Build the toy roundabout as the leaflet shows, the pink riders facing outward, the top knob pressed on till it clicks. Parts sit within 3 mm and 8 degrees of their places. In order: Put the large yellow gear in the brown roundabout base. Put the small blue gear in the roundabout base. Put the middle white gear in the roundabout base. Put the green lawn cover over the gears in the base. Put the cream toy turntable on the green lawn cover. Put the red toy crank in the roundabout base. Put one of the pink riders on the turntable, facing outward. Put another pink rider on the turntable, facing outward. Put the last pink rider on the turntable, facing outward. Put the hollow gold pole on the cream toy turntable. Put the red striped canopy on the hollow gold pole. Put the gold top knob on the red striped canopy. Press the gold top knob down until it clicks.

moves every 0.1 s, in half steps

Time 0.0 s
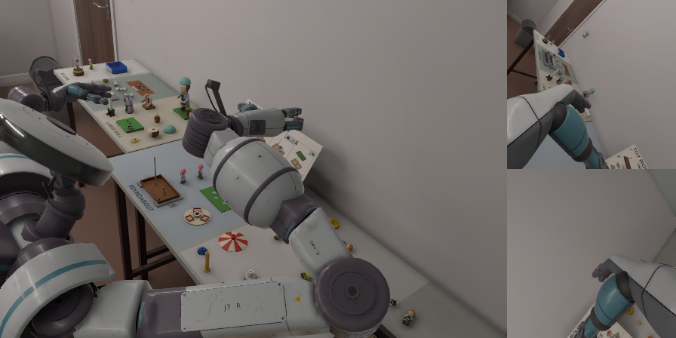C531 R515612512516523596599500483119t521486652i530630654m506630655e544632378 L381654611597515518520485403119t521513652i530370654m506370654e297742527

hold
Li499500500m500502500
Li497500500m500524498
Li494500500m500554482
Li493500499m502567454
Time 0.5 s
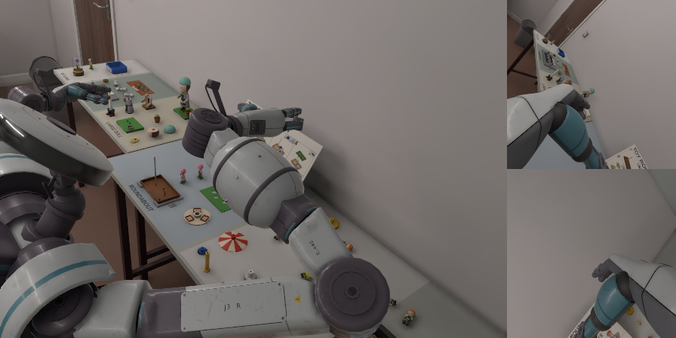C531 R515612512516523596599500483119t521486652i530630654m506630655e544632378 L381654611597515518520485403102t521514652i526371653m505411645e297742527

Lm503549448
Lm502522462
hold
Lm500502492
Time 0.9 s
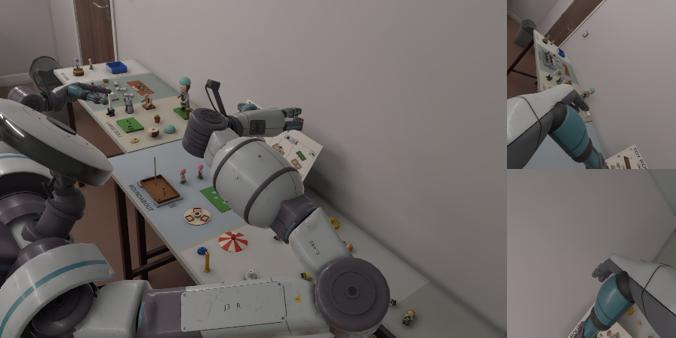C531 R515612512516523596599500483119t521486652i530630654m506630655e544632378 L381654611597515518520485403083t521514652i522375654m508446598e297742527

Lm500500494
hold
L504502499
L512504499500502500500
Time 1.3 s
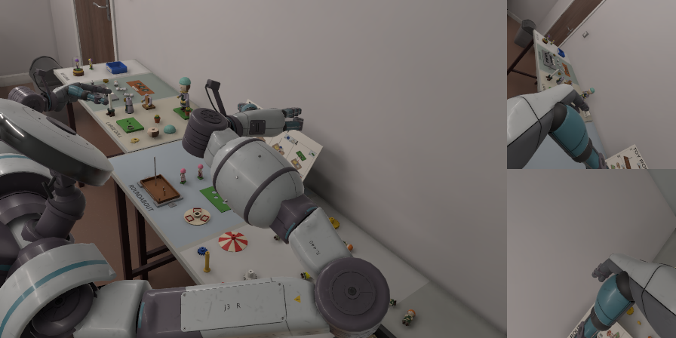C531 R515612512516523596599500483119t521486652i530630654m506630655e544632378 L381654611597515518520485403083t521514652i522375654m508446593e297742527

L522506500498504501500e511502509
L529508500498506501500e519504514
L538510498498506501500e520504515
L547512497498508501500e523504516
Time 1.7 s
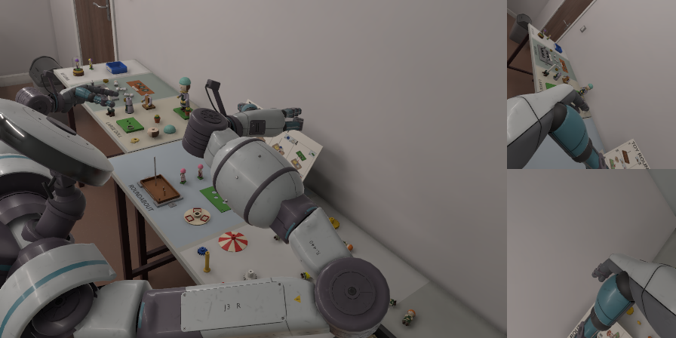C531 R515612512516523596599500483119t521486652i530630654m506630655e544632378 L388656611598516514516484403083t521514652i522375654m508446593e300743529

L554512494497510502500e526502521
L563514493497512502500e532504522
L571514490497512502500e534504525
L576516487497514502500e538504527
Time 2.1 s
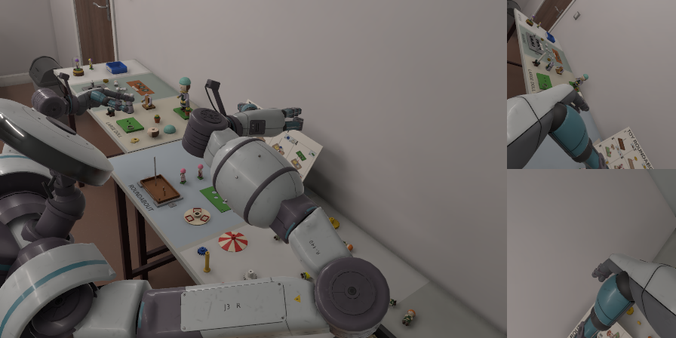C531 R515612512516523596599500483119t521486652i530630654m506630655e544632378 L401659609598518505508482402083t521514652i522375654m508446593e306743534

L582514482498514504500e542502529
L590514479496516505500e546500531
L594514474497518507500e550498534
L599514468499518506500e553496534
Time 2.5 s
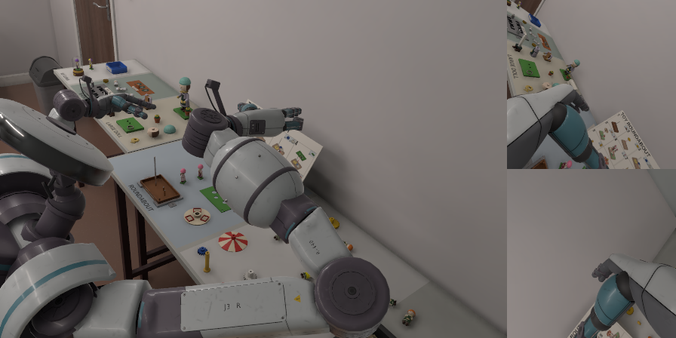C531 R515612512516523596599500483119t521486652i530630654m506630655e544632378 L420662604597522493497480402083t521514652i522375654m508446593e316743541

L603512463500520507500e554494536
L605510459501520509500e556490539
L606508453501520509500e559488540
L608510445502520511500e561486538
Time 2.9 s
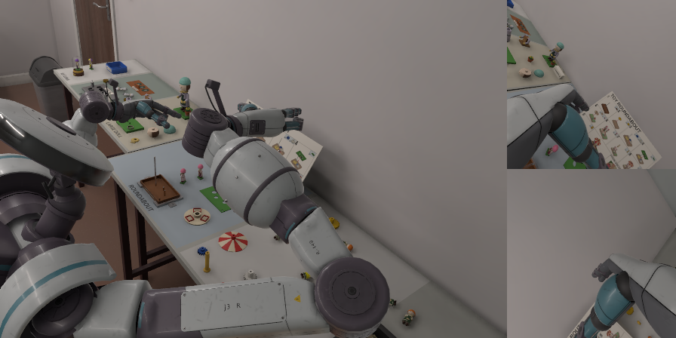C531 R515612512516523596599500483119t521486652i530630654m506630655e544632378 L442665594594528480485480403083t521514652i522375654m508446593e327742549

L606508439505522511500e561482538
L604508436505522511500e561478538
L601508432506522513500e561474538
L598510427507520514500
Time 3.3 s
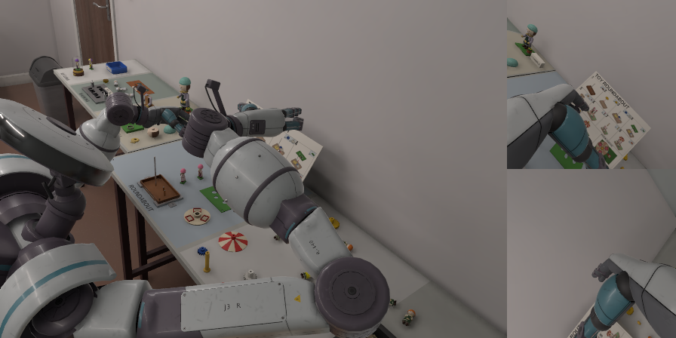C531 R515612512516523596599500483119t521486652i530630654m506630655e544632378 L463668581587537467472482406083t521514652i522375654m508446593e340737557

L593512424509520513500
L587514423510520515500e557468533
L581514424511520516500e556462535
L574516424513518515500e553458534
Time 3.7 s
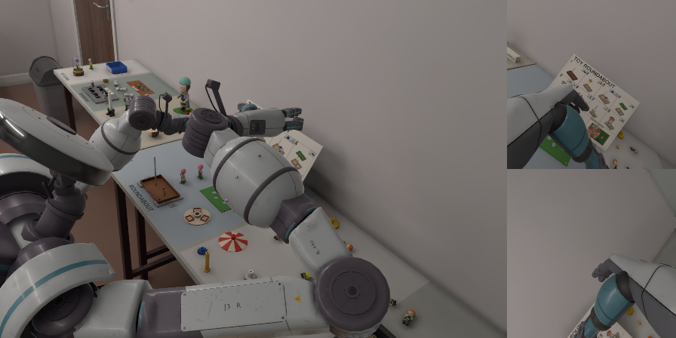C531 R515612512516523596599500483119t521486652i530630654m506630655e544631378 L481671565577550459461485409083t521514652i522375654m508446593e352730564

L568520426513518515500e550458531
L562522428514516517500e548456530
L555522432514516517500e547454529
L548526435516514516500e543454526
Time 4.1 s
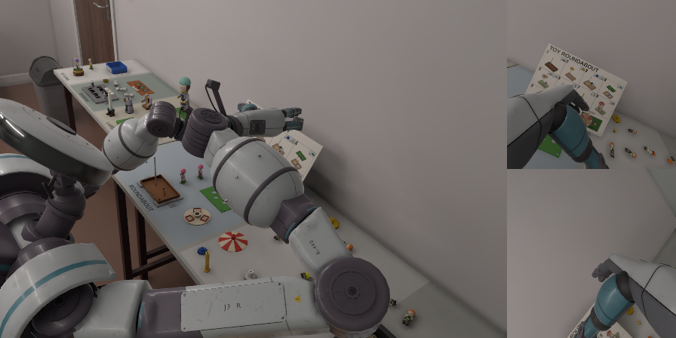C531 R515612512516523596599500483119t521486652i530630654m506630655e544632378 L493677550565562457453488413083t521514652i522375654m508446593e363721571

L541528440516514516500e539454524
L537528445516512516500e536454521
L532528451516510516500e535454519
L526530457516510516500e530454518
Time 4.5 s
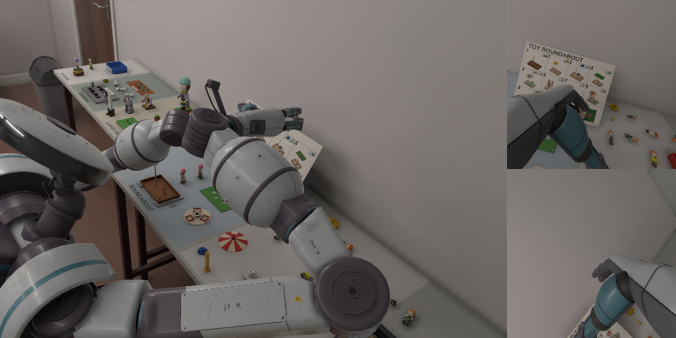C531 R515612512516523596599500483119t521486652i530630654m506630655e544632378 L500684540554574460447493415083t521514652i522375654m508446593e371711575

L521530464515508514500e526456516
L516528470514508513500e522458514
L513528474514506513500e521462512
L511528480514506513500e520462511
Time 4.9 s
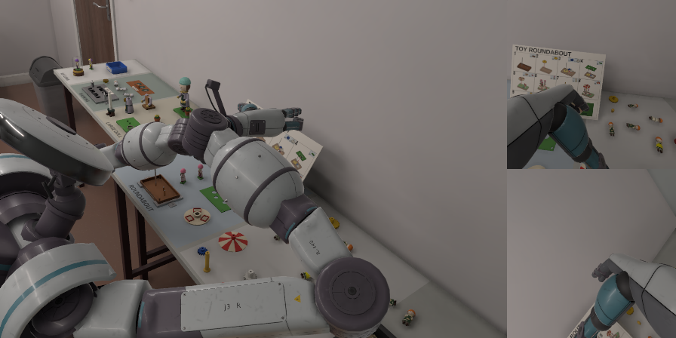C531 R515612512516523596599500483119t521486652i530630654m506630655e544632378 L503690534544583466444496418083t521514652i522375654m508446593e376702578

L507526483512504511500e517466510
L505524487511504509500e514468510
L505520489510504508500e512474506
L503516493510502508500e511476505
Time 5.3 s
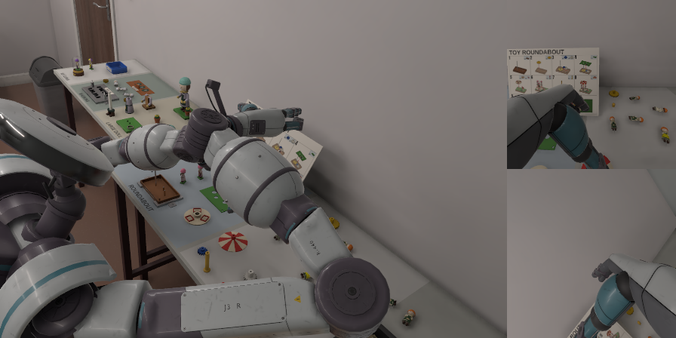C531 R515612512516523596599500483119t521486652i530630654m506630655e544632378 L504695532538588471442499419083t521514652i522375654m508446593e379696580

L501514494507502507500e508478504
L501510494506502505500e508482504
L501510497e504490502
L502506499504500502500e504492502
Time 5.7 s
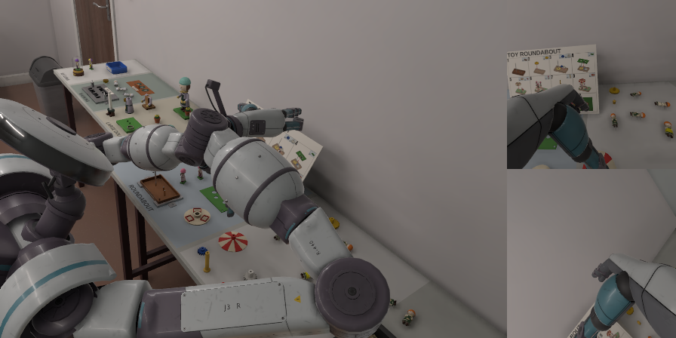C531 R515612512516523596599500483119t521486652i530630654m506630655e544632378 L504697531535590474441500419083t521514652i522375654m508446593e380692581

hold
L500500500
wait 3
Rm500499500
Ri498500500m500485501
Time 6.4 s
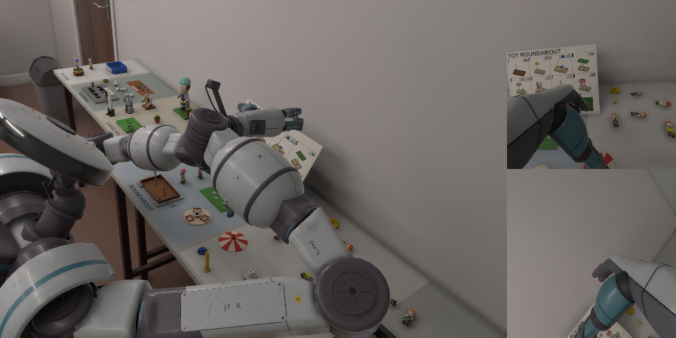C531 R515612512516523596599500483119t521486652i530630654m506630655e544632378 L504698531534591475441500419083t521514652i522375654m508446593e381692581

Ri495500500m500447484
Ri493500499m502430455
Ri494500499m503445446
Rm502477460
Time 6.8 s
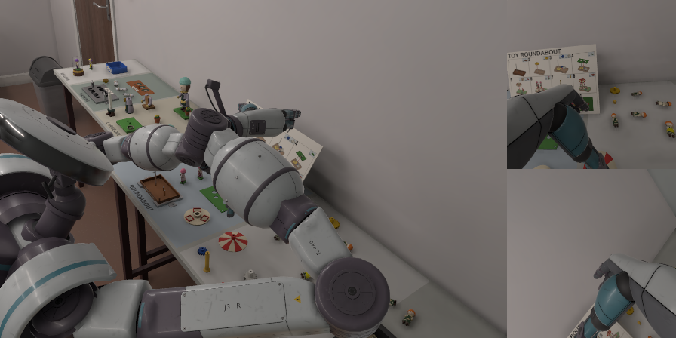C531 R515612512516523596599500483088t521486652i523629653m507560615e544632378 L504698531534591475441500419083t521514652i522375654m508446593e381692581

Rm501494483
Rm500498492
Rm500500494
hold
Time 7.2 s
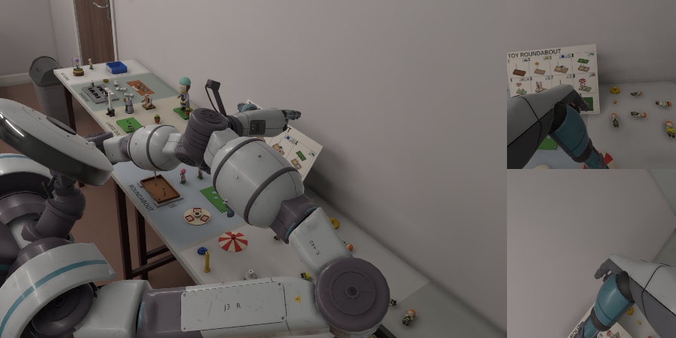C531 R515612512516523596599500483085t521486652i522629653m508554595e544632378 L504698531534591475441500419083t521514652i522375654m508446593e381692581

hold
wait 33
Rt500503501i499489502 L513498498500498500500t500497501i499504501
Rt500507501i499486502 L528498495500496500500t500494501i499507500
Rt500510501i500485501 L537500494500494500500t500490501i500510500
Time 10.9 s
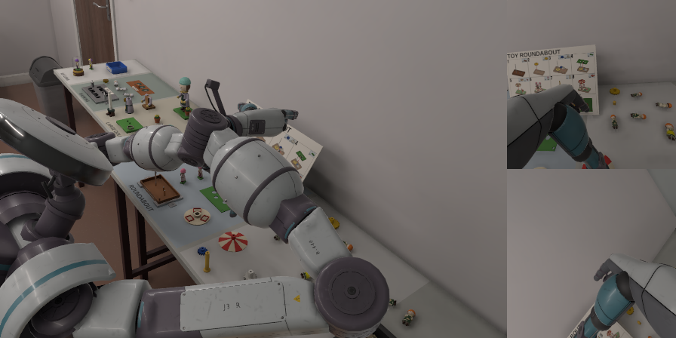C531 R515612512516523596599500483081t522487652i521623654m508555593e544632378 L506697531535591476442500419080t522512652i521378655m508446593e384692580

Rt500511500i500488500 L543502495501494502500t500489500i500509499
Rt500510500i500489500 L548506496501492502500t500489500i500509499
Rt500510500i500489495 L557508495500492500500t500490500i500509500
Rt500510500i501489490 L560512495502492499500t500490500i500510500e556498483
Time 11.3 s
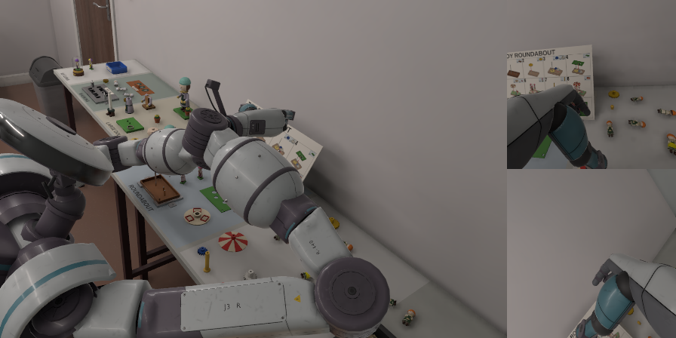C531 R515612512516523596599500483057t522502653i521604654m508555593e544632378 L517698530535591477446499416058t522497653i521392654m508446593e395693577

Rt500510499i502490485 L561514497502492499500t500489500i500510500
Rt500510494i503492486 L562514498502492499500t500488500i500511500
Rt502512486i502497492 L562512498502494499500t500489500i501511500
Rt502511482i501498496 L562512501503494501500t500489500i501511500
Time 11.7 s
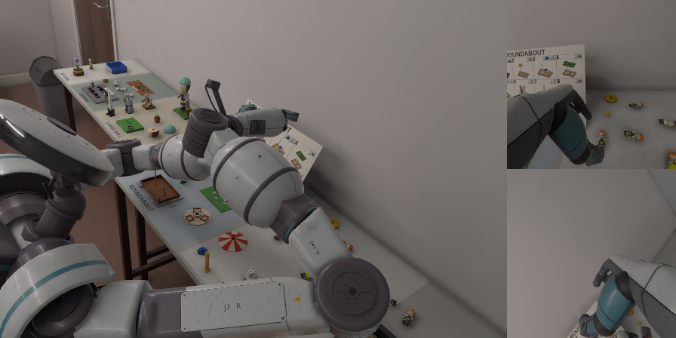C531 R515612512516523596599500483036t523517647i524592637m508555593e544632378 L530701530536591480451500413038t522484653i522405654m508446593e406693573

Rt501505490 L562514501502494499500t500490500i501511500
Rt500504493 L562516498502494499500t500491500i501511500e547498477
Rt500501500i500498499 L562514498502494499500t500491500i500504500e546496475
Rt500505499i500495498m500500497 L562512498502494499500t500490500i500504500e546494475
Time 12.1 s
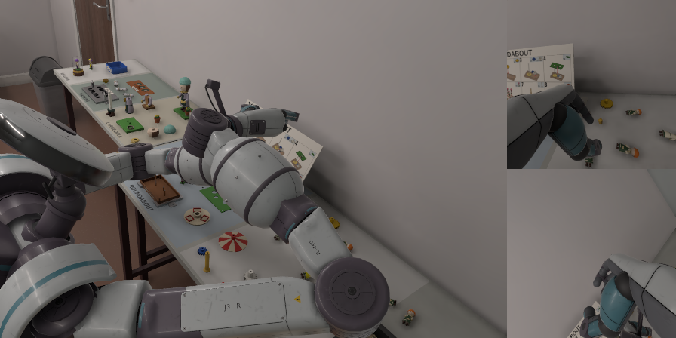C531 R515612512516523596599500483029t524524635i525592635m508555593e544632378 L542704530536591482454501411022t521474653i523416655m508446592e416693568

Rt501501498i500499500m501500500 L562512498502494499500t500499500
Rt500501499i500499500 L563510503t501491498i502514497m500500498
Rt500499498i499503501m500500501 L562508506501496497500t500499500i500501500m500500501
L562506508501494497500t500497500i500499500m500500501
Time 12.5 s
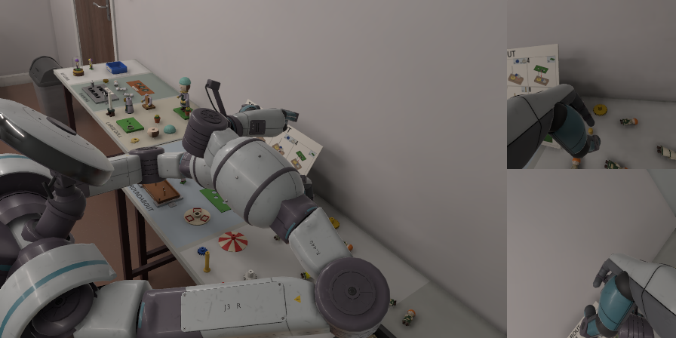C531 R515612512516523596599500483026t524526634i525589635m509555593e544632378 L556706531537592484457501410009t522465652i524425653m508446592e426692563

Ri500502500 L561508511t500495499i500502500m501500500e538492474
L556508522501494497500t501484496i502516496m500500496e531490478
L550512531502494496500t499500501i499498501m500500501e525494483
L545514537502494496500m500500502e521496485
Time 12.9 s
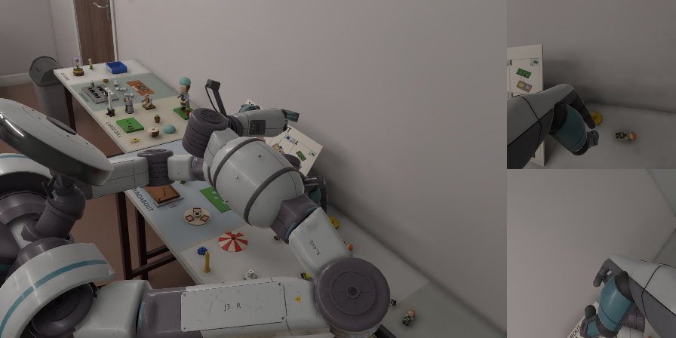C531 R515612512516523596599500483027t524525633i525591635m508555593e544632378 L568708535538591486461502408000t522456651i525431652m508446591e433691558

L541514542501494497500
L535514547501494497500
L527518547501494497500t500501500i500499500
L518520541
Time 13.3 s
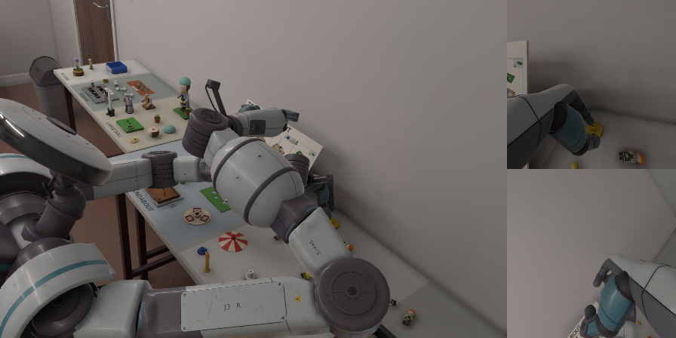C531 R515612512516523596599500483027t524525633i525591635m508555593e544632378 L576712544540591487464502407011t521464654i523420655m509446593e436690555

L512522535501496497500
L508522526
L505522518
L502514511
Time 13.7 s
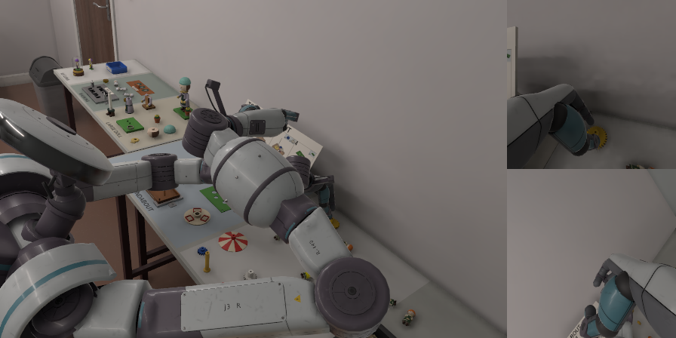C531 R515612512516523596599500483027t524525633i525591635m508555593e544632378 L578716550541590488466503406011t521464653i523420655m509446593e436692555

L501506504500498500500e499496503
hold
L500500500
Rt500501500i500499500 L503502501
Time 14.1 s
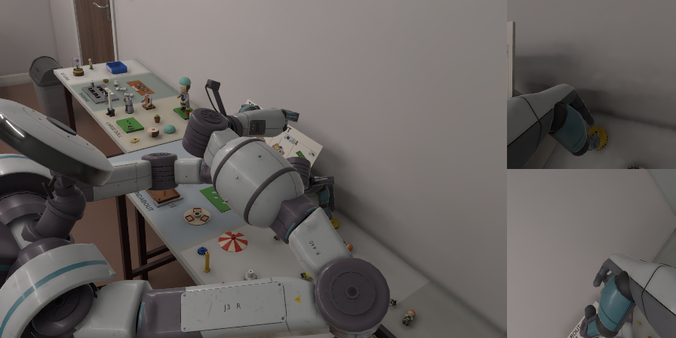C531 R515612512516523596599500483027t524525633i525591635m508555593e544632378 L578717551541591488467503406011t521464653i523420655m509446593e436692555

Rt500505500i500495500 L508516502
Rt501508500i501492500 L513532501500498500500
Rt500504500i500496500 L513538501
Rt500502500i500496500 L510532500502498499500
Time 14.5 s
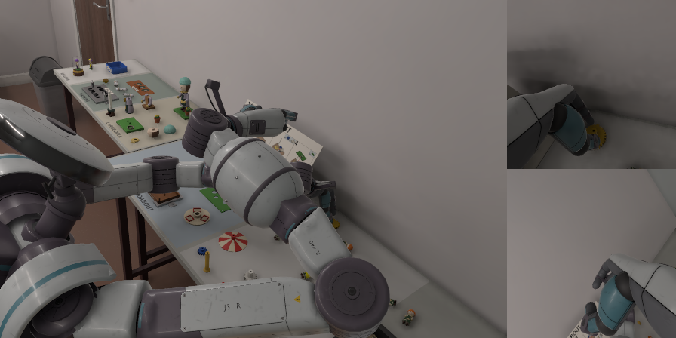C531 R515612512516523596599500483018t524531633i525585635m508555593e544632378 L580722551541591489468503405011t521464653i523420655m509446593e437694553

Ri501496500 L506516498
Rt500501500
Rt500503500i500498500
Rt500499500 Lt500498500i500502500
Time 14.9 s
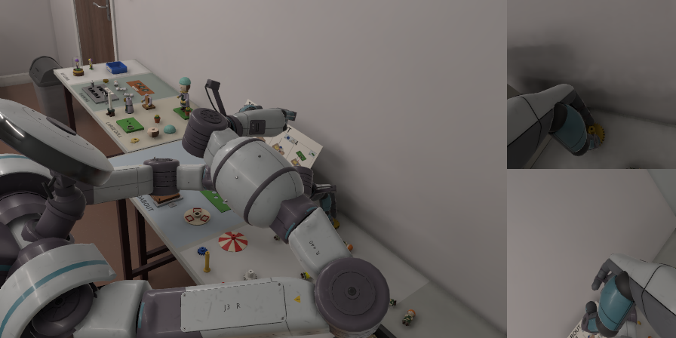C531 R515612512516523596599500483015t524533633i526581635m508555593e544632378 L581724551541590489468504405011t521464653i523420655m509446593e438695552

Rt500502499i500497499m500500499 Lt500494500i500505500
Rt500502500i500500501m500500501
Rt500502500i500499500m500499500 Lt500495500i501505500
Rt500505499i500496499m500500497 Lt500495500i501505500
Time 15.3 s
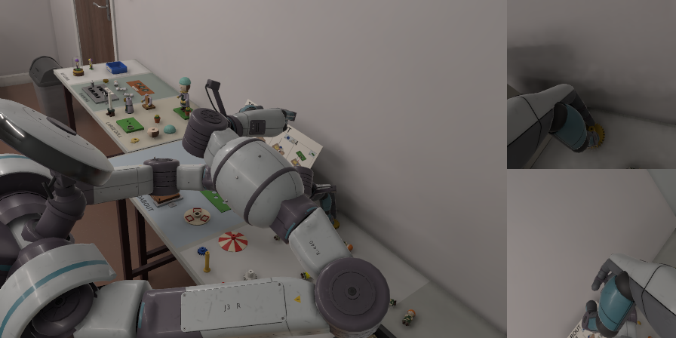C531 R515612512516523596599500483013t524534633i526580635m508554593e544632378 L581724551541590489468504405002t521458653i524425655m509446593e438695552

Rt500501500i500501500m500500501 Lt500495500i501505500
Rm500500501 Lt500498499i500503499
Lt501493497i501508497m500500497
Lt502488495i502512495m500501496
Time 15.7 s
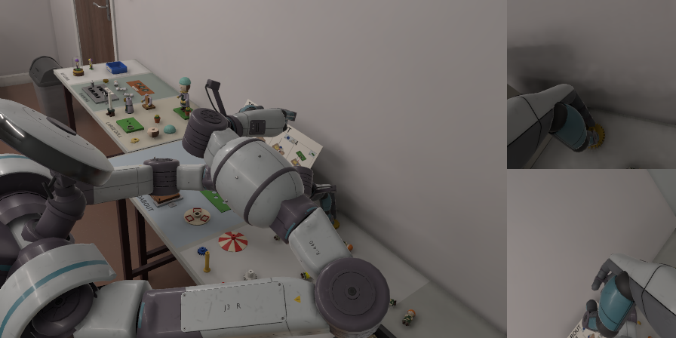C531 R515612512516523596599500483012t524535633i526581635m508554593e544632378 L581724551541590489468504405000t521457653i524427655m509446592e438695552

Lt501486495i502513495
Li502512496m500500496
L500500500t502487496m500500496
Lm500500496
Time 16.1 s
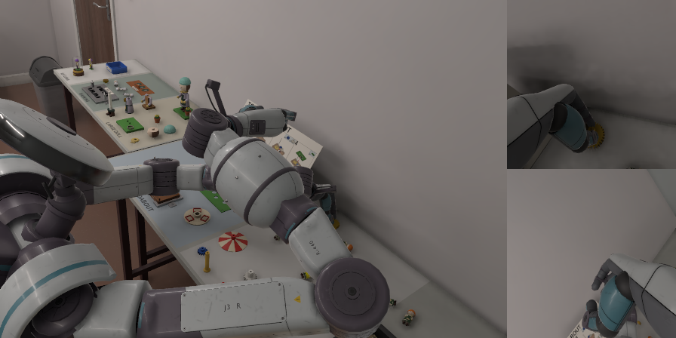C531 R515612512516523596599500483012t524535633i526581635m508554593e544632378 L581724551541590489468504405000t521456652i524427654m509446587e438695552

Lm500500496
hold
Lm500500496
hold
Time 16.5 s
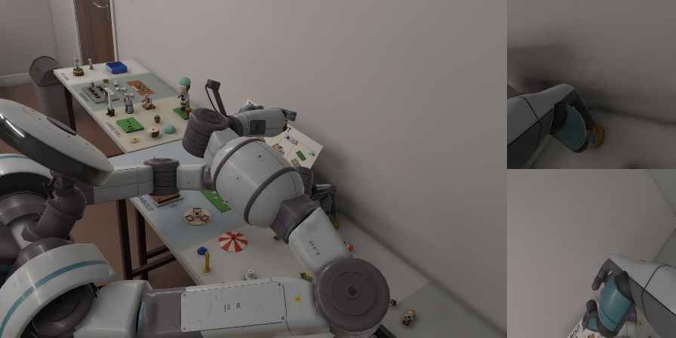C531 R515612512516523596599500483012t524535633i526581635m508554593e544632378 L581724551541590489468504405000t521456653i524427654m509446582e438695552

Lm500500497
L499496498
L496476491500498500500m500499498
L492454478500496500500e507476503
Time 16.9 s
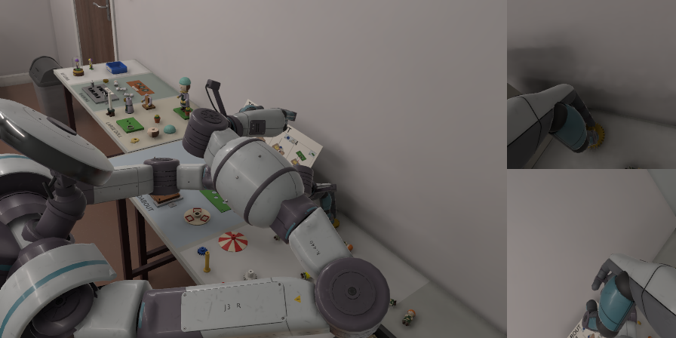C531 R515612512516523596599500483012t524535633i526581635m508554593e544632378 L580721550542590490469503405000t521456653i524427654m509445580e438695552

L477438455500496500500e503472508
L455438439498494501500
L433448435
L417458443e469500526
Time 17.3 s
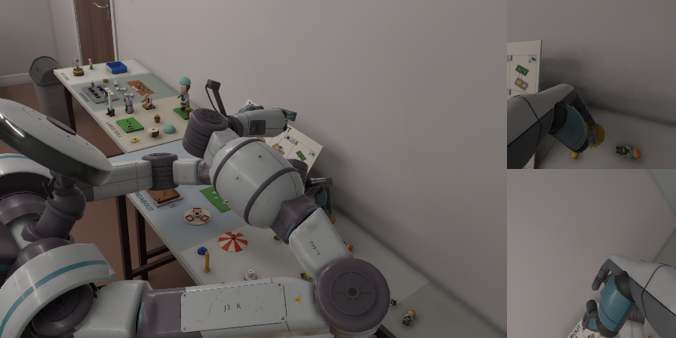C531 R515612511516523596599500483012t524535633i526581635m508554593e544632378 L570709538542590491472503404000t521456653i524427654m509445579e437692554

L404470459501498502500e455502536
L396474472e447506539
L392478487e437508543
L391476505e431504545
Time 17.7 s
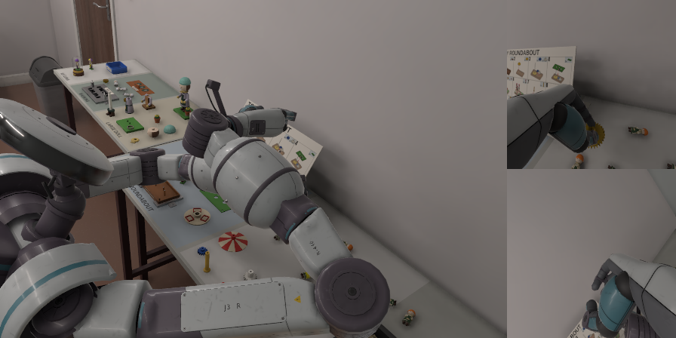C531 R515612512516523596599500483012t524535633i526581635m508554593e544632378 L549704532543590492473504404000t521456653i524427654m509445579e426693563

L393474525498500504500e424498548
L398474539e419494549
L403474553e414492548
L406476560499498503500e410488545
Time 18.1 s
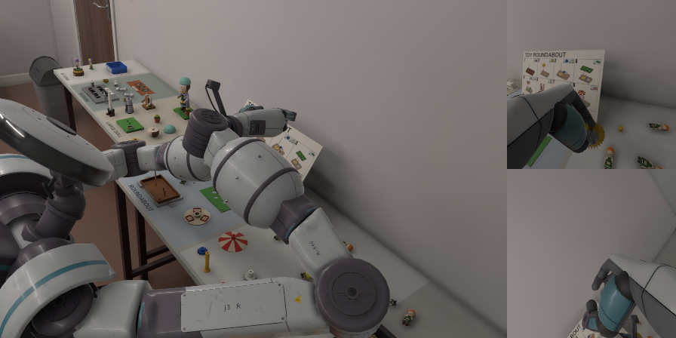C531 R515612512516523596599500483012t524535633i526581635m508554593e544632378 L528698540542590492473504404000t521456653i524427654m509445579e409692572

L407478562498496501500e406490540
L406482560498496501500e403492535
L401486557498496501500e398494532
L398488553500496500500e394490527
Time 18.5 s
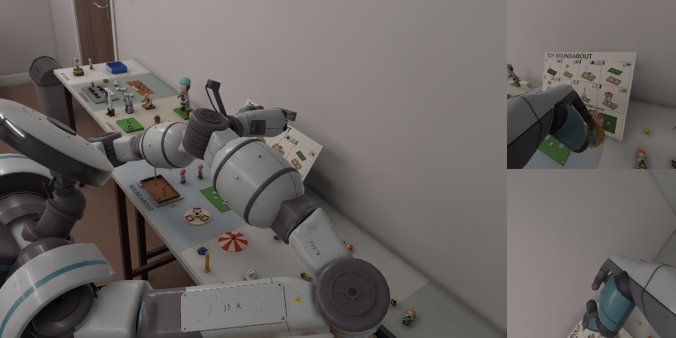C531 R515612512516523596599500483012t524535633i526581635m508554593e544632378 L508694552543590493476503403000t521456653i524427654m509445579e388691580

L398492549500494500500e389490523
L398496546499494503500e390488517
L397496544499494503500e385488514
L397498544498494501500e384480508
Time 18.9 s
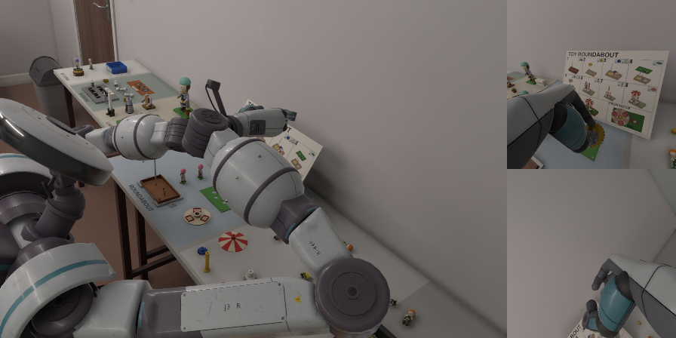C531 R515612512516523596599500483012t524535633i526581635m508554593e544632378 L486693561543590495480504402000t521456653i524427654m509445579e365689583

L396496547498492501500e380476503
L398494549498492501500e374470497
L398494549501494502500e371464489
L399492548501494502500e369458483
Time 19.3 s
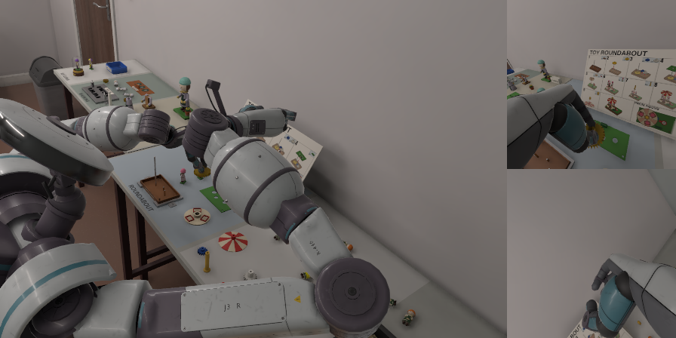C531 R515612512516523596599500483012t524535633i526581635m508554593e544632378 L465692571543590497485504401000t521456653i524427654m509445579e338683583

L400488549498494501500e368450474
L402486551498494501500e367440466
L399484551
L400484549500498500500
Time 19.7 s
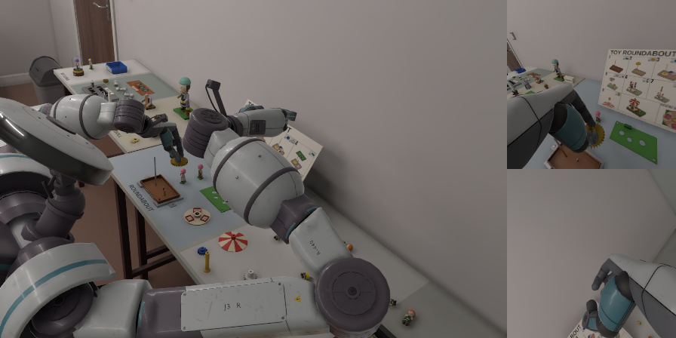C531 R515612512516523596599500483012t524535633i526581635m508554593e544632378 L444689581543590498488503401000t521456653i524427654m509445579e310670575

L402484548500498500500
L408488546500498500500
L426498537
L446508528500498500500
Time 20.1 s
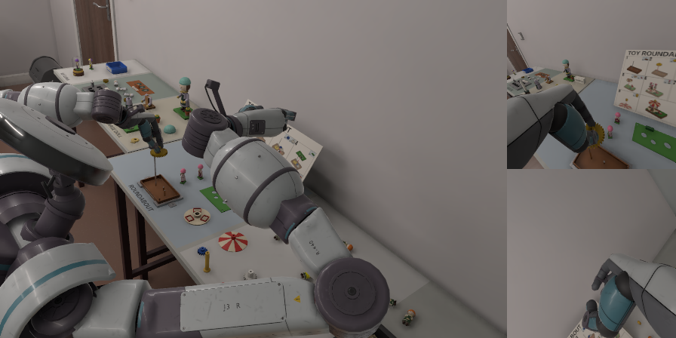C531 R515612512516523596599500483012t524535633i526581635m508554593e544632378 L426687589543590499489503401000t521456653i524427654m509445579e287653561

L471510515
Lt504487496m500499499
hold
hold
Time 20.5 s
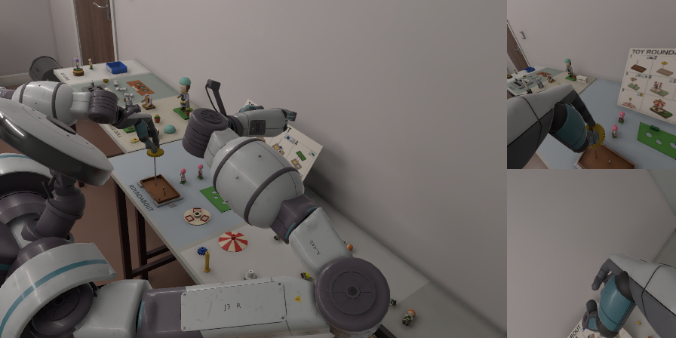C531 R515612512516523596599500483012t524535633i526581635m508554593e544632378 L424688590543590499490503401000t522456653i524427654m509444579e283650558

hold
L499502496499498503500
L498506494501496504500
L501508494501496504500t501487496
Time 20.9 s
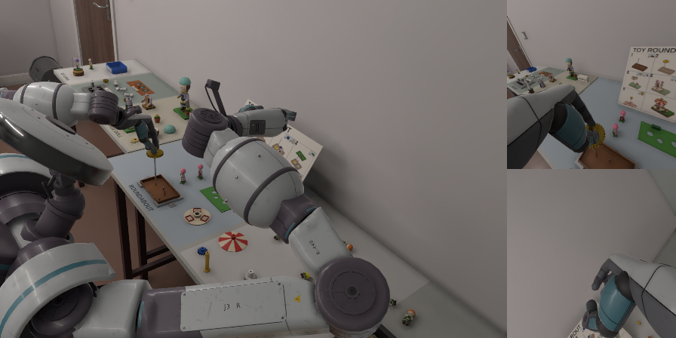C531 R515612512516523596599500483012t524535633i526581635m508554593e544631378 L424689589541591500492503400000t523456653i524427654m509444578e284650558

L501510497
L499510498
L500510500
L500508500
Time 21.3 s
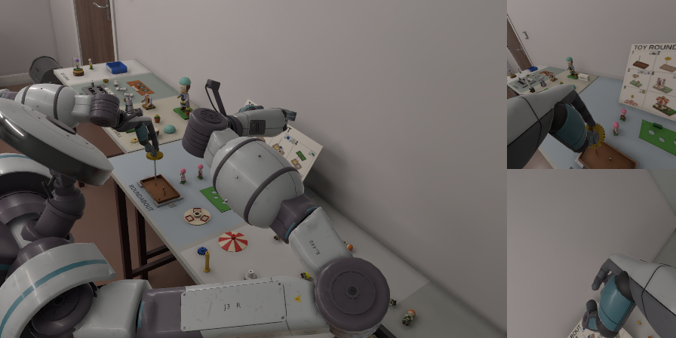C531 R515612512516523596599500483012t524535633i526581635m508554593e544631378 L424691589541591500492503400000t522456653i524427654m509444578e284651559

L500508500
L500510500
L500510500
hold
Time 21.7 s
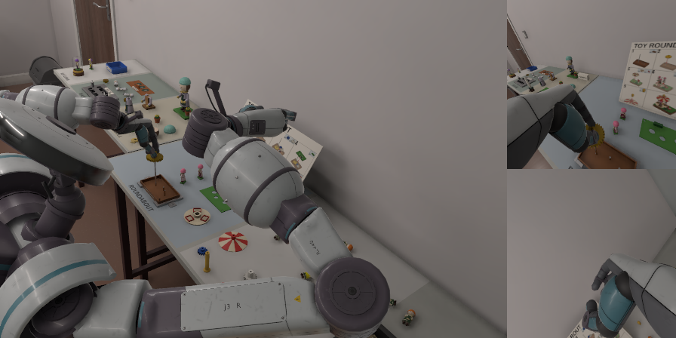C531 R515612512516523596599500483012t524535633i526581635m508554593e544632378 L424693589541591500492503400000t522456653i524427654m509444578e284651559

L500502500
hold
hold
L500520500
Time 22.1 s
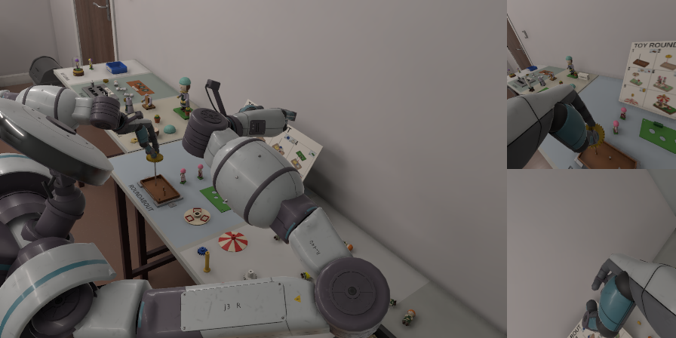C531 R515612512516523596599500483012t524535633i526581635m508554593e544632378 L424693589541591500492503400000t522456653i524427654m509444578e284651559

L500542500e500508500
L500558500
L500562500
L500566500
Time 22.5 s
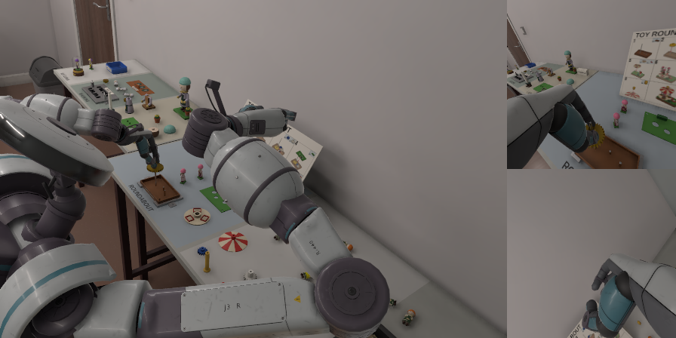C531 R515612512516523596599500483012t524535633i526581635m508554593e544632378 L424704589541591500492503400000t522456653i524427654m509444578e284652559

L500568500
L500568500
L500564500
L499552498
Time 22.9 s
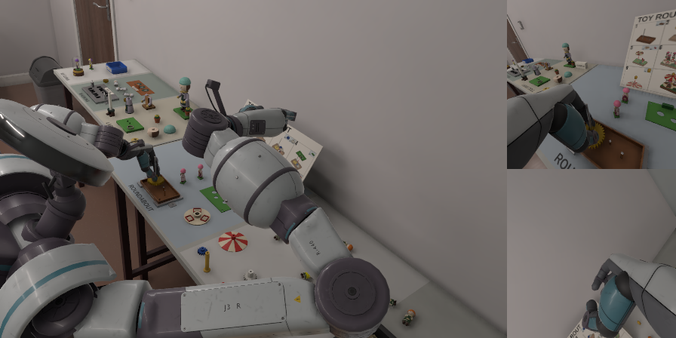C531 R515612512516523596599500483012t524535633i526581635m508554593e544632378 L424719589541591500492503400000t522456653i524427654m509444578e286654560

L499536498
L500518500
L500506500
hold
hold
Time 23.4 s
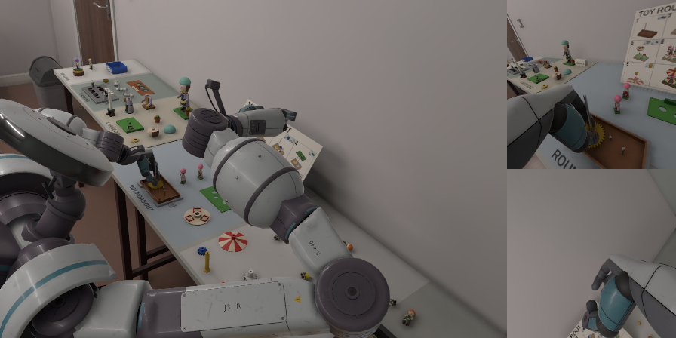C531 R515612512516523596599500483012t524535633i526581635m508554593e544632378 L424722589541591500492503400000t522456653i524427654m509444578e286654561

Lt501494498i501507498
Lt500499500i500501500
Lt500501500i500499500
hold
Lt500501500i500499500
Li500499500
Lt500502500i499498500
Lt501503500
Lt501502500i500499500
Lt500502500i500499500m500501506
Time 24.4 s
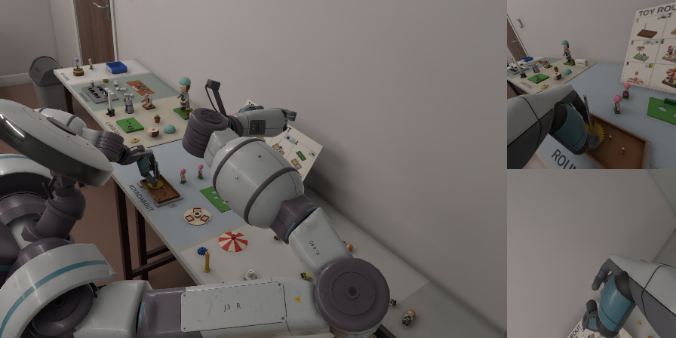C531 R515612512516523596599500483012t524535633i526581635m508554593e544632378 L424722589541591500492503400006t522460653i524424655m509444578e286654561

Li500499500m500501505
Lm500501510
Li500499500m500500506
Lm500499505
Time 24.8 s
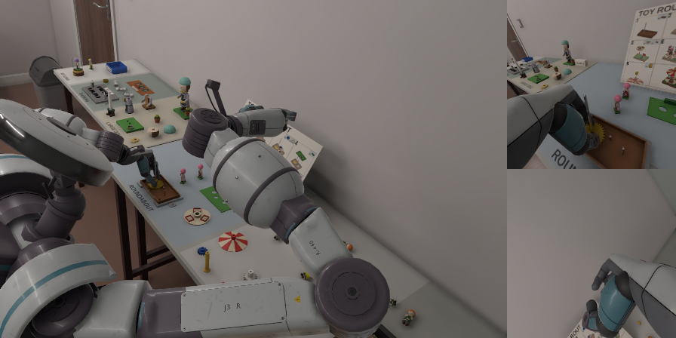C531 R515612512516523596599500483012t524535633i526581635m508554593e544632378 L424722589541591500492503400007t522461653i524423655m509446588e286654561

L497488502m500500503
L492466506m500500503
L479444512500496500500
L458432520499488498500m499500502
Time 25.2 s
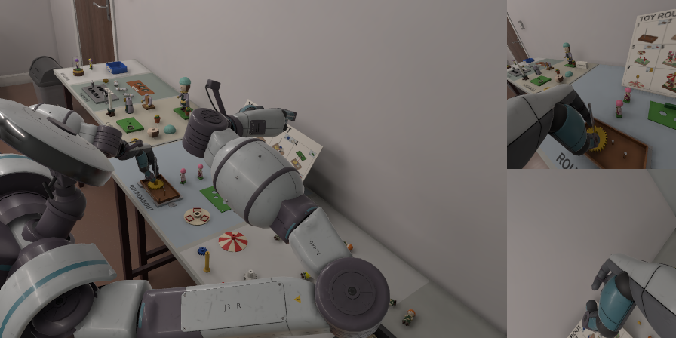C531 R515612512516523596599500483012t524535633i526581635m508554593e544632378 L422716590541591500493503400007t522462653i524422655m509445591e284651559

L443428527499480496500e458456456
L437430532500472493500
L435432533499466491500m500500501
L433436534499466491500
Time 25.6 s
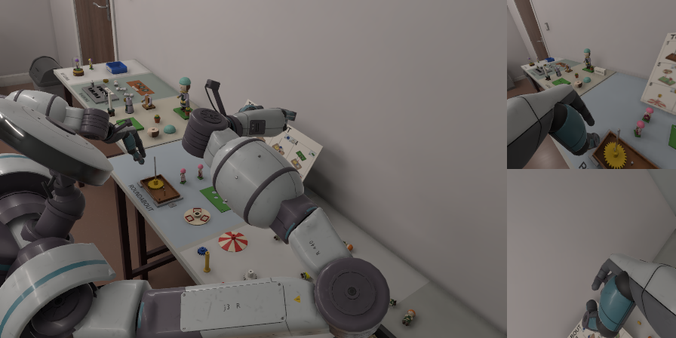C531 R515612512516523596599500483012t524535633i526581635m508554593e544632378 L409702597544589508512503401007t522462653i524422655m508445592e275642549

L433436534500466493500
L432438535500466493500
L432438535502464492500
L433438534502466492500
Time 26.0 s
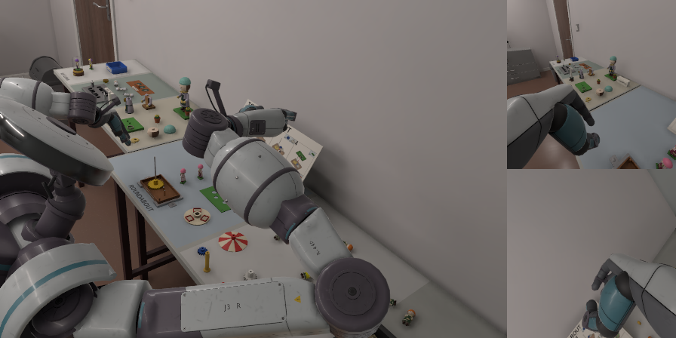C531 R515612512516523596599500483012t524535633i526581635m508554593e544632378 L397690603547587518533501406007t522462653i524422655m508446593e269635539

L433438534503466493500e480488468
L433438534503466493500
L433440534503468493500
L436438534502476496500
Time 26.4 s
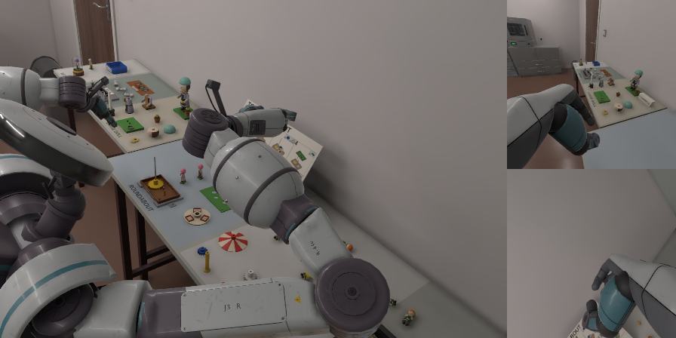C531 R515612512516523596599500483012t524535633i526581635m508554593e544632378 L381675611546583532557500418007t522462653i524422655m508446593e264632532

L444450529502486499500
L460472523
L476488514
hold
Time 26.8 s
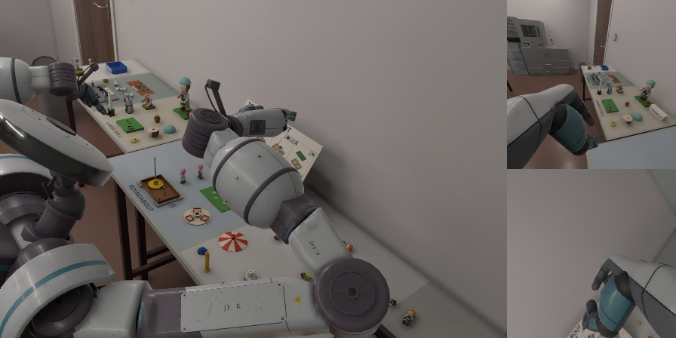C531 R515612512516523596599500483012t524535633i526581635m508554593e544632378 L372668616545582535562500422007t522462653i524422655m508446593e261629526

hold
hold
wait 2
L502502499
L507504500
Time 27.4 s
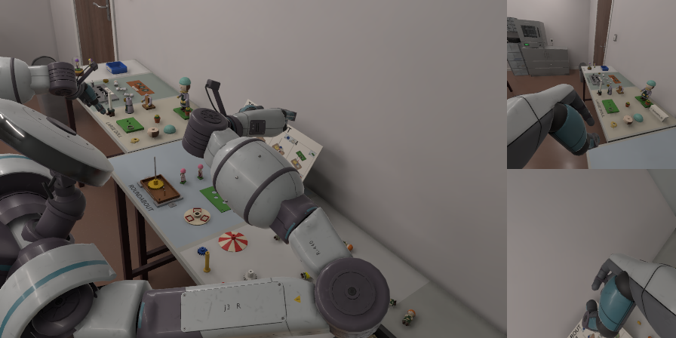C531 R515612512516523596599500483012t524535633i526581635m508554593e544632378 L372668616544582535562500422007t522462653i524422655m508446593e261629526

L513506501500502500500e506514515
L520508501498506501500e506518520
L528510498498508501500e510520525
L537514497498508501500e514520531
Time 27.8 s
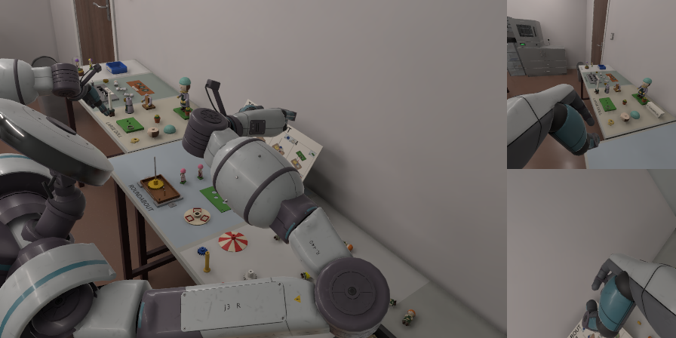C531 R515612512516523596599500483012t524535633i526581635m508554593e544632378 L376669616545583533559500420007t522462653i524422655m508445593e263632530

L544516496497510502500e519524538
L551518494496512501500e521528541
L558518492496514501500e526532545
L562518491497516502500e531534549
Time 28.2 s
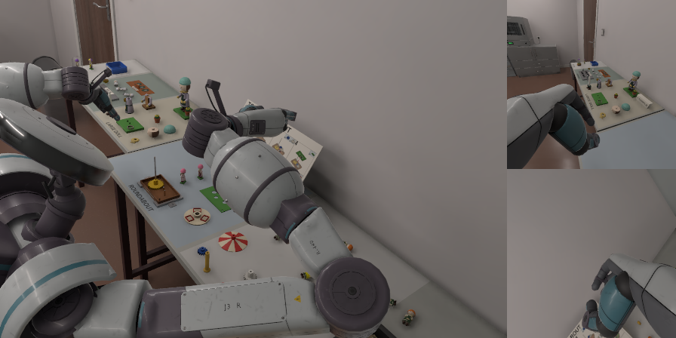C531 R515612512516523596599500483012t524535633i526581635m508554593e544632378 L386673615547584527553498415007t522462653i524422655m508446593e267638539

L570520488497518502500e536536553
L575520485497520502500e540542555
L580520481497520502500e544544557
L582520478497522502500e551544557
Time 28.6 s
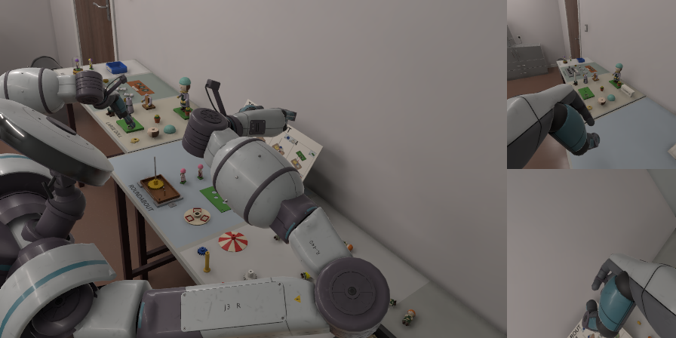C531 R515612512516523596599500483012t524535633i526581635m508554593e544632378 L399677612548585520542497409007t522462653i524422655m508445593e276646550

L587518474497522502500
L590514469499522503500
L593514465499524503500
L592514461499526503500
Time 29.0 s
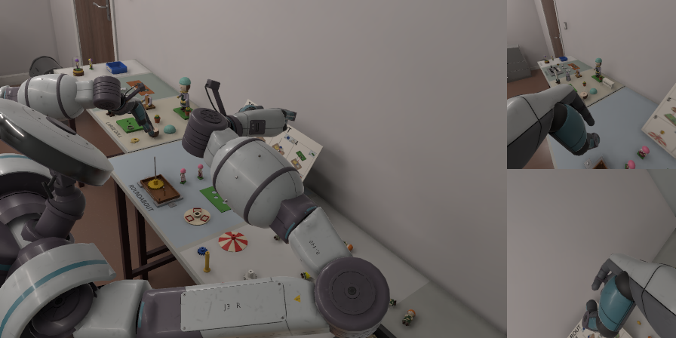C531 R515612512516523596599500483012t524535633i526581635m508554593e544632378 L420681605548587510525497403007t522462653i524422655m508445593e288655562

L591512456498526504500
L592508454499524503500
L591506452499524503500e582538545
L588504449501526502500
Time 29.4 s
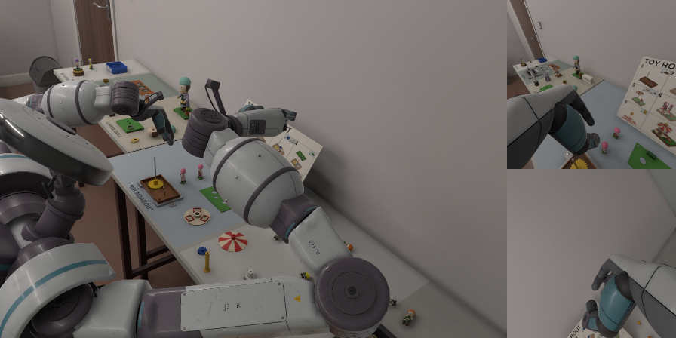C531 R515612512516523596599500483012t524535633i526581635m508554593e544631378 L439683596547588500508496400007t522462653i524422655m508445593e305665573

L585500444501526502500
L579502443501524502500
L578498444501522502500
L573498444501522502500
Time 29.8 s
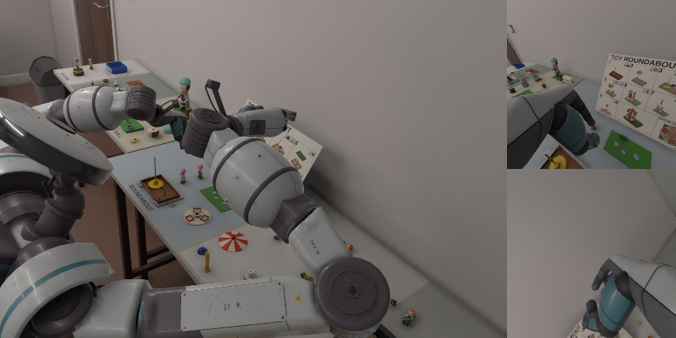C531 R515612512516523596599500483012t524535633i526581635m508554593e544631378 L456683584545589493490497400007t522462653i524422655m508445593e322672580

L566496445501522502500
L560494446503520501500
L554494448503518501500
L551494450503518501500
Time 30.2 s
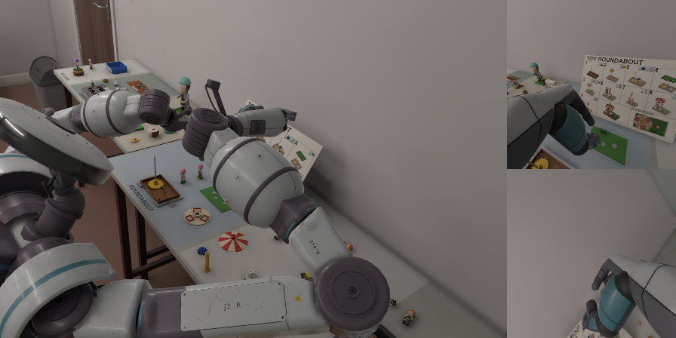C531 R515612512516523596599500483012t524535633i526581635m508554593e544631378 L469682573542590488476498403007t522462653i524422655m508446593e338676583

L544494455501516502500
L538494459500514500500
L531494464502512499500
L526494470502510499500
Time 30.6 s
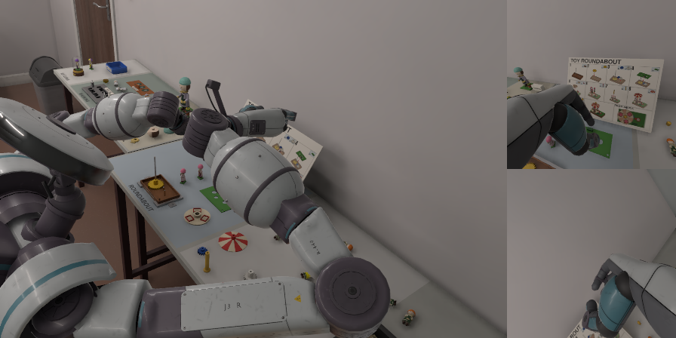C531 R515612512516523596599500483012t524535633i526581635m508554593e544631378 L478681564540590485466499406007t522462653i524422655m508445593e348679585

L519496475501508502500
L515498483
L509498489500502500500
L504498495
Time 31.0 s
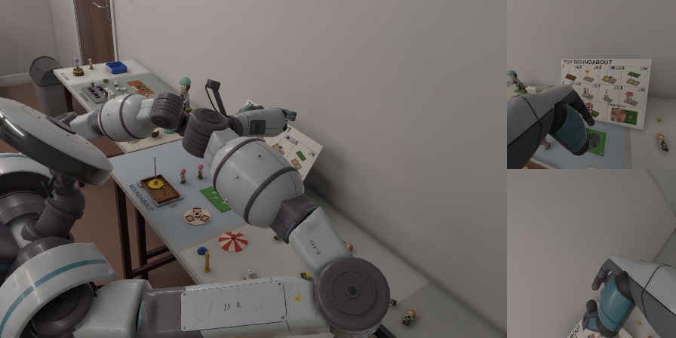C531 R515612512516523596599500483012t524535633i526581635m508554593e544631378 L481680560539591484463500407007t522462653i524422655m508445593e354679585

hold
hold
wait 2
B498502500
B494507500
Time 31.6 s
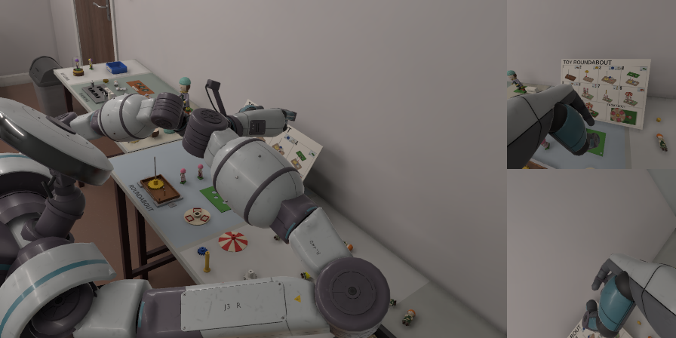C531 R515612512516523596599500483012t524535633i526581635m508554593e543631378 L481680560539591484463500407007t522462653i524422655m508445593e353679585

B489514500
B484521500
B480526500
B477531500
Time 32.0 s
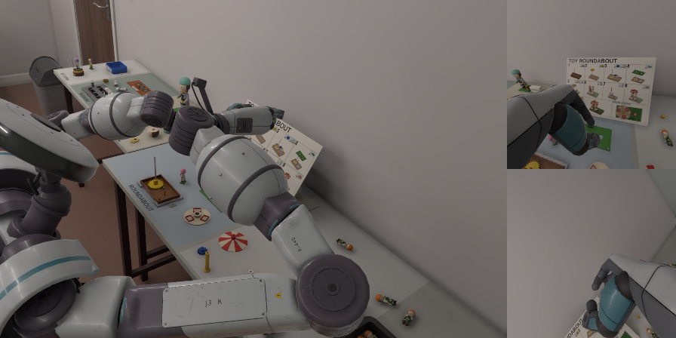C531 R508612513516523596599500483012t524535633i526581635m508554593e534632380 L473680562539591484463500407007t522462653i524422655m508445593e344679587

B474534500
B472536500
B472536501
B473535501
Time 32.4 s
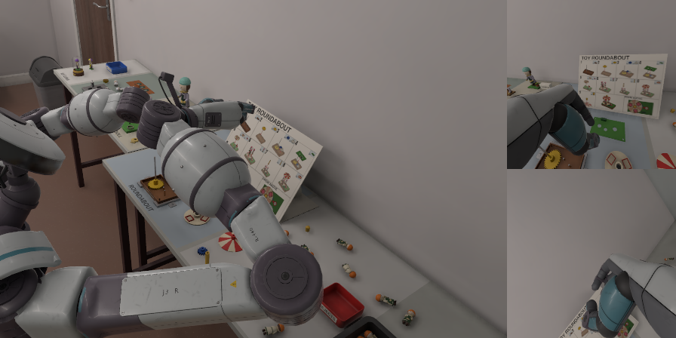C531 R487612518516523596599500483012t524535633i526581635m508554593e516631385 L453680567539591484463500407007t522462653i524422655m508445593e326679592

B474533500
B477530500
B480525500
B485520500
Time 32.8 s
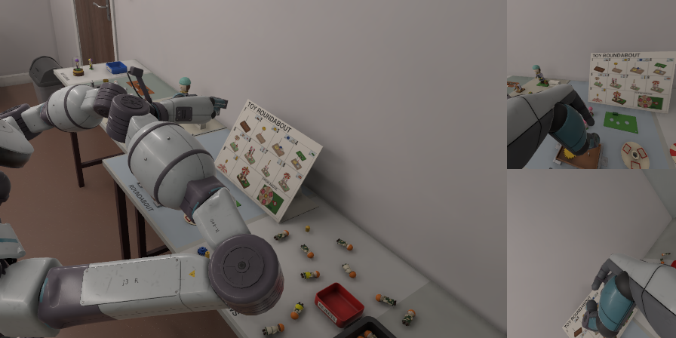C531 R471612522516523596599500483012t524535633i526581635m508554593e500631389 L437680570539591484463500407007t522462653i524422655m508446593e310679595

B490513500
B495507500
hold
hold
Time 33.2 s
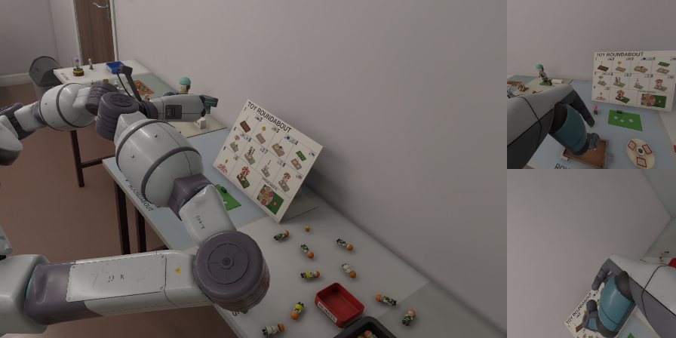C531 R467612523516523596599500483012t524535633i526581635m508554593e496631390 L433680572539591484463500407007t522462653i524422655m508446593e305679596

hold
hold
hold
R499510496 L484496511
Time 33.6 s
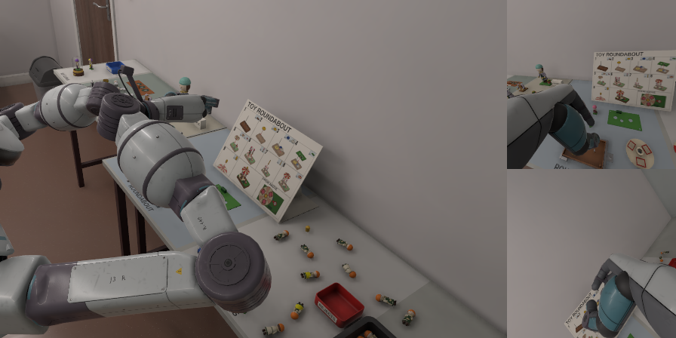C531 R467612523516523596599500483012t524535633i526581635m508554593e496631390 L433680571539591484463500407007t522462653i524422655m508445593e306679596

R505526489498500501500 L464494522500498500500
R507556483491498501500 L438502540500492500500t500501500
R508582477484496501500 L417516552500486500500
R509594474475494503500e501528456 L406526560500478500500e377478480
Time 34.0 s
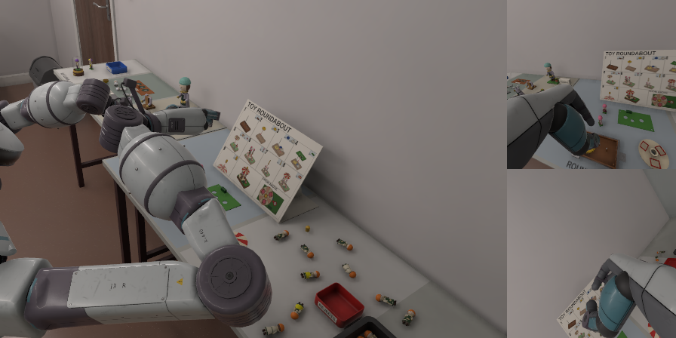C531 R468620521515527595599500484012t524535633i526581635m508554593e497637385 L424680577540591486466500406008t522462653i524422655m508445593e291678595

R508592477466492504500e498516458 L404526559500474500500e378470475
R508588477462490505500e497510463 L403524560500472500500e384466469
R510590479462492505500e497512471 L404526559498472501500e387462464
R511590480463492503500e499512474 L406526560498472501500
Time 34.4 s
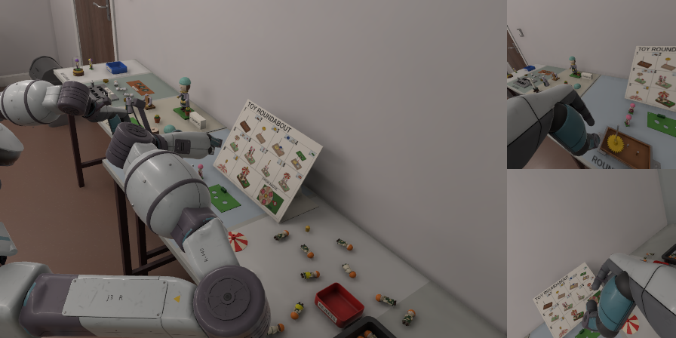C531 R470643515508551585600499491012t524535633i526581635m508554593e496640377 L401686591542590494486500401008t522462653i524422655m508445593e266670588

R511590480462492502500 L406526560501472502500
R511590480462492502500 L406526560501472502500
R509590482461492500500 L404524562501472502500
R509590482461492500500e503508501 L406526560500476500500
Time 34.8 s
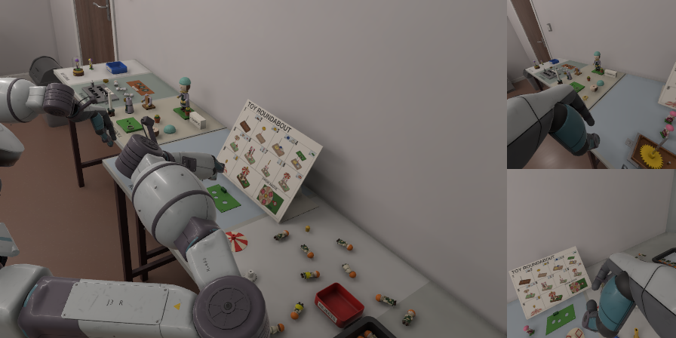C531 R472663510503572569600498497012t524535633i526581635m508554593e496643374 L381691604542591503506500400008t522462653i524422655m508445593e246660578

R509590482461492500500e503506505 L409526558500480500500
R509590482463492499500e501508509 L424528548500488500500
R507592483463492499500e504512519 L445526536
R509592484463492499500e504510524 L470518520
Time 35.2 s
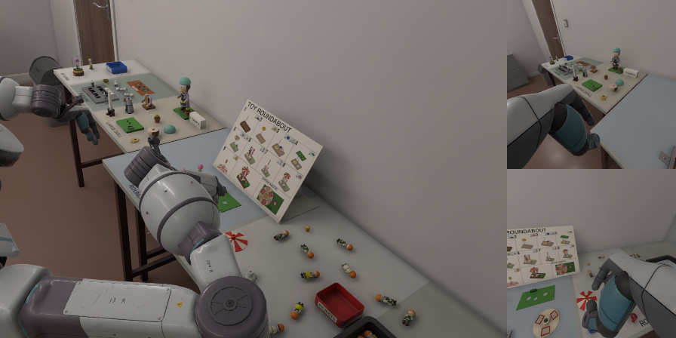C531 R473682505500588548600498504012t524535633i526581635m508554593e497645376 L365697614542590506515500401008t522462653i524422655m508445593e233648566

R509594484462492497500
R506594488462492497500
R505596489463492496500
R505600494471494496500e507524539 L500500500500498500500
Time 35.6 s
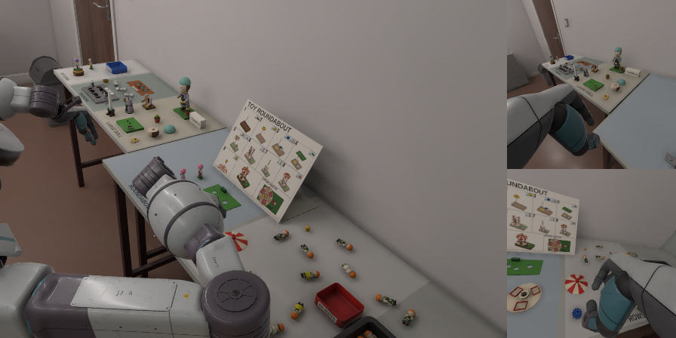C531 R475700502500597526600498509012t524535633i526581635m508554593e498649383 L364698615542590507515500401008t522462653i524422655m508445593e232647565

R505598497481496496500e507528527
R501584502e503530525
R499562506497500499500
R498534504
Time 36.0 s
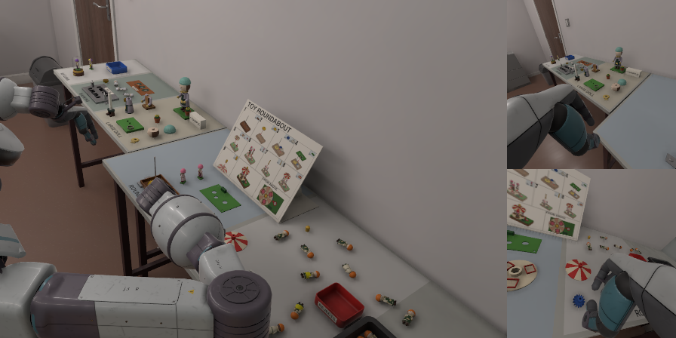C531 R475721501501599514599497512012t524535633i526581635m508554593e499655388 L364698615542590507516500401008t522462653i524422655m508445593e232647565

R499510503
hold
hold
R502516513
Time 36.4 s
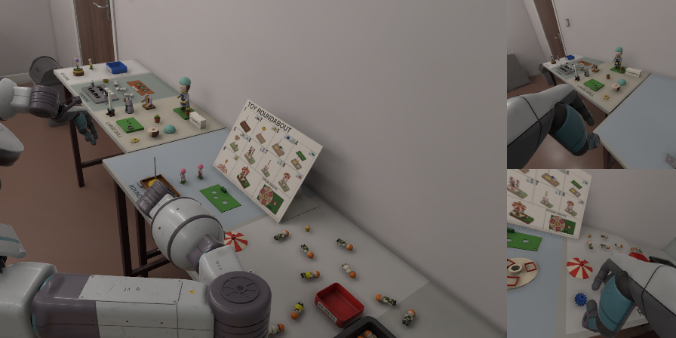C531 R475722502501599514599497512012t524535633i526581635m508554593e499656389 L364698615542590507516500401008t522462653i524422655m508445593e232647565

R503532525 L500500500
R502538523
R500530514
R500518507
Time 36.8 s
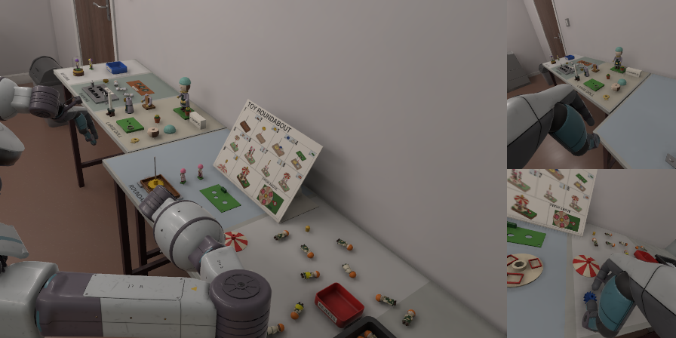C531 R475729506501599514599498512012t524535633i526581635m508554593e500659393 L364698615542590507516500401008t522462653i524422655m508445593e232647566

hold
hold
Rt500502500i500499500
Rt500505500i500495500
hold
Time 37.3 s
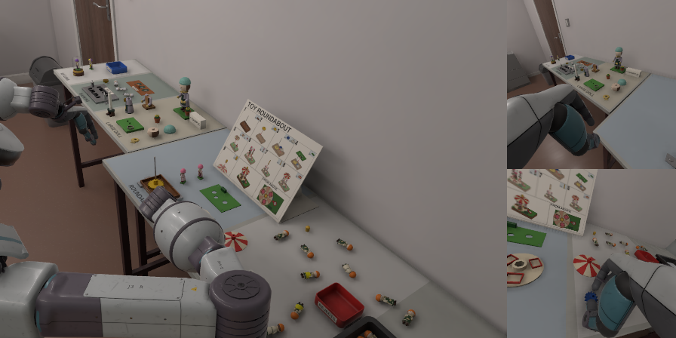C531 R476729506501599514599497512010t524537633i526580635m508554593e500660394 L364698615542590507516500401008t522462653i524422655m508445593e232647565

Ri501495500
Ri501495500
Ri501495500
Rt500502500i500495500
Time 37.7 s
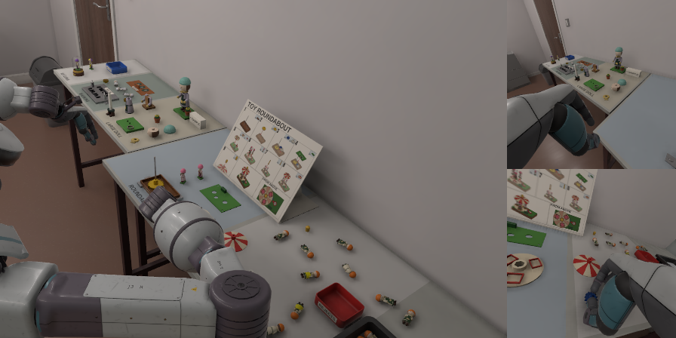C531 R476729506501599514599497512003t524540633i527573635m508554593e500660394 L364698615542590507516500401008t522462653i524422655m508445593e232647565

Rt500503500i500495500
Rt500504500i500495500
Rt500499500i500499500
Rt501503498i501497498m500500499
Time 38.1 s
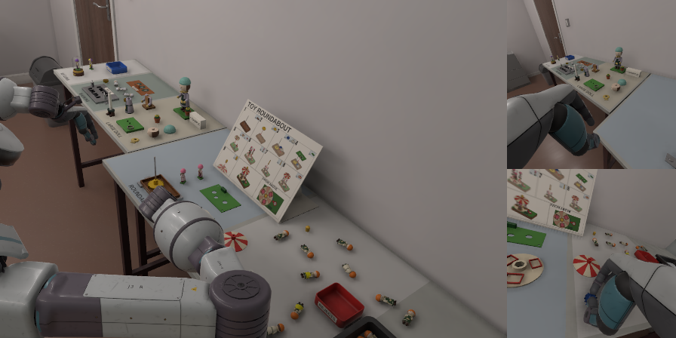C531 R476729506501599514599497512000t524542634i527570636m508554593e500660394 L364698615542590507516500401008t522462653i524422655m508445593e232647565

Rt501507496i502493495m500499496
Ri501494496
Rt500509497i501492496m500500496
Rt501508497i501493496m500500496
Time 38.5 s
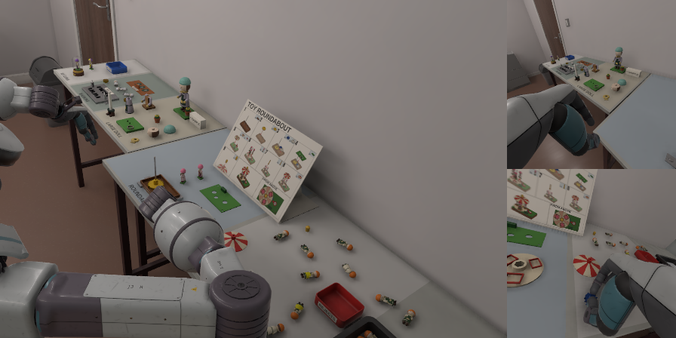C531 R476729506501599514599497512000t524542633i527570635m508553589e500660394 L364698615542590507516500401008t522462653i524422655m508445593e232647565

Rt501505498i501495498m500500496
Rm500500496
Rm500500496
Rm500500496
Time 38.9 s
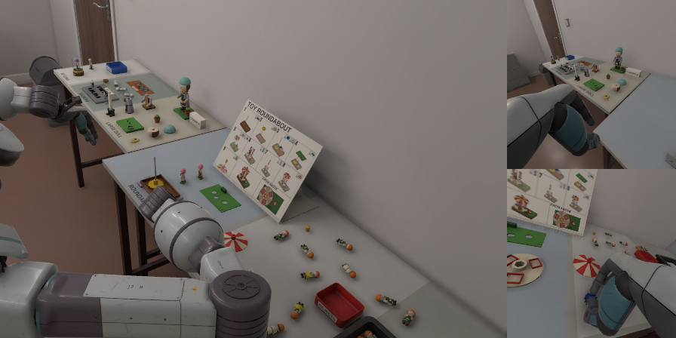C531 R476729506501599514599497512000t524542633i527570636m509554584e500660394 L364698615542590507516500401008t522462653i524422655m508445593e232647565

hold
Rm500501497
hold
hold
Rm500501499
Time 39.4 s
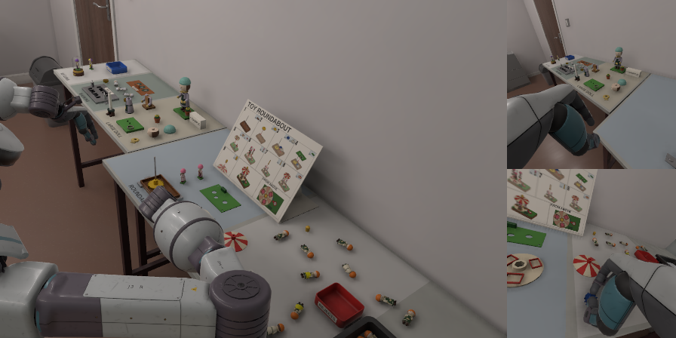C531 R476729506501599514599497512000t524542633i527570636m509555580e500660394 L364698615542590507516500401008t522462653i524422655m508445593e232647565

R500496500
R498476501
R494452509
R483436531500502500500
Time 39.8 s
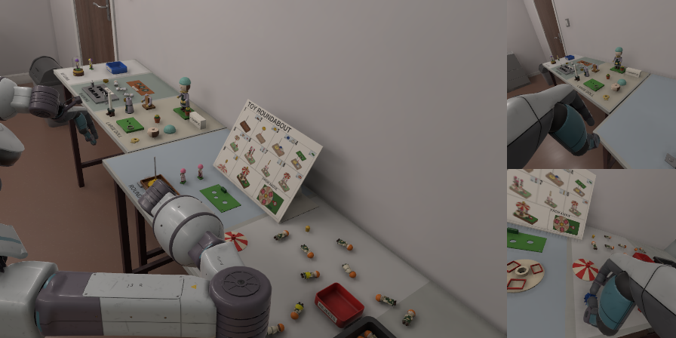C531 R475723507501599514599497512001t524542633i527570636m509556579e500658394 L364698615542590507516500401008t522462653i524422655m508445593e232647565

R472436554500504500500e497464570
R460448576500504500500i501494497e494466597
R454464588499506498500i501495497
R450478593499506498500t500506498i501494497
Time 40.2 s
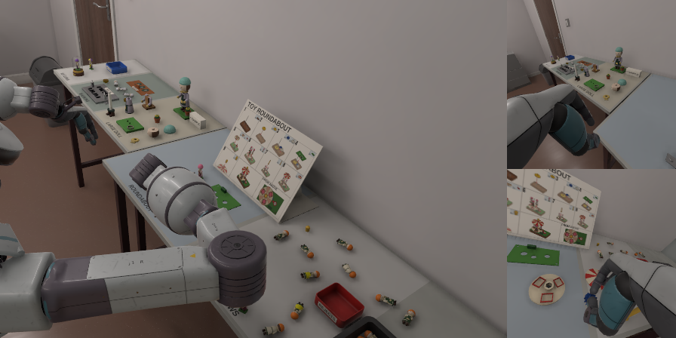C531 R466713523502599514600497508001t524542633i527570636m509556579e498651412 L364698615542590507516500401008t522462653i524422655m508445593e232647566

R448486594500506500500i501493496e475486622
R448494594500506500500t501508497e467460618
R448494594500506500500t502509496i502491495e459452616
R448494594502506499500t502510496e453444608
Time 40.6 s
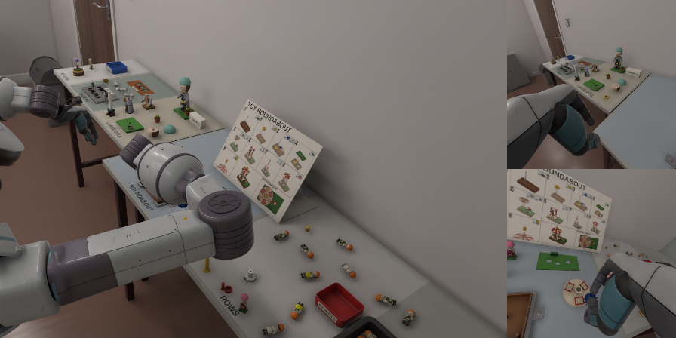C531 R455711543502599513600497504000t524542633i527570636m509556579e491645437 L364698615542591507516500401008t522462653i524422655m508445593e232647566

R448496594502506499500t502511495i502490494e449464606
R451494595502506499500e445482604
R451498595500506500500
R451500595501506502500
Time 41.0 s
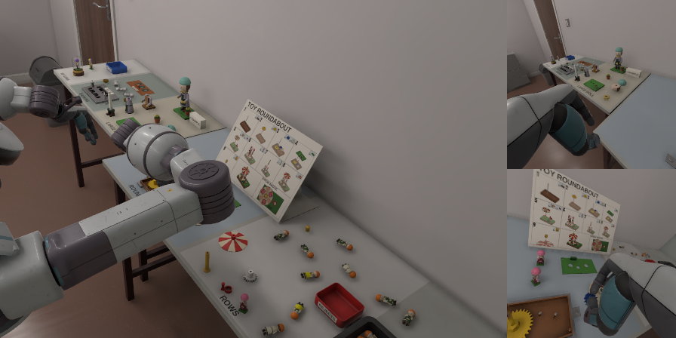C531 R445710562503599513600497499000t524542634i527570636m509556579e480640459 L364698615542590507516500401008t522462653i524422655m508445593e232647566

R449510591501506502500
R451520587502504499500
R457532578
R472542551
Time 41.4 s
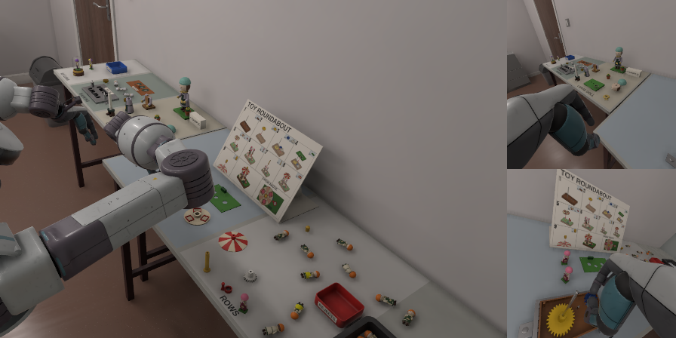C531 R435715580503599513600497497000t524542634i527570636m509556579e467644477 L364698615542590507516500401008t522462653i524422655m508445593e232647566

R488544525
R497530507503500501500
R500512500t501508497i501492496
Rt501505498i501495497
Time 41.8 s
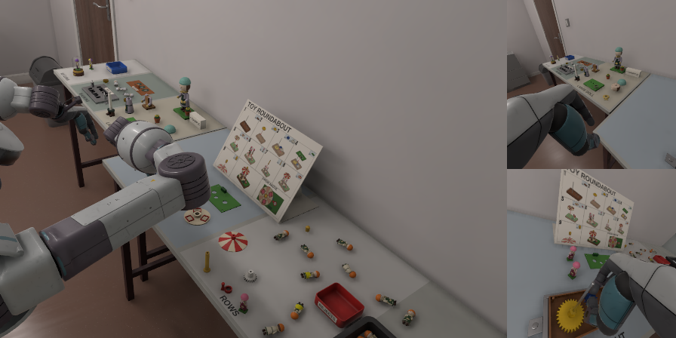C531 R434720581503599514600497496000t524542634i527570636m509556579e465648480 L364698615542590507516500401008t522462653i524422655m508445593e232647566

hold
R500500500500502500500
R503504501501506504500
R504508499498508508500
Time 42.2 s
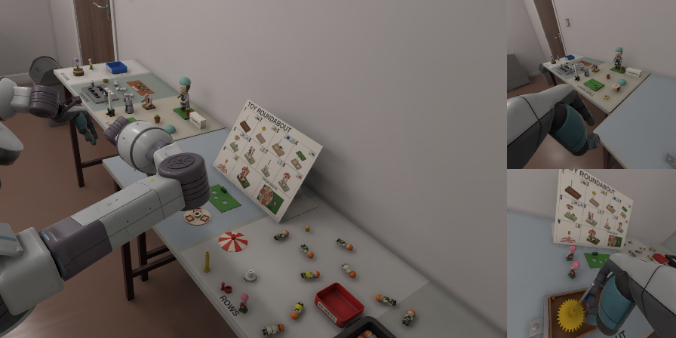C531 R434721581502599514600499494000t524542634i527570635m509556579e465648480 L364698615542590507516500401008t522462653i524422655m508445593e232647565

R504510499
R503510501499502503500
R500510500
R500510500
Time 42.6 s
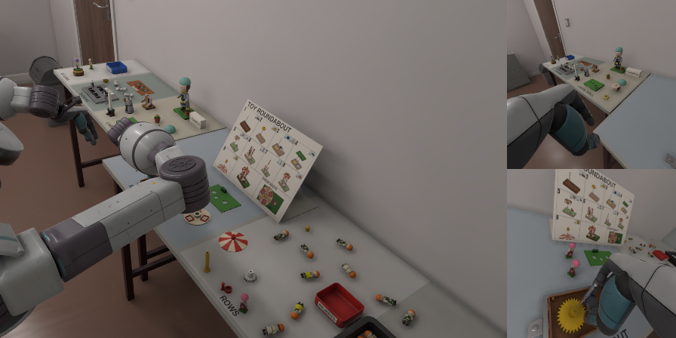C531 R435723581500599513600501492000t524542634i527570635m509556579e465650480 L364698615542590507516500401008t522462653i524422655m508445593e232647565

R500510500
R500510500
R500512500t501506497
R500512500t501505498
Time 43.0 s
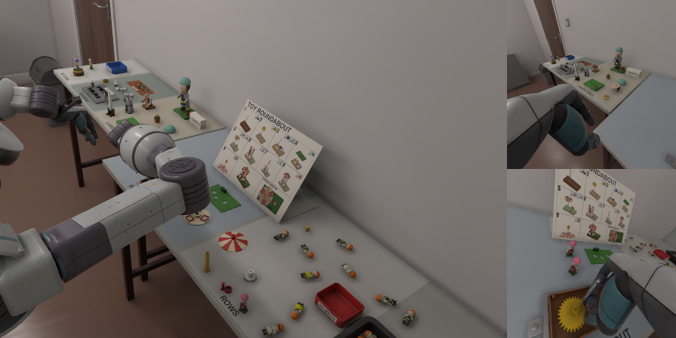C531 R435725581500599513600501492000t525542633i527570635m509556579e465651480 L364698615542590507516500401008t522462653i524422655m508445593e232647565

R500510500
R500510500t501505498
R500510500i501496498
R500510500
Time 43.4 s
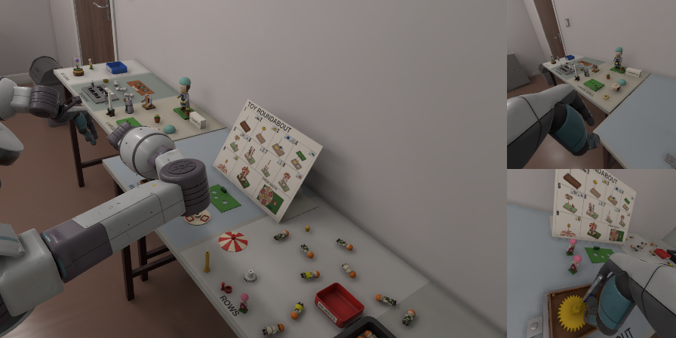C531 R435727581500599513600501492000t525542633i527570635m509556579e465652480 L364698615542590507516500401008t522462653i524422655m508445593e232647565

hold
hold
Ri501495498
hold
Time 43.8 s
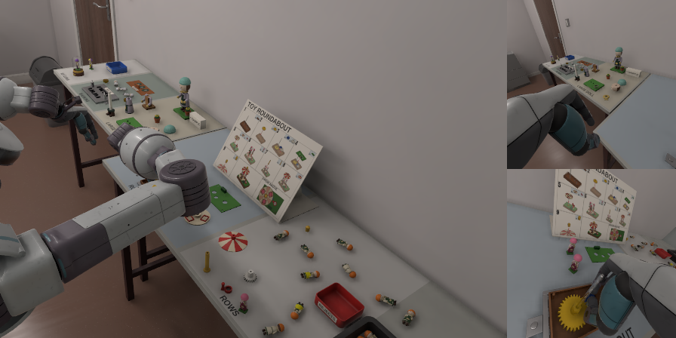C531 R435728581500599513600501492000t525542633i528570635m509556579e465653480 L364698615542590507516500401008t522462653i524422655m508445593e232647565

Ri500496498
Ri500495498
Ri500496498 L499498503
L496498505
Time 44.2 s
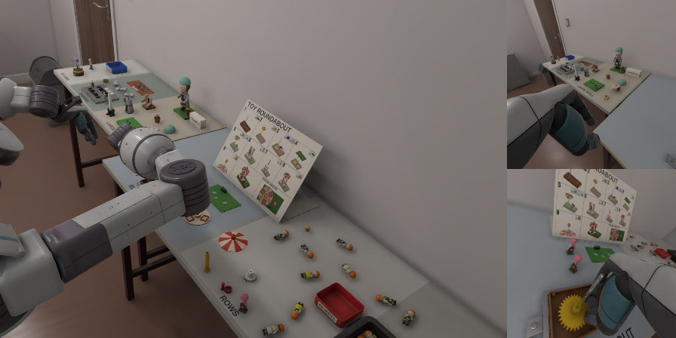C531 R435728581500599513600501492000t525542633i527570635m509556579e465653480 L364697615542590507516500401008t522462653i524422655m508445593e232647565

L493496507
Ri501495498 L491496508498498501500
Ri501496498 L491494511
L492492513e499490496
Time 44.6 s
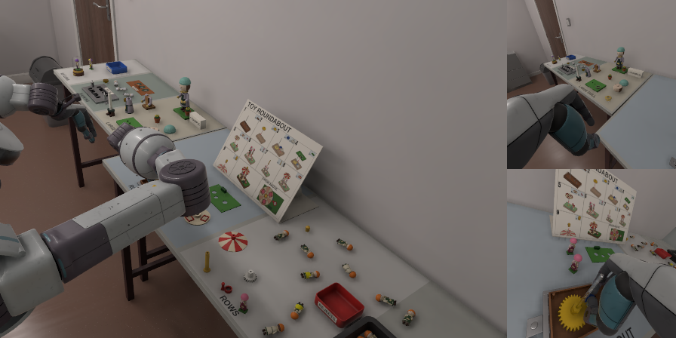C531 R435728581500599513600501492000t525542633i527570635m509556579e465653480 L362696617542591507517499401008t522462653i524422655m508445593e231646565

Ri501495498 L489490515501498502500e498482494
Rt501507497i501494497 L487490516501496502500e497474492
Ri501493497 L486486519e496474491
Ri501494497 L488484521500498500500e496474491
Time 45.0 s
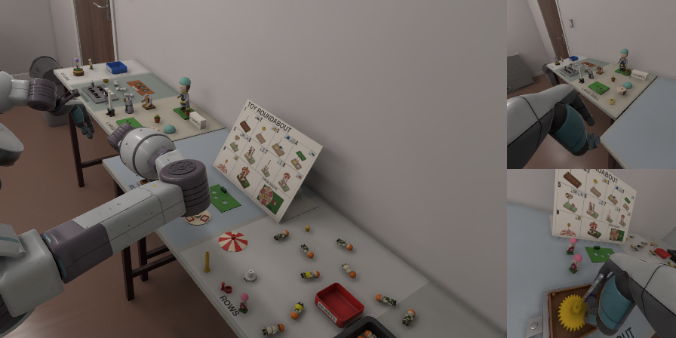C531 R435727581500599513600501492000t525542633i527569635m509556579e465653480 L359694620541591508519500402008t522462653i524422655m508445593e230641563

Ri501493497 L488482521500498500500e499472491
Rt500505498i500496498 L488480521e500466490
Ri501495498 L490476521500498500500e503462491
Ri501496498 L492474523501498502500e504460492
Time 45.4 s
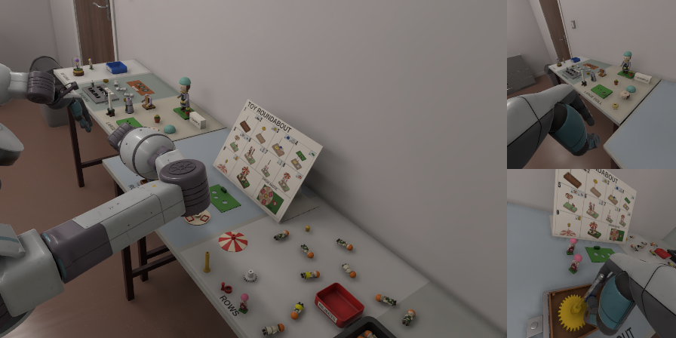C531 R435727581500599513600501492000t524542634i527570635m509556579e465653480 L357690624540591508520500402008t522462653i524422655m508445593e230635561

Rt501506497 L494472523501498502500e507458493
Rt501507497i501494497 L499470523e510456493
Rt501506498i501495498 L502468523503500501500e513454494
Rt501507497i501494497 L506464520e515452494
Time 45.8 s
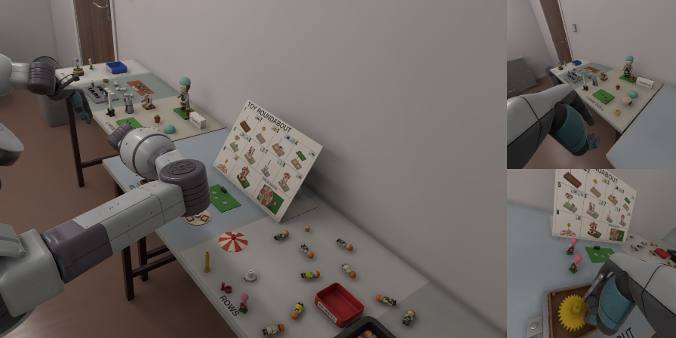C531 R435727581500599513600501492000t525542634i528570636m509556579e465653480 L357683629539591510520502402008t522462653i524422655m508445593e232626560

Rt501506497i501495498 L511464519503502501500e519452496
Rt501507497i501494497 L517464517503502501500e523452498
Rt500505498i500496498 L523462516503504501500e526452499
Rt500505497 L529462514503504501500e533450502
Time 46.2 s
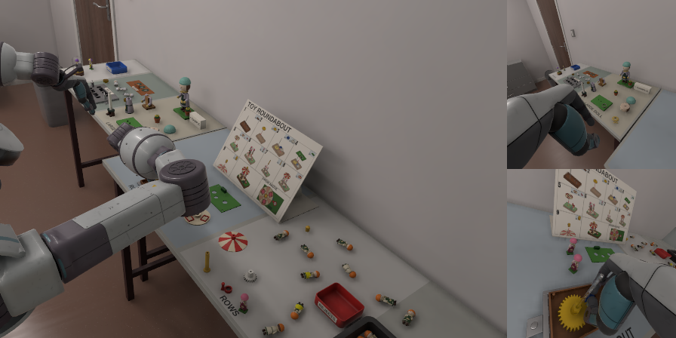C531 R435727581500599513600501492000t524542634i527570636m509556579e465653480 L361675633539592510518503402008t522462653i524422655m508445593e237616560

Rt501507497i501494497 L537462511503506501500e537450504
Rt501508496i501493496 L542464508503506501500e539454504
Rt501505498i501496498 L547466504503506501500e541458506
Rt501505497i501495498 L553468502503508501500e545460508
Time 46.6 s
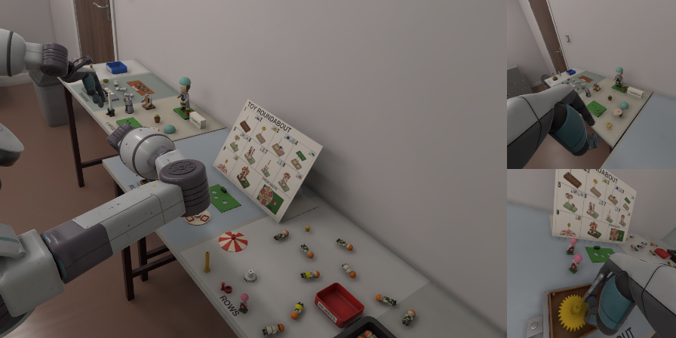C531 R435727581500599513600501492000t524542633i527570635m509556579e465653480 L371667634538592510514505401008t522462653i524422655m508445593e245606561

Rt501507497i501494497 L559470501502510499500e546462510
Rt501506497i501495498 L563474496502510499500e546464510
Rt501505497i501496498 L565476492499510498500e550468512
Rt501506497i501495498 L568480489499510498500
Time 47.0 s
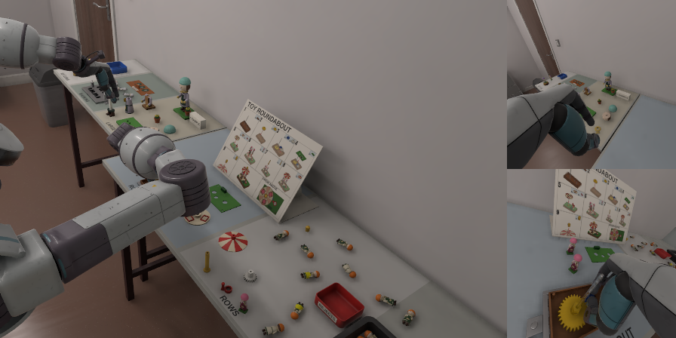C531 R435727581500599513600501492000t525542633i528570635m509556579e465653480 L384662633539592507506505400008t522462653i524422655m508445593e255597563

Rt500505497i500496498 L570484488499510498500
L571488483501512497500
L570488481501512497500
L568492479499512498500
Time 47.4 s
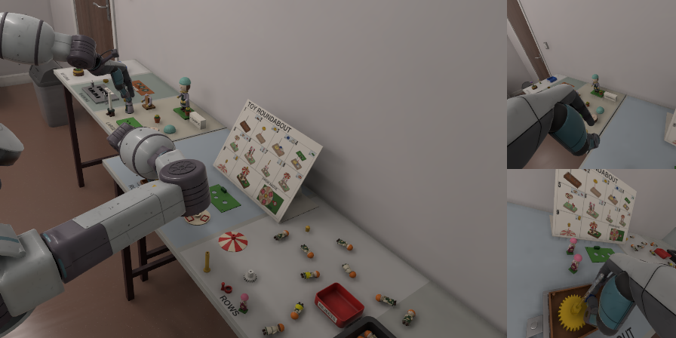C531 R435728581500599513600501492000t524542633i527570635m509556579e465653480 L399660629539592504498505400008t522462653i524422655m508445593e266592566

Rt501505498 L567494478496510498500e546490514
L563496478496510498500e542494515
L560500478498510497500e541496513
Rt501506497i501495498 L556500479498510497500e538496513
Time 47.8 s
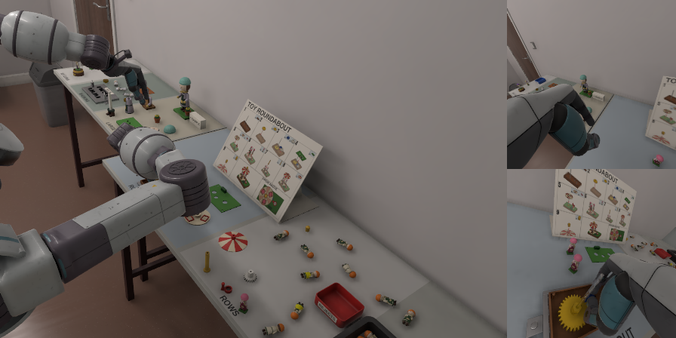C531 R435728581500599513600501492000t525542633i527570635m509556579e465653480 L413659624540592499491503400008t522462653i524422655m508445593e276590568

L551502479498508497500e535498512
Ri501496499 L545502481498506497500e531498510
Ri501496498 L540504480496506498500e528500510
L535502483497506499500e525502507
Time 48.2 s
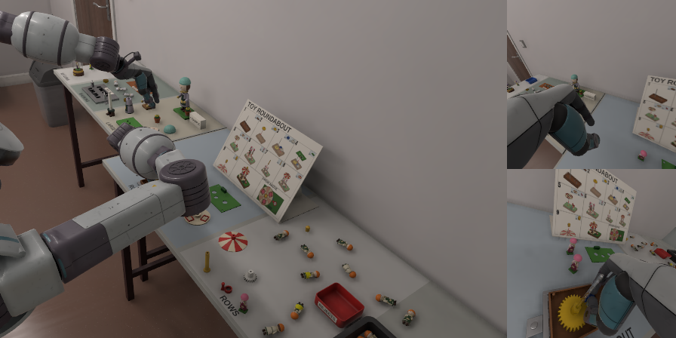C531 R435727581500599513600501492000t525542633i528570636m509556579e465653480 L422660619541591495486501401008t522462653i524422655m508445593e283589570

Rt500505498 L528502488499506498500
L522502490499504498500
Rt501506498i501495498 L514500493499502498500
Rt501507497i501494497 L507500495
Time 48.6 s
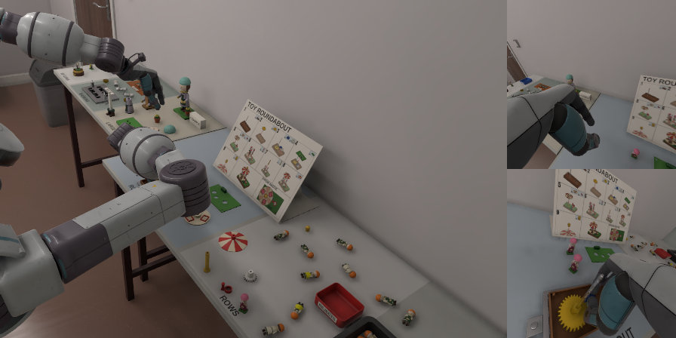C531 R435727581500599513600501492000t525542633i528570636m509556579e465653480 L426660617542591493484500401008t522462653i524422655m508445593e287589571

Rt501506497
Rt501507497
Rt500505498i500496498
Rt501506497i501495497
Rt501505498i501496498
Rt500501499i500499499
Rt500499500i500501500
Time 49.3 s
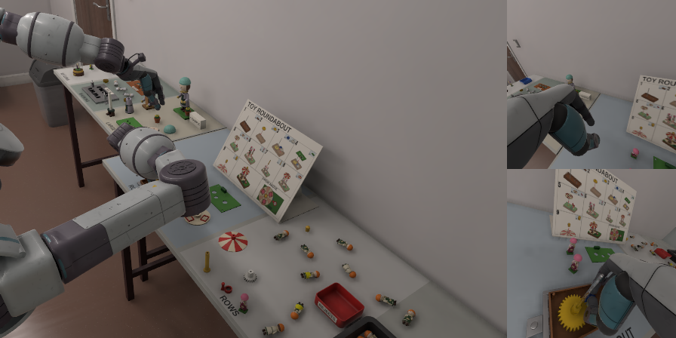C531 R435727581500599513600501492000t525542633i528570635m509556579e465653480 L426660617542591493484500401008t522462653i524422655m508445593e287589571

hold
Rt500498500i500502500
hold
Rt500496500i499505500m500499503
Rt500495500i499507500m500499507
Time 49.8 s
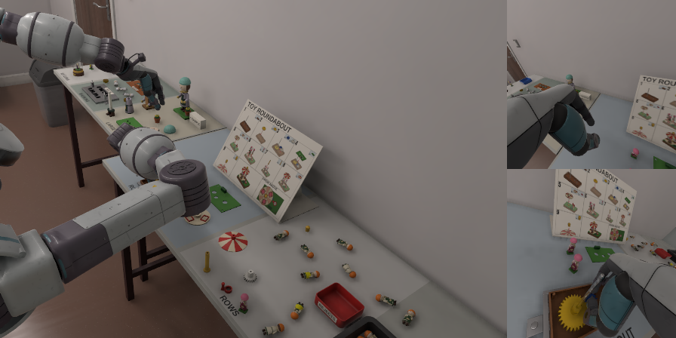C531 R435728581500599513600501492004t524540633i527573635m509555579e465653480 L426660617542591493484500401008t522462653i524422655m508445593e287589571

Rt500497500m500498509
Rm500499509
Rt500501500m500500507
hold
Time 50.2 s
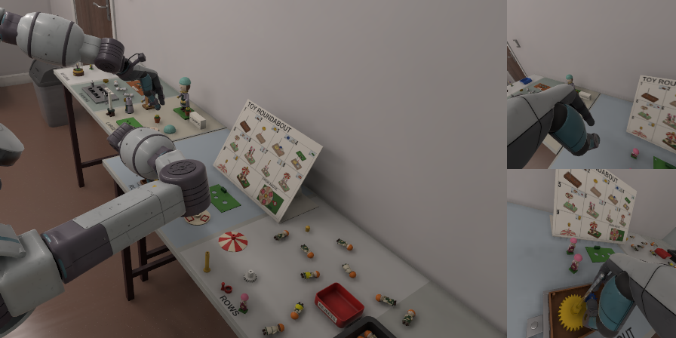C531 R435728581500599513600501492008t524537633i527578635m508554591e465653480 L426660617542591493484500401008t522462653i524422655m508445593e287589571

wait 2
R501496497
R504478485m500500501
R514460468
R537452445
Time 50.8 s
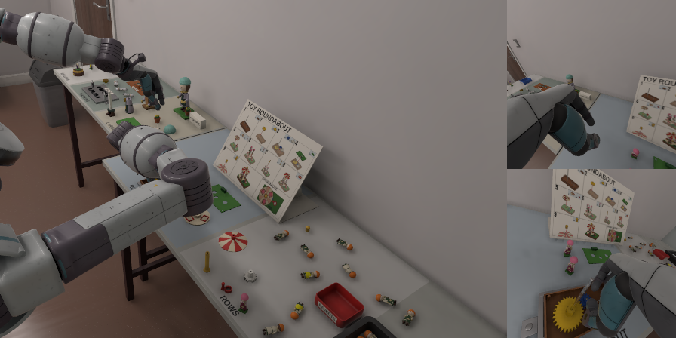C531 R436724578500599513600501492008t524538633i527579635m508554593e467650477 L426660618542591493484500401008t522462653i524422655m508445593e287589571

R556456430502502499500
R571464419503502501500 L502500499
R575468419503502501500
R578472419504504499500
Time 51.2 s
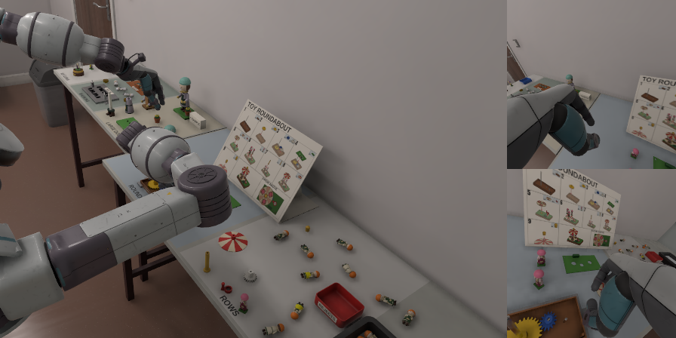C531 R449715563500599516600501491008t524538633i527579635m508554593e480645460 L426660617542591493484500401008t522462653i524422655m508445593e287589571

R577472422504504499500
R576474420504504499500
R576474420504504499500
R576476420504504499500
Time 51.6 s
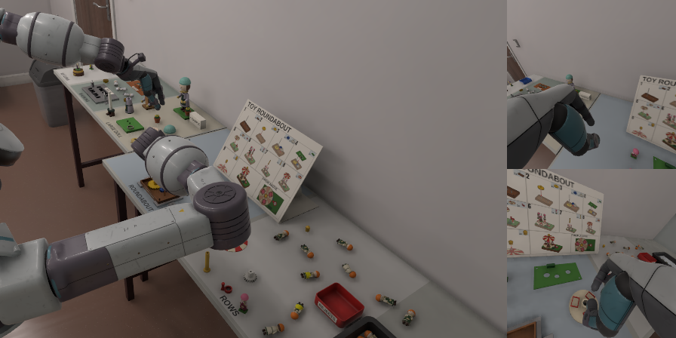C531 R465710547502598520599501489008t524538633i527579635m508554593e490642439 L426660617542591493484500401008t522462653i524422655m508445593e287589571

R577474422504504499500
R577474422506504498500e526484390
R577474422506502498500
R576476420506502498500
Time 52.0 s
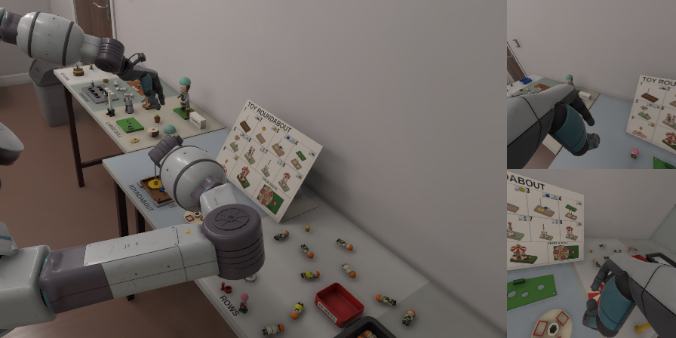C531 R482704531503597524599500487008t524538633i527579635m508554593e496640416 L426660617542591493484500401008t522462653i524422655m508445593e287588571

R578476419504504499500
R579474421507504500500
R577474422507504500500
R576474420506504498500e494500392 Le499500498
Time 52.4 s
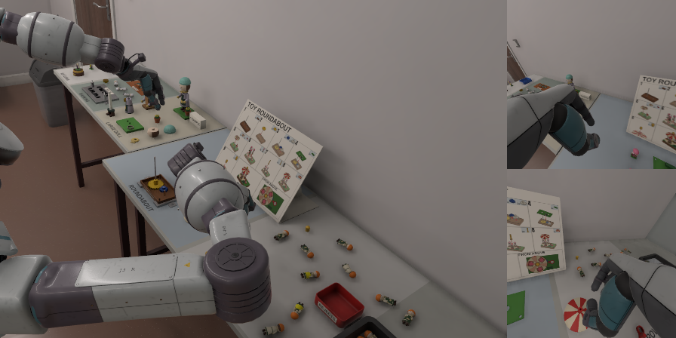C531 R498699514504596529599501484008t524538633i527579635m508554593e498641392 L426660617542591493484500401008t522462653i524422655m508445593e287589571

R576474420506504498500e488496399
R576474420506504498500
R576474420
R577474422506504498500
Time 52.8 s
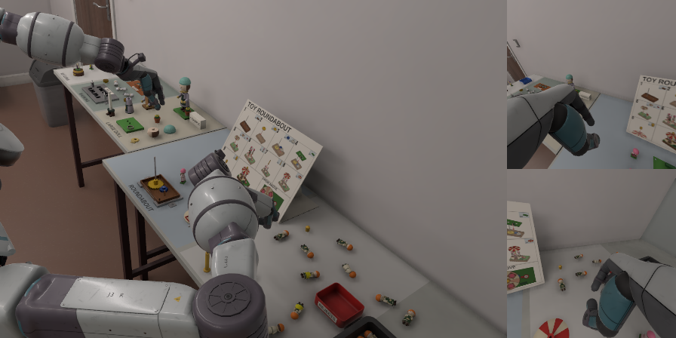C531 R514694498505594532598501482008t524538633i527579635m508554593e495642370 L426660617542591493484500401008t522462653i524422655m508445593e287589571

R577474422506504498500
R576474420506504498500e473508412
R576474420506504498500
R576474420508504497500
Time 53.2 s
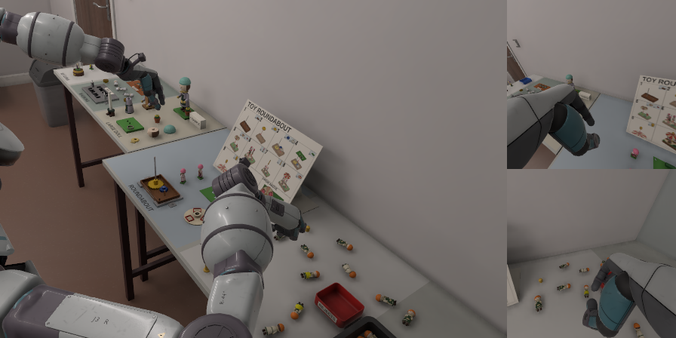C531 R531688482507593536598501479008t524538633i527579635m508554593e490644352 L426660617542591493484500401008t522462653i524422655m508445593e287589571

R577476422
R577474422505502497500
R577476422506504498500e470506443
R576476420
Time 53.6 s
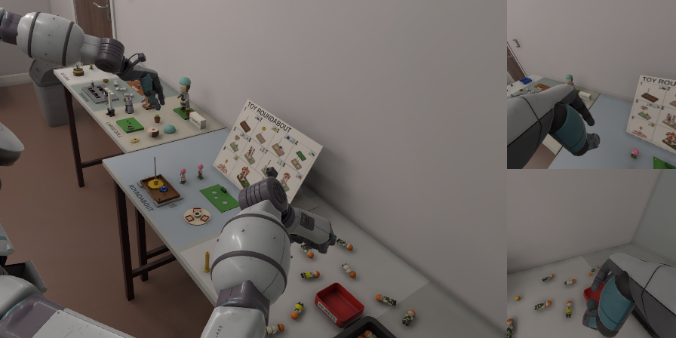C531 R547683466509591540597500478008t524538633i527579635m508554593e484647339 L426660617542591493484500401008t522462653i524422655m508445593e287589571

R573476426503502498500
R560486439
R543498456
R522502480
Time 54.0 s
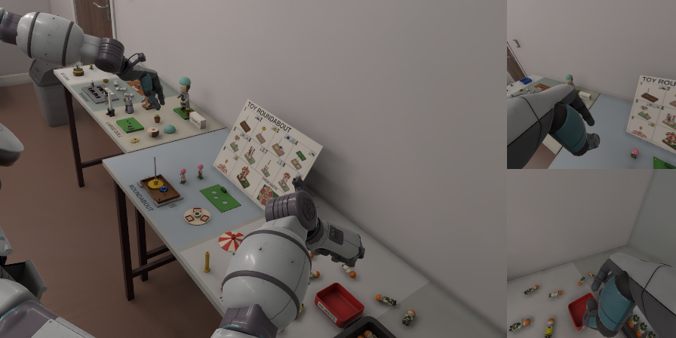C531 R560680453510591541597500477008t524538633i527579635m508554593e481649332 L426660617542591493484500401008t522462653i524422655m508445593e287589571

hold
hold
hold
R500500500
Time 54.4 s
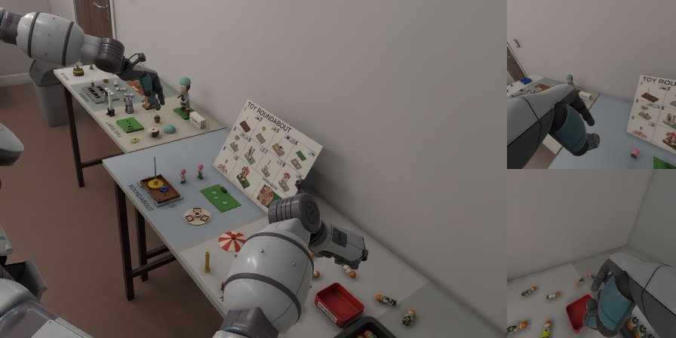C531 R561680452510591541597500477008t524538633i527579635m508554593e480649332 L426660617542591493484500401008t522462653i524422655m508445593e287589571

hold
L498498501
L495496503
L492494506
L487494506499498498500
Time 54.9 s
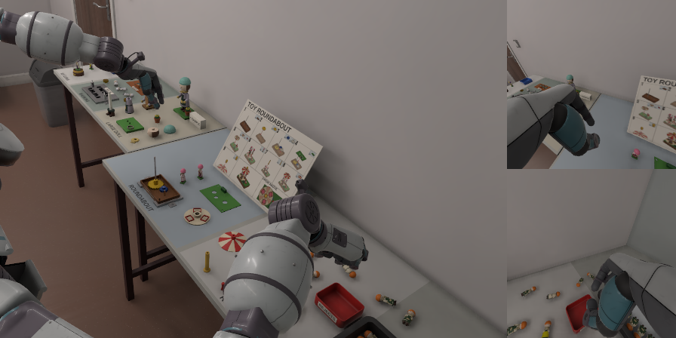C531 R561680452510591541597500477008t524538633i527579635m508554593e480649332 L425659618542591493484500401008t522462653i524422655m508445593e286589571

L484492509501498497500
L482490510
L480490509501498497500e481500494
L476488511e477498492
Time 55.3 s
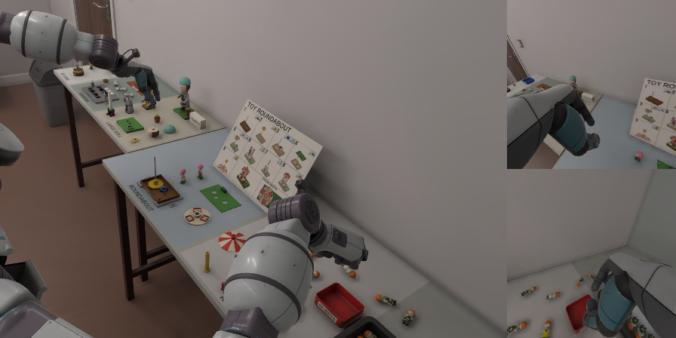C531 R561680452510591541597500477008t524538633i527579635m508554593e480649332 L421657620544590494485501401008t522462653i524422655m508445593e282590571

L475486513501498497500e474500491
L473486514501498497500e474504494
L470484513501498497500e468506493
L467484516501496497500e467506491
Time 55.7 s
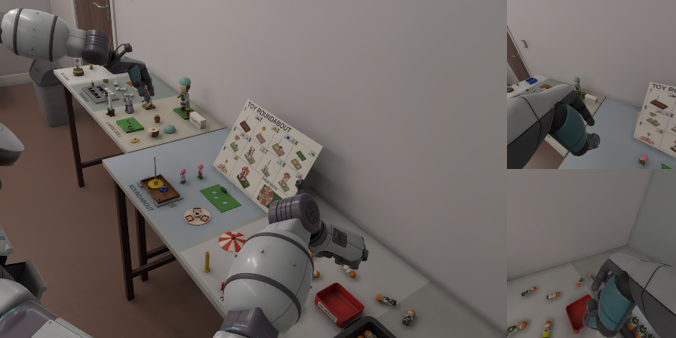C531 R561680452510591541597500477008t524538633i527579635m508554593e480649332 L415654623546589495487501401008t522462653i524422655m508445593e276591569

L464484515499496496500e464508491
L464484515499498496500e463510492
L463484513499498496500e460512491
L461486515499498496500e462512490
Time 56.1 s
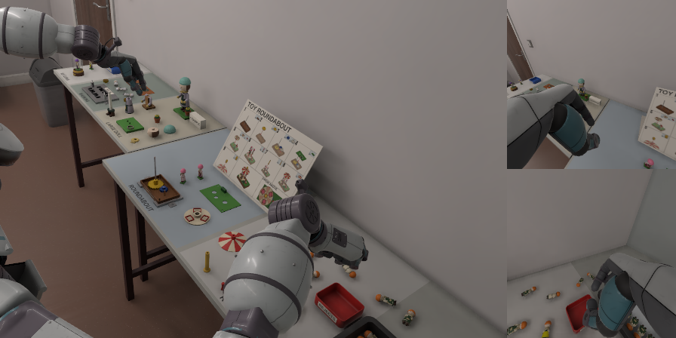C531 R561680452510591541597500477008t524538633i527579635m508554593e480649332 L408650626549587496489502401008t522462653i524422655m508445593e269593567

L460486513499498496500e459514490
L460486513499498496500e457518491
L459486511500498493500e457520491
L459490511498498494500e456522489
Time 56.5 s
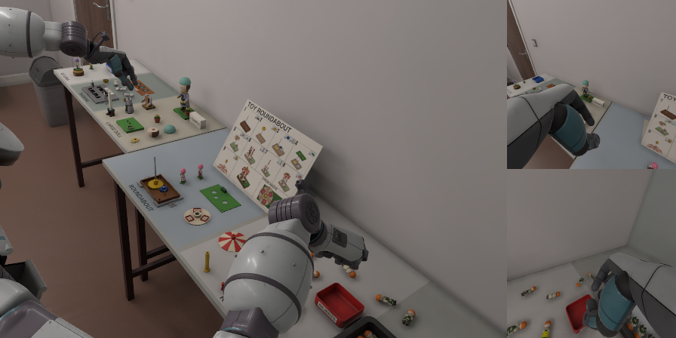C531 R561680452510591541597500477008t524538633i527579635m508554593e480649332 L399647629553585496490502400008t522462653i524422655m508445593e260597565

L458490510498498494500e457526491
L460492508498498494500e458530492
L464492508499498491500e458530492
L465494505497500492500e461532493
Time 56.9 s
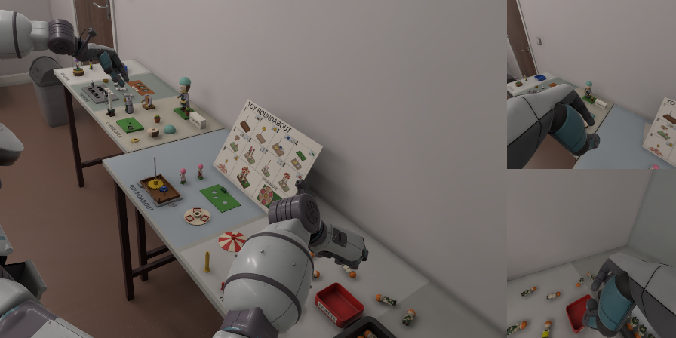C531 R561680452510591541597500477008t524538633i527579635m508554593e480649332 L392646630557582496492501400008t522462653i524422655m508445593e251603563

L466496504497502492500e461534493
L470498502497502492500e462538495
L473500499496502491500e465540495
L474502498496502491500e466544497
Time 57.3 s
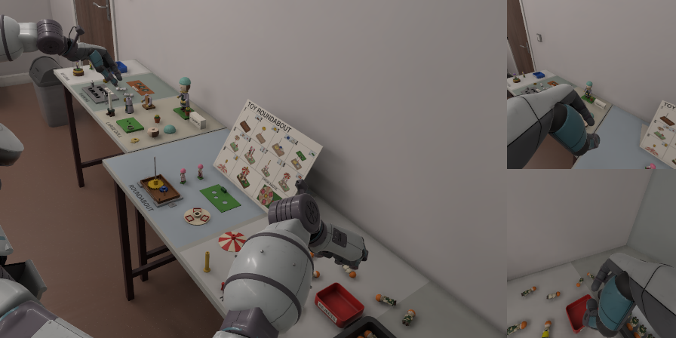C531 R561680452510591541597500477008t524538633i527579635m508554593e480649332 L385645630563578493490499400008t522462653i524422655m508445593e243611562

L478502496499504491500e470546499
L484502494499504491500e472548502
L487504492496506491500e475548503
L490506490496506491500e478550503
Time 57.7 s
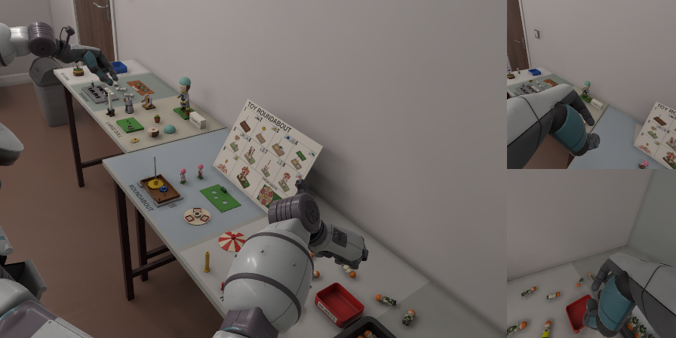C531 R561680452510591541597500477008t524538633i527579635m508554593e480649332 L381645629568573490487498401008t522462653i524422655m508445593e236621562

L495510486497506492500e482550505
L500510483495508493500e486550507
L504510481495508493500e490552510
L506514477495510493500e491550508
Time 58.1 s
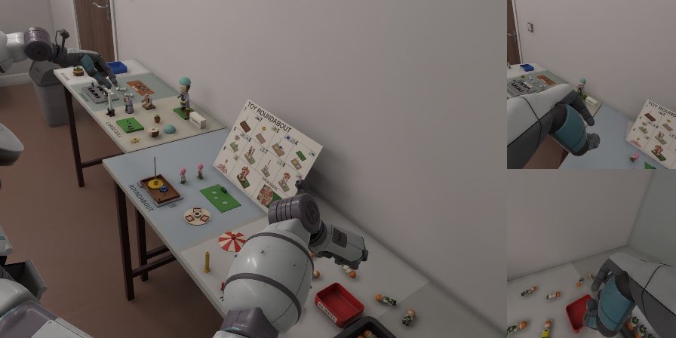C531 R561680452510591541597500477008t524538633i527579635m508554593e480649332 L381647625571569484482496402008t522462653i524422655m508445593e233631563

L509516474495510493500e494548509
L514516471495510496500e502544513
L517514469495512496500e506544515
L521514466496512498500e507548517
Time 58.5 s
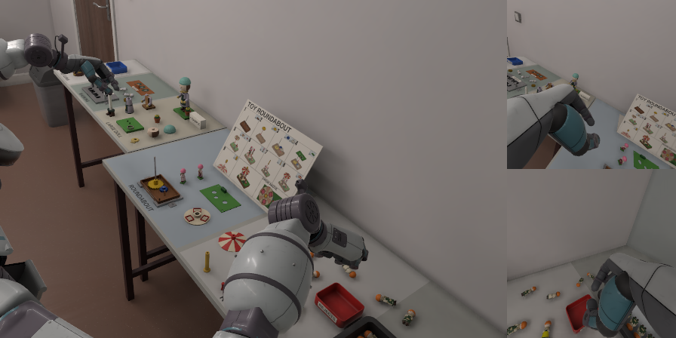C531 R561680452510591541597500477008t524538633i527579635m508554593e480649332 L384650619572566477474494404008t522462653i524422655m508445593e233640566

L523514462496514498500e510546518
L528514459496514498500e513540518
L529510458496514498500e519536521
L530508455499516498500e518532519
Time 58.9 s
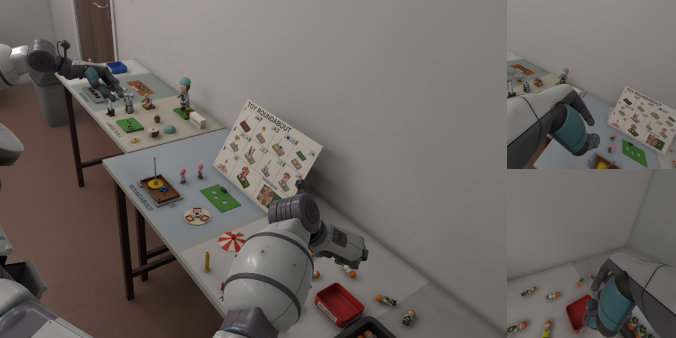C531 R561680452510591541597500477008t524538633i527579635m508554593e480649332 L389653610570564468465492407008t522462653i524422655m508445593e236649569

L532506451499516498500e522530521
L534506450499516498500e525528522
L534502450500516500500
L534502450500518500500
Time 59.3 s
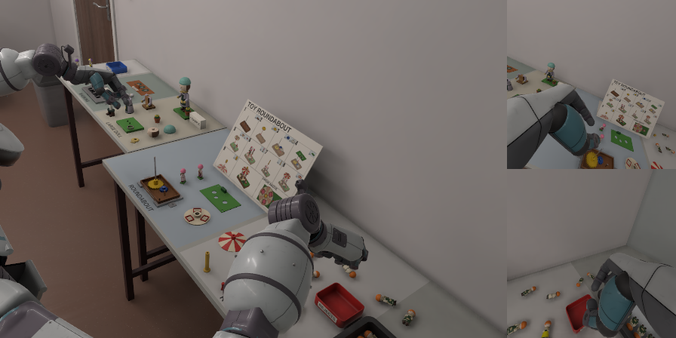C531 R561680452510591541597500477008t524538633i527579635m508554593e480649332 L396654600566564460454492411008t522462653i524422655m508445593e241655574

L534498447502518499500
L533498446503518501500
Re498500501 L531496447503518501500e532510522
L531494447503518501500
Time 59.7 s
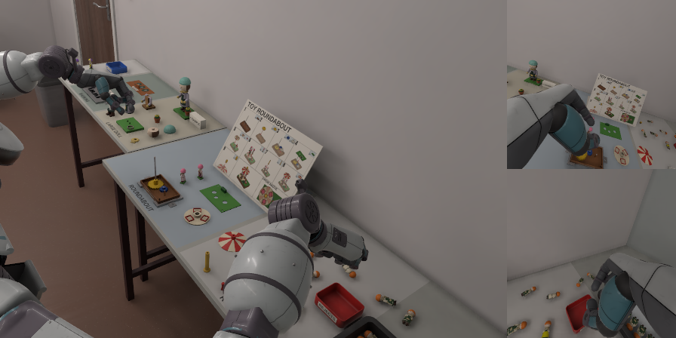C531 R561680452510591541597500477008t524538633i527579635m508554593e480649332 L403653588561564453443494418008t522462653i524422655m508445593e247658578

L530494445504518502500
L527498445505516504500
L527494447506516501500
L524492447506516501500e530492518
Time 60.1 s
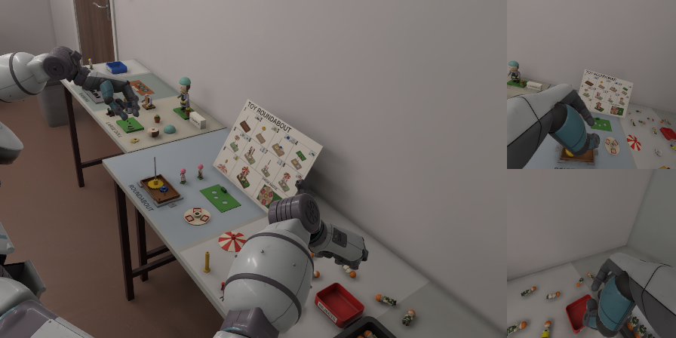C531 R561680452510591541597500477008t524538633i527579635m508554593e480649332 L409653577554567449434496425008t522462653i524422655m508445593e255662583

L521492449507516503500
L520490445508518504500
L520492445508516504500
Re497492499 L517498451507514503500e522472511
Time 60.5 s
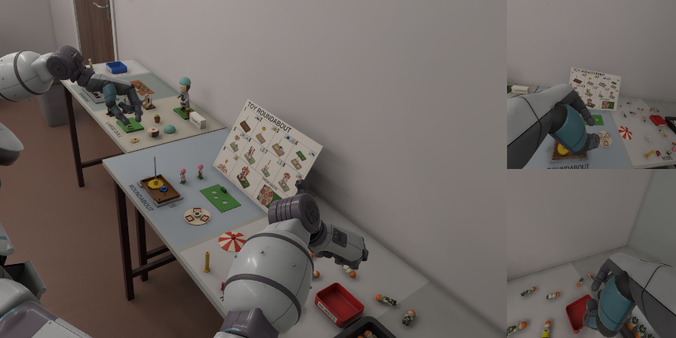C531 R561680452510591541597500477008t524538633i527579635m508554593e480650332 L413652566546571447426497432008t522462653i524422655m508445593e262661587

R500500500 L514494456507514503500
L510492454507514503500
L510496454508514504500
L510498462508512504500
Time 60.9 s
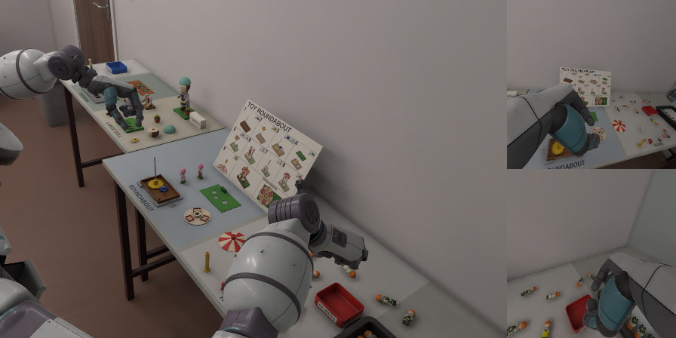C531 R561680452510591541597500477008t524538633i527579635m508554593e480649332 L414651557539575447420499440008t522462653i524422655m508445593e267657589

L509496464508512504500
L507498468507510503500
L507498468507510503500
L504498471507508503500
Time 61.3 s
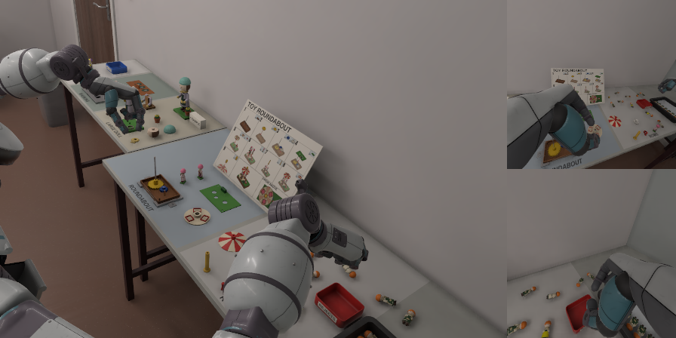C531 R561680452510591541597500477008t524538633i527579635m508554593e480649332 L416650551534579448416500445008t522462653i524422655m508445593e273656591

L502498472508508504500
L503498476507508503500
L502500479507508503500
L502500479505506504500
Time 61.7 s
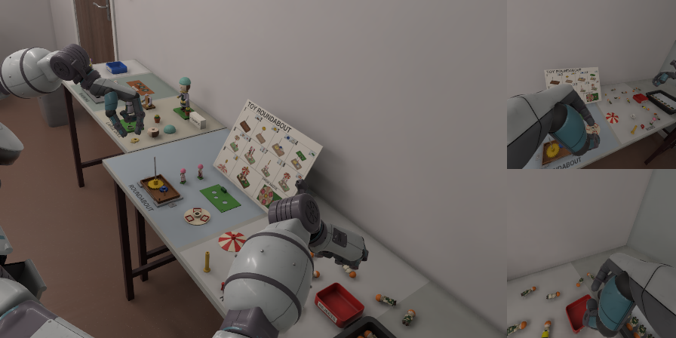C531 R561680452510591541597500477008t524538633i527579635m508554593e480649332 L416651546529582451413501450008t522462653i524422655m508445593e278655593

L502498482505506504500
L501498484504504502500
Re500502500 L501500487504504502500e457394476
L499500488504504502500e451388475
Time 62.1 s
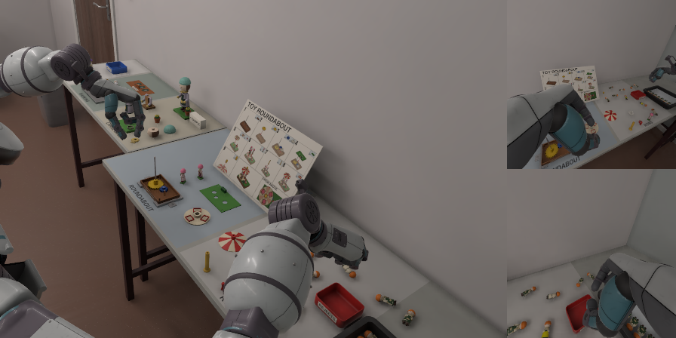C531 R561680452510591541597500477008t524538633i527579635m508554593e480649332 L417650543526584452412500453008t522462653i524422655m508445593e280652593

L497498492e459402475
L495500493503502501500
L495496496503502501500
L498498497
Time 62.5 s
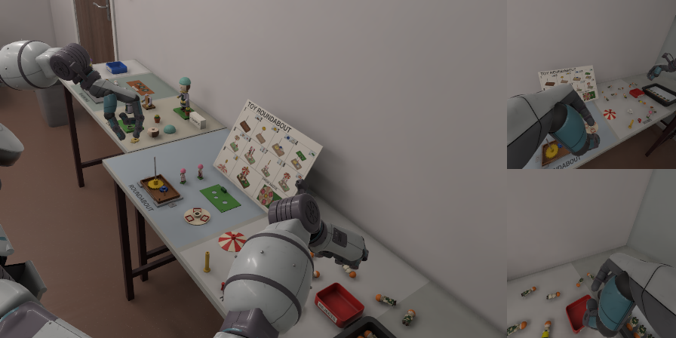C531 R561680452510591541597500477008t524538633i527579635m508554593e480650332 L416650541524585453411500455008t522462653i524422655m508445593e275640590

hold
hold
L500500500
hold
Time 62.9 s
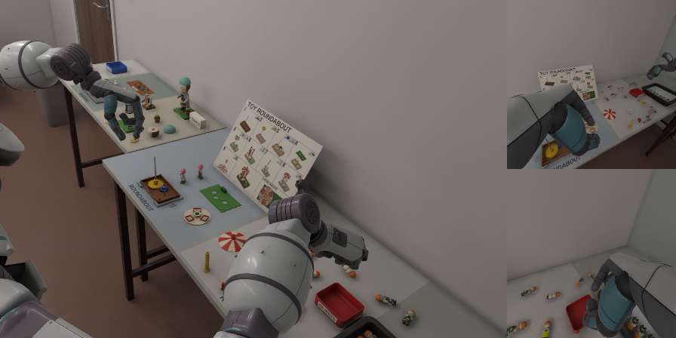C531 R561680452510591541597500477008t524538633i527579635m508554593e480650332 L416650541524585453411500455008t522462653i524422655m508445593e276640590

hold
L513502491t500502500i500498500
L529506482
L553526468503498501500i499498500
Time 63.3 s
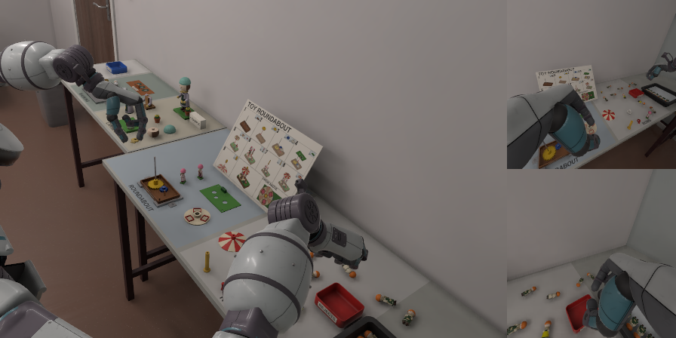C531 R560680452510591541597500477008t524538633i527579635m508554593e480650332 L420651539525585453411500454011t521464653i524421655m508445593e279639591

L570546457506494501500e580472513
L580558450509490503500
L580560447511486505500
L580562447512484504500
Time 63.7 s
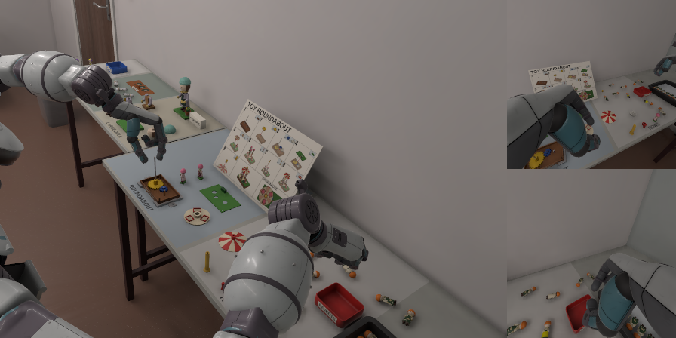C531 R561680452510591541597500477008t524538633i527579635m508554593e480649332 L437663529525588460415501448011t521464653i523420655m508445593e298633594

L580560447512484504500e629464496
L582558446513484505500
L582560446513484505500
L583562448513484505500e645482475
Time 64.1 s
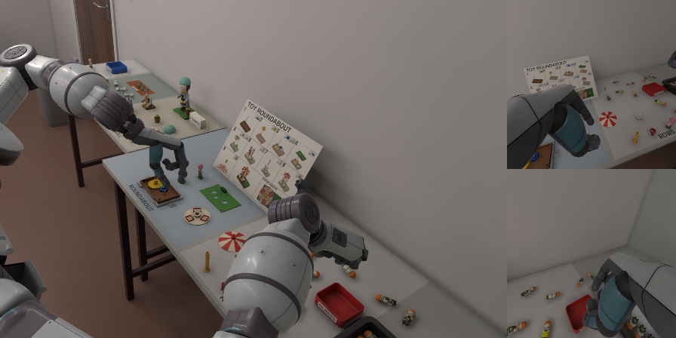C531 R561680452510591541597500477008t524538633i527579635m508554593e480649332 L451674520525592469420502440011t521464653i523420655m508445593e326627593

L581560449513484505500e643480464
L581558449513484505500e642482455
L582558446513484505500e643492447
L582560446513484505500e640498439
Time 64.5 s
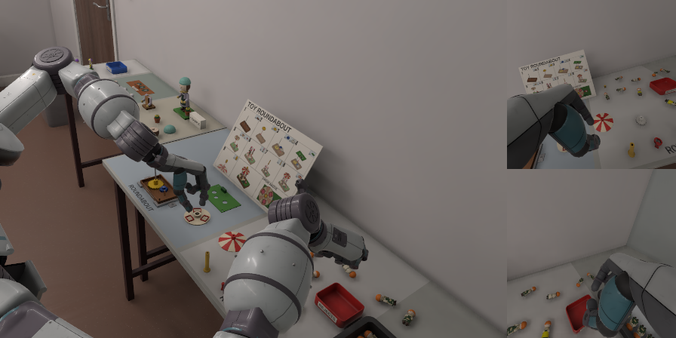C531 R561680452510591541597500477008t524538633i527579635m508554593e480650332 L471688509523595481427504431011t521464653i523420655m508445593e355624585

L583562448512484506500e635500431
L581562449513484508500e629506426
L581558449513484508500e624514419
L582560446512484506500e618520414
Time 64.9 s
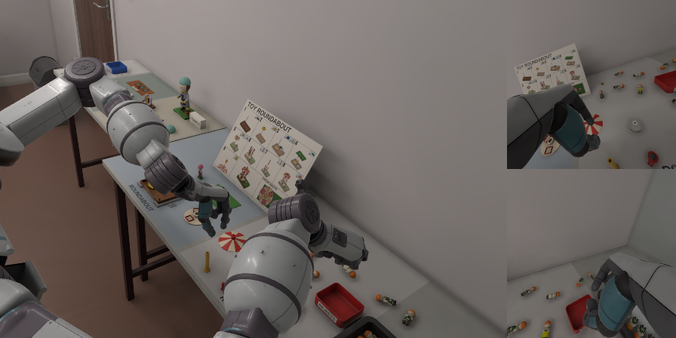C531 R561680452510591541597500477008t524538633i527579635m508554593e480650332 L485699500519598490434505425011t521464653i523420655m508445593e382626570

L582560446509486506500e607520412
L580560450508488504500e593526416
L573556454505492504500e576534428
L557550463503496501500e558534443
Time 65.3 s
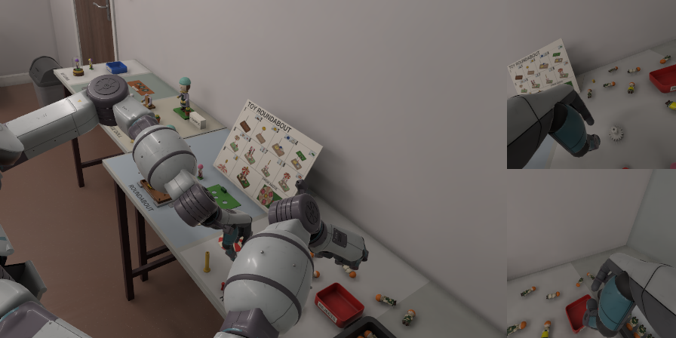C531 R561680452510591541597500477008t524538633i527579635m508554593e480650332 L504712489515599496441506420011t521464653i523420655m508445593e402632553

L539540475
L518524487
L505510497
hold
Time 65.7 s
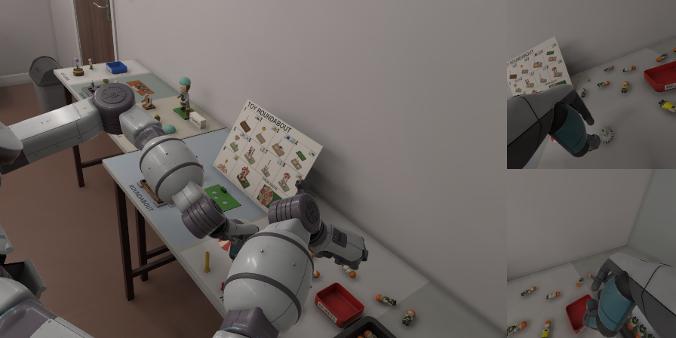C531 R561680452510591541597500477008t524538633i527579635m508554593e480649332 L507717487516599497441507419011t521464653i523420655m508445593e408636548

hold
L513514491
L523528484
L523536484
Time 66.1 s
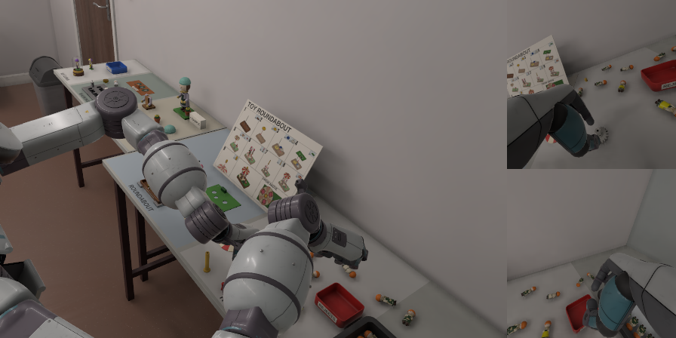C531 R561680452510591541597500477008t524538633i527579635m508554593e480649332 L510720485516599497441507419011t521464653i523420655m508445593e409638546

L515532490
L507520495
hold
hold
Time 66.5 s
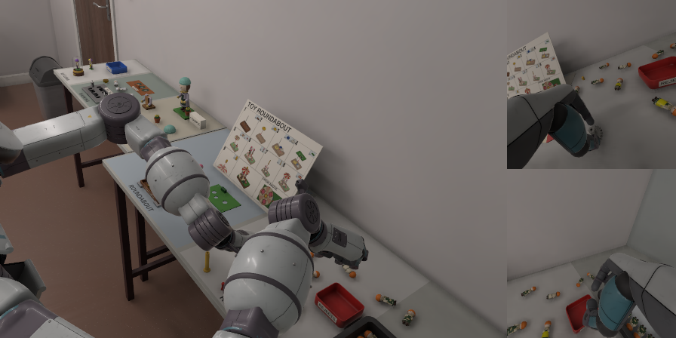C531 R561680452510591541597500477008t524538633i527579635m508554593e480649332 L512724484516599497441507419011t521464653i523420655m508445593e411641544

Lt500499500i500501500
L500500500t500496500i501505500
hold
Lt500496500i501505500
Lt500497500i500505500
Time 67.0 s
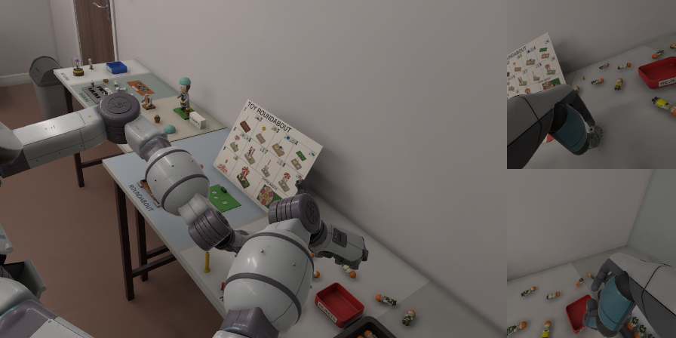C531 R561680452510591541597500477008t524538633i527579635m508554593e480649332 L512724484516599497441507420005t522461653i524425655m508445593e411641544

Lt500497500i500504500
Lt499497500i500505500
Lt500499499i500502499
Lt500495499i501506498m500500497
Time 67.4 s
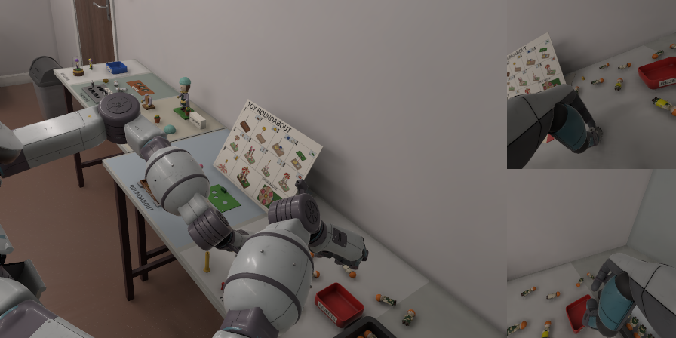C531 R561680452510591541597500477008t524538633i527579635m508554593e480649332 L512724484516599497441507420002t521459653i524428655m508445593e411641544

Lt502490497i502510496m500501496
Lt502489497
Lt502489497i502511497m500500496
Lt501489497m500500496
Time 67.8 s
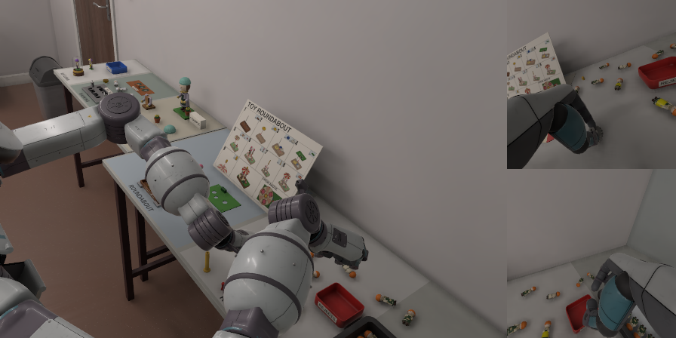C531 R561680452510591541597500477008t524538633i527579635m508554593e480649332 L512724484516599497441507420000t522458653i525429655m508446589e411641544

Lm500500496
Lm500500496
hold
Lt502489497m501500496
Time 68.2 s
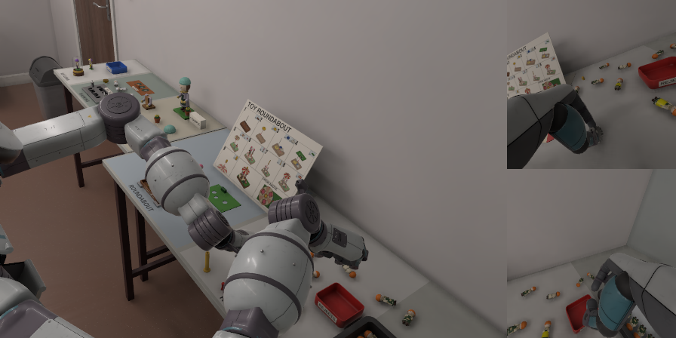C531 R561680452510591541597500477008t524538633i527579635m508554593e480649332 L512724484516599497441507420000t521458653i525429655m508446584e411641544

hold
L500496500m500500497
L498474504m500499498e496478501
L492450510e487462509
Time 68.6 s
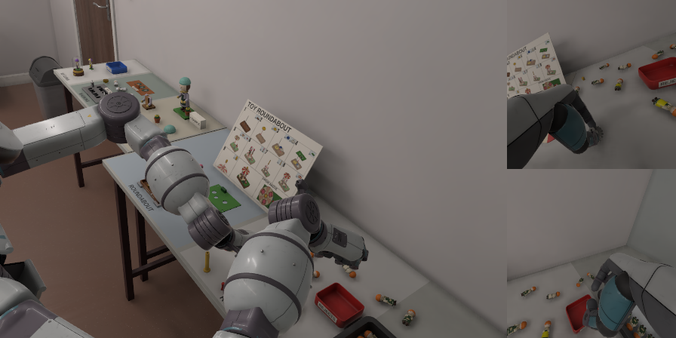C531 R561680452510591541597500477008t524538633i527579635m508554593e480649332 L511722484516599497441507420001t521458653i525429655m509445580e411640544

Re500498500 L476434531e466456531
L455436555500498500500e448458555
L440450575e436466569
L432472584e427474574
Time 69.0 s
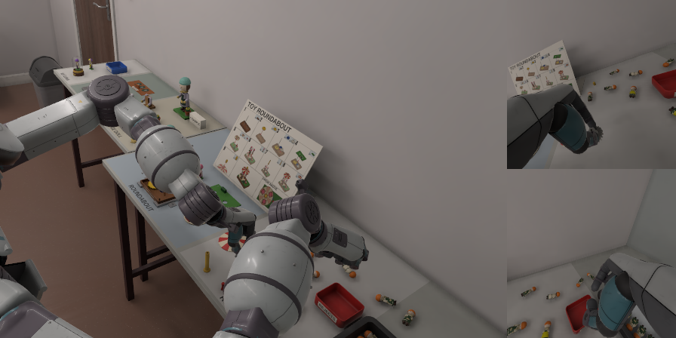C531 R561680452510590541597500477008t524538633i527579635m508554593e480649332 L505710492517599497442507419001t521458653i525429655m509445580e401631554

L431490587499498503500e425484574
L431494587e421488572
L429502588e418500571
L429500588500498500500e415498566
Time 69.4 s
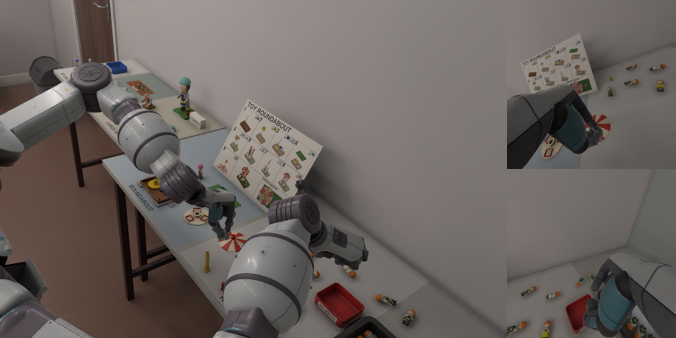C531 R561680452510591541597500477008t524538633i527579635m508554593e480649332 L488708512516599497442507419001t521458653i525429655m509445580e385629569

L428502589e410496563
L428502589499498503500e407502559
L429500588499498503500e404500554
L429502588e400502549
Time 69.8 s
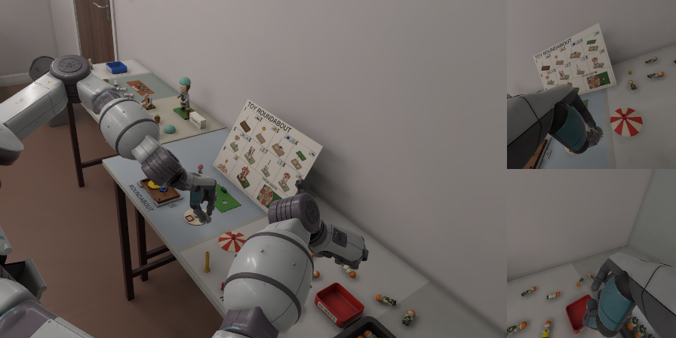C531 R561680452510591541597500477008t524538633i527579635m508554593e480649332 L473708530516599497444507418001t521458653i525429655m509445580e365629582

L429502588500498500500e396508547
L429502588500496500500e396512543
L429500588t503489497i501510496m500499499e393506535
L427504587e390510530
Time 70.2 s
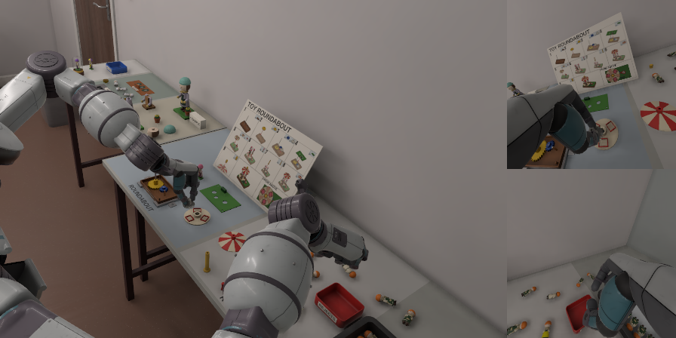C531 R561680452510591541597500477008t524538633i527579635m508554593e480649332 L458709548516599497445507417001t522458653i525429655m509445579e342630591

L429502588501498502500e386514528
L431500587e387516522
L430506585e394522515
L436508580e396520511
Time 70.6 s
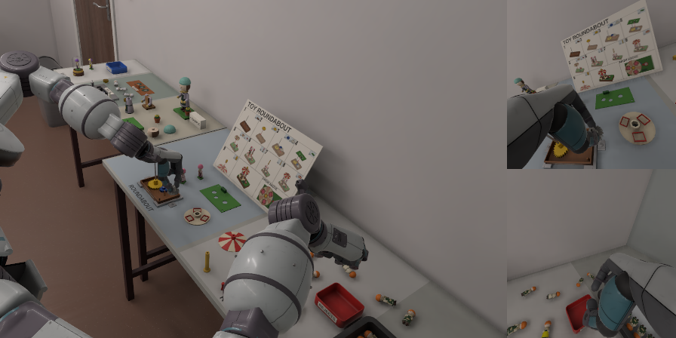C531 R561680452510591541597500477008t524538633i527579635m508554593e480649332 L443709566516599498446507416001t522459653i524429654m509444579e319634595

L451516563
L467522540
L486514519
L496506505500498500500
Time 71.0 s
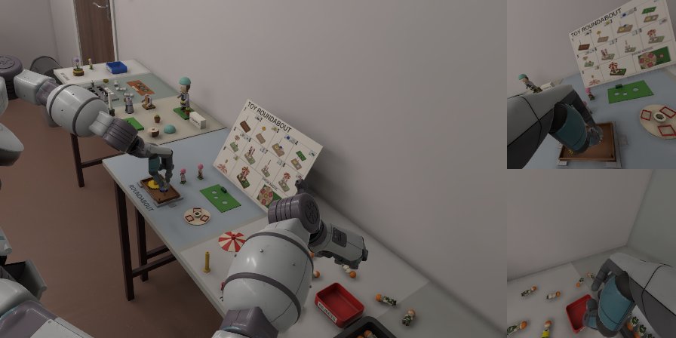C531 R561680452510591541597500477008t524538633i527579635m508554593e480649332 L435713575516599498446507416001t522459653i524429654m509444579e307638596

hold
hold
hold
L503504501498502504500
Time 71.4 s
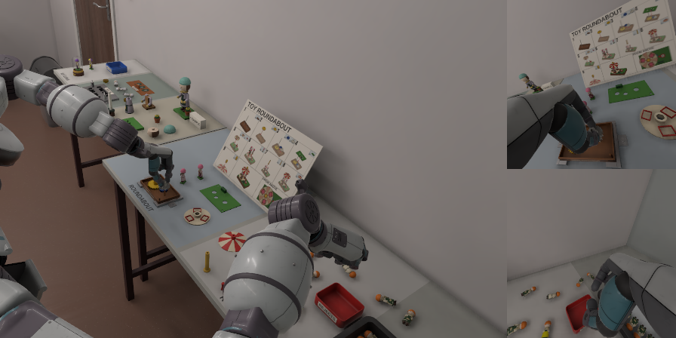C531 R561680452510591541597500477008t524538633i527579635m508554593e480649332 L435713575516599498446507416001t522459653i524429654m509444579e307638596

L504508502498504508500
L504510502
L503510501
L500510500
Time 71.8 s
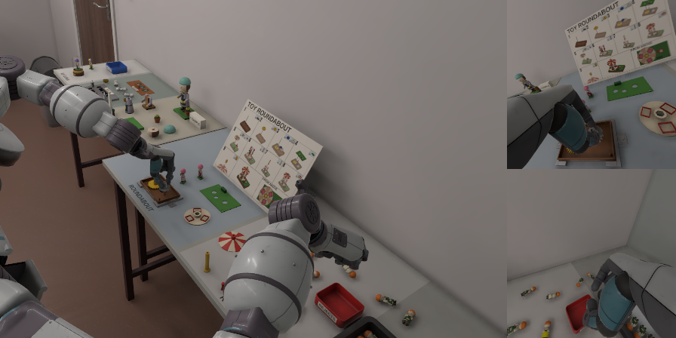C531 R561680452510591541597500477008t524538633i527579635m508554593e480649332 L436715575512599497445504417001t522459653i524429654m509444579e309638596

L500510500
L500510500
L500510500
L500510500
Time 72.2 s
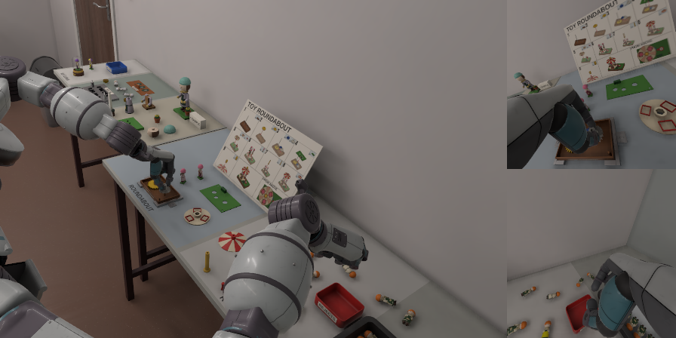C531 R561680452510591541597500477008t524538633i527579635m508554593e480649332 L435717575512599497445504417001t522459653i524429654m509444579e309639596

L500510500e504500499
L500510500e504498499
L500510500e504500499
L500512500
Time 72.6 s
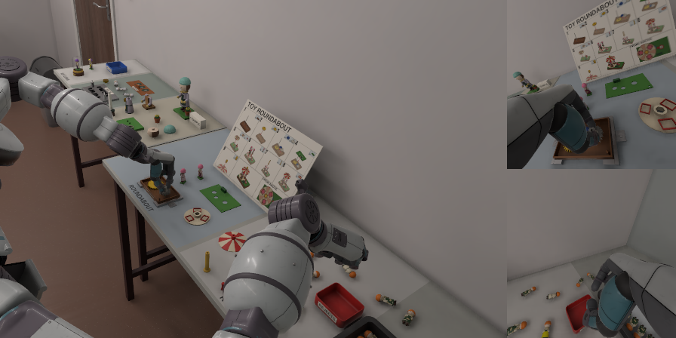C531 R561680452510591541597500477008t524538633i527579635m508554593e480649332 L436719575512599497445504417001t522459653i524429654m509444579e310639596

L500512500
L500510500
L500510500
L500510500
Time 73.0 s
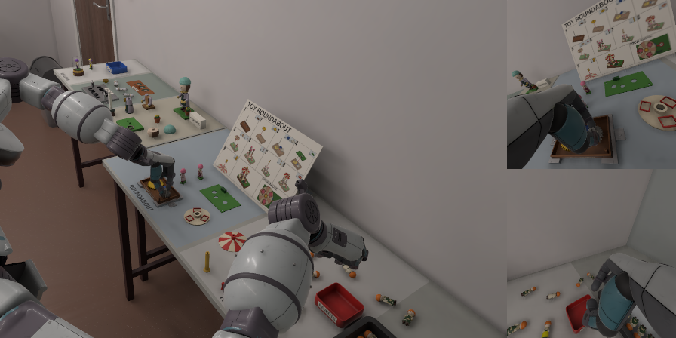C531 R561680452510591541597500477008t524538633i527579635m508554593e480649332 L436721575512599497445504417001t522459653i524429654m509444579e310640597

L500510500
hold
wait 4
L502500499
hold
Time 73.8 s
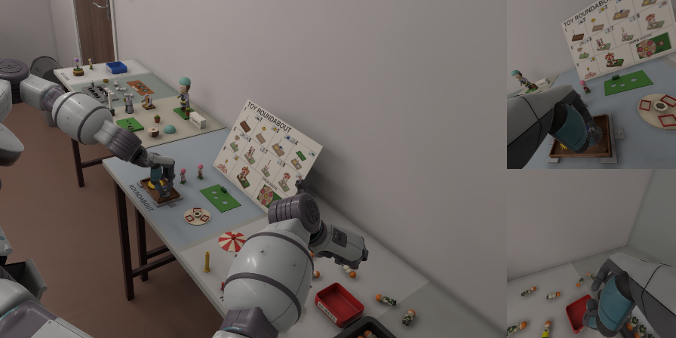C531 R561680452510591541597500477008t524538633i527579635m508554593e480649332 L436722575512599497445504417001t522458653i524429654m509444579e310641597

Lt501488496
hold
hold
Lt501494499i501505499
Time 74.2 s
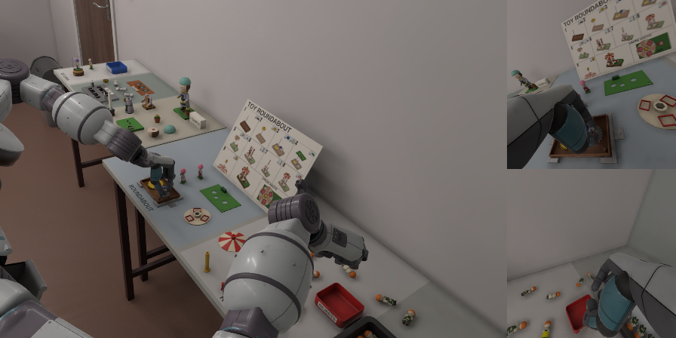C531 R561680452510591541597500477008t524538633i527579635m508554593e480649332 L436722575512599497445504417001t522458652i524429654m509444579e311641597

Lt501500500i500501500
Lt500501500i500499500
hold
Lt501501500
Lt501501500i500499500
Lt501503500i500497500
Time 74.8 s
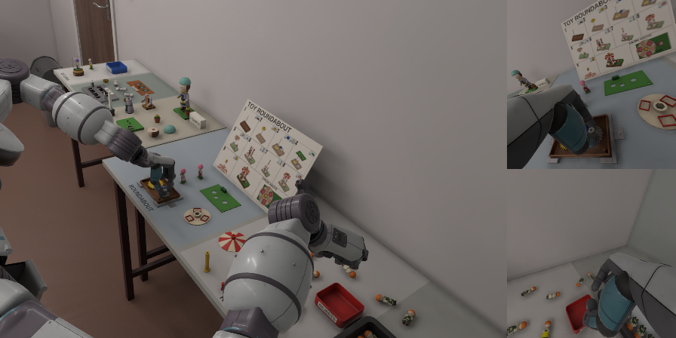C531 R561680452510591541597500477008t524538633i527579635m508554593e480649332 L436722575512599497445504417005t522461653i524427655m509444579e311641597

hold
Li499496500m500500502
Lt499500500m500502505
Lm500502510
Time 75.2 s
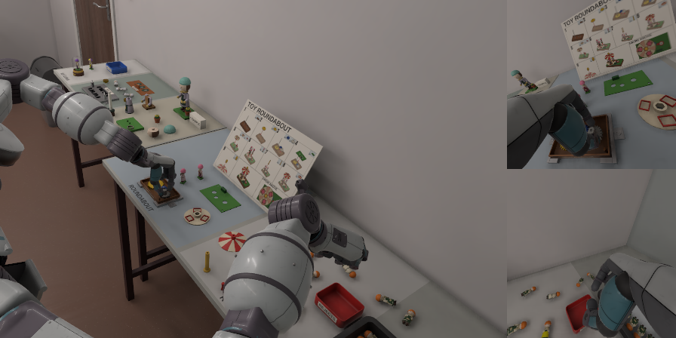C531 R561680452510591541597500477008t524538633i527579635m508554593e480649332 L436722575512599497445504417009t522463653i524423655m509444581e311641597

Li500499500m500501505
Li500499500m500500503
Lm499500503
L501488504
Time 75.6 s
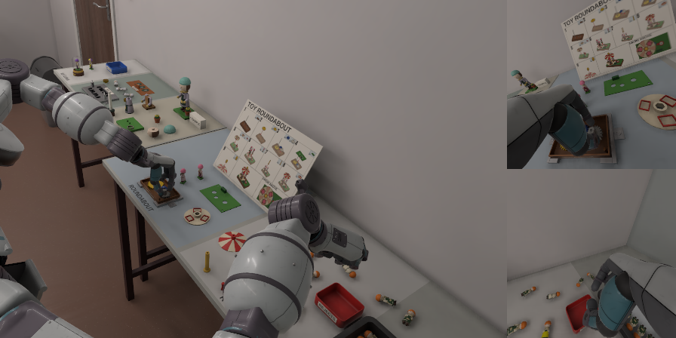C531 R561680452510591541597500477008t524538633i527579635m508554593e480649332 L436722575512599497445504417008t521463653i523422655m509446588e311641597

L502468511
L514456513500492500500t500504500i499496500m500500503e509474496
L534464511501478502500t500507500i499492500e556468493
L548476506502468503500t500508500i499492500m500500503
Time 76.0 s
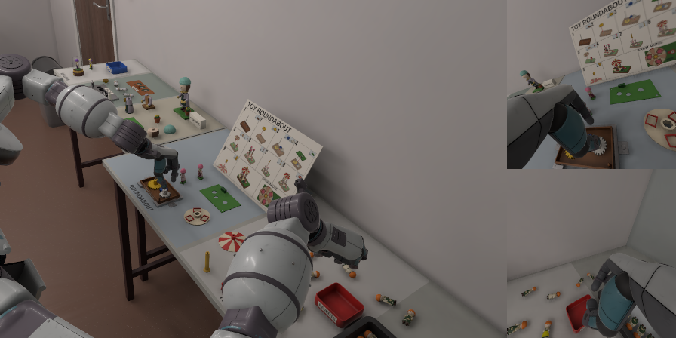C531 R560679452510591541597499477008t524538633i527579635m508554593e480649332 L440715578512599498453504412015t521467653i523417655m508446592e314637596

L548488503503464505500
L544490504503464505500
L541490503503464505500e594482481
L541490503503462505500e590480479
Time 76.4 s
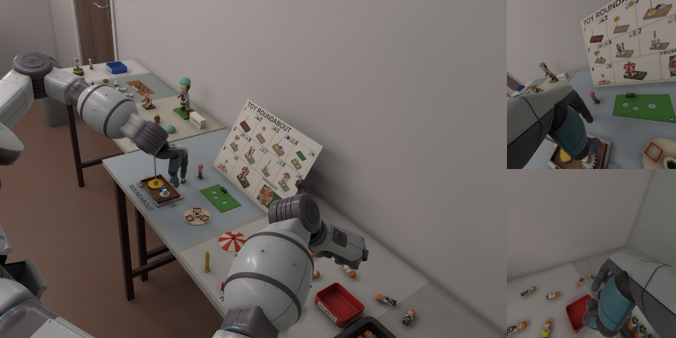C531 R561680452510591541597500477008t524538633i527579635m508554593e480649332 L449713579509600502478504403021t521471653i523413655m508446593e332633594

L543492502503462505500e592486475
L543494502503464505500e588490473
L544494501503464505500
L543494502503464505500
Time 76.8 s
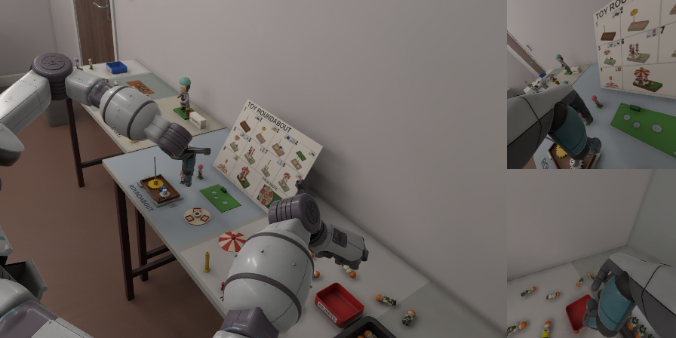C531 R561680452510591541597500477008t524538633i527579635m508554593e480649332 L456711580505600505501505400021t521471653i523413655m508446593e350631589

L543494502502462503500
L541496503501462504500
L541496503501464504500e579502463
L541498503502464506500e578498458
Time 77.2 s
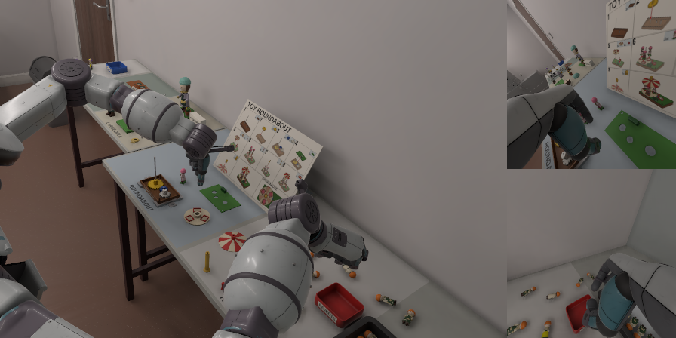C531 R561680452510591541597500477008t524538633i527579635m508554593e480649332 L466710581500600506531506405021t521471653i523413655m508446593e366633582

L544498504501464504500e576488452
L544502504501464504500e579486445
L542502505501464504500e575486443
L545508505501464504500e577502442
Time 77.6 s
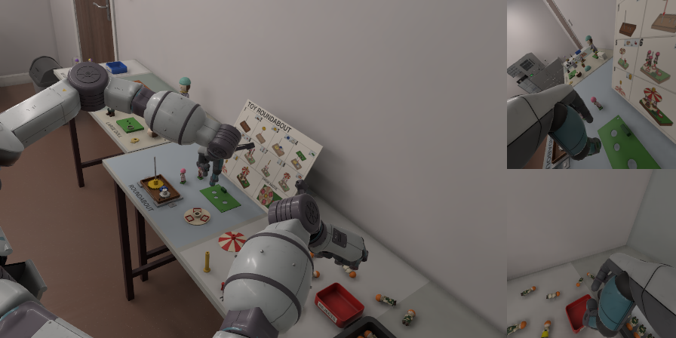C531 R561680452510591541597500477008t524538633i527579635m508554593e480649332 L475711582495600505554507416021t521471653i523413655m508446593e382630572

L553514510499468503500e578522444
L547532509499476503500e564542456
L537540511e544538469
L520540508
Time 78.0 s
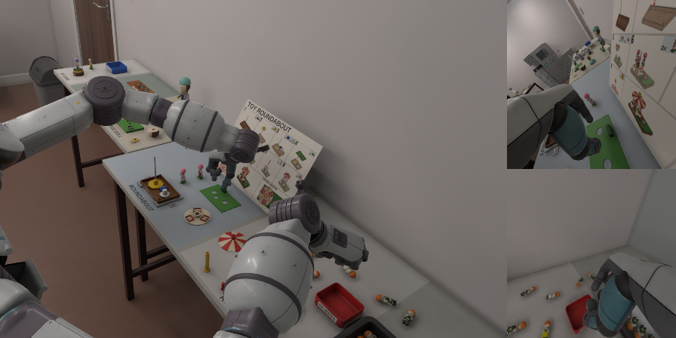C531 R561680452510591541597500477008t524538633i527579635m508554593e480649332 L483717584492600503566508425021t521471653i523413655m508446593e395637562

hold
hold
L498498501
hold
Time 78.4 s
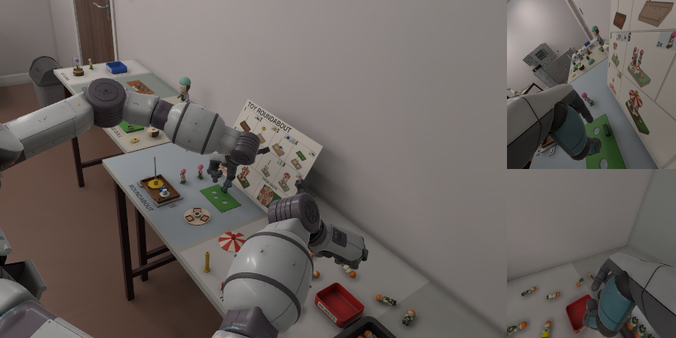C531 R561680452510591541597500477008t524538633i527579635m508554593e480649332 L483718584493600504565508425021t521471653i523413655m508446593e396638562

hold
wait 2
L500500500
hold
hold
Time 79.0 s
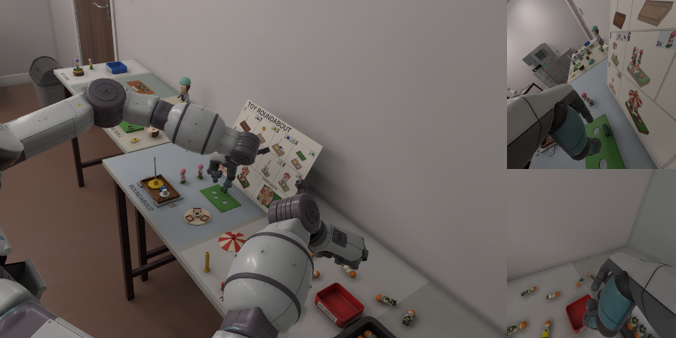C531 R561680452510591541597500477008t524538633i527579635m508554593e480649332 L484719584493600504565508425021t521471653i523413655m508446593e396638562

L512516511
L522530521
L522540521
L515534514
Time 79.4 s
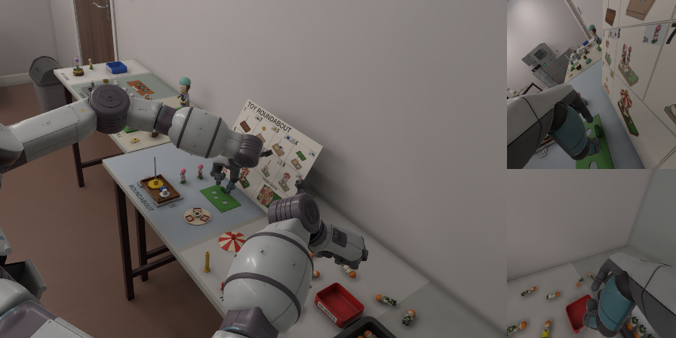C531 R561680452510591541597500477008t524538633i527579635m508554593e480649332 L486723587492600504565508425021t521471653i523413655m508446593e399643560

L506520505
hold
Lt501497501i500504500
Lt500496501i500505500
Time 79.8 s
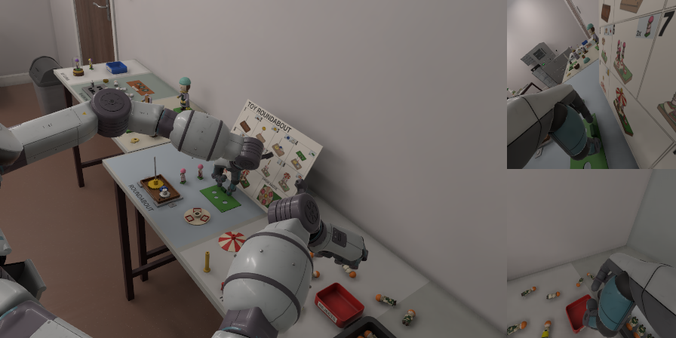C531 R560680452510591541597500477008t524538633i527579635m508554593e480649332 L488726588493600504565508425020t521470653i523414655m508446593e400645559

Lt500496500i500505500
L498506501500500500500t501494500i501506500
Lt501494500i500501500
hold
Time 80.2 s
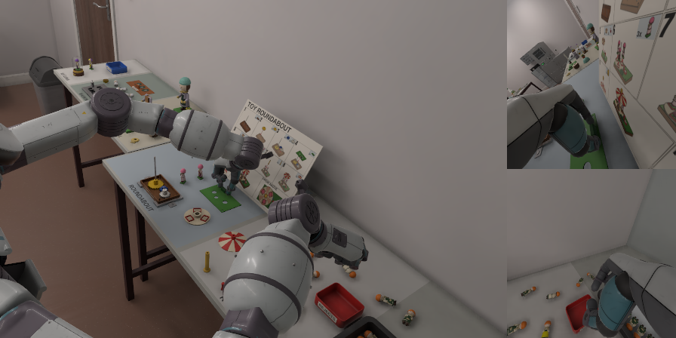C531 R561680452510591541597500477008t524538633i527579635m508554593e480649332 L487725588493600504565507425013t521466654i523418655m508446593e400645560

L500506500t500495500
Lt500499500i500502500
Lt501491498i502511498m500500498
Lt502483495i503520495m500501496
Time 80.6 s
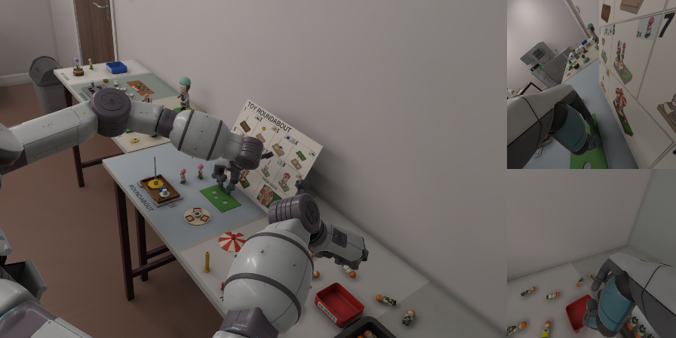C531 R561680452510591541597500477008t524538633i527579635m508554593e480649332 L488726588493600504565507425010t521463654i523419655m508446592e400645560

Lt502477492i504525492
Lm500500496
Lt503476492i504524492m500500496
Lm500500496
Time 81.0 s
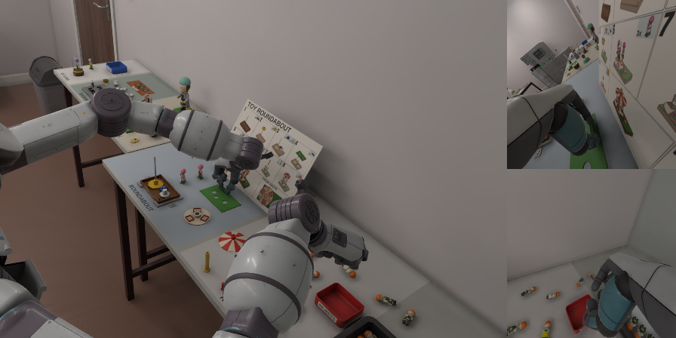C531 R561680452510591541597500477008t524538633i527579635m508554593e480649332 L488726588493600504565507425008t521462653i523420655m508446587e400645559

Lm500500496
hold
Lm500500496
hold
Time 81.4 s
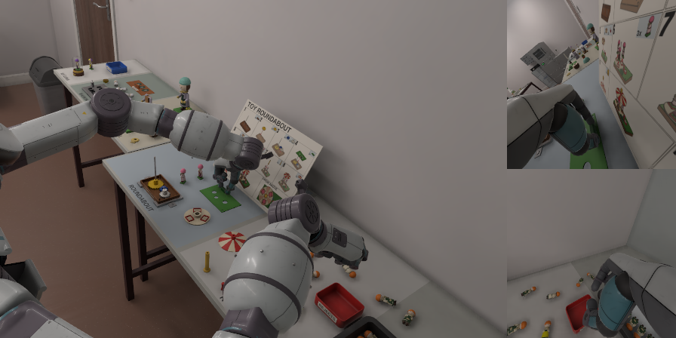C531 R561680452510591541597500477008t524538633i527579635m508554593e480649332 L488726588493600504565507425008t521462653i524420655m509446582e400645559

Lm500499497
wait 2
Lm500499498
L500490500
L497466499
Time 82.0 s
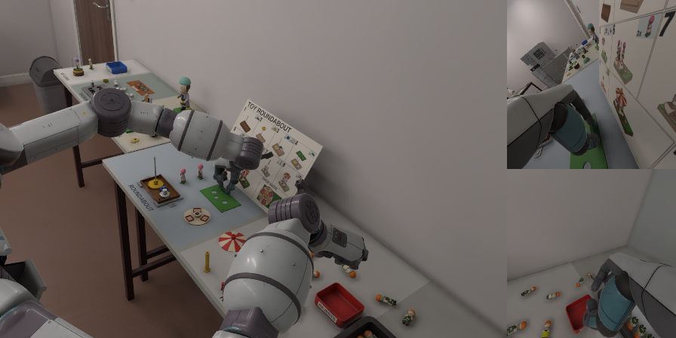C531 R561680452510591541597500477008t524538633i527579635m508554593e480649332 L488726588493600504565507425009t521462653i524420655m509445579e400645559

L494444499500508500500e483454507
L489436498500522500500
L483442497500532500500
L485460496500538500500
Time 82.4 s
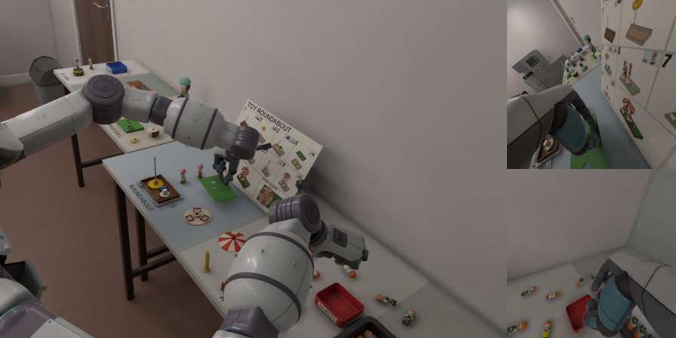C531 R561680452510591541597500477008t524538633i527579635m508554593e480649332 L486714588494600505555508417009t521462653i524420655m509445578e394635563

L486472497500538500500
L486478497498538501500
L485476496498538501500e452462526
L483476497500538500500
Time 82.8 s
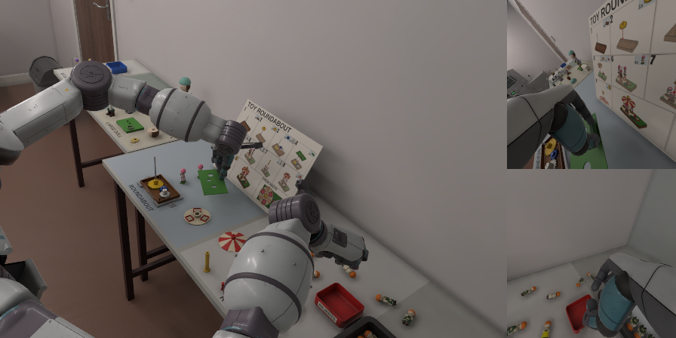C531 R561680452510591541597500477008t524538633i527579635m508554593e480649332 L483708587495600506529508405009t521462653i524420655m509445578e384627569

L483476497499538498500
L482478498499536498500
L481480496499536498500
L479480495500538500500e442474525
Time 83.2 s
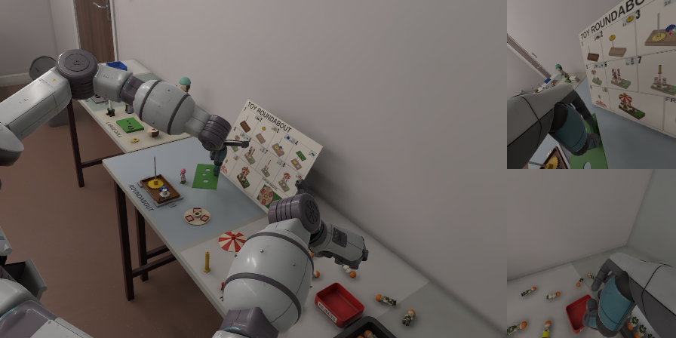C531 R561680452510591541597500477008t524538633i527579635m508554593e480649332 L479704586497600508503508400009t521462653i524420655m509445578e373622575

L479480495498538501500e444478524
L479482495498538501500e441486527
L478484496497538499500e438486526
L478484496499538498500e436500530
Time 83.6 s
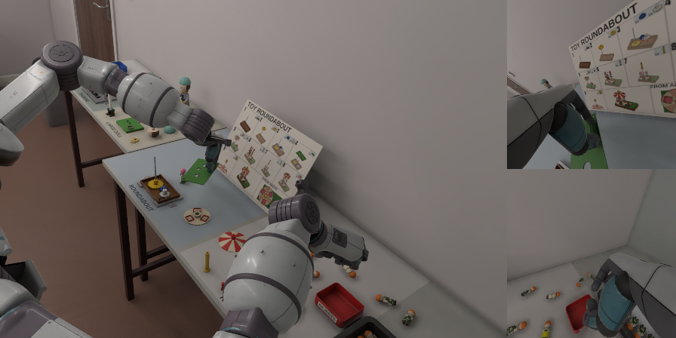C531 R561680452510591541597500477008t524538633i527579635m508554593e480649332 L475700585499600508475508403009t521462653i524420655m509445578e361618580

L478482496499538498500e433520537
L476486497498538501500e431528538
L476486497498538501500
L477486494499538498500
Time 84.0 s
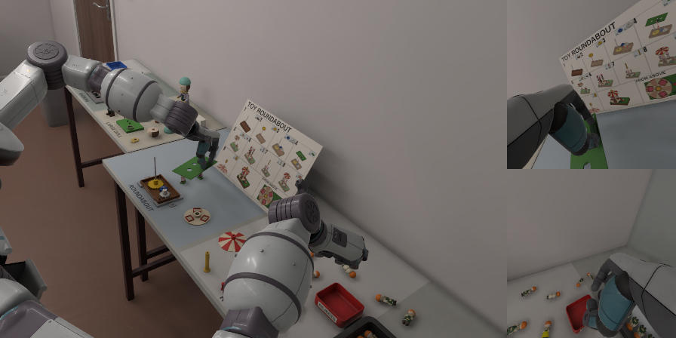C531 R561680452510591541597500477008t524538633i527579635m508554593e480649332 L470696584501600508450508414009t521462653i524420655m509445578e347621586

L477486494499538498500
L475486495499538498500
L475488495497536499500t504477493e440504515
L475488495497538499500e445504511
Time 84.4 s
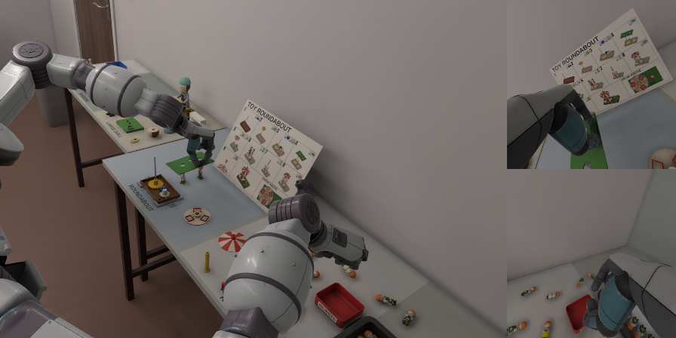C531 R561680452510591541597500477008t524538633i527579635m508554593e480649332 L465694583504600507428508431009t521462653i524420655m509445578e334623590

L475486495498538501500e443510513
L473490497500538500500e445512511
L475490495499538498500
L475490495497538499500
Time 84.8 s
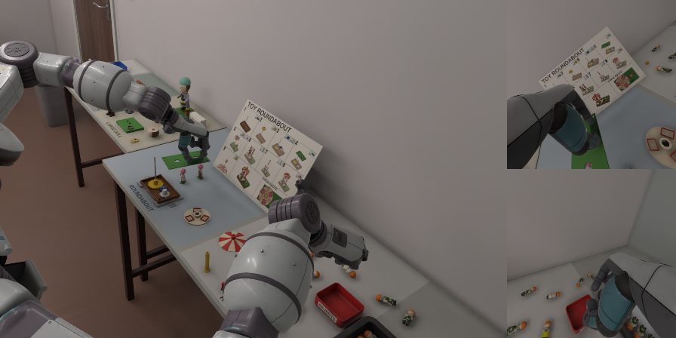C531 R561680452510591541597500477008t524538633i527579635m508554593e480649332 L460691582506600507412508453009t522462653i524420655m509445578e323625592

L475490495497538499500
L475490495498538501500
L475490495498538501500e462512505
L475490495498538501500e463510503
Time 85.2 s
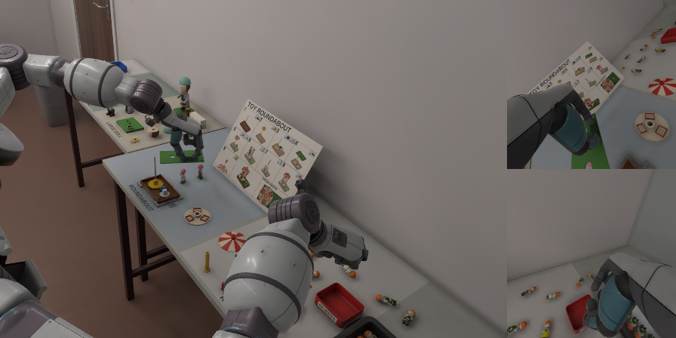C531 R561680452510591541597500477008t524538633i527579635m508554593e480649332 L455689580507600505403508479009t522462653i524420655m509445578e314628594

L475490495497536499500e466514504
L475490495497538499500e472520505
L475490495498538501500e479522505
L475492495498538501500e479522505
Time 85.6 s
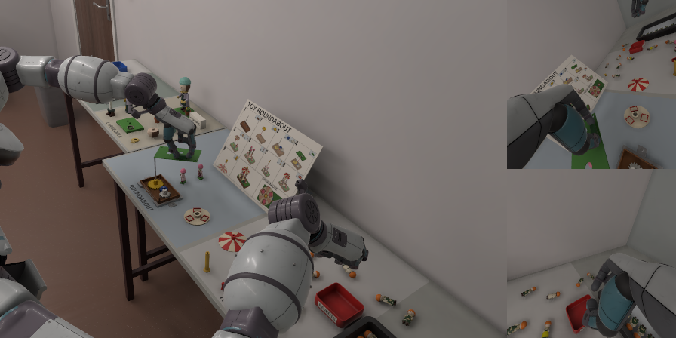C531 R561680452510591541597500477008t524538633i527579635m508554593e480649332 L450687579508600502400508506009t522462653i524420655m509445578e308632595

L475490495498538501500e483520504
L475490495498538501500
L475492495498538501500
L475494495498538501500
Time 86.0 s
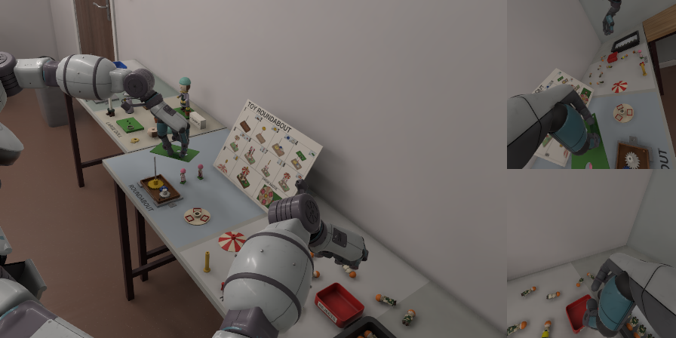C531 R561680452510591541597500477008t524538633i527579635m508554593e480649332 L444685578508600500406508532009t522462653i524420655m509445578e305636596

L474494494498538501500
L474494494498538501500e504512502
L474494494498538501500
L474494494501538502500
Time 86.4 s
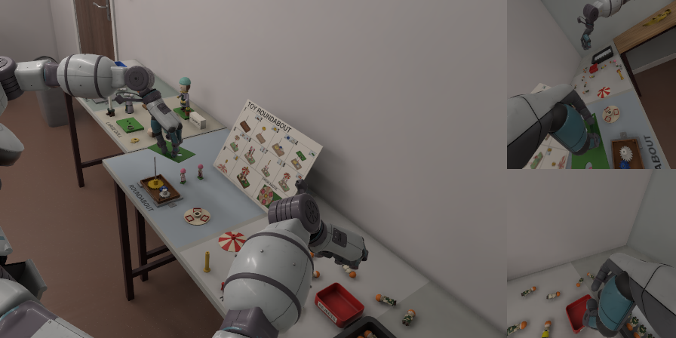C531 R561680452510591541597500477008t524538633i527579635m508554593e480649332 L439684577509600498418509557009t522462653i524420655m509445578e304640596

L464496491499538503500
L450500488499534503500
L449514489499526503500e476510500
L461532493e476512500
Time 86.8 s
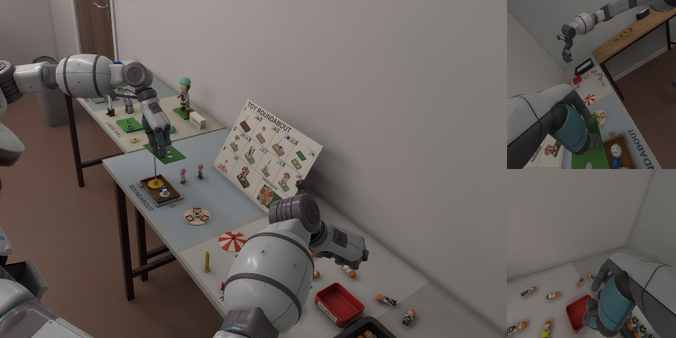C531 R561680452510591541597500477008t524538633i527579635m508554593e480649332 L430684574508600496434508574009t522462653i524420655m509445578e302643596

L478536496e483510500
L492524498
hold
hold
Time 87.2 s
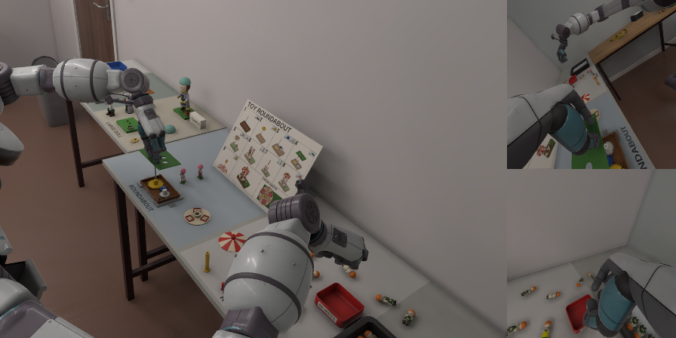C531 R561680452510591541597500477008t524538633i527579635m508554593e480649332 L427689574507600496435508575009t522462653i524420655m509445578e300644596

hold
hold
hold
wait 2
L493516500503502498500
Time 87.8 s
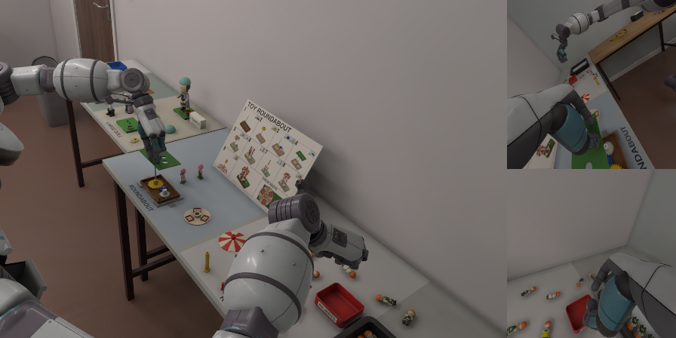C531 R561680452510591541597500477008t524538633i527579635m508554593e480649332 L427689574507600496435507575009t522462653i524420655m509445578e300644596

L488534501505504494500
L489552502505504494500
L497560502504502495500
L500566500503500498500e491518501
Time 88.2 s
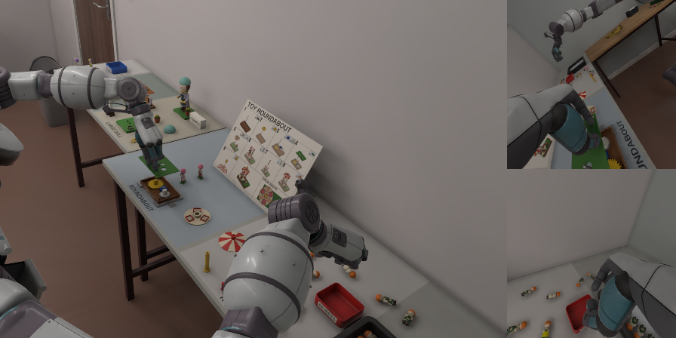C531 R561680452510591541597500477008t524538633i527579635m508554593e480649332 L426698574510599499437507577009t522462653i524420655m509445578e297649596

L502564499e496514501
L500562500e498516501
L500560500e501520502
L497554499e498518501
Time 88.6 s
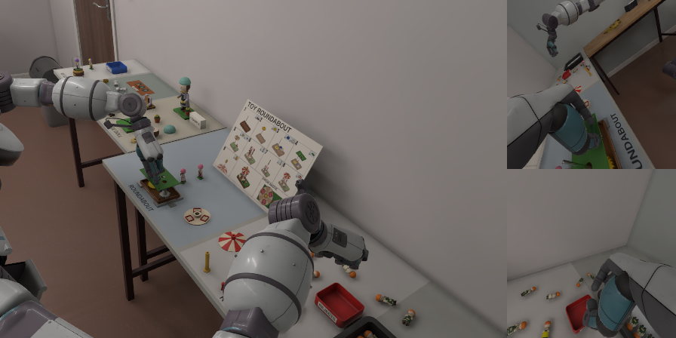C531 R561680452510591541597500477008t524538633i527579635m508554593e480649332 L426712574510599500437506577009t522462653i524420655m509445578e297652597

L500536500
L500516500
hold
hold
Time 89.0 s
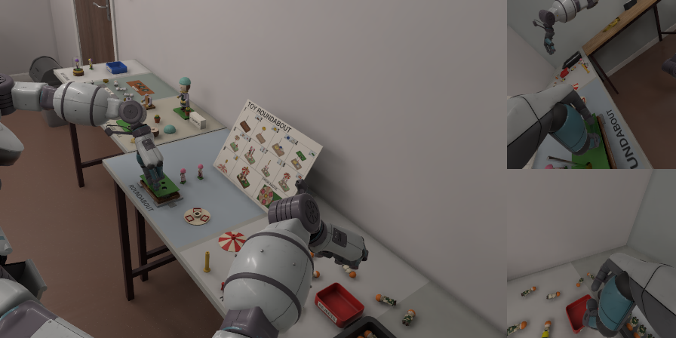C531 R561680452510591541597500477008t524538633i527579635m508554593e480649332 L426717574510599500437507577009t522462653i524420655m509445578e297654597

L500500500
hold
L502502499
L503502501498500501500
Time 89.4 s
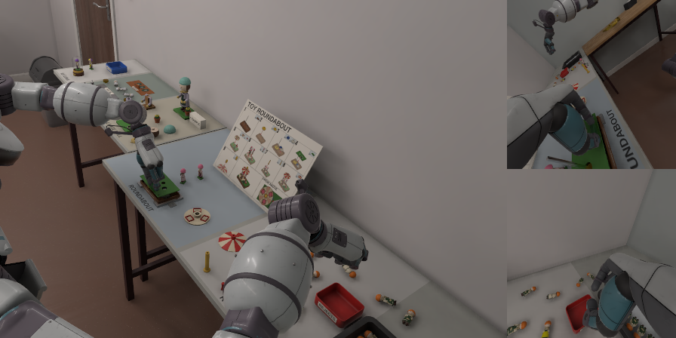C531 R561680452510591541597500477008t524538633i527579635m508554593e480649332 L426717574510599500437507577009t522462653i524420655m509445578e297654597

L503506501
L500508500
L500510500
L500508500
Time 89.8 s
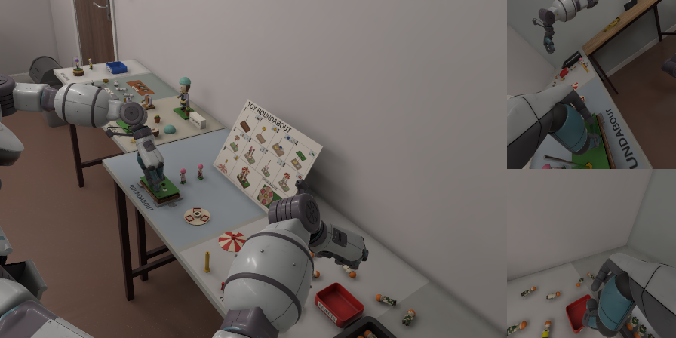C531 R561680452510591541597500477008t524538633i527579635m508554593e480649332 L426719574510600499436507577009t522462653i524420655m509445578e297655597

L500510500
L500510500
L500510500
L500508500
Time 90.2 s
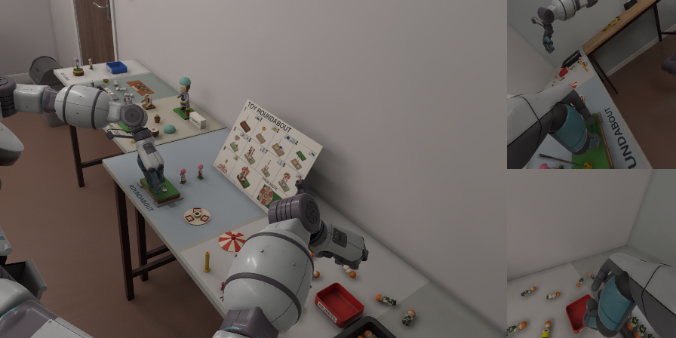C531 R561680452510591541597500477008t524538633i527579635m508554593e480649332 L426721574510600499437507577009t522462653i524420655m509445578e297656597

hold
hold
hold
R487498514t500496500i499504500 Lt501488497i501513496
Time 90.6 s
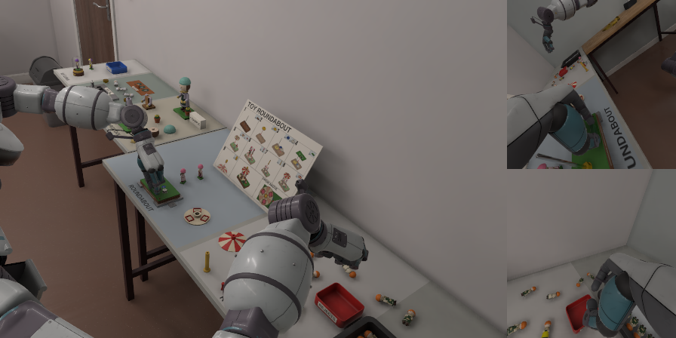C531 R561680452510591541597500477008t524538633i527579635m508554593e480649332 L426721574510600499437507577009t522462653i524420655m509445578e297656597

R471498528t500493501i499507500 Lt499500500i500501500
R448510551t500492502i499508500 Lt500501500i500499500
R432524564498502501500t500495500
R423534575498504501500e525488546 Lt501500500i500499500
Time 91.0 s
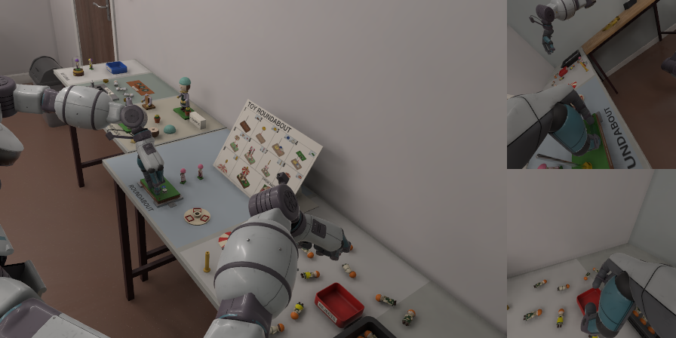C531 R549683463510591541597500476020t524530634i525587635m508554593e483648336 L426721574510600499437507577013t522464653i523418655m509445578e297656597

R421534576497506499500t500499499e529486556 L501498502t500501500
R420534577496506501500e530484562 L507478507t501505500i500496500m500500501
R420534577496506501500 L514454517500498500500t500506499i500495499m500501507
R420536575497506502500 L506434530498490501500t499504500i499497500m500502509e499472498
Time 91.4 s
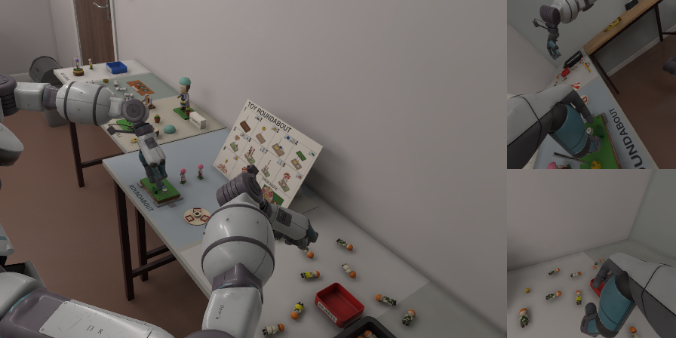C531 R532690478513592538596499471021t524530633i525587635m508554593e489646349 L428715576510600499436507576019t522469653i523414655m509445582e298655597

R420536575498508501500 L491426543496482505500t499501500i499499500m500502509
R420534575498508501500 L472438544495474506500i499501500m500500507
R420534577496506501500e527492598 L458458541496468508500m500498504
R420536577496506501500e526492604 L451474541495464506500m500500503
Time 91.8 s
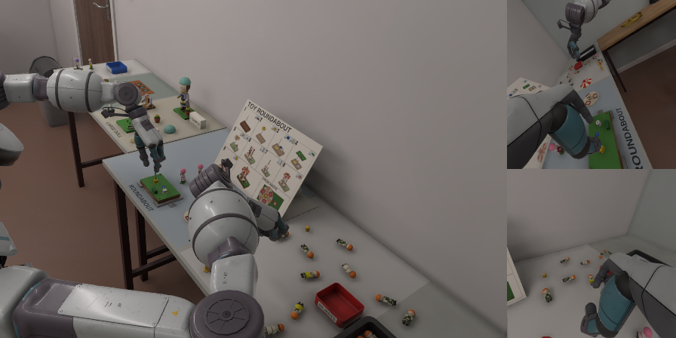C531 R516697494514592536594499466021t524530633i525587635m508554593e495645367 L421703585505600498421506562019t522469653i522414655m509446591e292650596

R420534577496506501500e522492609 L451478541493464507500m500500502
R421536576497506502500e517502612 L455482548493464507500m500500502
R421534576497506502500e512504616 L464482554492466506500
R421536576498506501500e505508620 L473482560493466505500
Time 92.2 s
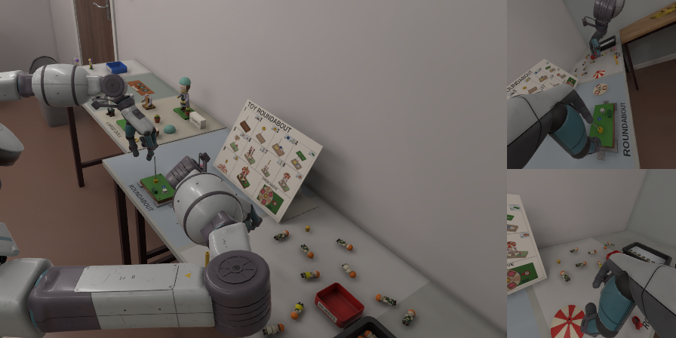C531 R499705509515593534592499462021t524530633i525587635m508554593e498644390 L412699595503600492408505539019t522469653i522414655m509446593e280650593

R421536576497506499500e499508625 L480482562492464506500
R421534576497508499500e492492625 L487480565493464505500
R421534576497506502500e481474627 L491482567492464503500
R421534576497506502500e469454631 L495480567492466503500
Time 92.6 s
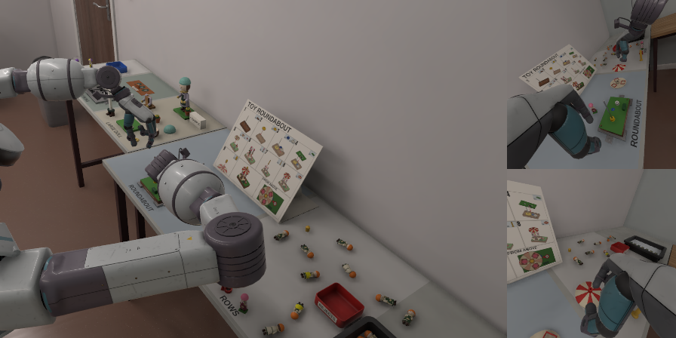C531 R483712525517594531590498457021t524530633i525587635m508554593e497643416 L409695608502599487401504514019t522469653i522414655m509446593e276649592

R421534576497506502500e461450629 L498482567492466503500e499492498
R426534576497504499500e456464623 L502480567491464501500
R434538570498502501500e460494608 L502486567491464501500
R457536557 L507484566493464500500
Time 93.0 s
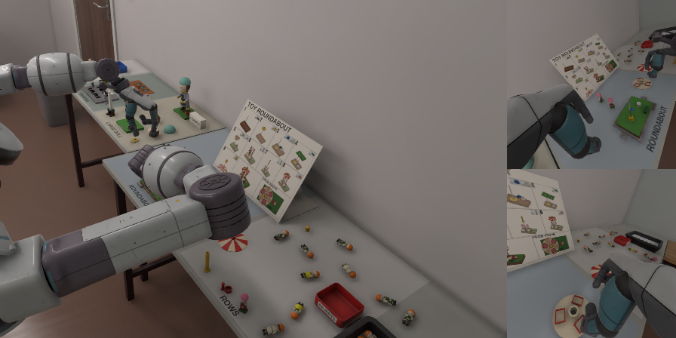C531 R468720540517594529589498455021t524530633i525587635m508554593e488636442 L409692622505598480401503488019t522469653i522414655m509446593e277647592

R480534541 L508484565493464500500
R496522522 L508482565493464500500
R500508507 L507482566492464498500
L504482565493464497500
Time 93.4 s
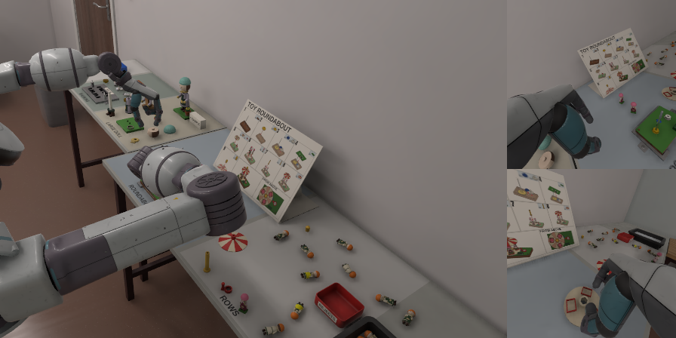C531 R466724544517594529589498455021t524530633i525587635m508554593e486639448 L411688636511596476407501463019t522469653i522414655m509446593e279646593

L504482565493464497500
L506482564493464497500e514488503
L508484565493464497500e513486501
L507484566494464495500e514488503
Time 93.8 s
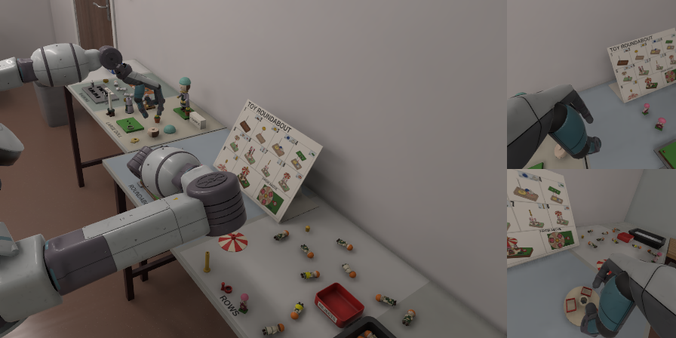C531 R466723544517594529589498455021t524530633i525587635m508554593e486639448 L412684649520595474420500440019t522469653i522414655m509446593e282644593

L505484567494466495500e517490503
L507480578495470496500e529484504
L511478587496474498500
L510486578499484498500
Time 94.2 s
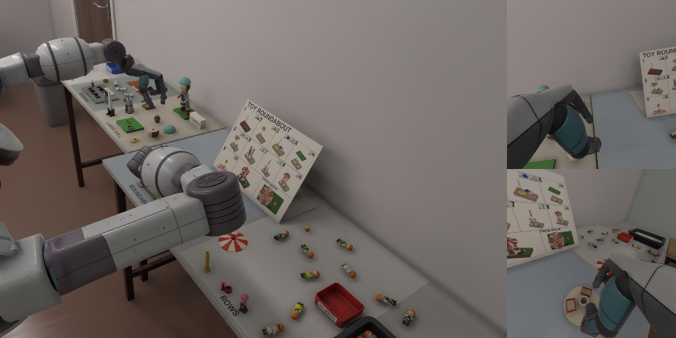C531 R466723544517594529589498455021t524530633i525587635m508554593e486639448 L414680666528593474434499425019t522469653i522414655m509446593e288641594

L509498559
L504504534
hold
hold
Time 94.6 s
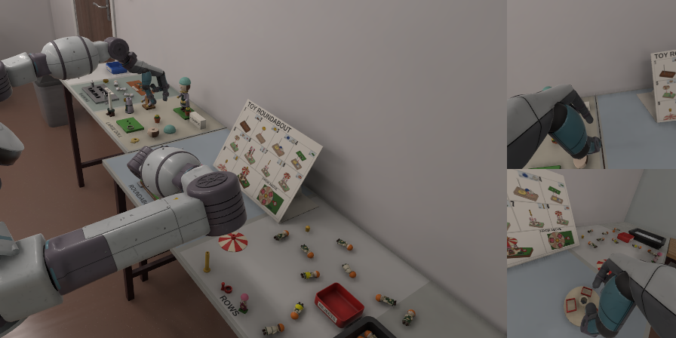C531 R466723544517594529589498455021t524530633i525587635m508554593e486639448 L414681672528593475434499425019t522469653i522414655m509446593e294642595

L501498497
hold
hold
hold
R503500501 L502500499
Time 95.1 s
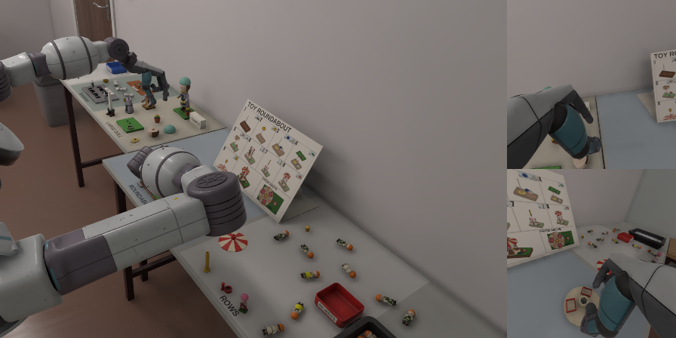C531 R466723544517594529589498455021t524530633i525587635m508554593e486639448 L415681672528593475434500425019t522469653i522414655m509446593e294642595

hold
hold
hold
R506514513 Lt500498500i500502500
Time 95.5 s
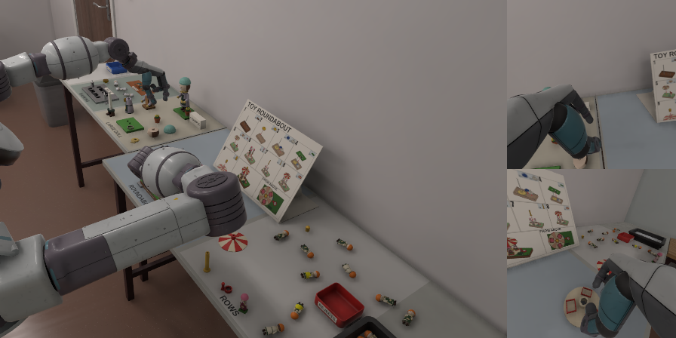C531 R467724544517594529589498455021t524530633i525587635m508554593e486639448 L415681672528593475434500425019t522469653i522414655m509446593e294642595

R511530524 Lt500495500i501505500
R510536525500502500500 L501500502i501505500
R506530515 Lt500496500i501506500
R502516506 Lt500499500i500502500
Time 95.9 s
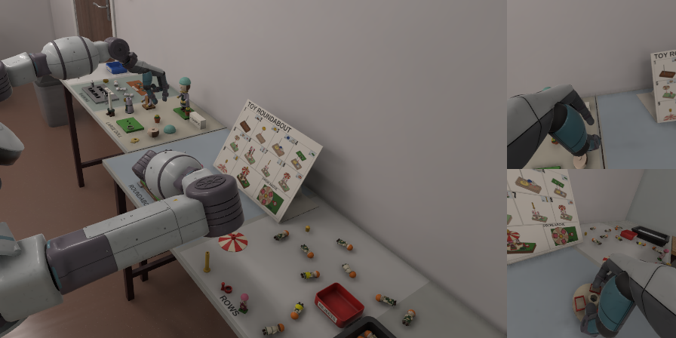C531 R469730549517594529589498454021t524530633i525587635m508554593e485643452 L415681672528593475434500425011t522464653i524420655m509446593e294642595

R500506500 Lt500495499i500505499m500500498
Lt500498500i500501500m499500500
Rt500502500i500498500 Lt500498499i501503499m499500500
Rt500505500i500495500 Lt500501500i500499500m500500501
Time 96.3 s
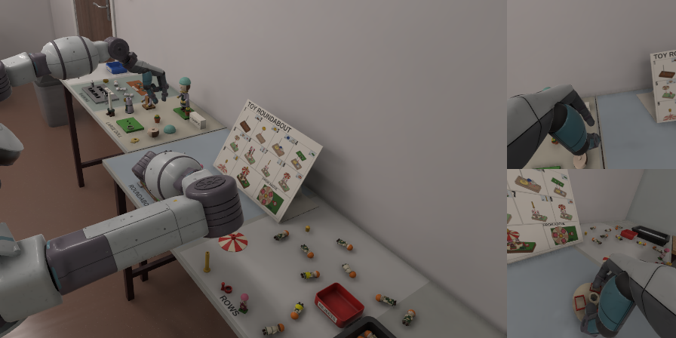C531 R469730549517594529589498454019t524530633i525586635m508554593e485644452 L415680672528593475434500425007t522462653i524423654m508446592e294642595

hold
Ri501495500
Ri501495500
Rt500497500i500499500
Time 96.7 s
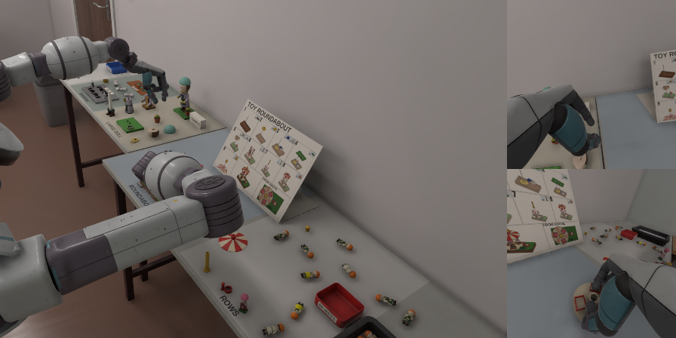C531 R469730549517594529589498454014t524534633i526582636m508554593e485644452 L415680672528593475434500425008t522462653i524422654m508446593e294642595

Rt500499499i500498499m500500499
Rt500502499i500497498m500500496
Rt501504499i501496498
Rm500500496
Rt500505499i501494498m500500496
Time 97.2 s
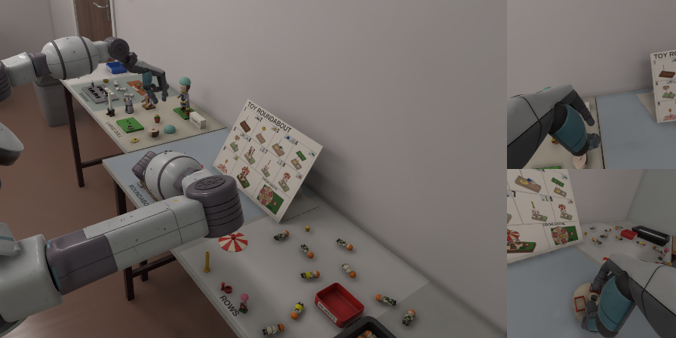C531 R469730549517594529589498454014t525533633i526581635m509554589e485644452 L415680672528593475434500425008t522462653i524422654m508446593e294642595

Rm500500496
Ri501493498m500500496
Rm500500496
Rm500500496
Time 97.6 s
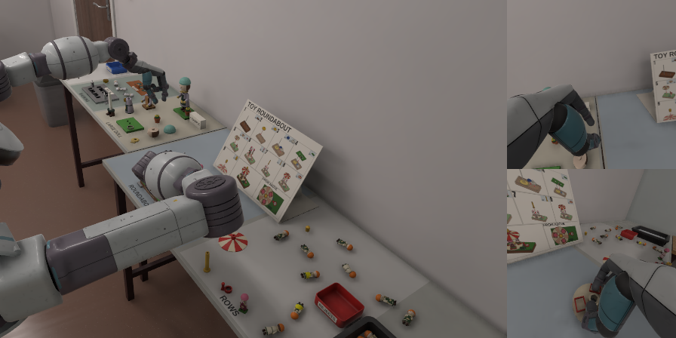C531 R469730549517594529589498454013t524534633i526580636m509554584e485644452 L415680672528593475434500425008t522462653i524422654m508446593e294642595

hold
Rt500505498m500501497
hold
Rt500504499i501495498m500501498
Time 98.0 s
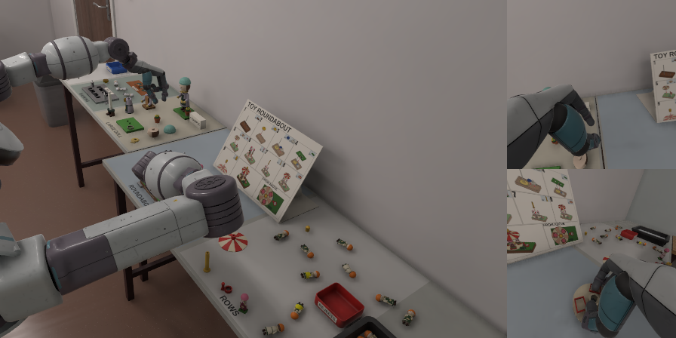C531 R469730549517594529589498454013t524534633i526580636m509555580e485644452 L415680672528593475434500425008t522462653i524422654m508446593e294642595

Rt500502499i500496498
R500498500t500501499i500497498m500500501
R496478501m500500503
R486454505
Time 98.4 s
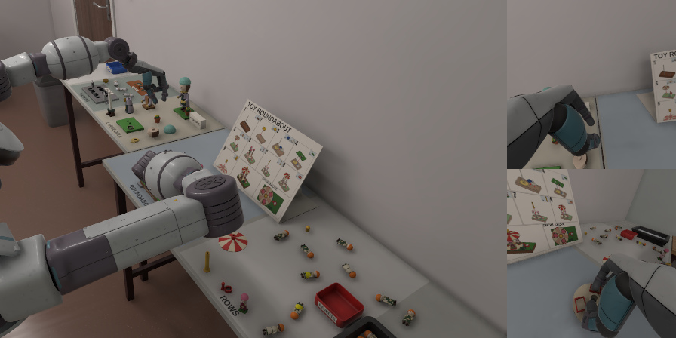C531 R468729549517594529589498454014t524534633i526581636m509555580e485643452 L415681672528593475434500425008t522462653i524422654m508446593e294642595

R462438512500496500500m500500503e485454513
R438436519500494500500e465428534
R418440525499492498500e456426545
R412446531499490498500i501496499
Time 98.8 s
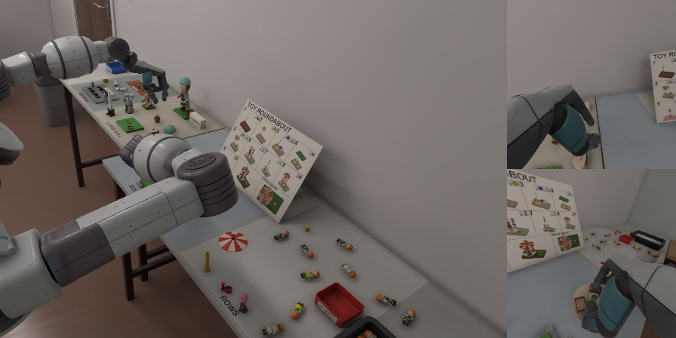C531 R457716552517594530590498457014t525534633i526581636m509555583e479631457 L415680672528593475434500425008t522462653i524422654m508446593e294641595

R415452539500488500500
R421450547501488502500
R431452558498488501500
R440450571500490500500
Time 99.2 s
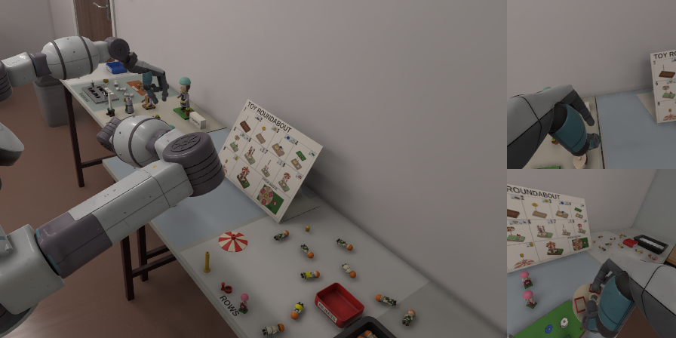C531 R442707560514594531593498464013t525534633i526581636m509555583e470626467 L415680672528593475434500425008t522462653i524422654m508446593e294642595

R450452583500490500500i500496498
R458456587500488500500
R467458589501490502500t500502500i501495498m500500499e462524551
R472462583503492501500t500503499m500500498e474558550
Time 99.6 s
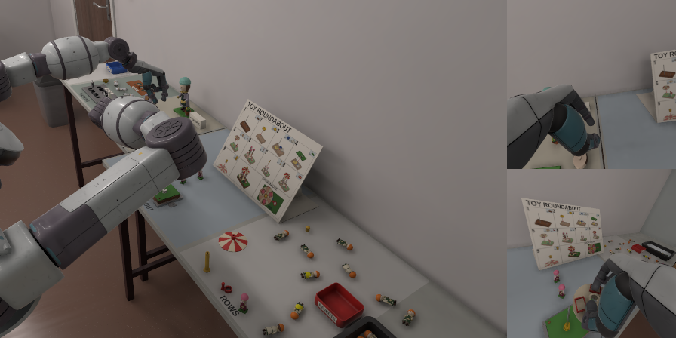C531 R430696579512594531596498472013t525534633i526581636m509555583e460625478 L415680672528593475434500425008t522462653i524422654m508446593e294642595

R481484564i501494497m500500497e478556542
R489502544t500504499m500500497
R493506522i501493497
hold
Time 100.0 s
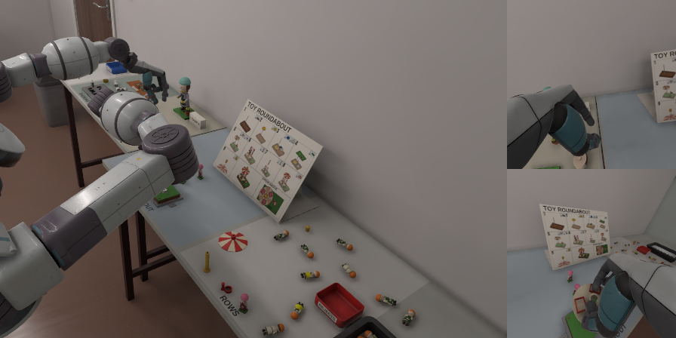C531 R427694589511594532596498473013t525534633i526580636m509555580e456632485 L415681672528593475434500425008t522462653i524422654m508446593e294642595

Ri501494497m500501499
Rt500502499i501496498
R503504501500502500500t499501499i500497498m500500502
R503518501500508500500m500499503
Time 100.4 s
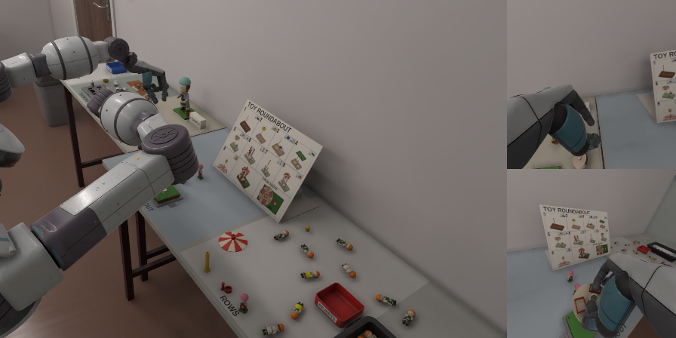C531 R427695589511594533596498473014t524534633i526580636m509556579e456632485 L415680672528593475434500425008t522462653i524422654m508446593e294642595

R503536501501514502500m500499503
R502552499501514502500t500501500m500499502
R502558499501512502500
R500560500
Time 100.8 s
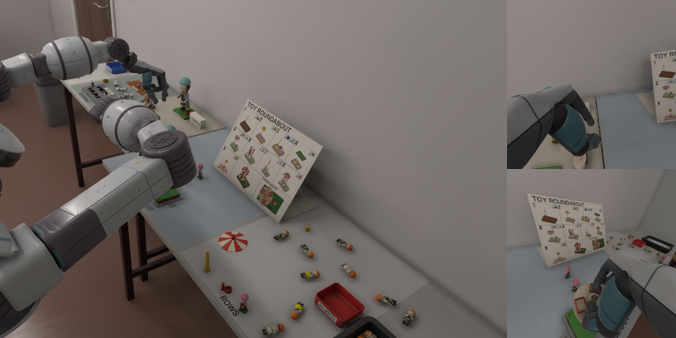C531 R428704589513594532593499464013t524534633i526581636m509555583e455639487 L415680672528593475434500425008t522462653i524422654m508446593e294642595

R500560500e505554507
R499560498e509570503
R500558500e507564503
R500548500e501538504
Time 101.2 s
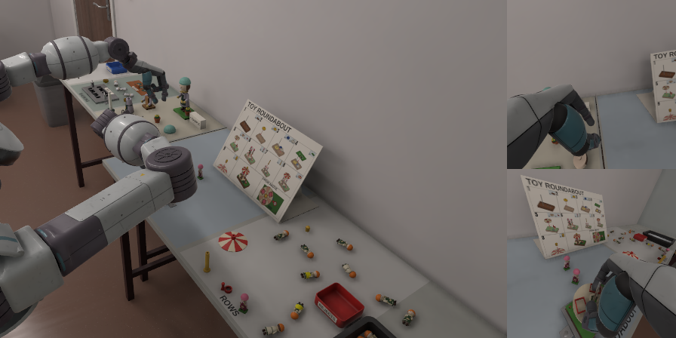C531 R428716589513594532593499464013t524534633i526580635m509554583e456651488 L415680672528593475434500425008t522462653i524422654m508446593e294642595

R500534500
R499516498t500502499i500497500m500500501
Rt500503499m500501500
R500500500t500503500i500499501m500500510
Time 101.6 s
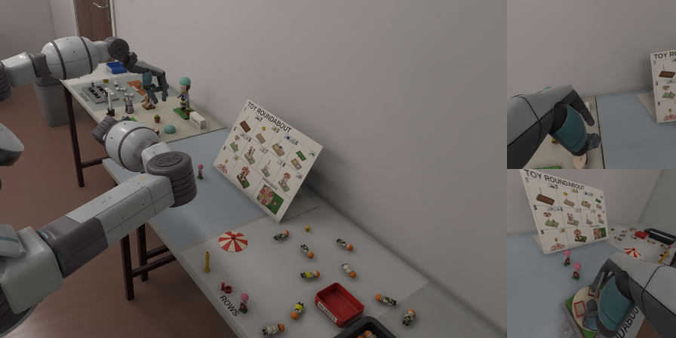C531 R428721589513594532593499464009t524536633i526576634m509555583e456653489 L415680672528593475434500425008t522462653i524422654m508446593e294642595

Rt500504501i500496501
Rt500504501
Rt500504500i501495500
Rt500504500i501495500
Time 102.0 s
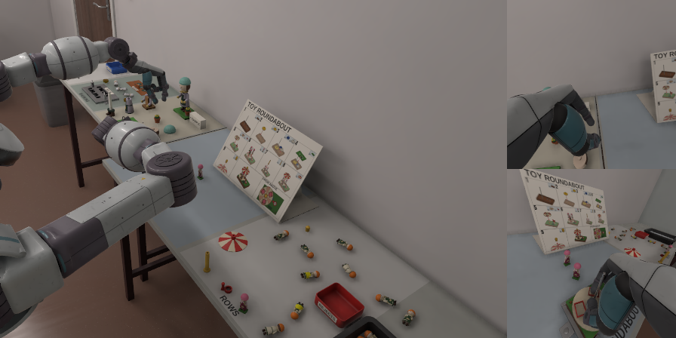C531 R428721589513594532593499464003t524540634i527572635m509554593e456653489 L415680672528593475434500425008t522462653i524422654m508446593e294642595

Rt500499500i501495500
Ri500495500
Rt500501499i500500499
Rt500505499i500498499m500500499
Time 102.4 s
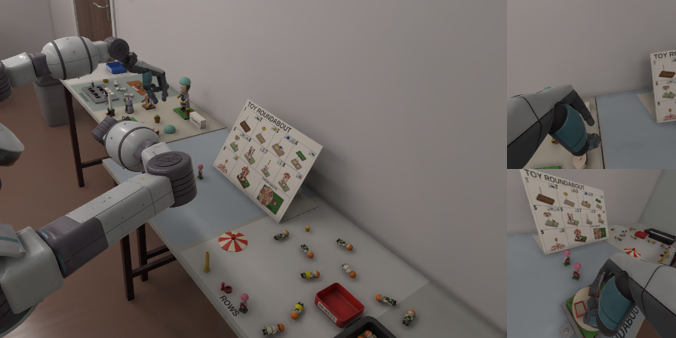C531 R428721589513594532593499464000t524540633i528568635m509554593e455653489 L415680672528593475434500425008t522462653i524422654m508446593e294642595

R500500500501500497500t501508498i501496498m500499496
R497500499504500488500t501507497i501495498e495520506
R496502498505502479500t501507497m500500496e490528510
R496504498508502477500t500506498i500497499m500500496e488526511
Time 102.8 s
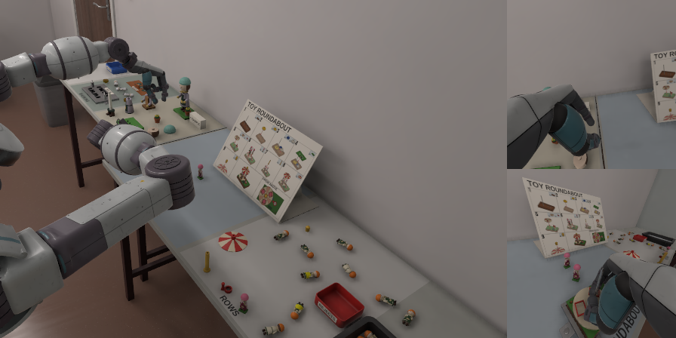C531 R428721589522591534592491463000t525545632i528564633m509554588e454656490 L415680672528593475434500425008t522462653i524422654m508446593e294642595

R499504498508498480500m500500496e495524503
R499506498504488488500m500500496e508526494
R501508497502484496500m500500496
R502500499501506502500m500500496e495494503
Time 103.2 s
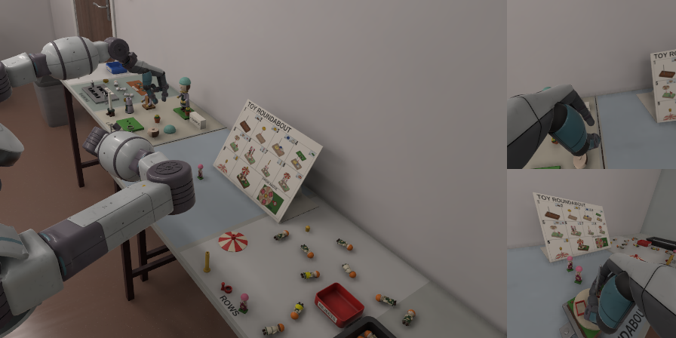C531 R428721589526588539594486469000t525545632i528564634m509554583e455660489 L415680672528593475434500425008t522462653i524422654m508446593e294642595

R502498499499512503500m500500496
hold
Rt500505498i501496498m500501498
Rm500502499
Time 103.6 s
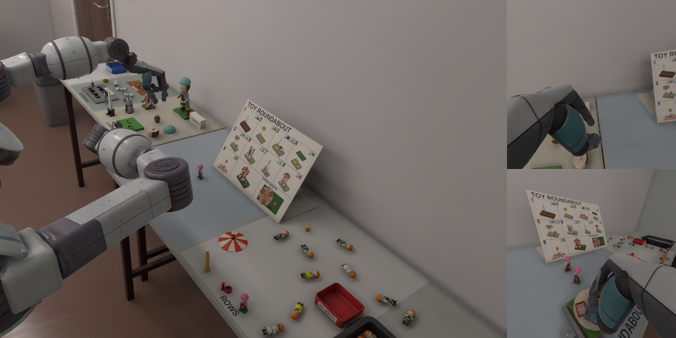C531 R428721589527589537592487463000t525545633i528564634m509555579e453659491 L415681672528593475434500425008t522462653i524422654m508446593e294642595

Rm500502499
R502498499502502499500
R501494497509504499500
R501494497511502498500
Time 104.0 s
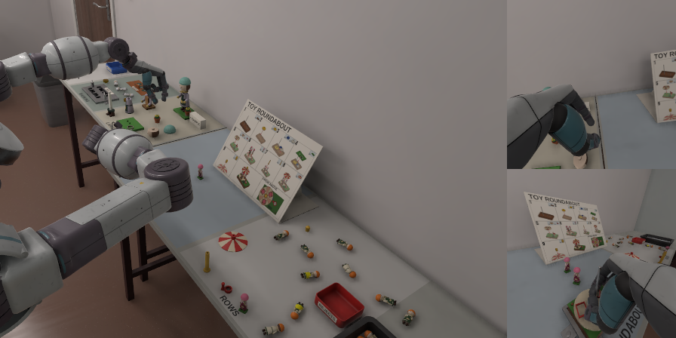C531 R428721589529587539591487461000t525545633i528564634m509556579e453659491 L415681672528593475434500425008t522462653i524422654m508446593e294642595

R502498496507490500500
R503504498503484501500
R503506498e517510486
R502506499500496500500e510520490
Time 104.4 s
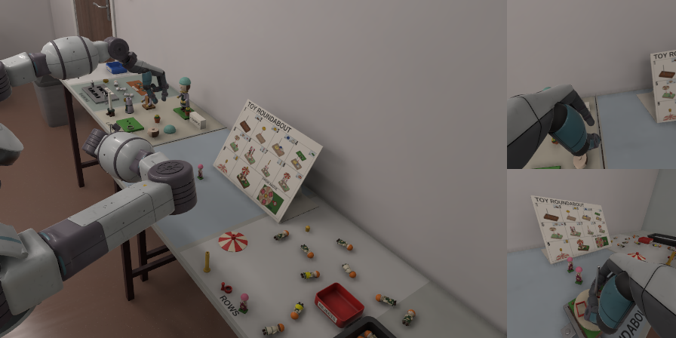C531 R428721589526587543594488468000t525545633i529563634m509556579e456659488 L415680672528593475434500425008t522462653i524422654m508446593e294642595

R500500500500500500500e500494500
R502498499
hold
hold
hold
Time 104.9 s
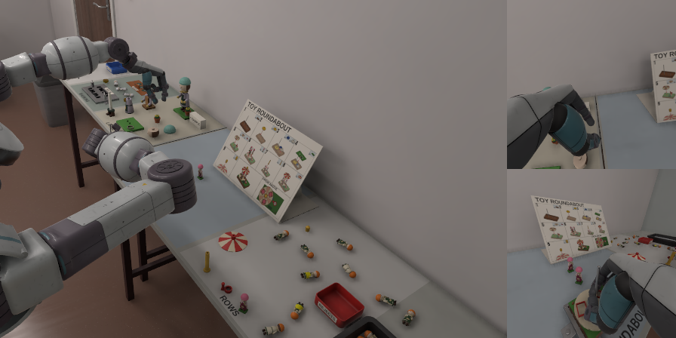C531 R428721589526587543594487468000t525545633i529563634m509556579e456658488 L415680672528593475434500425008t522462653i524422654m508446593e294642595

hold
R500500500
hold
hold
hold
R500500500
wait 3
Rt500504499
Rt500502499i500498499
Rt500499500i500500501
Ri500501500
Rt500499500
Rt500499500i500501500
Rt500498500i500502500
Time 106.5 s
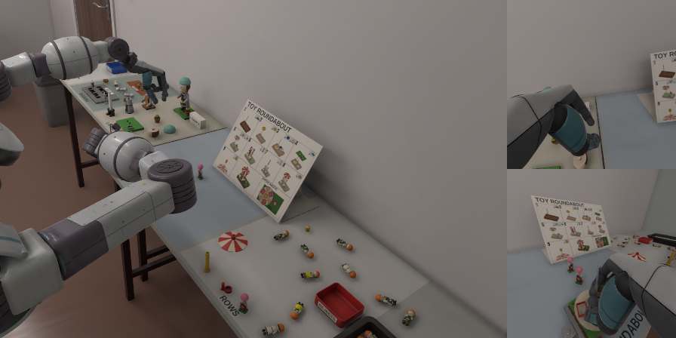C531 R428721589526587543594488468000t524543633i528565635m509556579e456658489 L415680672528593475434500425008t522462653i524422654m508446593e294642595

Rt500494500i499507500m500500501
Rt500491500i498513500m500499506
Rt500489501i498514500m500498509
Rt500489502i498513501m500498509
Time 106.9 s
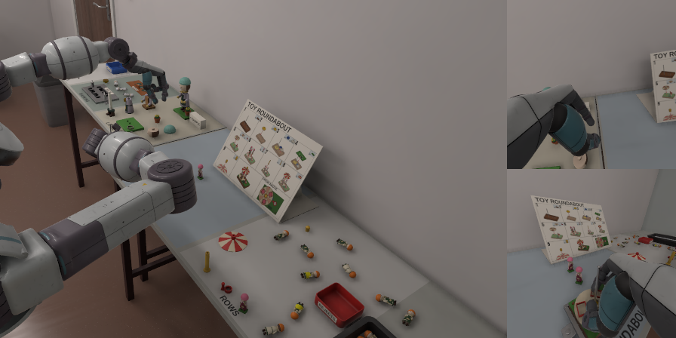C531 R428721589526587543594488468013t524533633i526578635m509554586e456658489 L415680672528593475434500425008t522462653i524422654m508446593e294642595

Rt500492501i499509500m500500507
Rt500497499i499505500m500500505
Rt500501499
Rm500500502
Rt500502500
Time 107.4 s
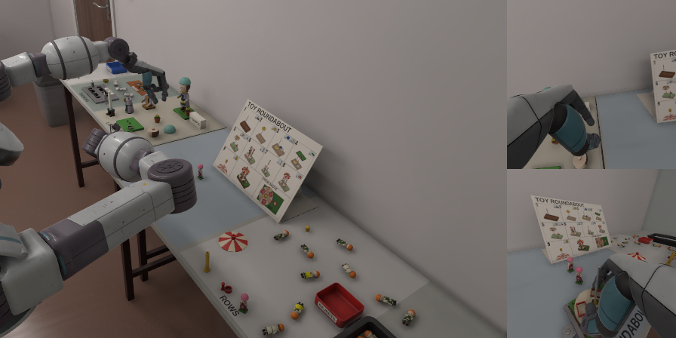C531 R428721589526587543594488468019t524530633i525585635m509554593e456658489 L415680672528593475434500425008t522462653i524422654m508446593e294642595

hold
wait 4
R497500499500498500500
hold
hold
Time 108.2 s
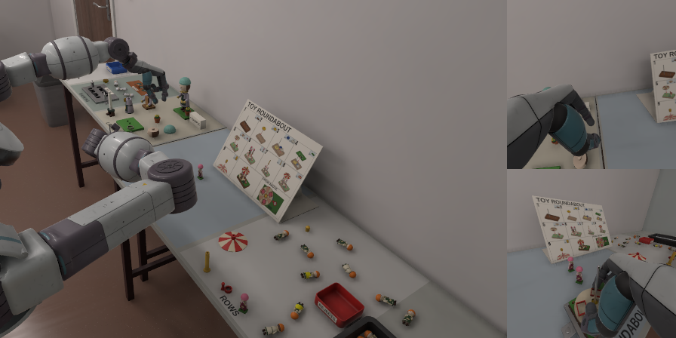C531 R427721589526587543594488469019t524530633i525585635m509554593e456658488 L415680672528593475434500425008t522462653i524422654m508446593e294642595

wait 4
L501498497
L505494482
R501496497 L511490463
R504478485 L521496435
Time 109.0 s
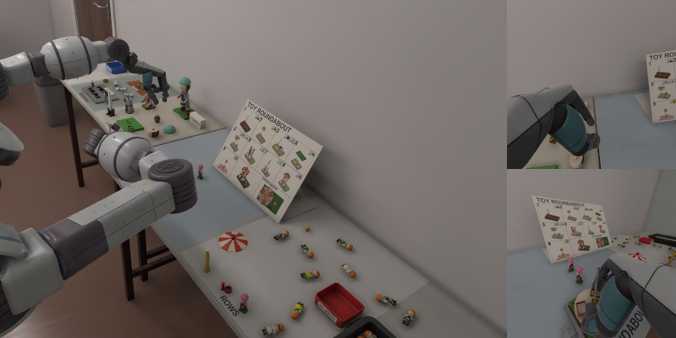C531 R427721589526587543594488469019t524530633i525585635m509554593e456658488 L417679667528593475434500425008t522462653i524422654m508446593e293641595

R510456469 L528506410501498502500e471492493
R529442451 L533514397501496502500e471494493
R549438437e555440442 L535512393501494502500e477490494
R564442431499496503500e556400427 L535516393501492502500e488492496
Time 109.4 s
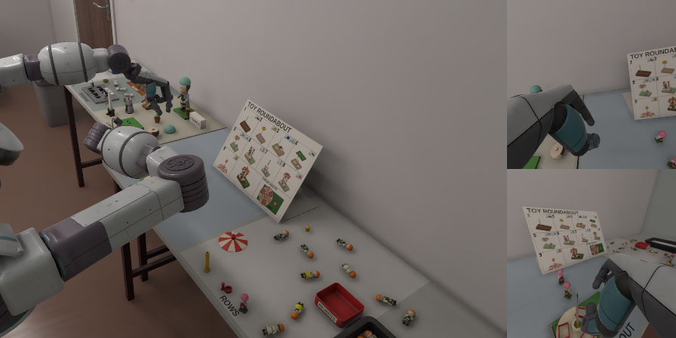C531 R434709578526586544594488469019t524531633i525585635m509554593e464650481 L424682646528593478437500422008t522462653i524422654m508446593e287640594

R570446429498494504500e546368419 L535516393502490503500e492488496
R575446429495494503500e542378410 L533516392502490503500e503498501
R575446429495494503500e548420404 L533514392502490503500e512508504
R575448429496494505500e553454398 L535516393502490503500e521504505
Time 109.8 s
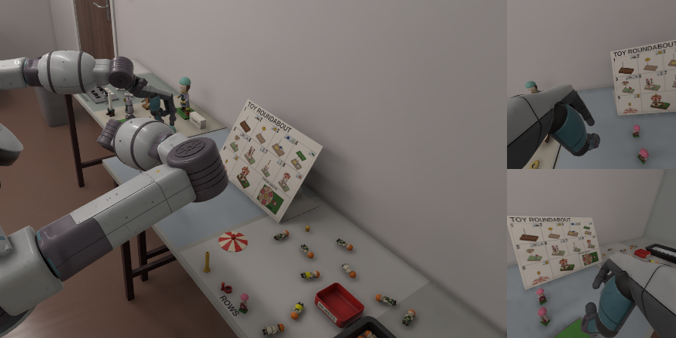C531 R449698564522587543596489474019t524531633i525585635m509554593e474628462 L431685624528594482443501418008t522462653i524422654m508446593e287640594

R576452430496494505500e553468393 L538516393502492503500e528494505
R576450430498494504500e547470392 L538516393502492503500e536482502
R573452430498494504500 L534516394503490505500e547482504
R573448430498494504500 L534514394503490505500e554480504
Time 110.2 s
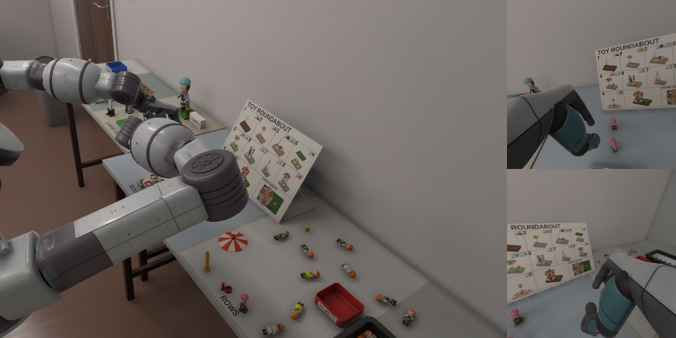C531 R465688549517589543597492478019t524531633i525585635m509554593e485621440 L439688602527595487449502414008t522462653i524422654m508446593e294637594

R574450432498494504500 L535514393502490503500e563478503
R576448430498494504500e532502385 L535516393502490503500e570474500
R576450430497494502500 L534516394503490505500e579474499
R576452430497494502500 L535516393502490506500e589470495
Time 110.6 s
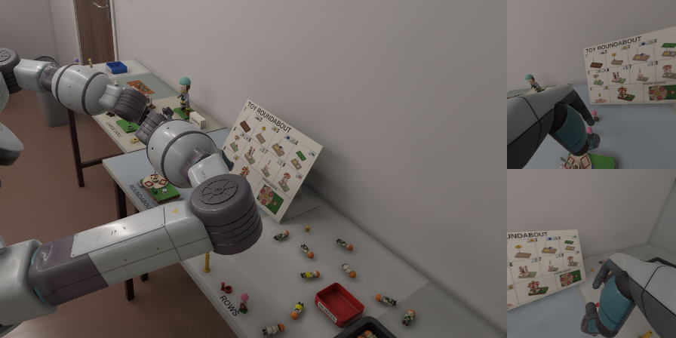C531 R480677535513590542598494483019t524531633i525585635m509554593e491621416 L446691580526596491456503410008t522462653i524422654m508446593e308632595

R574450432498494504500 L535516393502490506500e596474492
R573450430498494504500 L536514395503490505500e599470488
R573450430497492502500 L535514393503492505500e604472482
R573450430497492502500 L535514393503492505500e611474474
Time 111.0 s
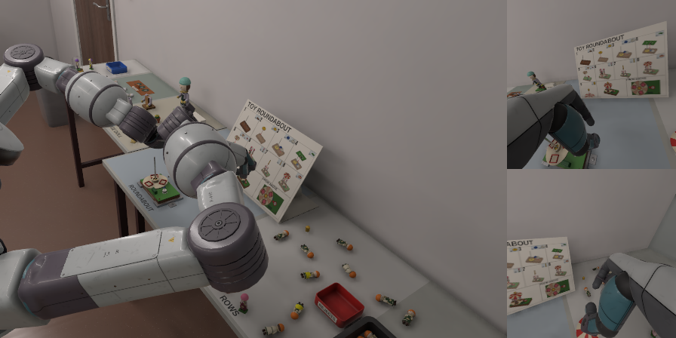C531 R496667520509591541599496489019t524531633i525585635m509554593e493620393 L454694558524597494462504408008t522462653i524422654m508446593e329626592

R574450432498494504500e501526407 L534516394503490505500e615480469
R574450432499494503500e502540416 L536516395502490503500e616478461
R576452430497494502500 L536516395501490504500e618480453
R576452430497494502500 L536514395502490506500e619486447
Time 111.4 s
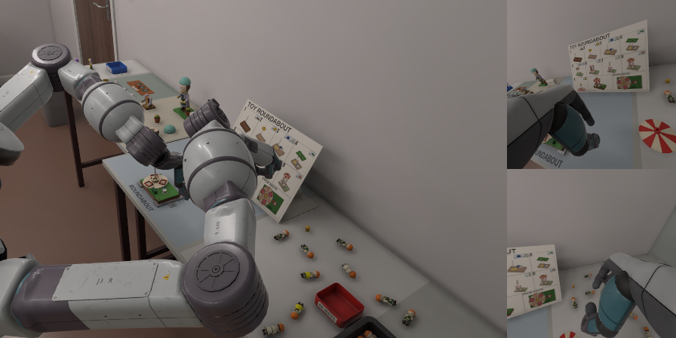C531 R511657506505592539600498493019t524531633i525585635m509554593e493626375 L462697536521598497469504405008t522462653i524422654m508446593e353622585

R574450432498494504500 L535514393503490505500e620490439
R572448431499494503500e491524438 L535514393502490503500e614492433
R573448430498494501500e494532449 L535514393502490503500e611488425
R576452430498496501500 L534514394502490506500e605480416
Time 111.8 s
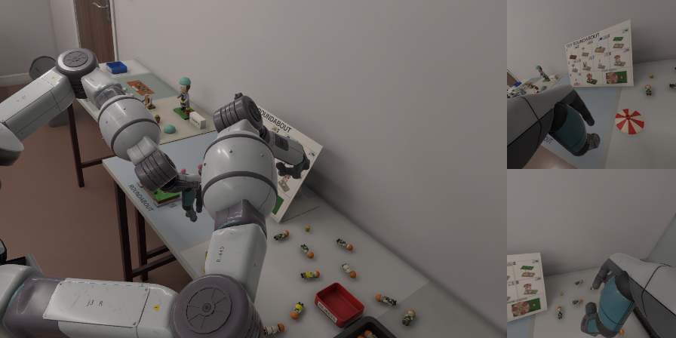C531 R526646492501593538600500498019t524531633i525585635m509554593e491630362 L469700514519598501476505403008t522462653i524422654m508446593e377620571

R572456436 L536516395503490505500e601484411
R556466444500498500500 L536516395502490503500e597502411
R540480460 L534516394501490504500e591512410
R524496479 L535522396501492504500e584516410
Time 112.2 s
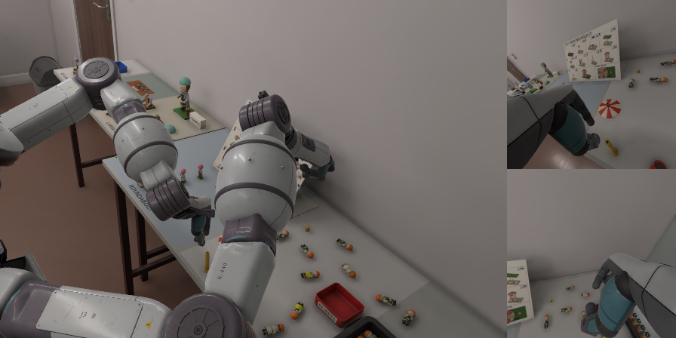C531 R537640482500593538600501499019t524531633i525585635m509554593e489631355 L476703495516599503482506402008t522462653i524422654m508446593e398619553

L537528399501494502500e578526412
L537538406501496502500e573570433
L535548420e567614453
L530552448500498500500e547614473
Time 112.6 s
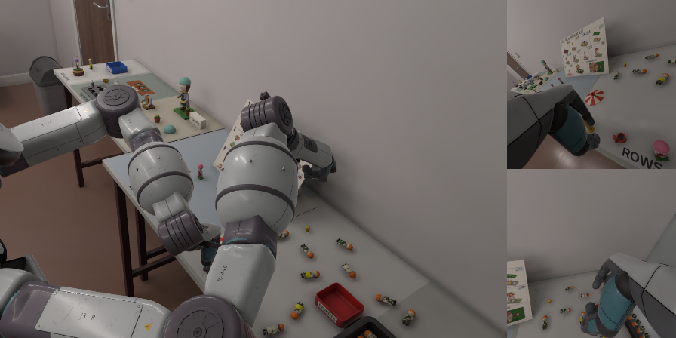C531 R538640481500593538600500499019t524531633i525585635m509554593e489632355 L485712474513599504486506401008t522462653i524422654m508446593e413633538

L522550475e526578485
L510530493
L502510499
hold
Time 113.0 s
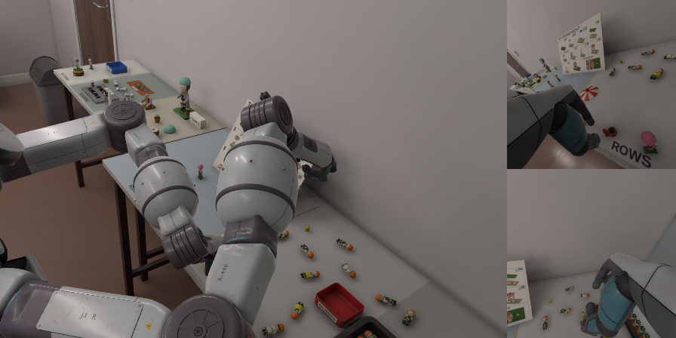C531 R538640481500593538600500499019t524531633i525585635m509554593e489632355 L487717472514599505486507401008t522462653i524422654m508446593e417643535

hold
hold
hold
L498500501
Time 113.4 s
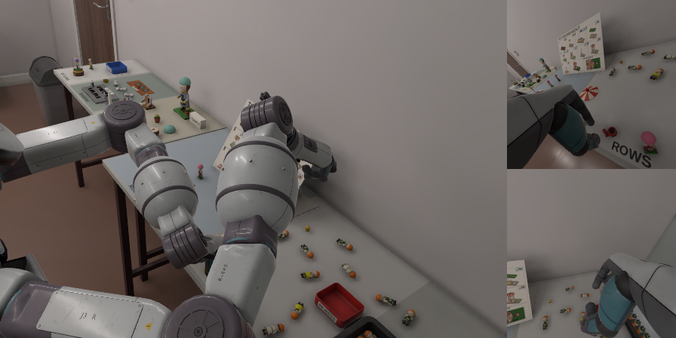C531 R538640481500593538600500499019t524531633i525585635m509554593e489632355 L487717473514599505486506401008t522462653i524422654m508446593e417643536

R500500500
hold
hold
L515514497e507530495
L528528495e512558492
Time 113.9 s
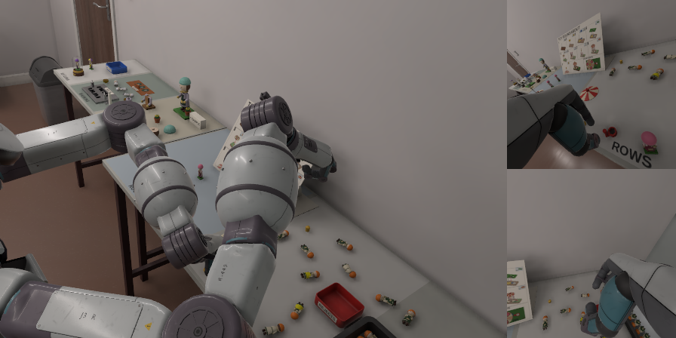C531 R538640481500593538600500499019t524531633i525585635m509554593e489632355 L487718473514599505486507401008t522462653i524422654m508446593e417645536

L528536495
R503502501 L519534499
L509518499
L502506499
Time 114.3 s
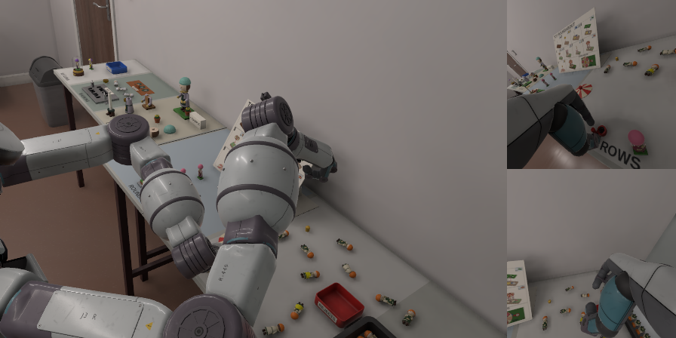C531 R538641481500593538600500499019t524531633i525585635m509554593e489632355 L492724472513599505486507401008t522462653i524422654m508446593e419652534

hold
hold
Lt499497501i500503501
hold
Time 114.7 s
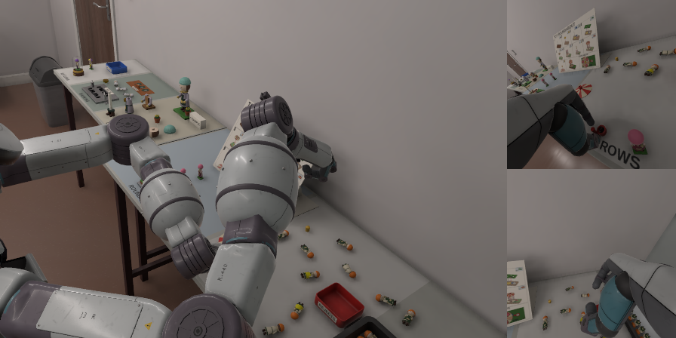C531 R538640481500593538600500499019t524531633i525585635m509554593e489632355 L492724472514599505486507401008t522462653i524422655m508446593e419652534

Lt499496500i500504500
Lt500494500i501506500
Lt500494500i501506500
Li501506500
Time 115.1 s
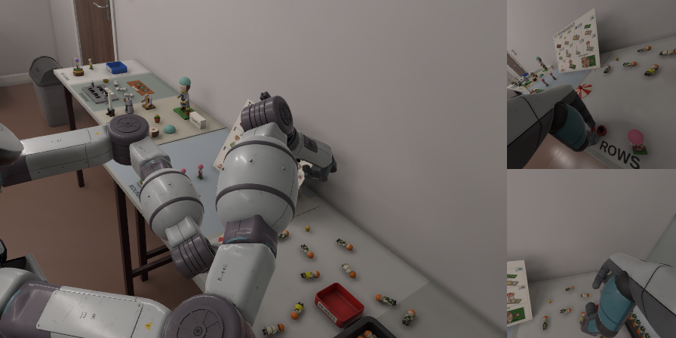C531 R538640481500593538600500499019t524531633i525585635m509554593e489632355 L492724472514599505486507401000t521456654i524428656m508446593e419652534

Lt500499499i500503499
Lt501494498i501507498m500500499
Lt502488496i502512496m500501496
Lt502485495i503514495
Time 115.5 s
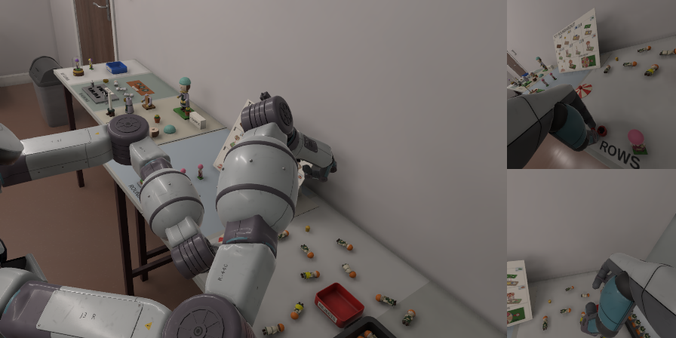C531 R538640481500593538600500499019t524531633i525585635m509554593e489632355 L492724472514599505486507401000t521456653i524430655m508446591e419652534

Li502514495m500500496
Lt502485496i502514495m500500496
Lt502486496m500500496
Lm500500496
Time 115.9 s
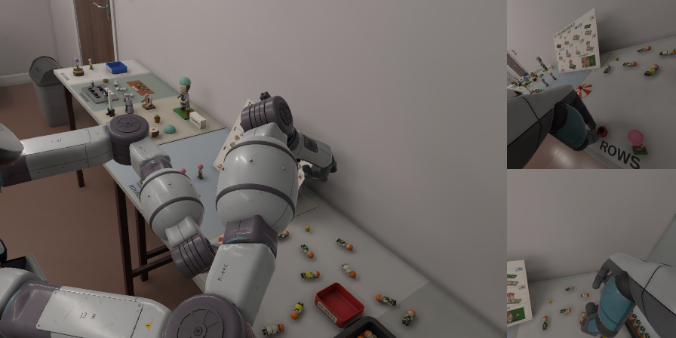C531 R538640481500593538600500499019t524531633i525585635m509554593e489632355 L492724472514599505486507401000t521455653i524431655m509446586e419652534

hold
Lm500500496
hold
L500496500m500500497
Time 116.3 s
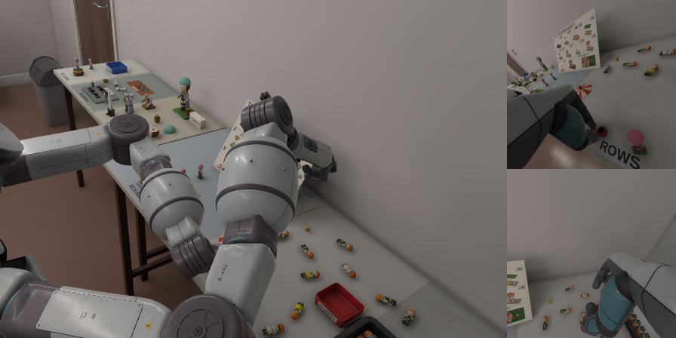C531 R538640481500593538600500499019t524531633i525585635m509554593e489632355 L492724472514599505486507401000t521455653i525431655m509446582e419652534

L498474501m500499498
L496448505500502500500
L490424521500506500500m500498498e479452529
L480414541500510500500e466438546
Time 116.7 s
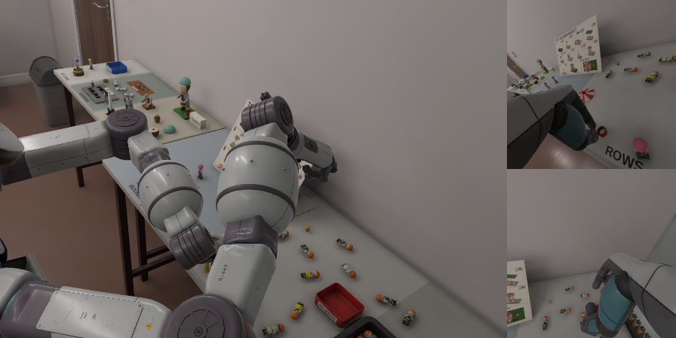C531 R538640481500593538600500499019t524531633i525585635m509554593e489632355 L491715473514599504484507401000t521455653i525431655m509445579e417647536

Re500500500 L467424564500516500500e442402564
L456444581498522501500e422380573
L451462595498526501500e406406589
L447478600498528501500e400456601
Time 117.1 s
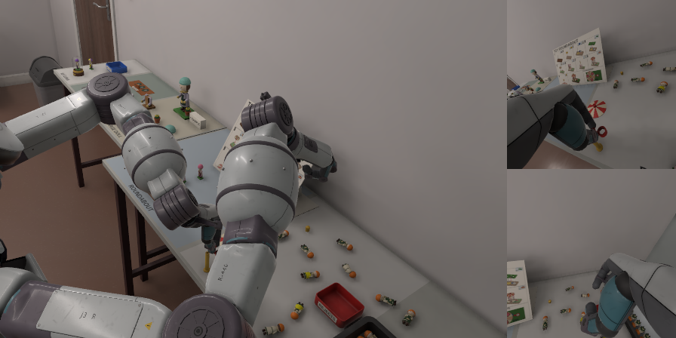C531 R538640481500593538600500499019t524531633i525585635m509554593e489632355 L482702489515599502470507405000t521455653i525431655m509444578e402627551

L447494602500528500500e396488603
L450500603500526500500e391498599
L448500601498526501500e384518600
L447500600499528503500
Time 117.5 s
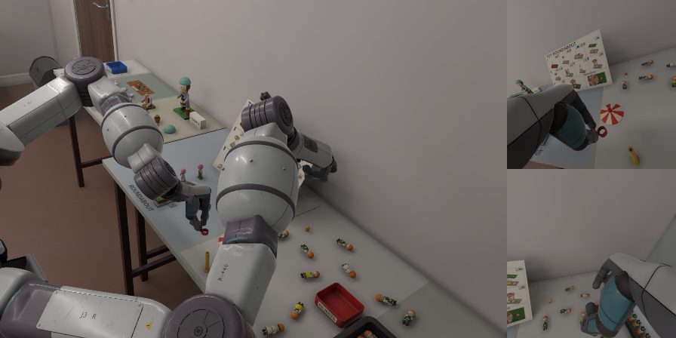C531 R538640481500593538600500499019t524531633i525585635m509554593e489632355 L471701509515599499452506412000t521455653i525431655m509444578e379626572

L447502602500528500500t503485495
L448502601500526500500e366518573
L448502601500526500500e360520565
L448502601500528500500e356524556
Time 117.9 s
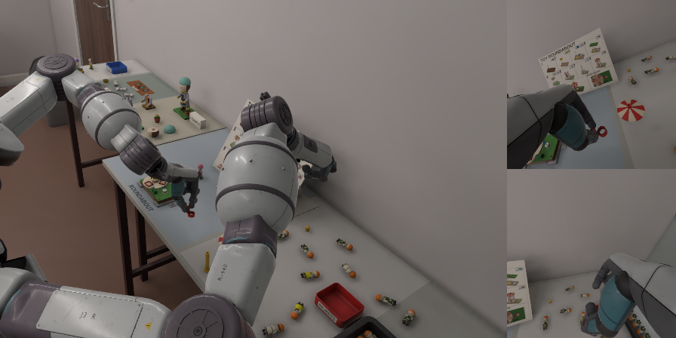C531 R538640481500593538600500499019t524531633i525585635m509554593e489632355 L460702530514599497436507424000t521454653i525430655m509444578e351631588

L448502601499528498500e355526544
L447502602499526498500e357528533
L448502601500526500500e357526526
L448502601500528500500e365530516
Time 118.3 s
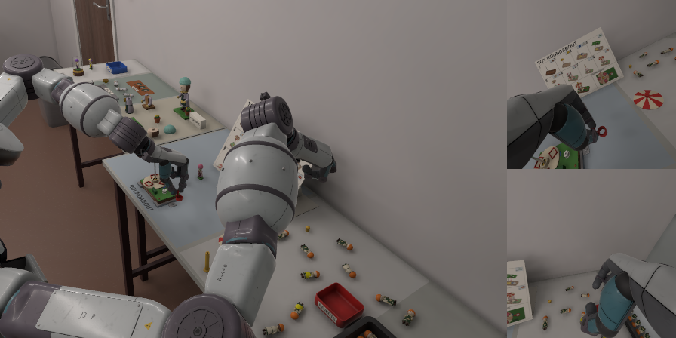C531 R538640481500593538600500499019t524531633i525585635m509554593e489632355 L449702551513599494422507438000t521454653i525430655m509444578e322637595

L447506600498526501500e372528508
L449512599497524499500e386528501
L453524593499518498500e406532497
L457536586500512500500e424534496
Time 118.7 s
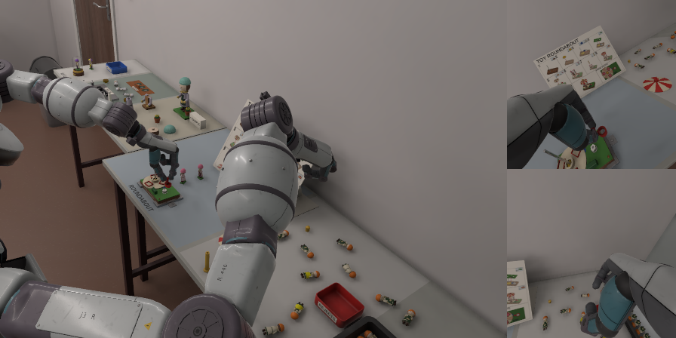C531 R538640481500593538600500499019t524531633i525585635m509554593e489632355 L438705571512599492412507452000t521454653i525430655m509444578e298643596

L469548558500506500500e452528497
L484548530t504486496
L496532508
hold
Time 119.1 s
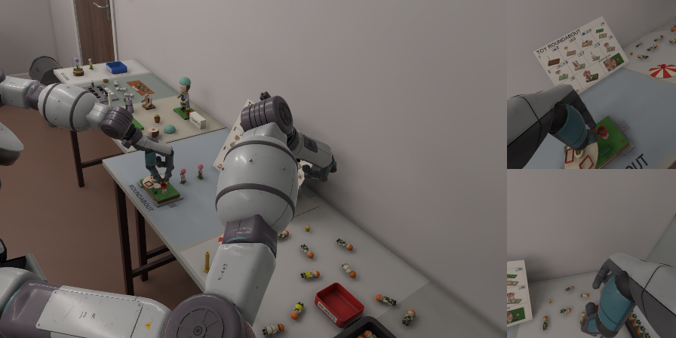C531 R538640481500593538600500499019t524531633i525585635m509554593e489632355 L433714579512599491411507455000t522455653i525431655m509444578e291647596

hold
hold
hold
hold
L500502500502498499500
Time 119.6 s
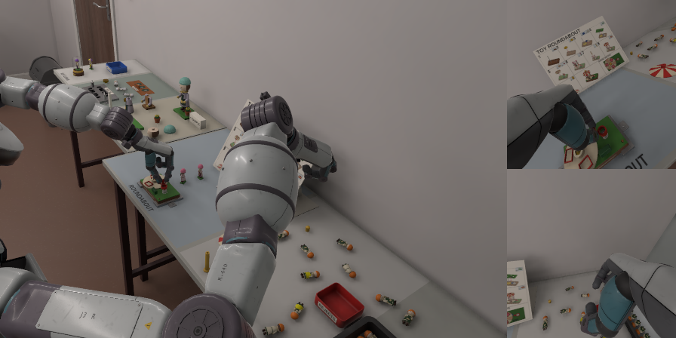C531 R538640481500593538600500499019t524531633i525585635m509554593e489632355 L433714579512599491411507454000t522455653i525431655m509444578e292647596

L497506502502492496500
L497510502504492495500
L498510501
L500510500
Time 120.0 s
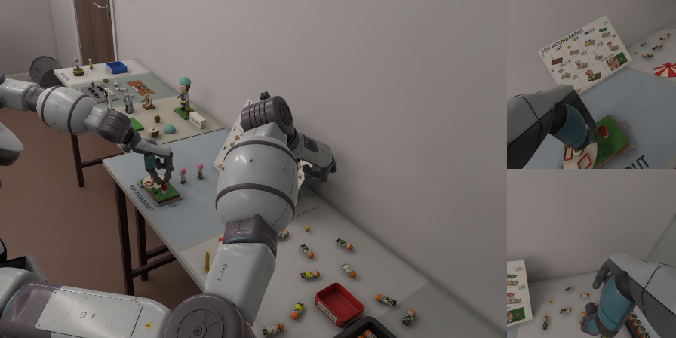C531 R538640481500593538600500499019t524531633i525585635m509554593e489632355 L433715579515599494413510451000t522455653i525431655m509444578e291649596

L500510500
L500510500500494500500
L497510499500482500500
L496510498500480500500
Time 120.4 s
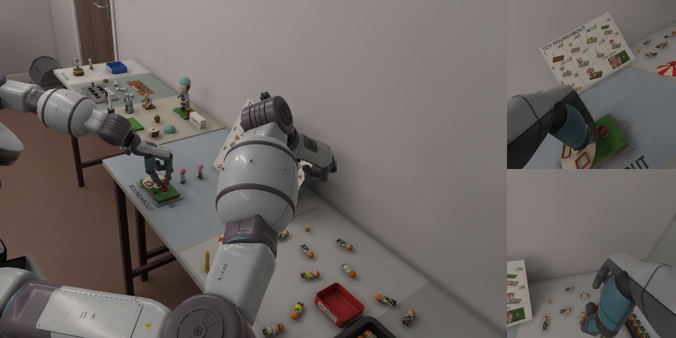C531 R538640481500593538600500499019t524531633i525585635m509554593e489632355 L433717579515599495416510446000t522455653i525431655m509444578e292650596

L498510497500488500500
hold
L500504500
hold
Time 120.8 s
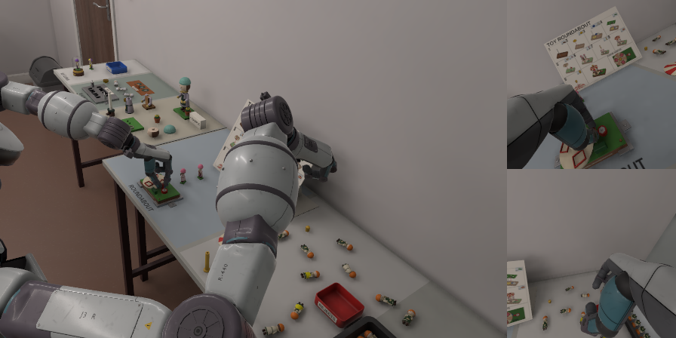C531 R538640481500593538600500499019t524531633i525585635m509554593e489632355 L432719579515599495419510442000t522455653i525431655m509444578e292651596

hold
hold
Lt501493498i501507498
Lt501500500i500501500
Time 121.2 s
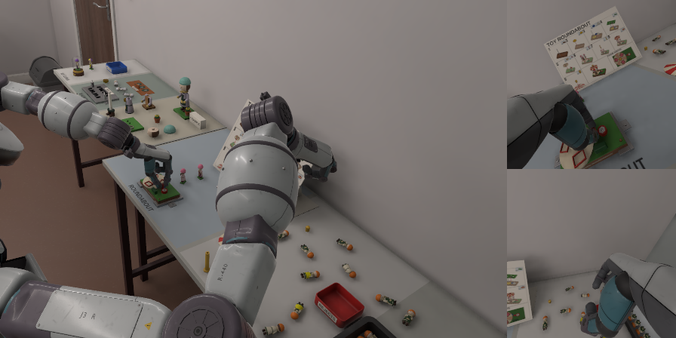C531 R538640481500593538600500499019t524531633i525585635m509554593e489632355 L432719579515599495419510442000t522455653i524430655m509444578e292651596

Lt500501500i500499500
hold
Lt500501500i500499500
hold
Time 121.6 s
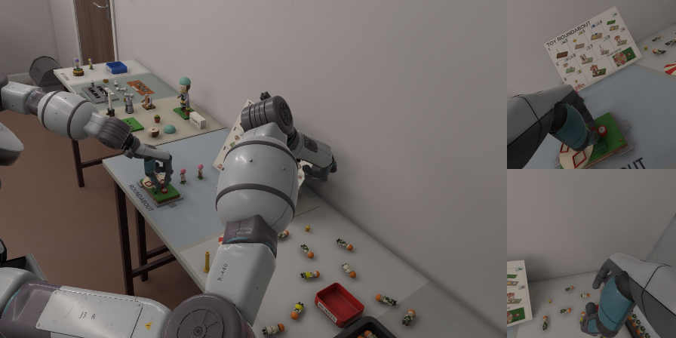C531 R538640481500593538600500499019t524531633i525585635m509554593e489632355 L432719579515599495419510442001t522457654i524428656m509444578e292651596

Lt500505499i499495499m500500501
Li499494499m500499504
Lt500503500m500502508
Li500498500m500502510
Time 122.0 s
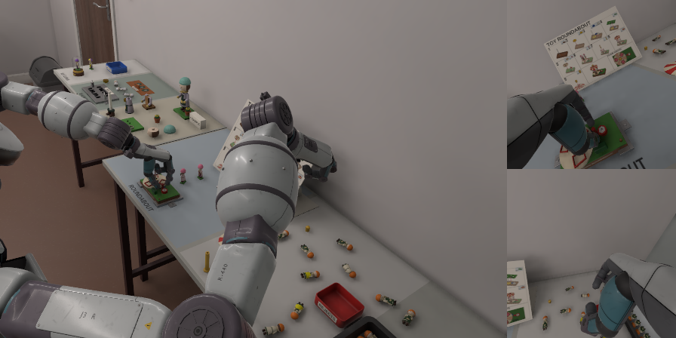C531 R538640481500593538600500499019t524531633i525585635m509554593e489632355 L432719579515599495419510442007t522461653i524423655m509444582e292651596

Lm500501506
Lt500499500m500499504
Lm500500503
Lm500500503
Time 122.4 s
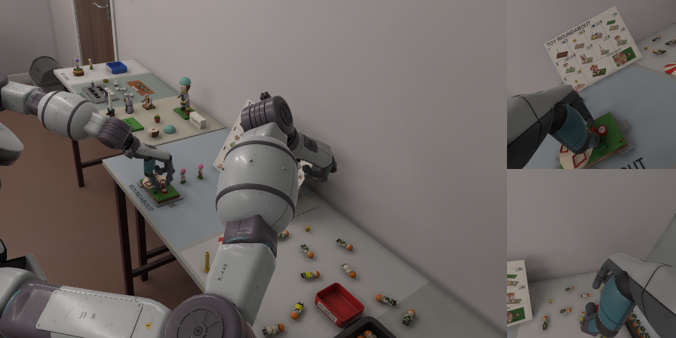C531 R538640481500593538600500499019t524531633i525585635m509554593e489632355 L432719579515599495419510442006t522460653i524423655m509445590e292651596

L499488506e499490498
L495466518500498500500m500500502e489482498
L495458525499490498500t500505500i499496500
L498470518497476499500t500508500i499493500
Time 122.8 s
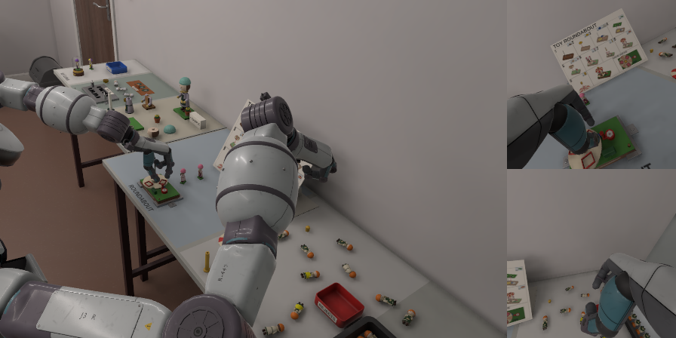C531 R538640481500593538600500499019t524531633i525585635m509554593e489632355 L432713583516599495422510438008t522462653i523421655m509445593e291648595

L504482512497466499500
L504492509497462499500
L506494508497462499500e534490503
L506494508497462499500e537484504
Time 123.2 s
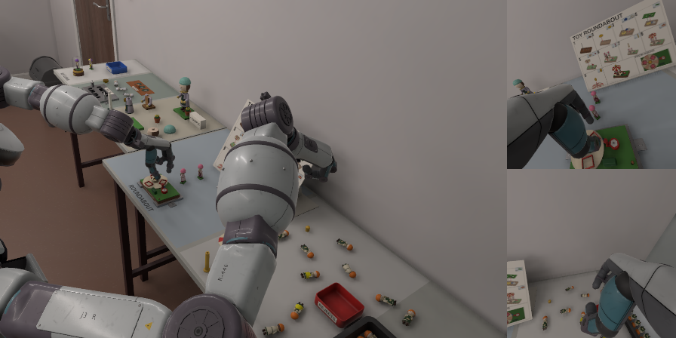C531 R538640481500593538600500499019t524531633i525585635m509554593e489632355 L432711585518598497439509421016t522468653i523416655m509445593e296647596

L506492508499462498500
L505494511499460498500
L507496510499460498500
L508496509499462498500
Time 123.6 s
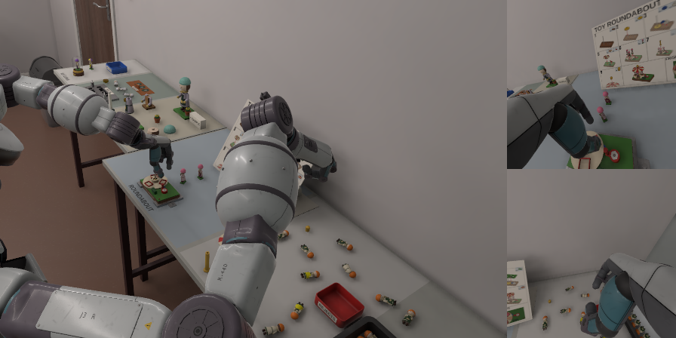C531 R538640481500593538600500499019t524531633i525585635m509554593e489632355 L434709587520598501467508406017t522468653i523416655m509445593e304646597

L507496507499462498500e550486499
L508494509499462498500
L508494509499462498500
L508496509499462498500
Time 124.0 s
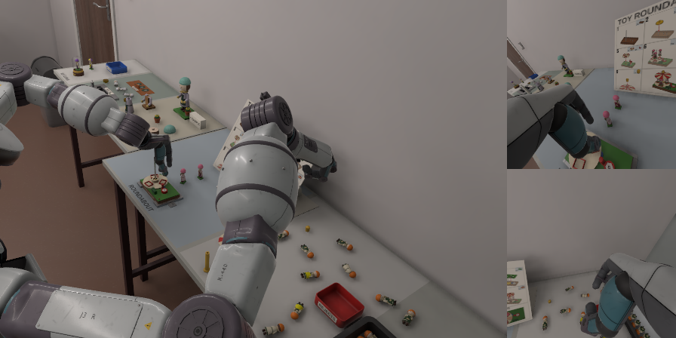C531 R538640481500593538600500499019t524531633i525585635m509554593e489632355 L435708589522597505493506400017t522468653i523416655m509445593e313644597

L508498509499462498500
L508498509501462497500
L509498506502462499500e557492495
L508496509501462497500e553490492
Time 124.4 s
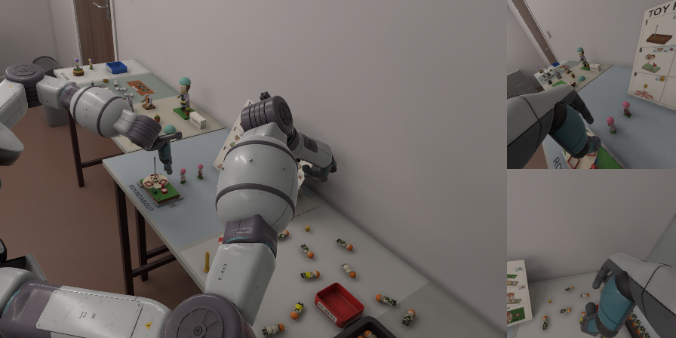C531 R538640481500593537600500499019t524531633i525585635m509554593e489632355 L437708591522597511521506402017t522468653i523416655m509445593e323644597

L512494511501462497500
L514496513499462498500
L520502518500472500500
L530514526500486500500
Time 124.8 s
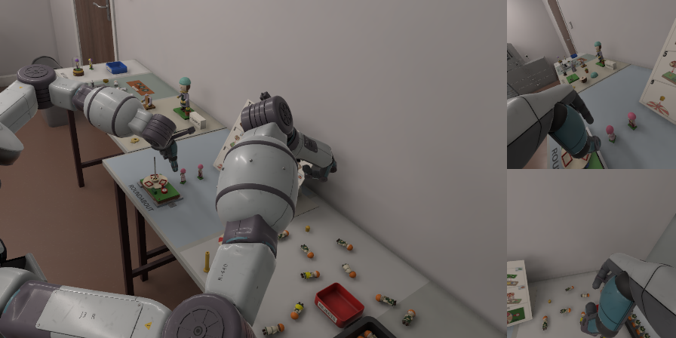C531 R538640481500593538600500499019t524531633i525585635m509554593e489631355 L440707595520597515543505410017t522468653i523416655m509445593e333644595

L528518522
L514510513
hold
hold
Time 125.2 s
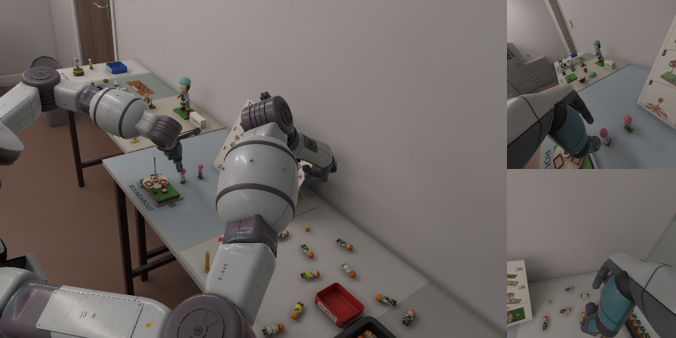C531 R538640481500593538600500499019t524531633i525585635m509554593e489631355 L443709597520597515543505410017t522468653i523416655m509445593e336645595

hold
hold
L515518507e515502497
L527534511502500499500e524508496
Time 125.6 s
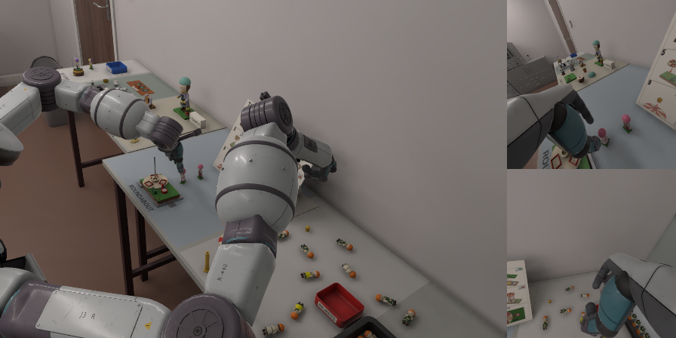C531 R538640481500593538600500499019t524531633i525585635m509554593e489632355 L444710598520597515543505410017t522468653i523416655m509445593e337645595

L527542511e522514497
L517534507
L507522503
L501506502
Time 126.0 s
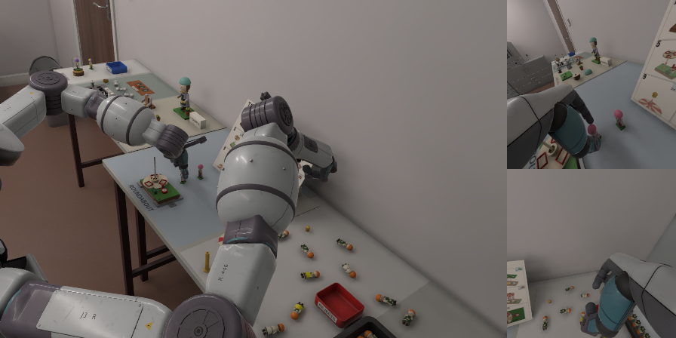C531 R538640481500593538600500499019t524531633i525585635m509554593e489632355 L448717599521597516543506410017t522468653i523416655m509445593e341648594

hold
Lt500497500i500501500
Lt500494500i500504500
hold
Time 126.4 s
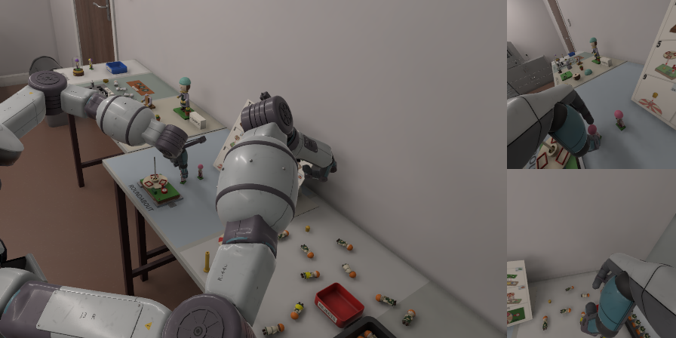C531 R538640481500593538600500499019t524531633i525585635m509554593e489632355 L448717599521597516543506410012t522464653i523418655m509445593e341648594

Lt499495500i500504500
Lt500496500i501504500
Lt500496500i501504500
Lt500496500i500505500
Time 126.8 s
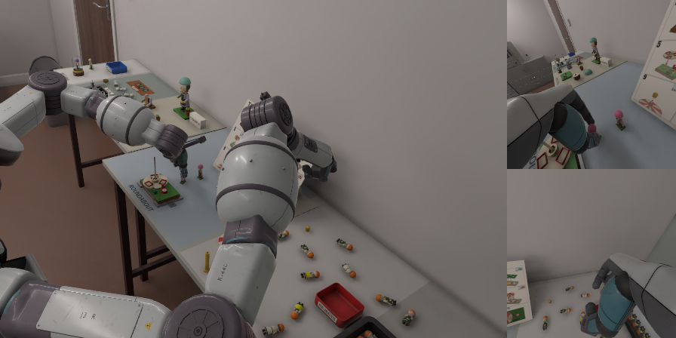C531 R538640481500593538600500499019t524531633i525585635m509554593e489632355 L448717599521597516543506410006t521460653i524422655m509445593e341648594

Lt500497499i500503499m500500499
Lt501493498i501507498m500500496
Lt501489496i502511496
Lm500500496
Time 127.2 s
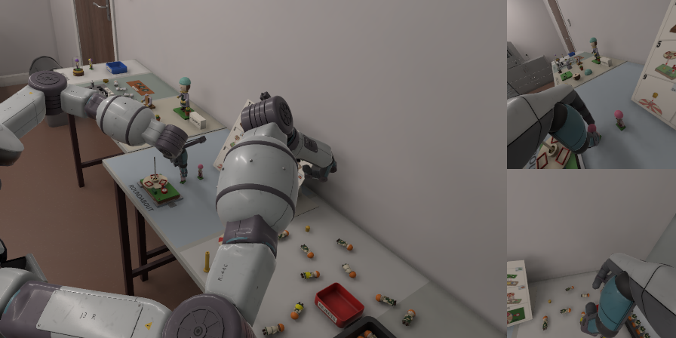C531 R538640481500593538600500499019t524531633i525585635m509554593e489632355 L448717599521597516543506410005t521460653i524423654m509445589e341648594

Lt501488497i501511497m500500496
Lm500500496
Lm500500496
Li502511497m500500496
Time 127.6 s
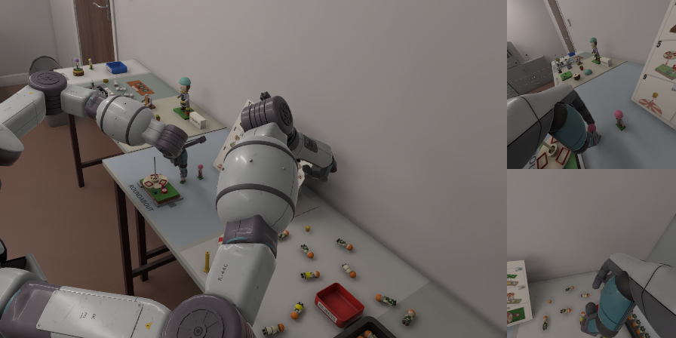C531 R538640481500593538600500499019t524531633i525585635m509554593e489632355 L448717599521597516543506410004t521459653i523423655m509445585e341648594

hold
Lt502489497m500500496
hold
L500494500
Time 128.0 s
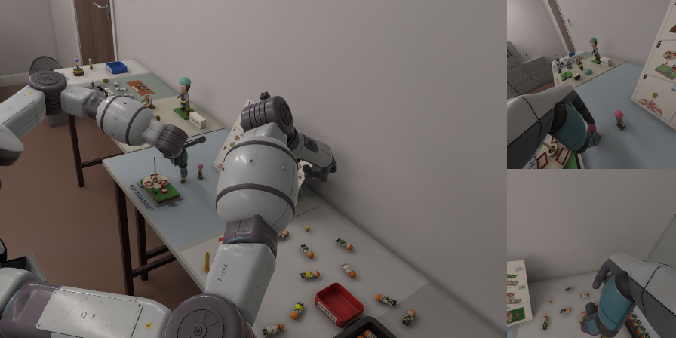C531 R538640481500593538600500499019t524531633i525585635m509554593e489632355 L448717599521597516543506410005t521459653i524423655m509445580e341648594

L500472500m500499498
L497448499500502500500
L492432498501514497500e466468504
L486432500501528494500e438466509
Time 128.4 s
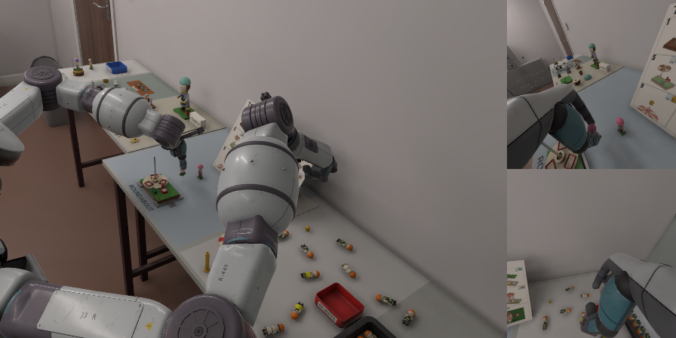C531 R538641481500593538600500499019t524531633i525585635m509554593e489632355 L447707599523596515537505407005t521459653i524423655m509444579e338644594

L480436502502536492500e418472511
L474446501500536490500
L467452501498536489500
L461460503498538489500
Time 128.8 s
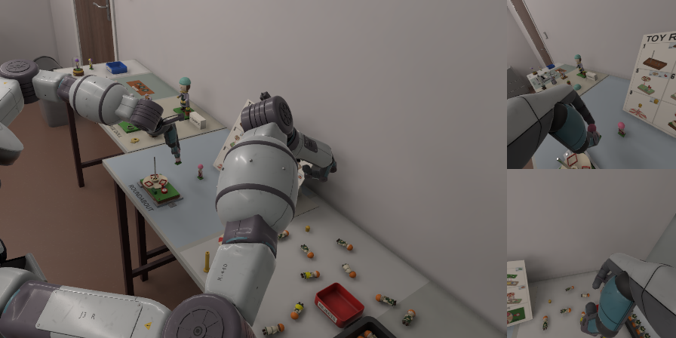C531 R538640481500593538600500499019t524531633i525585635m509554593e489632355 L442695599532594508512504401005t521459653i524423655m509444579e320641596

L453466503498538489500
L447476500498538489500
L442486501496538491500e379518491
L441496502496538491500e380524485
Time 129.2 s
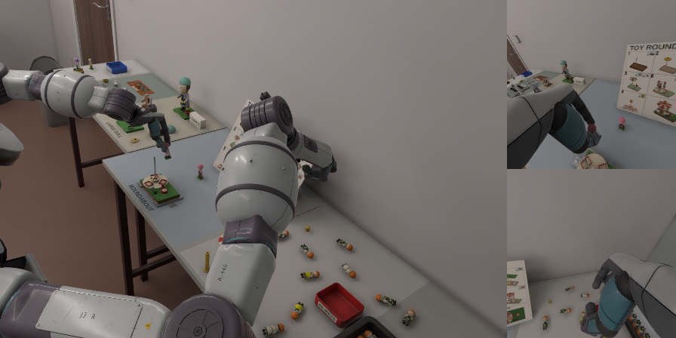C531 R538640481500593538600500499019t524531633i525585635m509554593e489632355 L431691598538592497485503401005t521459653i524423655m509444579e296644596

L443510503496538491500e384528480
L448526502494538492500
L458544502494534492500
L468560503494530492500
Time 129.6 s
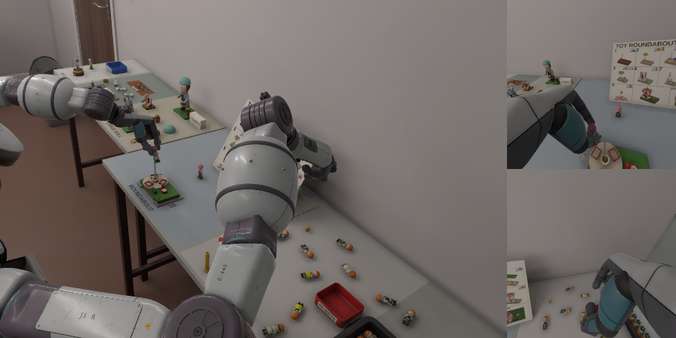C531 R538640481500593538600500499019t524531633i525585635m509554593e489632355 L421697598541590485461503408005t521459653i524423655m509444579e275650592

L481568504497518495500
L491562501
L499538498497502499500
L502514499
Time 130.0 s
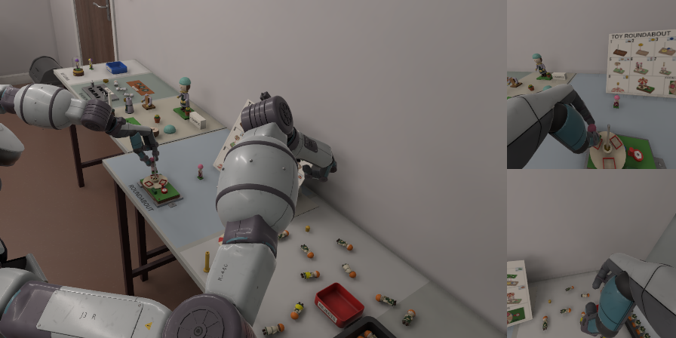C531 R538640481500593538600500499019t524531633i525585635m509554593e489632355 L420707598541589481455502411005t521459653i524423655m509444579e270655590

hold
hold
L500500500500498500500
L499504498497492499500
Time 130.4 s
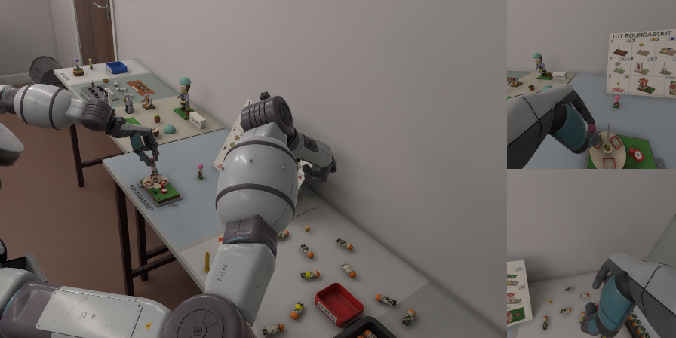C531 R538640481500593538600500499019t524531633i525585635m509554593e489632355 L419707598542589481456501410005t521459653i524423655m509444579e270655590

L499508498496488501500
L499510498
L502510499498498501500
L500512500
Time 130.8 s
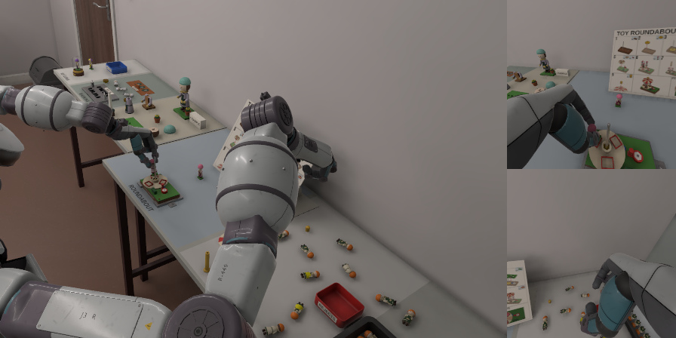C531 R538640481500593538600500499019t524531633i525585635m509554593e489632355 L420709598542589481461499408005t521459653i524423655m509444579e271655591

L500510500
L497506502t503489497i501511497
L494502502
L494500502
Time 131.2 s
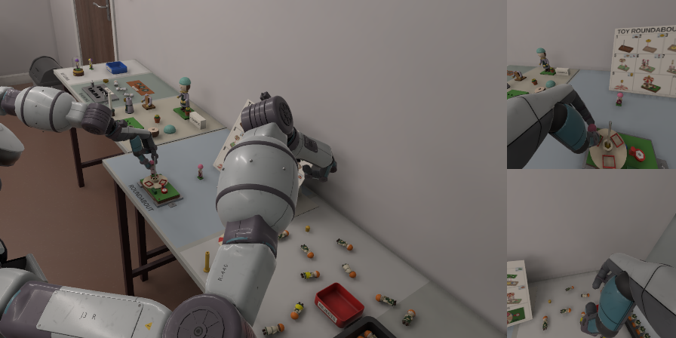C531 R538640481500593538600500499019t524531633i525585635m509554593e489632355 L419710598542589481461499408005t522459653i523423655m509444579e271656590

L496500501501500502500
L502500499506500508500
L508500494510500515500e532480512
L513500491514500517500e548480513
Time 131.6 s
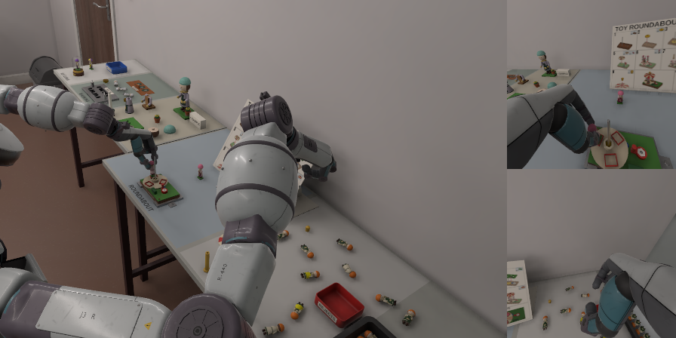C531 R538640481500593538600500499019t524531633i525585635m509554593e489632355 L419710598536592485460501408005t522459653i523423655m509444579e273655591

L513500491514498517500
L512502489511496516500
L510500490510492515500
L505500494507490510500
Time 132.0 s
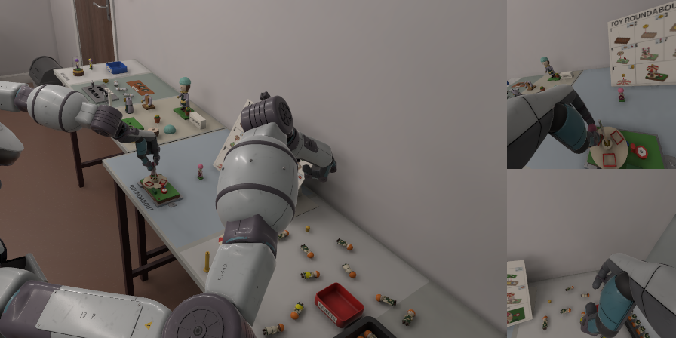C531 R538640481500593538600500499019t524531633i525585635m509554593e489632355 L421710596526596494464504407005t522459653i523423655m509444579e283652594

L502502496502490503500
hold
hold
hold
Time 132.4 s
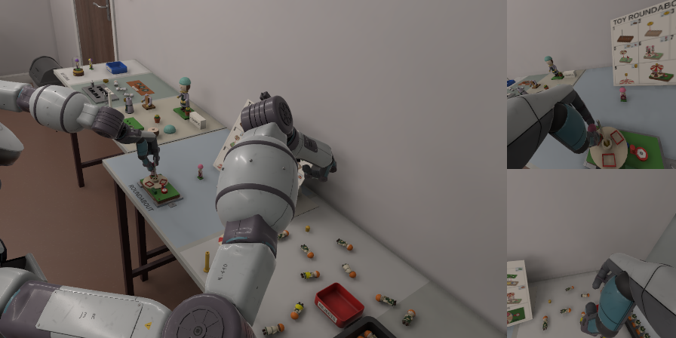C531 R538640481500593538600500499019t524531633i525585635m509554593e489632355 L421711596526596495467504406005t522459653i523423655m509444579e285651595

hold
hold
Rt500498503i499504505
Rt500489513i497515515
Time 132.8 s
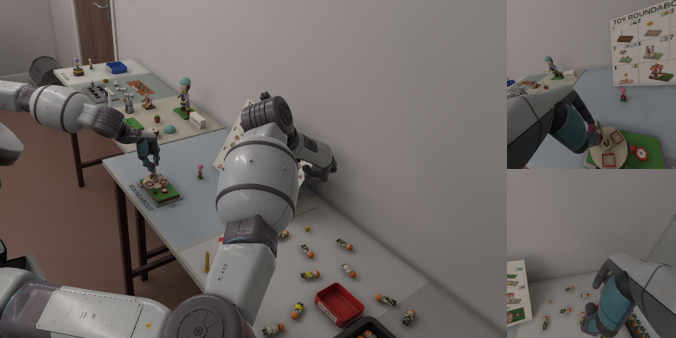C531 R538640481500593538600500499021t524529635i525588638m509554593e489632355 L421711596526596495467504406005t522459653i523423655m509444579e285651595

Rt501473520i496531519
Rt501463515i498535512
Rt500468505i500527502
Rt497481499
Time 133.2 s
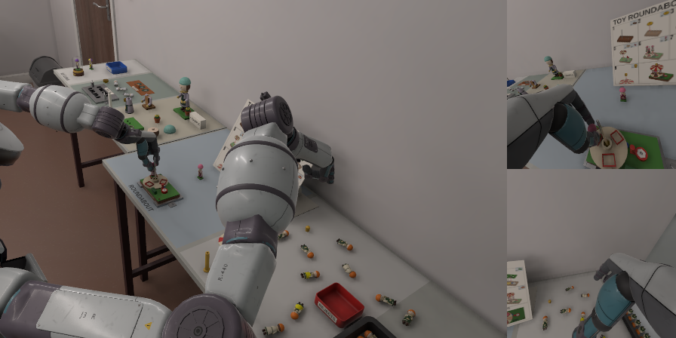C531 R538640481500593538600500499075t525494653i522625654m509554593e489632355 L421711596526596495467504406005t522459653i523423655m509444579e285651595

Lt501489497
hold
hold
hold
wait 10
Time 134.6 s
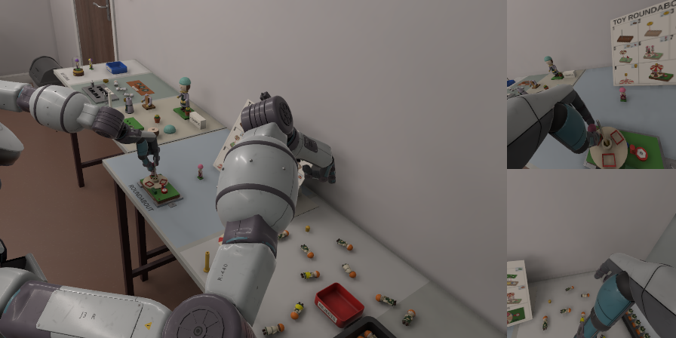C531 R538640481500593538600500499085t522486652i522629653m509554593e489632355 L421711596526596495467504406005t522459653i523423655m509444579e285651595

Rt500501500i500493502 Lt500491497i501510497
Rt499504501i499489502 Lt500496499i500504499
Rt499507501i499486501 Lt501500500i500499500
Rt500510501i500488500 Lt501500500
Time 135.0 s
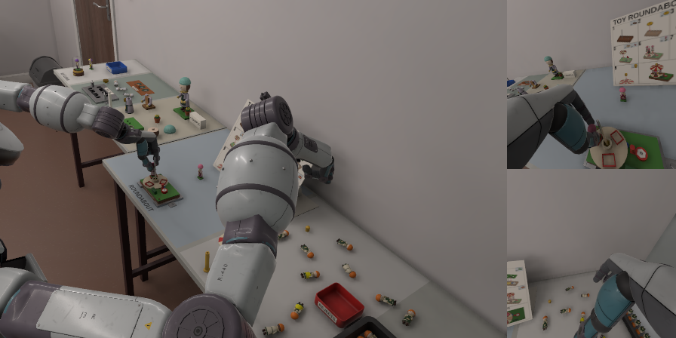C531 R538640481500593538600500499073t521492653i521616654m509554593e489632355 L421711596526596495467504406007t522460653i523422655m509444579e285651595

Rt500511501i500489500 Lt501501500i500499500
Rt500511500i500494500 Lt500501500
Rt500511500i500494500 Lt500502500i500498500
Rt500511500i500495500 Lt500504500i499496500
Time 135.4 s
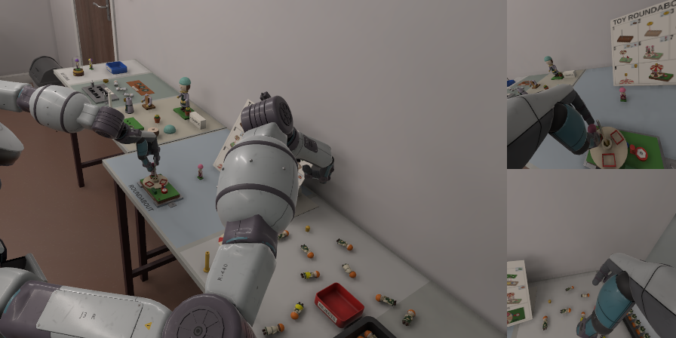C531 R538640481500593538600500499054t521506653i521606654m509554593e489632355 L421711596526596495467504406009t522462653i523420655m509444579e285651595

Rt500501500
Rt500504500i500492500m500500498 Lt500503500i500499500m500501506
Rt500501500i500499500m500500501 Lm500502509
Rt500504500i500501500m500500501 Lm500502509
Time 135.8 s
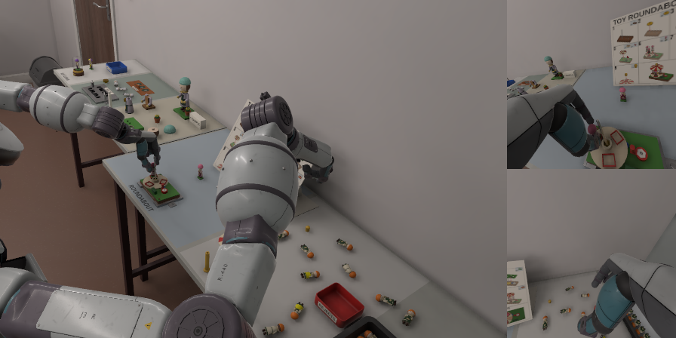C531 R538640481500593538600500499048t522509653i521601654m509554592e489632355 L421711596526596495467504406013t522465653i523418655m509446585e285651595

Lm500499505
Lm500499504
Lm500500503
Lm500500503
L500498500m500500502
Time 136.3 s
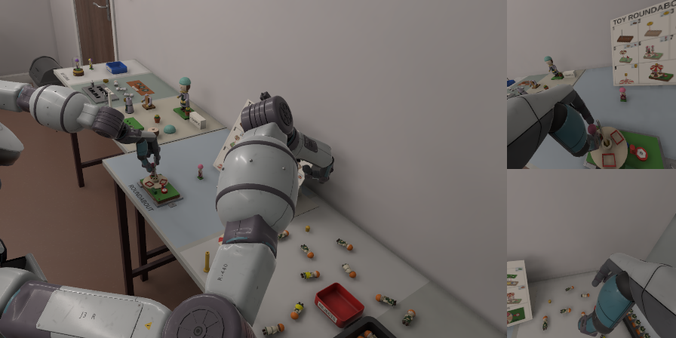C531 R538640481500593538600500499047t522511653i521603654m509554593e489632355 L421711596526596495467504406013t522465653i523418655m509446591e285651595

L494480502m500500502
L487456506t500501500i500499500
L491428511500490500500t499503500i499498500e497474495
L503412515501480502500e523460501
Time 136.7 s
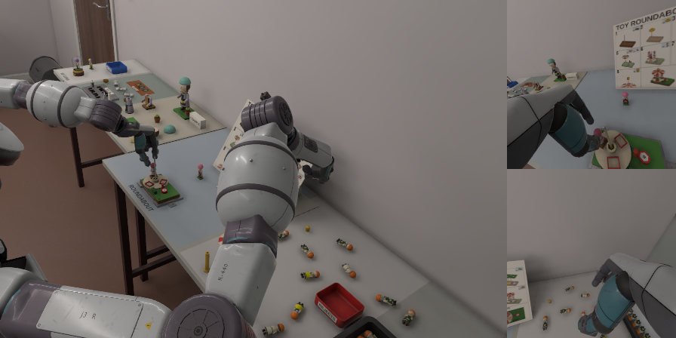C531 R538640481500593538600500499047t522511653i521603654m509554593e489632355 L419703597526596496469504405014t522466653i523417655m509446593e283649594

L537418518501472502500t500502500
L574442522501466502500
L599472524501462502500
L607496521501462502500e653466504
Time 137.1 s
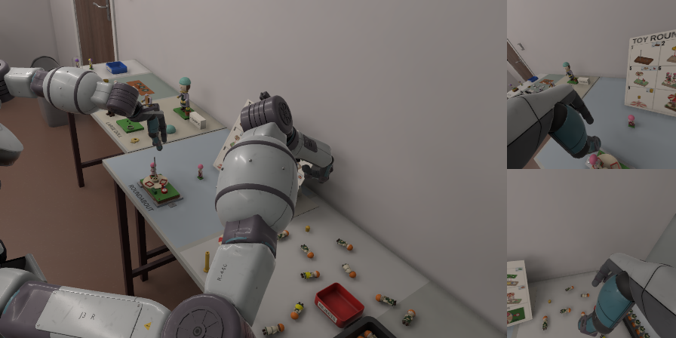C531 R538640481500593538600500499047t522511653i521603654m509554593e489632355 L431690602526596502492504400017t521468653i523416655m509446593e302641596

L607518518504462502500
L601534515504462502500
L587560513503466501500
L570576513502474499500e605524486
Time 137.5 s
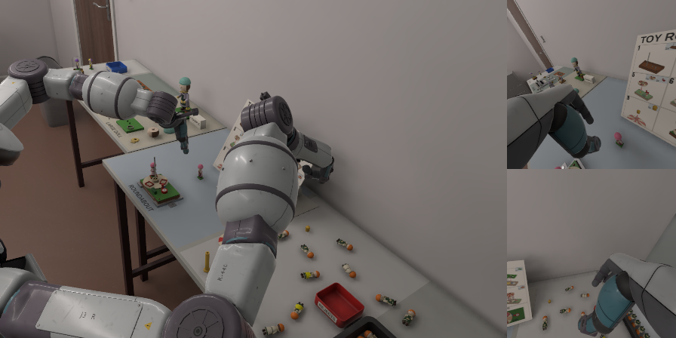C531 R538640481500593538600500499047t522511653i521603654m509554593e489631355 L451696606524597509517505402017t521468653i523416655m509446593e331640595

L546578510502484499500e566526491
L523562506e534526496
L508538502e516518499
L502516499
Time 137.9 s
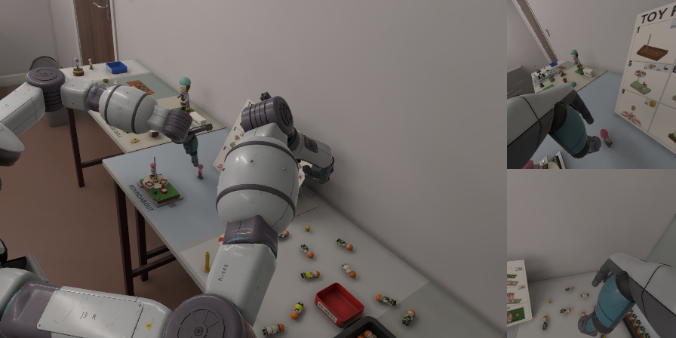C531 R538640481500593538600500499047t522511653i521603654m509554593e489632355 L458709608523597511524505403017t521468653i523416655m509446593e340645594

hold
hold
Ri500499500 L515518504
Rt500504500i500495500 L527534508
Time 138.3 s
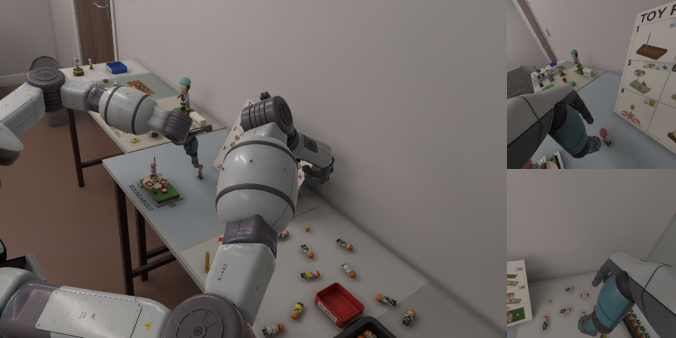C531 R538640481500593538600500499047t522511653i521603654m509554593e489632355 L459710608524597511524505403017t521468653i523416655m509446593e341646594

Rt500507500i500492500 L528542505
Rt500510500i501490500 L518536505500498500500
Rt500511500i501489500 L508520502
Rt500510500i501489500
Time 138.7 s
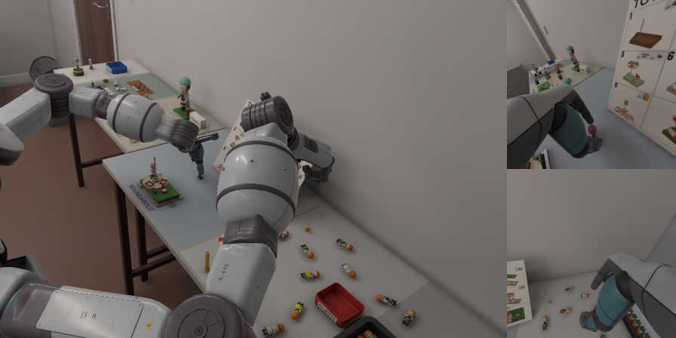C531 R538641481500593538600500499032t521521654i522592655m509554593e489632355 L463718609523597511525505403017t521468653i523416655m509446593e346650593

Rt500510500i500496500
Rt500504500i500496500 Lt500497500i500503500
Rt500503500i500497500 Lt500494500i501506500
Ri500499500
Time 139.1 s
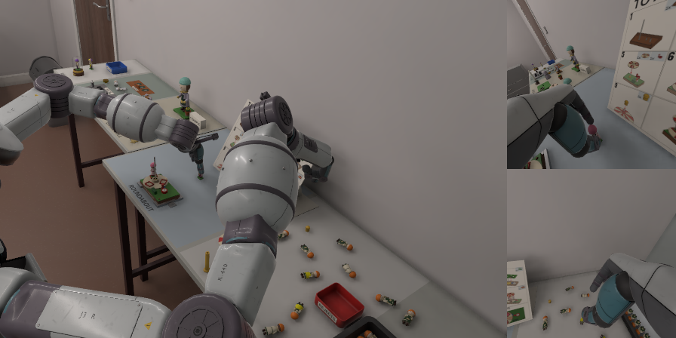C531 R538640481500593538600500499021t521529654i522587655m509554593e489632355 L463717609523597511525505403015t522467653i523418655m509446593e346650593

Rt500505499i500495499m500500498 Lt500495500i501506500
Rt500503500i500499500m499500500 Lt500496500i501506500
Rt500504499i500497500m500500499 Lt500499499i500502499
Rt499500500i500501501m500500501 Lt500494498i500506498m500500498
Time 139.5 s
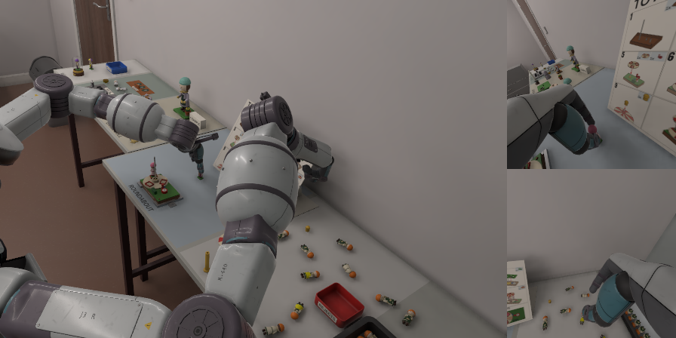C531 R538640481500593538600500499016t522533653i523584654m508554592e489632355 L463717609523597511525505403008t522463654i524423656m509446593e346650593

Rt500499500 L500502500t500490497i501509497m500501496
Ri500501500 Lt501488497i502511497
Rt500499500 Lm500500496
Li502511497m500500496
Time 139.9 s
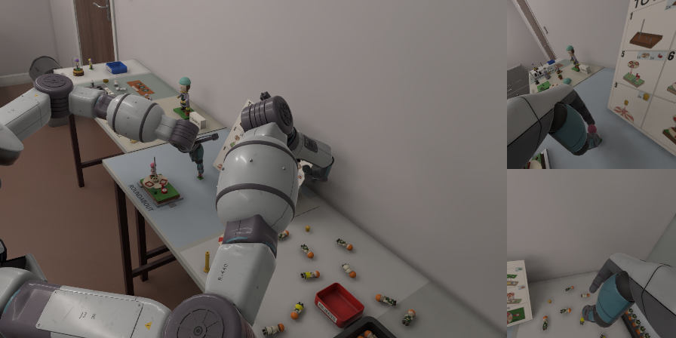C531 R538640481500593538600500499017t521532653i523584655m509554593e489632355 L463717609523597511525505403006t522461653i524424655m509446589e346650593

Lm500500496
Lt501489497m500500496
hold
Lm500500496
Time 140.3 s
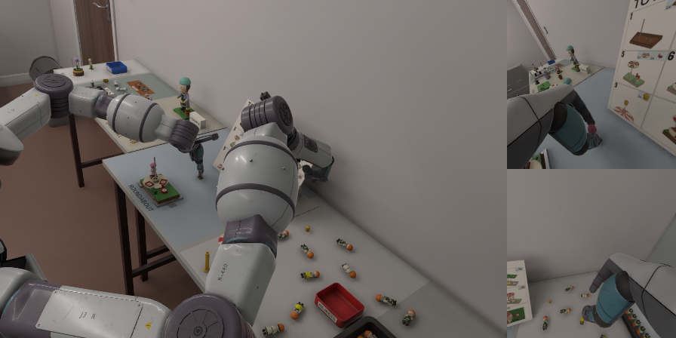C531 R538640481500593538600500499017t521532653i523584655m509554593e489632355 L463717609523597511525505403006t522461653i524424655m509446584e346650593

hold
L500496500m500500497
L498474497m500499498e499478498
L492448491
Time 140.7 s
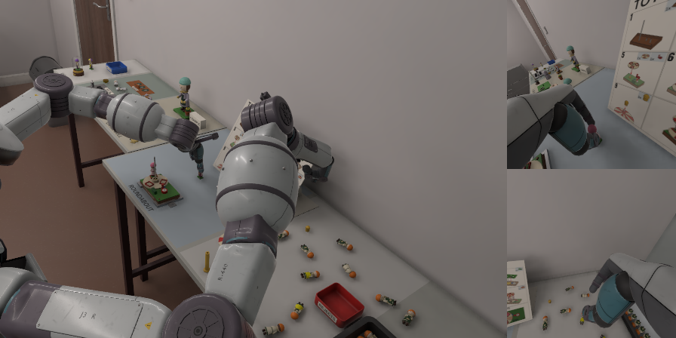C531 R538640481500593538600500499017t521532653i523584655m509554593e489632355 L463716609523597511525505403006t522461653i524424655m509446580e346648593

L472430473501498497500m500498498
L451432454501494494500
L432446437502490492500e452476509
L424462429500488490500e448482509
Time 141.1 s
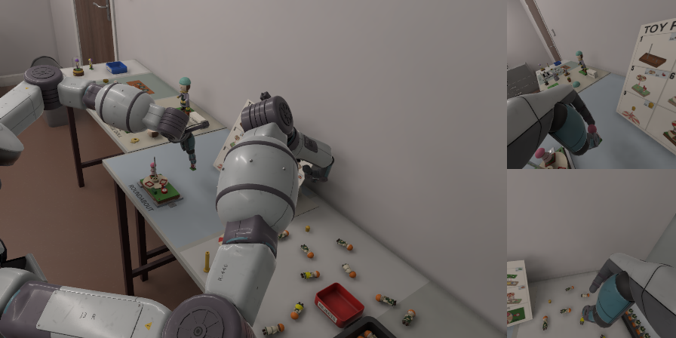C531 R538640481500593538600500499017t521532653i523584655m509554593e489632355 L454702600527595513529505404007t522461653i524424655m509444578e338643594

L419478422499486488500e452492509
L419486422499486488500e458500510
L415492423500486490500e461504507
L413494427502486492500e460502506
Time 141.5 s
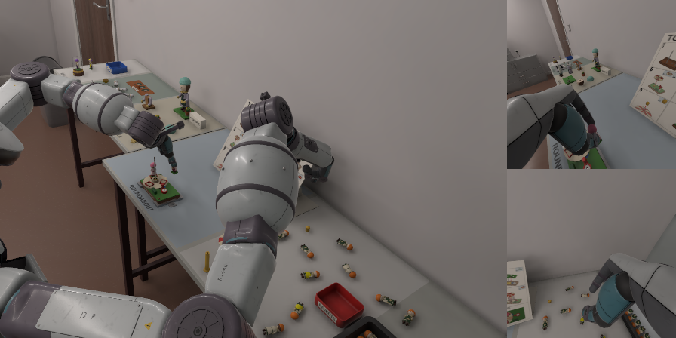C531 R538640481500593538600500499017t521532653i523584655m509554593e489632355 L438698584534592517538503408007t522461653i524424655m509444578e328642596

L407492436500486490500e453502506
L404494457500488490500e445508504
L425512503500490493500e434516507
L451534546499492496500e435524504
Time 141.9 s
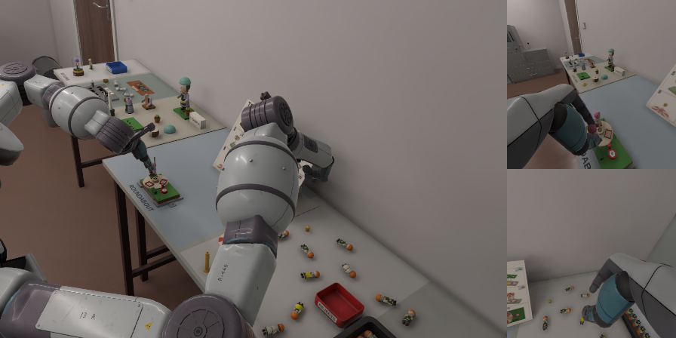C531 R538640481500593538600500499017t521532653i523584655m509554593e489632355 L420697576540589522546501411007t522461653i524424655m509444578e316644597

L477552548499494498500e461528503
L492552523e488526501
L499534503e503516501
L502510499e500502500
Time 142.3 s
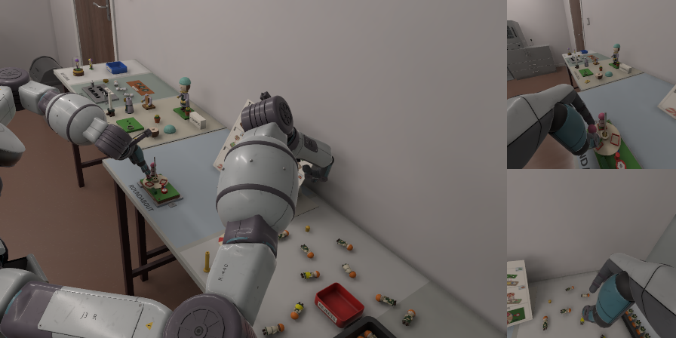C531 R538640481500593538600500499017t521532653i523584655m509554593e489632355 L417706582540589523548501412007t522461653i524424655m509444578e310648598

hold
hold
hold
hold
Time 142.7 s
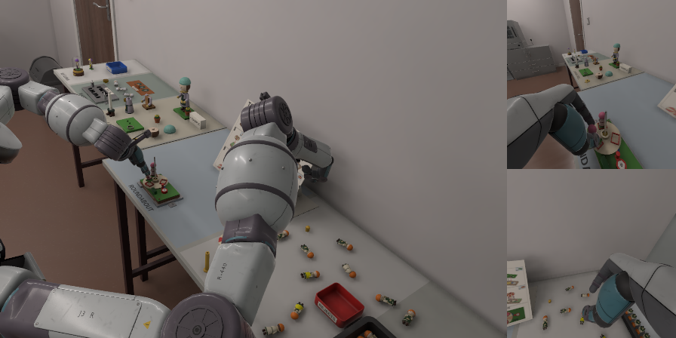C531 R538640481500593538600500499017t521532653i523584655m509554593e488631354 L417707582540589523548501412007t522461653i524424655m509444578e310648597

L503502501
L501506502500502500500
L501510502
L500510500
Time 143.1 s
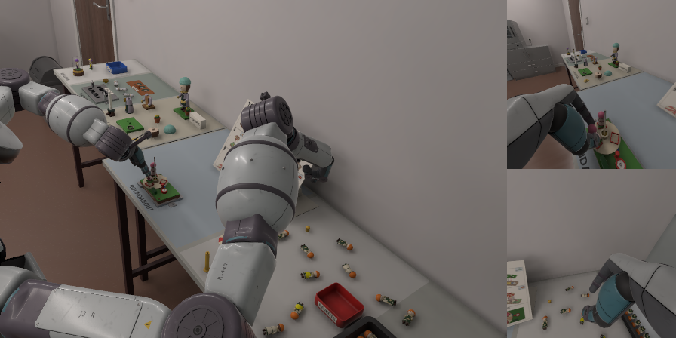C531 R538640481500593538600500499017t521532653i523584655m509554593e488631354 L417708583540589522547501412007t522461653i524424655m509444578e310649598

L500510500
L500508500
L500508500
L497504499
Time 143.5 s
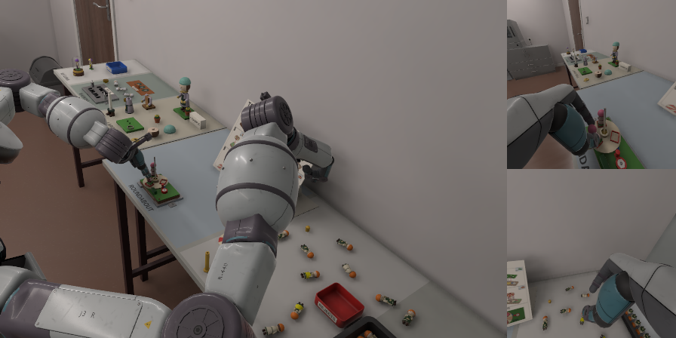C531 R538640481500593538600500499017t521532653i523584655m509554593e488631354 L417710583540589522547501412007t522461653i524424655m509444578e310650598

L494502499
L493500500
L496502501498500504500
L504500502496500512500
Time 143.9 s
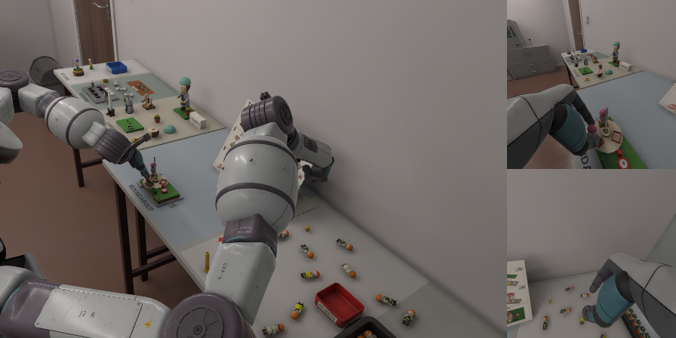C531 R538640481500593538600500499017t521532653i523584655m509554593e488631354 L416710582540589522547500412007t522461653i524424655m509444578e310650598

L512500504494500519500t502489498
L517500503493500522500
L515502504495500521500e539482497
L514502503496502519500
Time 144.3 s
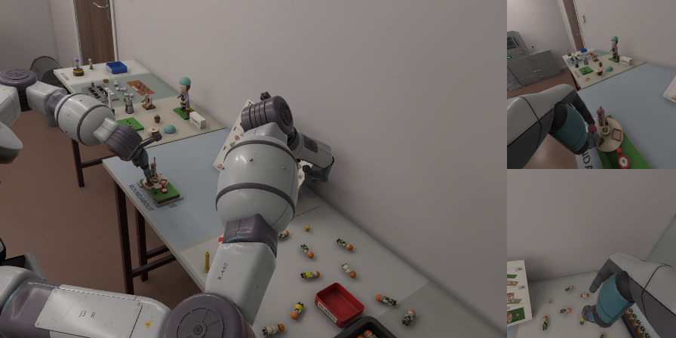C531 R538640481500593538600500499017t521532653i523584655m509554593e488631354 L418710583527595518547503412007t522461653i524424655m509444578e317648597

L497500499501500497500
hold
hold
hold
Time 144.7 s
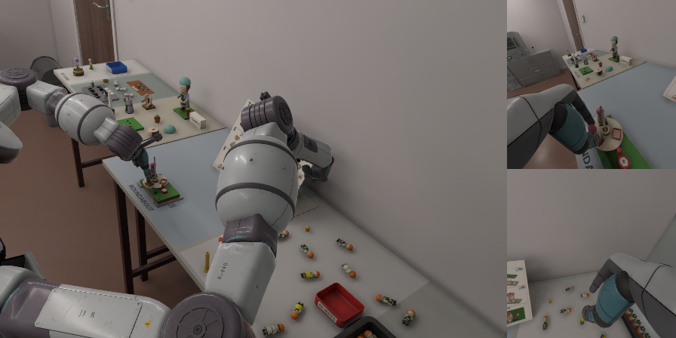C531 R538640481500593538600500499017t521532653i523584655m509554593e488631354 L418710583528594518547503412007t523461653i524424655m509444578e316648597

hold
hold
hold
hold
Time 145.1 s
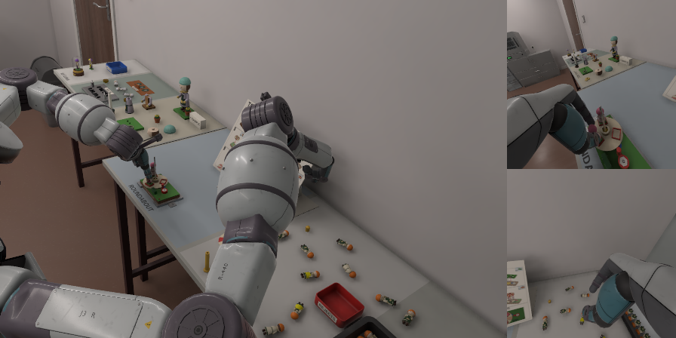C531 R538640481500593538600500499017t521532653i523584655m509554593e488631354 L418710583528594518547503412007t523461653i524424655m509444578e316648597

L500496500
L500492500
L500490500
L500490500
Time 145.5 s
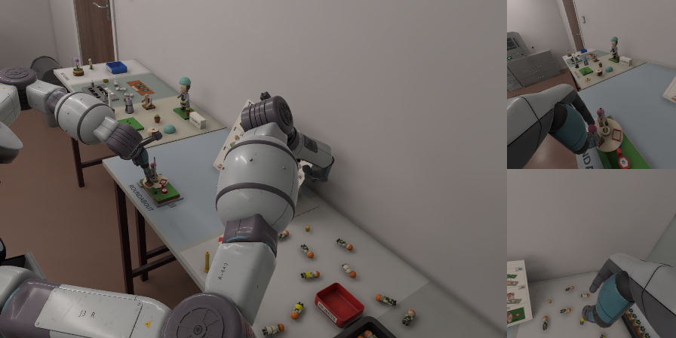C531 R538640481500593538600500499017t521532653i523584655m509554593e488631354 L418709583528594518547503412007t523461653i524424655m509444578e316647597

L500490500
L500490500
hold
L500498500
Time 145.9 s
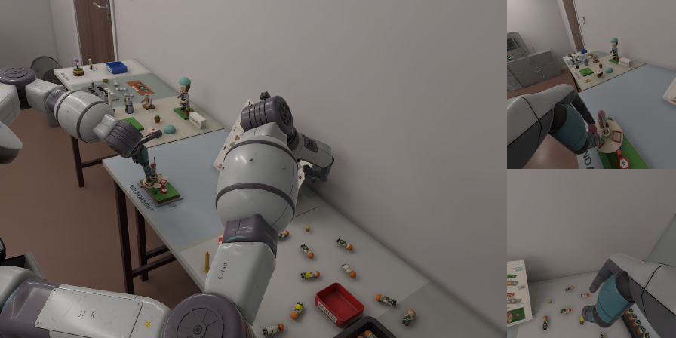C531 R538640481500593538600500499017t521532653i523584655m509554593e488631354 L418707583528594518547503412007t523461653i524424655m509444578e316647597

hold
hold
L500500500501502497500
L496502501500506490500
L492504498501508484500
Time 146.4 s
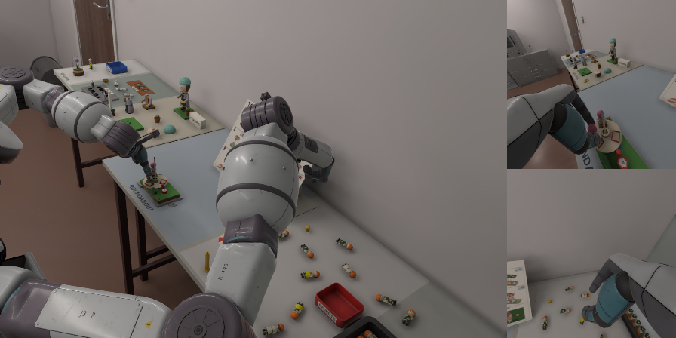C531 R538640481500593538600500499017t521532653i523584655m509554593e488631354 L418707583531593518545502411007t523461653i524424655m509444578e314647597

L490504500502510482500
L491504501503510483500
L496506501
L500510500
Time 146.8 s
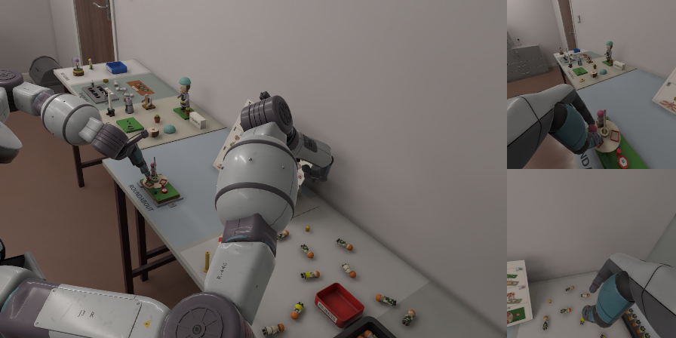C531 R538640481500593538600500499017t521532653i523584655m509554593e488631354 L417708583542589517540499408007t523461653i524424655m509444578e305650597

L502510499
L500508500
L496504501t500489497
L493502500
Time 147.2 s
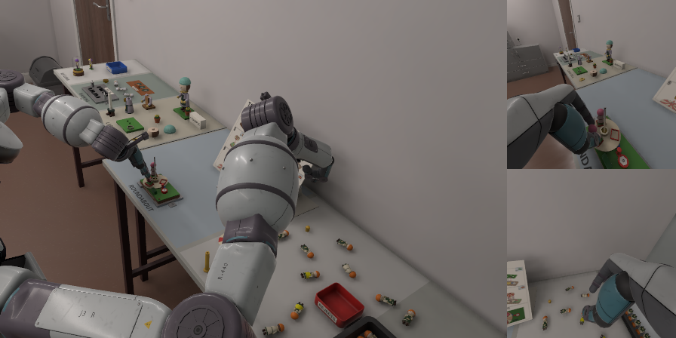C531 R538640481500593538600500499017t521532653i523584655m509554593e488631354 L416710583541589517540499408007t523461653i524424655m509444578e305651597

L492500498
L497500499499500503500
L506500501496500512500
L514500503495500521500
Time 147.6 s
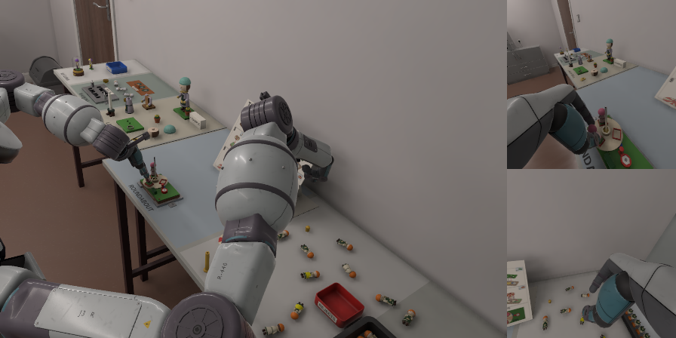C531 R538640481500593538600500499017t521532653i523584655m509554593e488631354 L416710583537592516540500408007t523461653i524424655m509444578e306650598

L517500503494500523500
L517502503495500521500
L515502504495500518500e538482498
L512502504497498514500e535486498
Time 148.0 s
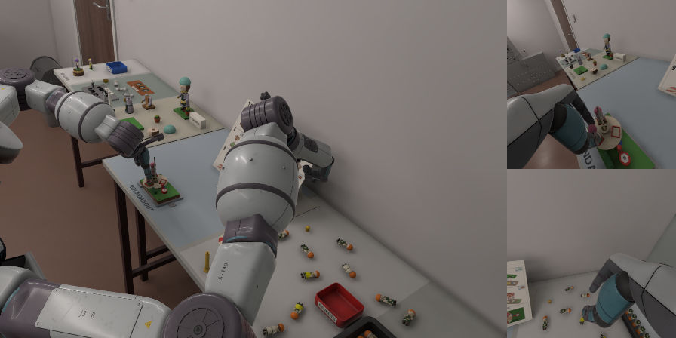C531 R538640481500593538600500499017t521532653i523584655m509554593e488631354 L419711584523596512540502408007t523461653i524424655m509444578e315648597

L507500503498498508500
hold
L500500500
hold
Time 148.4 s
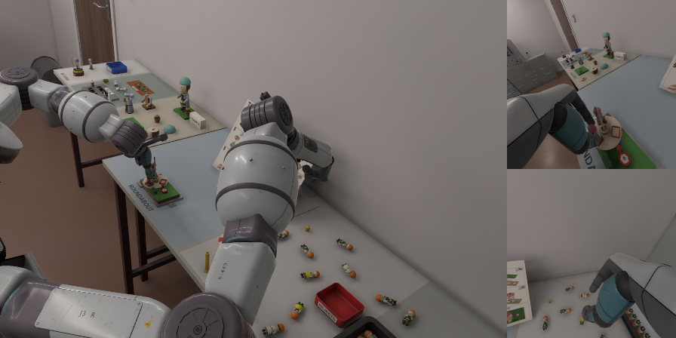C531 R538640481500593538600500499017t521532653i523584655m509554593e488631354 L419711584521597512541502409007t523461653i524424655m509444578e317647597

hold
R499502498e501510502 Le498510501
R493506493 Lt500495499i501505499
R483518485500502500500 Lt500501500i500499500
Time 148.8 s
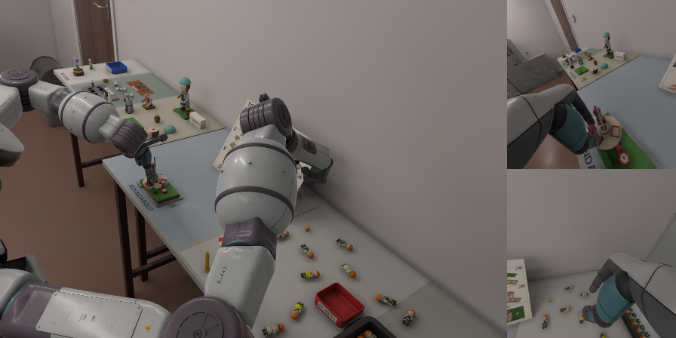C531 R537641480500593538600500499017t521532653i523584655m509554593e489633354 L419711584521597512541502409007t523461653i524423655m509444578e317649598

R469538473499508498500
R458570461497518499500 Lt500501500
R450584456494528499500 Li500499500
R452584458493534500500 L500496500t500501500
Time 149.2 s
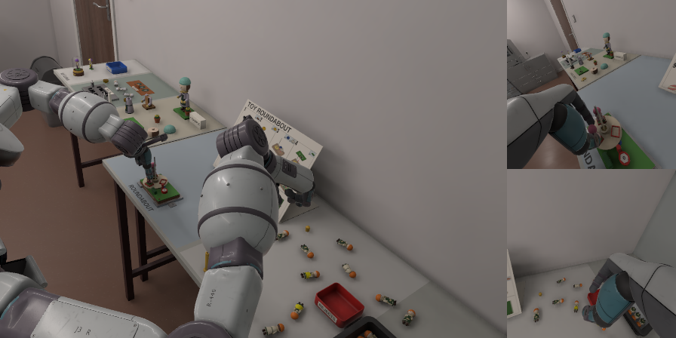C531 R530653473506593536599499487017t521532653i523584655m509554593e487637347 L419711583521597512541502409010t522463654i524422655m509444578e317648598

R450584459493536500500e497510492 L492478498t500504500i499496500
R450584459491536501500e501510497 L483456500500502500500
R450582459491536501500e504510502 L479428505501508497500m500501505
R450584459491536501500e507512510 L480412514501516497500t499500500m500501507
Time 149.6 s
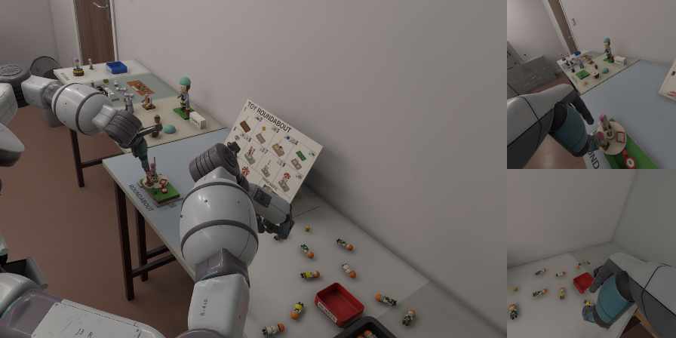C531 R519672463515595528591497459017t521532653i523584655m509554593e487640346 L416700584523597511537502407015t522467654i523418655m509445581e313645597

R450586459491536501500e509516513 L482404523501524494500m500500507
R451586461492538503500e511516516 L482402527500530493500m499499505
R452586463492538503500e513516523 L482400530500532493500m499498504
R452584463491536504500e513506525 L483400529500532493500m500500503
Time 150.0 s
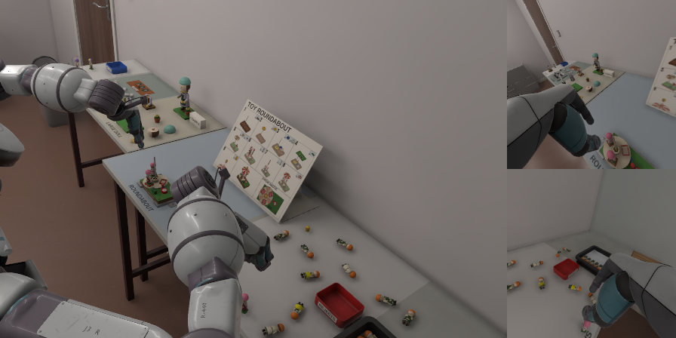C531 R509690454521596520578496437017t521532653i523584655m509554593e488644348 L413679589528596506517501401015t522466654i523418655m508444588e297640595

R455588463492530503500e509504520 L484402530499532491500m500500503
R462582466494522502500e504494509 L486400532500532490500
R478572479495512503500e503492508 L486402532499532491500m500500502
R494552495e504496509 L486402532499532491500
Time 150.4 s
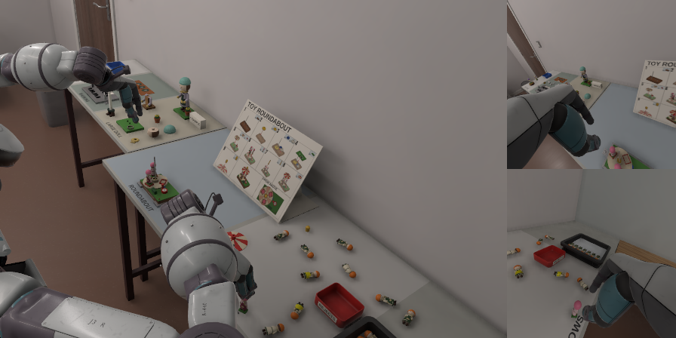C531 R503706448522597514569495428017t521532653i523584655m509554593e489644350 L410658595534594498494500400015t521466654i523418655m509444590e283639592

R502528503 L488402532499528491500m500501502
L489408530498522494500e481506496
R500502500500500500500 L490430524498512497500
L493456517m500501501
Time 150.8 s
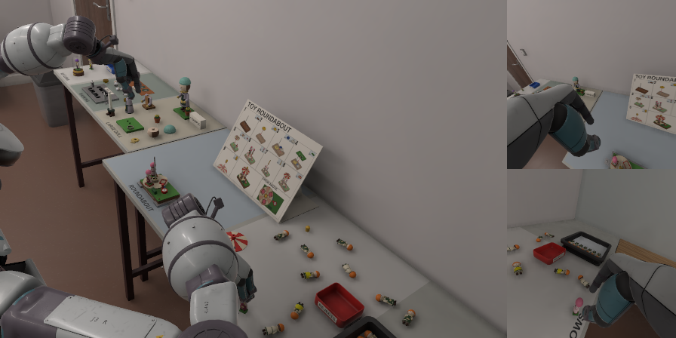C531 R503709449522597513569495428017t521532653i523584655m509554593e490644351 L407642601536593492481500402014t521466654i523418655m509445592e278639591

L498480508
L499494503
hold
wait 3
R500498500
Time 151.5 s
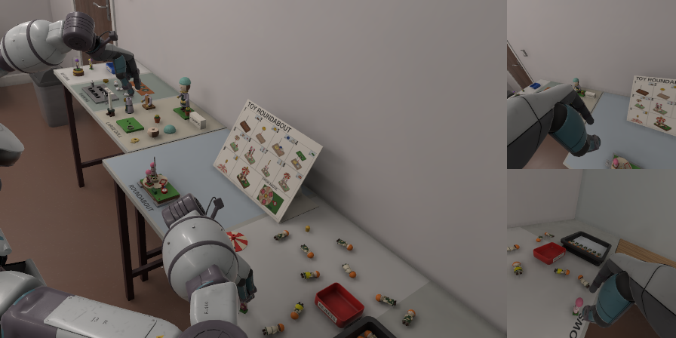C531 R503709449522597513569495428017t521532653i523584655m509554593e490644351 L407640601537593493481500402014t521466654i523418655m509446593e279638591

hold
hold
hold
R511516509
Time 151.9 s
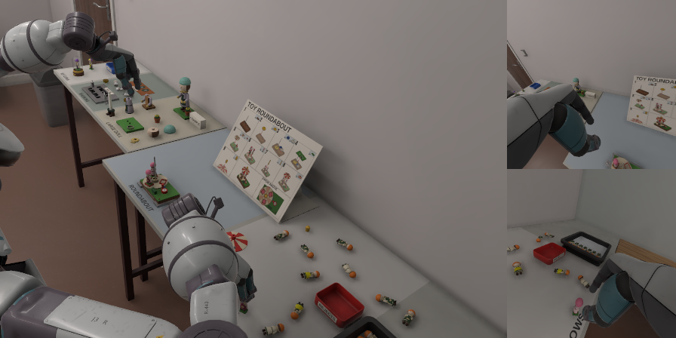C531 R503709449522597513569495428017t521532653i523584655m509554593e490644351 L407640601537593493481500402014t521466654i523418655m509446593e279638591

R521534520
R521540520
R515534511
R506518505
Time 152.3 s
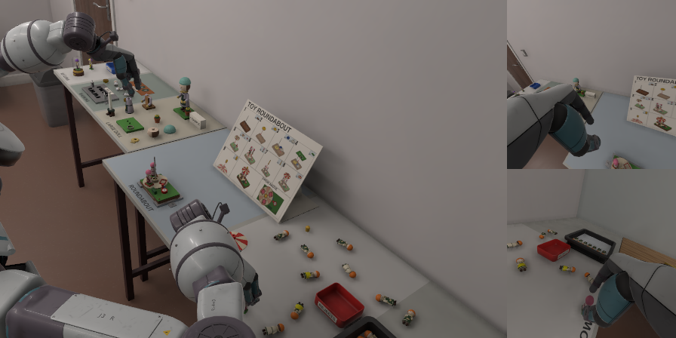C531 R507716452521597513569495428017t521532653i523584655m509554593e491646355 L407640602537593493481500402014t521466654i523418655m509446593e279638591

hold
hold
R500500500t500501500i500499500
Rt500505500i500496500
hold
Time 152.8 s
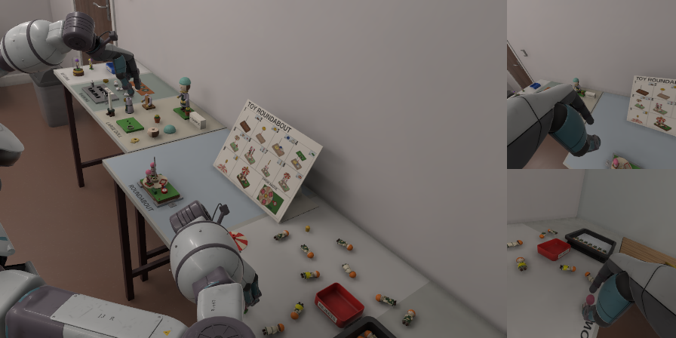C531 R507716452521597513569495428015t521533653i523583655m509554593e492646355 L407640602537593493481500402014t521466654i523418655m509446593e279638591

Rt500504500i500495500
Rt500504500i501495500
Ri501495500
Rt500504500i501495500
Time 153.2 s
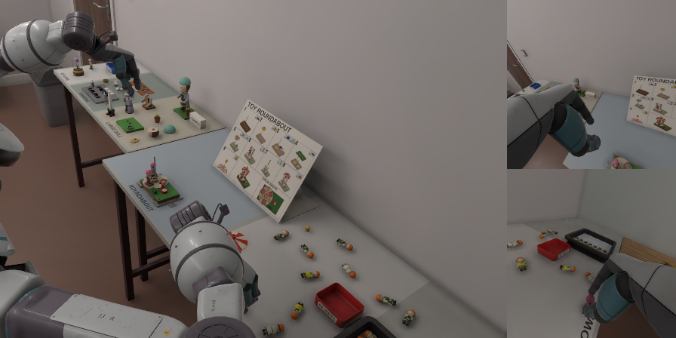C531 R507716452522597513569495428008t522537653i524578655m509554593e492646355 L407640601537593493481500402014t521466654i523418655m509446593e279638591

Rt500502499i500497499
Rt501506498i501494498m500500497
Rt501511497i501490497m500499496
hold
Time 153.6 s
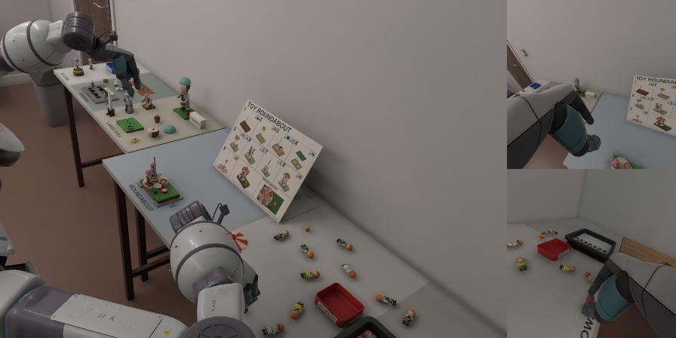C531 R507716452522597513569495428006t522538653i524576655m509554591e492646355 L407640601537593493481500402014t521466654i523418655m509446593e279638591

Rt501511497i502489497m500500496
Ri502489497m500500496
Rm500500496
Rm500500496
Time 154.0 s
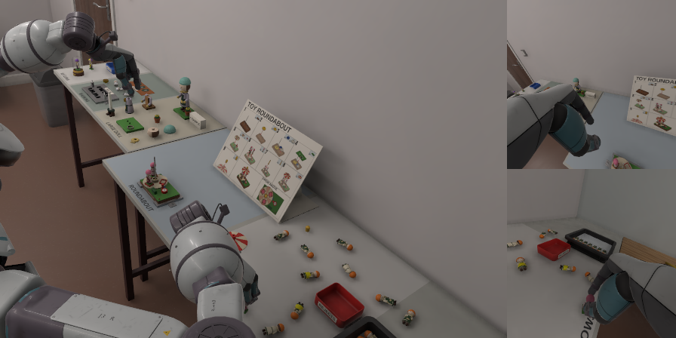C531 R507716452522597513569495428006t522539653i524576655m509554586e492646355 L407640601537593493481500402014t521466654i523418655m509446593e279638591

hold
Rm500500496
hold
R500496500m500501497
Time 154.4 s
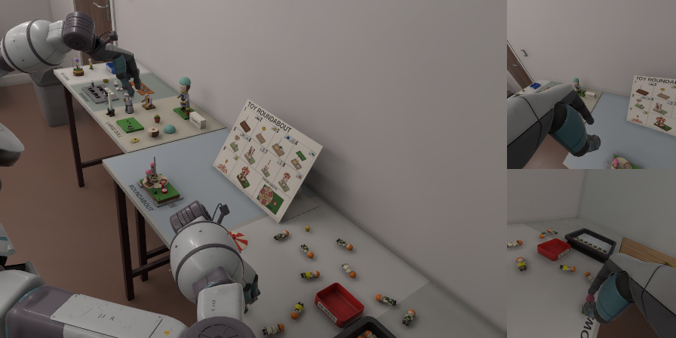C531 R507716452522597513569495428006t522539653i524576655m509554581e492646355 L407640601537593493481500402014t521466654i523418655m509446593e279638591

R500474500
R498448504500498500500
R489424520500494500500m500501498e498464504
R481416535500488500500e500456522
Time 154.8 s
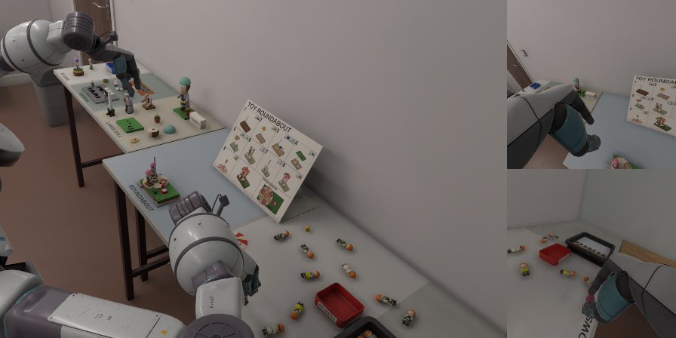C531 R506709453521597514570495428006t522539653i524576655m509555580e491643355 L407640601537593493481500402014t521466654i523418655m509446593e279639591

R471424557503478501500e502458528
R464444571504470502500
R461466578504466502500
R461478581504464502500
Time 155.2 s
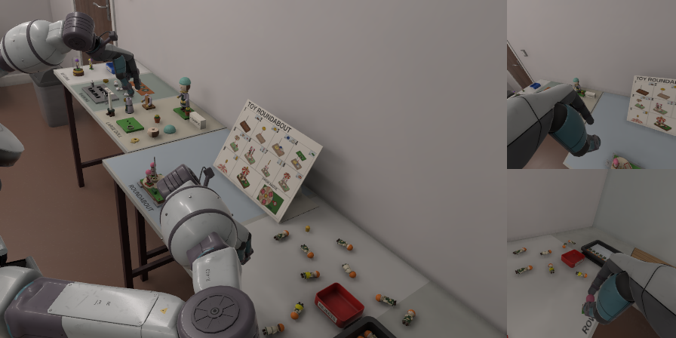C531 R499694467517597519583497444007t522539653i524576655m509556578e492636363 L407640601537593493481500402014t521466654i523418655m509446593e279639591

R461490581506462501500e507486539
R458498580506462501500e507486539
R458500580504462502500
R461502581505462504500
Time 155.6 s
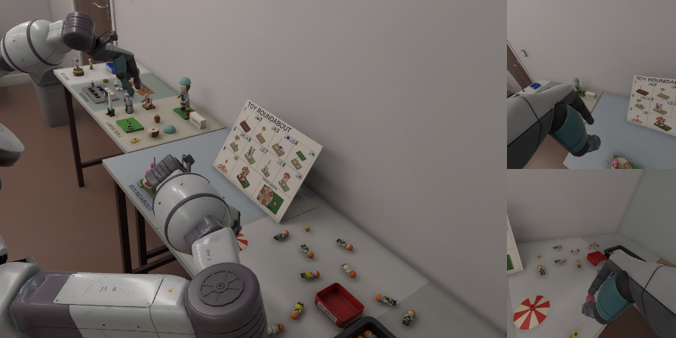C531 R490693484510596525595498467007t522539653i524576655m509556578e494633372 L407640601537593493481500402014t521466654i523418655m509446593e279638591

R462504582505462504500
R459504582505462504500e507498539
R459502582505462504500e506496540
R460502583505462504500e506498540
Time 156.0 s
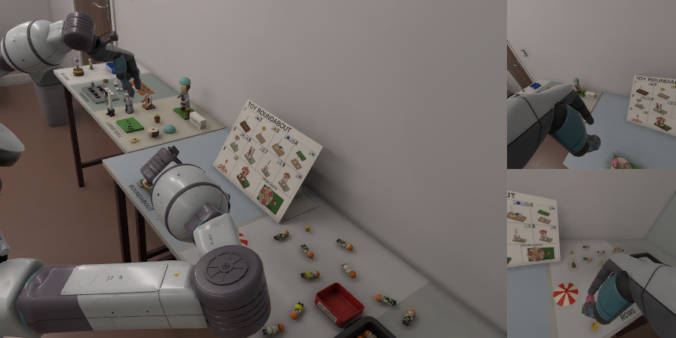C531 R481693502501596529600501494007t522539653i524576655m509556578e495632381 L407640601537593493481500402014t521466654i523418655m509446593e279638591

R460502583505464504500e507502541
R460502583505464504500e506506544
R462502582503462505500e505506545
R462504582503462505500e505510545
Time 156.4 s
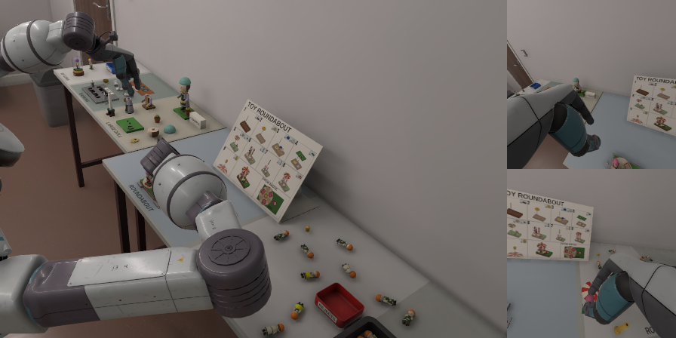C531 R472694519490595529598504520007t522539653i524576655m509556578e496632392 L407640602537593493481500402014t521466654i523418655m509446593e279639591

R461502585503462505500e504510548
R461504585503462505500e502510552
R461502585503464505500e500508556
R460504583503464505500e500512556
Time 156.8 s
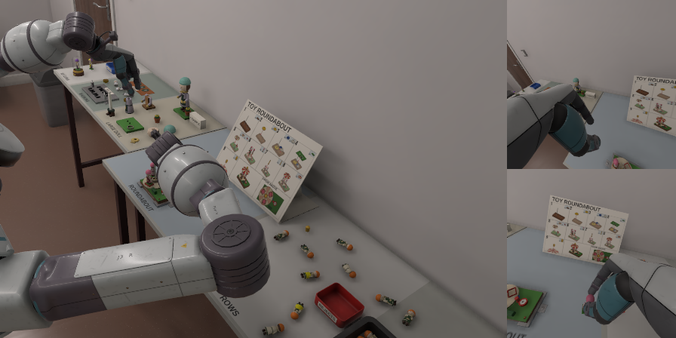C531 R463694536480595526589506546007t522539653i524576655m509556578e496633404 L407640602537593493481500402014t521466654i523418655m509446593e279639591

R460502586503462505500e498512560
R461504585502462506500e496516564
R461504585502464506500e494516565
R461504585502464506500e492520566
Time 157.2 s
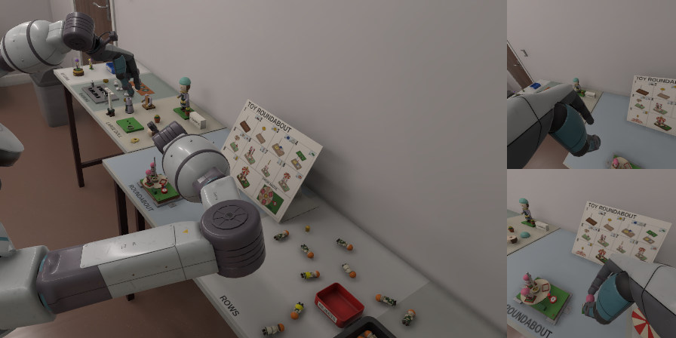C531 R454694553471594519573509567007t522539653i524576655m509556578e495636418 L407640601537593493481500402014t521466654i523418655m509446593e279638591

R461502588502464506500e490520573
R461506588502464506500e484522579
R458510590501466504500
R457514593501468504500
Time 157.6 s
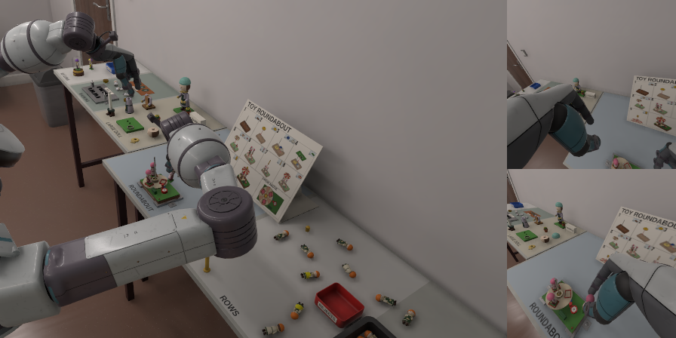C531 R445695571464593510553512584006t522539653i524576655m509556578e491639434 L407640601537593493481500402014t521466654i523418655m509446593e279639591

R456526591502476503500
R460538583501486502500
R473548555501494502500
R488550528
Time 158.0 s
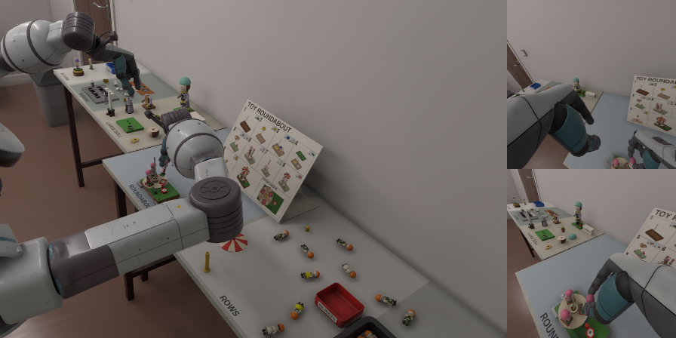C531 R436701587461592505541513590006t522539653i524576655m509556578e485646451 L407640602537593493481500402014t521466654i523418655m509446593e279639591

R498534508
Re500502500
hold
hold
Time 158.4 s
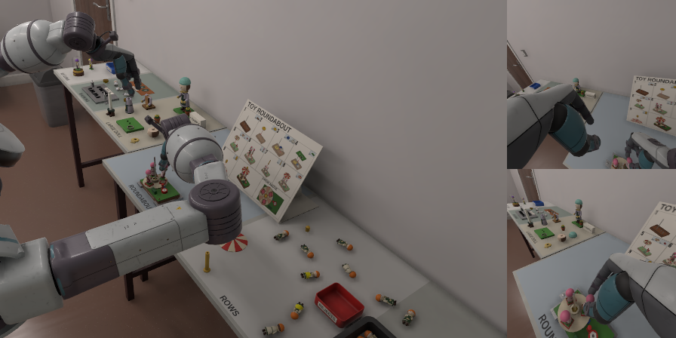C531 R436706588461592506542512590006t522539653i524576655m509556578e485648452 L407640601537593493481500402014t521466654i523418655m509446593e279639591

hold
R502504499502498499500
R501506497503496498500
R499508498
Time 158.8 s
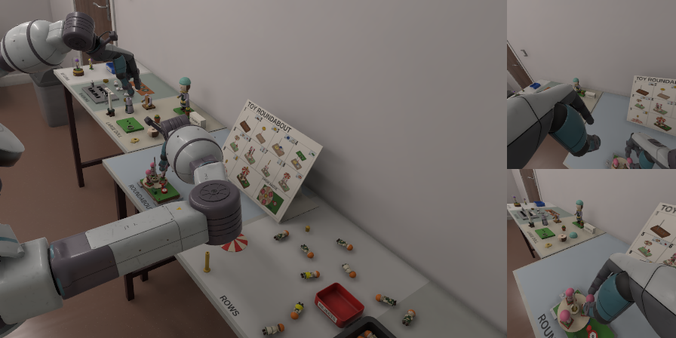C531 R436706588461592506541511591006t522539653i524576655m509556578e485649451 L407640602537593493481500402014t521466654i523418655m509446593e279639591

R499508498
R500510500
R500510500
R501506502
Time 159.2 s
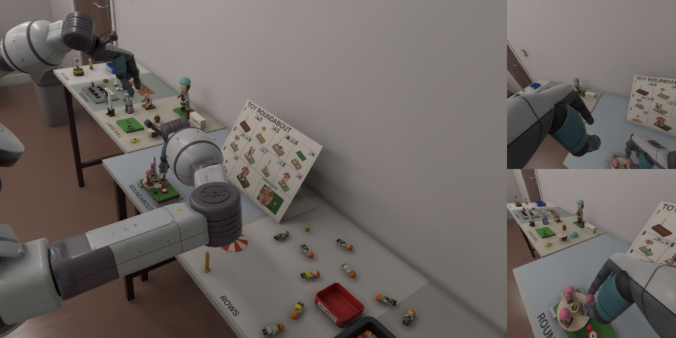C531 R436708588462592506540511591006t522539653i524576655m509556578e486650451 L407640602537593493481500402014t521466654i523418655m509446593e279639591

R504502502
R505500504
R505502504502500499500
R497502499504498492500
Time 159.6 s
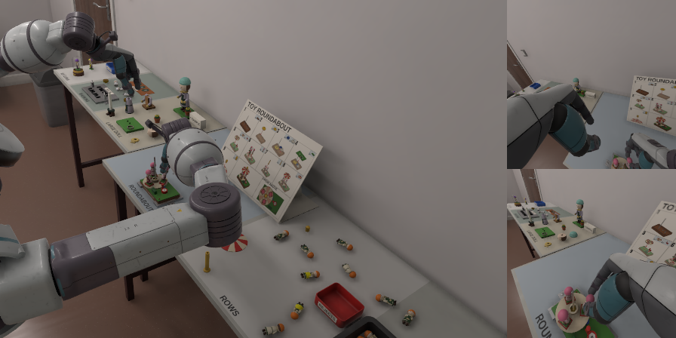C531 R437709589462592507540510591006t522539653i524576655m509556578e485650452 L407640601537593493481500402014t521466654i523418655m509446593e279639591

R491500494509498484500
R485498493509500482500
R485500493508502480500
R485502493507502483500
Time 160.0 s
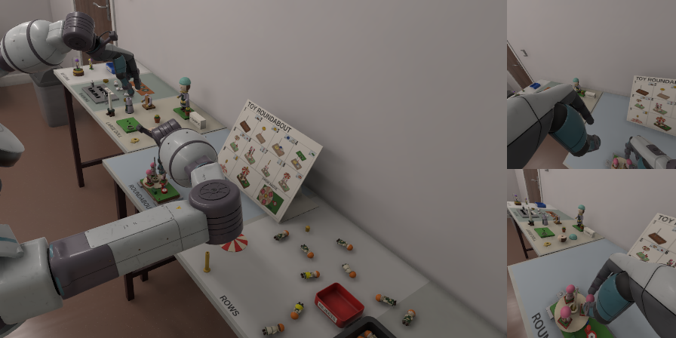C531 R435709588473596512541500591006t522539653i524576655m509556578e485647451 L407640601537593493481500402014t521466654i523418655m509446593e279639591

R487506492506502484500
R491504494505504489500e497486502
hold
hold
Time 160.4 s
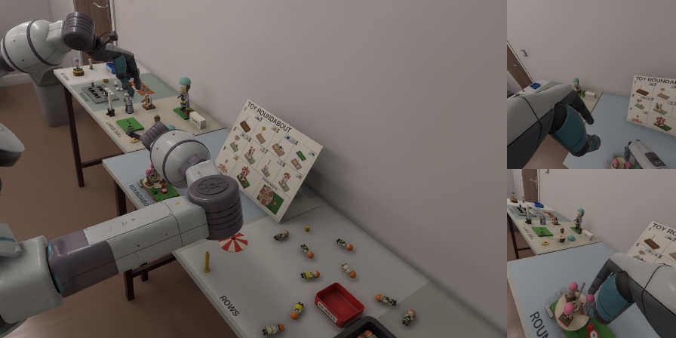C531 R433709587481597516542493590006t522539653i524576655m509556578e485644451 L407640601537593493481500402014t521466654i523418655m509446593e279638591

hold
hold
Rt501505499i501494499 L492482510
Rt499500500i500499500 L482464523
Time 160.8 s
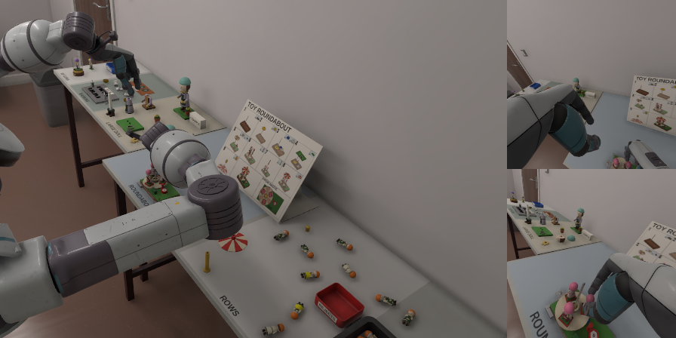C531 R434709587481597516542494590007t522539653i524576655m509556578e485644451 L407639602537593493481500402014t521466654i523418655m509446593e278638591

Rt500499500i500501500 L467450540
L455446555
Rt500499500i500501500 L451444566e486508497
R502498499i500501500 L451448566
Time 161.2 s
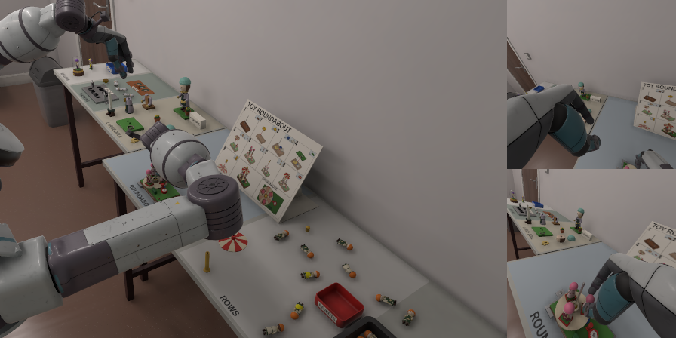C531 R433709587481597516542494590009t522537653i524578655m509556578e485644451 L398628612537593493481500402014t521466654i523418655m509446593e276639590

R512482489t500497500i499503500 L459464553
R525466476t500501500i500500499 L470478538
R535464449500502500500t500501500m500499504 L485490517
R541476423500506500500i500499500m500499507 L496496505
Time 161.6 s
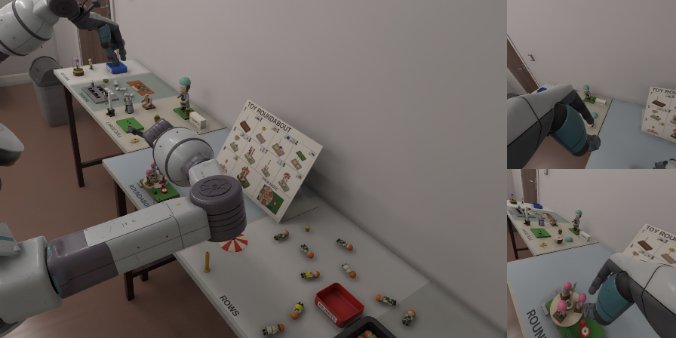C531 R437705583481597516543493590011t522536653i524579655m509556578e488642445 L391623621537593492481499402014t521466654i523418655m509446593e274639590

R548486408501510502500m500501508e532488410
R548492404501514504500m500497506e531492404
R547498402501518504500m500499507e527496401 Le496494498
R544498402499518503500
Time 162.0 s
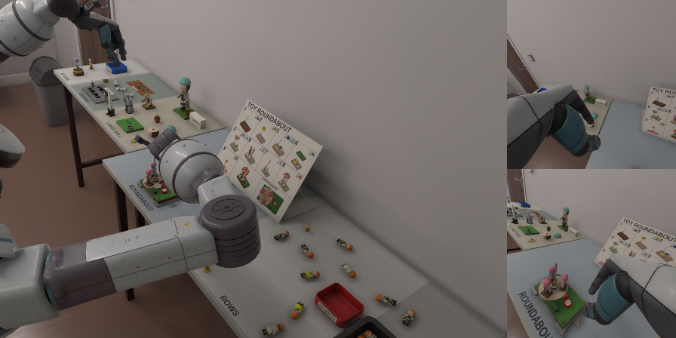C531 R448702562481596519552493585008t522537653i524579655m509553588e494640425 L391623621537593493481500402014t521466654i523418655m509446593e274639590

R543500400499518503500i500501500m500500503
R543504400499518503500m500501502
R547502402499518503500e510504398
R547502402498518504500e504500400
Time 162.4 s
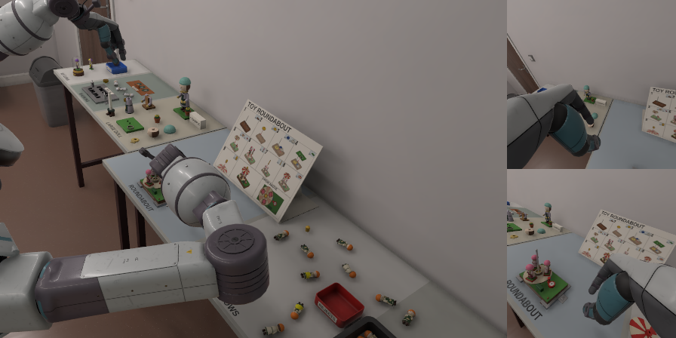C531 R457702542482596523562493578009t522537653i524580655m509554592e498642403 L391623621537593493481500402014t521466654i523418655m509446593e273639589

R544502402499518503500e500504395
R544500402499516503500e497508393
R544502402499516503500e491510392
R544500402499518503500e485510391
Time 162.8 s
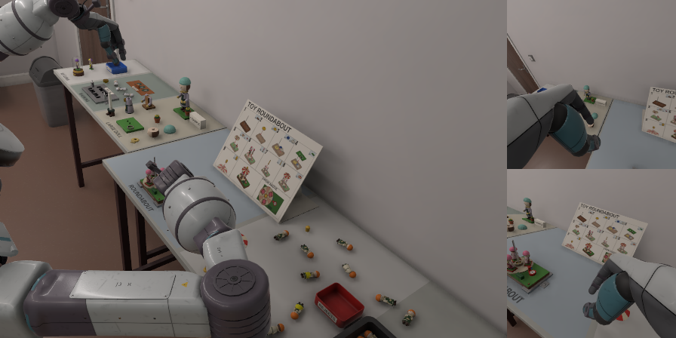C531 R467702521483595525572494569010t522537653i524580655m509554592e497643381 L391623621537593493481500402014t521466654i523418655m509446593e273639589

R544502402499518503500e481514392
R544502402499518503500e474516392
R544502402501518502500e468516391
R544504402501516502500e462520392
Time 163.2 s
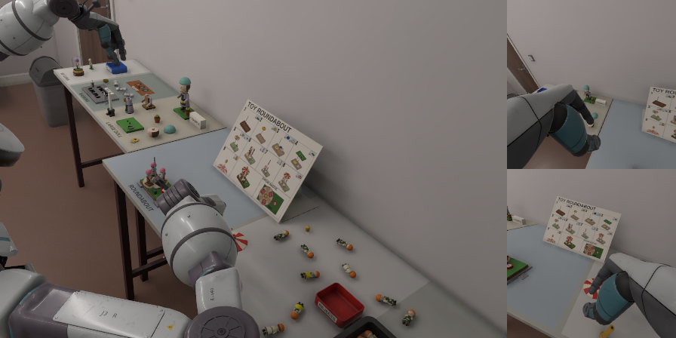C531 R476703501485595529580495559010t522537653i524580655m509554592e492647357 L391623621537593493481500402014t521466654i523418655m509446593e273639589

R543504407501512502500e457520396
R539508415498508501500
R525514444 L500500500
R509522474
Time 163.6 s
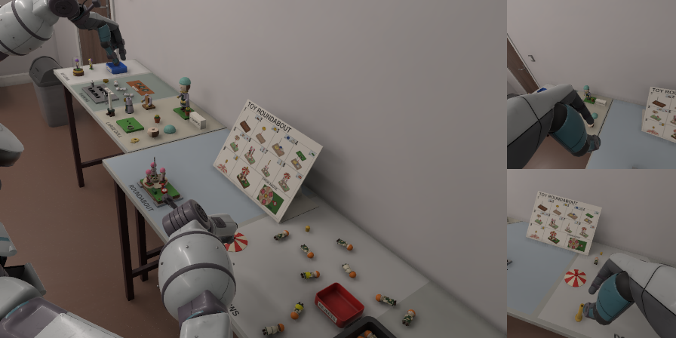C531 R484704484486594530584495554010t522537653i524580655m509554592e484651338 L391622621537593493481500402014t521466654i523418655m509446593e273639589

R501518494
hold
hold
hold
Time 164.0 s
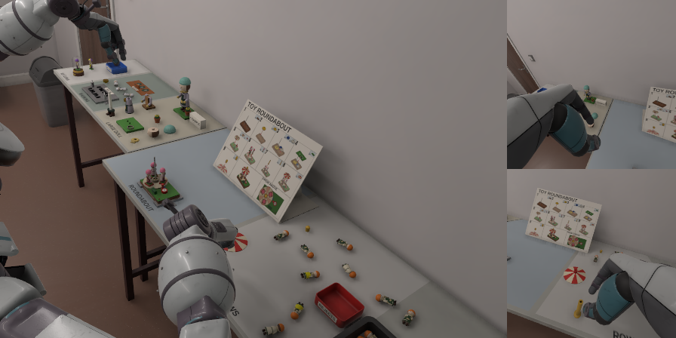C531 R484707483486595529584495554010t522537653i524580655m509554592e484652338 L391623621537593493481500402014t521466654i523418655m509446593e273639589

hold
hold
R492514513
R484528523
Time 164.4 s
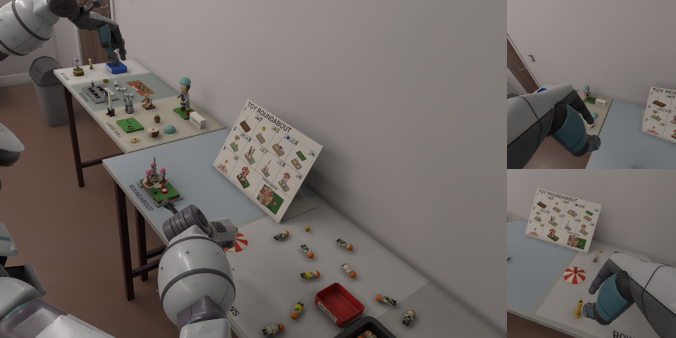C531 R483707484486595529584495554010t522537653i524580655m509554592e485652338 L391623621537593493481500402014t521466654i523418655m509446593e273639589

R483536521
R490530514
R495518506
R498506501
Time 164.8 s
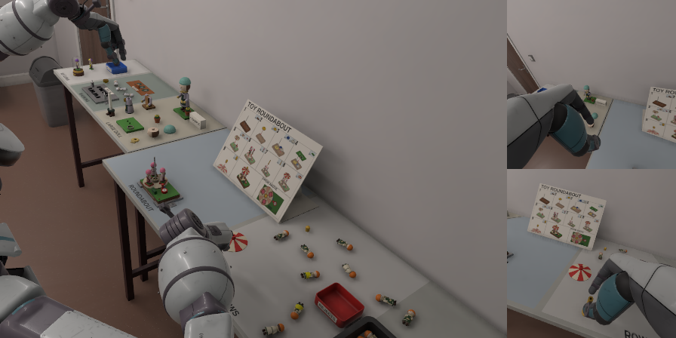C531 R481713487486595529584495554010t522537653i524580655m509554592e487654343 L391623621537593493481500402014t521466654i523418655m509446593e273639589

hold
Rt500501500i500498500
Rt500504500i500495500
Ri500495500
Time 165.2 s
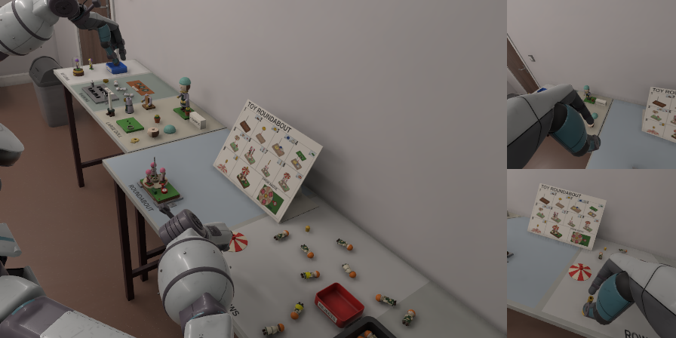C531 R481713487486595529584495554008t522538653i524578655m509554592e487654343 L391623621537593493481500402014t521466654i523418655m509446593e273639589

Rt499504500i500495500
Rt500504500i501495500
Ri501495500
Rt500504500i501494500
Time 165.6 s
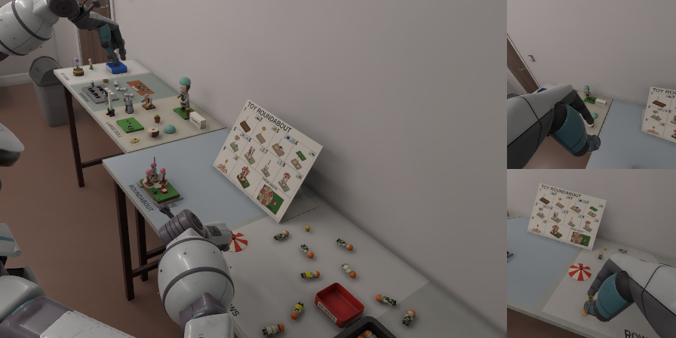C531 R481713487486595529584495554000t522543653i524572655m509554592e487654343 L391623621537593493481500402014t521466654i523418655m509446593e273639589

Rt500501499i500497499
Rt501507498i501493497m500500498
Rt501512496i502488495m500499496
Rt501514496i502487496
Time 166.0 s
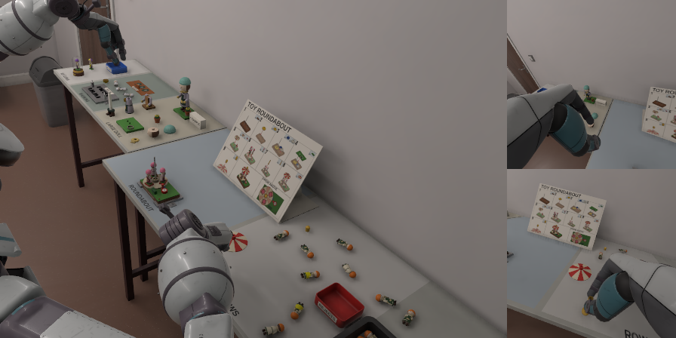C531 R481713487486595529584495554000t521543653i524570654m509554591e487654343 L391623621537593493481500402014t521466654i523418655m509446593e273639589

Ri502488496m500500496
Rt502513496m500500496
Rm500500496
Rm500500496
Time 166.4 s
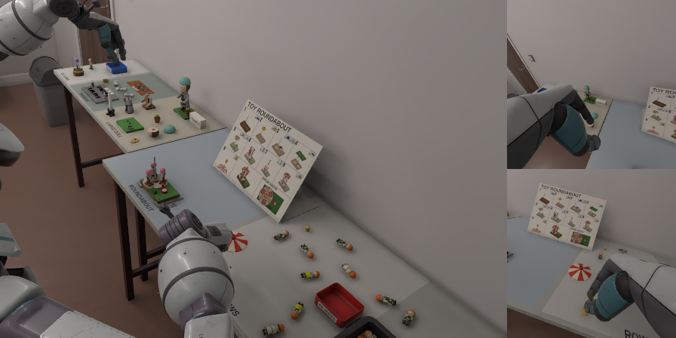C531 R481713487486595529584495554000t521544653i525570655m509554585e487654343 L391623621537593493481500402014t521466654i523418655m509446593e273639589

hold
Rm500500496
hold
R500496500
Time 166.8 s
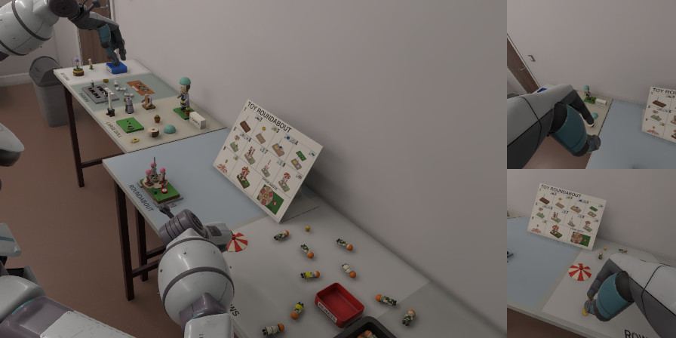C531 R481713487486595529584495554000t521544653i525570655m509554581e487654343 L391623621537593493481500402014t521466654i523418655m509446593e273639589

R497478507m500501498
R491458518e509474520
R477446545
R463448569500502500500
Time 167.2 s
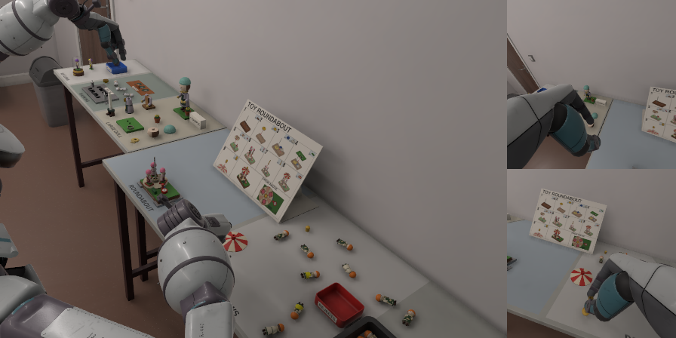C531 R479706491486595530584495554000t521544653i525570655m509555579e489650348 L391623621537593493481500402014t521466654i523418655m509446593e274639590

R454454588500506500500
R452462592500508500500e535458624
R450468593500508500500e528458629
R449470591500508500500e521464629
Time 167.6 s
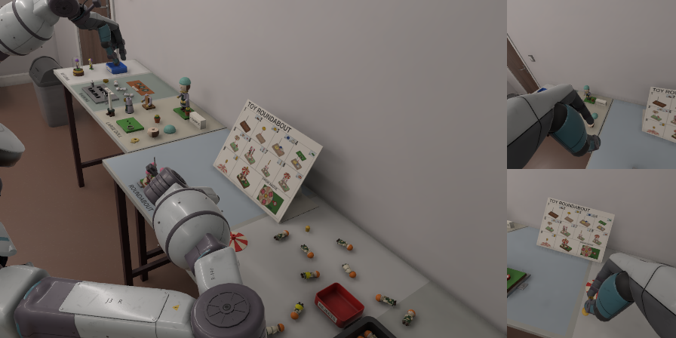C531 R469698510487595530587496550000t521544653i525570655m509555579e496642372 L391623621537593493481500402014t521466654i523418655m509446593e274639589

R449472591500508500500e512466633
R450470593502508499500e503466631
R450470593502508499500e495466630
R450472593500508500500e488470630
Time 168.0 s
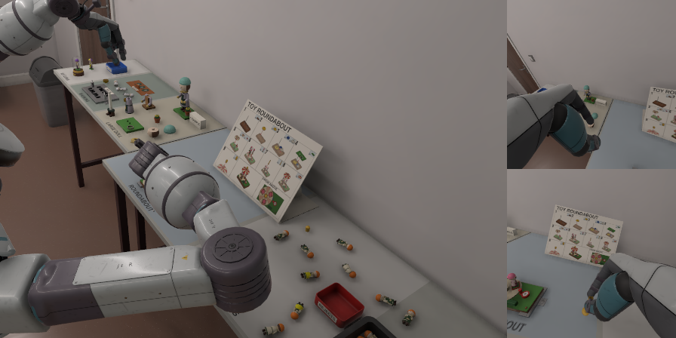C531 R458692529489594531589495545000t521544653i525570655m509555579e497635399 L391623621537593493481500402014t521466654i523418655m509446593e273639589

R450472593500508500500e481472627
R450472593502508499500e473470623
R450472593502508499500
R450472593502508499500
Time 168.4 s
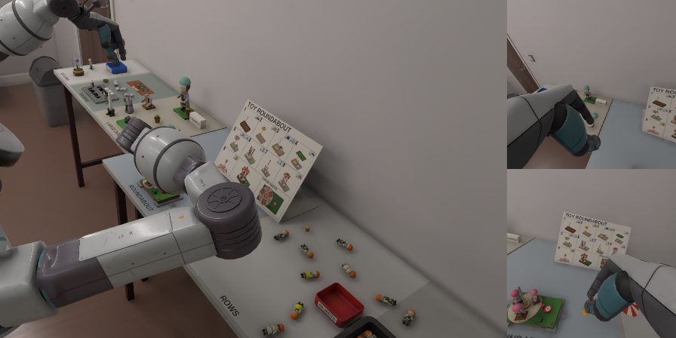C531 R448686548491594532592496539000t521544653i525570655m509555579e492629425 L391623621537593493481500402014t521466654i523418655m509446593e274639589

R450470593500508500500t503513496m500501499
R450470593500510500500
R450470593502508499500e447476602
R449474591502508499500e443478597
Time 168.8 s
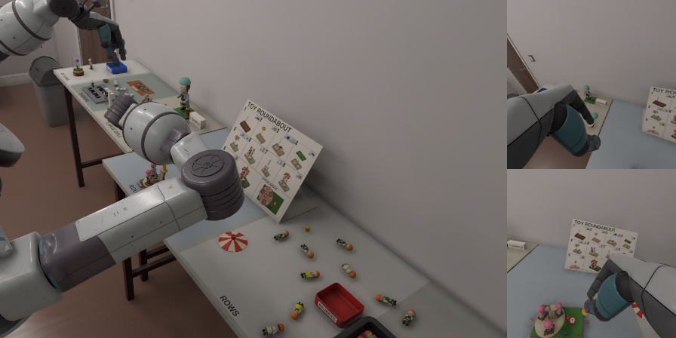C531 R437680568493595532594496534000t522544653i525570655m509556578e482625448 L391623621537593493481500402014t521466654i523418655m509446593e274639589

R452476589502506499500e443484590
R454480585
R465494565
R476506543
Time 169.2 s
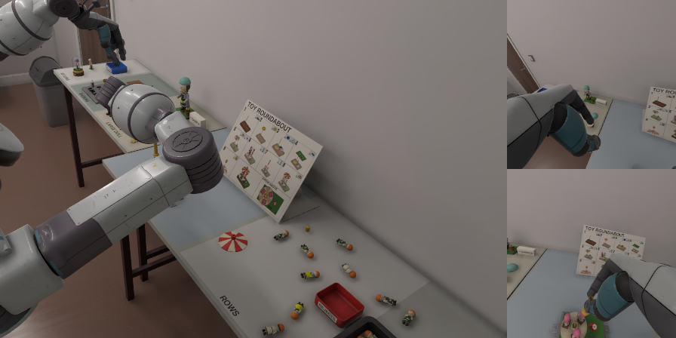C531 R428676585494595532595496531000t522544653i525570655m509556578e471622464 L391623621537593493481500402014t521466654i523418655m509446593e273639589

R491508518
R499504506
hold
hold
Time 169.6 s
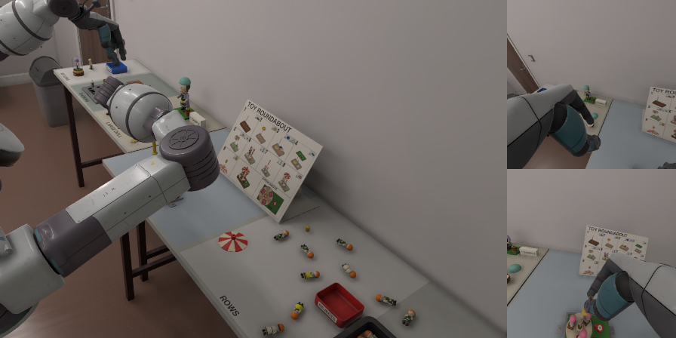C531 R426677587494594532595495531000t522544653i525570655m509556578e469623467 L391623621537593493481500402014t521466654i523418655m509446593e273639589

hold
R498504501498500501500
R500508500497500502500
R501510502
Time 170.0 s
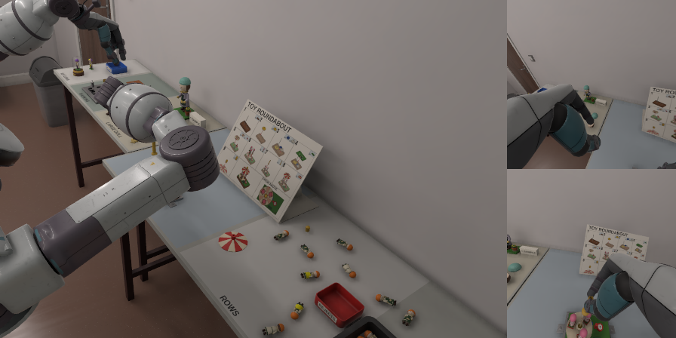C531 R426678588493595531595496531000t522544653i525570655m509556578e469624467 L391623621537593493481500402014t521466654i523418655m509446593e273639589

R501510502
R500510500
R499510498
R500510500
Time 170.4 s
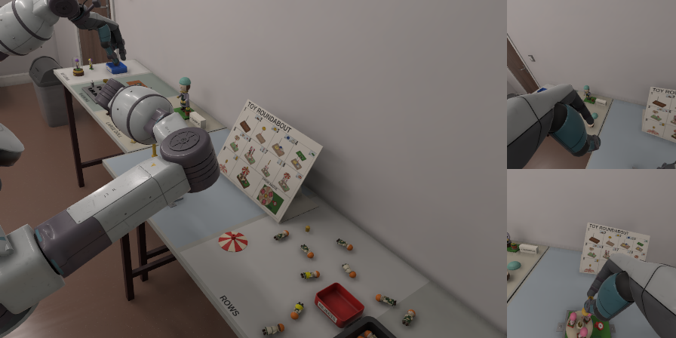C531 R426680588493595531595497531000t522544653i525570655m509556578e469625467 L391623621537593493481500402014t521466654i523418655m509446593e273639589

R500510500
R500512500
R500510500
R500506500
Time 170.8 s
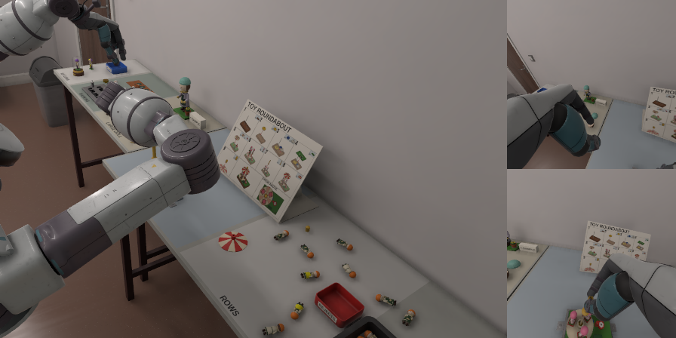C531 R426682588493595531595497531000t522544653i525570655m509556578e470626468 L391623621537593493481500402014t521466654i523418655m509446593e273639589

hold
hold
hold
R500518500
R500538500
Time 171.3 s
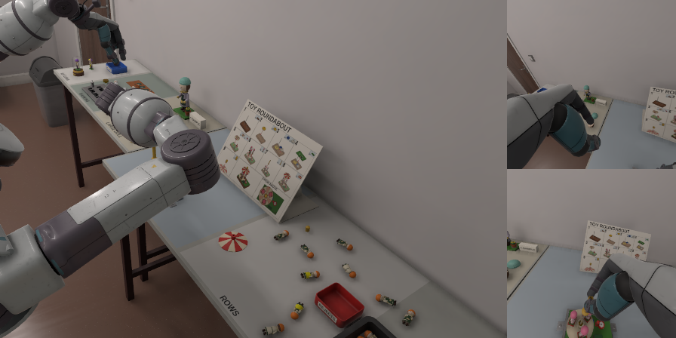C531 R426684588493595531595497531000t522544653i525570655m509556578e470627468 L391623621537593493481500402014t521466654i523418655m509446593e273639589

R500556500
R501562502
R500564500
R500560500
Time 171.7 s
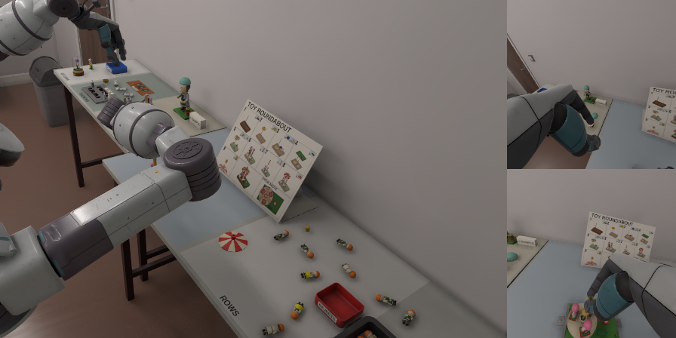C531 R426696588493595531595497531000t522544653i525570655m509556578e471633469 L391623621537593493481500402014t521466654i523418655m509446593e273639589

R500548500
R500536500
R500518500
hold
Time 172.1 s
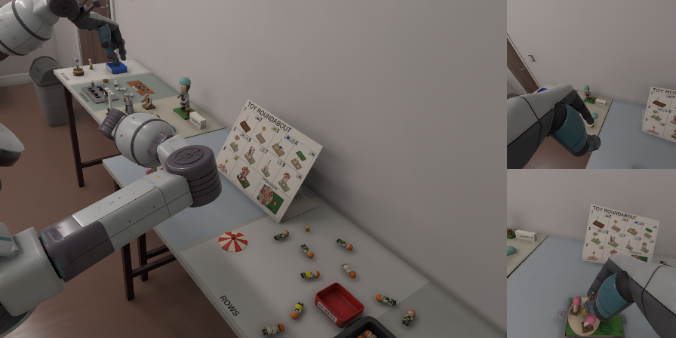C531 R426704588493595531595497531000t522544653i525570655m509556578e471637470 L391623621537593493481500402014t521466654i523418655m509446593e273639589

hold
R500500500498500501500t502510497i501491497
Rt501503499i501497499
Rt500499500i500501500
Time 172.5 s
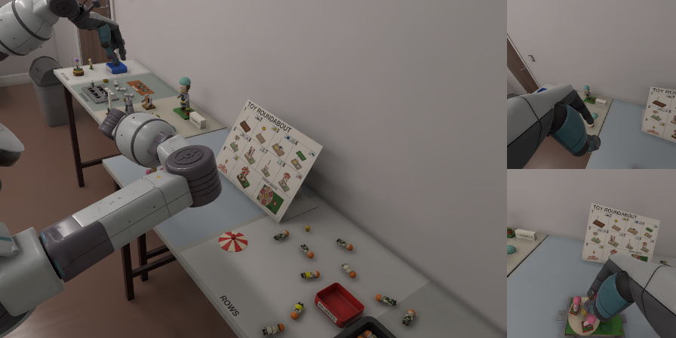C531 R426704588493595530595497531000t522543653i525571655m509556578e471637470 L391623621537593493481500402014t521466654i523418655m509446593e273639589

hold
Rt500499500
Ri500501500
Rt500497500i499503500
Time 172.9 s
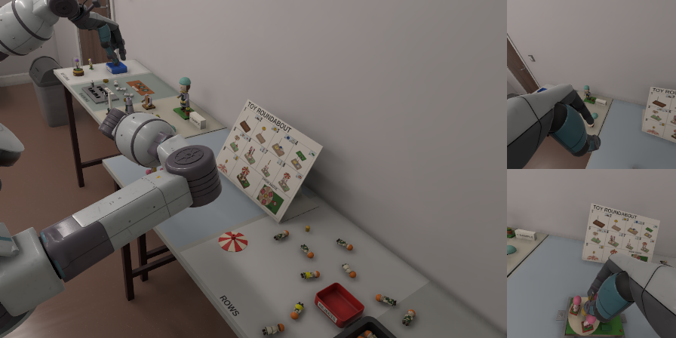C531 R426704588493595530595497531002t521542653i524572655m509556578e471637470 L391623621537593493481500402014t521466654i523418655m509446593e273639589

Rt500496500i499504500
Rt500497500m500500502
Rt500499500i500503500m500499506
Rm500499505
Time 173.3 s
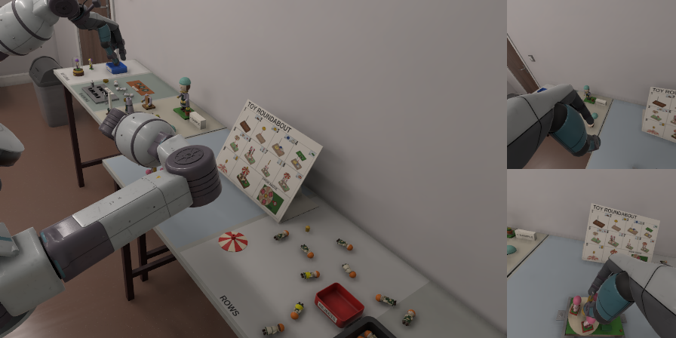C531 R426704588493595530595497531007t521539653i524576655m509556581e471637470 L391623621537593493481500402014t521466654i523418655m509446593e273639589

Rm500499508
Rm500501505
Rm500502505
R501498497m500500503
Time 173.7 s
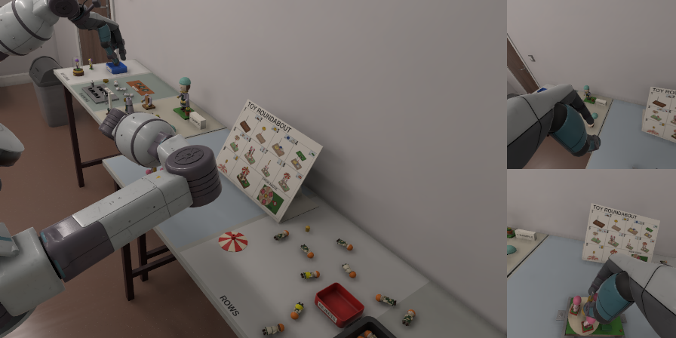C531 R426704588493595530595497531007t521539653i524577655m509556589e471637470 L391623621537593493481500402014t521466654i523418655m509446593e273639589

R507482485m500500503
R520468469t500498500i499502500m500498504
R541472447t500497500i499504500
R560488432500502500500t500497500
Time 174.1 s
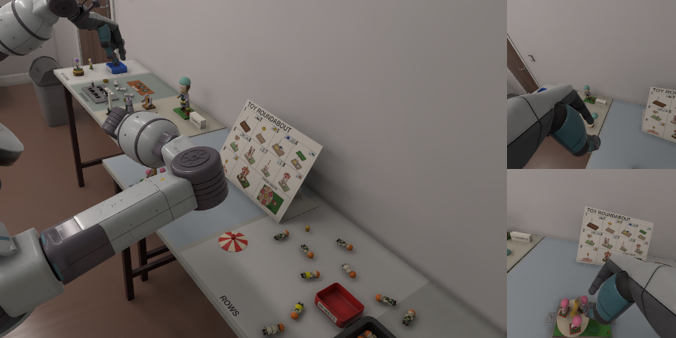C531 R430699582493595531595497531009t521537653i523579655m509554593e475635464 L391623621537593493481500402014t521466654i523418655m509446593e273639589

R571502424501502502500e553496412
R575508422501502502500e550498410
R575512422500502500500e547502407
R574514424500504500500e543506407
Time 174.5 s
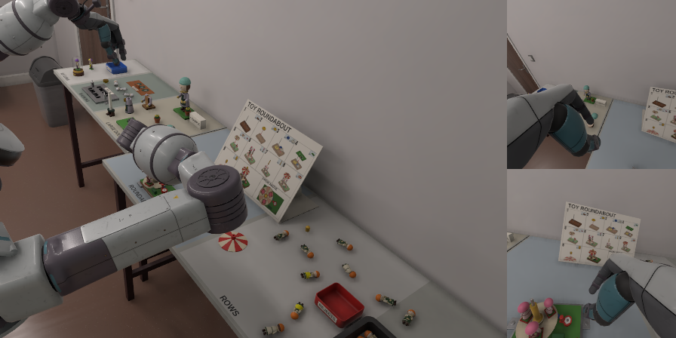C531 R448701564493594532596497529011t521536653i523581655m509554593e486634445 L391623621537593493481500402014t521466654i523418655m509446593e273639589

R574518424500504500500
R574516424
R576516423500502500500
R576516423503504501500
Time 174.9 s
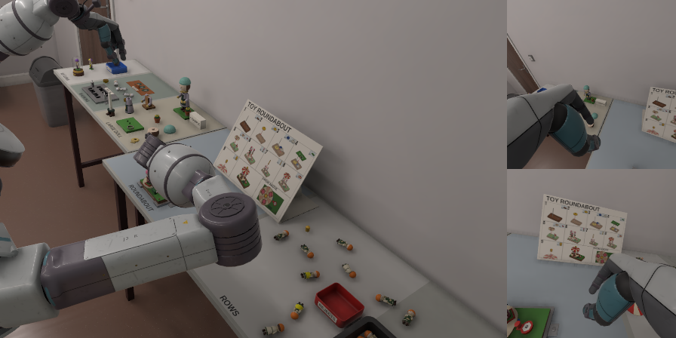C531 R464704548494594533596497527011t521535653i523581655m509554593e494637425 L391623621537593493481500402014t521466654i523418655m509446593e273639589

R576516423e522512395
R574518424500502500500e517510398
R574516424500504500500e511512400
R574518424e509520397
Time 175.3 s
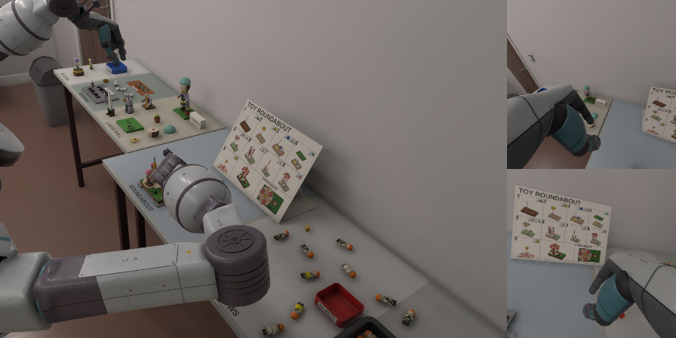C531 R479708532495594534597496525011t521535653i523581655m509554593e498640404 L391623621537593493481500402014t521466654i523418655m509446593e273639589

R577516425503504501500e503518396
R576518423e498516399
R572520428
R568522436
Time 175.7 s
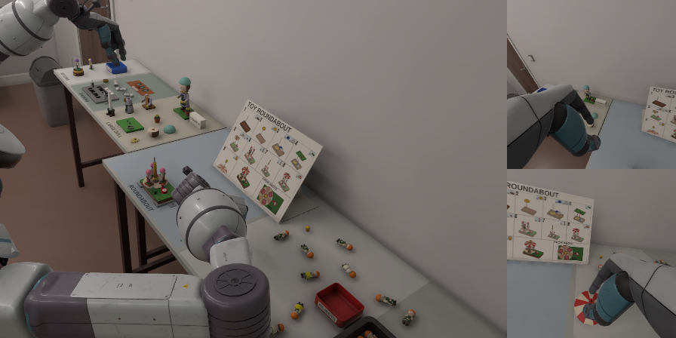C531 R495712517495593535597496524011t521535653i523581655m509554593e498644383 L391623621537593493481500402014t521466654i523418655m509446593e274640590

R549526461
R526528485
R508520502
hold
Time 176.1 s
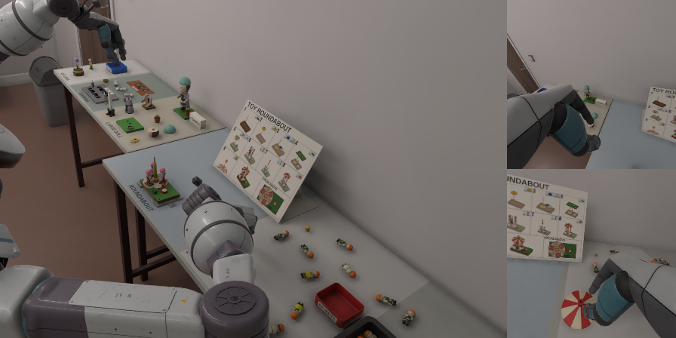C531 R500716514495593535597496524011t521535653i523581655m509554593e497648376 L391623621537593493481500402014t521466654i523418655m509446593e274640590

R500500500
hold
hold
hold
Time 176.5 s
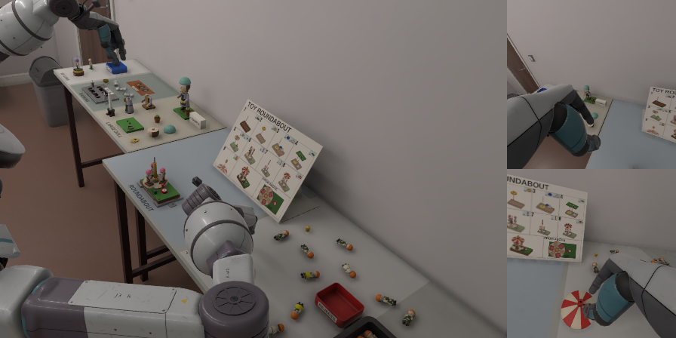C531 R500716514495593535597496524011t521535653i523581655m509554593e497648376 L391623621537593493481500402014t521466654i523418655m509446593e274640590

R496516515
R493530529
R493536529e506508540
R498530518500502500500
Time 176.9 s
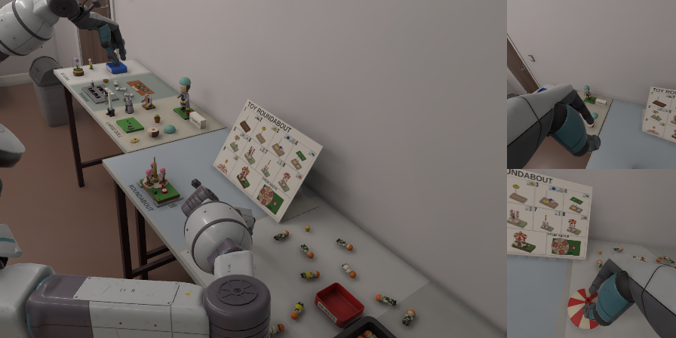C531 R499722518495594535597496523011t521535653i523581655m509554593e498650381 L391623621537593493481500402014t521466654i523418655m509446593e274639590

R497516507
hold
R500500500
Rt500502500i500498500
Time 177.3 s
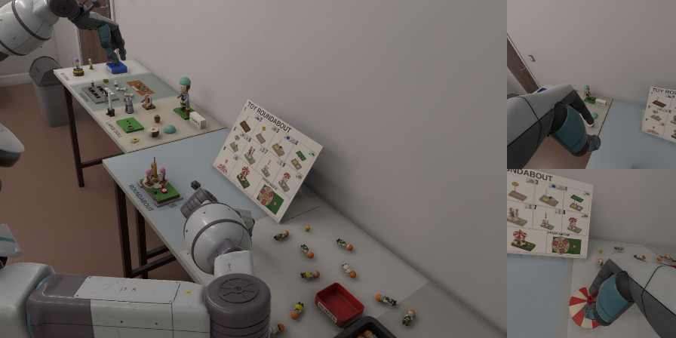C531 R499723519495593535597496523011t521536653i523581655m509554593e498650383 L391623621537593493481500402014t521466654i523418655m509446593e273639589

Rt500505500i501494500
hold
Rt500504500i501494500
Rt500504500i500494500
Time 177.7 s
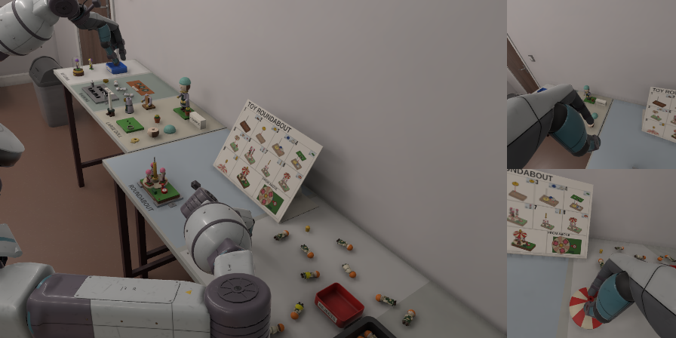C531 R499723519495593535597496523003t521540653i524574655m509554593e498650383 L391623621537593493481500402014t521466654i523418655m509446593e273639589

Ri500495500
Rt500499500i500498499
Rt501504499i501495498m500500498
Rt501509497i502491497m500499496
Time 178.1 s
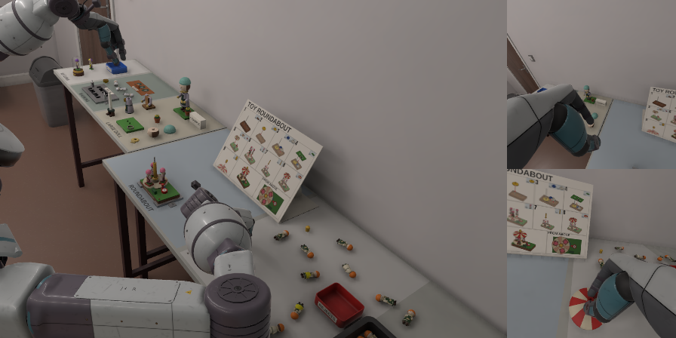C531 R499723519495593535597496523002t522541653i524572655m509554592e498650383 L391623621537593493481500402014t521466654i523418655m509446593e273639589

Rt501512496i502489496
Rm500500496
Rt501511497m500500496
Rm500500496
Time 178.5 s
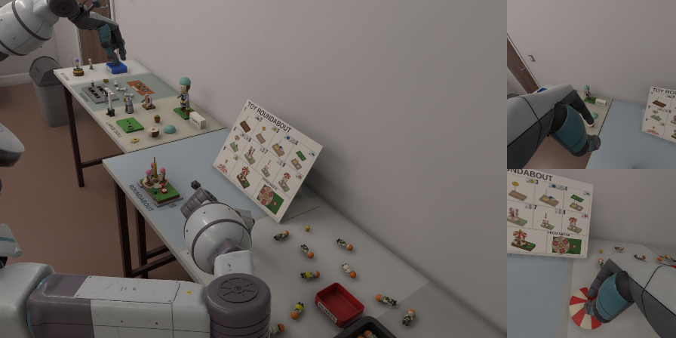C531 R499723519495593535597496523000t522542653i525571654m509553587e498650383 L391623621537593493481500402014t521466654i523418655m509446593e273639589

Rm500500496
hold
Rm500500496
hold
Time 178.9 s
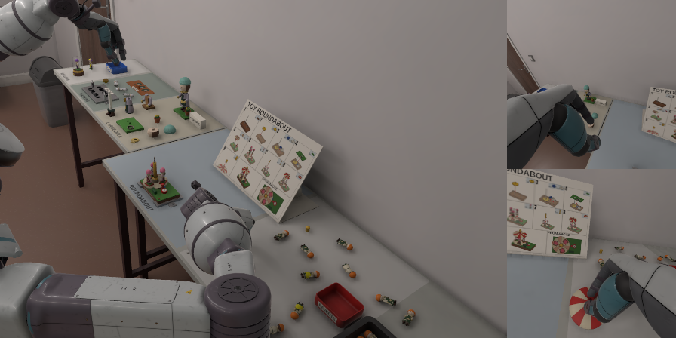C531 R499723519495593535597496523000t522542653i525571654m509554582e498650383 L391623621537593493481500402014t521466654i523418655m509446593e273639589

Rm500500497
R500496500m500501498
R493478505
R485458513m500502498
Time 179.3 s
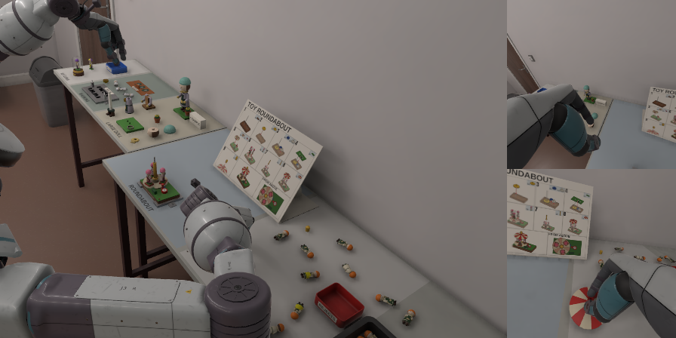C531 R498720520495593535597496523000t522542653i525571654m509555580e498650383 L391623621537593493481500402014t521466654i523418655m509446593e273639589

R467446533
R448446551e499464566
R433452565499502498500 Le500500500
R428458572
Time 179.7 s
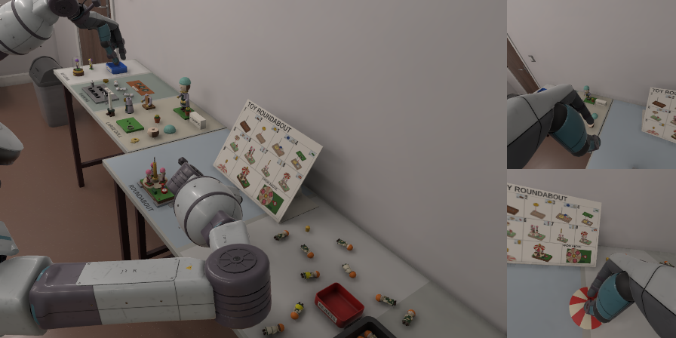C531 R487710530496593535597496522001t522542653i525571654m509556579e498643394 L391623621537593493481500402014t521466654i523418655m509446593e273638589

R425470571500502500500e495474598
R428462572500504500500
R426466568
R425468571500502500500
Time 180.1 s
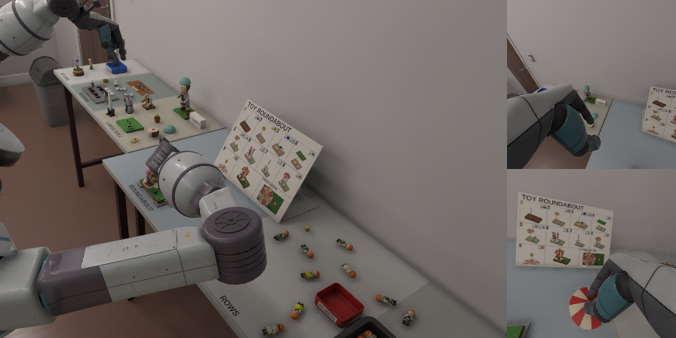C531 R471703545497594535598496520001t522542653i525571654m509556579e496638415 L391623621537593493481500402014t521466654i523418655m509446593e274639590

R425470574500502500500
R426470573500502500500e469474599
R425468571500502500500
R425466571500502500500
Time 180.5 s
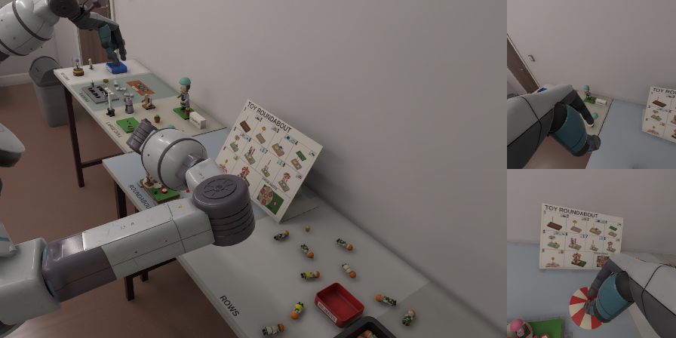C531 R456696560497594535598496518001t522542653i525571654m509556579e490634435 L391623621537593493481500402014t521466654i523418655m509446593e274639590

R425468571502504499500
R427470570
R425470571
R425470571500502500500e446480584
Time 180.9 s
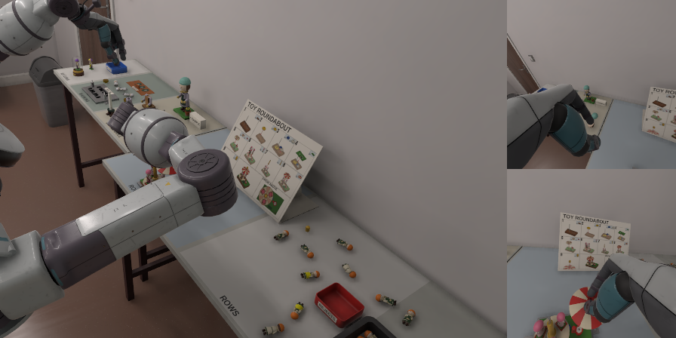C531 R440690574498594535599496517001t522542653i525571654m509556579e480630454 L391623621537593493481500402014t521466654i523418655m509446593e274639590

R427472570e440478583
R432476564
R448492548
R467506533
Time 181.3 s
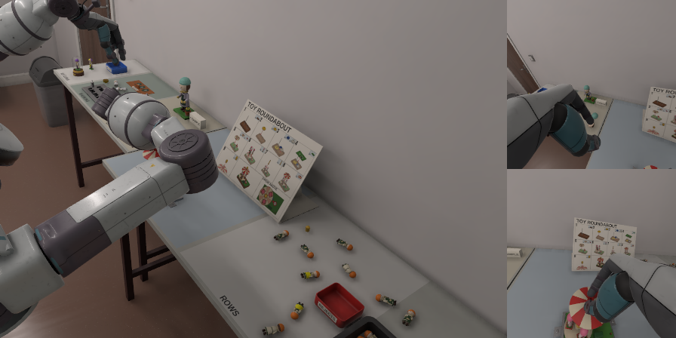C531 R428686586498594535599496516001t522542653i525571654m509556579e469627469 L391623621537593493481500402014t521466654i523418655m509446593e273639589

R486508515
R496504505
hold
hold
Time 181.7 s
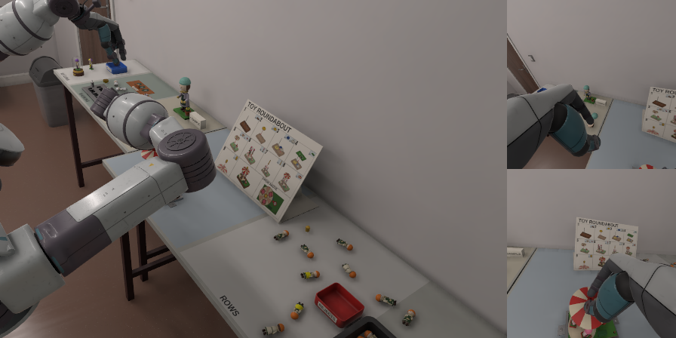C531 R426687588498593536599496516001t522542653i525571654m509556579e467628472 L391623621537593493481500402014t521466654i523418655m509446593e273639589

hold
R501504502499494503500
R503508501497490507500
R504510499497492507500
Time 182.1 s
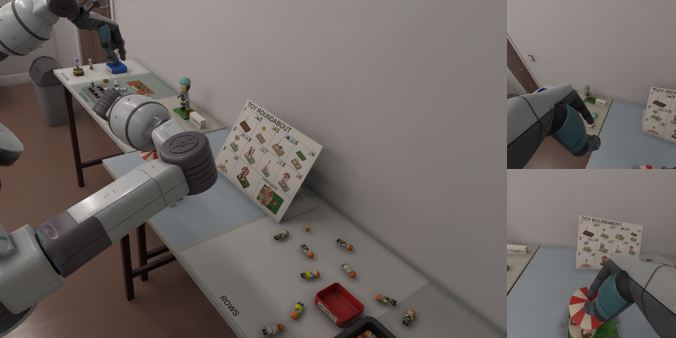C531 R426688588494594534598499520001t522542653i525571654m509556579e468629471 L391623621537593493481500402014t521466654i523418655m509446593e273639589

R502510499499496503500
R498512501
R498512501
R498512501
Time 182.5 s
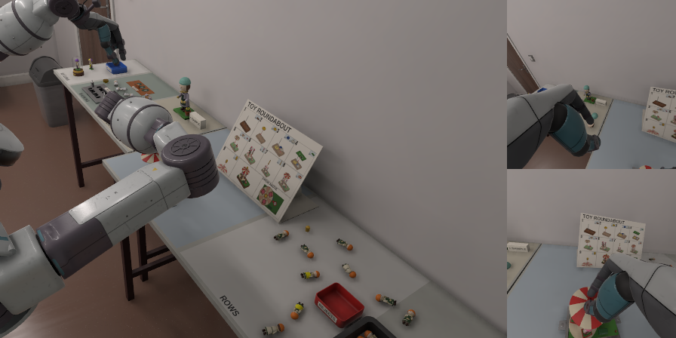C531 R426690588494594534598499521001t522542653i525571654m509556579e469631470 L391623621537593493481500402014t521466654i523418655m509446593e273639589

R500512500
R500512500
R500512500
R500512500
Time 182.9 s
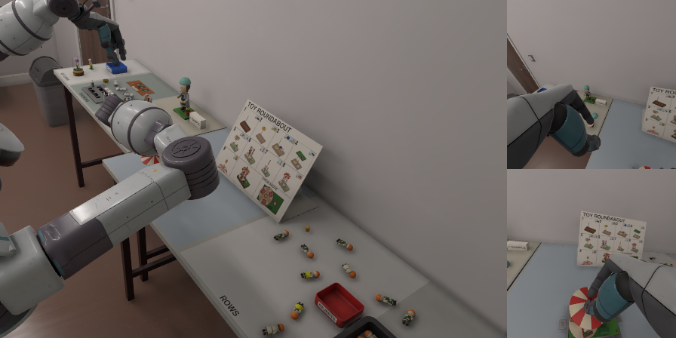C531 R426693588494594534598499521001t522542653i525571654m509556579e469632470 L391623621537593493481500402014t521466654i523418655m509446593e273639589

R500512500
R500512500
R500512500
R500510500
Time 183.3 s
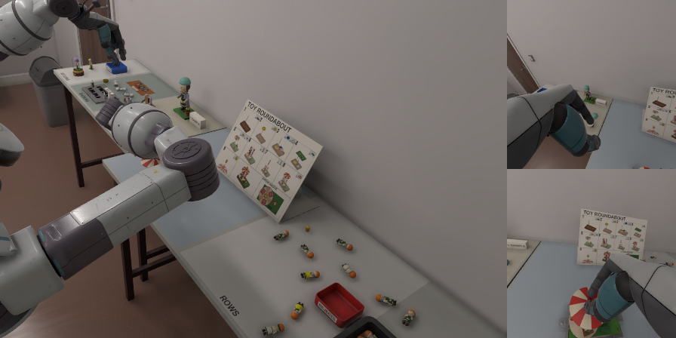C531 R426696588494594534598499521001t522542653i525571654m509556579e470633471 L391623621537593493481500402014t521466654i523418655m509446593e273639589

R500510500
R500512500
R500512500
R500512500
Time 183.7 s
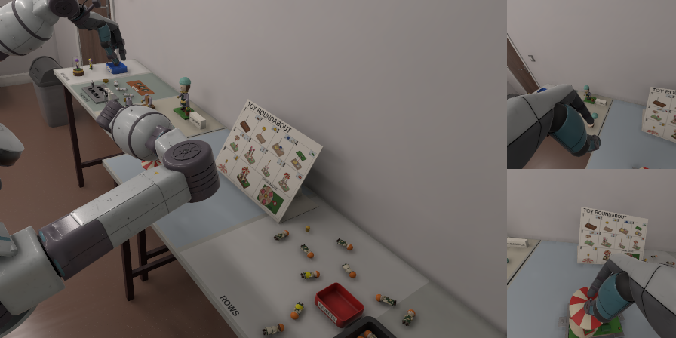C531 R426698588494594534598499521001t522542653i525571654m509556579e470634471 L391623621537593493481500402014t521466654i523418655m509446593e273639589

R500512500
hold
hold
Rt502512497i501491498
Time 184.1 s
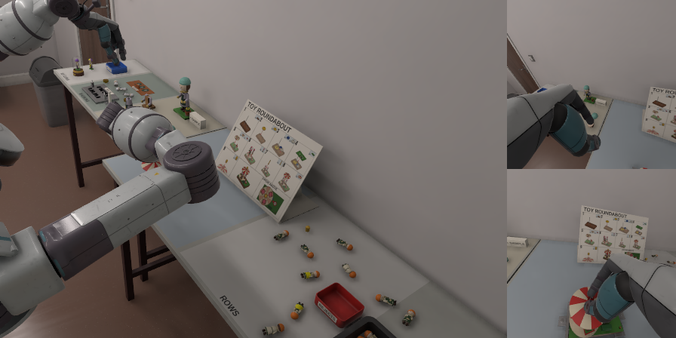C531 R426699588494594534598499521001t522542653i525571654m509556579e470635471 L391623621537593493481500402014t521466654i523418655m509446593e273639589

hold
Rt502509498i501493498
Rt501502500i501497499
Rt500499500i501499499
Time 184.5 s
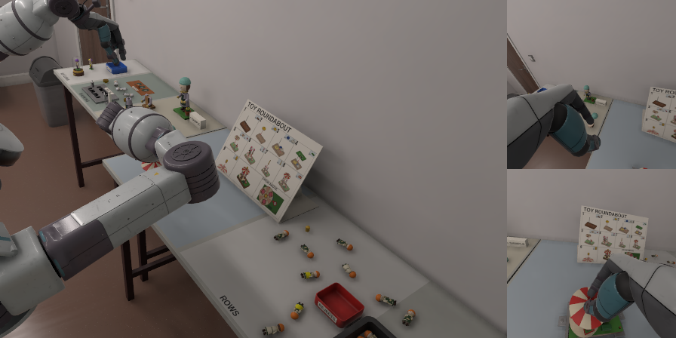C531 R426699588494594534598499521002t522541653i524572655m509556579e470635471 L391623621537593493481500402014t521466654i523418655m509446593e273639589

Ri500500499
Rt500499499i500501499
hold
Rt500497500i500503500
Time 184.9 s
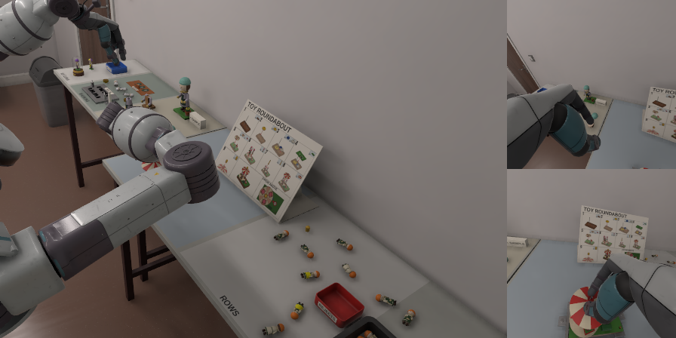C531 R426699588494594534598499521004t522540652i525573654m509556579e470635471 L391623621537593493481500402014t521466654i523418655m509446593e273639589

Rt500497500
Rm500500501
Rt500499500i499503500m500499506
Rm500498509
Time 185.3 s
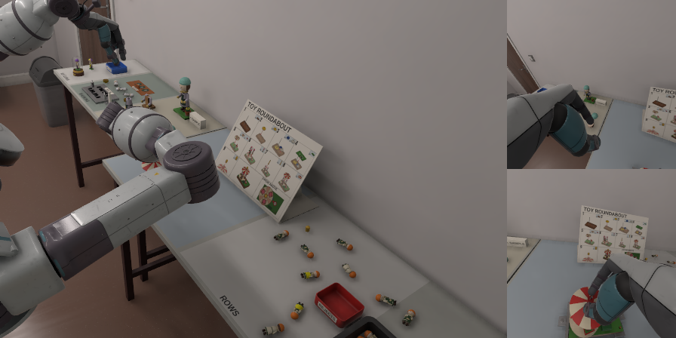C531 R426699588494594534598499521008t522537653i524577654m509555582e470635471 L391623621537593493481500402014t521466654i523418655m509446593e273639589

Rm500498509
R502498496m499501505
R510482486i500501501m499501504
R524468471t500497501i499504501m500500503
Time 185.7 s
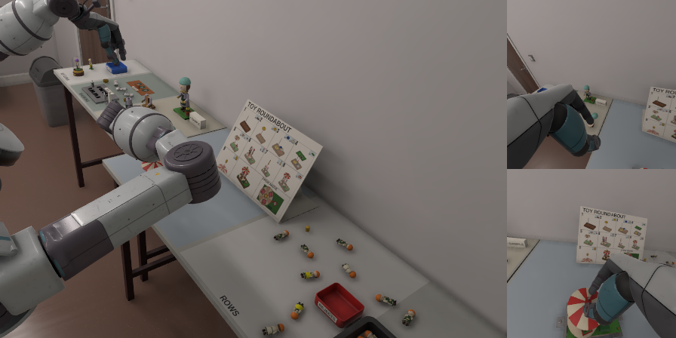C531 R428697586494594534598499521009t522537653i524579655m508555590e471635470 L391623621537593493481500402014t521466654i523418655m509446593e273639589

R550472453500502500500m500500503
R576488440500506500500m500500502
R590504437501510502500t500499500m500500502
R593512438501512502500
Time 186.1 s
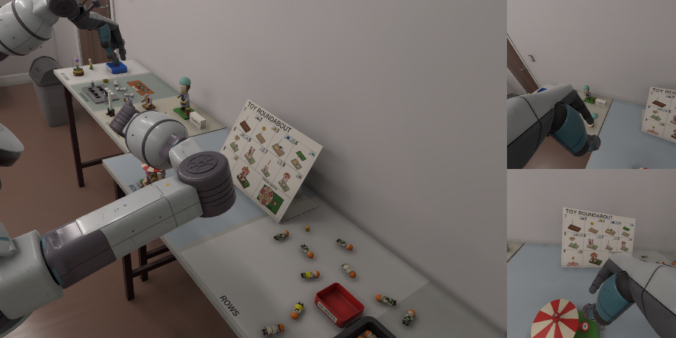C531 R443695574495593535599499516013t521534654i523582655m509554593e479633457 L391623621537593493481500402014t521466654i523418655m509446593e273639589

R593518441500514500500
R593518441502516499500
R594518442502516499500e531506432
R595518444502516499500
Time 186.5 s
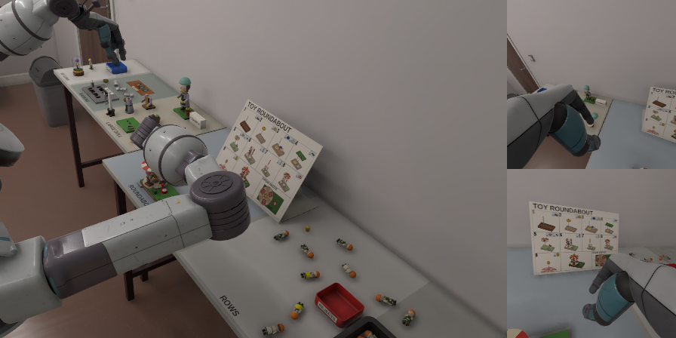C531 R463699562499593537600499505013t521534653i523582655m509554593e488636441 L391623621537593493481500402014t521466654i523418655m509446593e273639589

R596518446500516500500
R597520450500516500500
R599520453502516499500
R599520456501516497500
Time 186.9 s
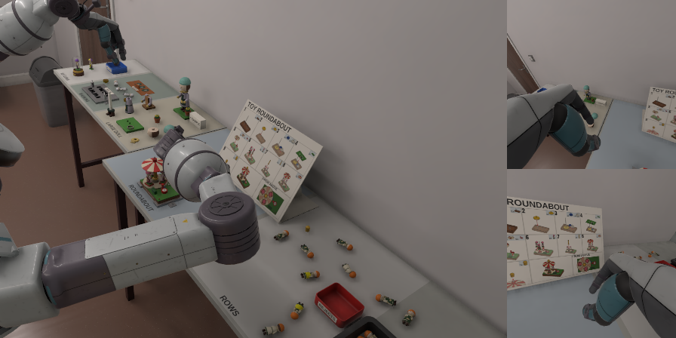C531 R484703552504593538600499494013t521534653i523582655m509554593e493639428 L391623621537593493481500402014t521466654i523418655m509446593e273639589

R601518457501518497500e513508452
R602518461502518499500e511508456
R604516464502516499500e510514459
R605520466502516499500e509518464
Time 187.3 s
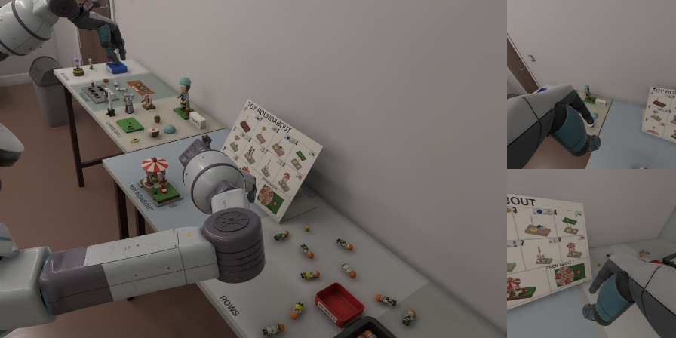C531 R506706544509592538598498482013t521534653i523582655m509554593e496641418 L391623621537593493481500402014t521466654i523418655m509446593e273639589

R607518468501516497500e508514465
R605520469501516497500e506516474
R604516472503516498500e505516479
R603520470503516498500e505518482
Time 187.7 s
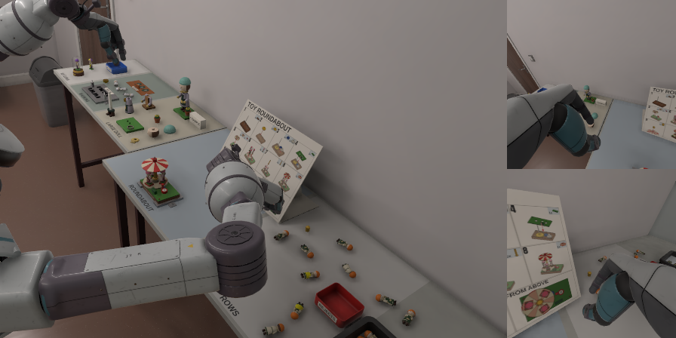C531 R525710539513592537596498472013t521534653i523582655m509554593e497645412 L391623621537593493481500402014t521466654i523418655m509446593e273639590

R606518470502516496500e503514491
R604520472501514497500
R601524474502510499500
R596522480502506499500
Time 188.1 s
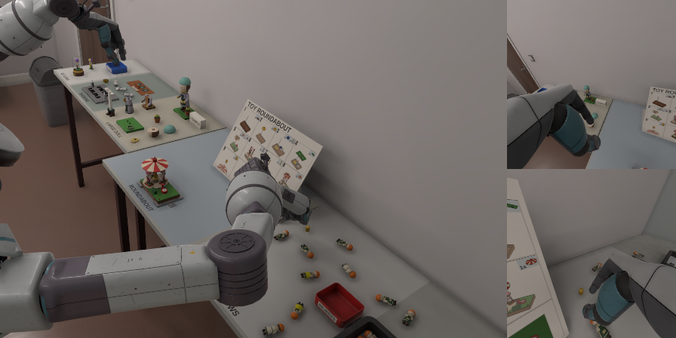C531 R550715532517591537593497463013t521534653i523582655m509554593e498648410 L391623621537593493481500402014t521466654i523418655m509446593e273639589

R573526493
R547528504
R520520508
hold
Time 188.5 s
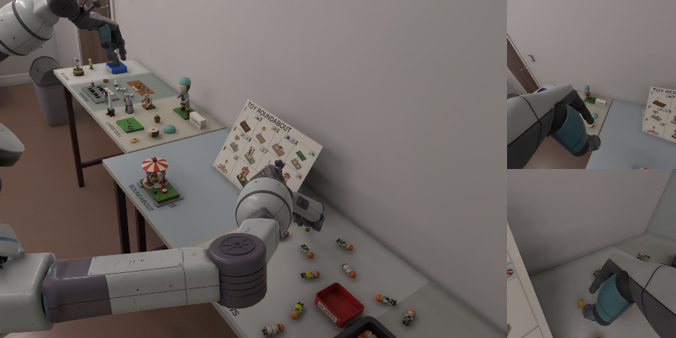C531 R559719532518591537593497462013t521534653i523582655m509554593e498652412 L391623621537593493481500402014t521466654i523418655m509446593e273639589

hold
R498498501
R502502503
R506514515
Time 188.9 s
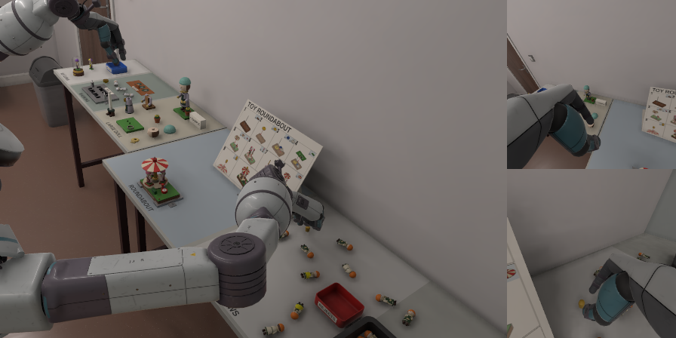C531 R559719533518591537592497462013t521534653i523582655m509554593e498652412 L391623621537593493481500402014t521466654i523418655m509446593e273639589

R510528525500502500500
R510534525
R507530517
R505516507
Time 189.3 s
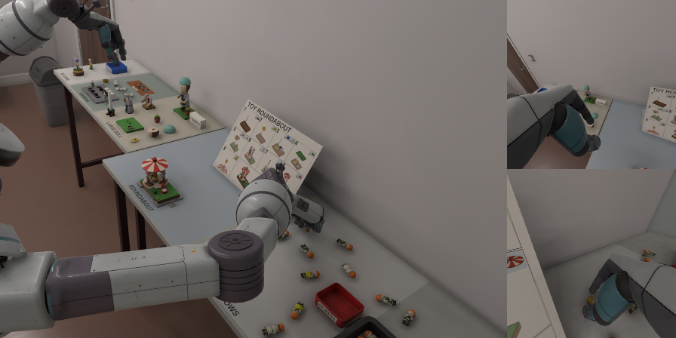C531 R561726537518591536592497461013t521534653i523582655m509554593e497655418 L391623621537593493481500402014t521466654i523418655m509446593e273639589

R500506500
hold
Rt500502500i501496500
Rt500506500i501493500
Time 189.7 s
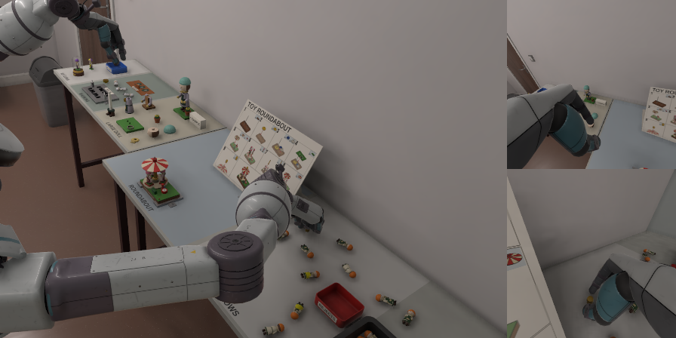C531 R561726537519591537592497461012t521535653i523580655m509554593e497656418 L391623621537593493481500402014t521466654i523418655m509446593e273639589

Ri501493500
Rt500505500i501493500
Rt500505500i501493500
Rt500505500i501493500
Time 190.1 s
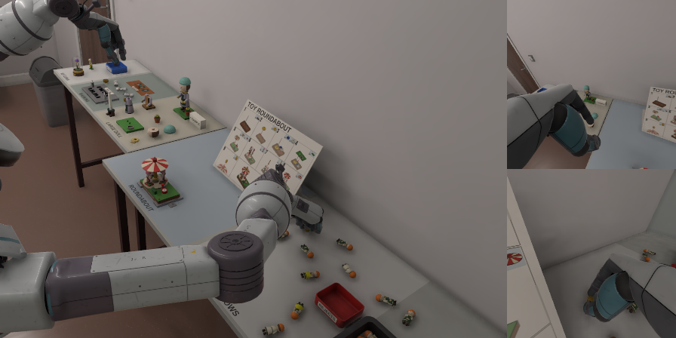C531 R561726537519591537592497461003t521540654i524573656m509554593e497656418 L391623621537593493481500402014t521466654i523418655m509446593e273639589

Rt500504499i500495498m500500499
Rt501509497i501491496m500500497
Rt501514495i502486494m500499496
Rm500500496
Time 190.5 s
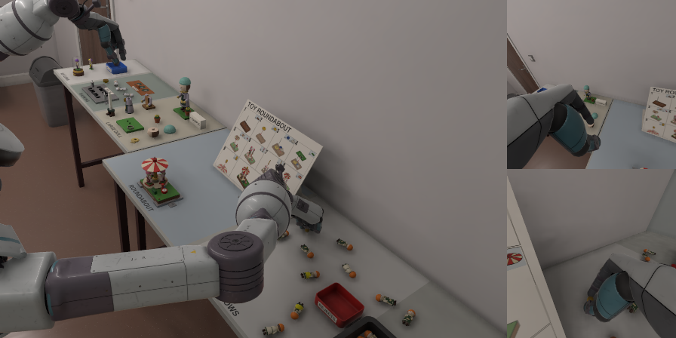C531 R561726537519591537592497461001t521541653i524572655m509554590e497656418 L391623621537593493481500402014t521466654i523418655m509446593e273639589

Rt502515495i503486495m500500496
Rm500500496
Rm500500496
Ri501486495m500500496
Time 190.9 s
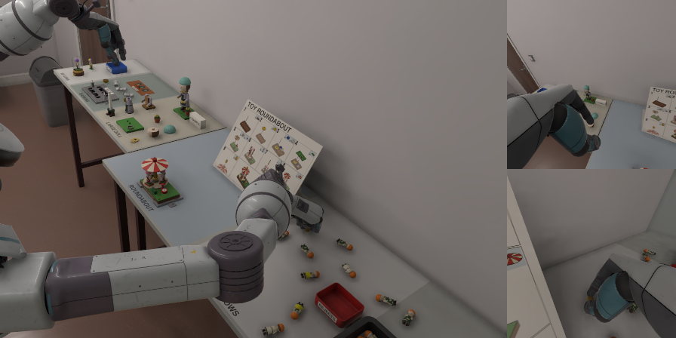C531 R561726537519591537592497461000t521542653i525572655m509554585e497656418 L391623621537593493481500402014t521466654i523418655m509446593e273639589

hold
Rm500500496
hold
hold
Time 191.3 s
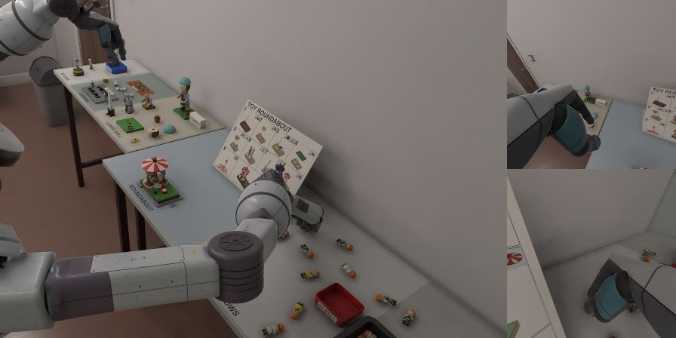C531 R561726537519591537592497461001t521542653i524571655m509554581e497656418 L391623621537593493481500402014t521466654i523418655m509446593e273639589

R500496500m500501498
R498474501
R494448499
R474426494500498500500e501458480
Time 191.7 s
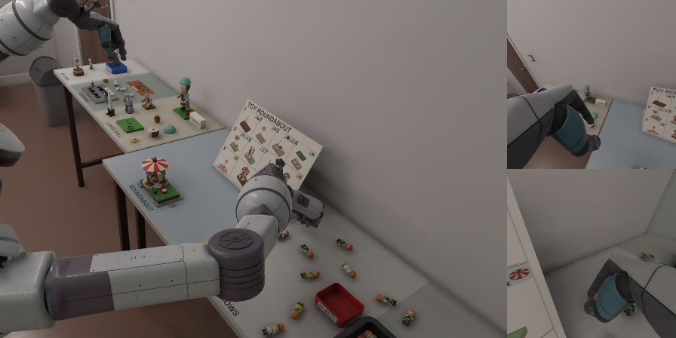C531 R560719537519591537592497461001t521542653i524571655m509555579e497654417 L391623621537593493481500402014t521466654i523418655m509446593e273639589

R450420488e501452473
R423434483500496500500e501456463
R405456483498492501500
R396474490498492501500
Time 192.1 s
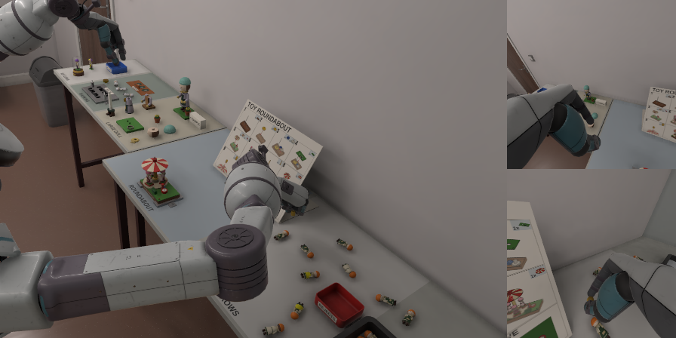C531 R543707534518591537594496465001t521542653i524571655m509555579e498645410 L391623621537593493481500402014t521466654i523418655m509446593e273639589

R392482502498492501500
R390486517498490501500
R393484528498490501500
R394484537499492503500e493484536
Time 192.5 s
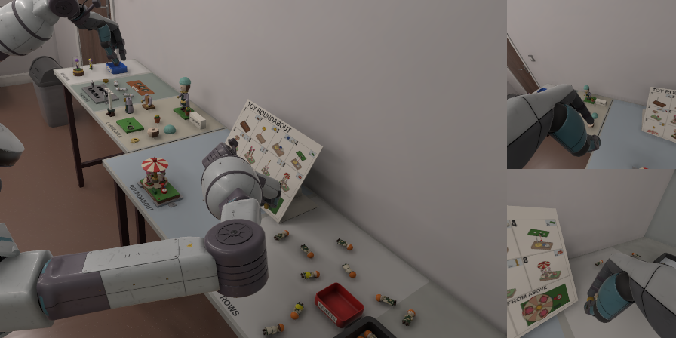C531 R521703537516591538596496471001t521542653i524571655m509555579e497642410 L391623621537593493481500402014t521466654i523418655m509446593e273639589

R396484543499492503500e490478546
R399484548498490501500
R403482553500490500500t504515496i502486496m500501499
R403486553498492501500
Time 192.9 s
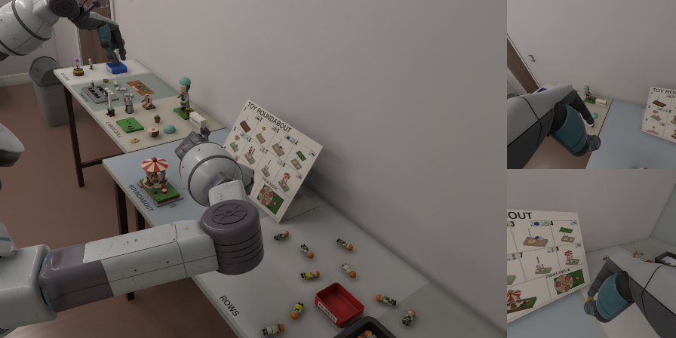C531 R500699547513591539597496477001t521542653i524572655m509556579e495638421 L391623621537593493481500402014t521466654i523418655m509446593e273639589

R404484554498492501500
R404482554500492500500
R404484554501490502500
R404484552501490502500e472482568
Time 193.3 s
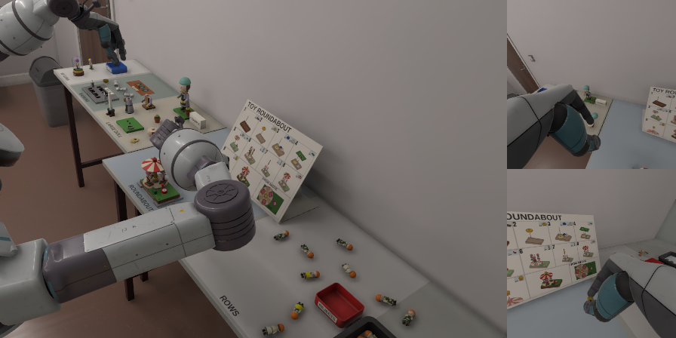C531 R480696558510591540598497483002t522542653i524572655m509556578e491636435 L391623621537593493481500402014t521466654i523418655m509446593e273639589

R405482553500492500500
R404482554500492500500
R404482554500490500500
R405484553500490500500
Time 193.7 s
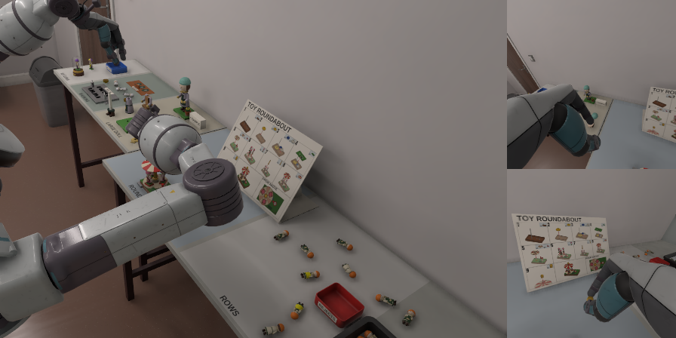C531 R459692569508591540599496489002t522542653i524572655m509556578e484633449 L391623621537593493481500402014t521466654i523418655m509446593e274639590

R405482553501492502500
R404484554501492502500
R404486554500492500500
R405486553500494500500
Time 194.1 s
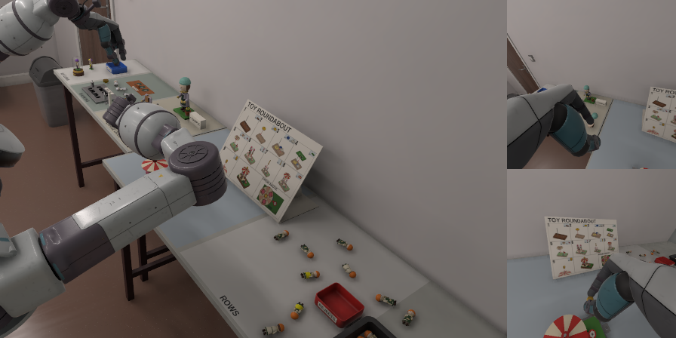C531 R439689581505591541600496495002t522542653i524572655m509556578e474631464 L391623621537593493481500402014t521466654i523418655m509446593e274639590

R412490549
R433502537
R455512523
R479512512
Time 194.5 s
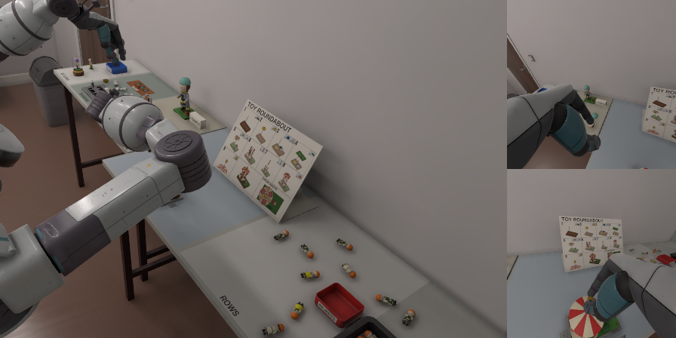C531 R426690587505591541600497495002t522542653i524572655m509556578e465631476 L391623621537593493481500402014t521466654i523418655m509446593e274639590

hold
hold
hold
hold
R500504500498500501500
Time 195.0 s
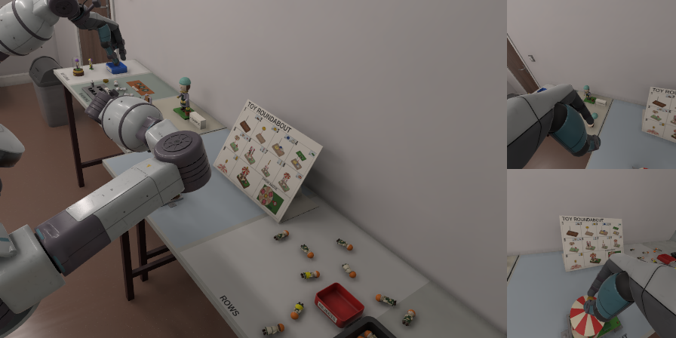C531 R426690588505591541600497495002t522542653i524572655m509556578e464632476 L391623621537593493481500402014t521466654i523418655m509446593e274639590

R499508498496500501500
R499510498
R500510500
R500512500t502514496
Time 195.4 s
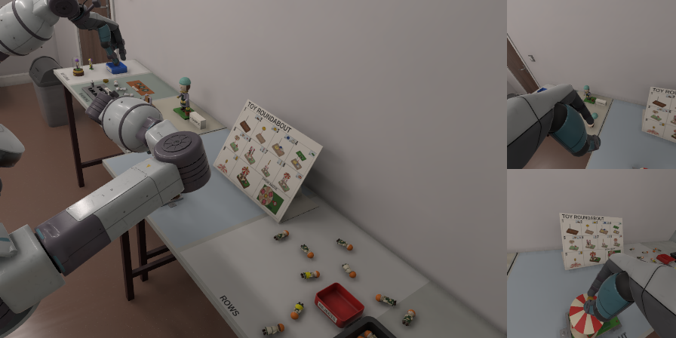C531 R426692587505592539600497495002t522542653i524572655m509556578e464633477 L391623621537593493481500402014t521466654i523418655m509446593e274639590

R500512500
R500510500
R500510500
hold
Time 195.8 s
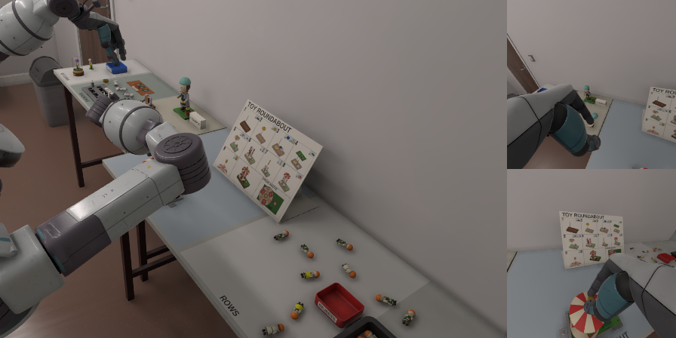C531 R426694587505592539600497495002t522542653i524572655m509556578e464634477 L391623621537593493481500402014t521466654i523418655m509446593e274639590

hold
hold
Rt501507498i501492498
Rt501500500i500499500
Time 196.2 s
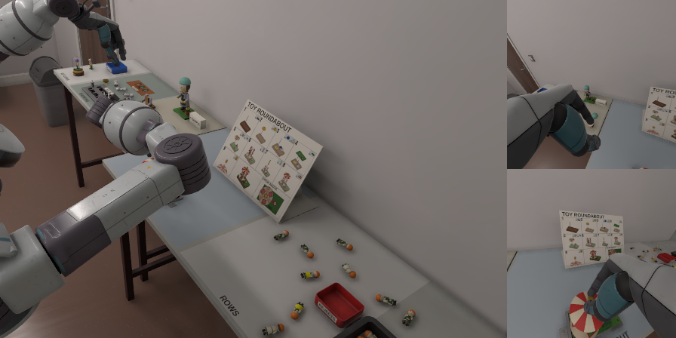C531 R426694587505592539600497495002t522542653i524572656m509556578e464634477 L391623621537593493481500402014t521466654i523418655m509446593e274639590

Rt500499500i500501500
hold
Rt500499500i500501500
hold
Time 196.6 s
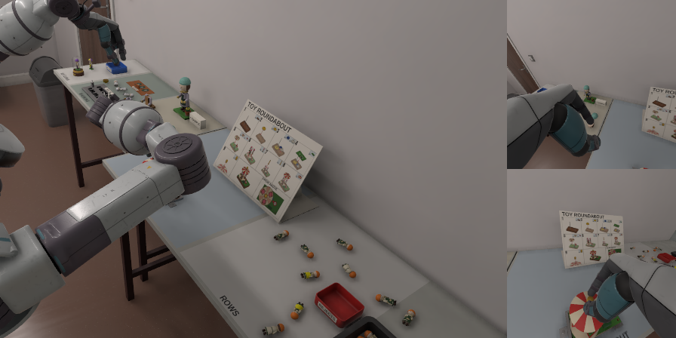C531 R426694587505592539600497495005t522540653i524574656m509556578e464634477 L391623621537593493481500402014t521466654i523418655m509446593e274639590

Rt500495499i499505499m500500501
Rt500493500i499509499m500500502
Rt500495500i499507499m500498509
Rt500499500i500503500m500499506
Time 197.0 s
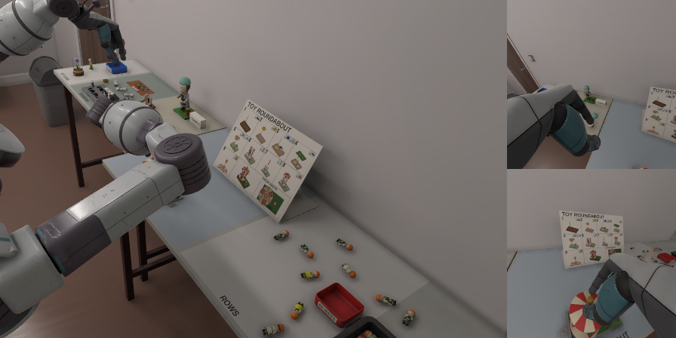C531 R426694587505592539600497495013t522535653i523580655m509556580e464634477 L391623621537593493481500402014t521466654i523418655m509446593e274639590

Rm500499509
Rt500502500i500499500m500500506
Rm500500506
hold
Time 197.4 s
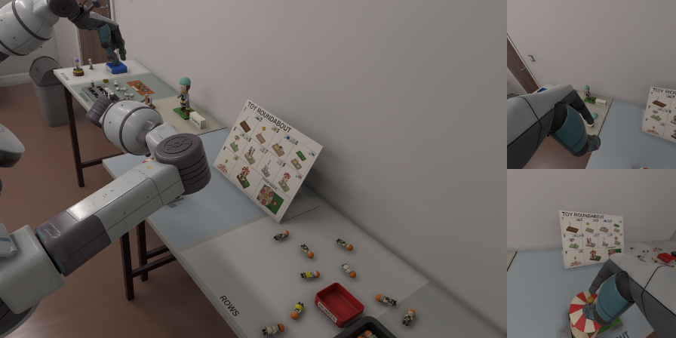C531 R426694587505592539600497495012t522536653i523581655m509554591e464634477 L391623621537593493481500402014t521466654i523418655m509446593e274639590

R501492502497500499500m500500502
R499476503490500500500
R498470504486500500500t500503500i501497500
R498482504480500499500t500504500i501495500
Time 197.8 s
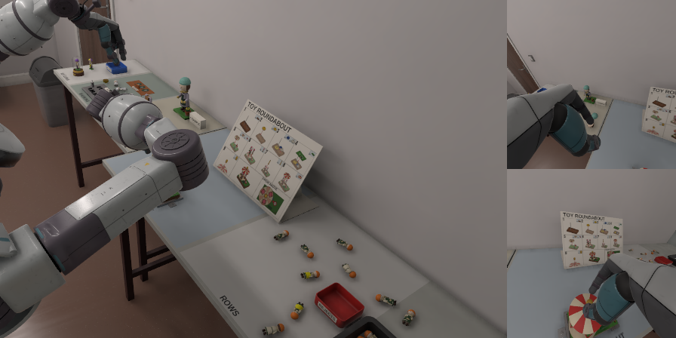C531 R426691588505593535600497495011t522536653i523581655m509554592e462631478 L391623621537593493481500402014t521466654i523418655m509446593e274639590

R501496504479500498500t500504500
R502498506477500499500t500504500i500495500
R500498507474500498500t500504500i500495500
R498496508466498497500i500495500
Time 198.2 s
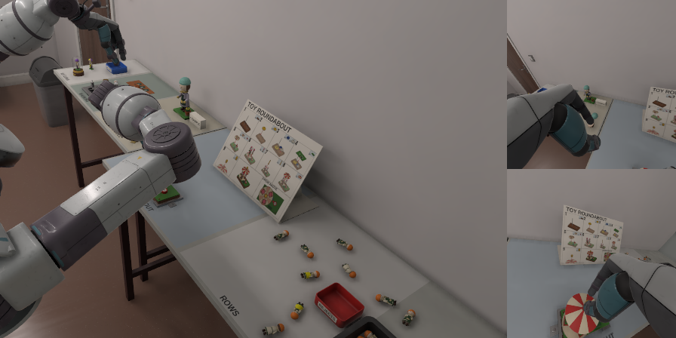C531 R426690588506598518600495496002t522542653i524574655m509554593e456629483 L391623621537593493481500402014t521466654i523418655m509446593e274639590

R497498507471498496500t500504500i501495500
R498498504484500499500t500504500i501495500
Rt500504500i501495500
Rt499504500i500495500
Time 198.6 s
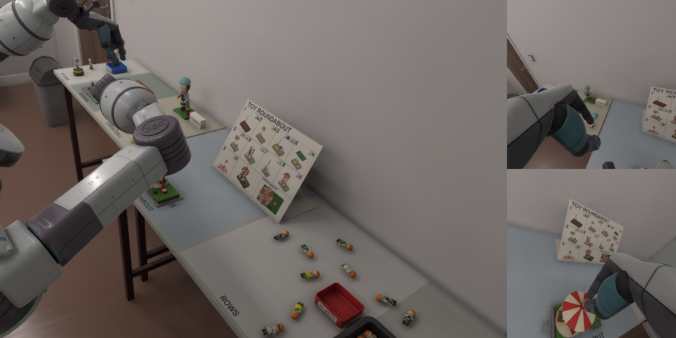C531 R426690588507600504600493498000t522546653i525568655m509554593e451628487 L391623621537593493481500402014t521466654i523418655m509446593e274639590

R502500499t499504500
Rt499504500
Rt500503499i501495499
Rt501513496i502486495m500500498
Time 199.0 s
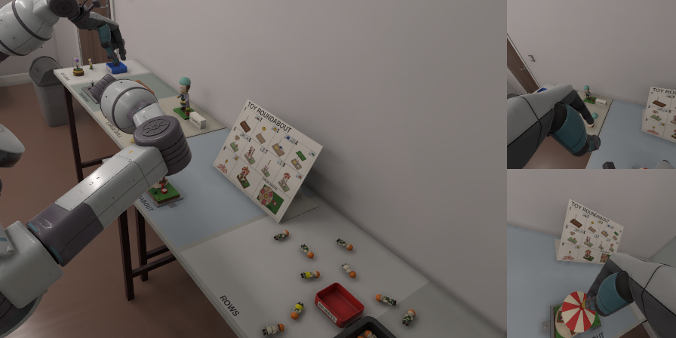C531 R426690588507600504600493498000t521549654i525566655m509554593e451628487 L391623621537593493481500402014t521466654i523418655m509446593e274639590

Rt501507498i501492498m500499496
Rt501504499i501496499
R500504500t501503499i501497499m500500496
R501510502i501497499m500500496
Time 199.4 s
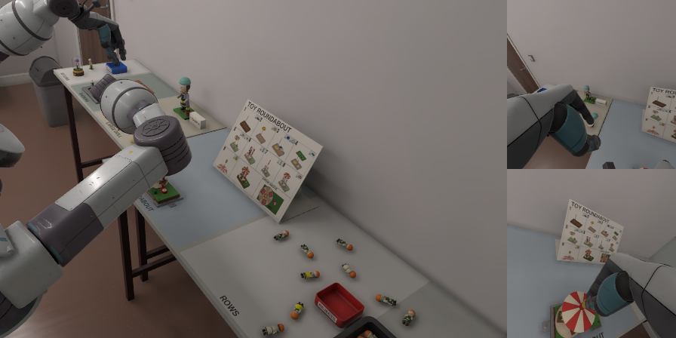C531 R426690588507600504600493498000t521549653i525565655m509553588e451629487 L391623621537593493481500402014t521466654i523418655m509446593e274639590

R501512502t500502499i500498499m500501497
R500514500t500502499i500502500m500500501
R500514500t500503499i500501500m500500504
R500516500t501510497i501496498
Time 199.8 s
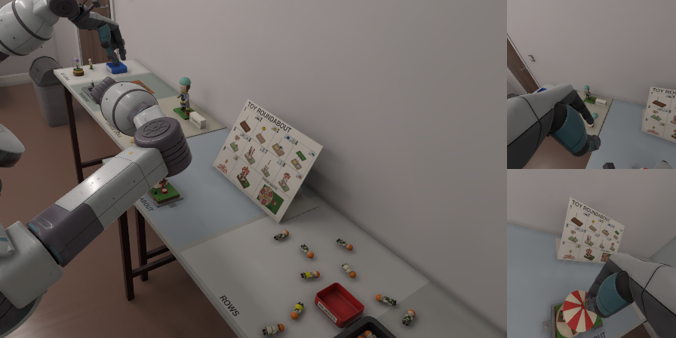C531 R426692588507600505600493498000t521547653i526563655m509554588e451630487 L391623621537593493481500402014t521466654i523418655m509446593e274639590

R500520500t502517495i502488496m500501500
R501524502t502520493i502485494m500501497
Rt502519494i502487495m500500496
Rt502517495m500500497
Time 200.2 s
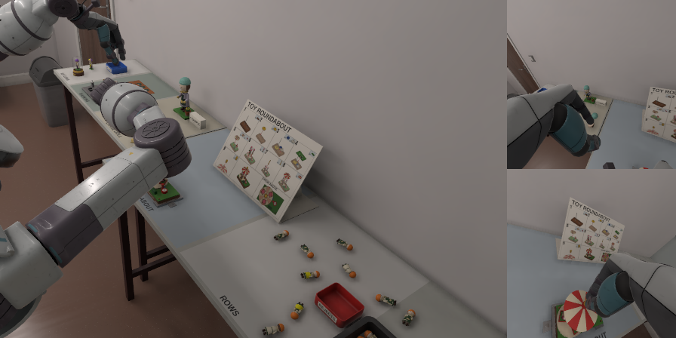C531 R426692588507600505600493497000t521549653i525563655m509555586e451630488 L391622620537593493481500402014t521466654i523418655m509446593e274639590

Rt505533486i506470485m500500496
hold
R503518501t504529488i504472487m500500496
R502512499t504525490i504477490m500500497
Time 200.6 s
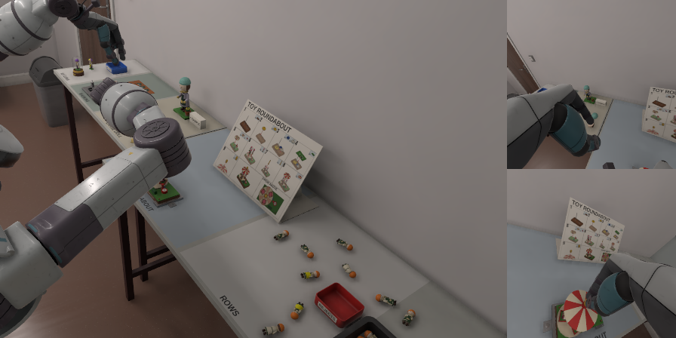C531 R426692588507600505600493497000t520550653i525563655m509555582e451630488 L391622621537593493481500402014t521466654i523418655m509446593e274639590

R502502499t504523491i504479491
R502494499t502512495i501491496m500500503
R502490499t502496499i499508500m500500507
R502490499t501486500i498516501m500502509
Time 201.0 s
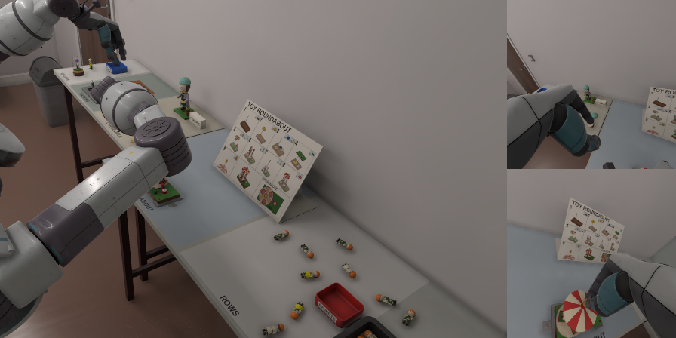C531 R426691588507600504600493498000t520550652i525566655m509554584e451629487 L391623621537593493481500402014t521466654i523418655m509446593e274639590

Rt501486501i498517501m500500508
Ri499510500m500500506
R498502501m500500502
R498508501m500500502
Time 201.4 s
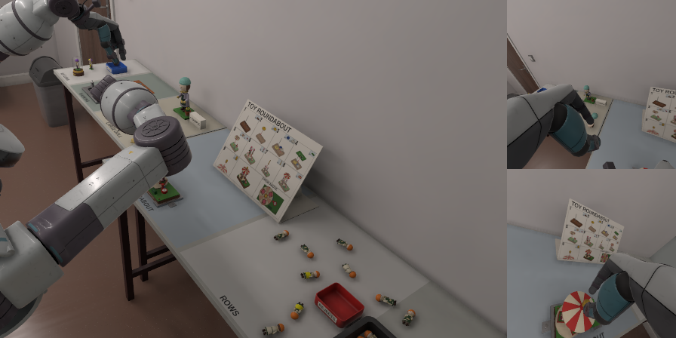C531 R426691588507600504600493498010t521537653i523580655m509555592e451629487 L391623621537593493481500402014t521466654i523418655m509446593e274639590

R500512500
R500512500
R500512500
R500514500
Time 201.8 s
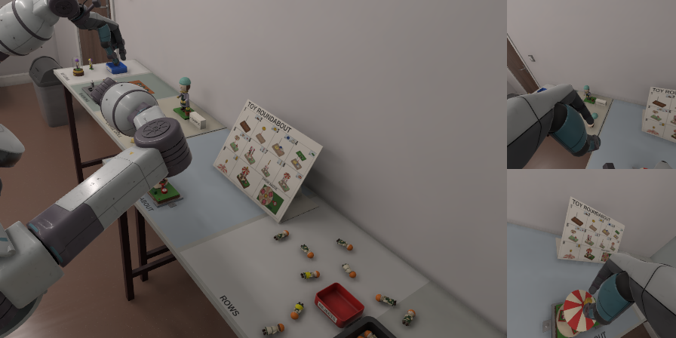C531 R426693588507600504600493498011t521536653i523580655m509555593e451630488 L391623621537593493481500402014t521466654i523418655m509446593e274639590

R500512500
R500506500
hold
Rt500503500i500498500
Rt500505500i500495500
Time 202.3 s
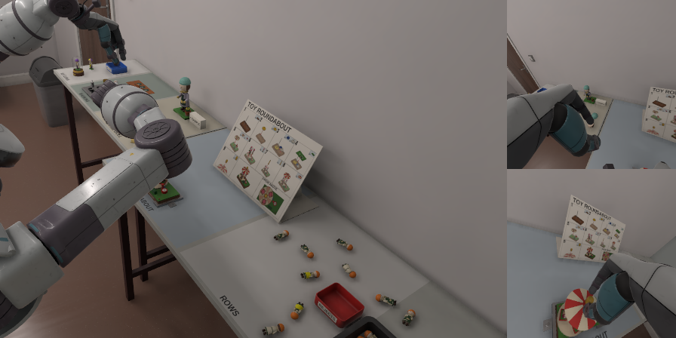C531 R426694588507600504600493498010t521537653i523580655m509555593e451631488 L391623621537593493481500402014t521466654i523418655m509446593e274639590

Rt500505500
Rt500505500i501495500
Rt500504500i501495500
Rt500499500i501495500
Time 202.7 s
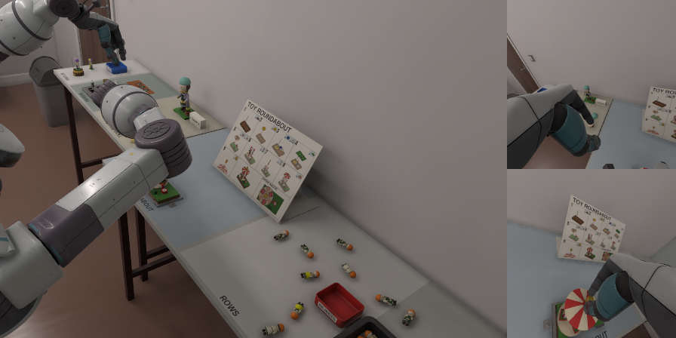C531 R426694588507600504600493498003t521541654i524574655m509555593e451631488 L391623621537593493481500402014t521466654i523418655m509446593e274639590

Rt500502499i500498499
Rt501508498i501494498m500500498
R500502500t501514496i501490496m500499496
Rt501516496i502487496
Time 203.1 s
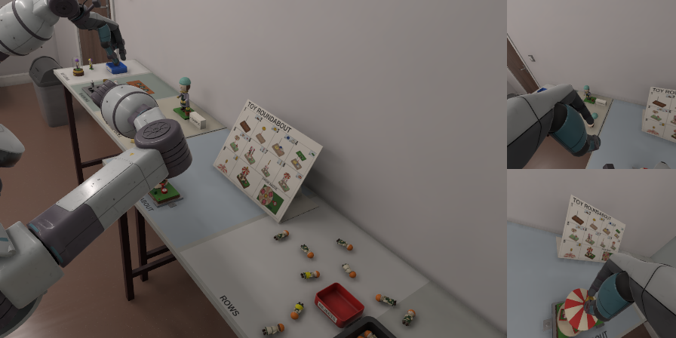C531 R426695588507600504600493498000t521543653i524573655m509554591e451631488 L391623621537593493481500402014t521466654i523418655m509446593e274639590

Rm500500496
Rm500500496
Rm500500496
Rm500500496
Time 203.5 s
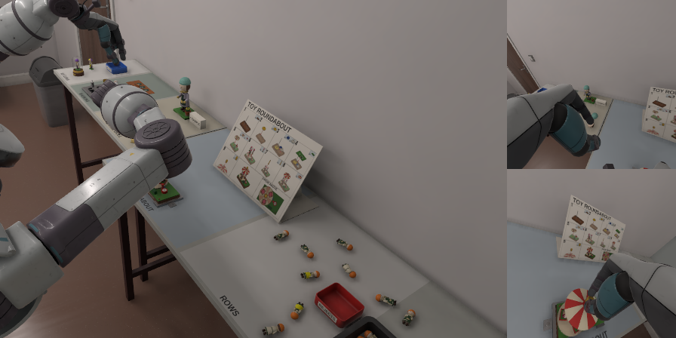C531 R426694588507600504600493498000t521543653i524573655m509554586e451631488 L391623621537593493481500402014t521466654i523418655m509446593e274639590

hold
Rm500500496
hold
R502498499m500500496
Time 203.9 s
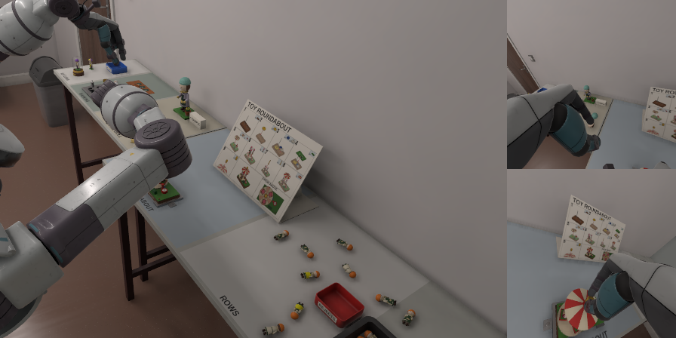C531 R426694588507600504600493498000t521543653i524572655m509554582e451631488 L391623621537593493481500402014t521466654i523418655m509446593e274639590

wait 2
R500498500t501513496i502488496m500501499
Rt501506498i501495498
Rt500499500i500501500m500500501
hold
Ri500501500
Rt500499500i500501500
Rt500498500i500502500
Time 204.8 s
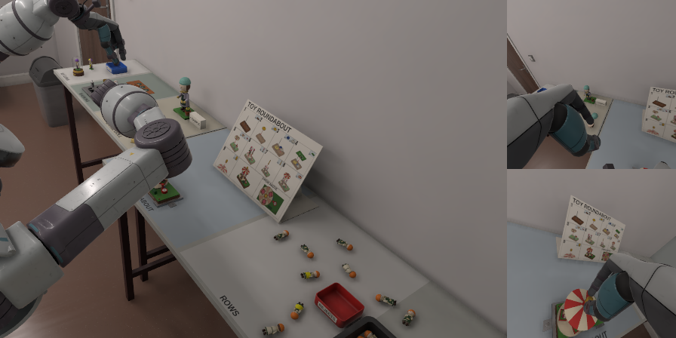C531 R426694588507600504600493498004t521541654i524574655m509555580e451631488 L391623621537593493481500402014t521466654i523418655m509446593e274639590

Rt500494500i499505500m500499502
Ri499505500m500500503
Rt500497500m500500508
hold
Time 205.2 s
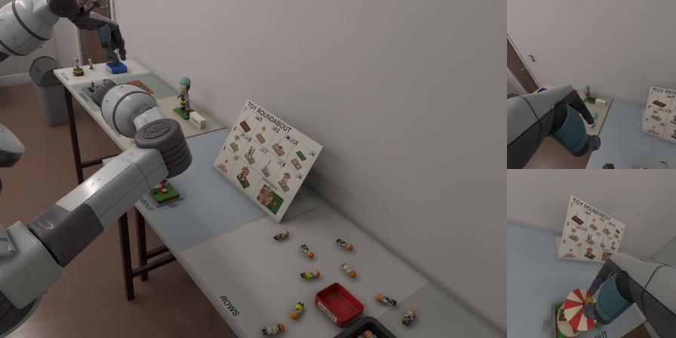C531 R426694588507600504600493498011t521536654i523580655m509554586e451631488 L391623621537593493481500402014t521466654i523418655m509446593e274639590

Rm500500504
Rm499500503
Rm499500503
hold
Rm500500503
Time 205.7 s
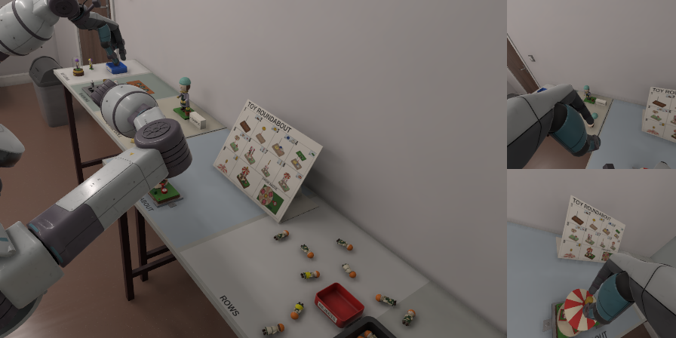C531 R426694588507600504600493498011t521536654i523580655m508554591e451631488 L391623621537593493481500402014t521466654i523418655m509446593e274639590

hold
R503484491
R505462475
R515448448t500497500i499504500
R525452420t500493500i499507500e549452437
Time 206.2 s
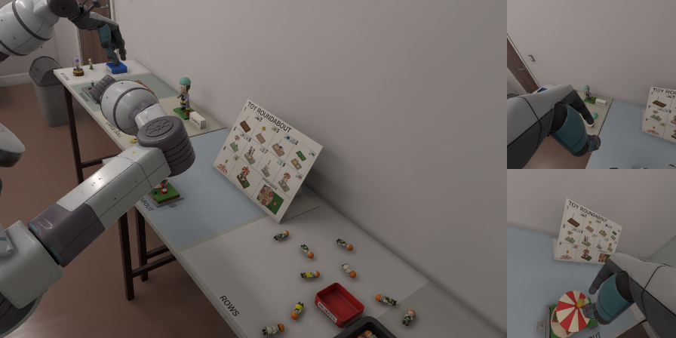C531 R427688583507600505600493498011t521535654i523580655m508554593e454627483 L391623621537593493481500402014t521466654i523418655m509446593e274639590

R537460402t500490500i499510500e551430419
R539470395t500490500i499510500e553438412
R533482407e544456423
R526496429e527456437
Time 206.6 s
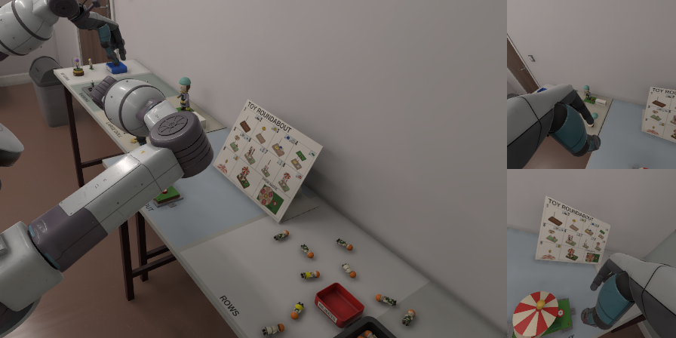C531 R434682565507600506600493498027t521525654i522591655m508554593e465615466 L391622621537593493481500402014t521466654i523418655m509446593e273639589

R516502457e507462464
R507500483497500499500
hold
hold
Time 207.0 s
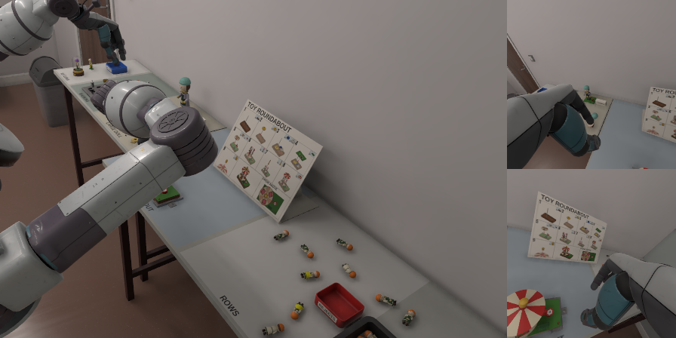C531 R436681557508600505600493498030t521523654i522593655m508554593e467610461 L391623621537593493481500402014t521466654i523418655m509446593e273639589

hold
hold
hold
hold
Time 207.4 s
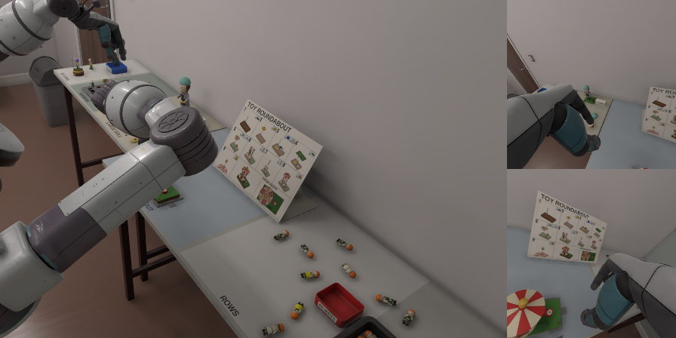C531 R437681557507600504600493498030t521523654i522593655m508554593e467610462 L391623621537593493481500402014t521466654i523418655m509446593e273639589

hold
hold
hold
hold
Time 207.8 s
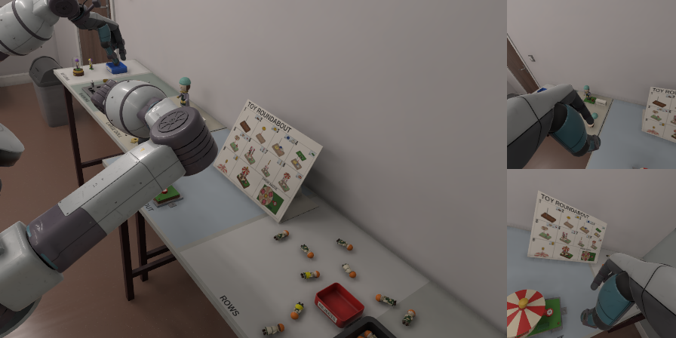C531 R437681558507600504600493498030t521523654i522593655m508554593e467610462 L391623621537593493481500402014t521466654i523418655m509446593e273639589

hold
hold
hold
hold
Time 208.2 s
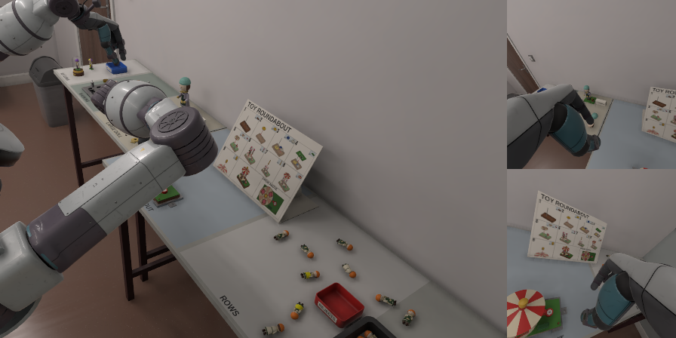C531 R437681558507600504600493498030t521523654i522593655m508554593e467610462 L391623621537593493481500402014t521466654i523418655m509446593e273639589

done
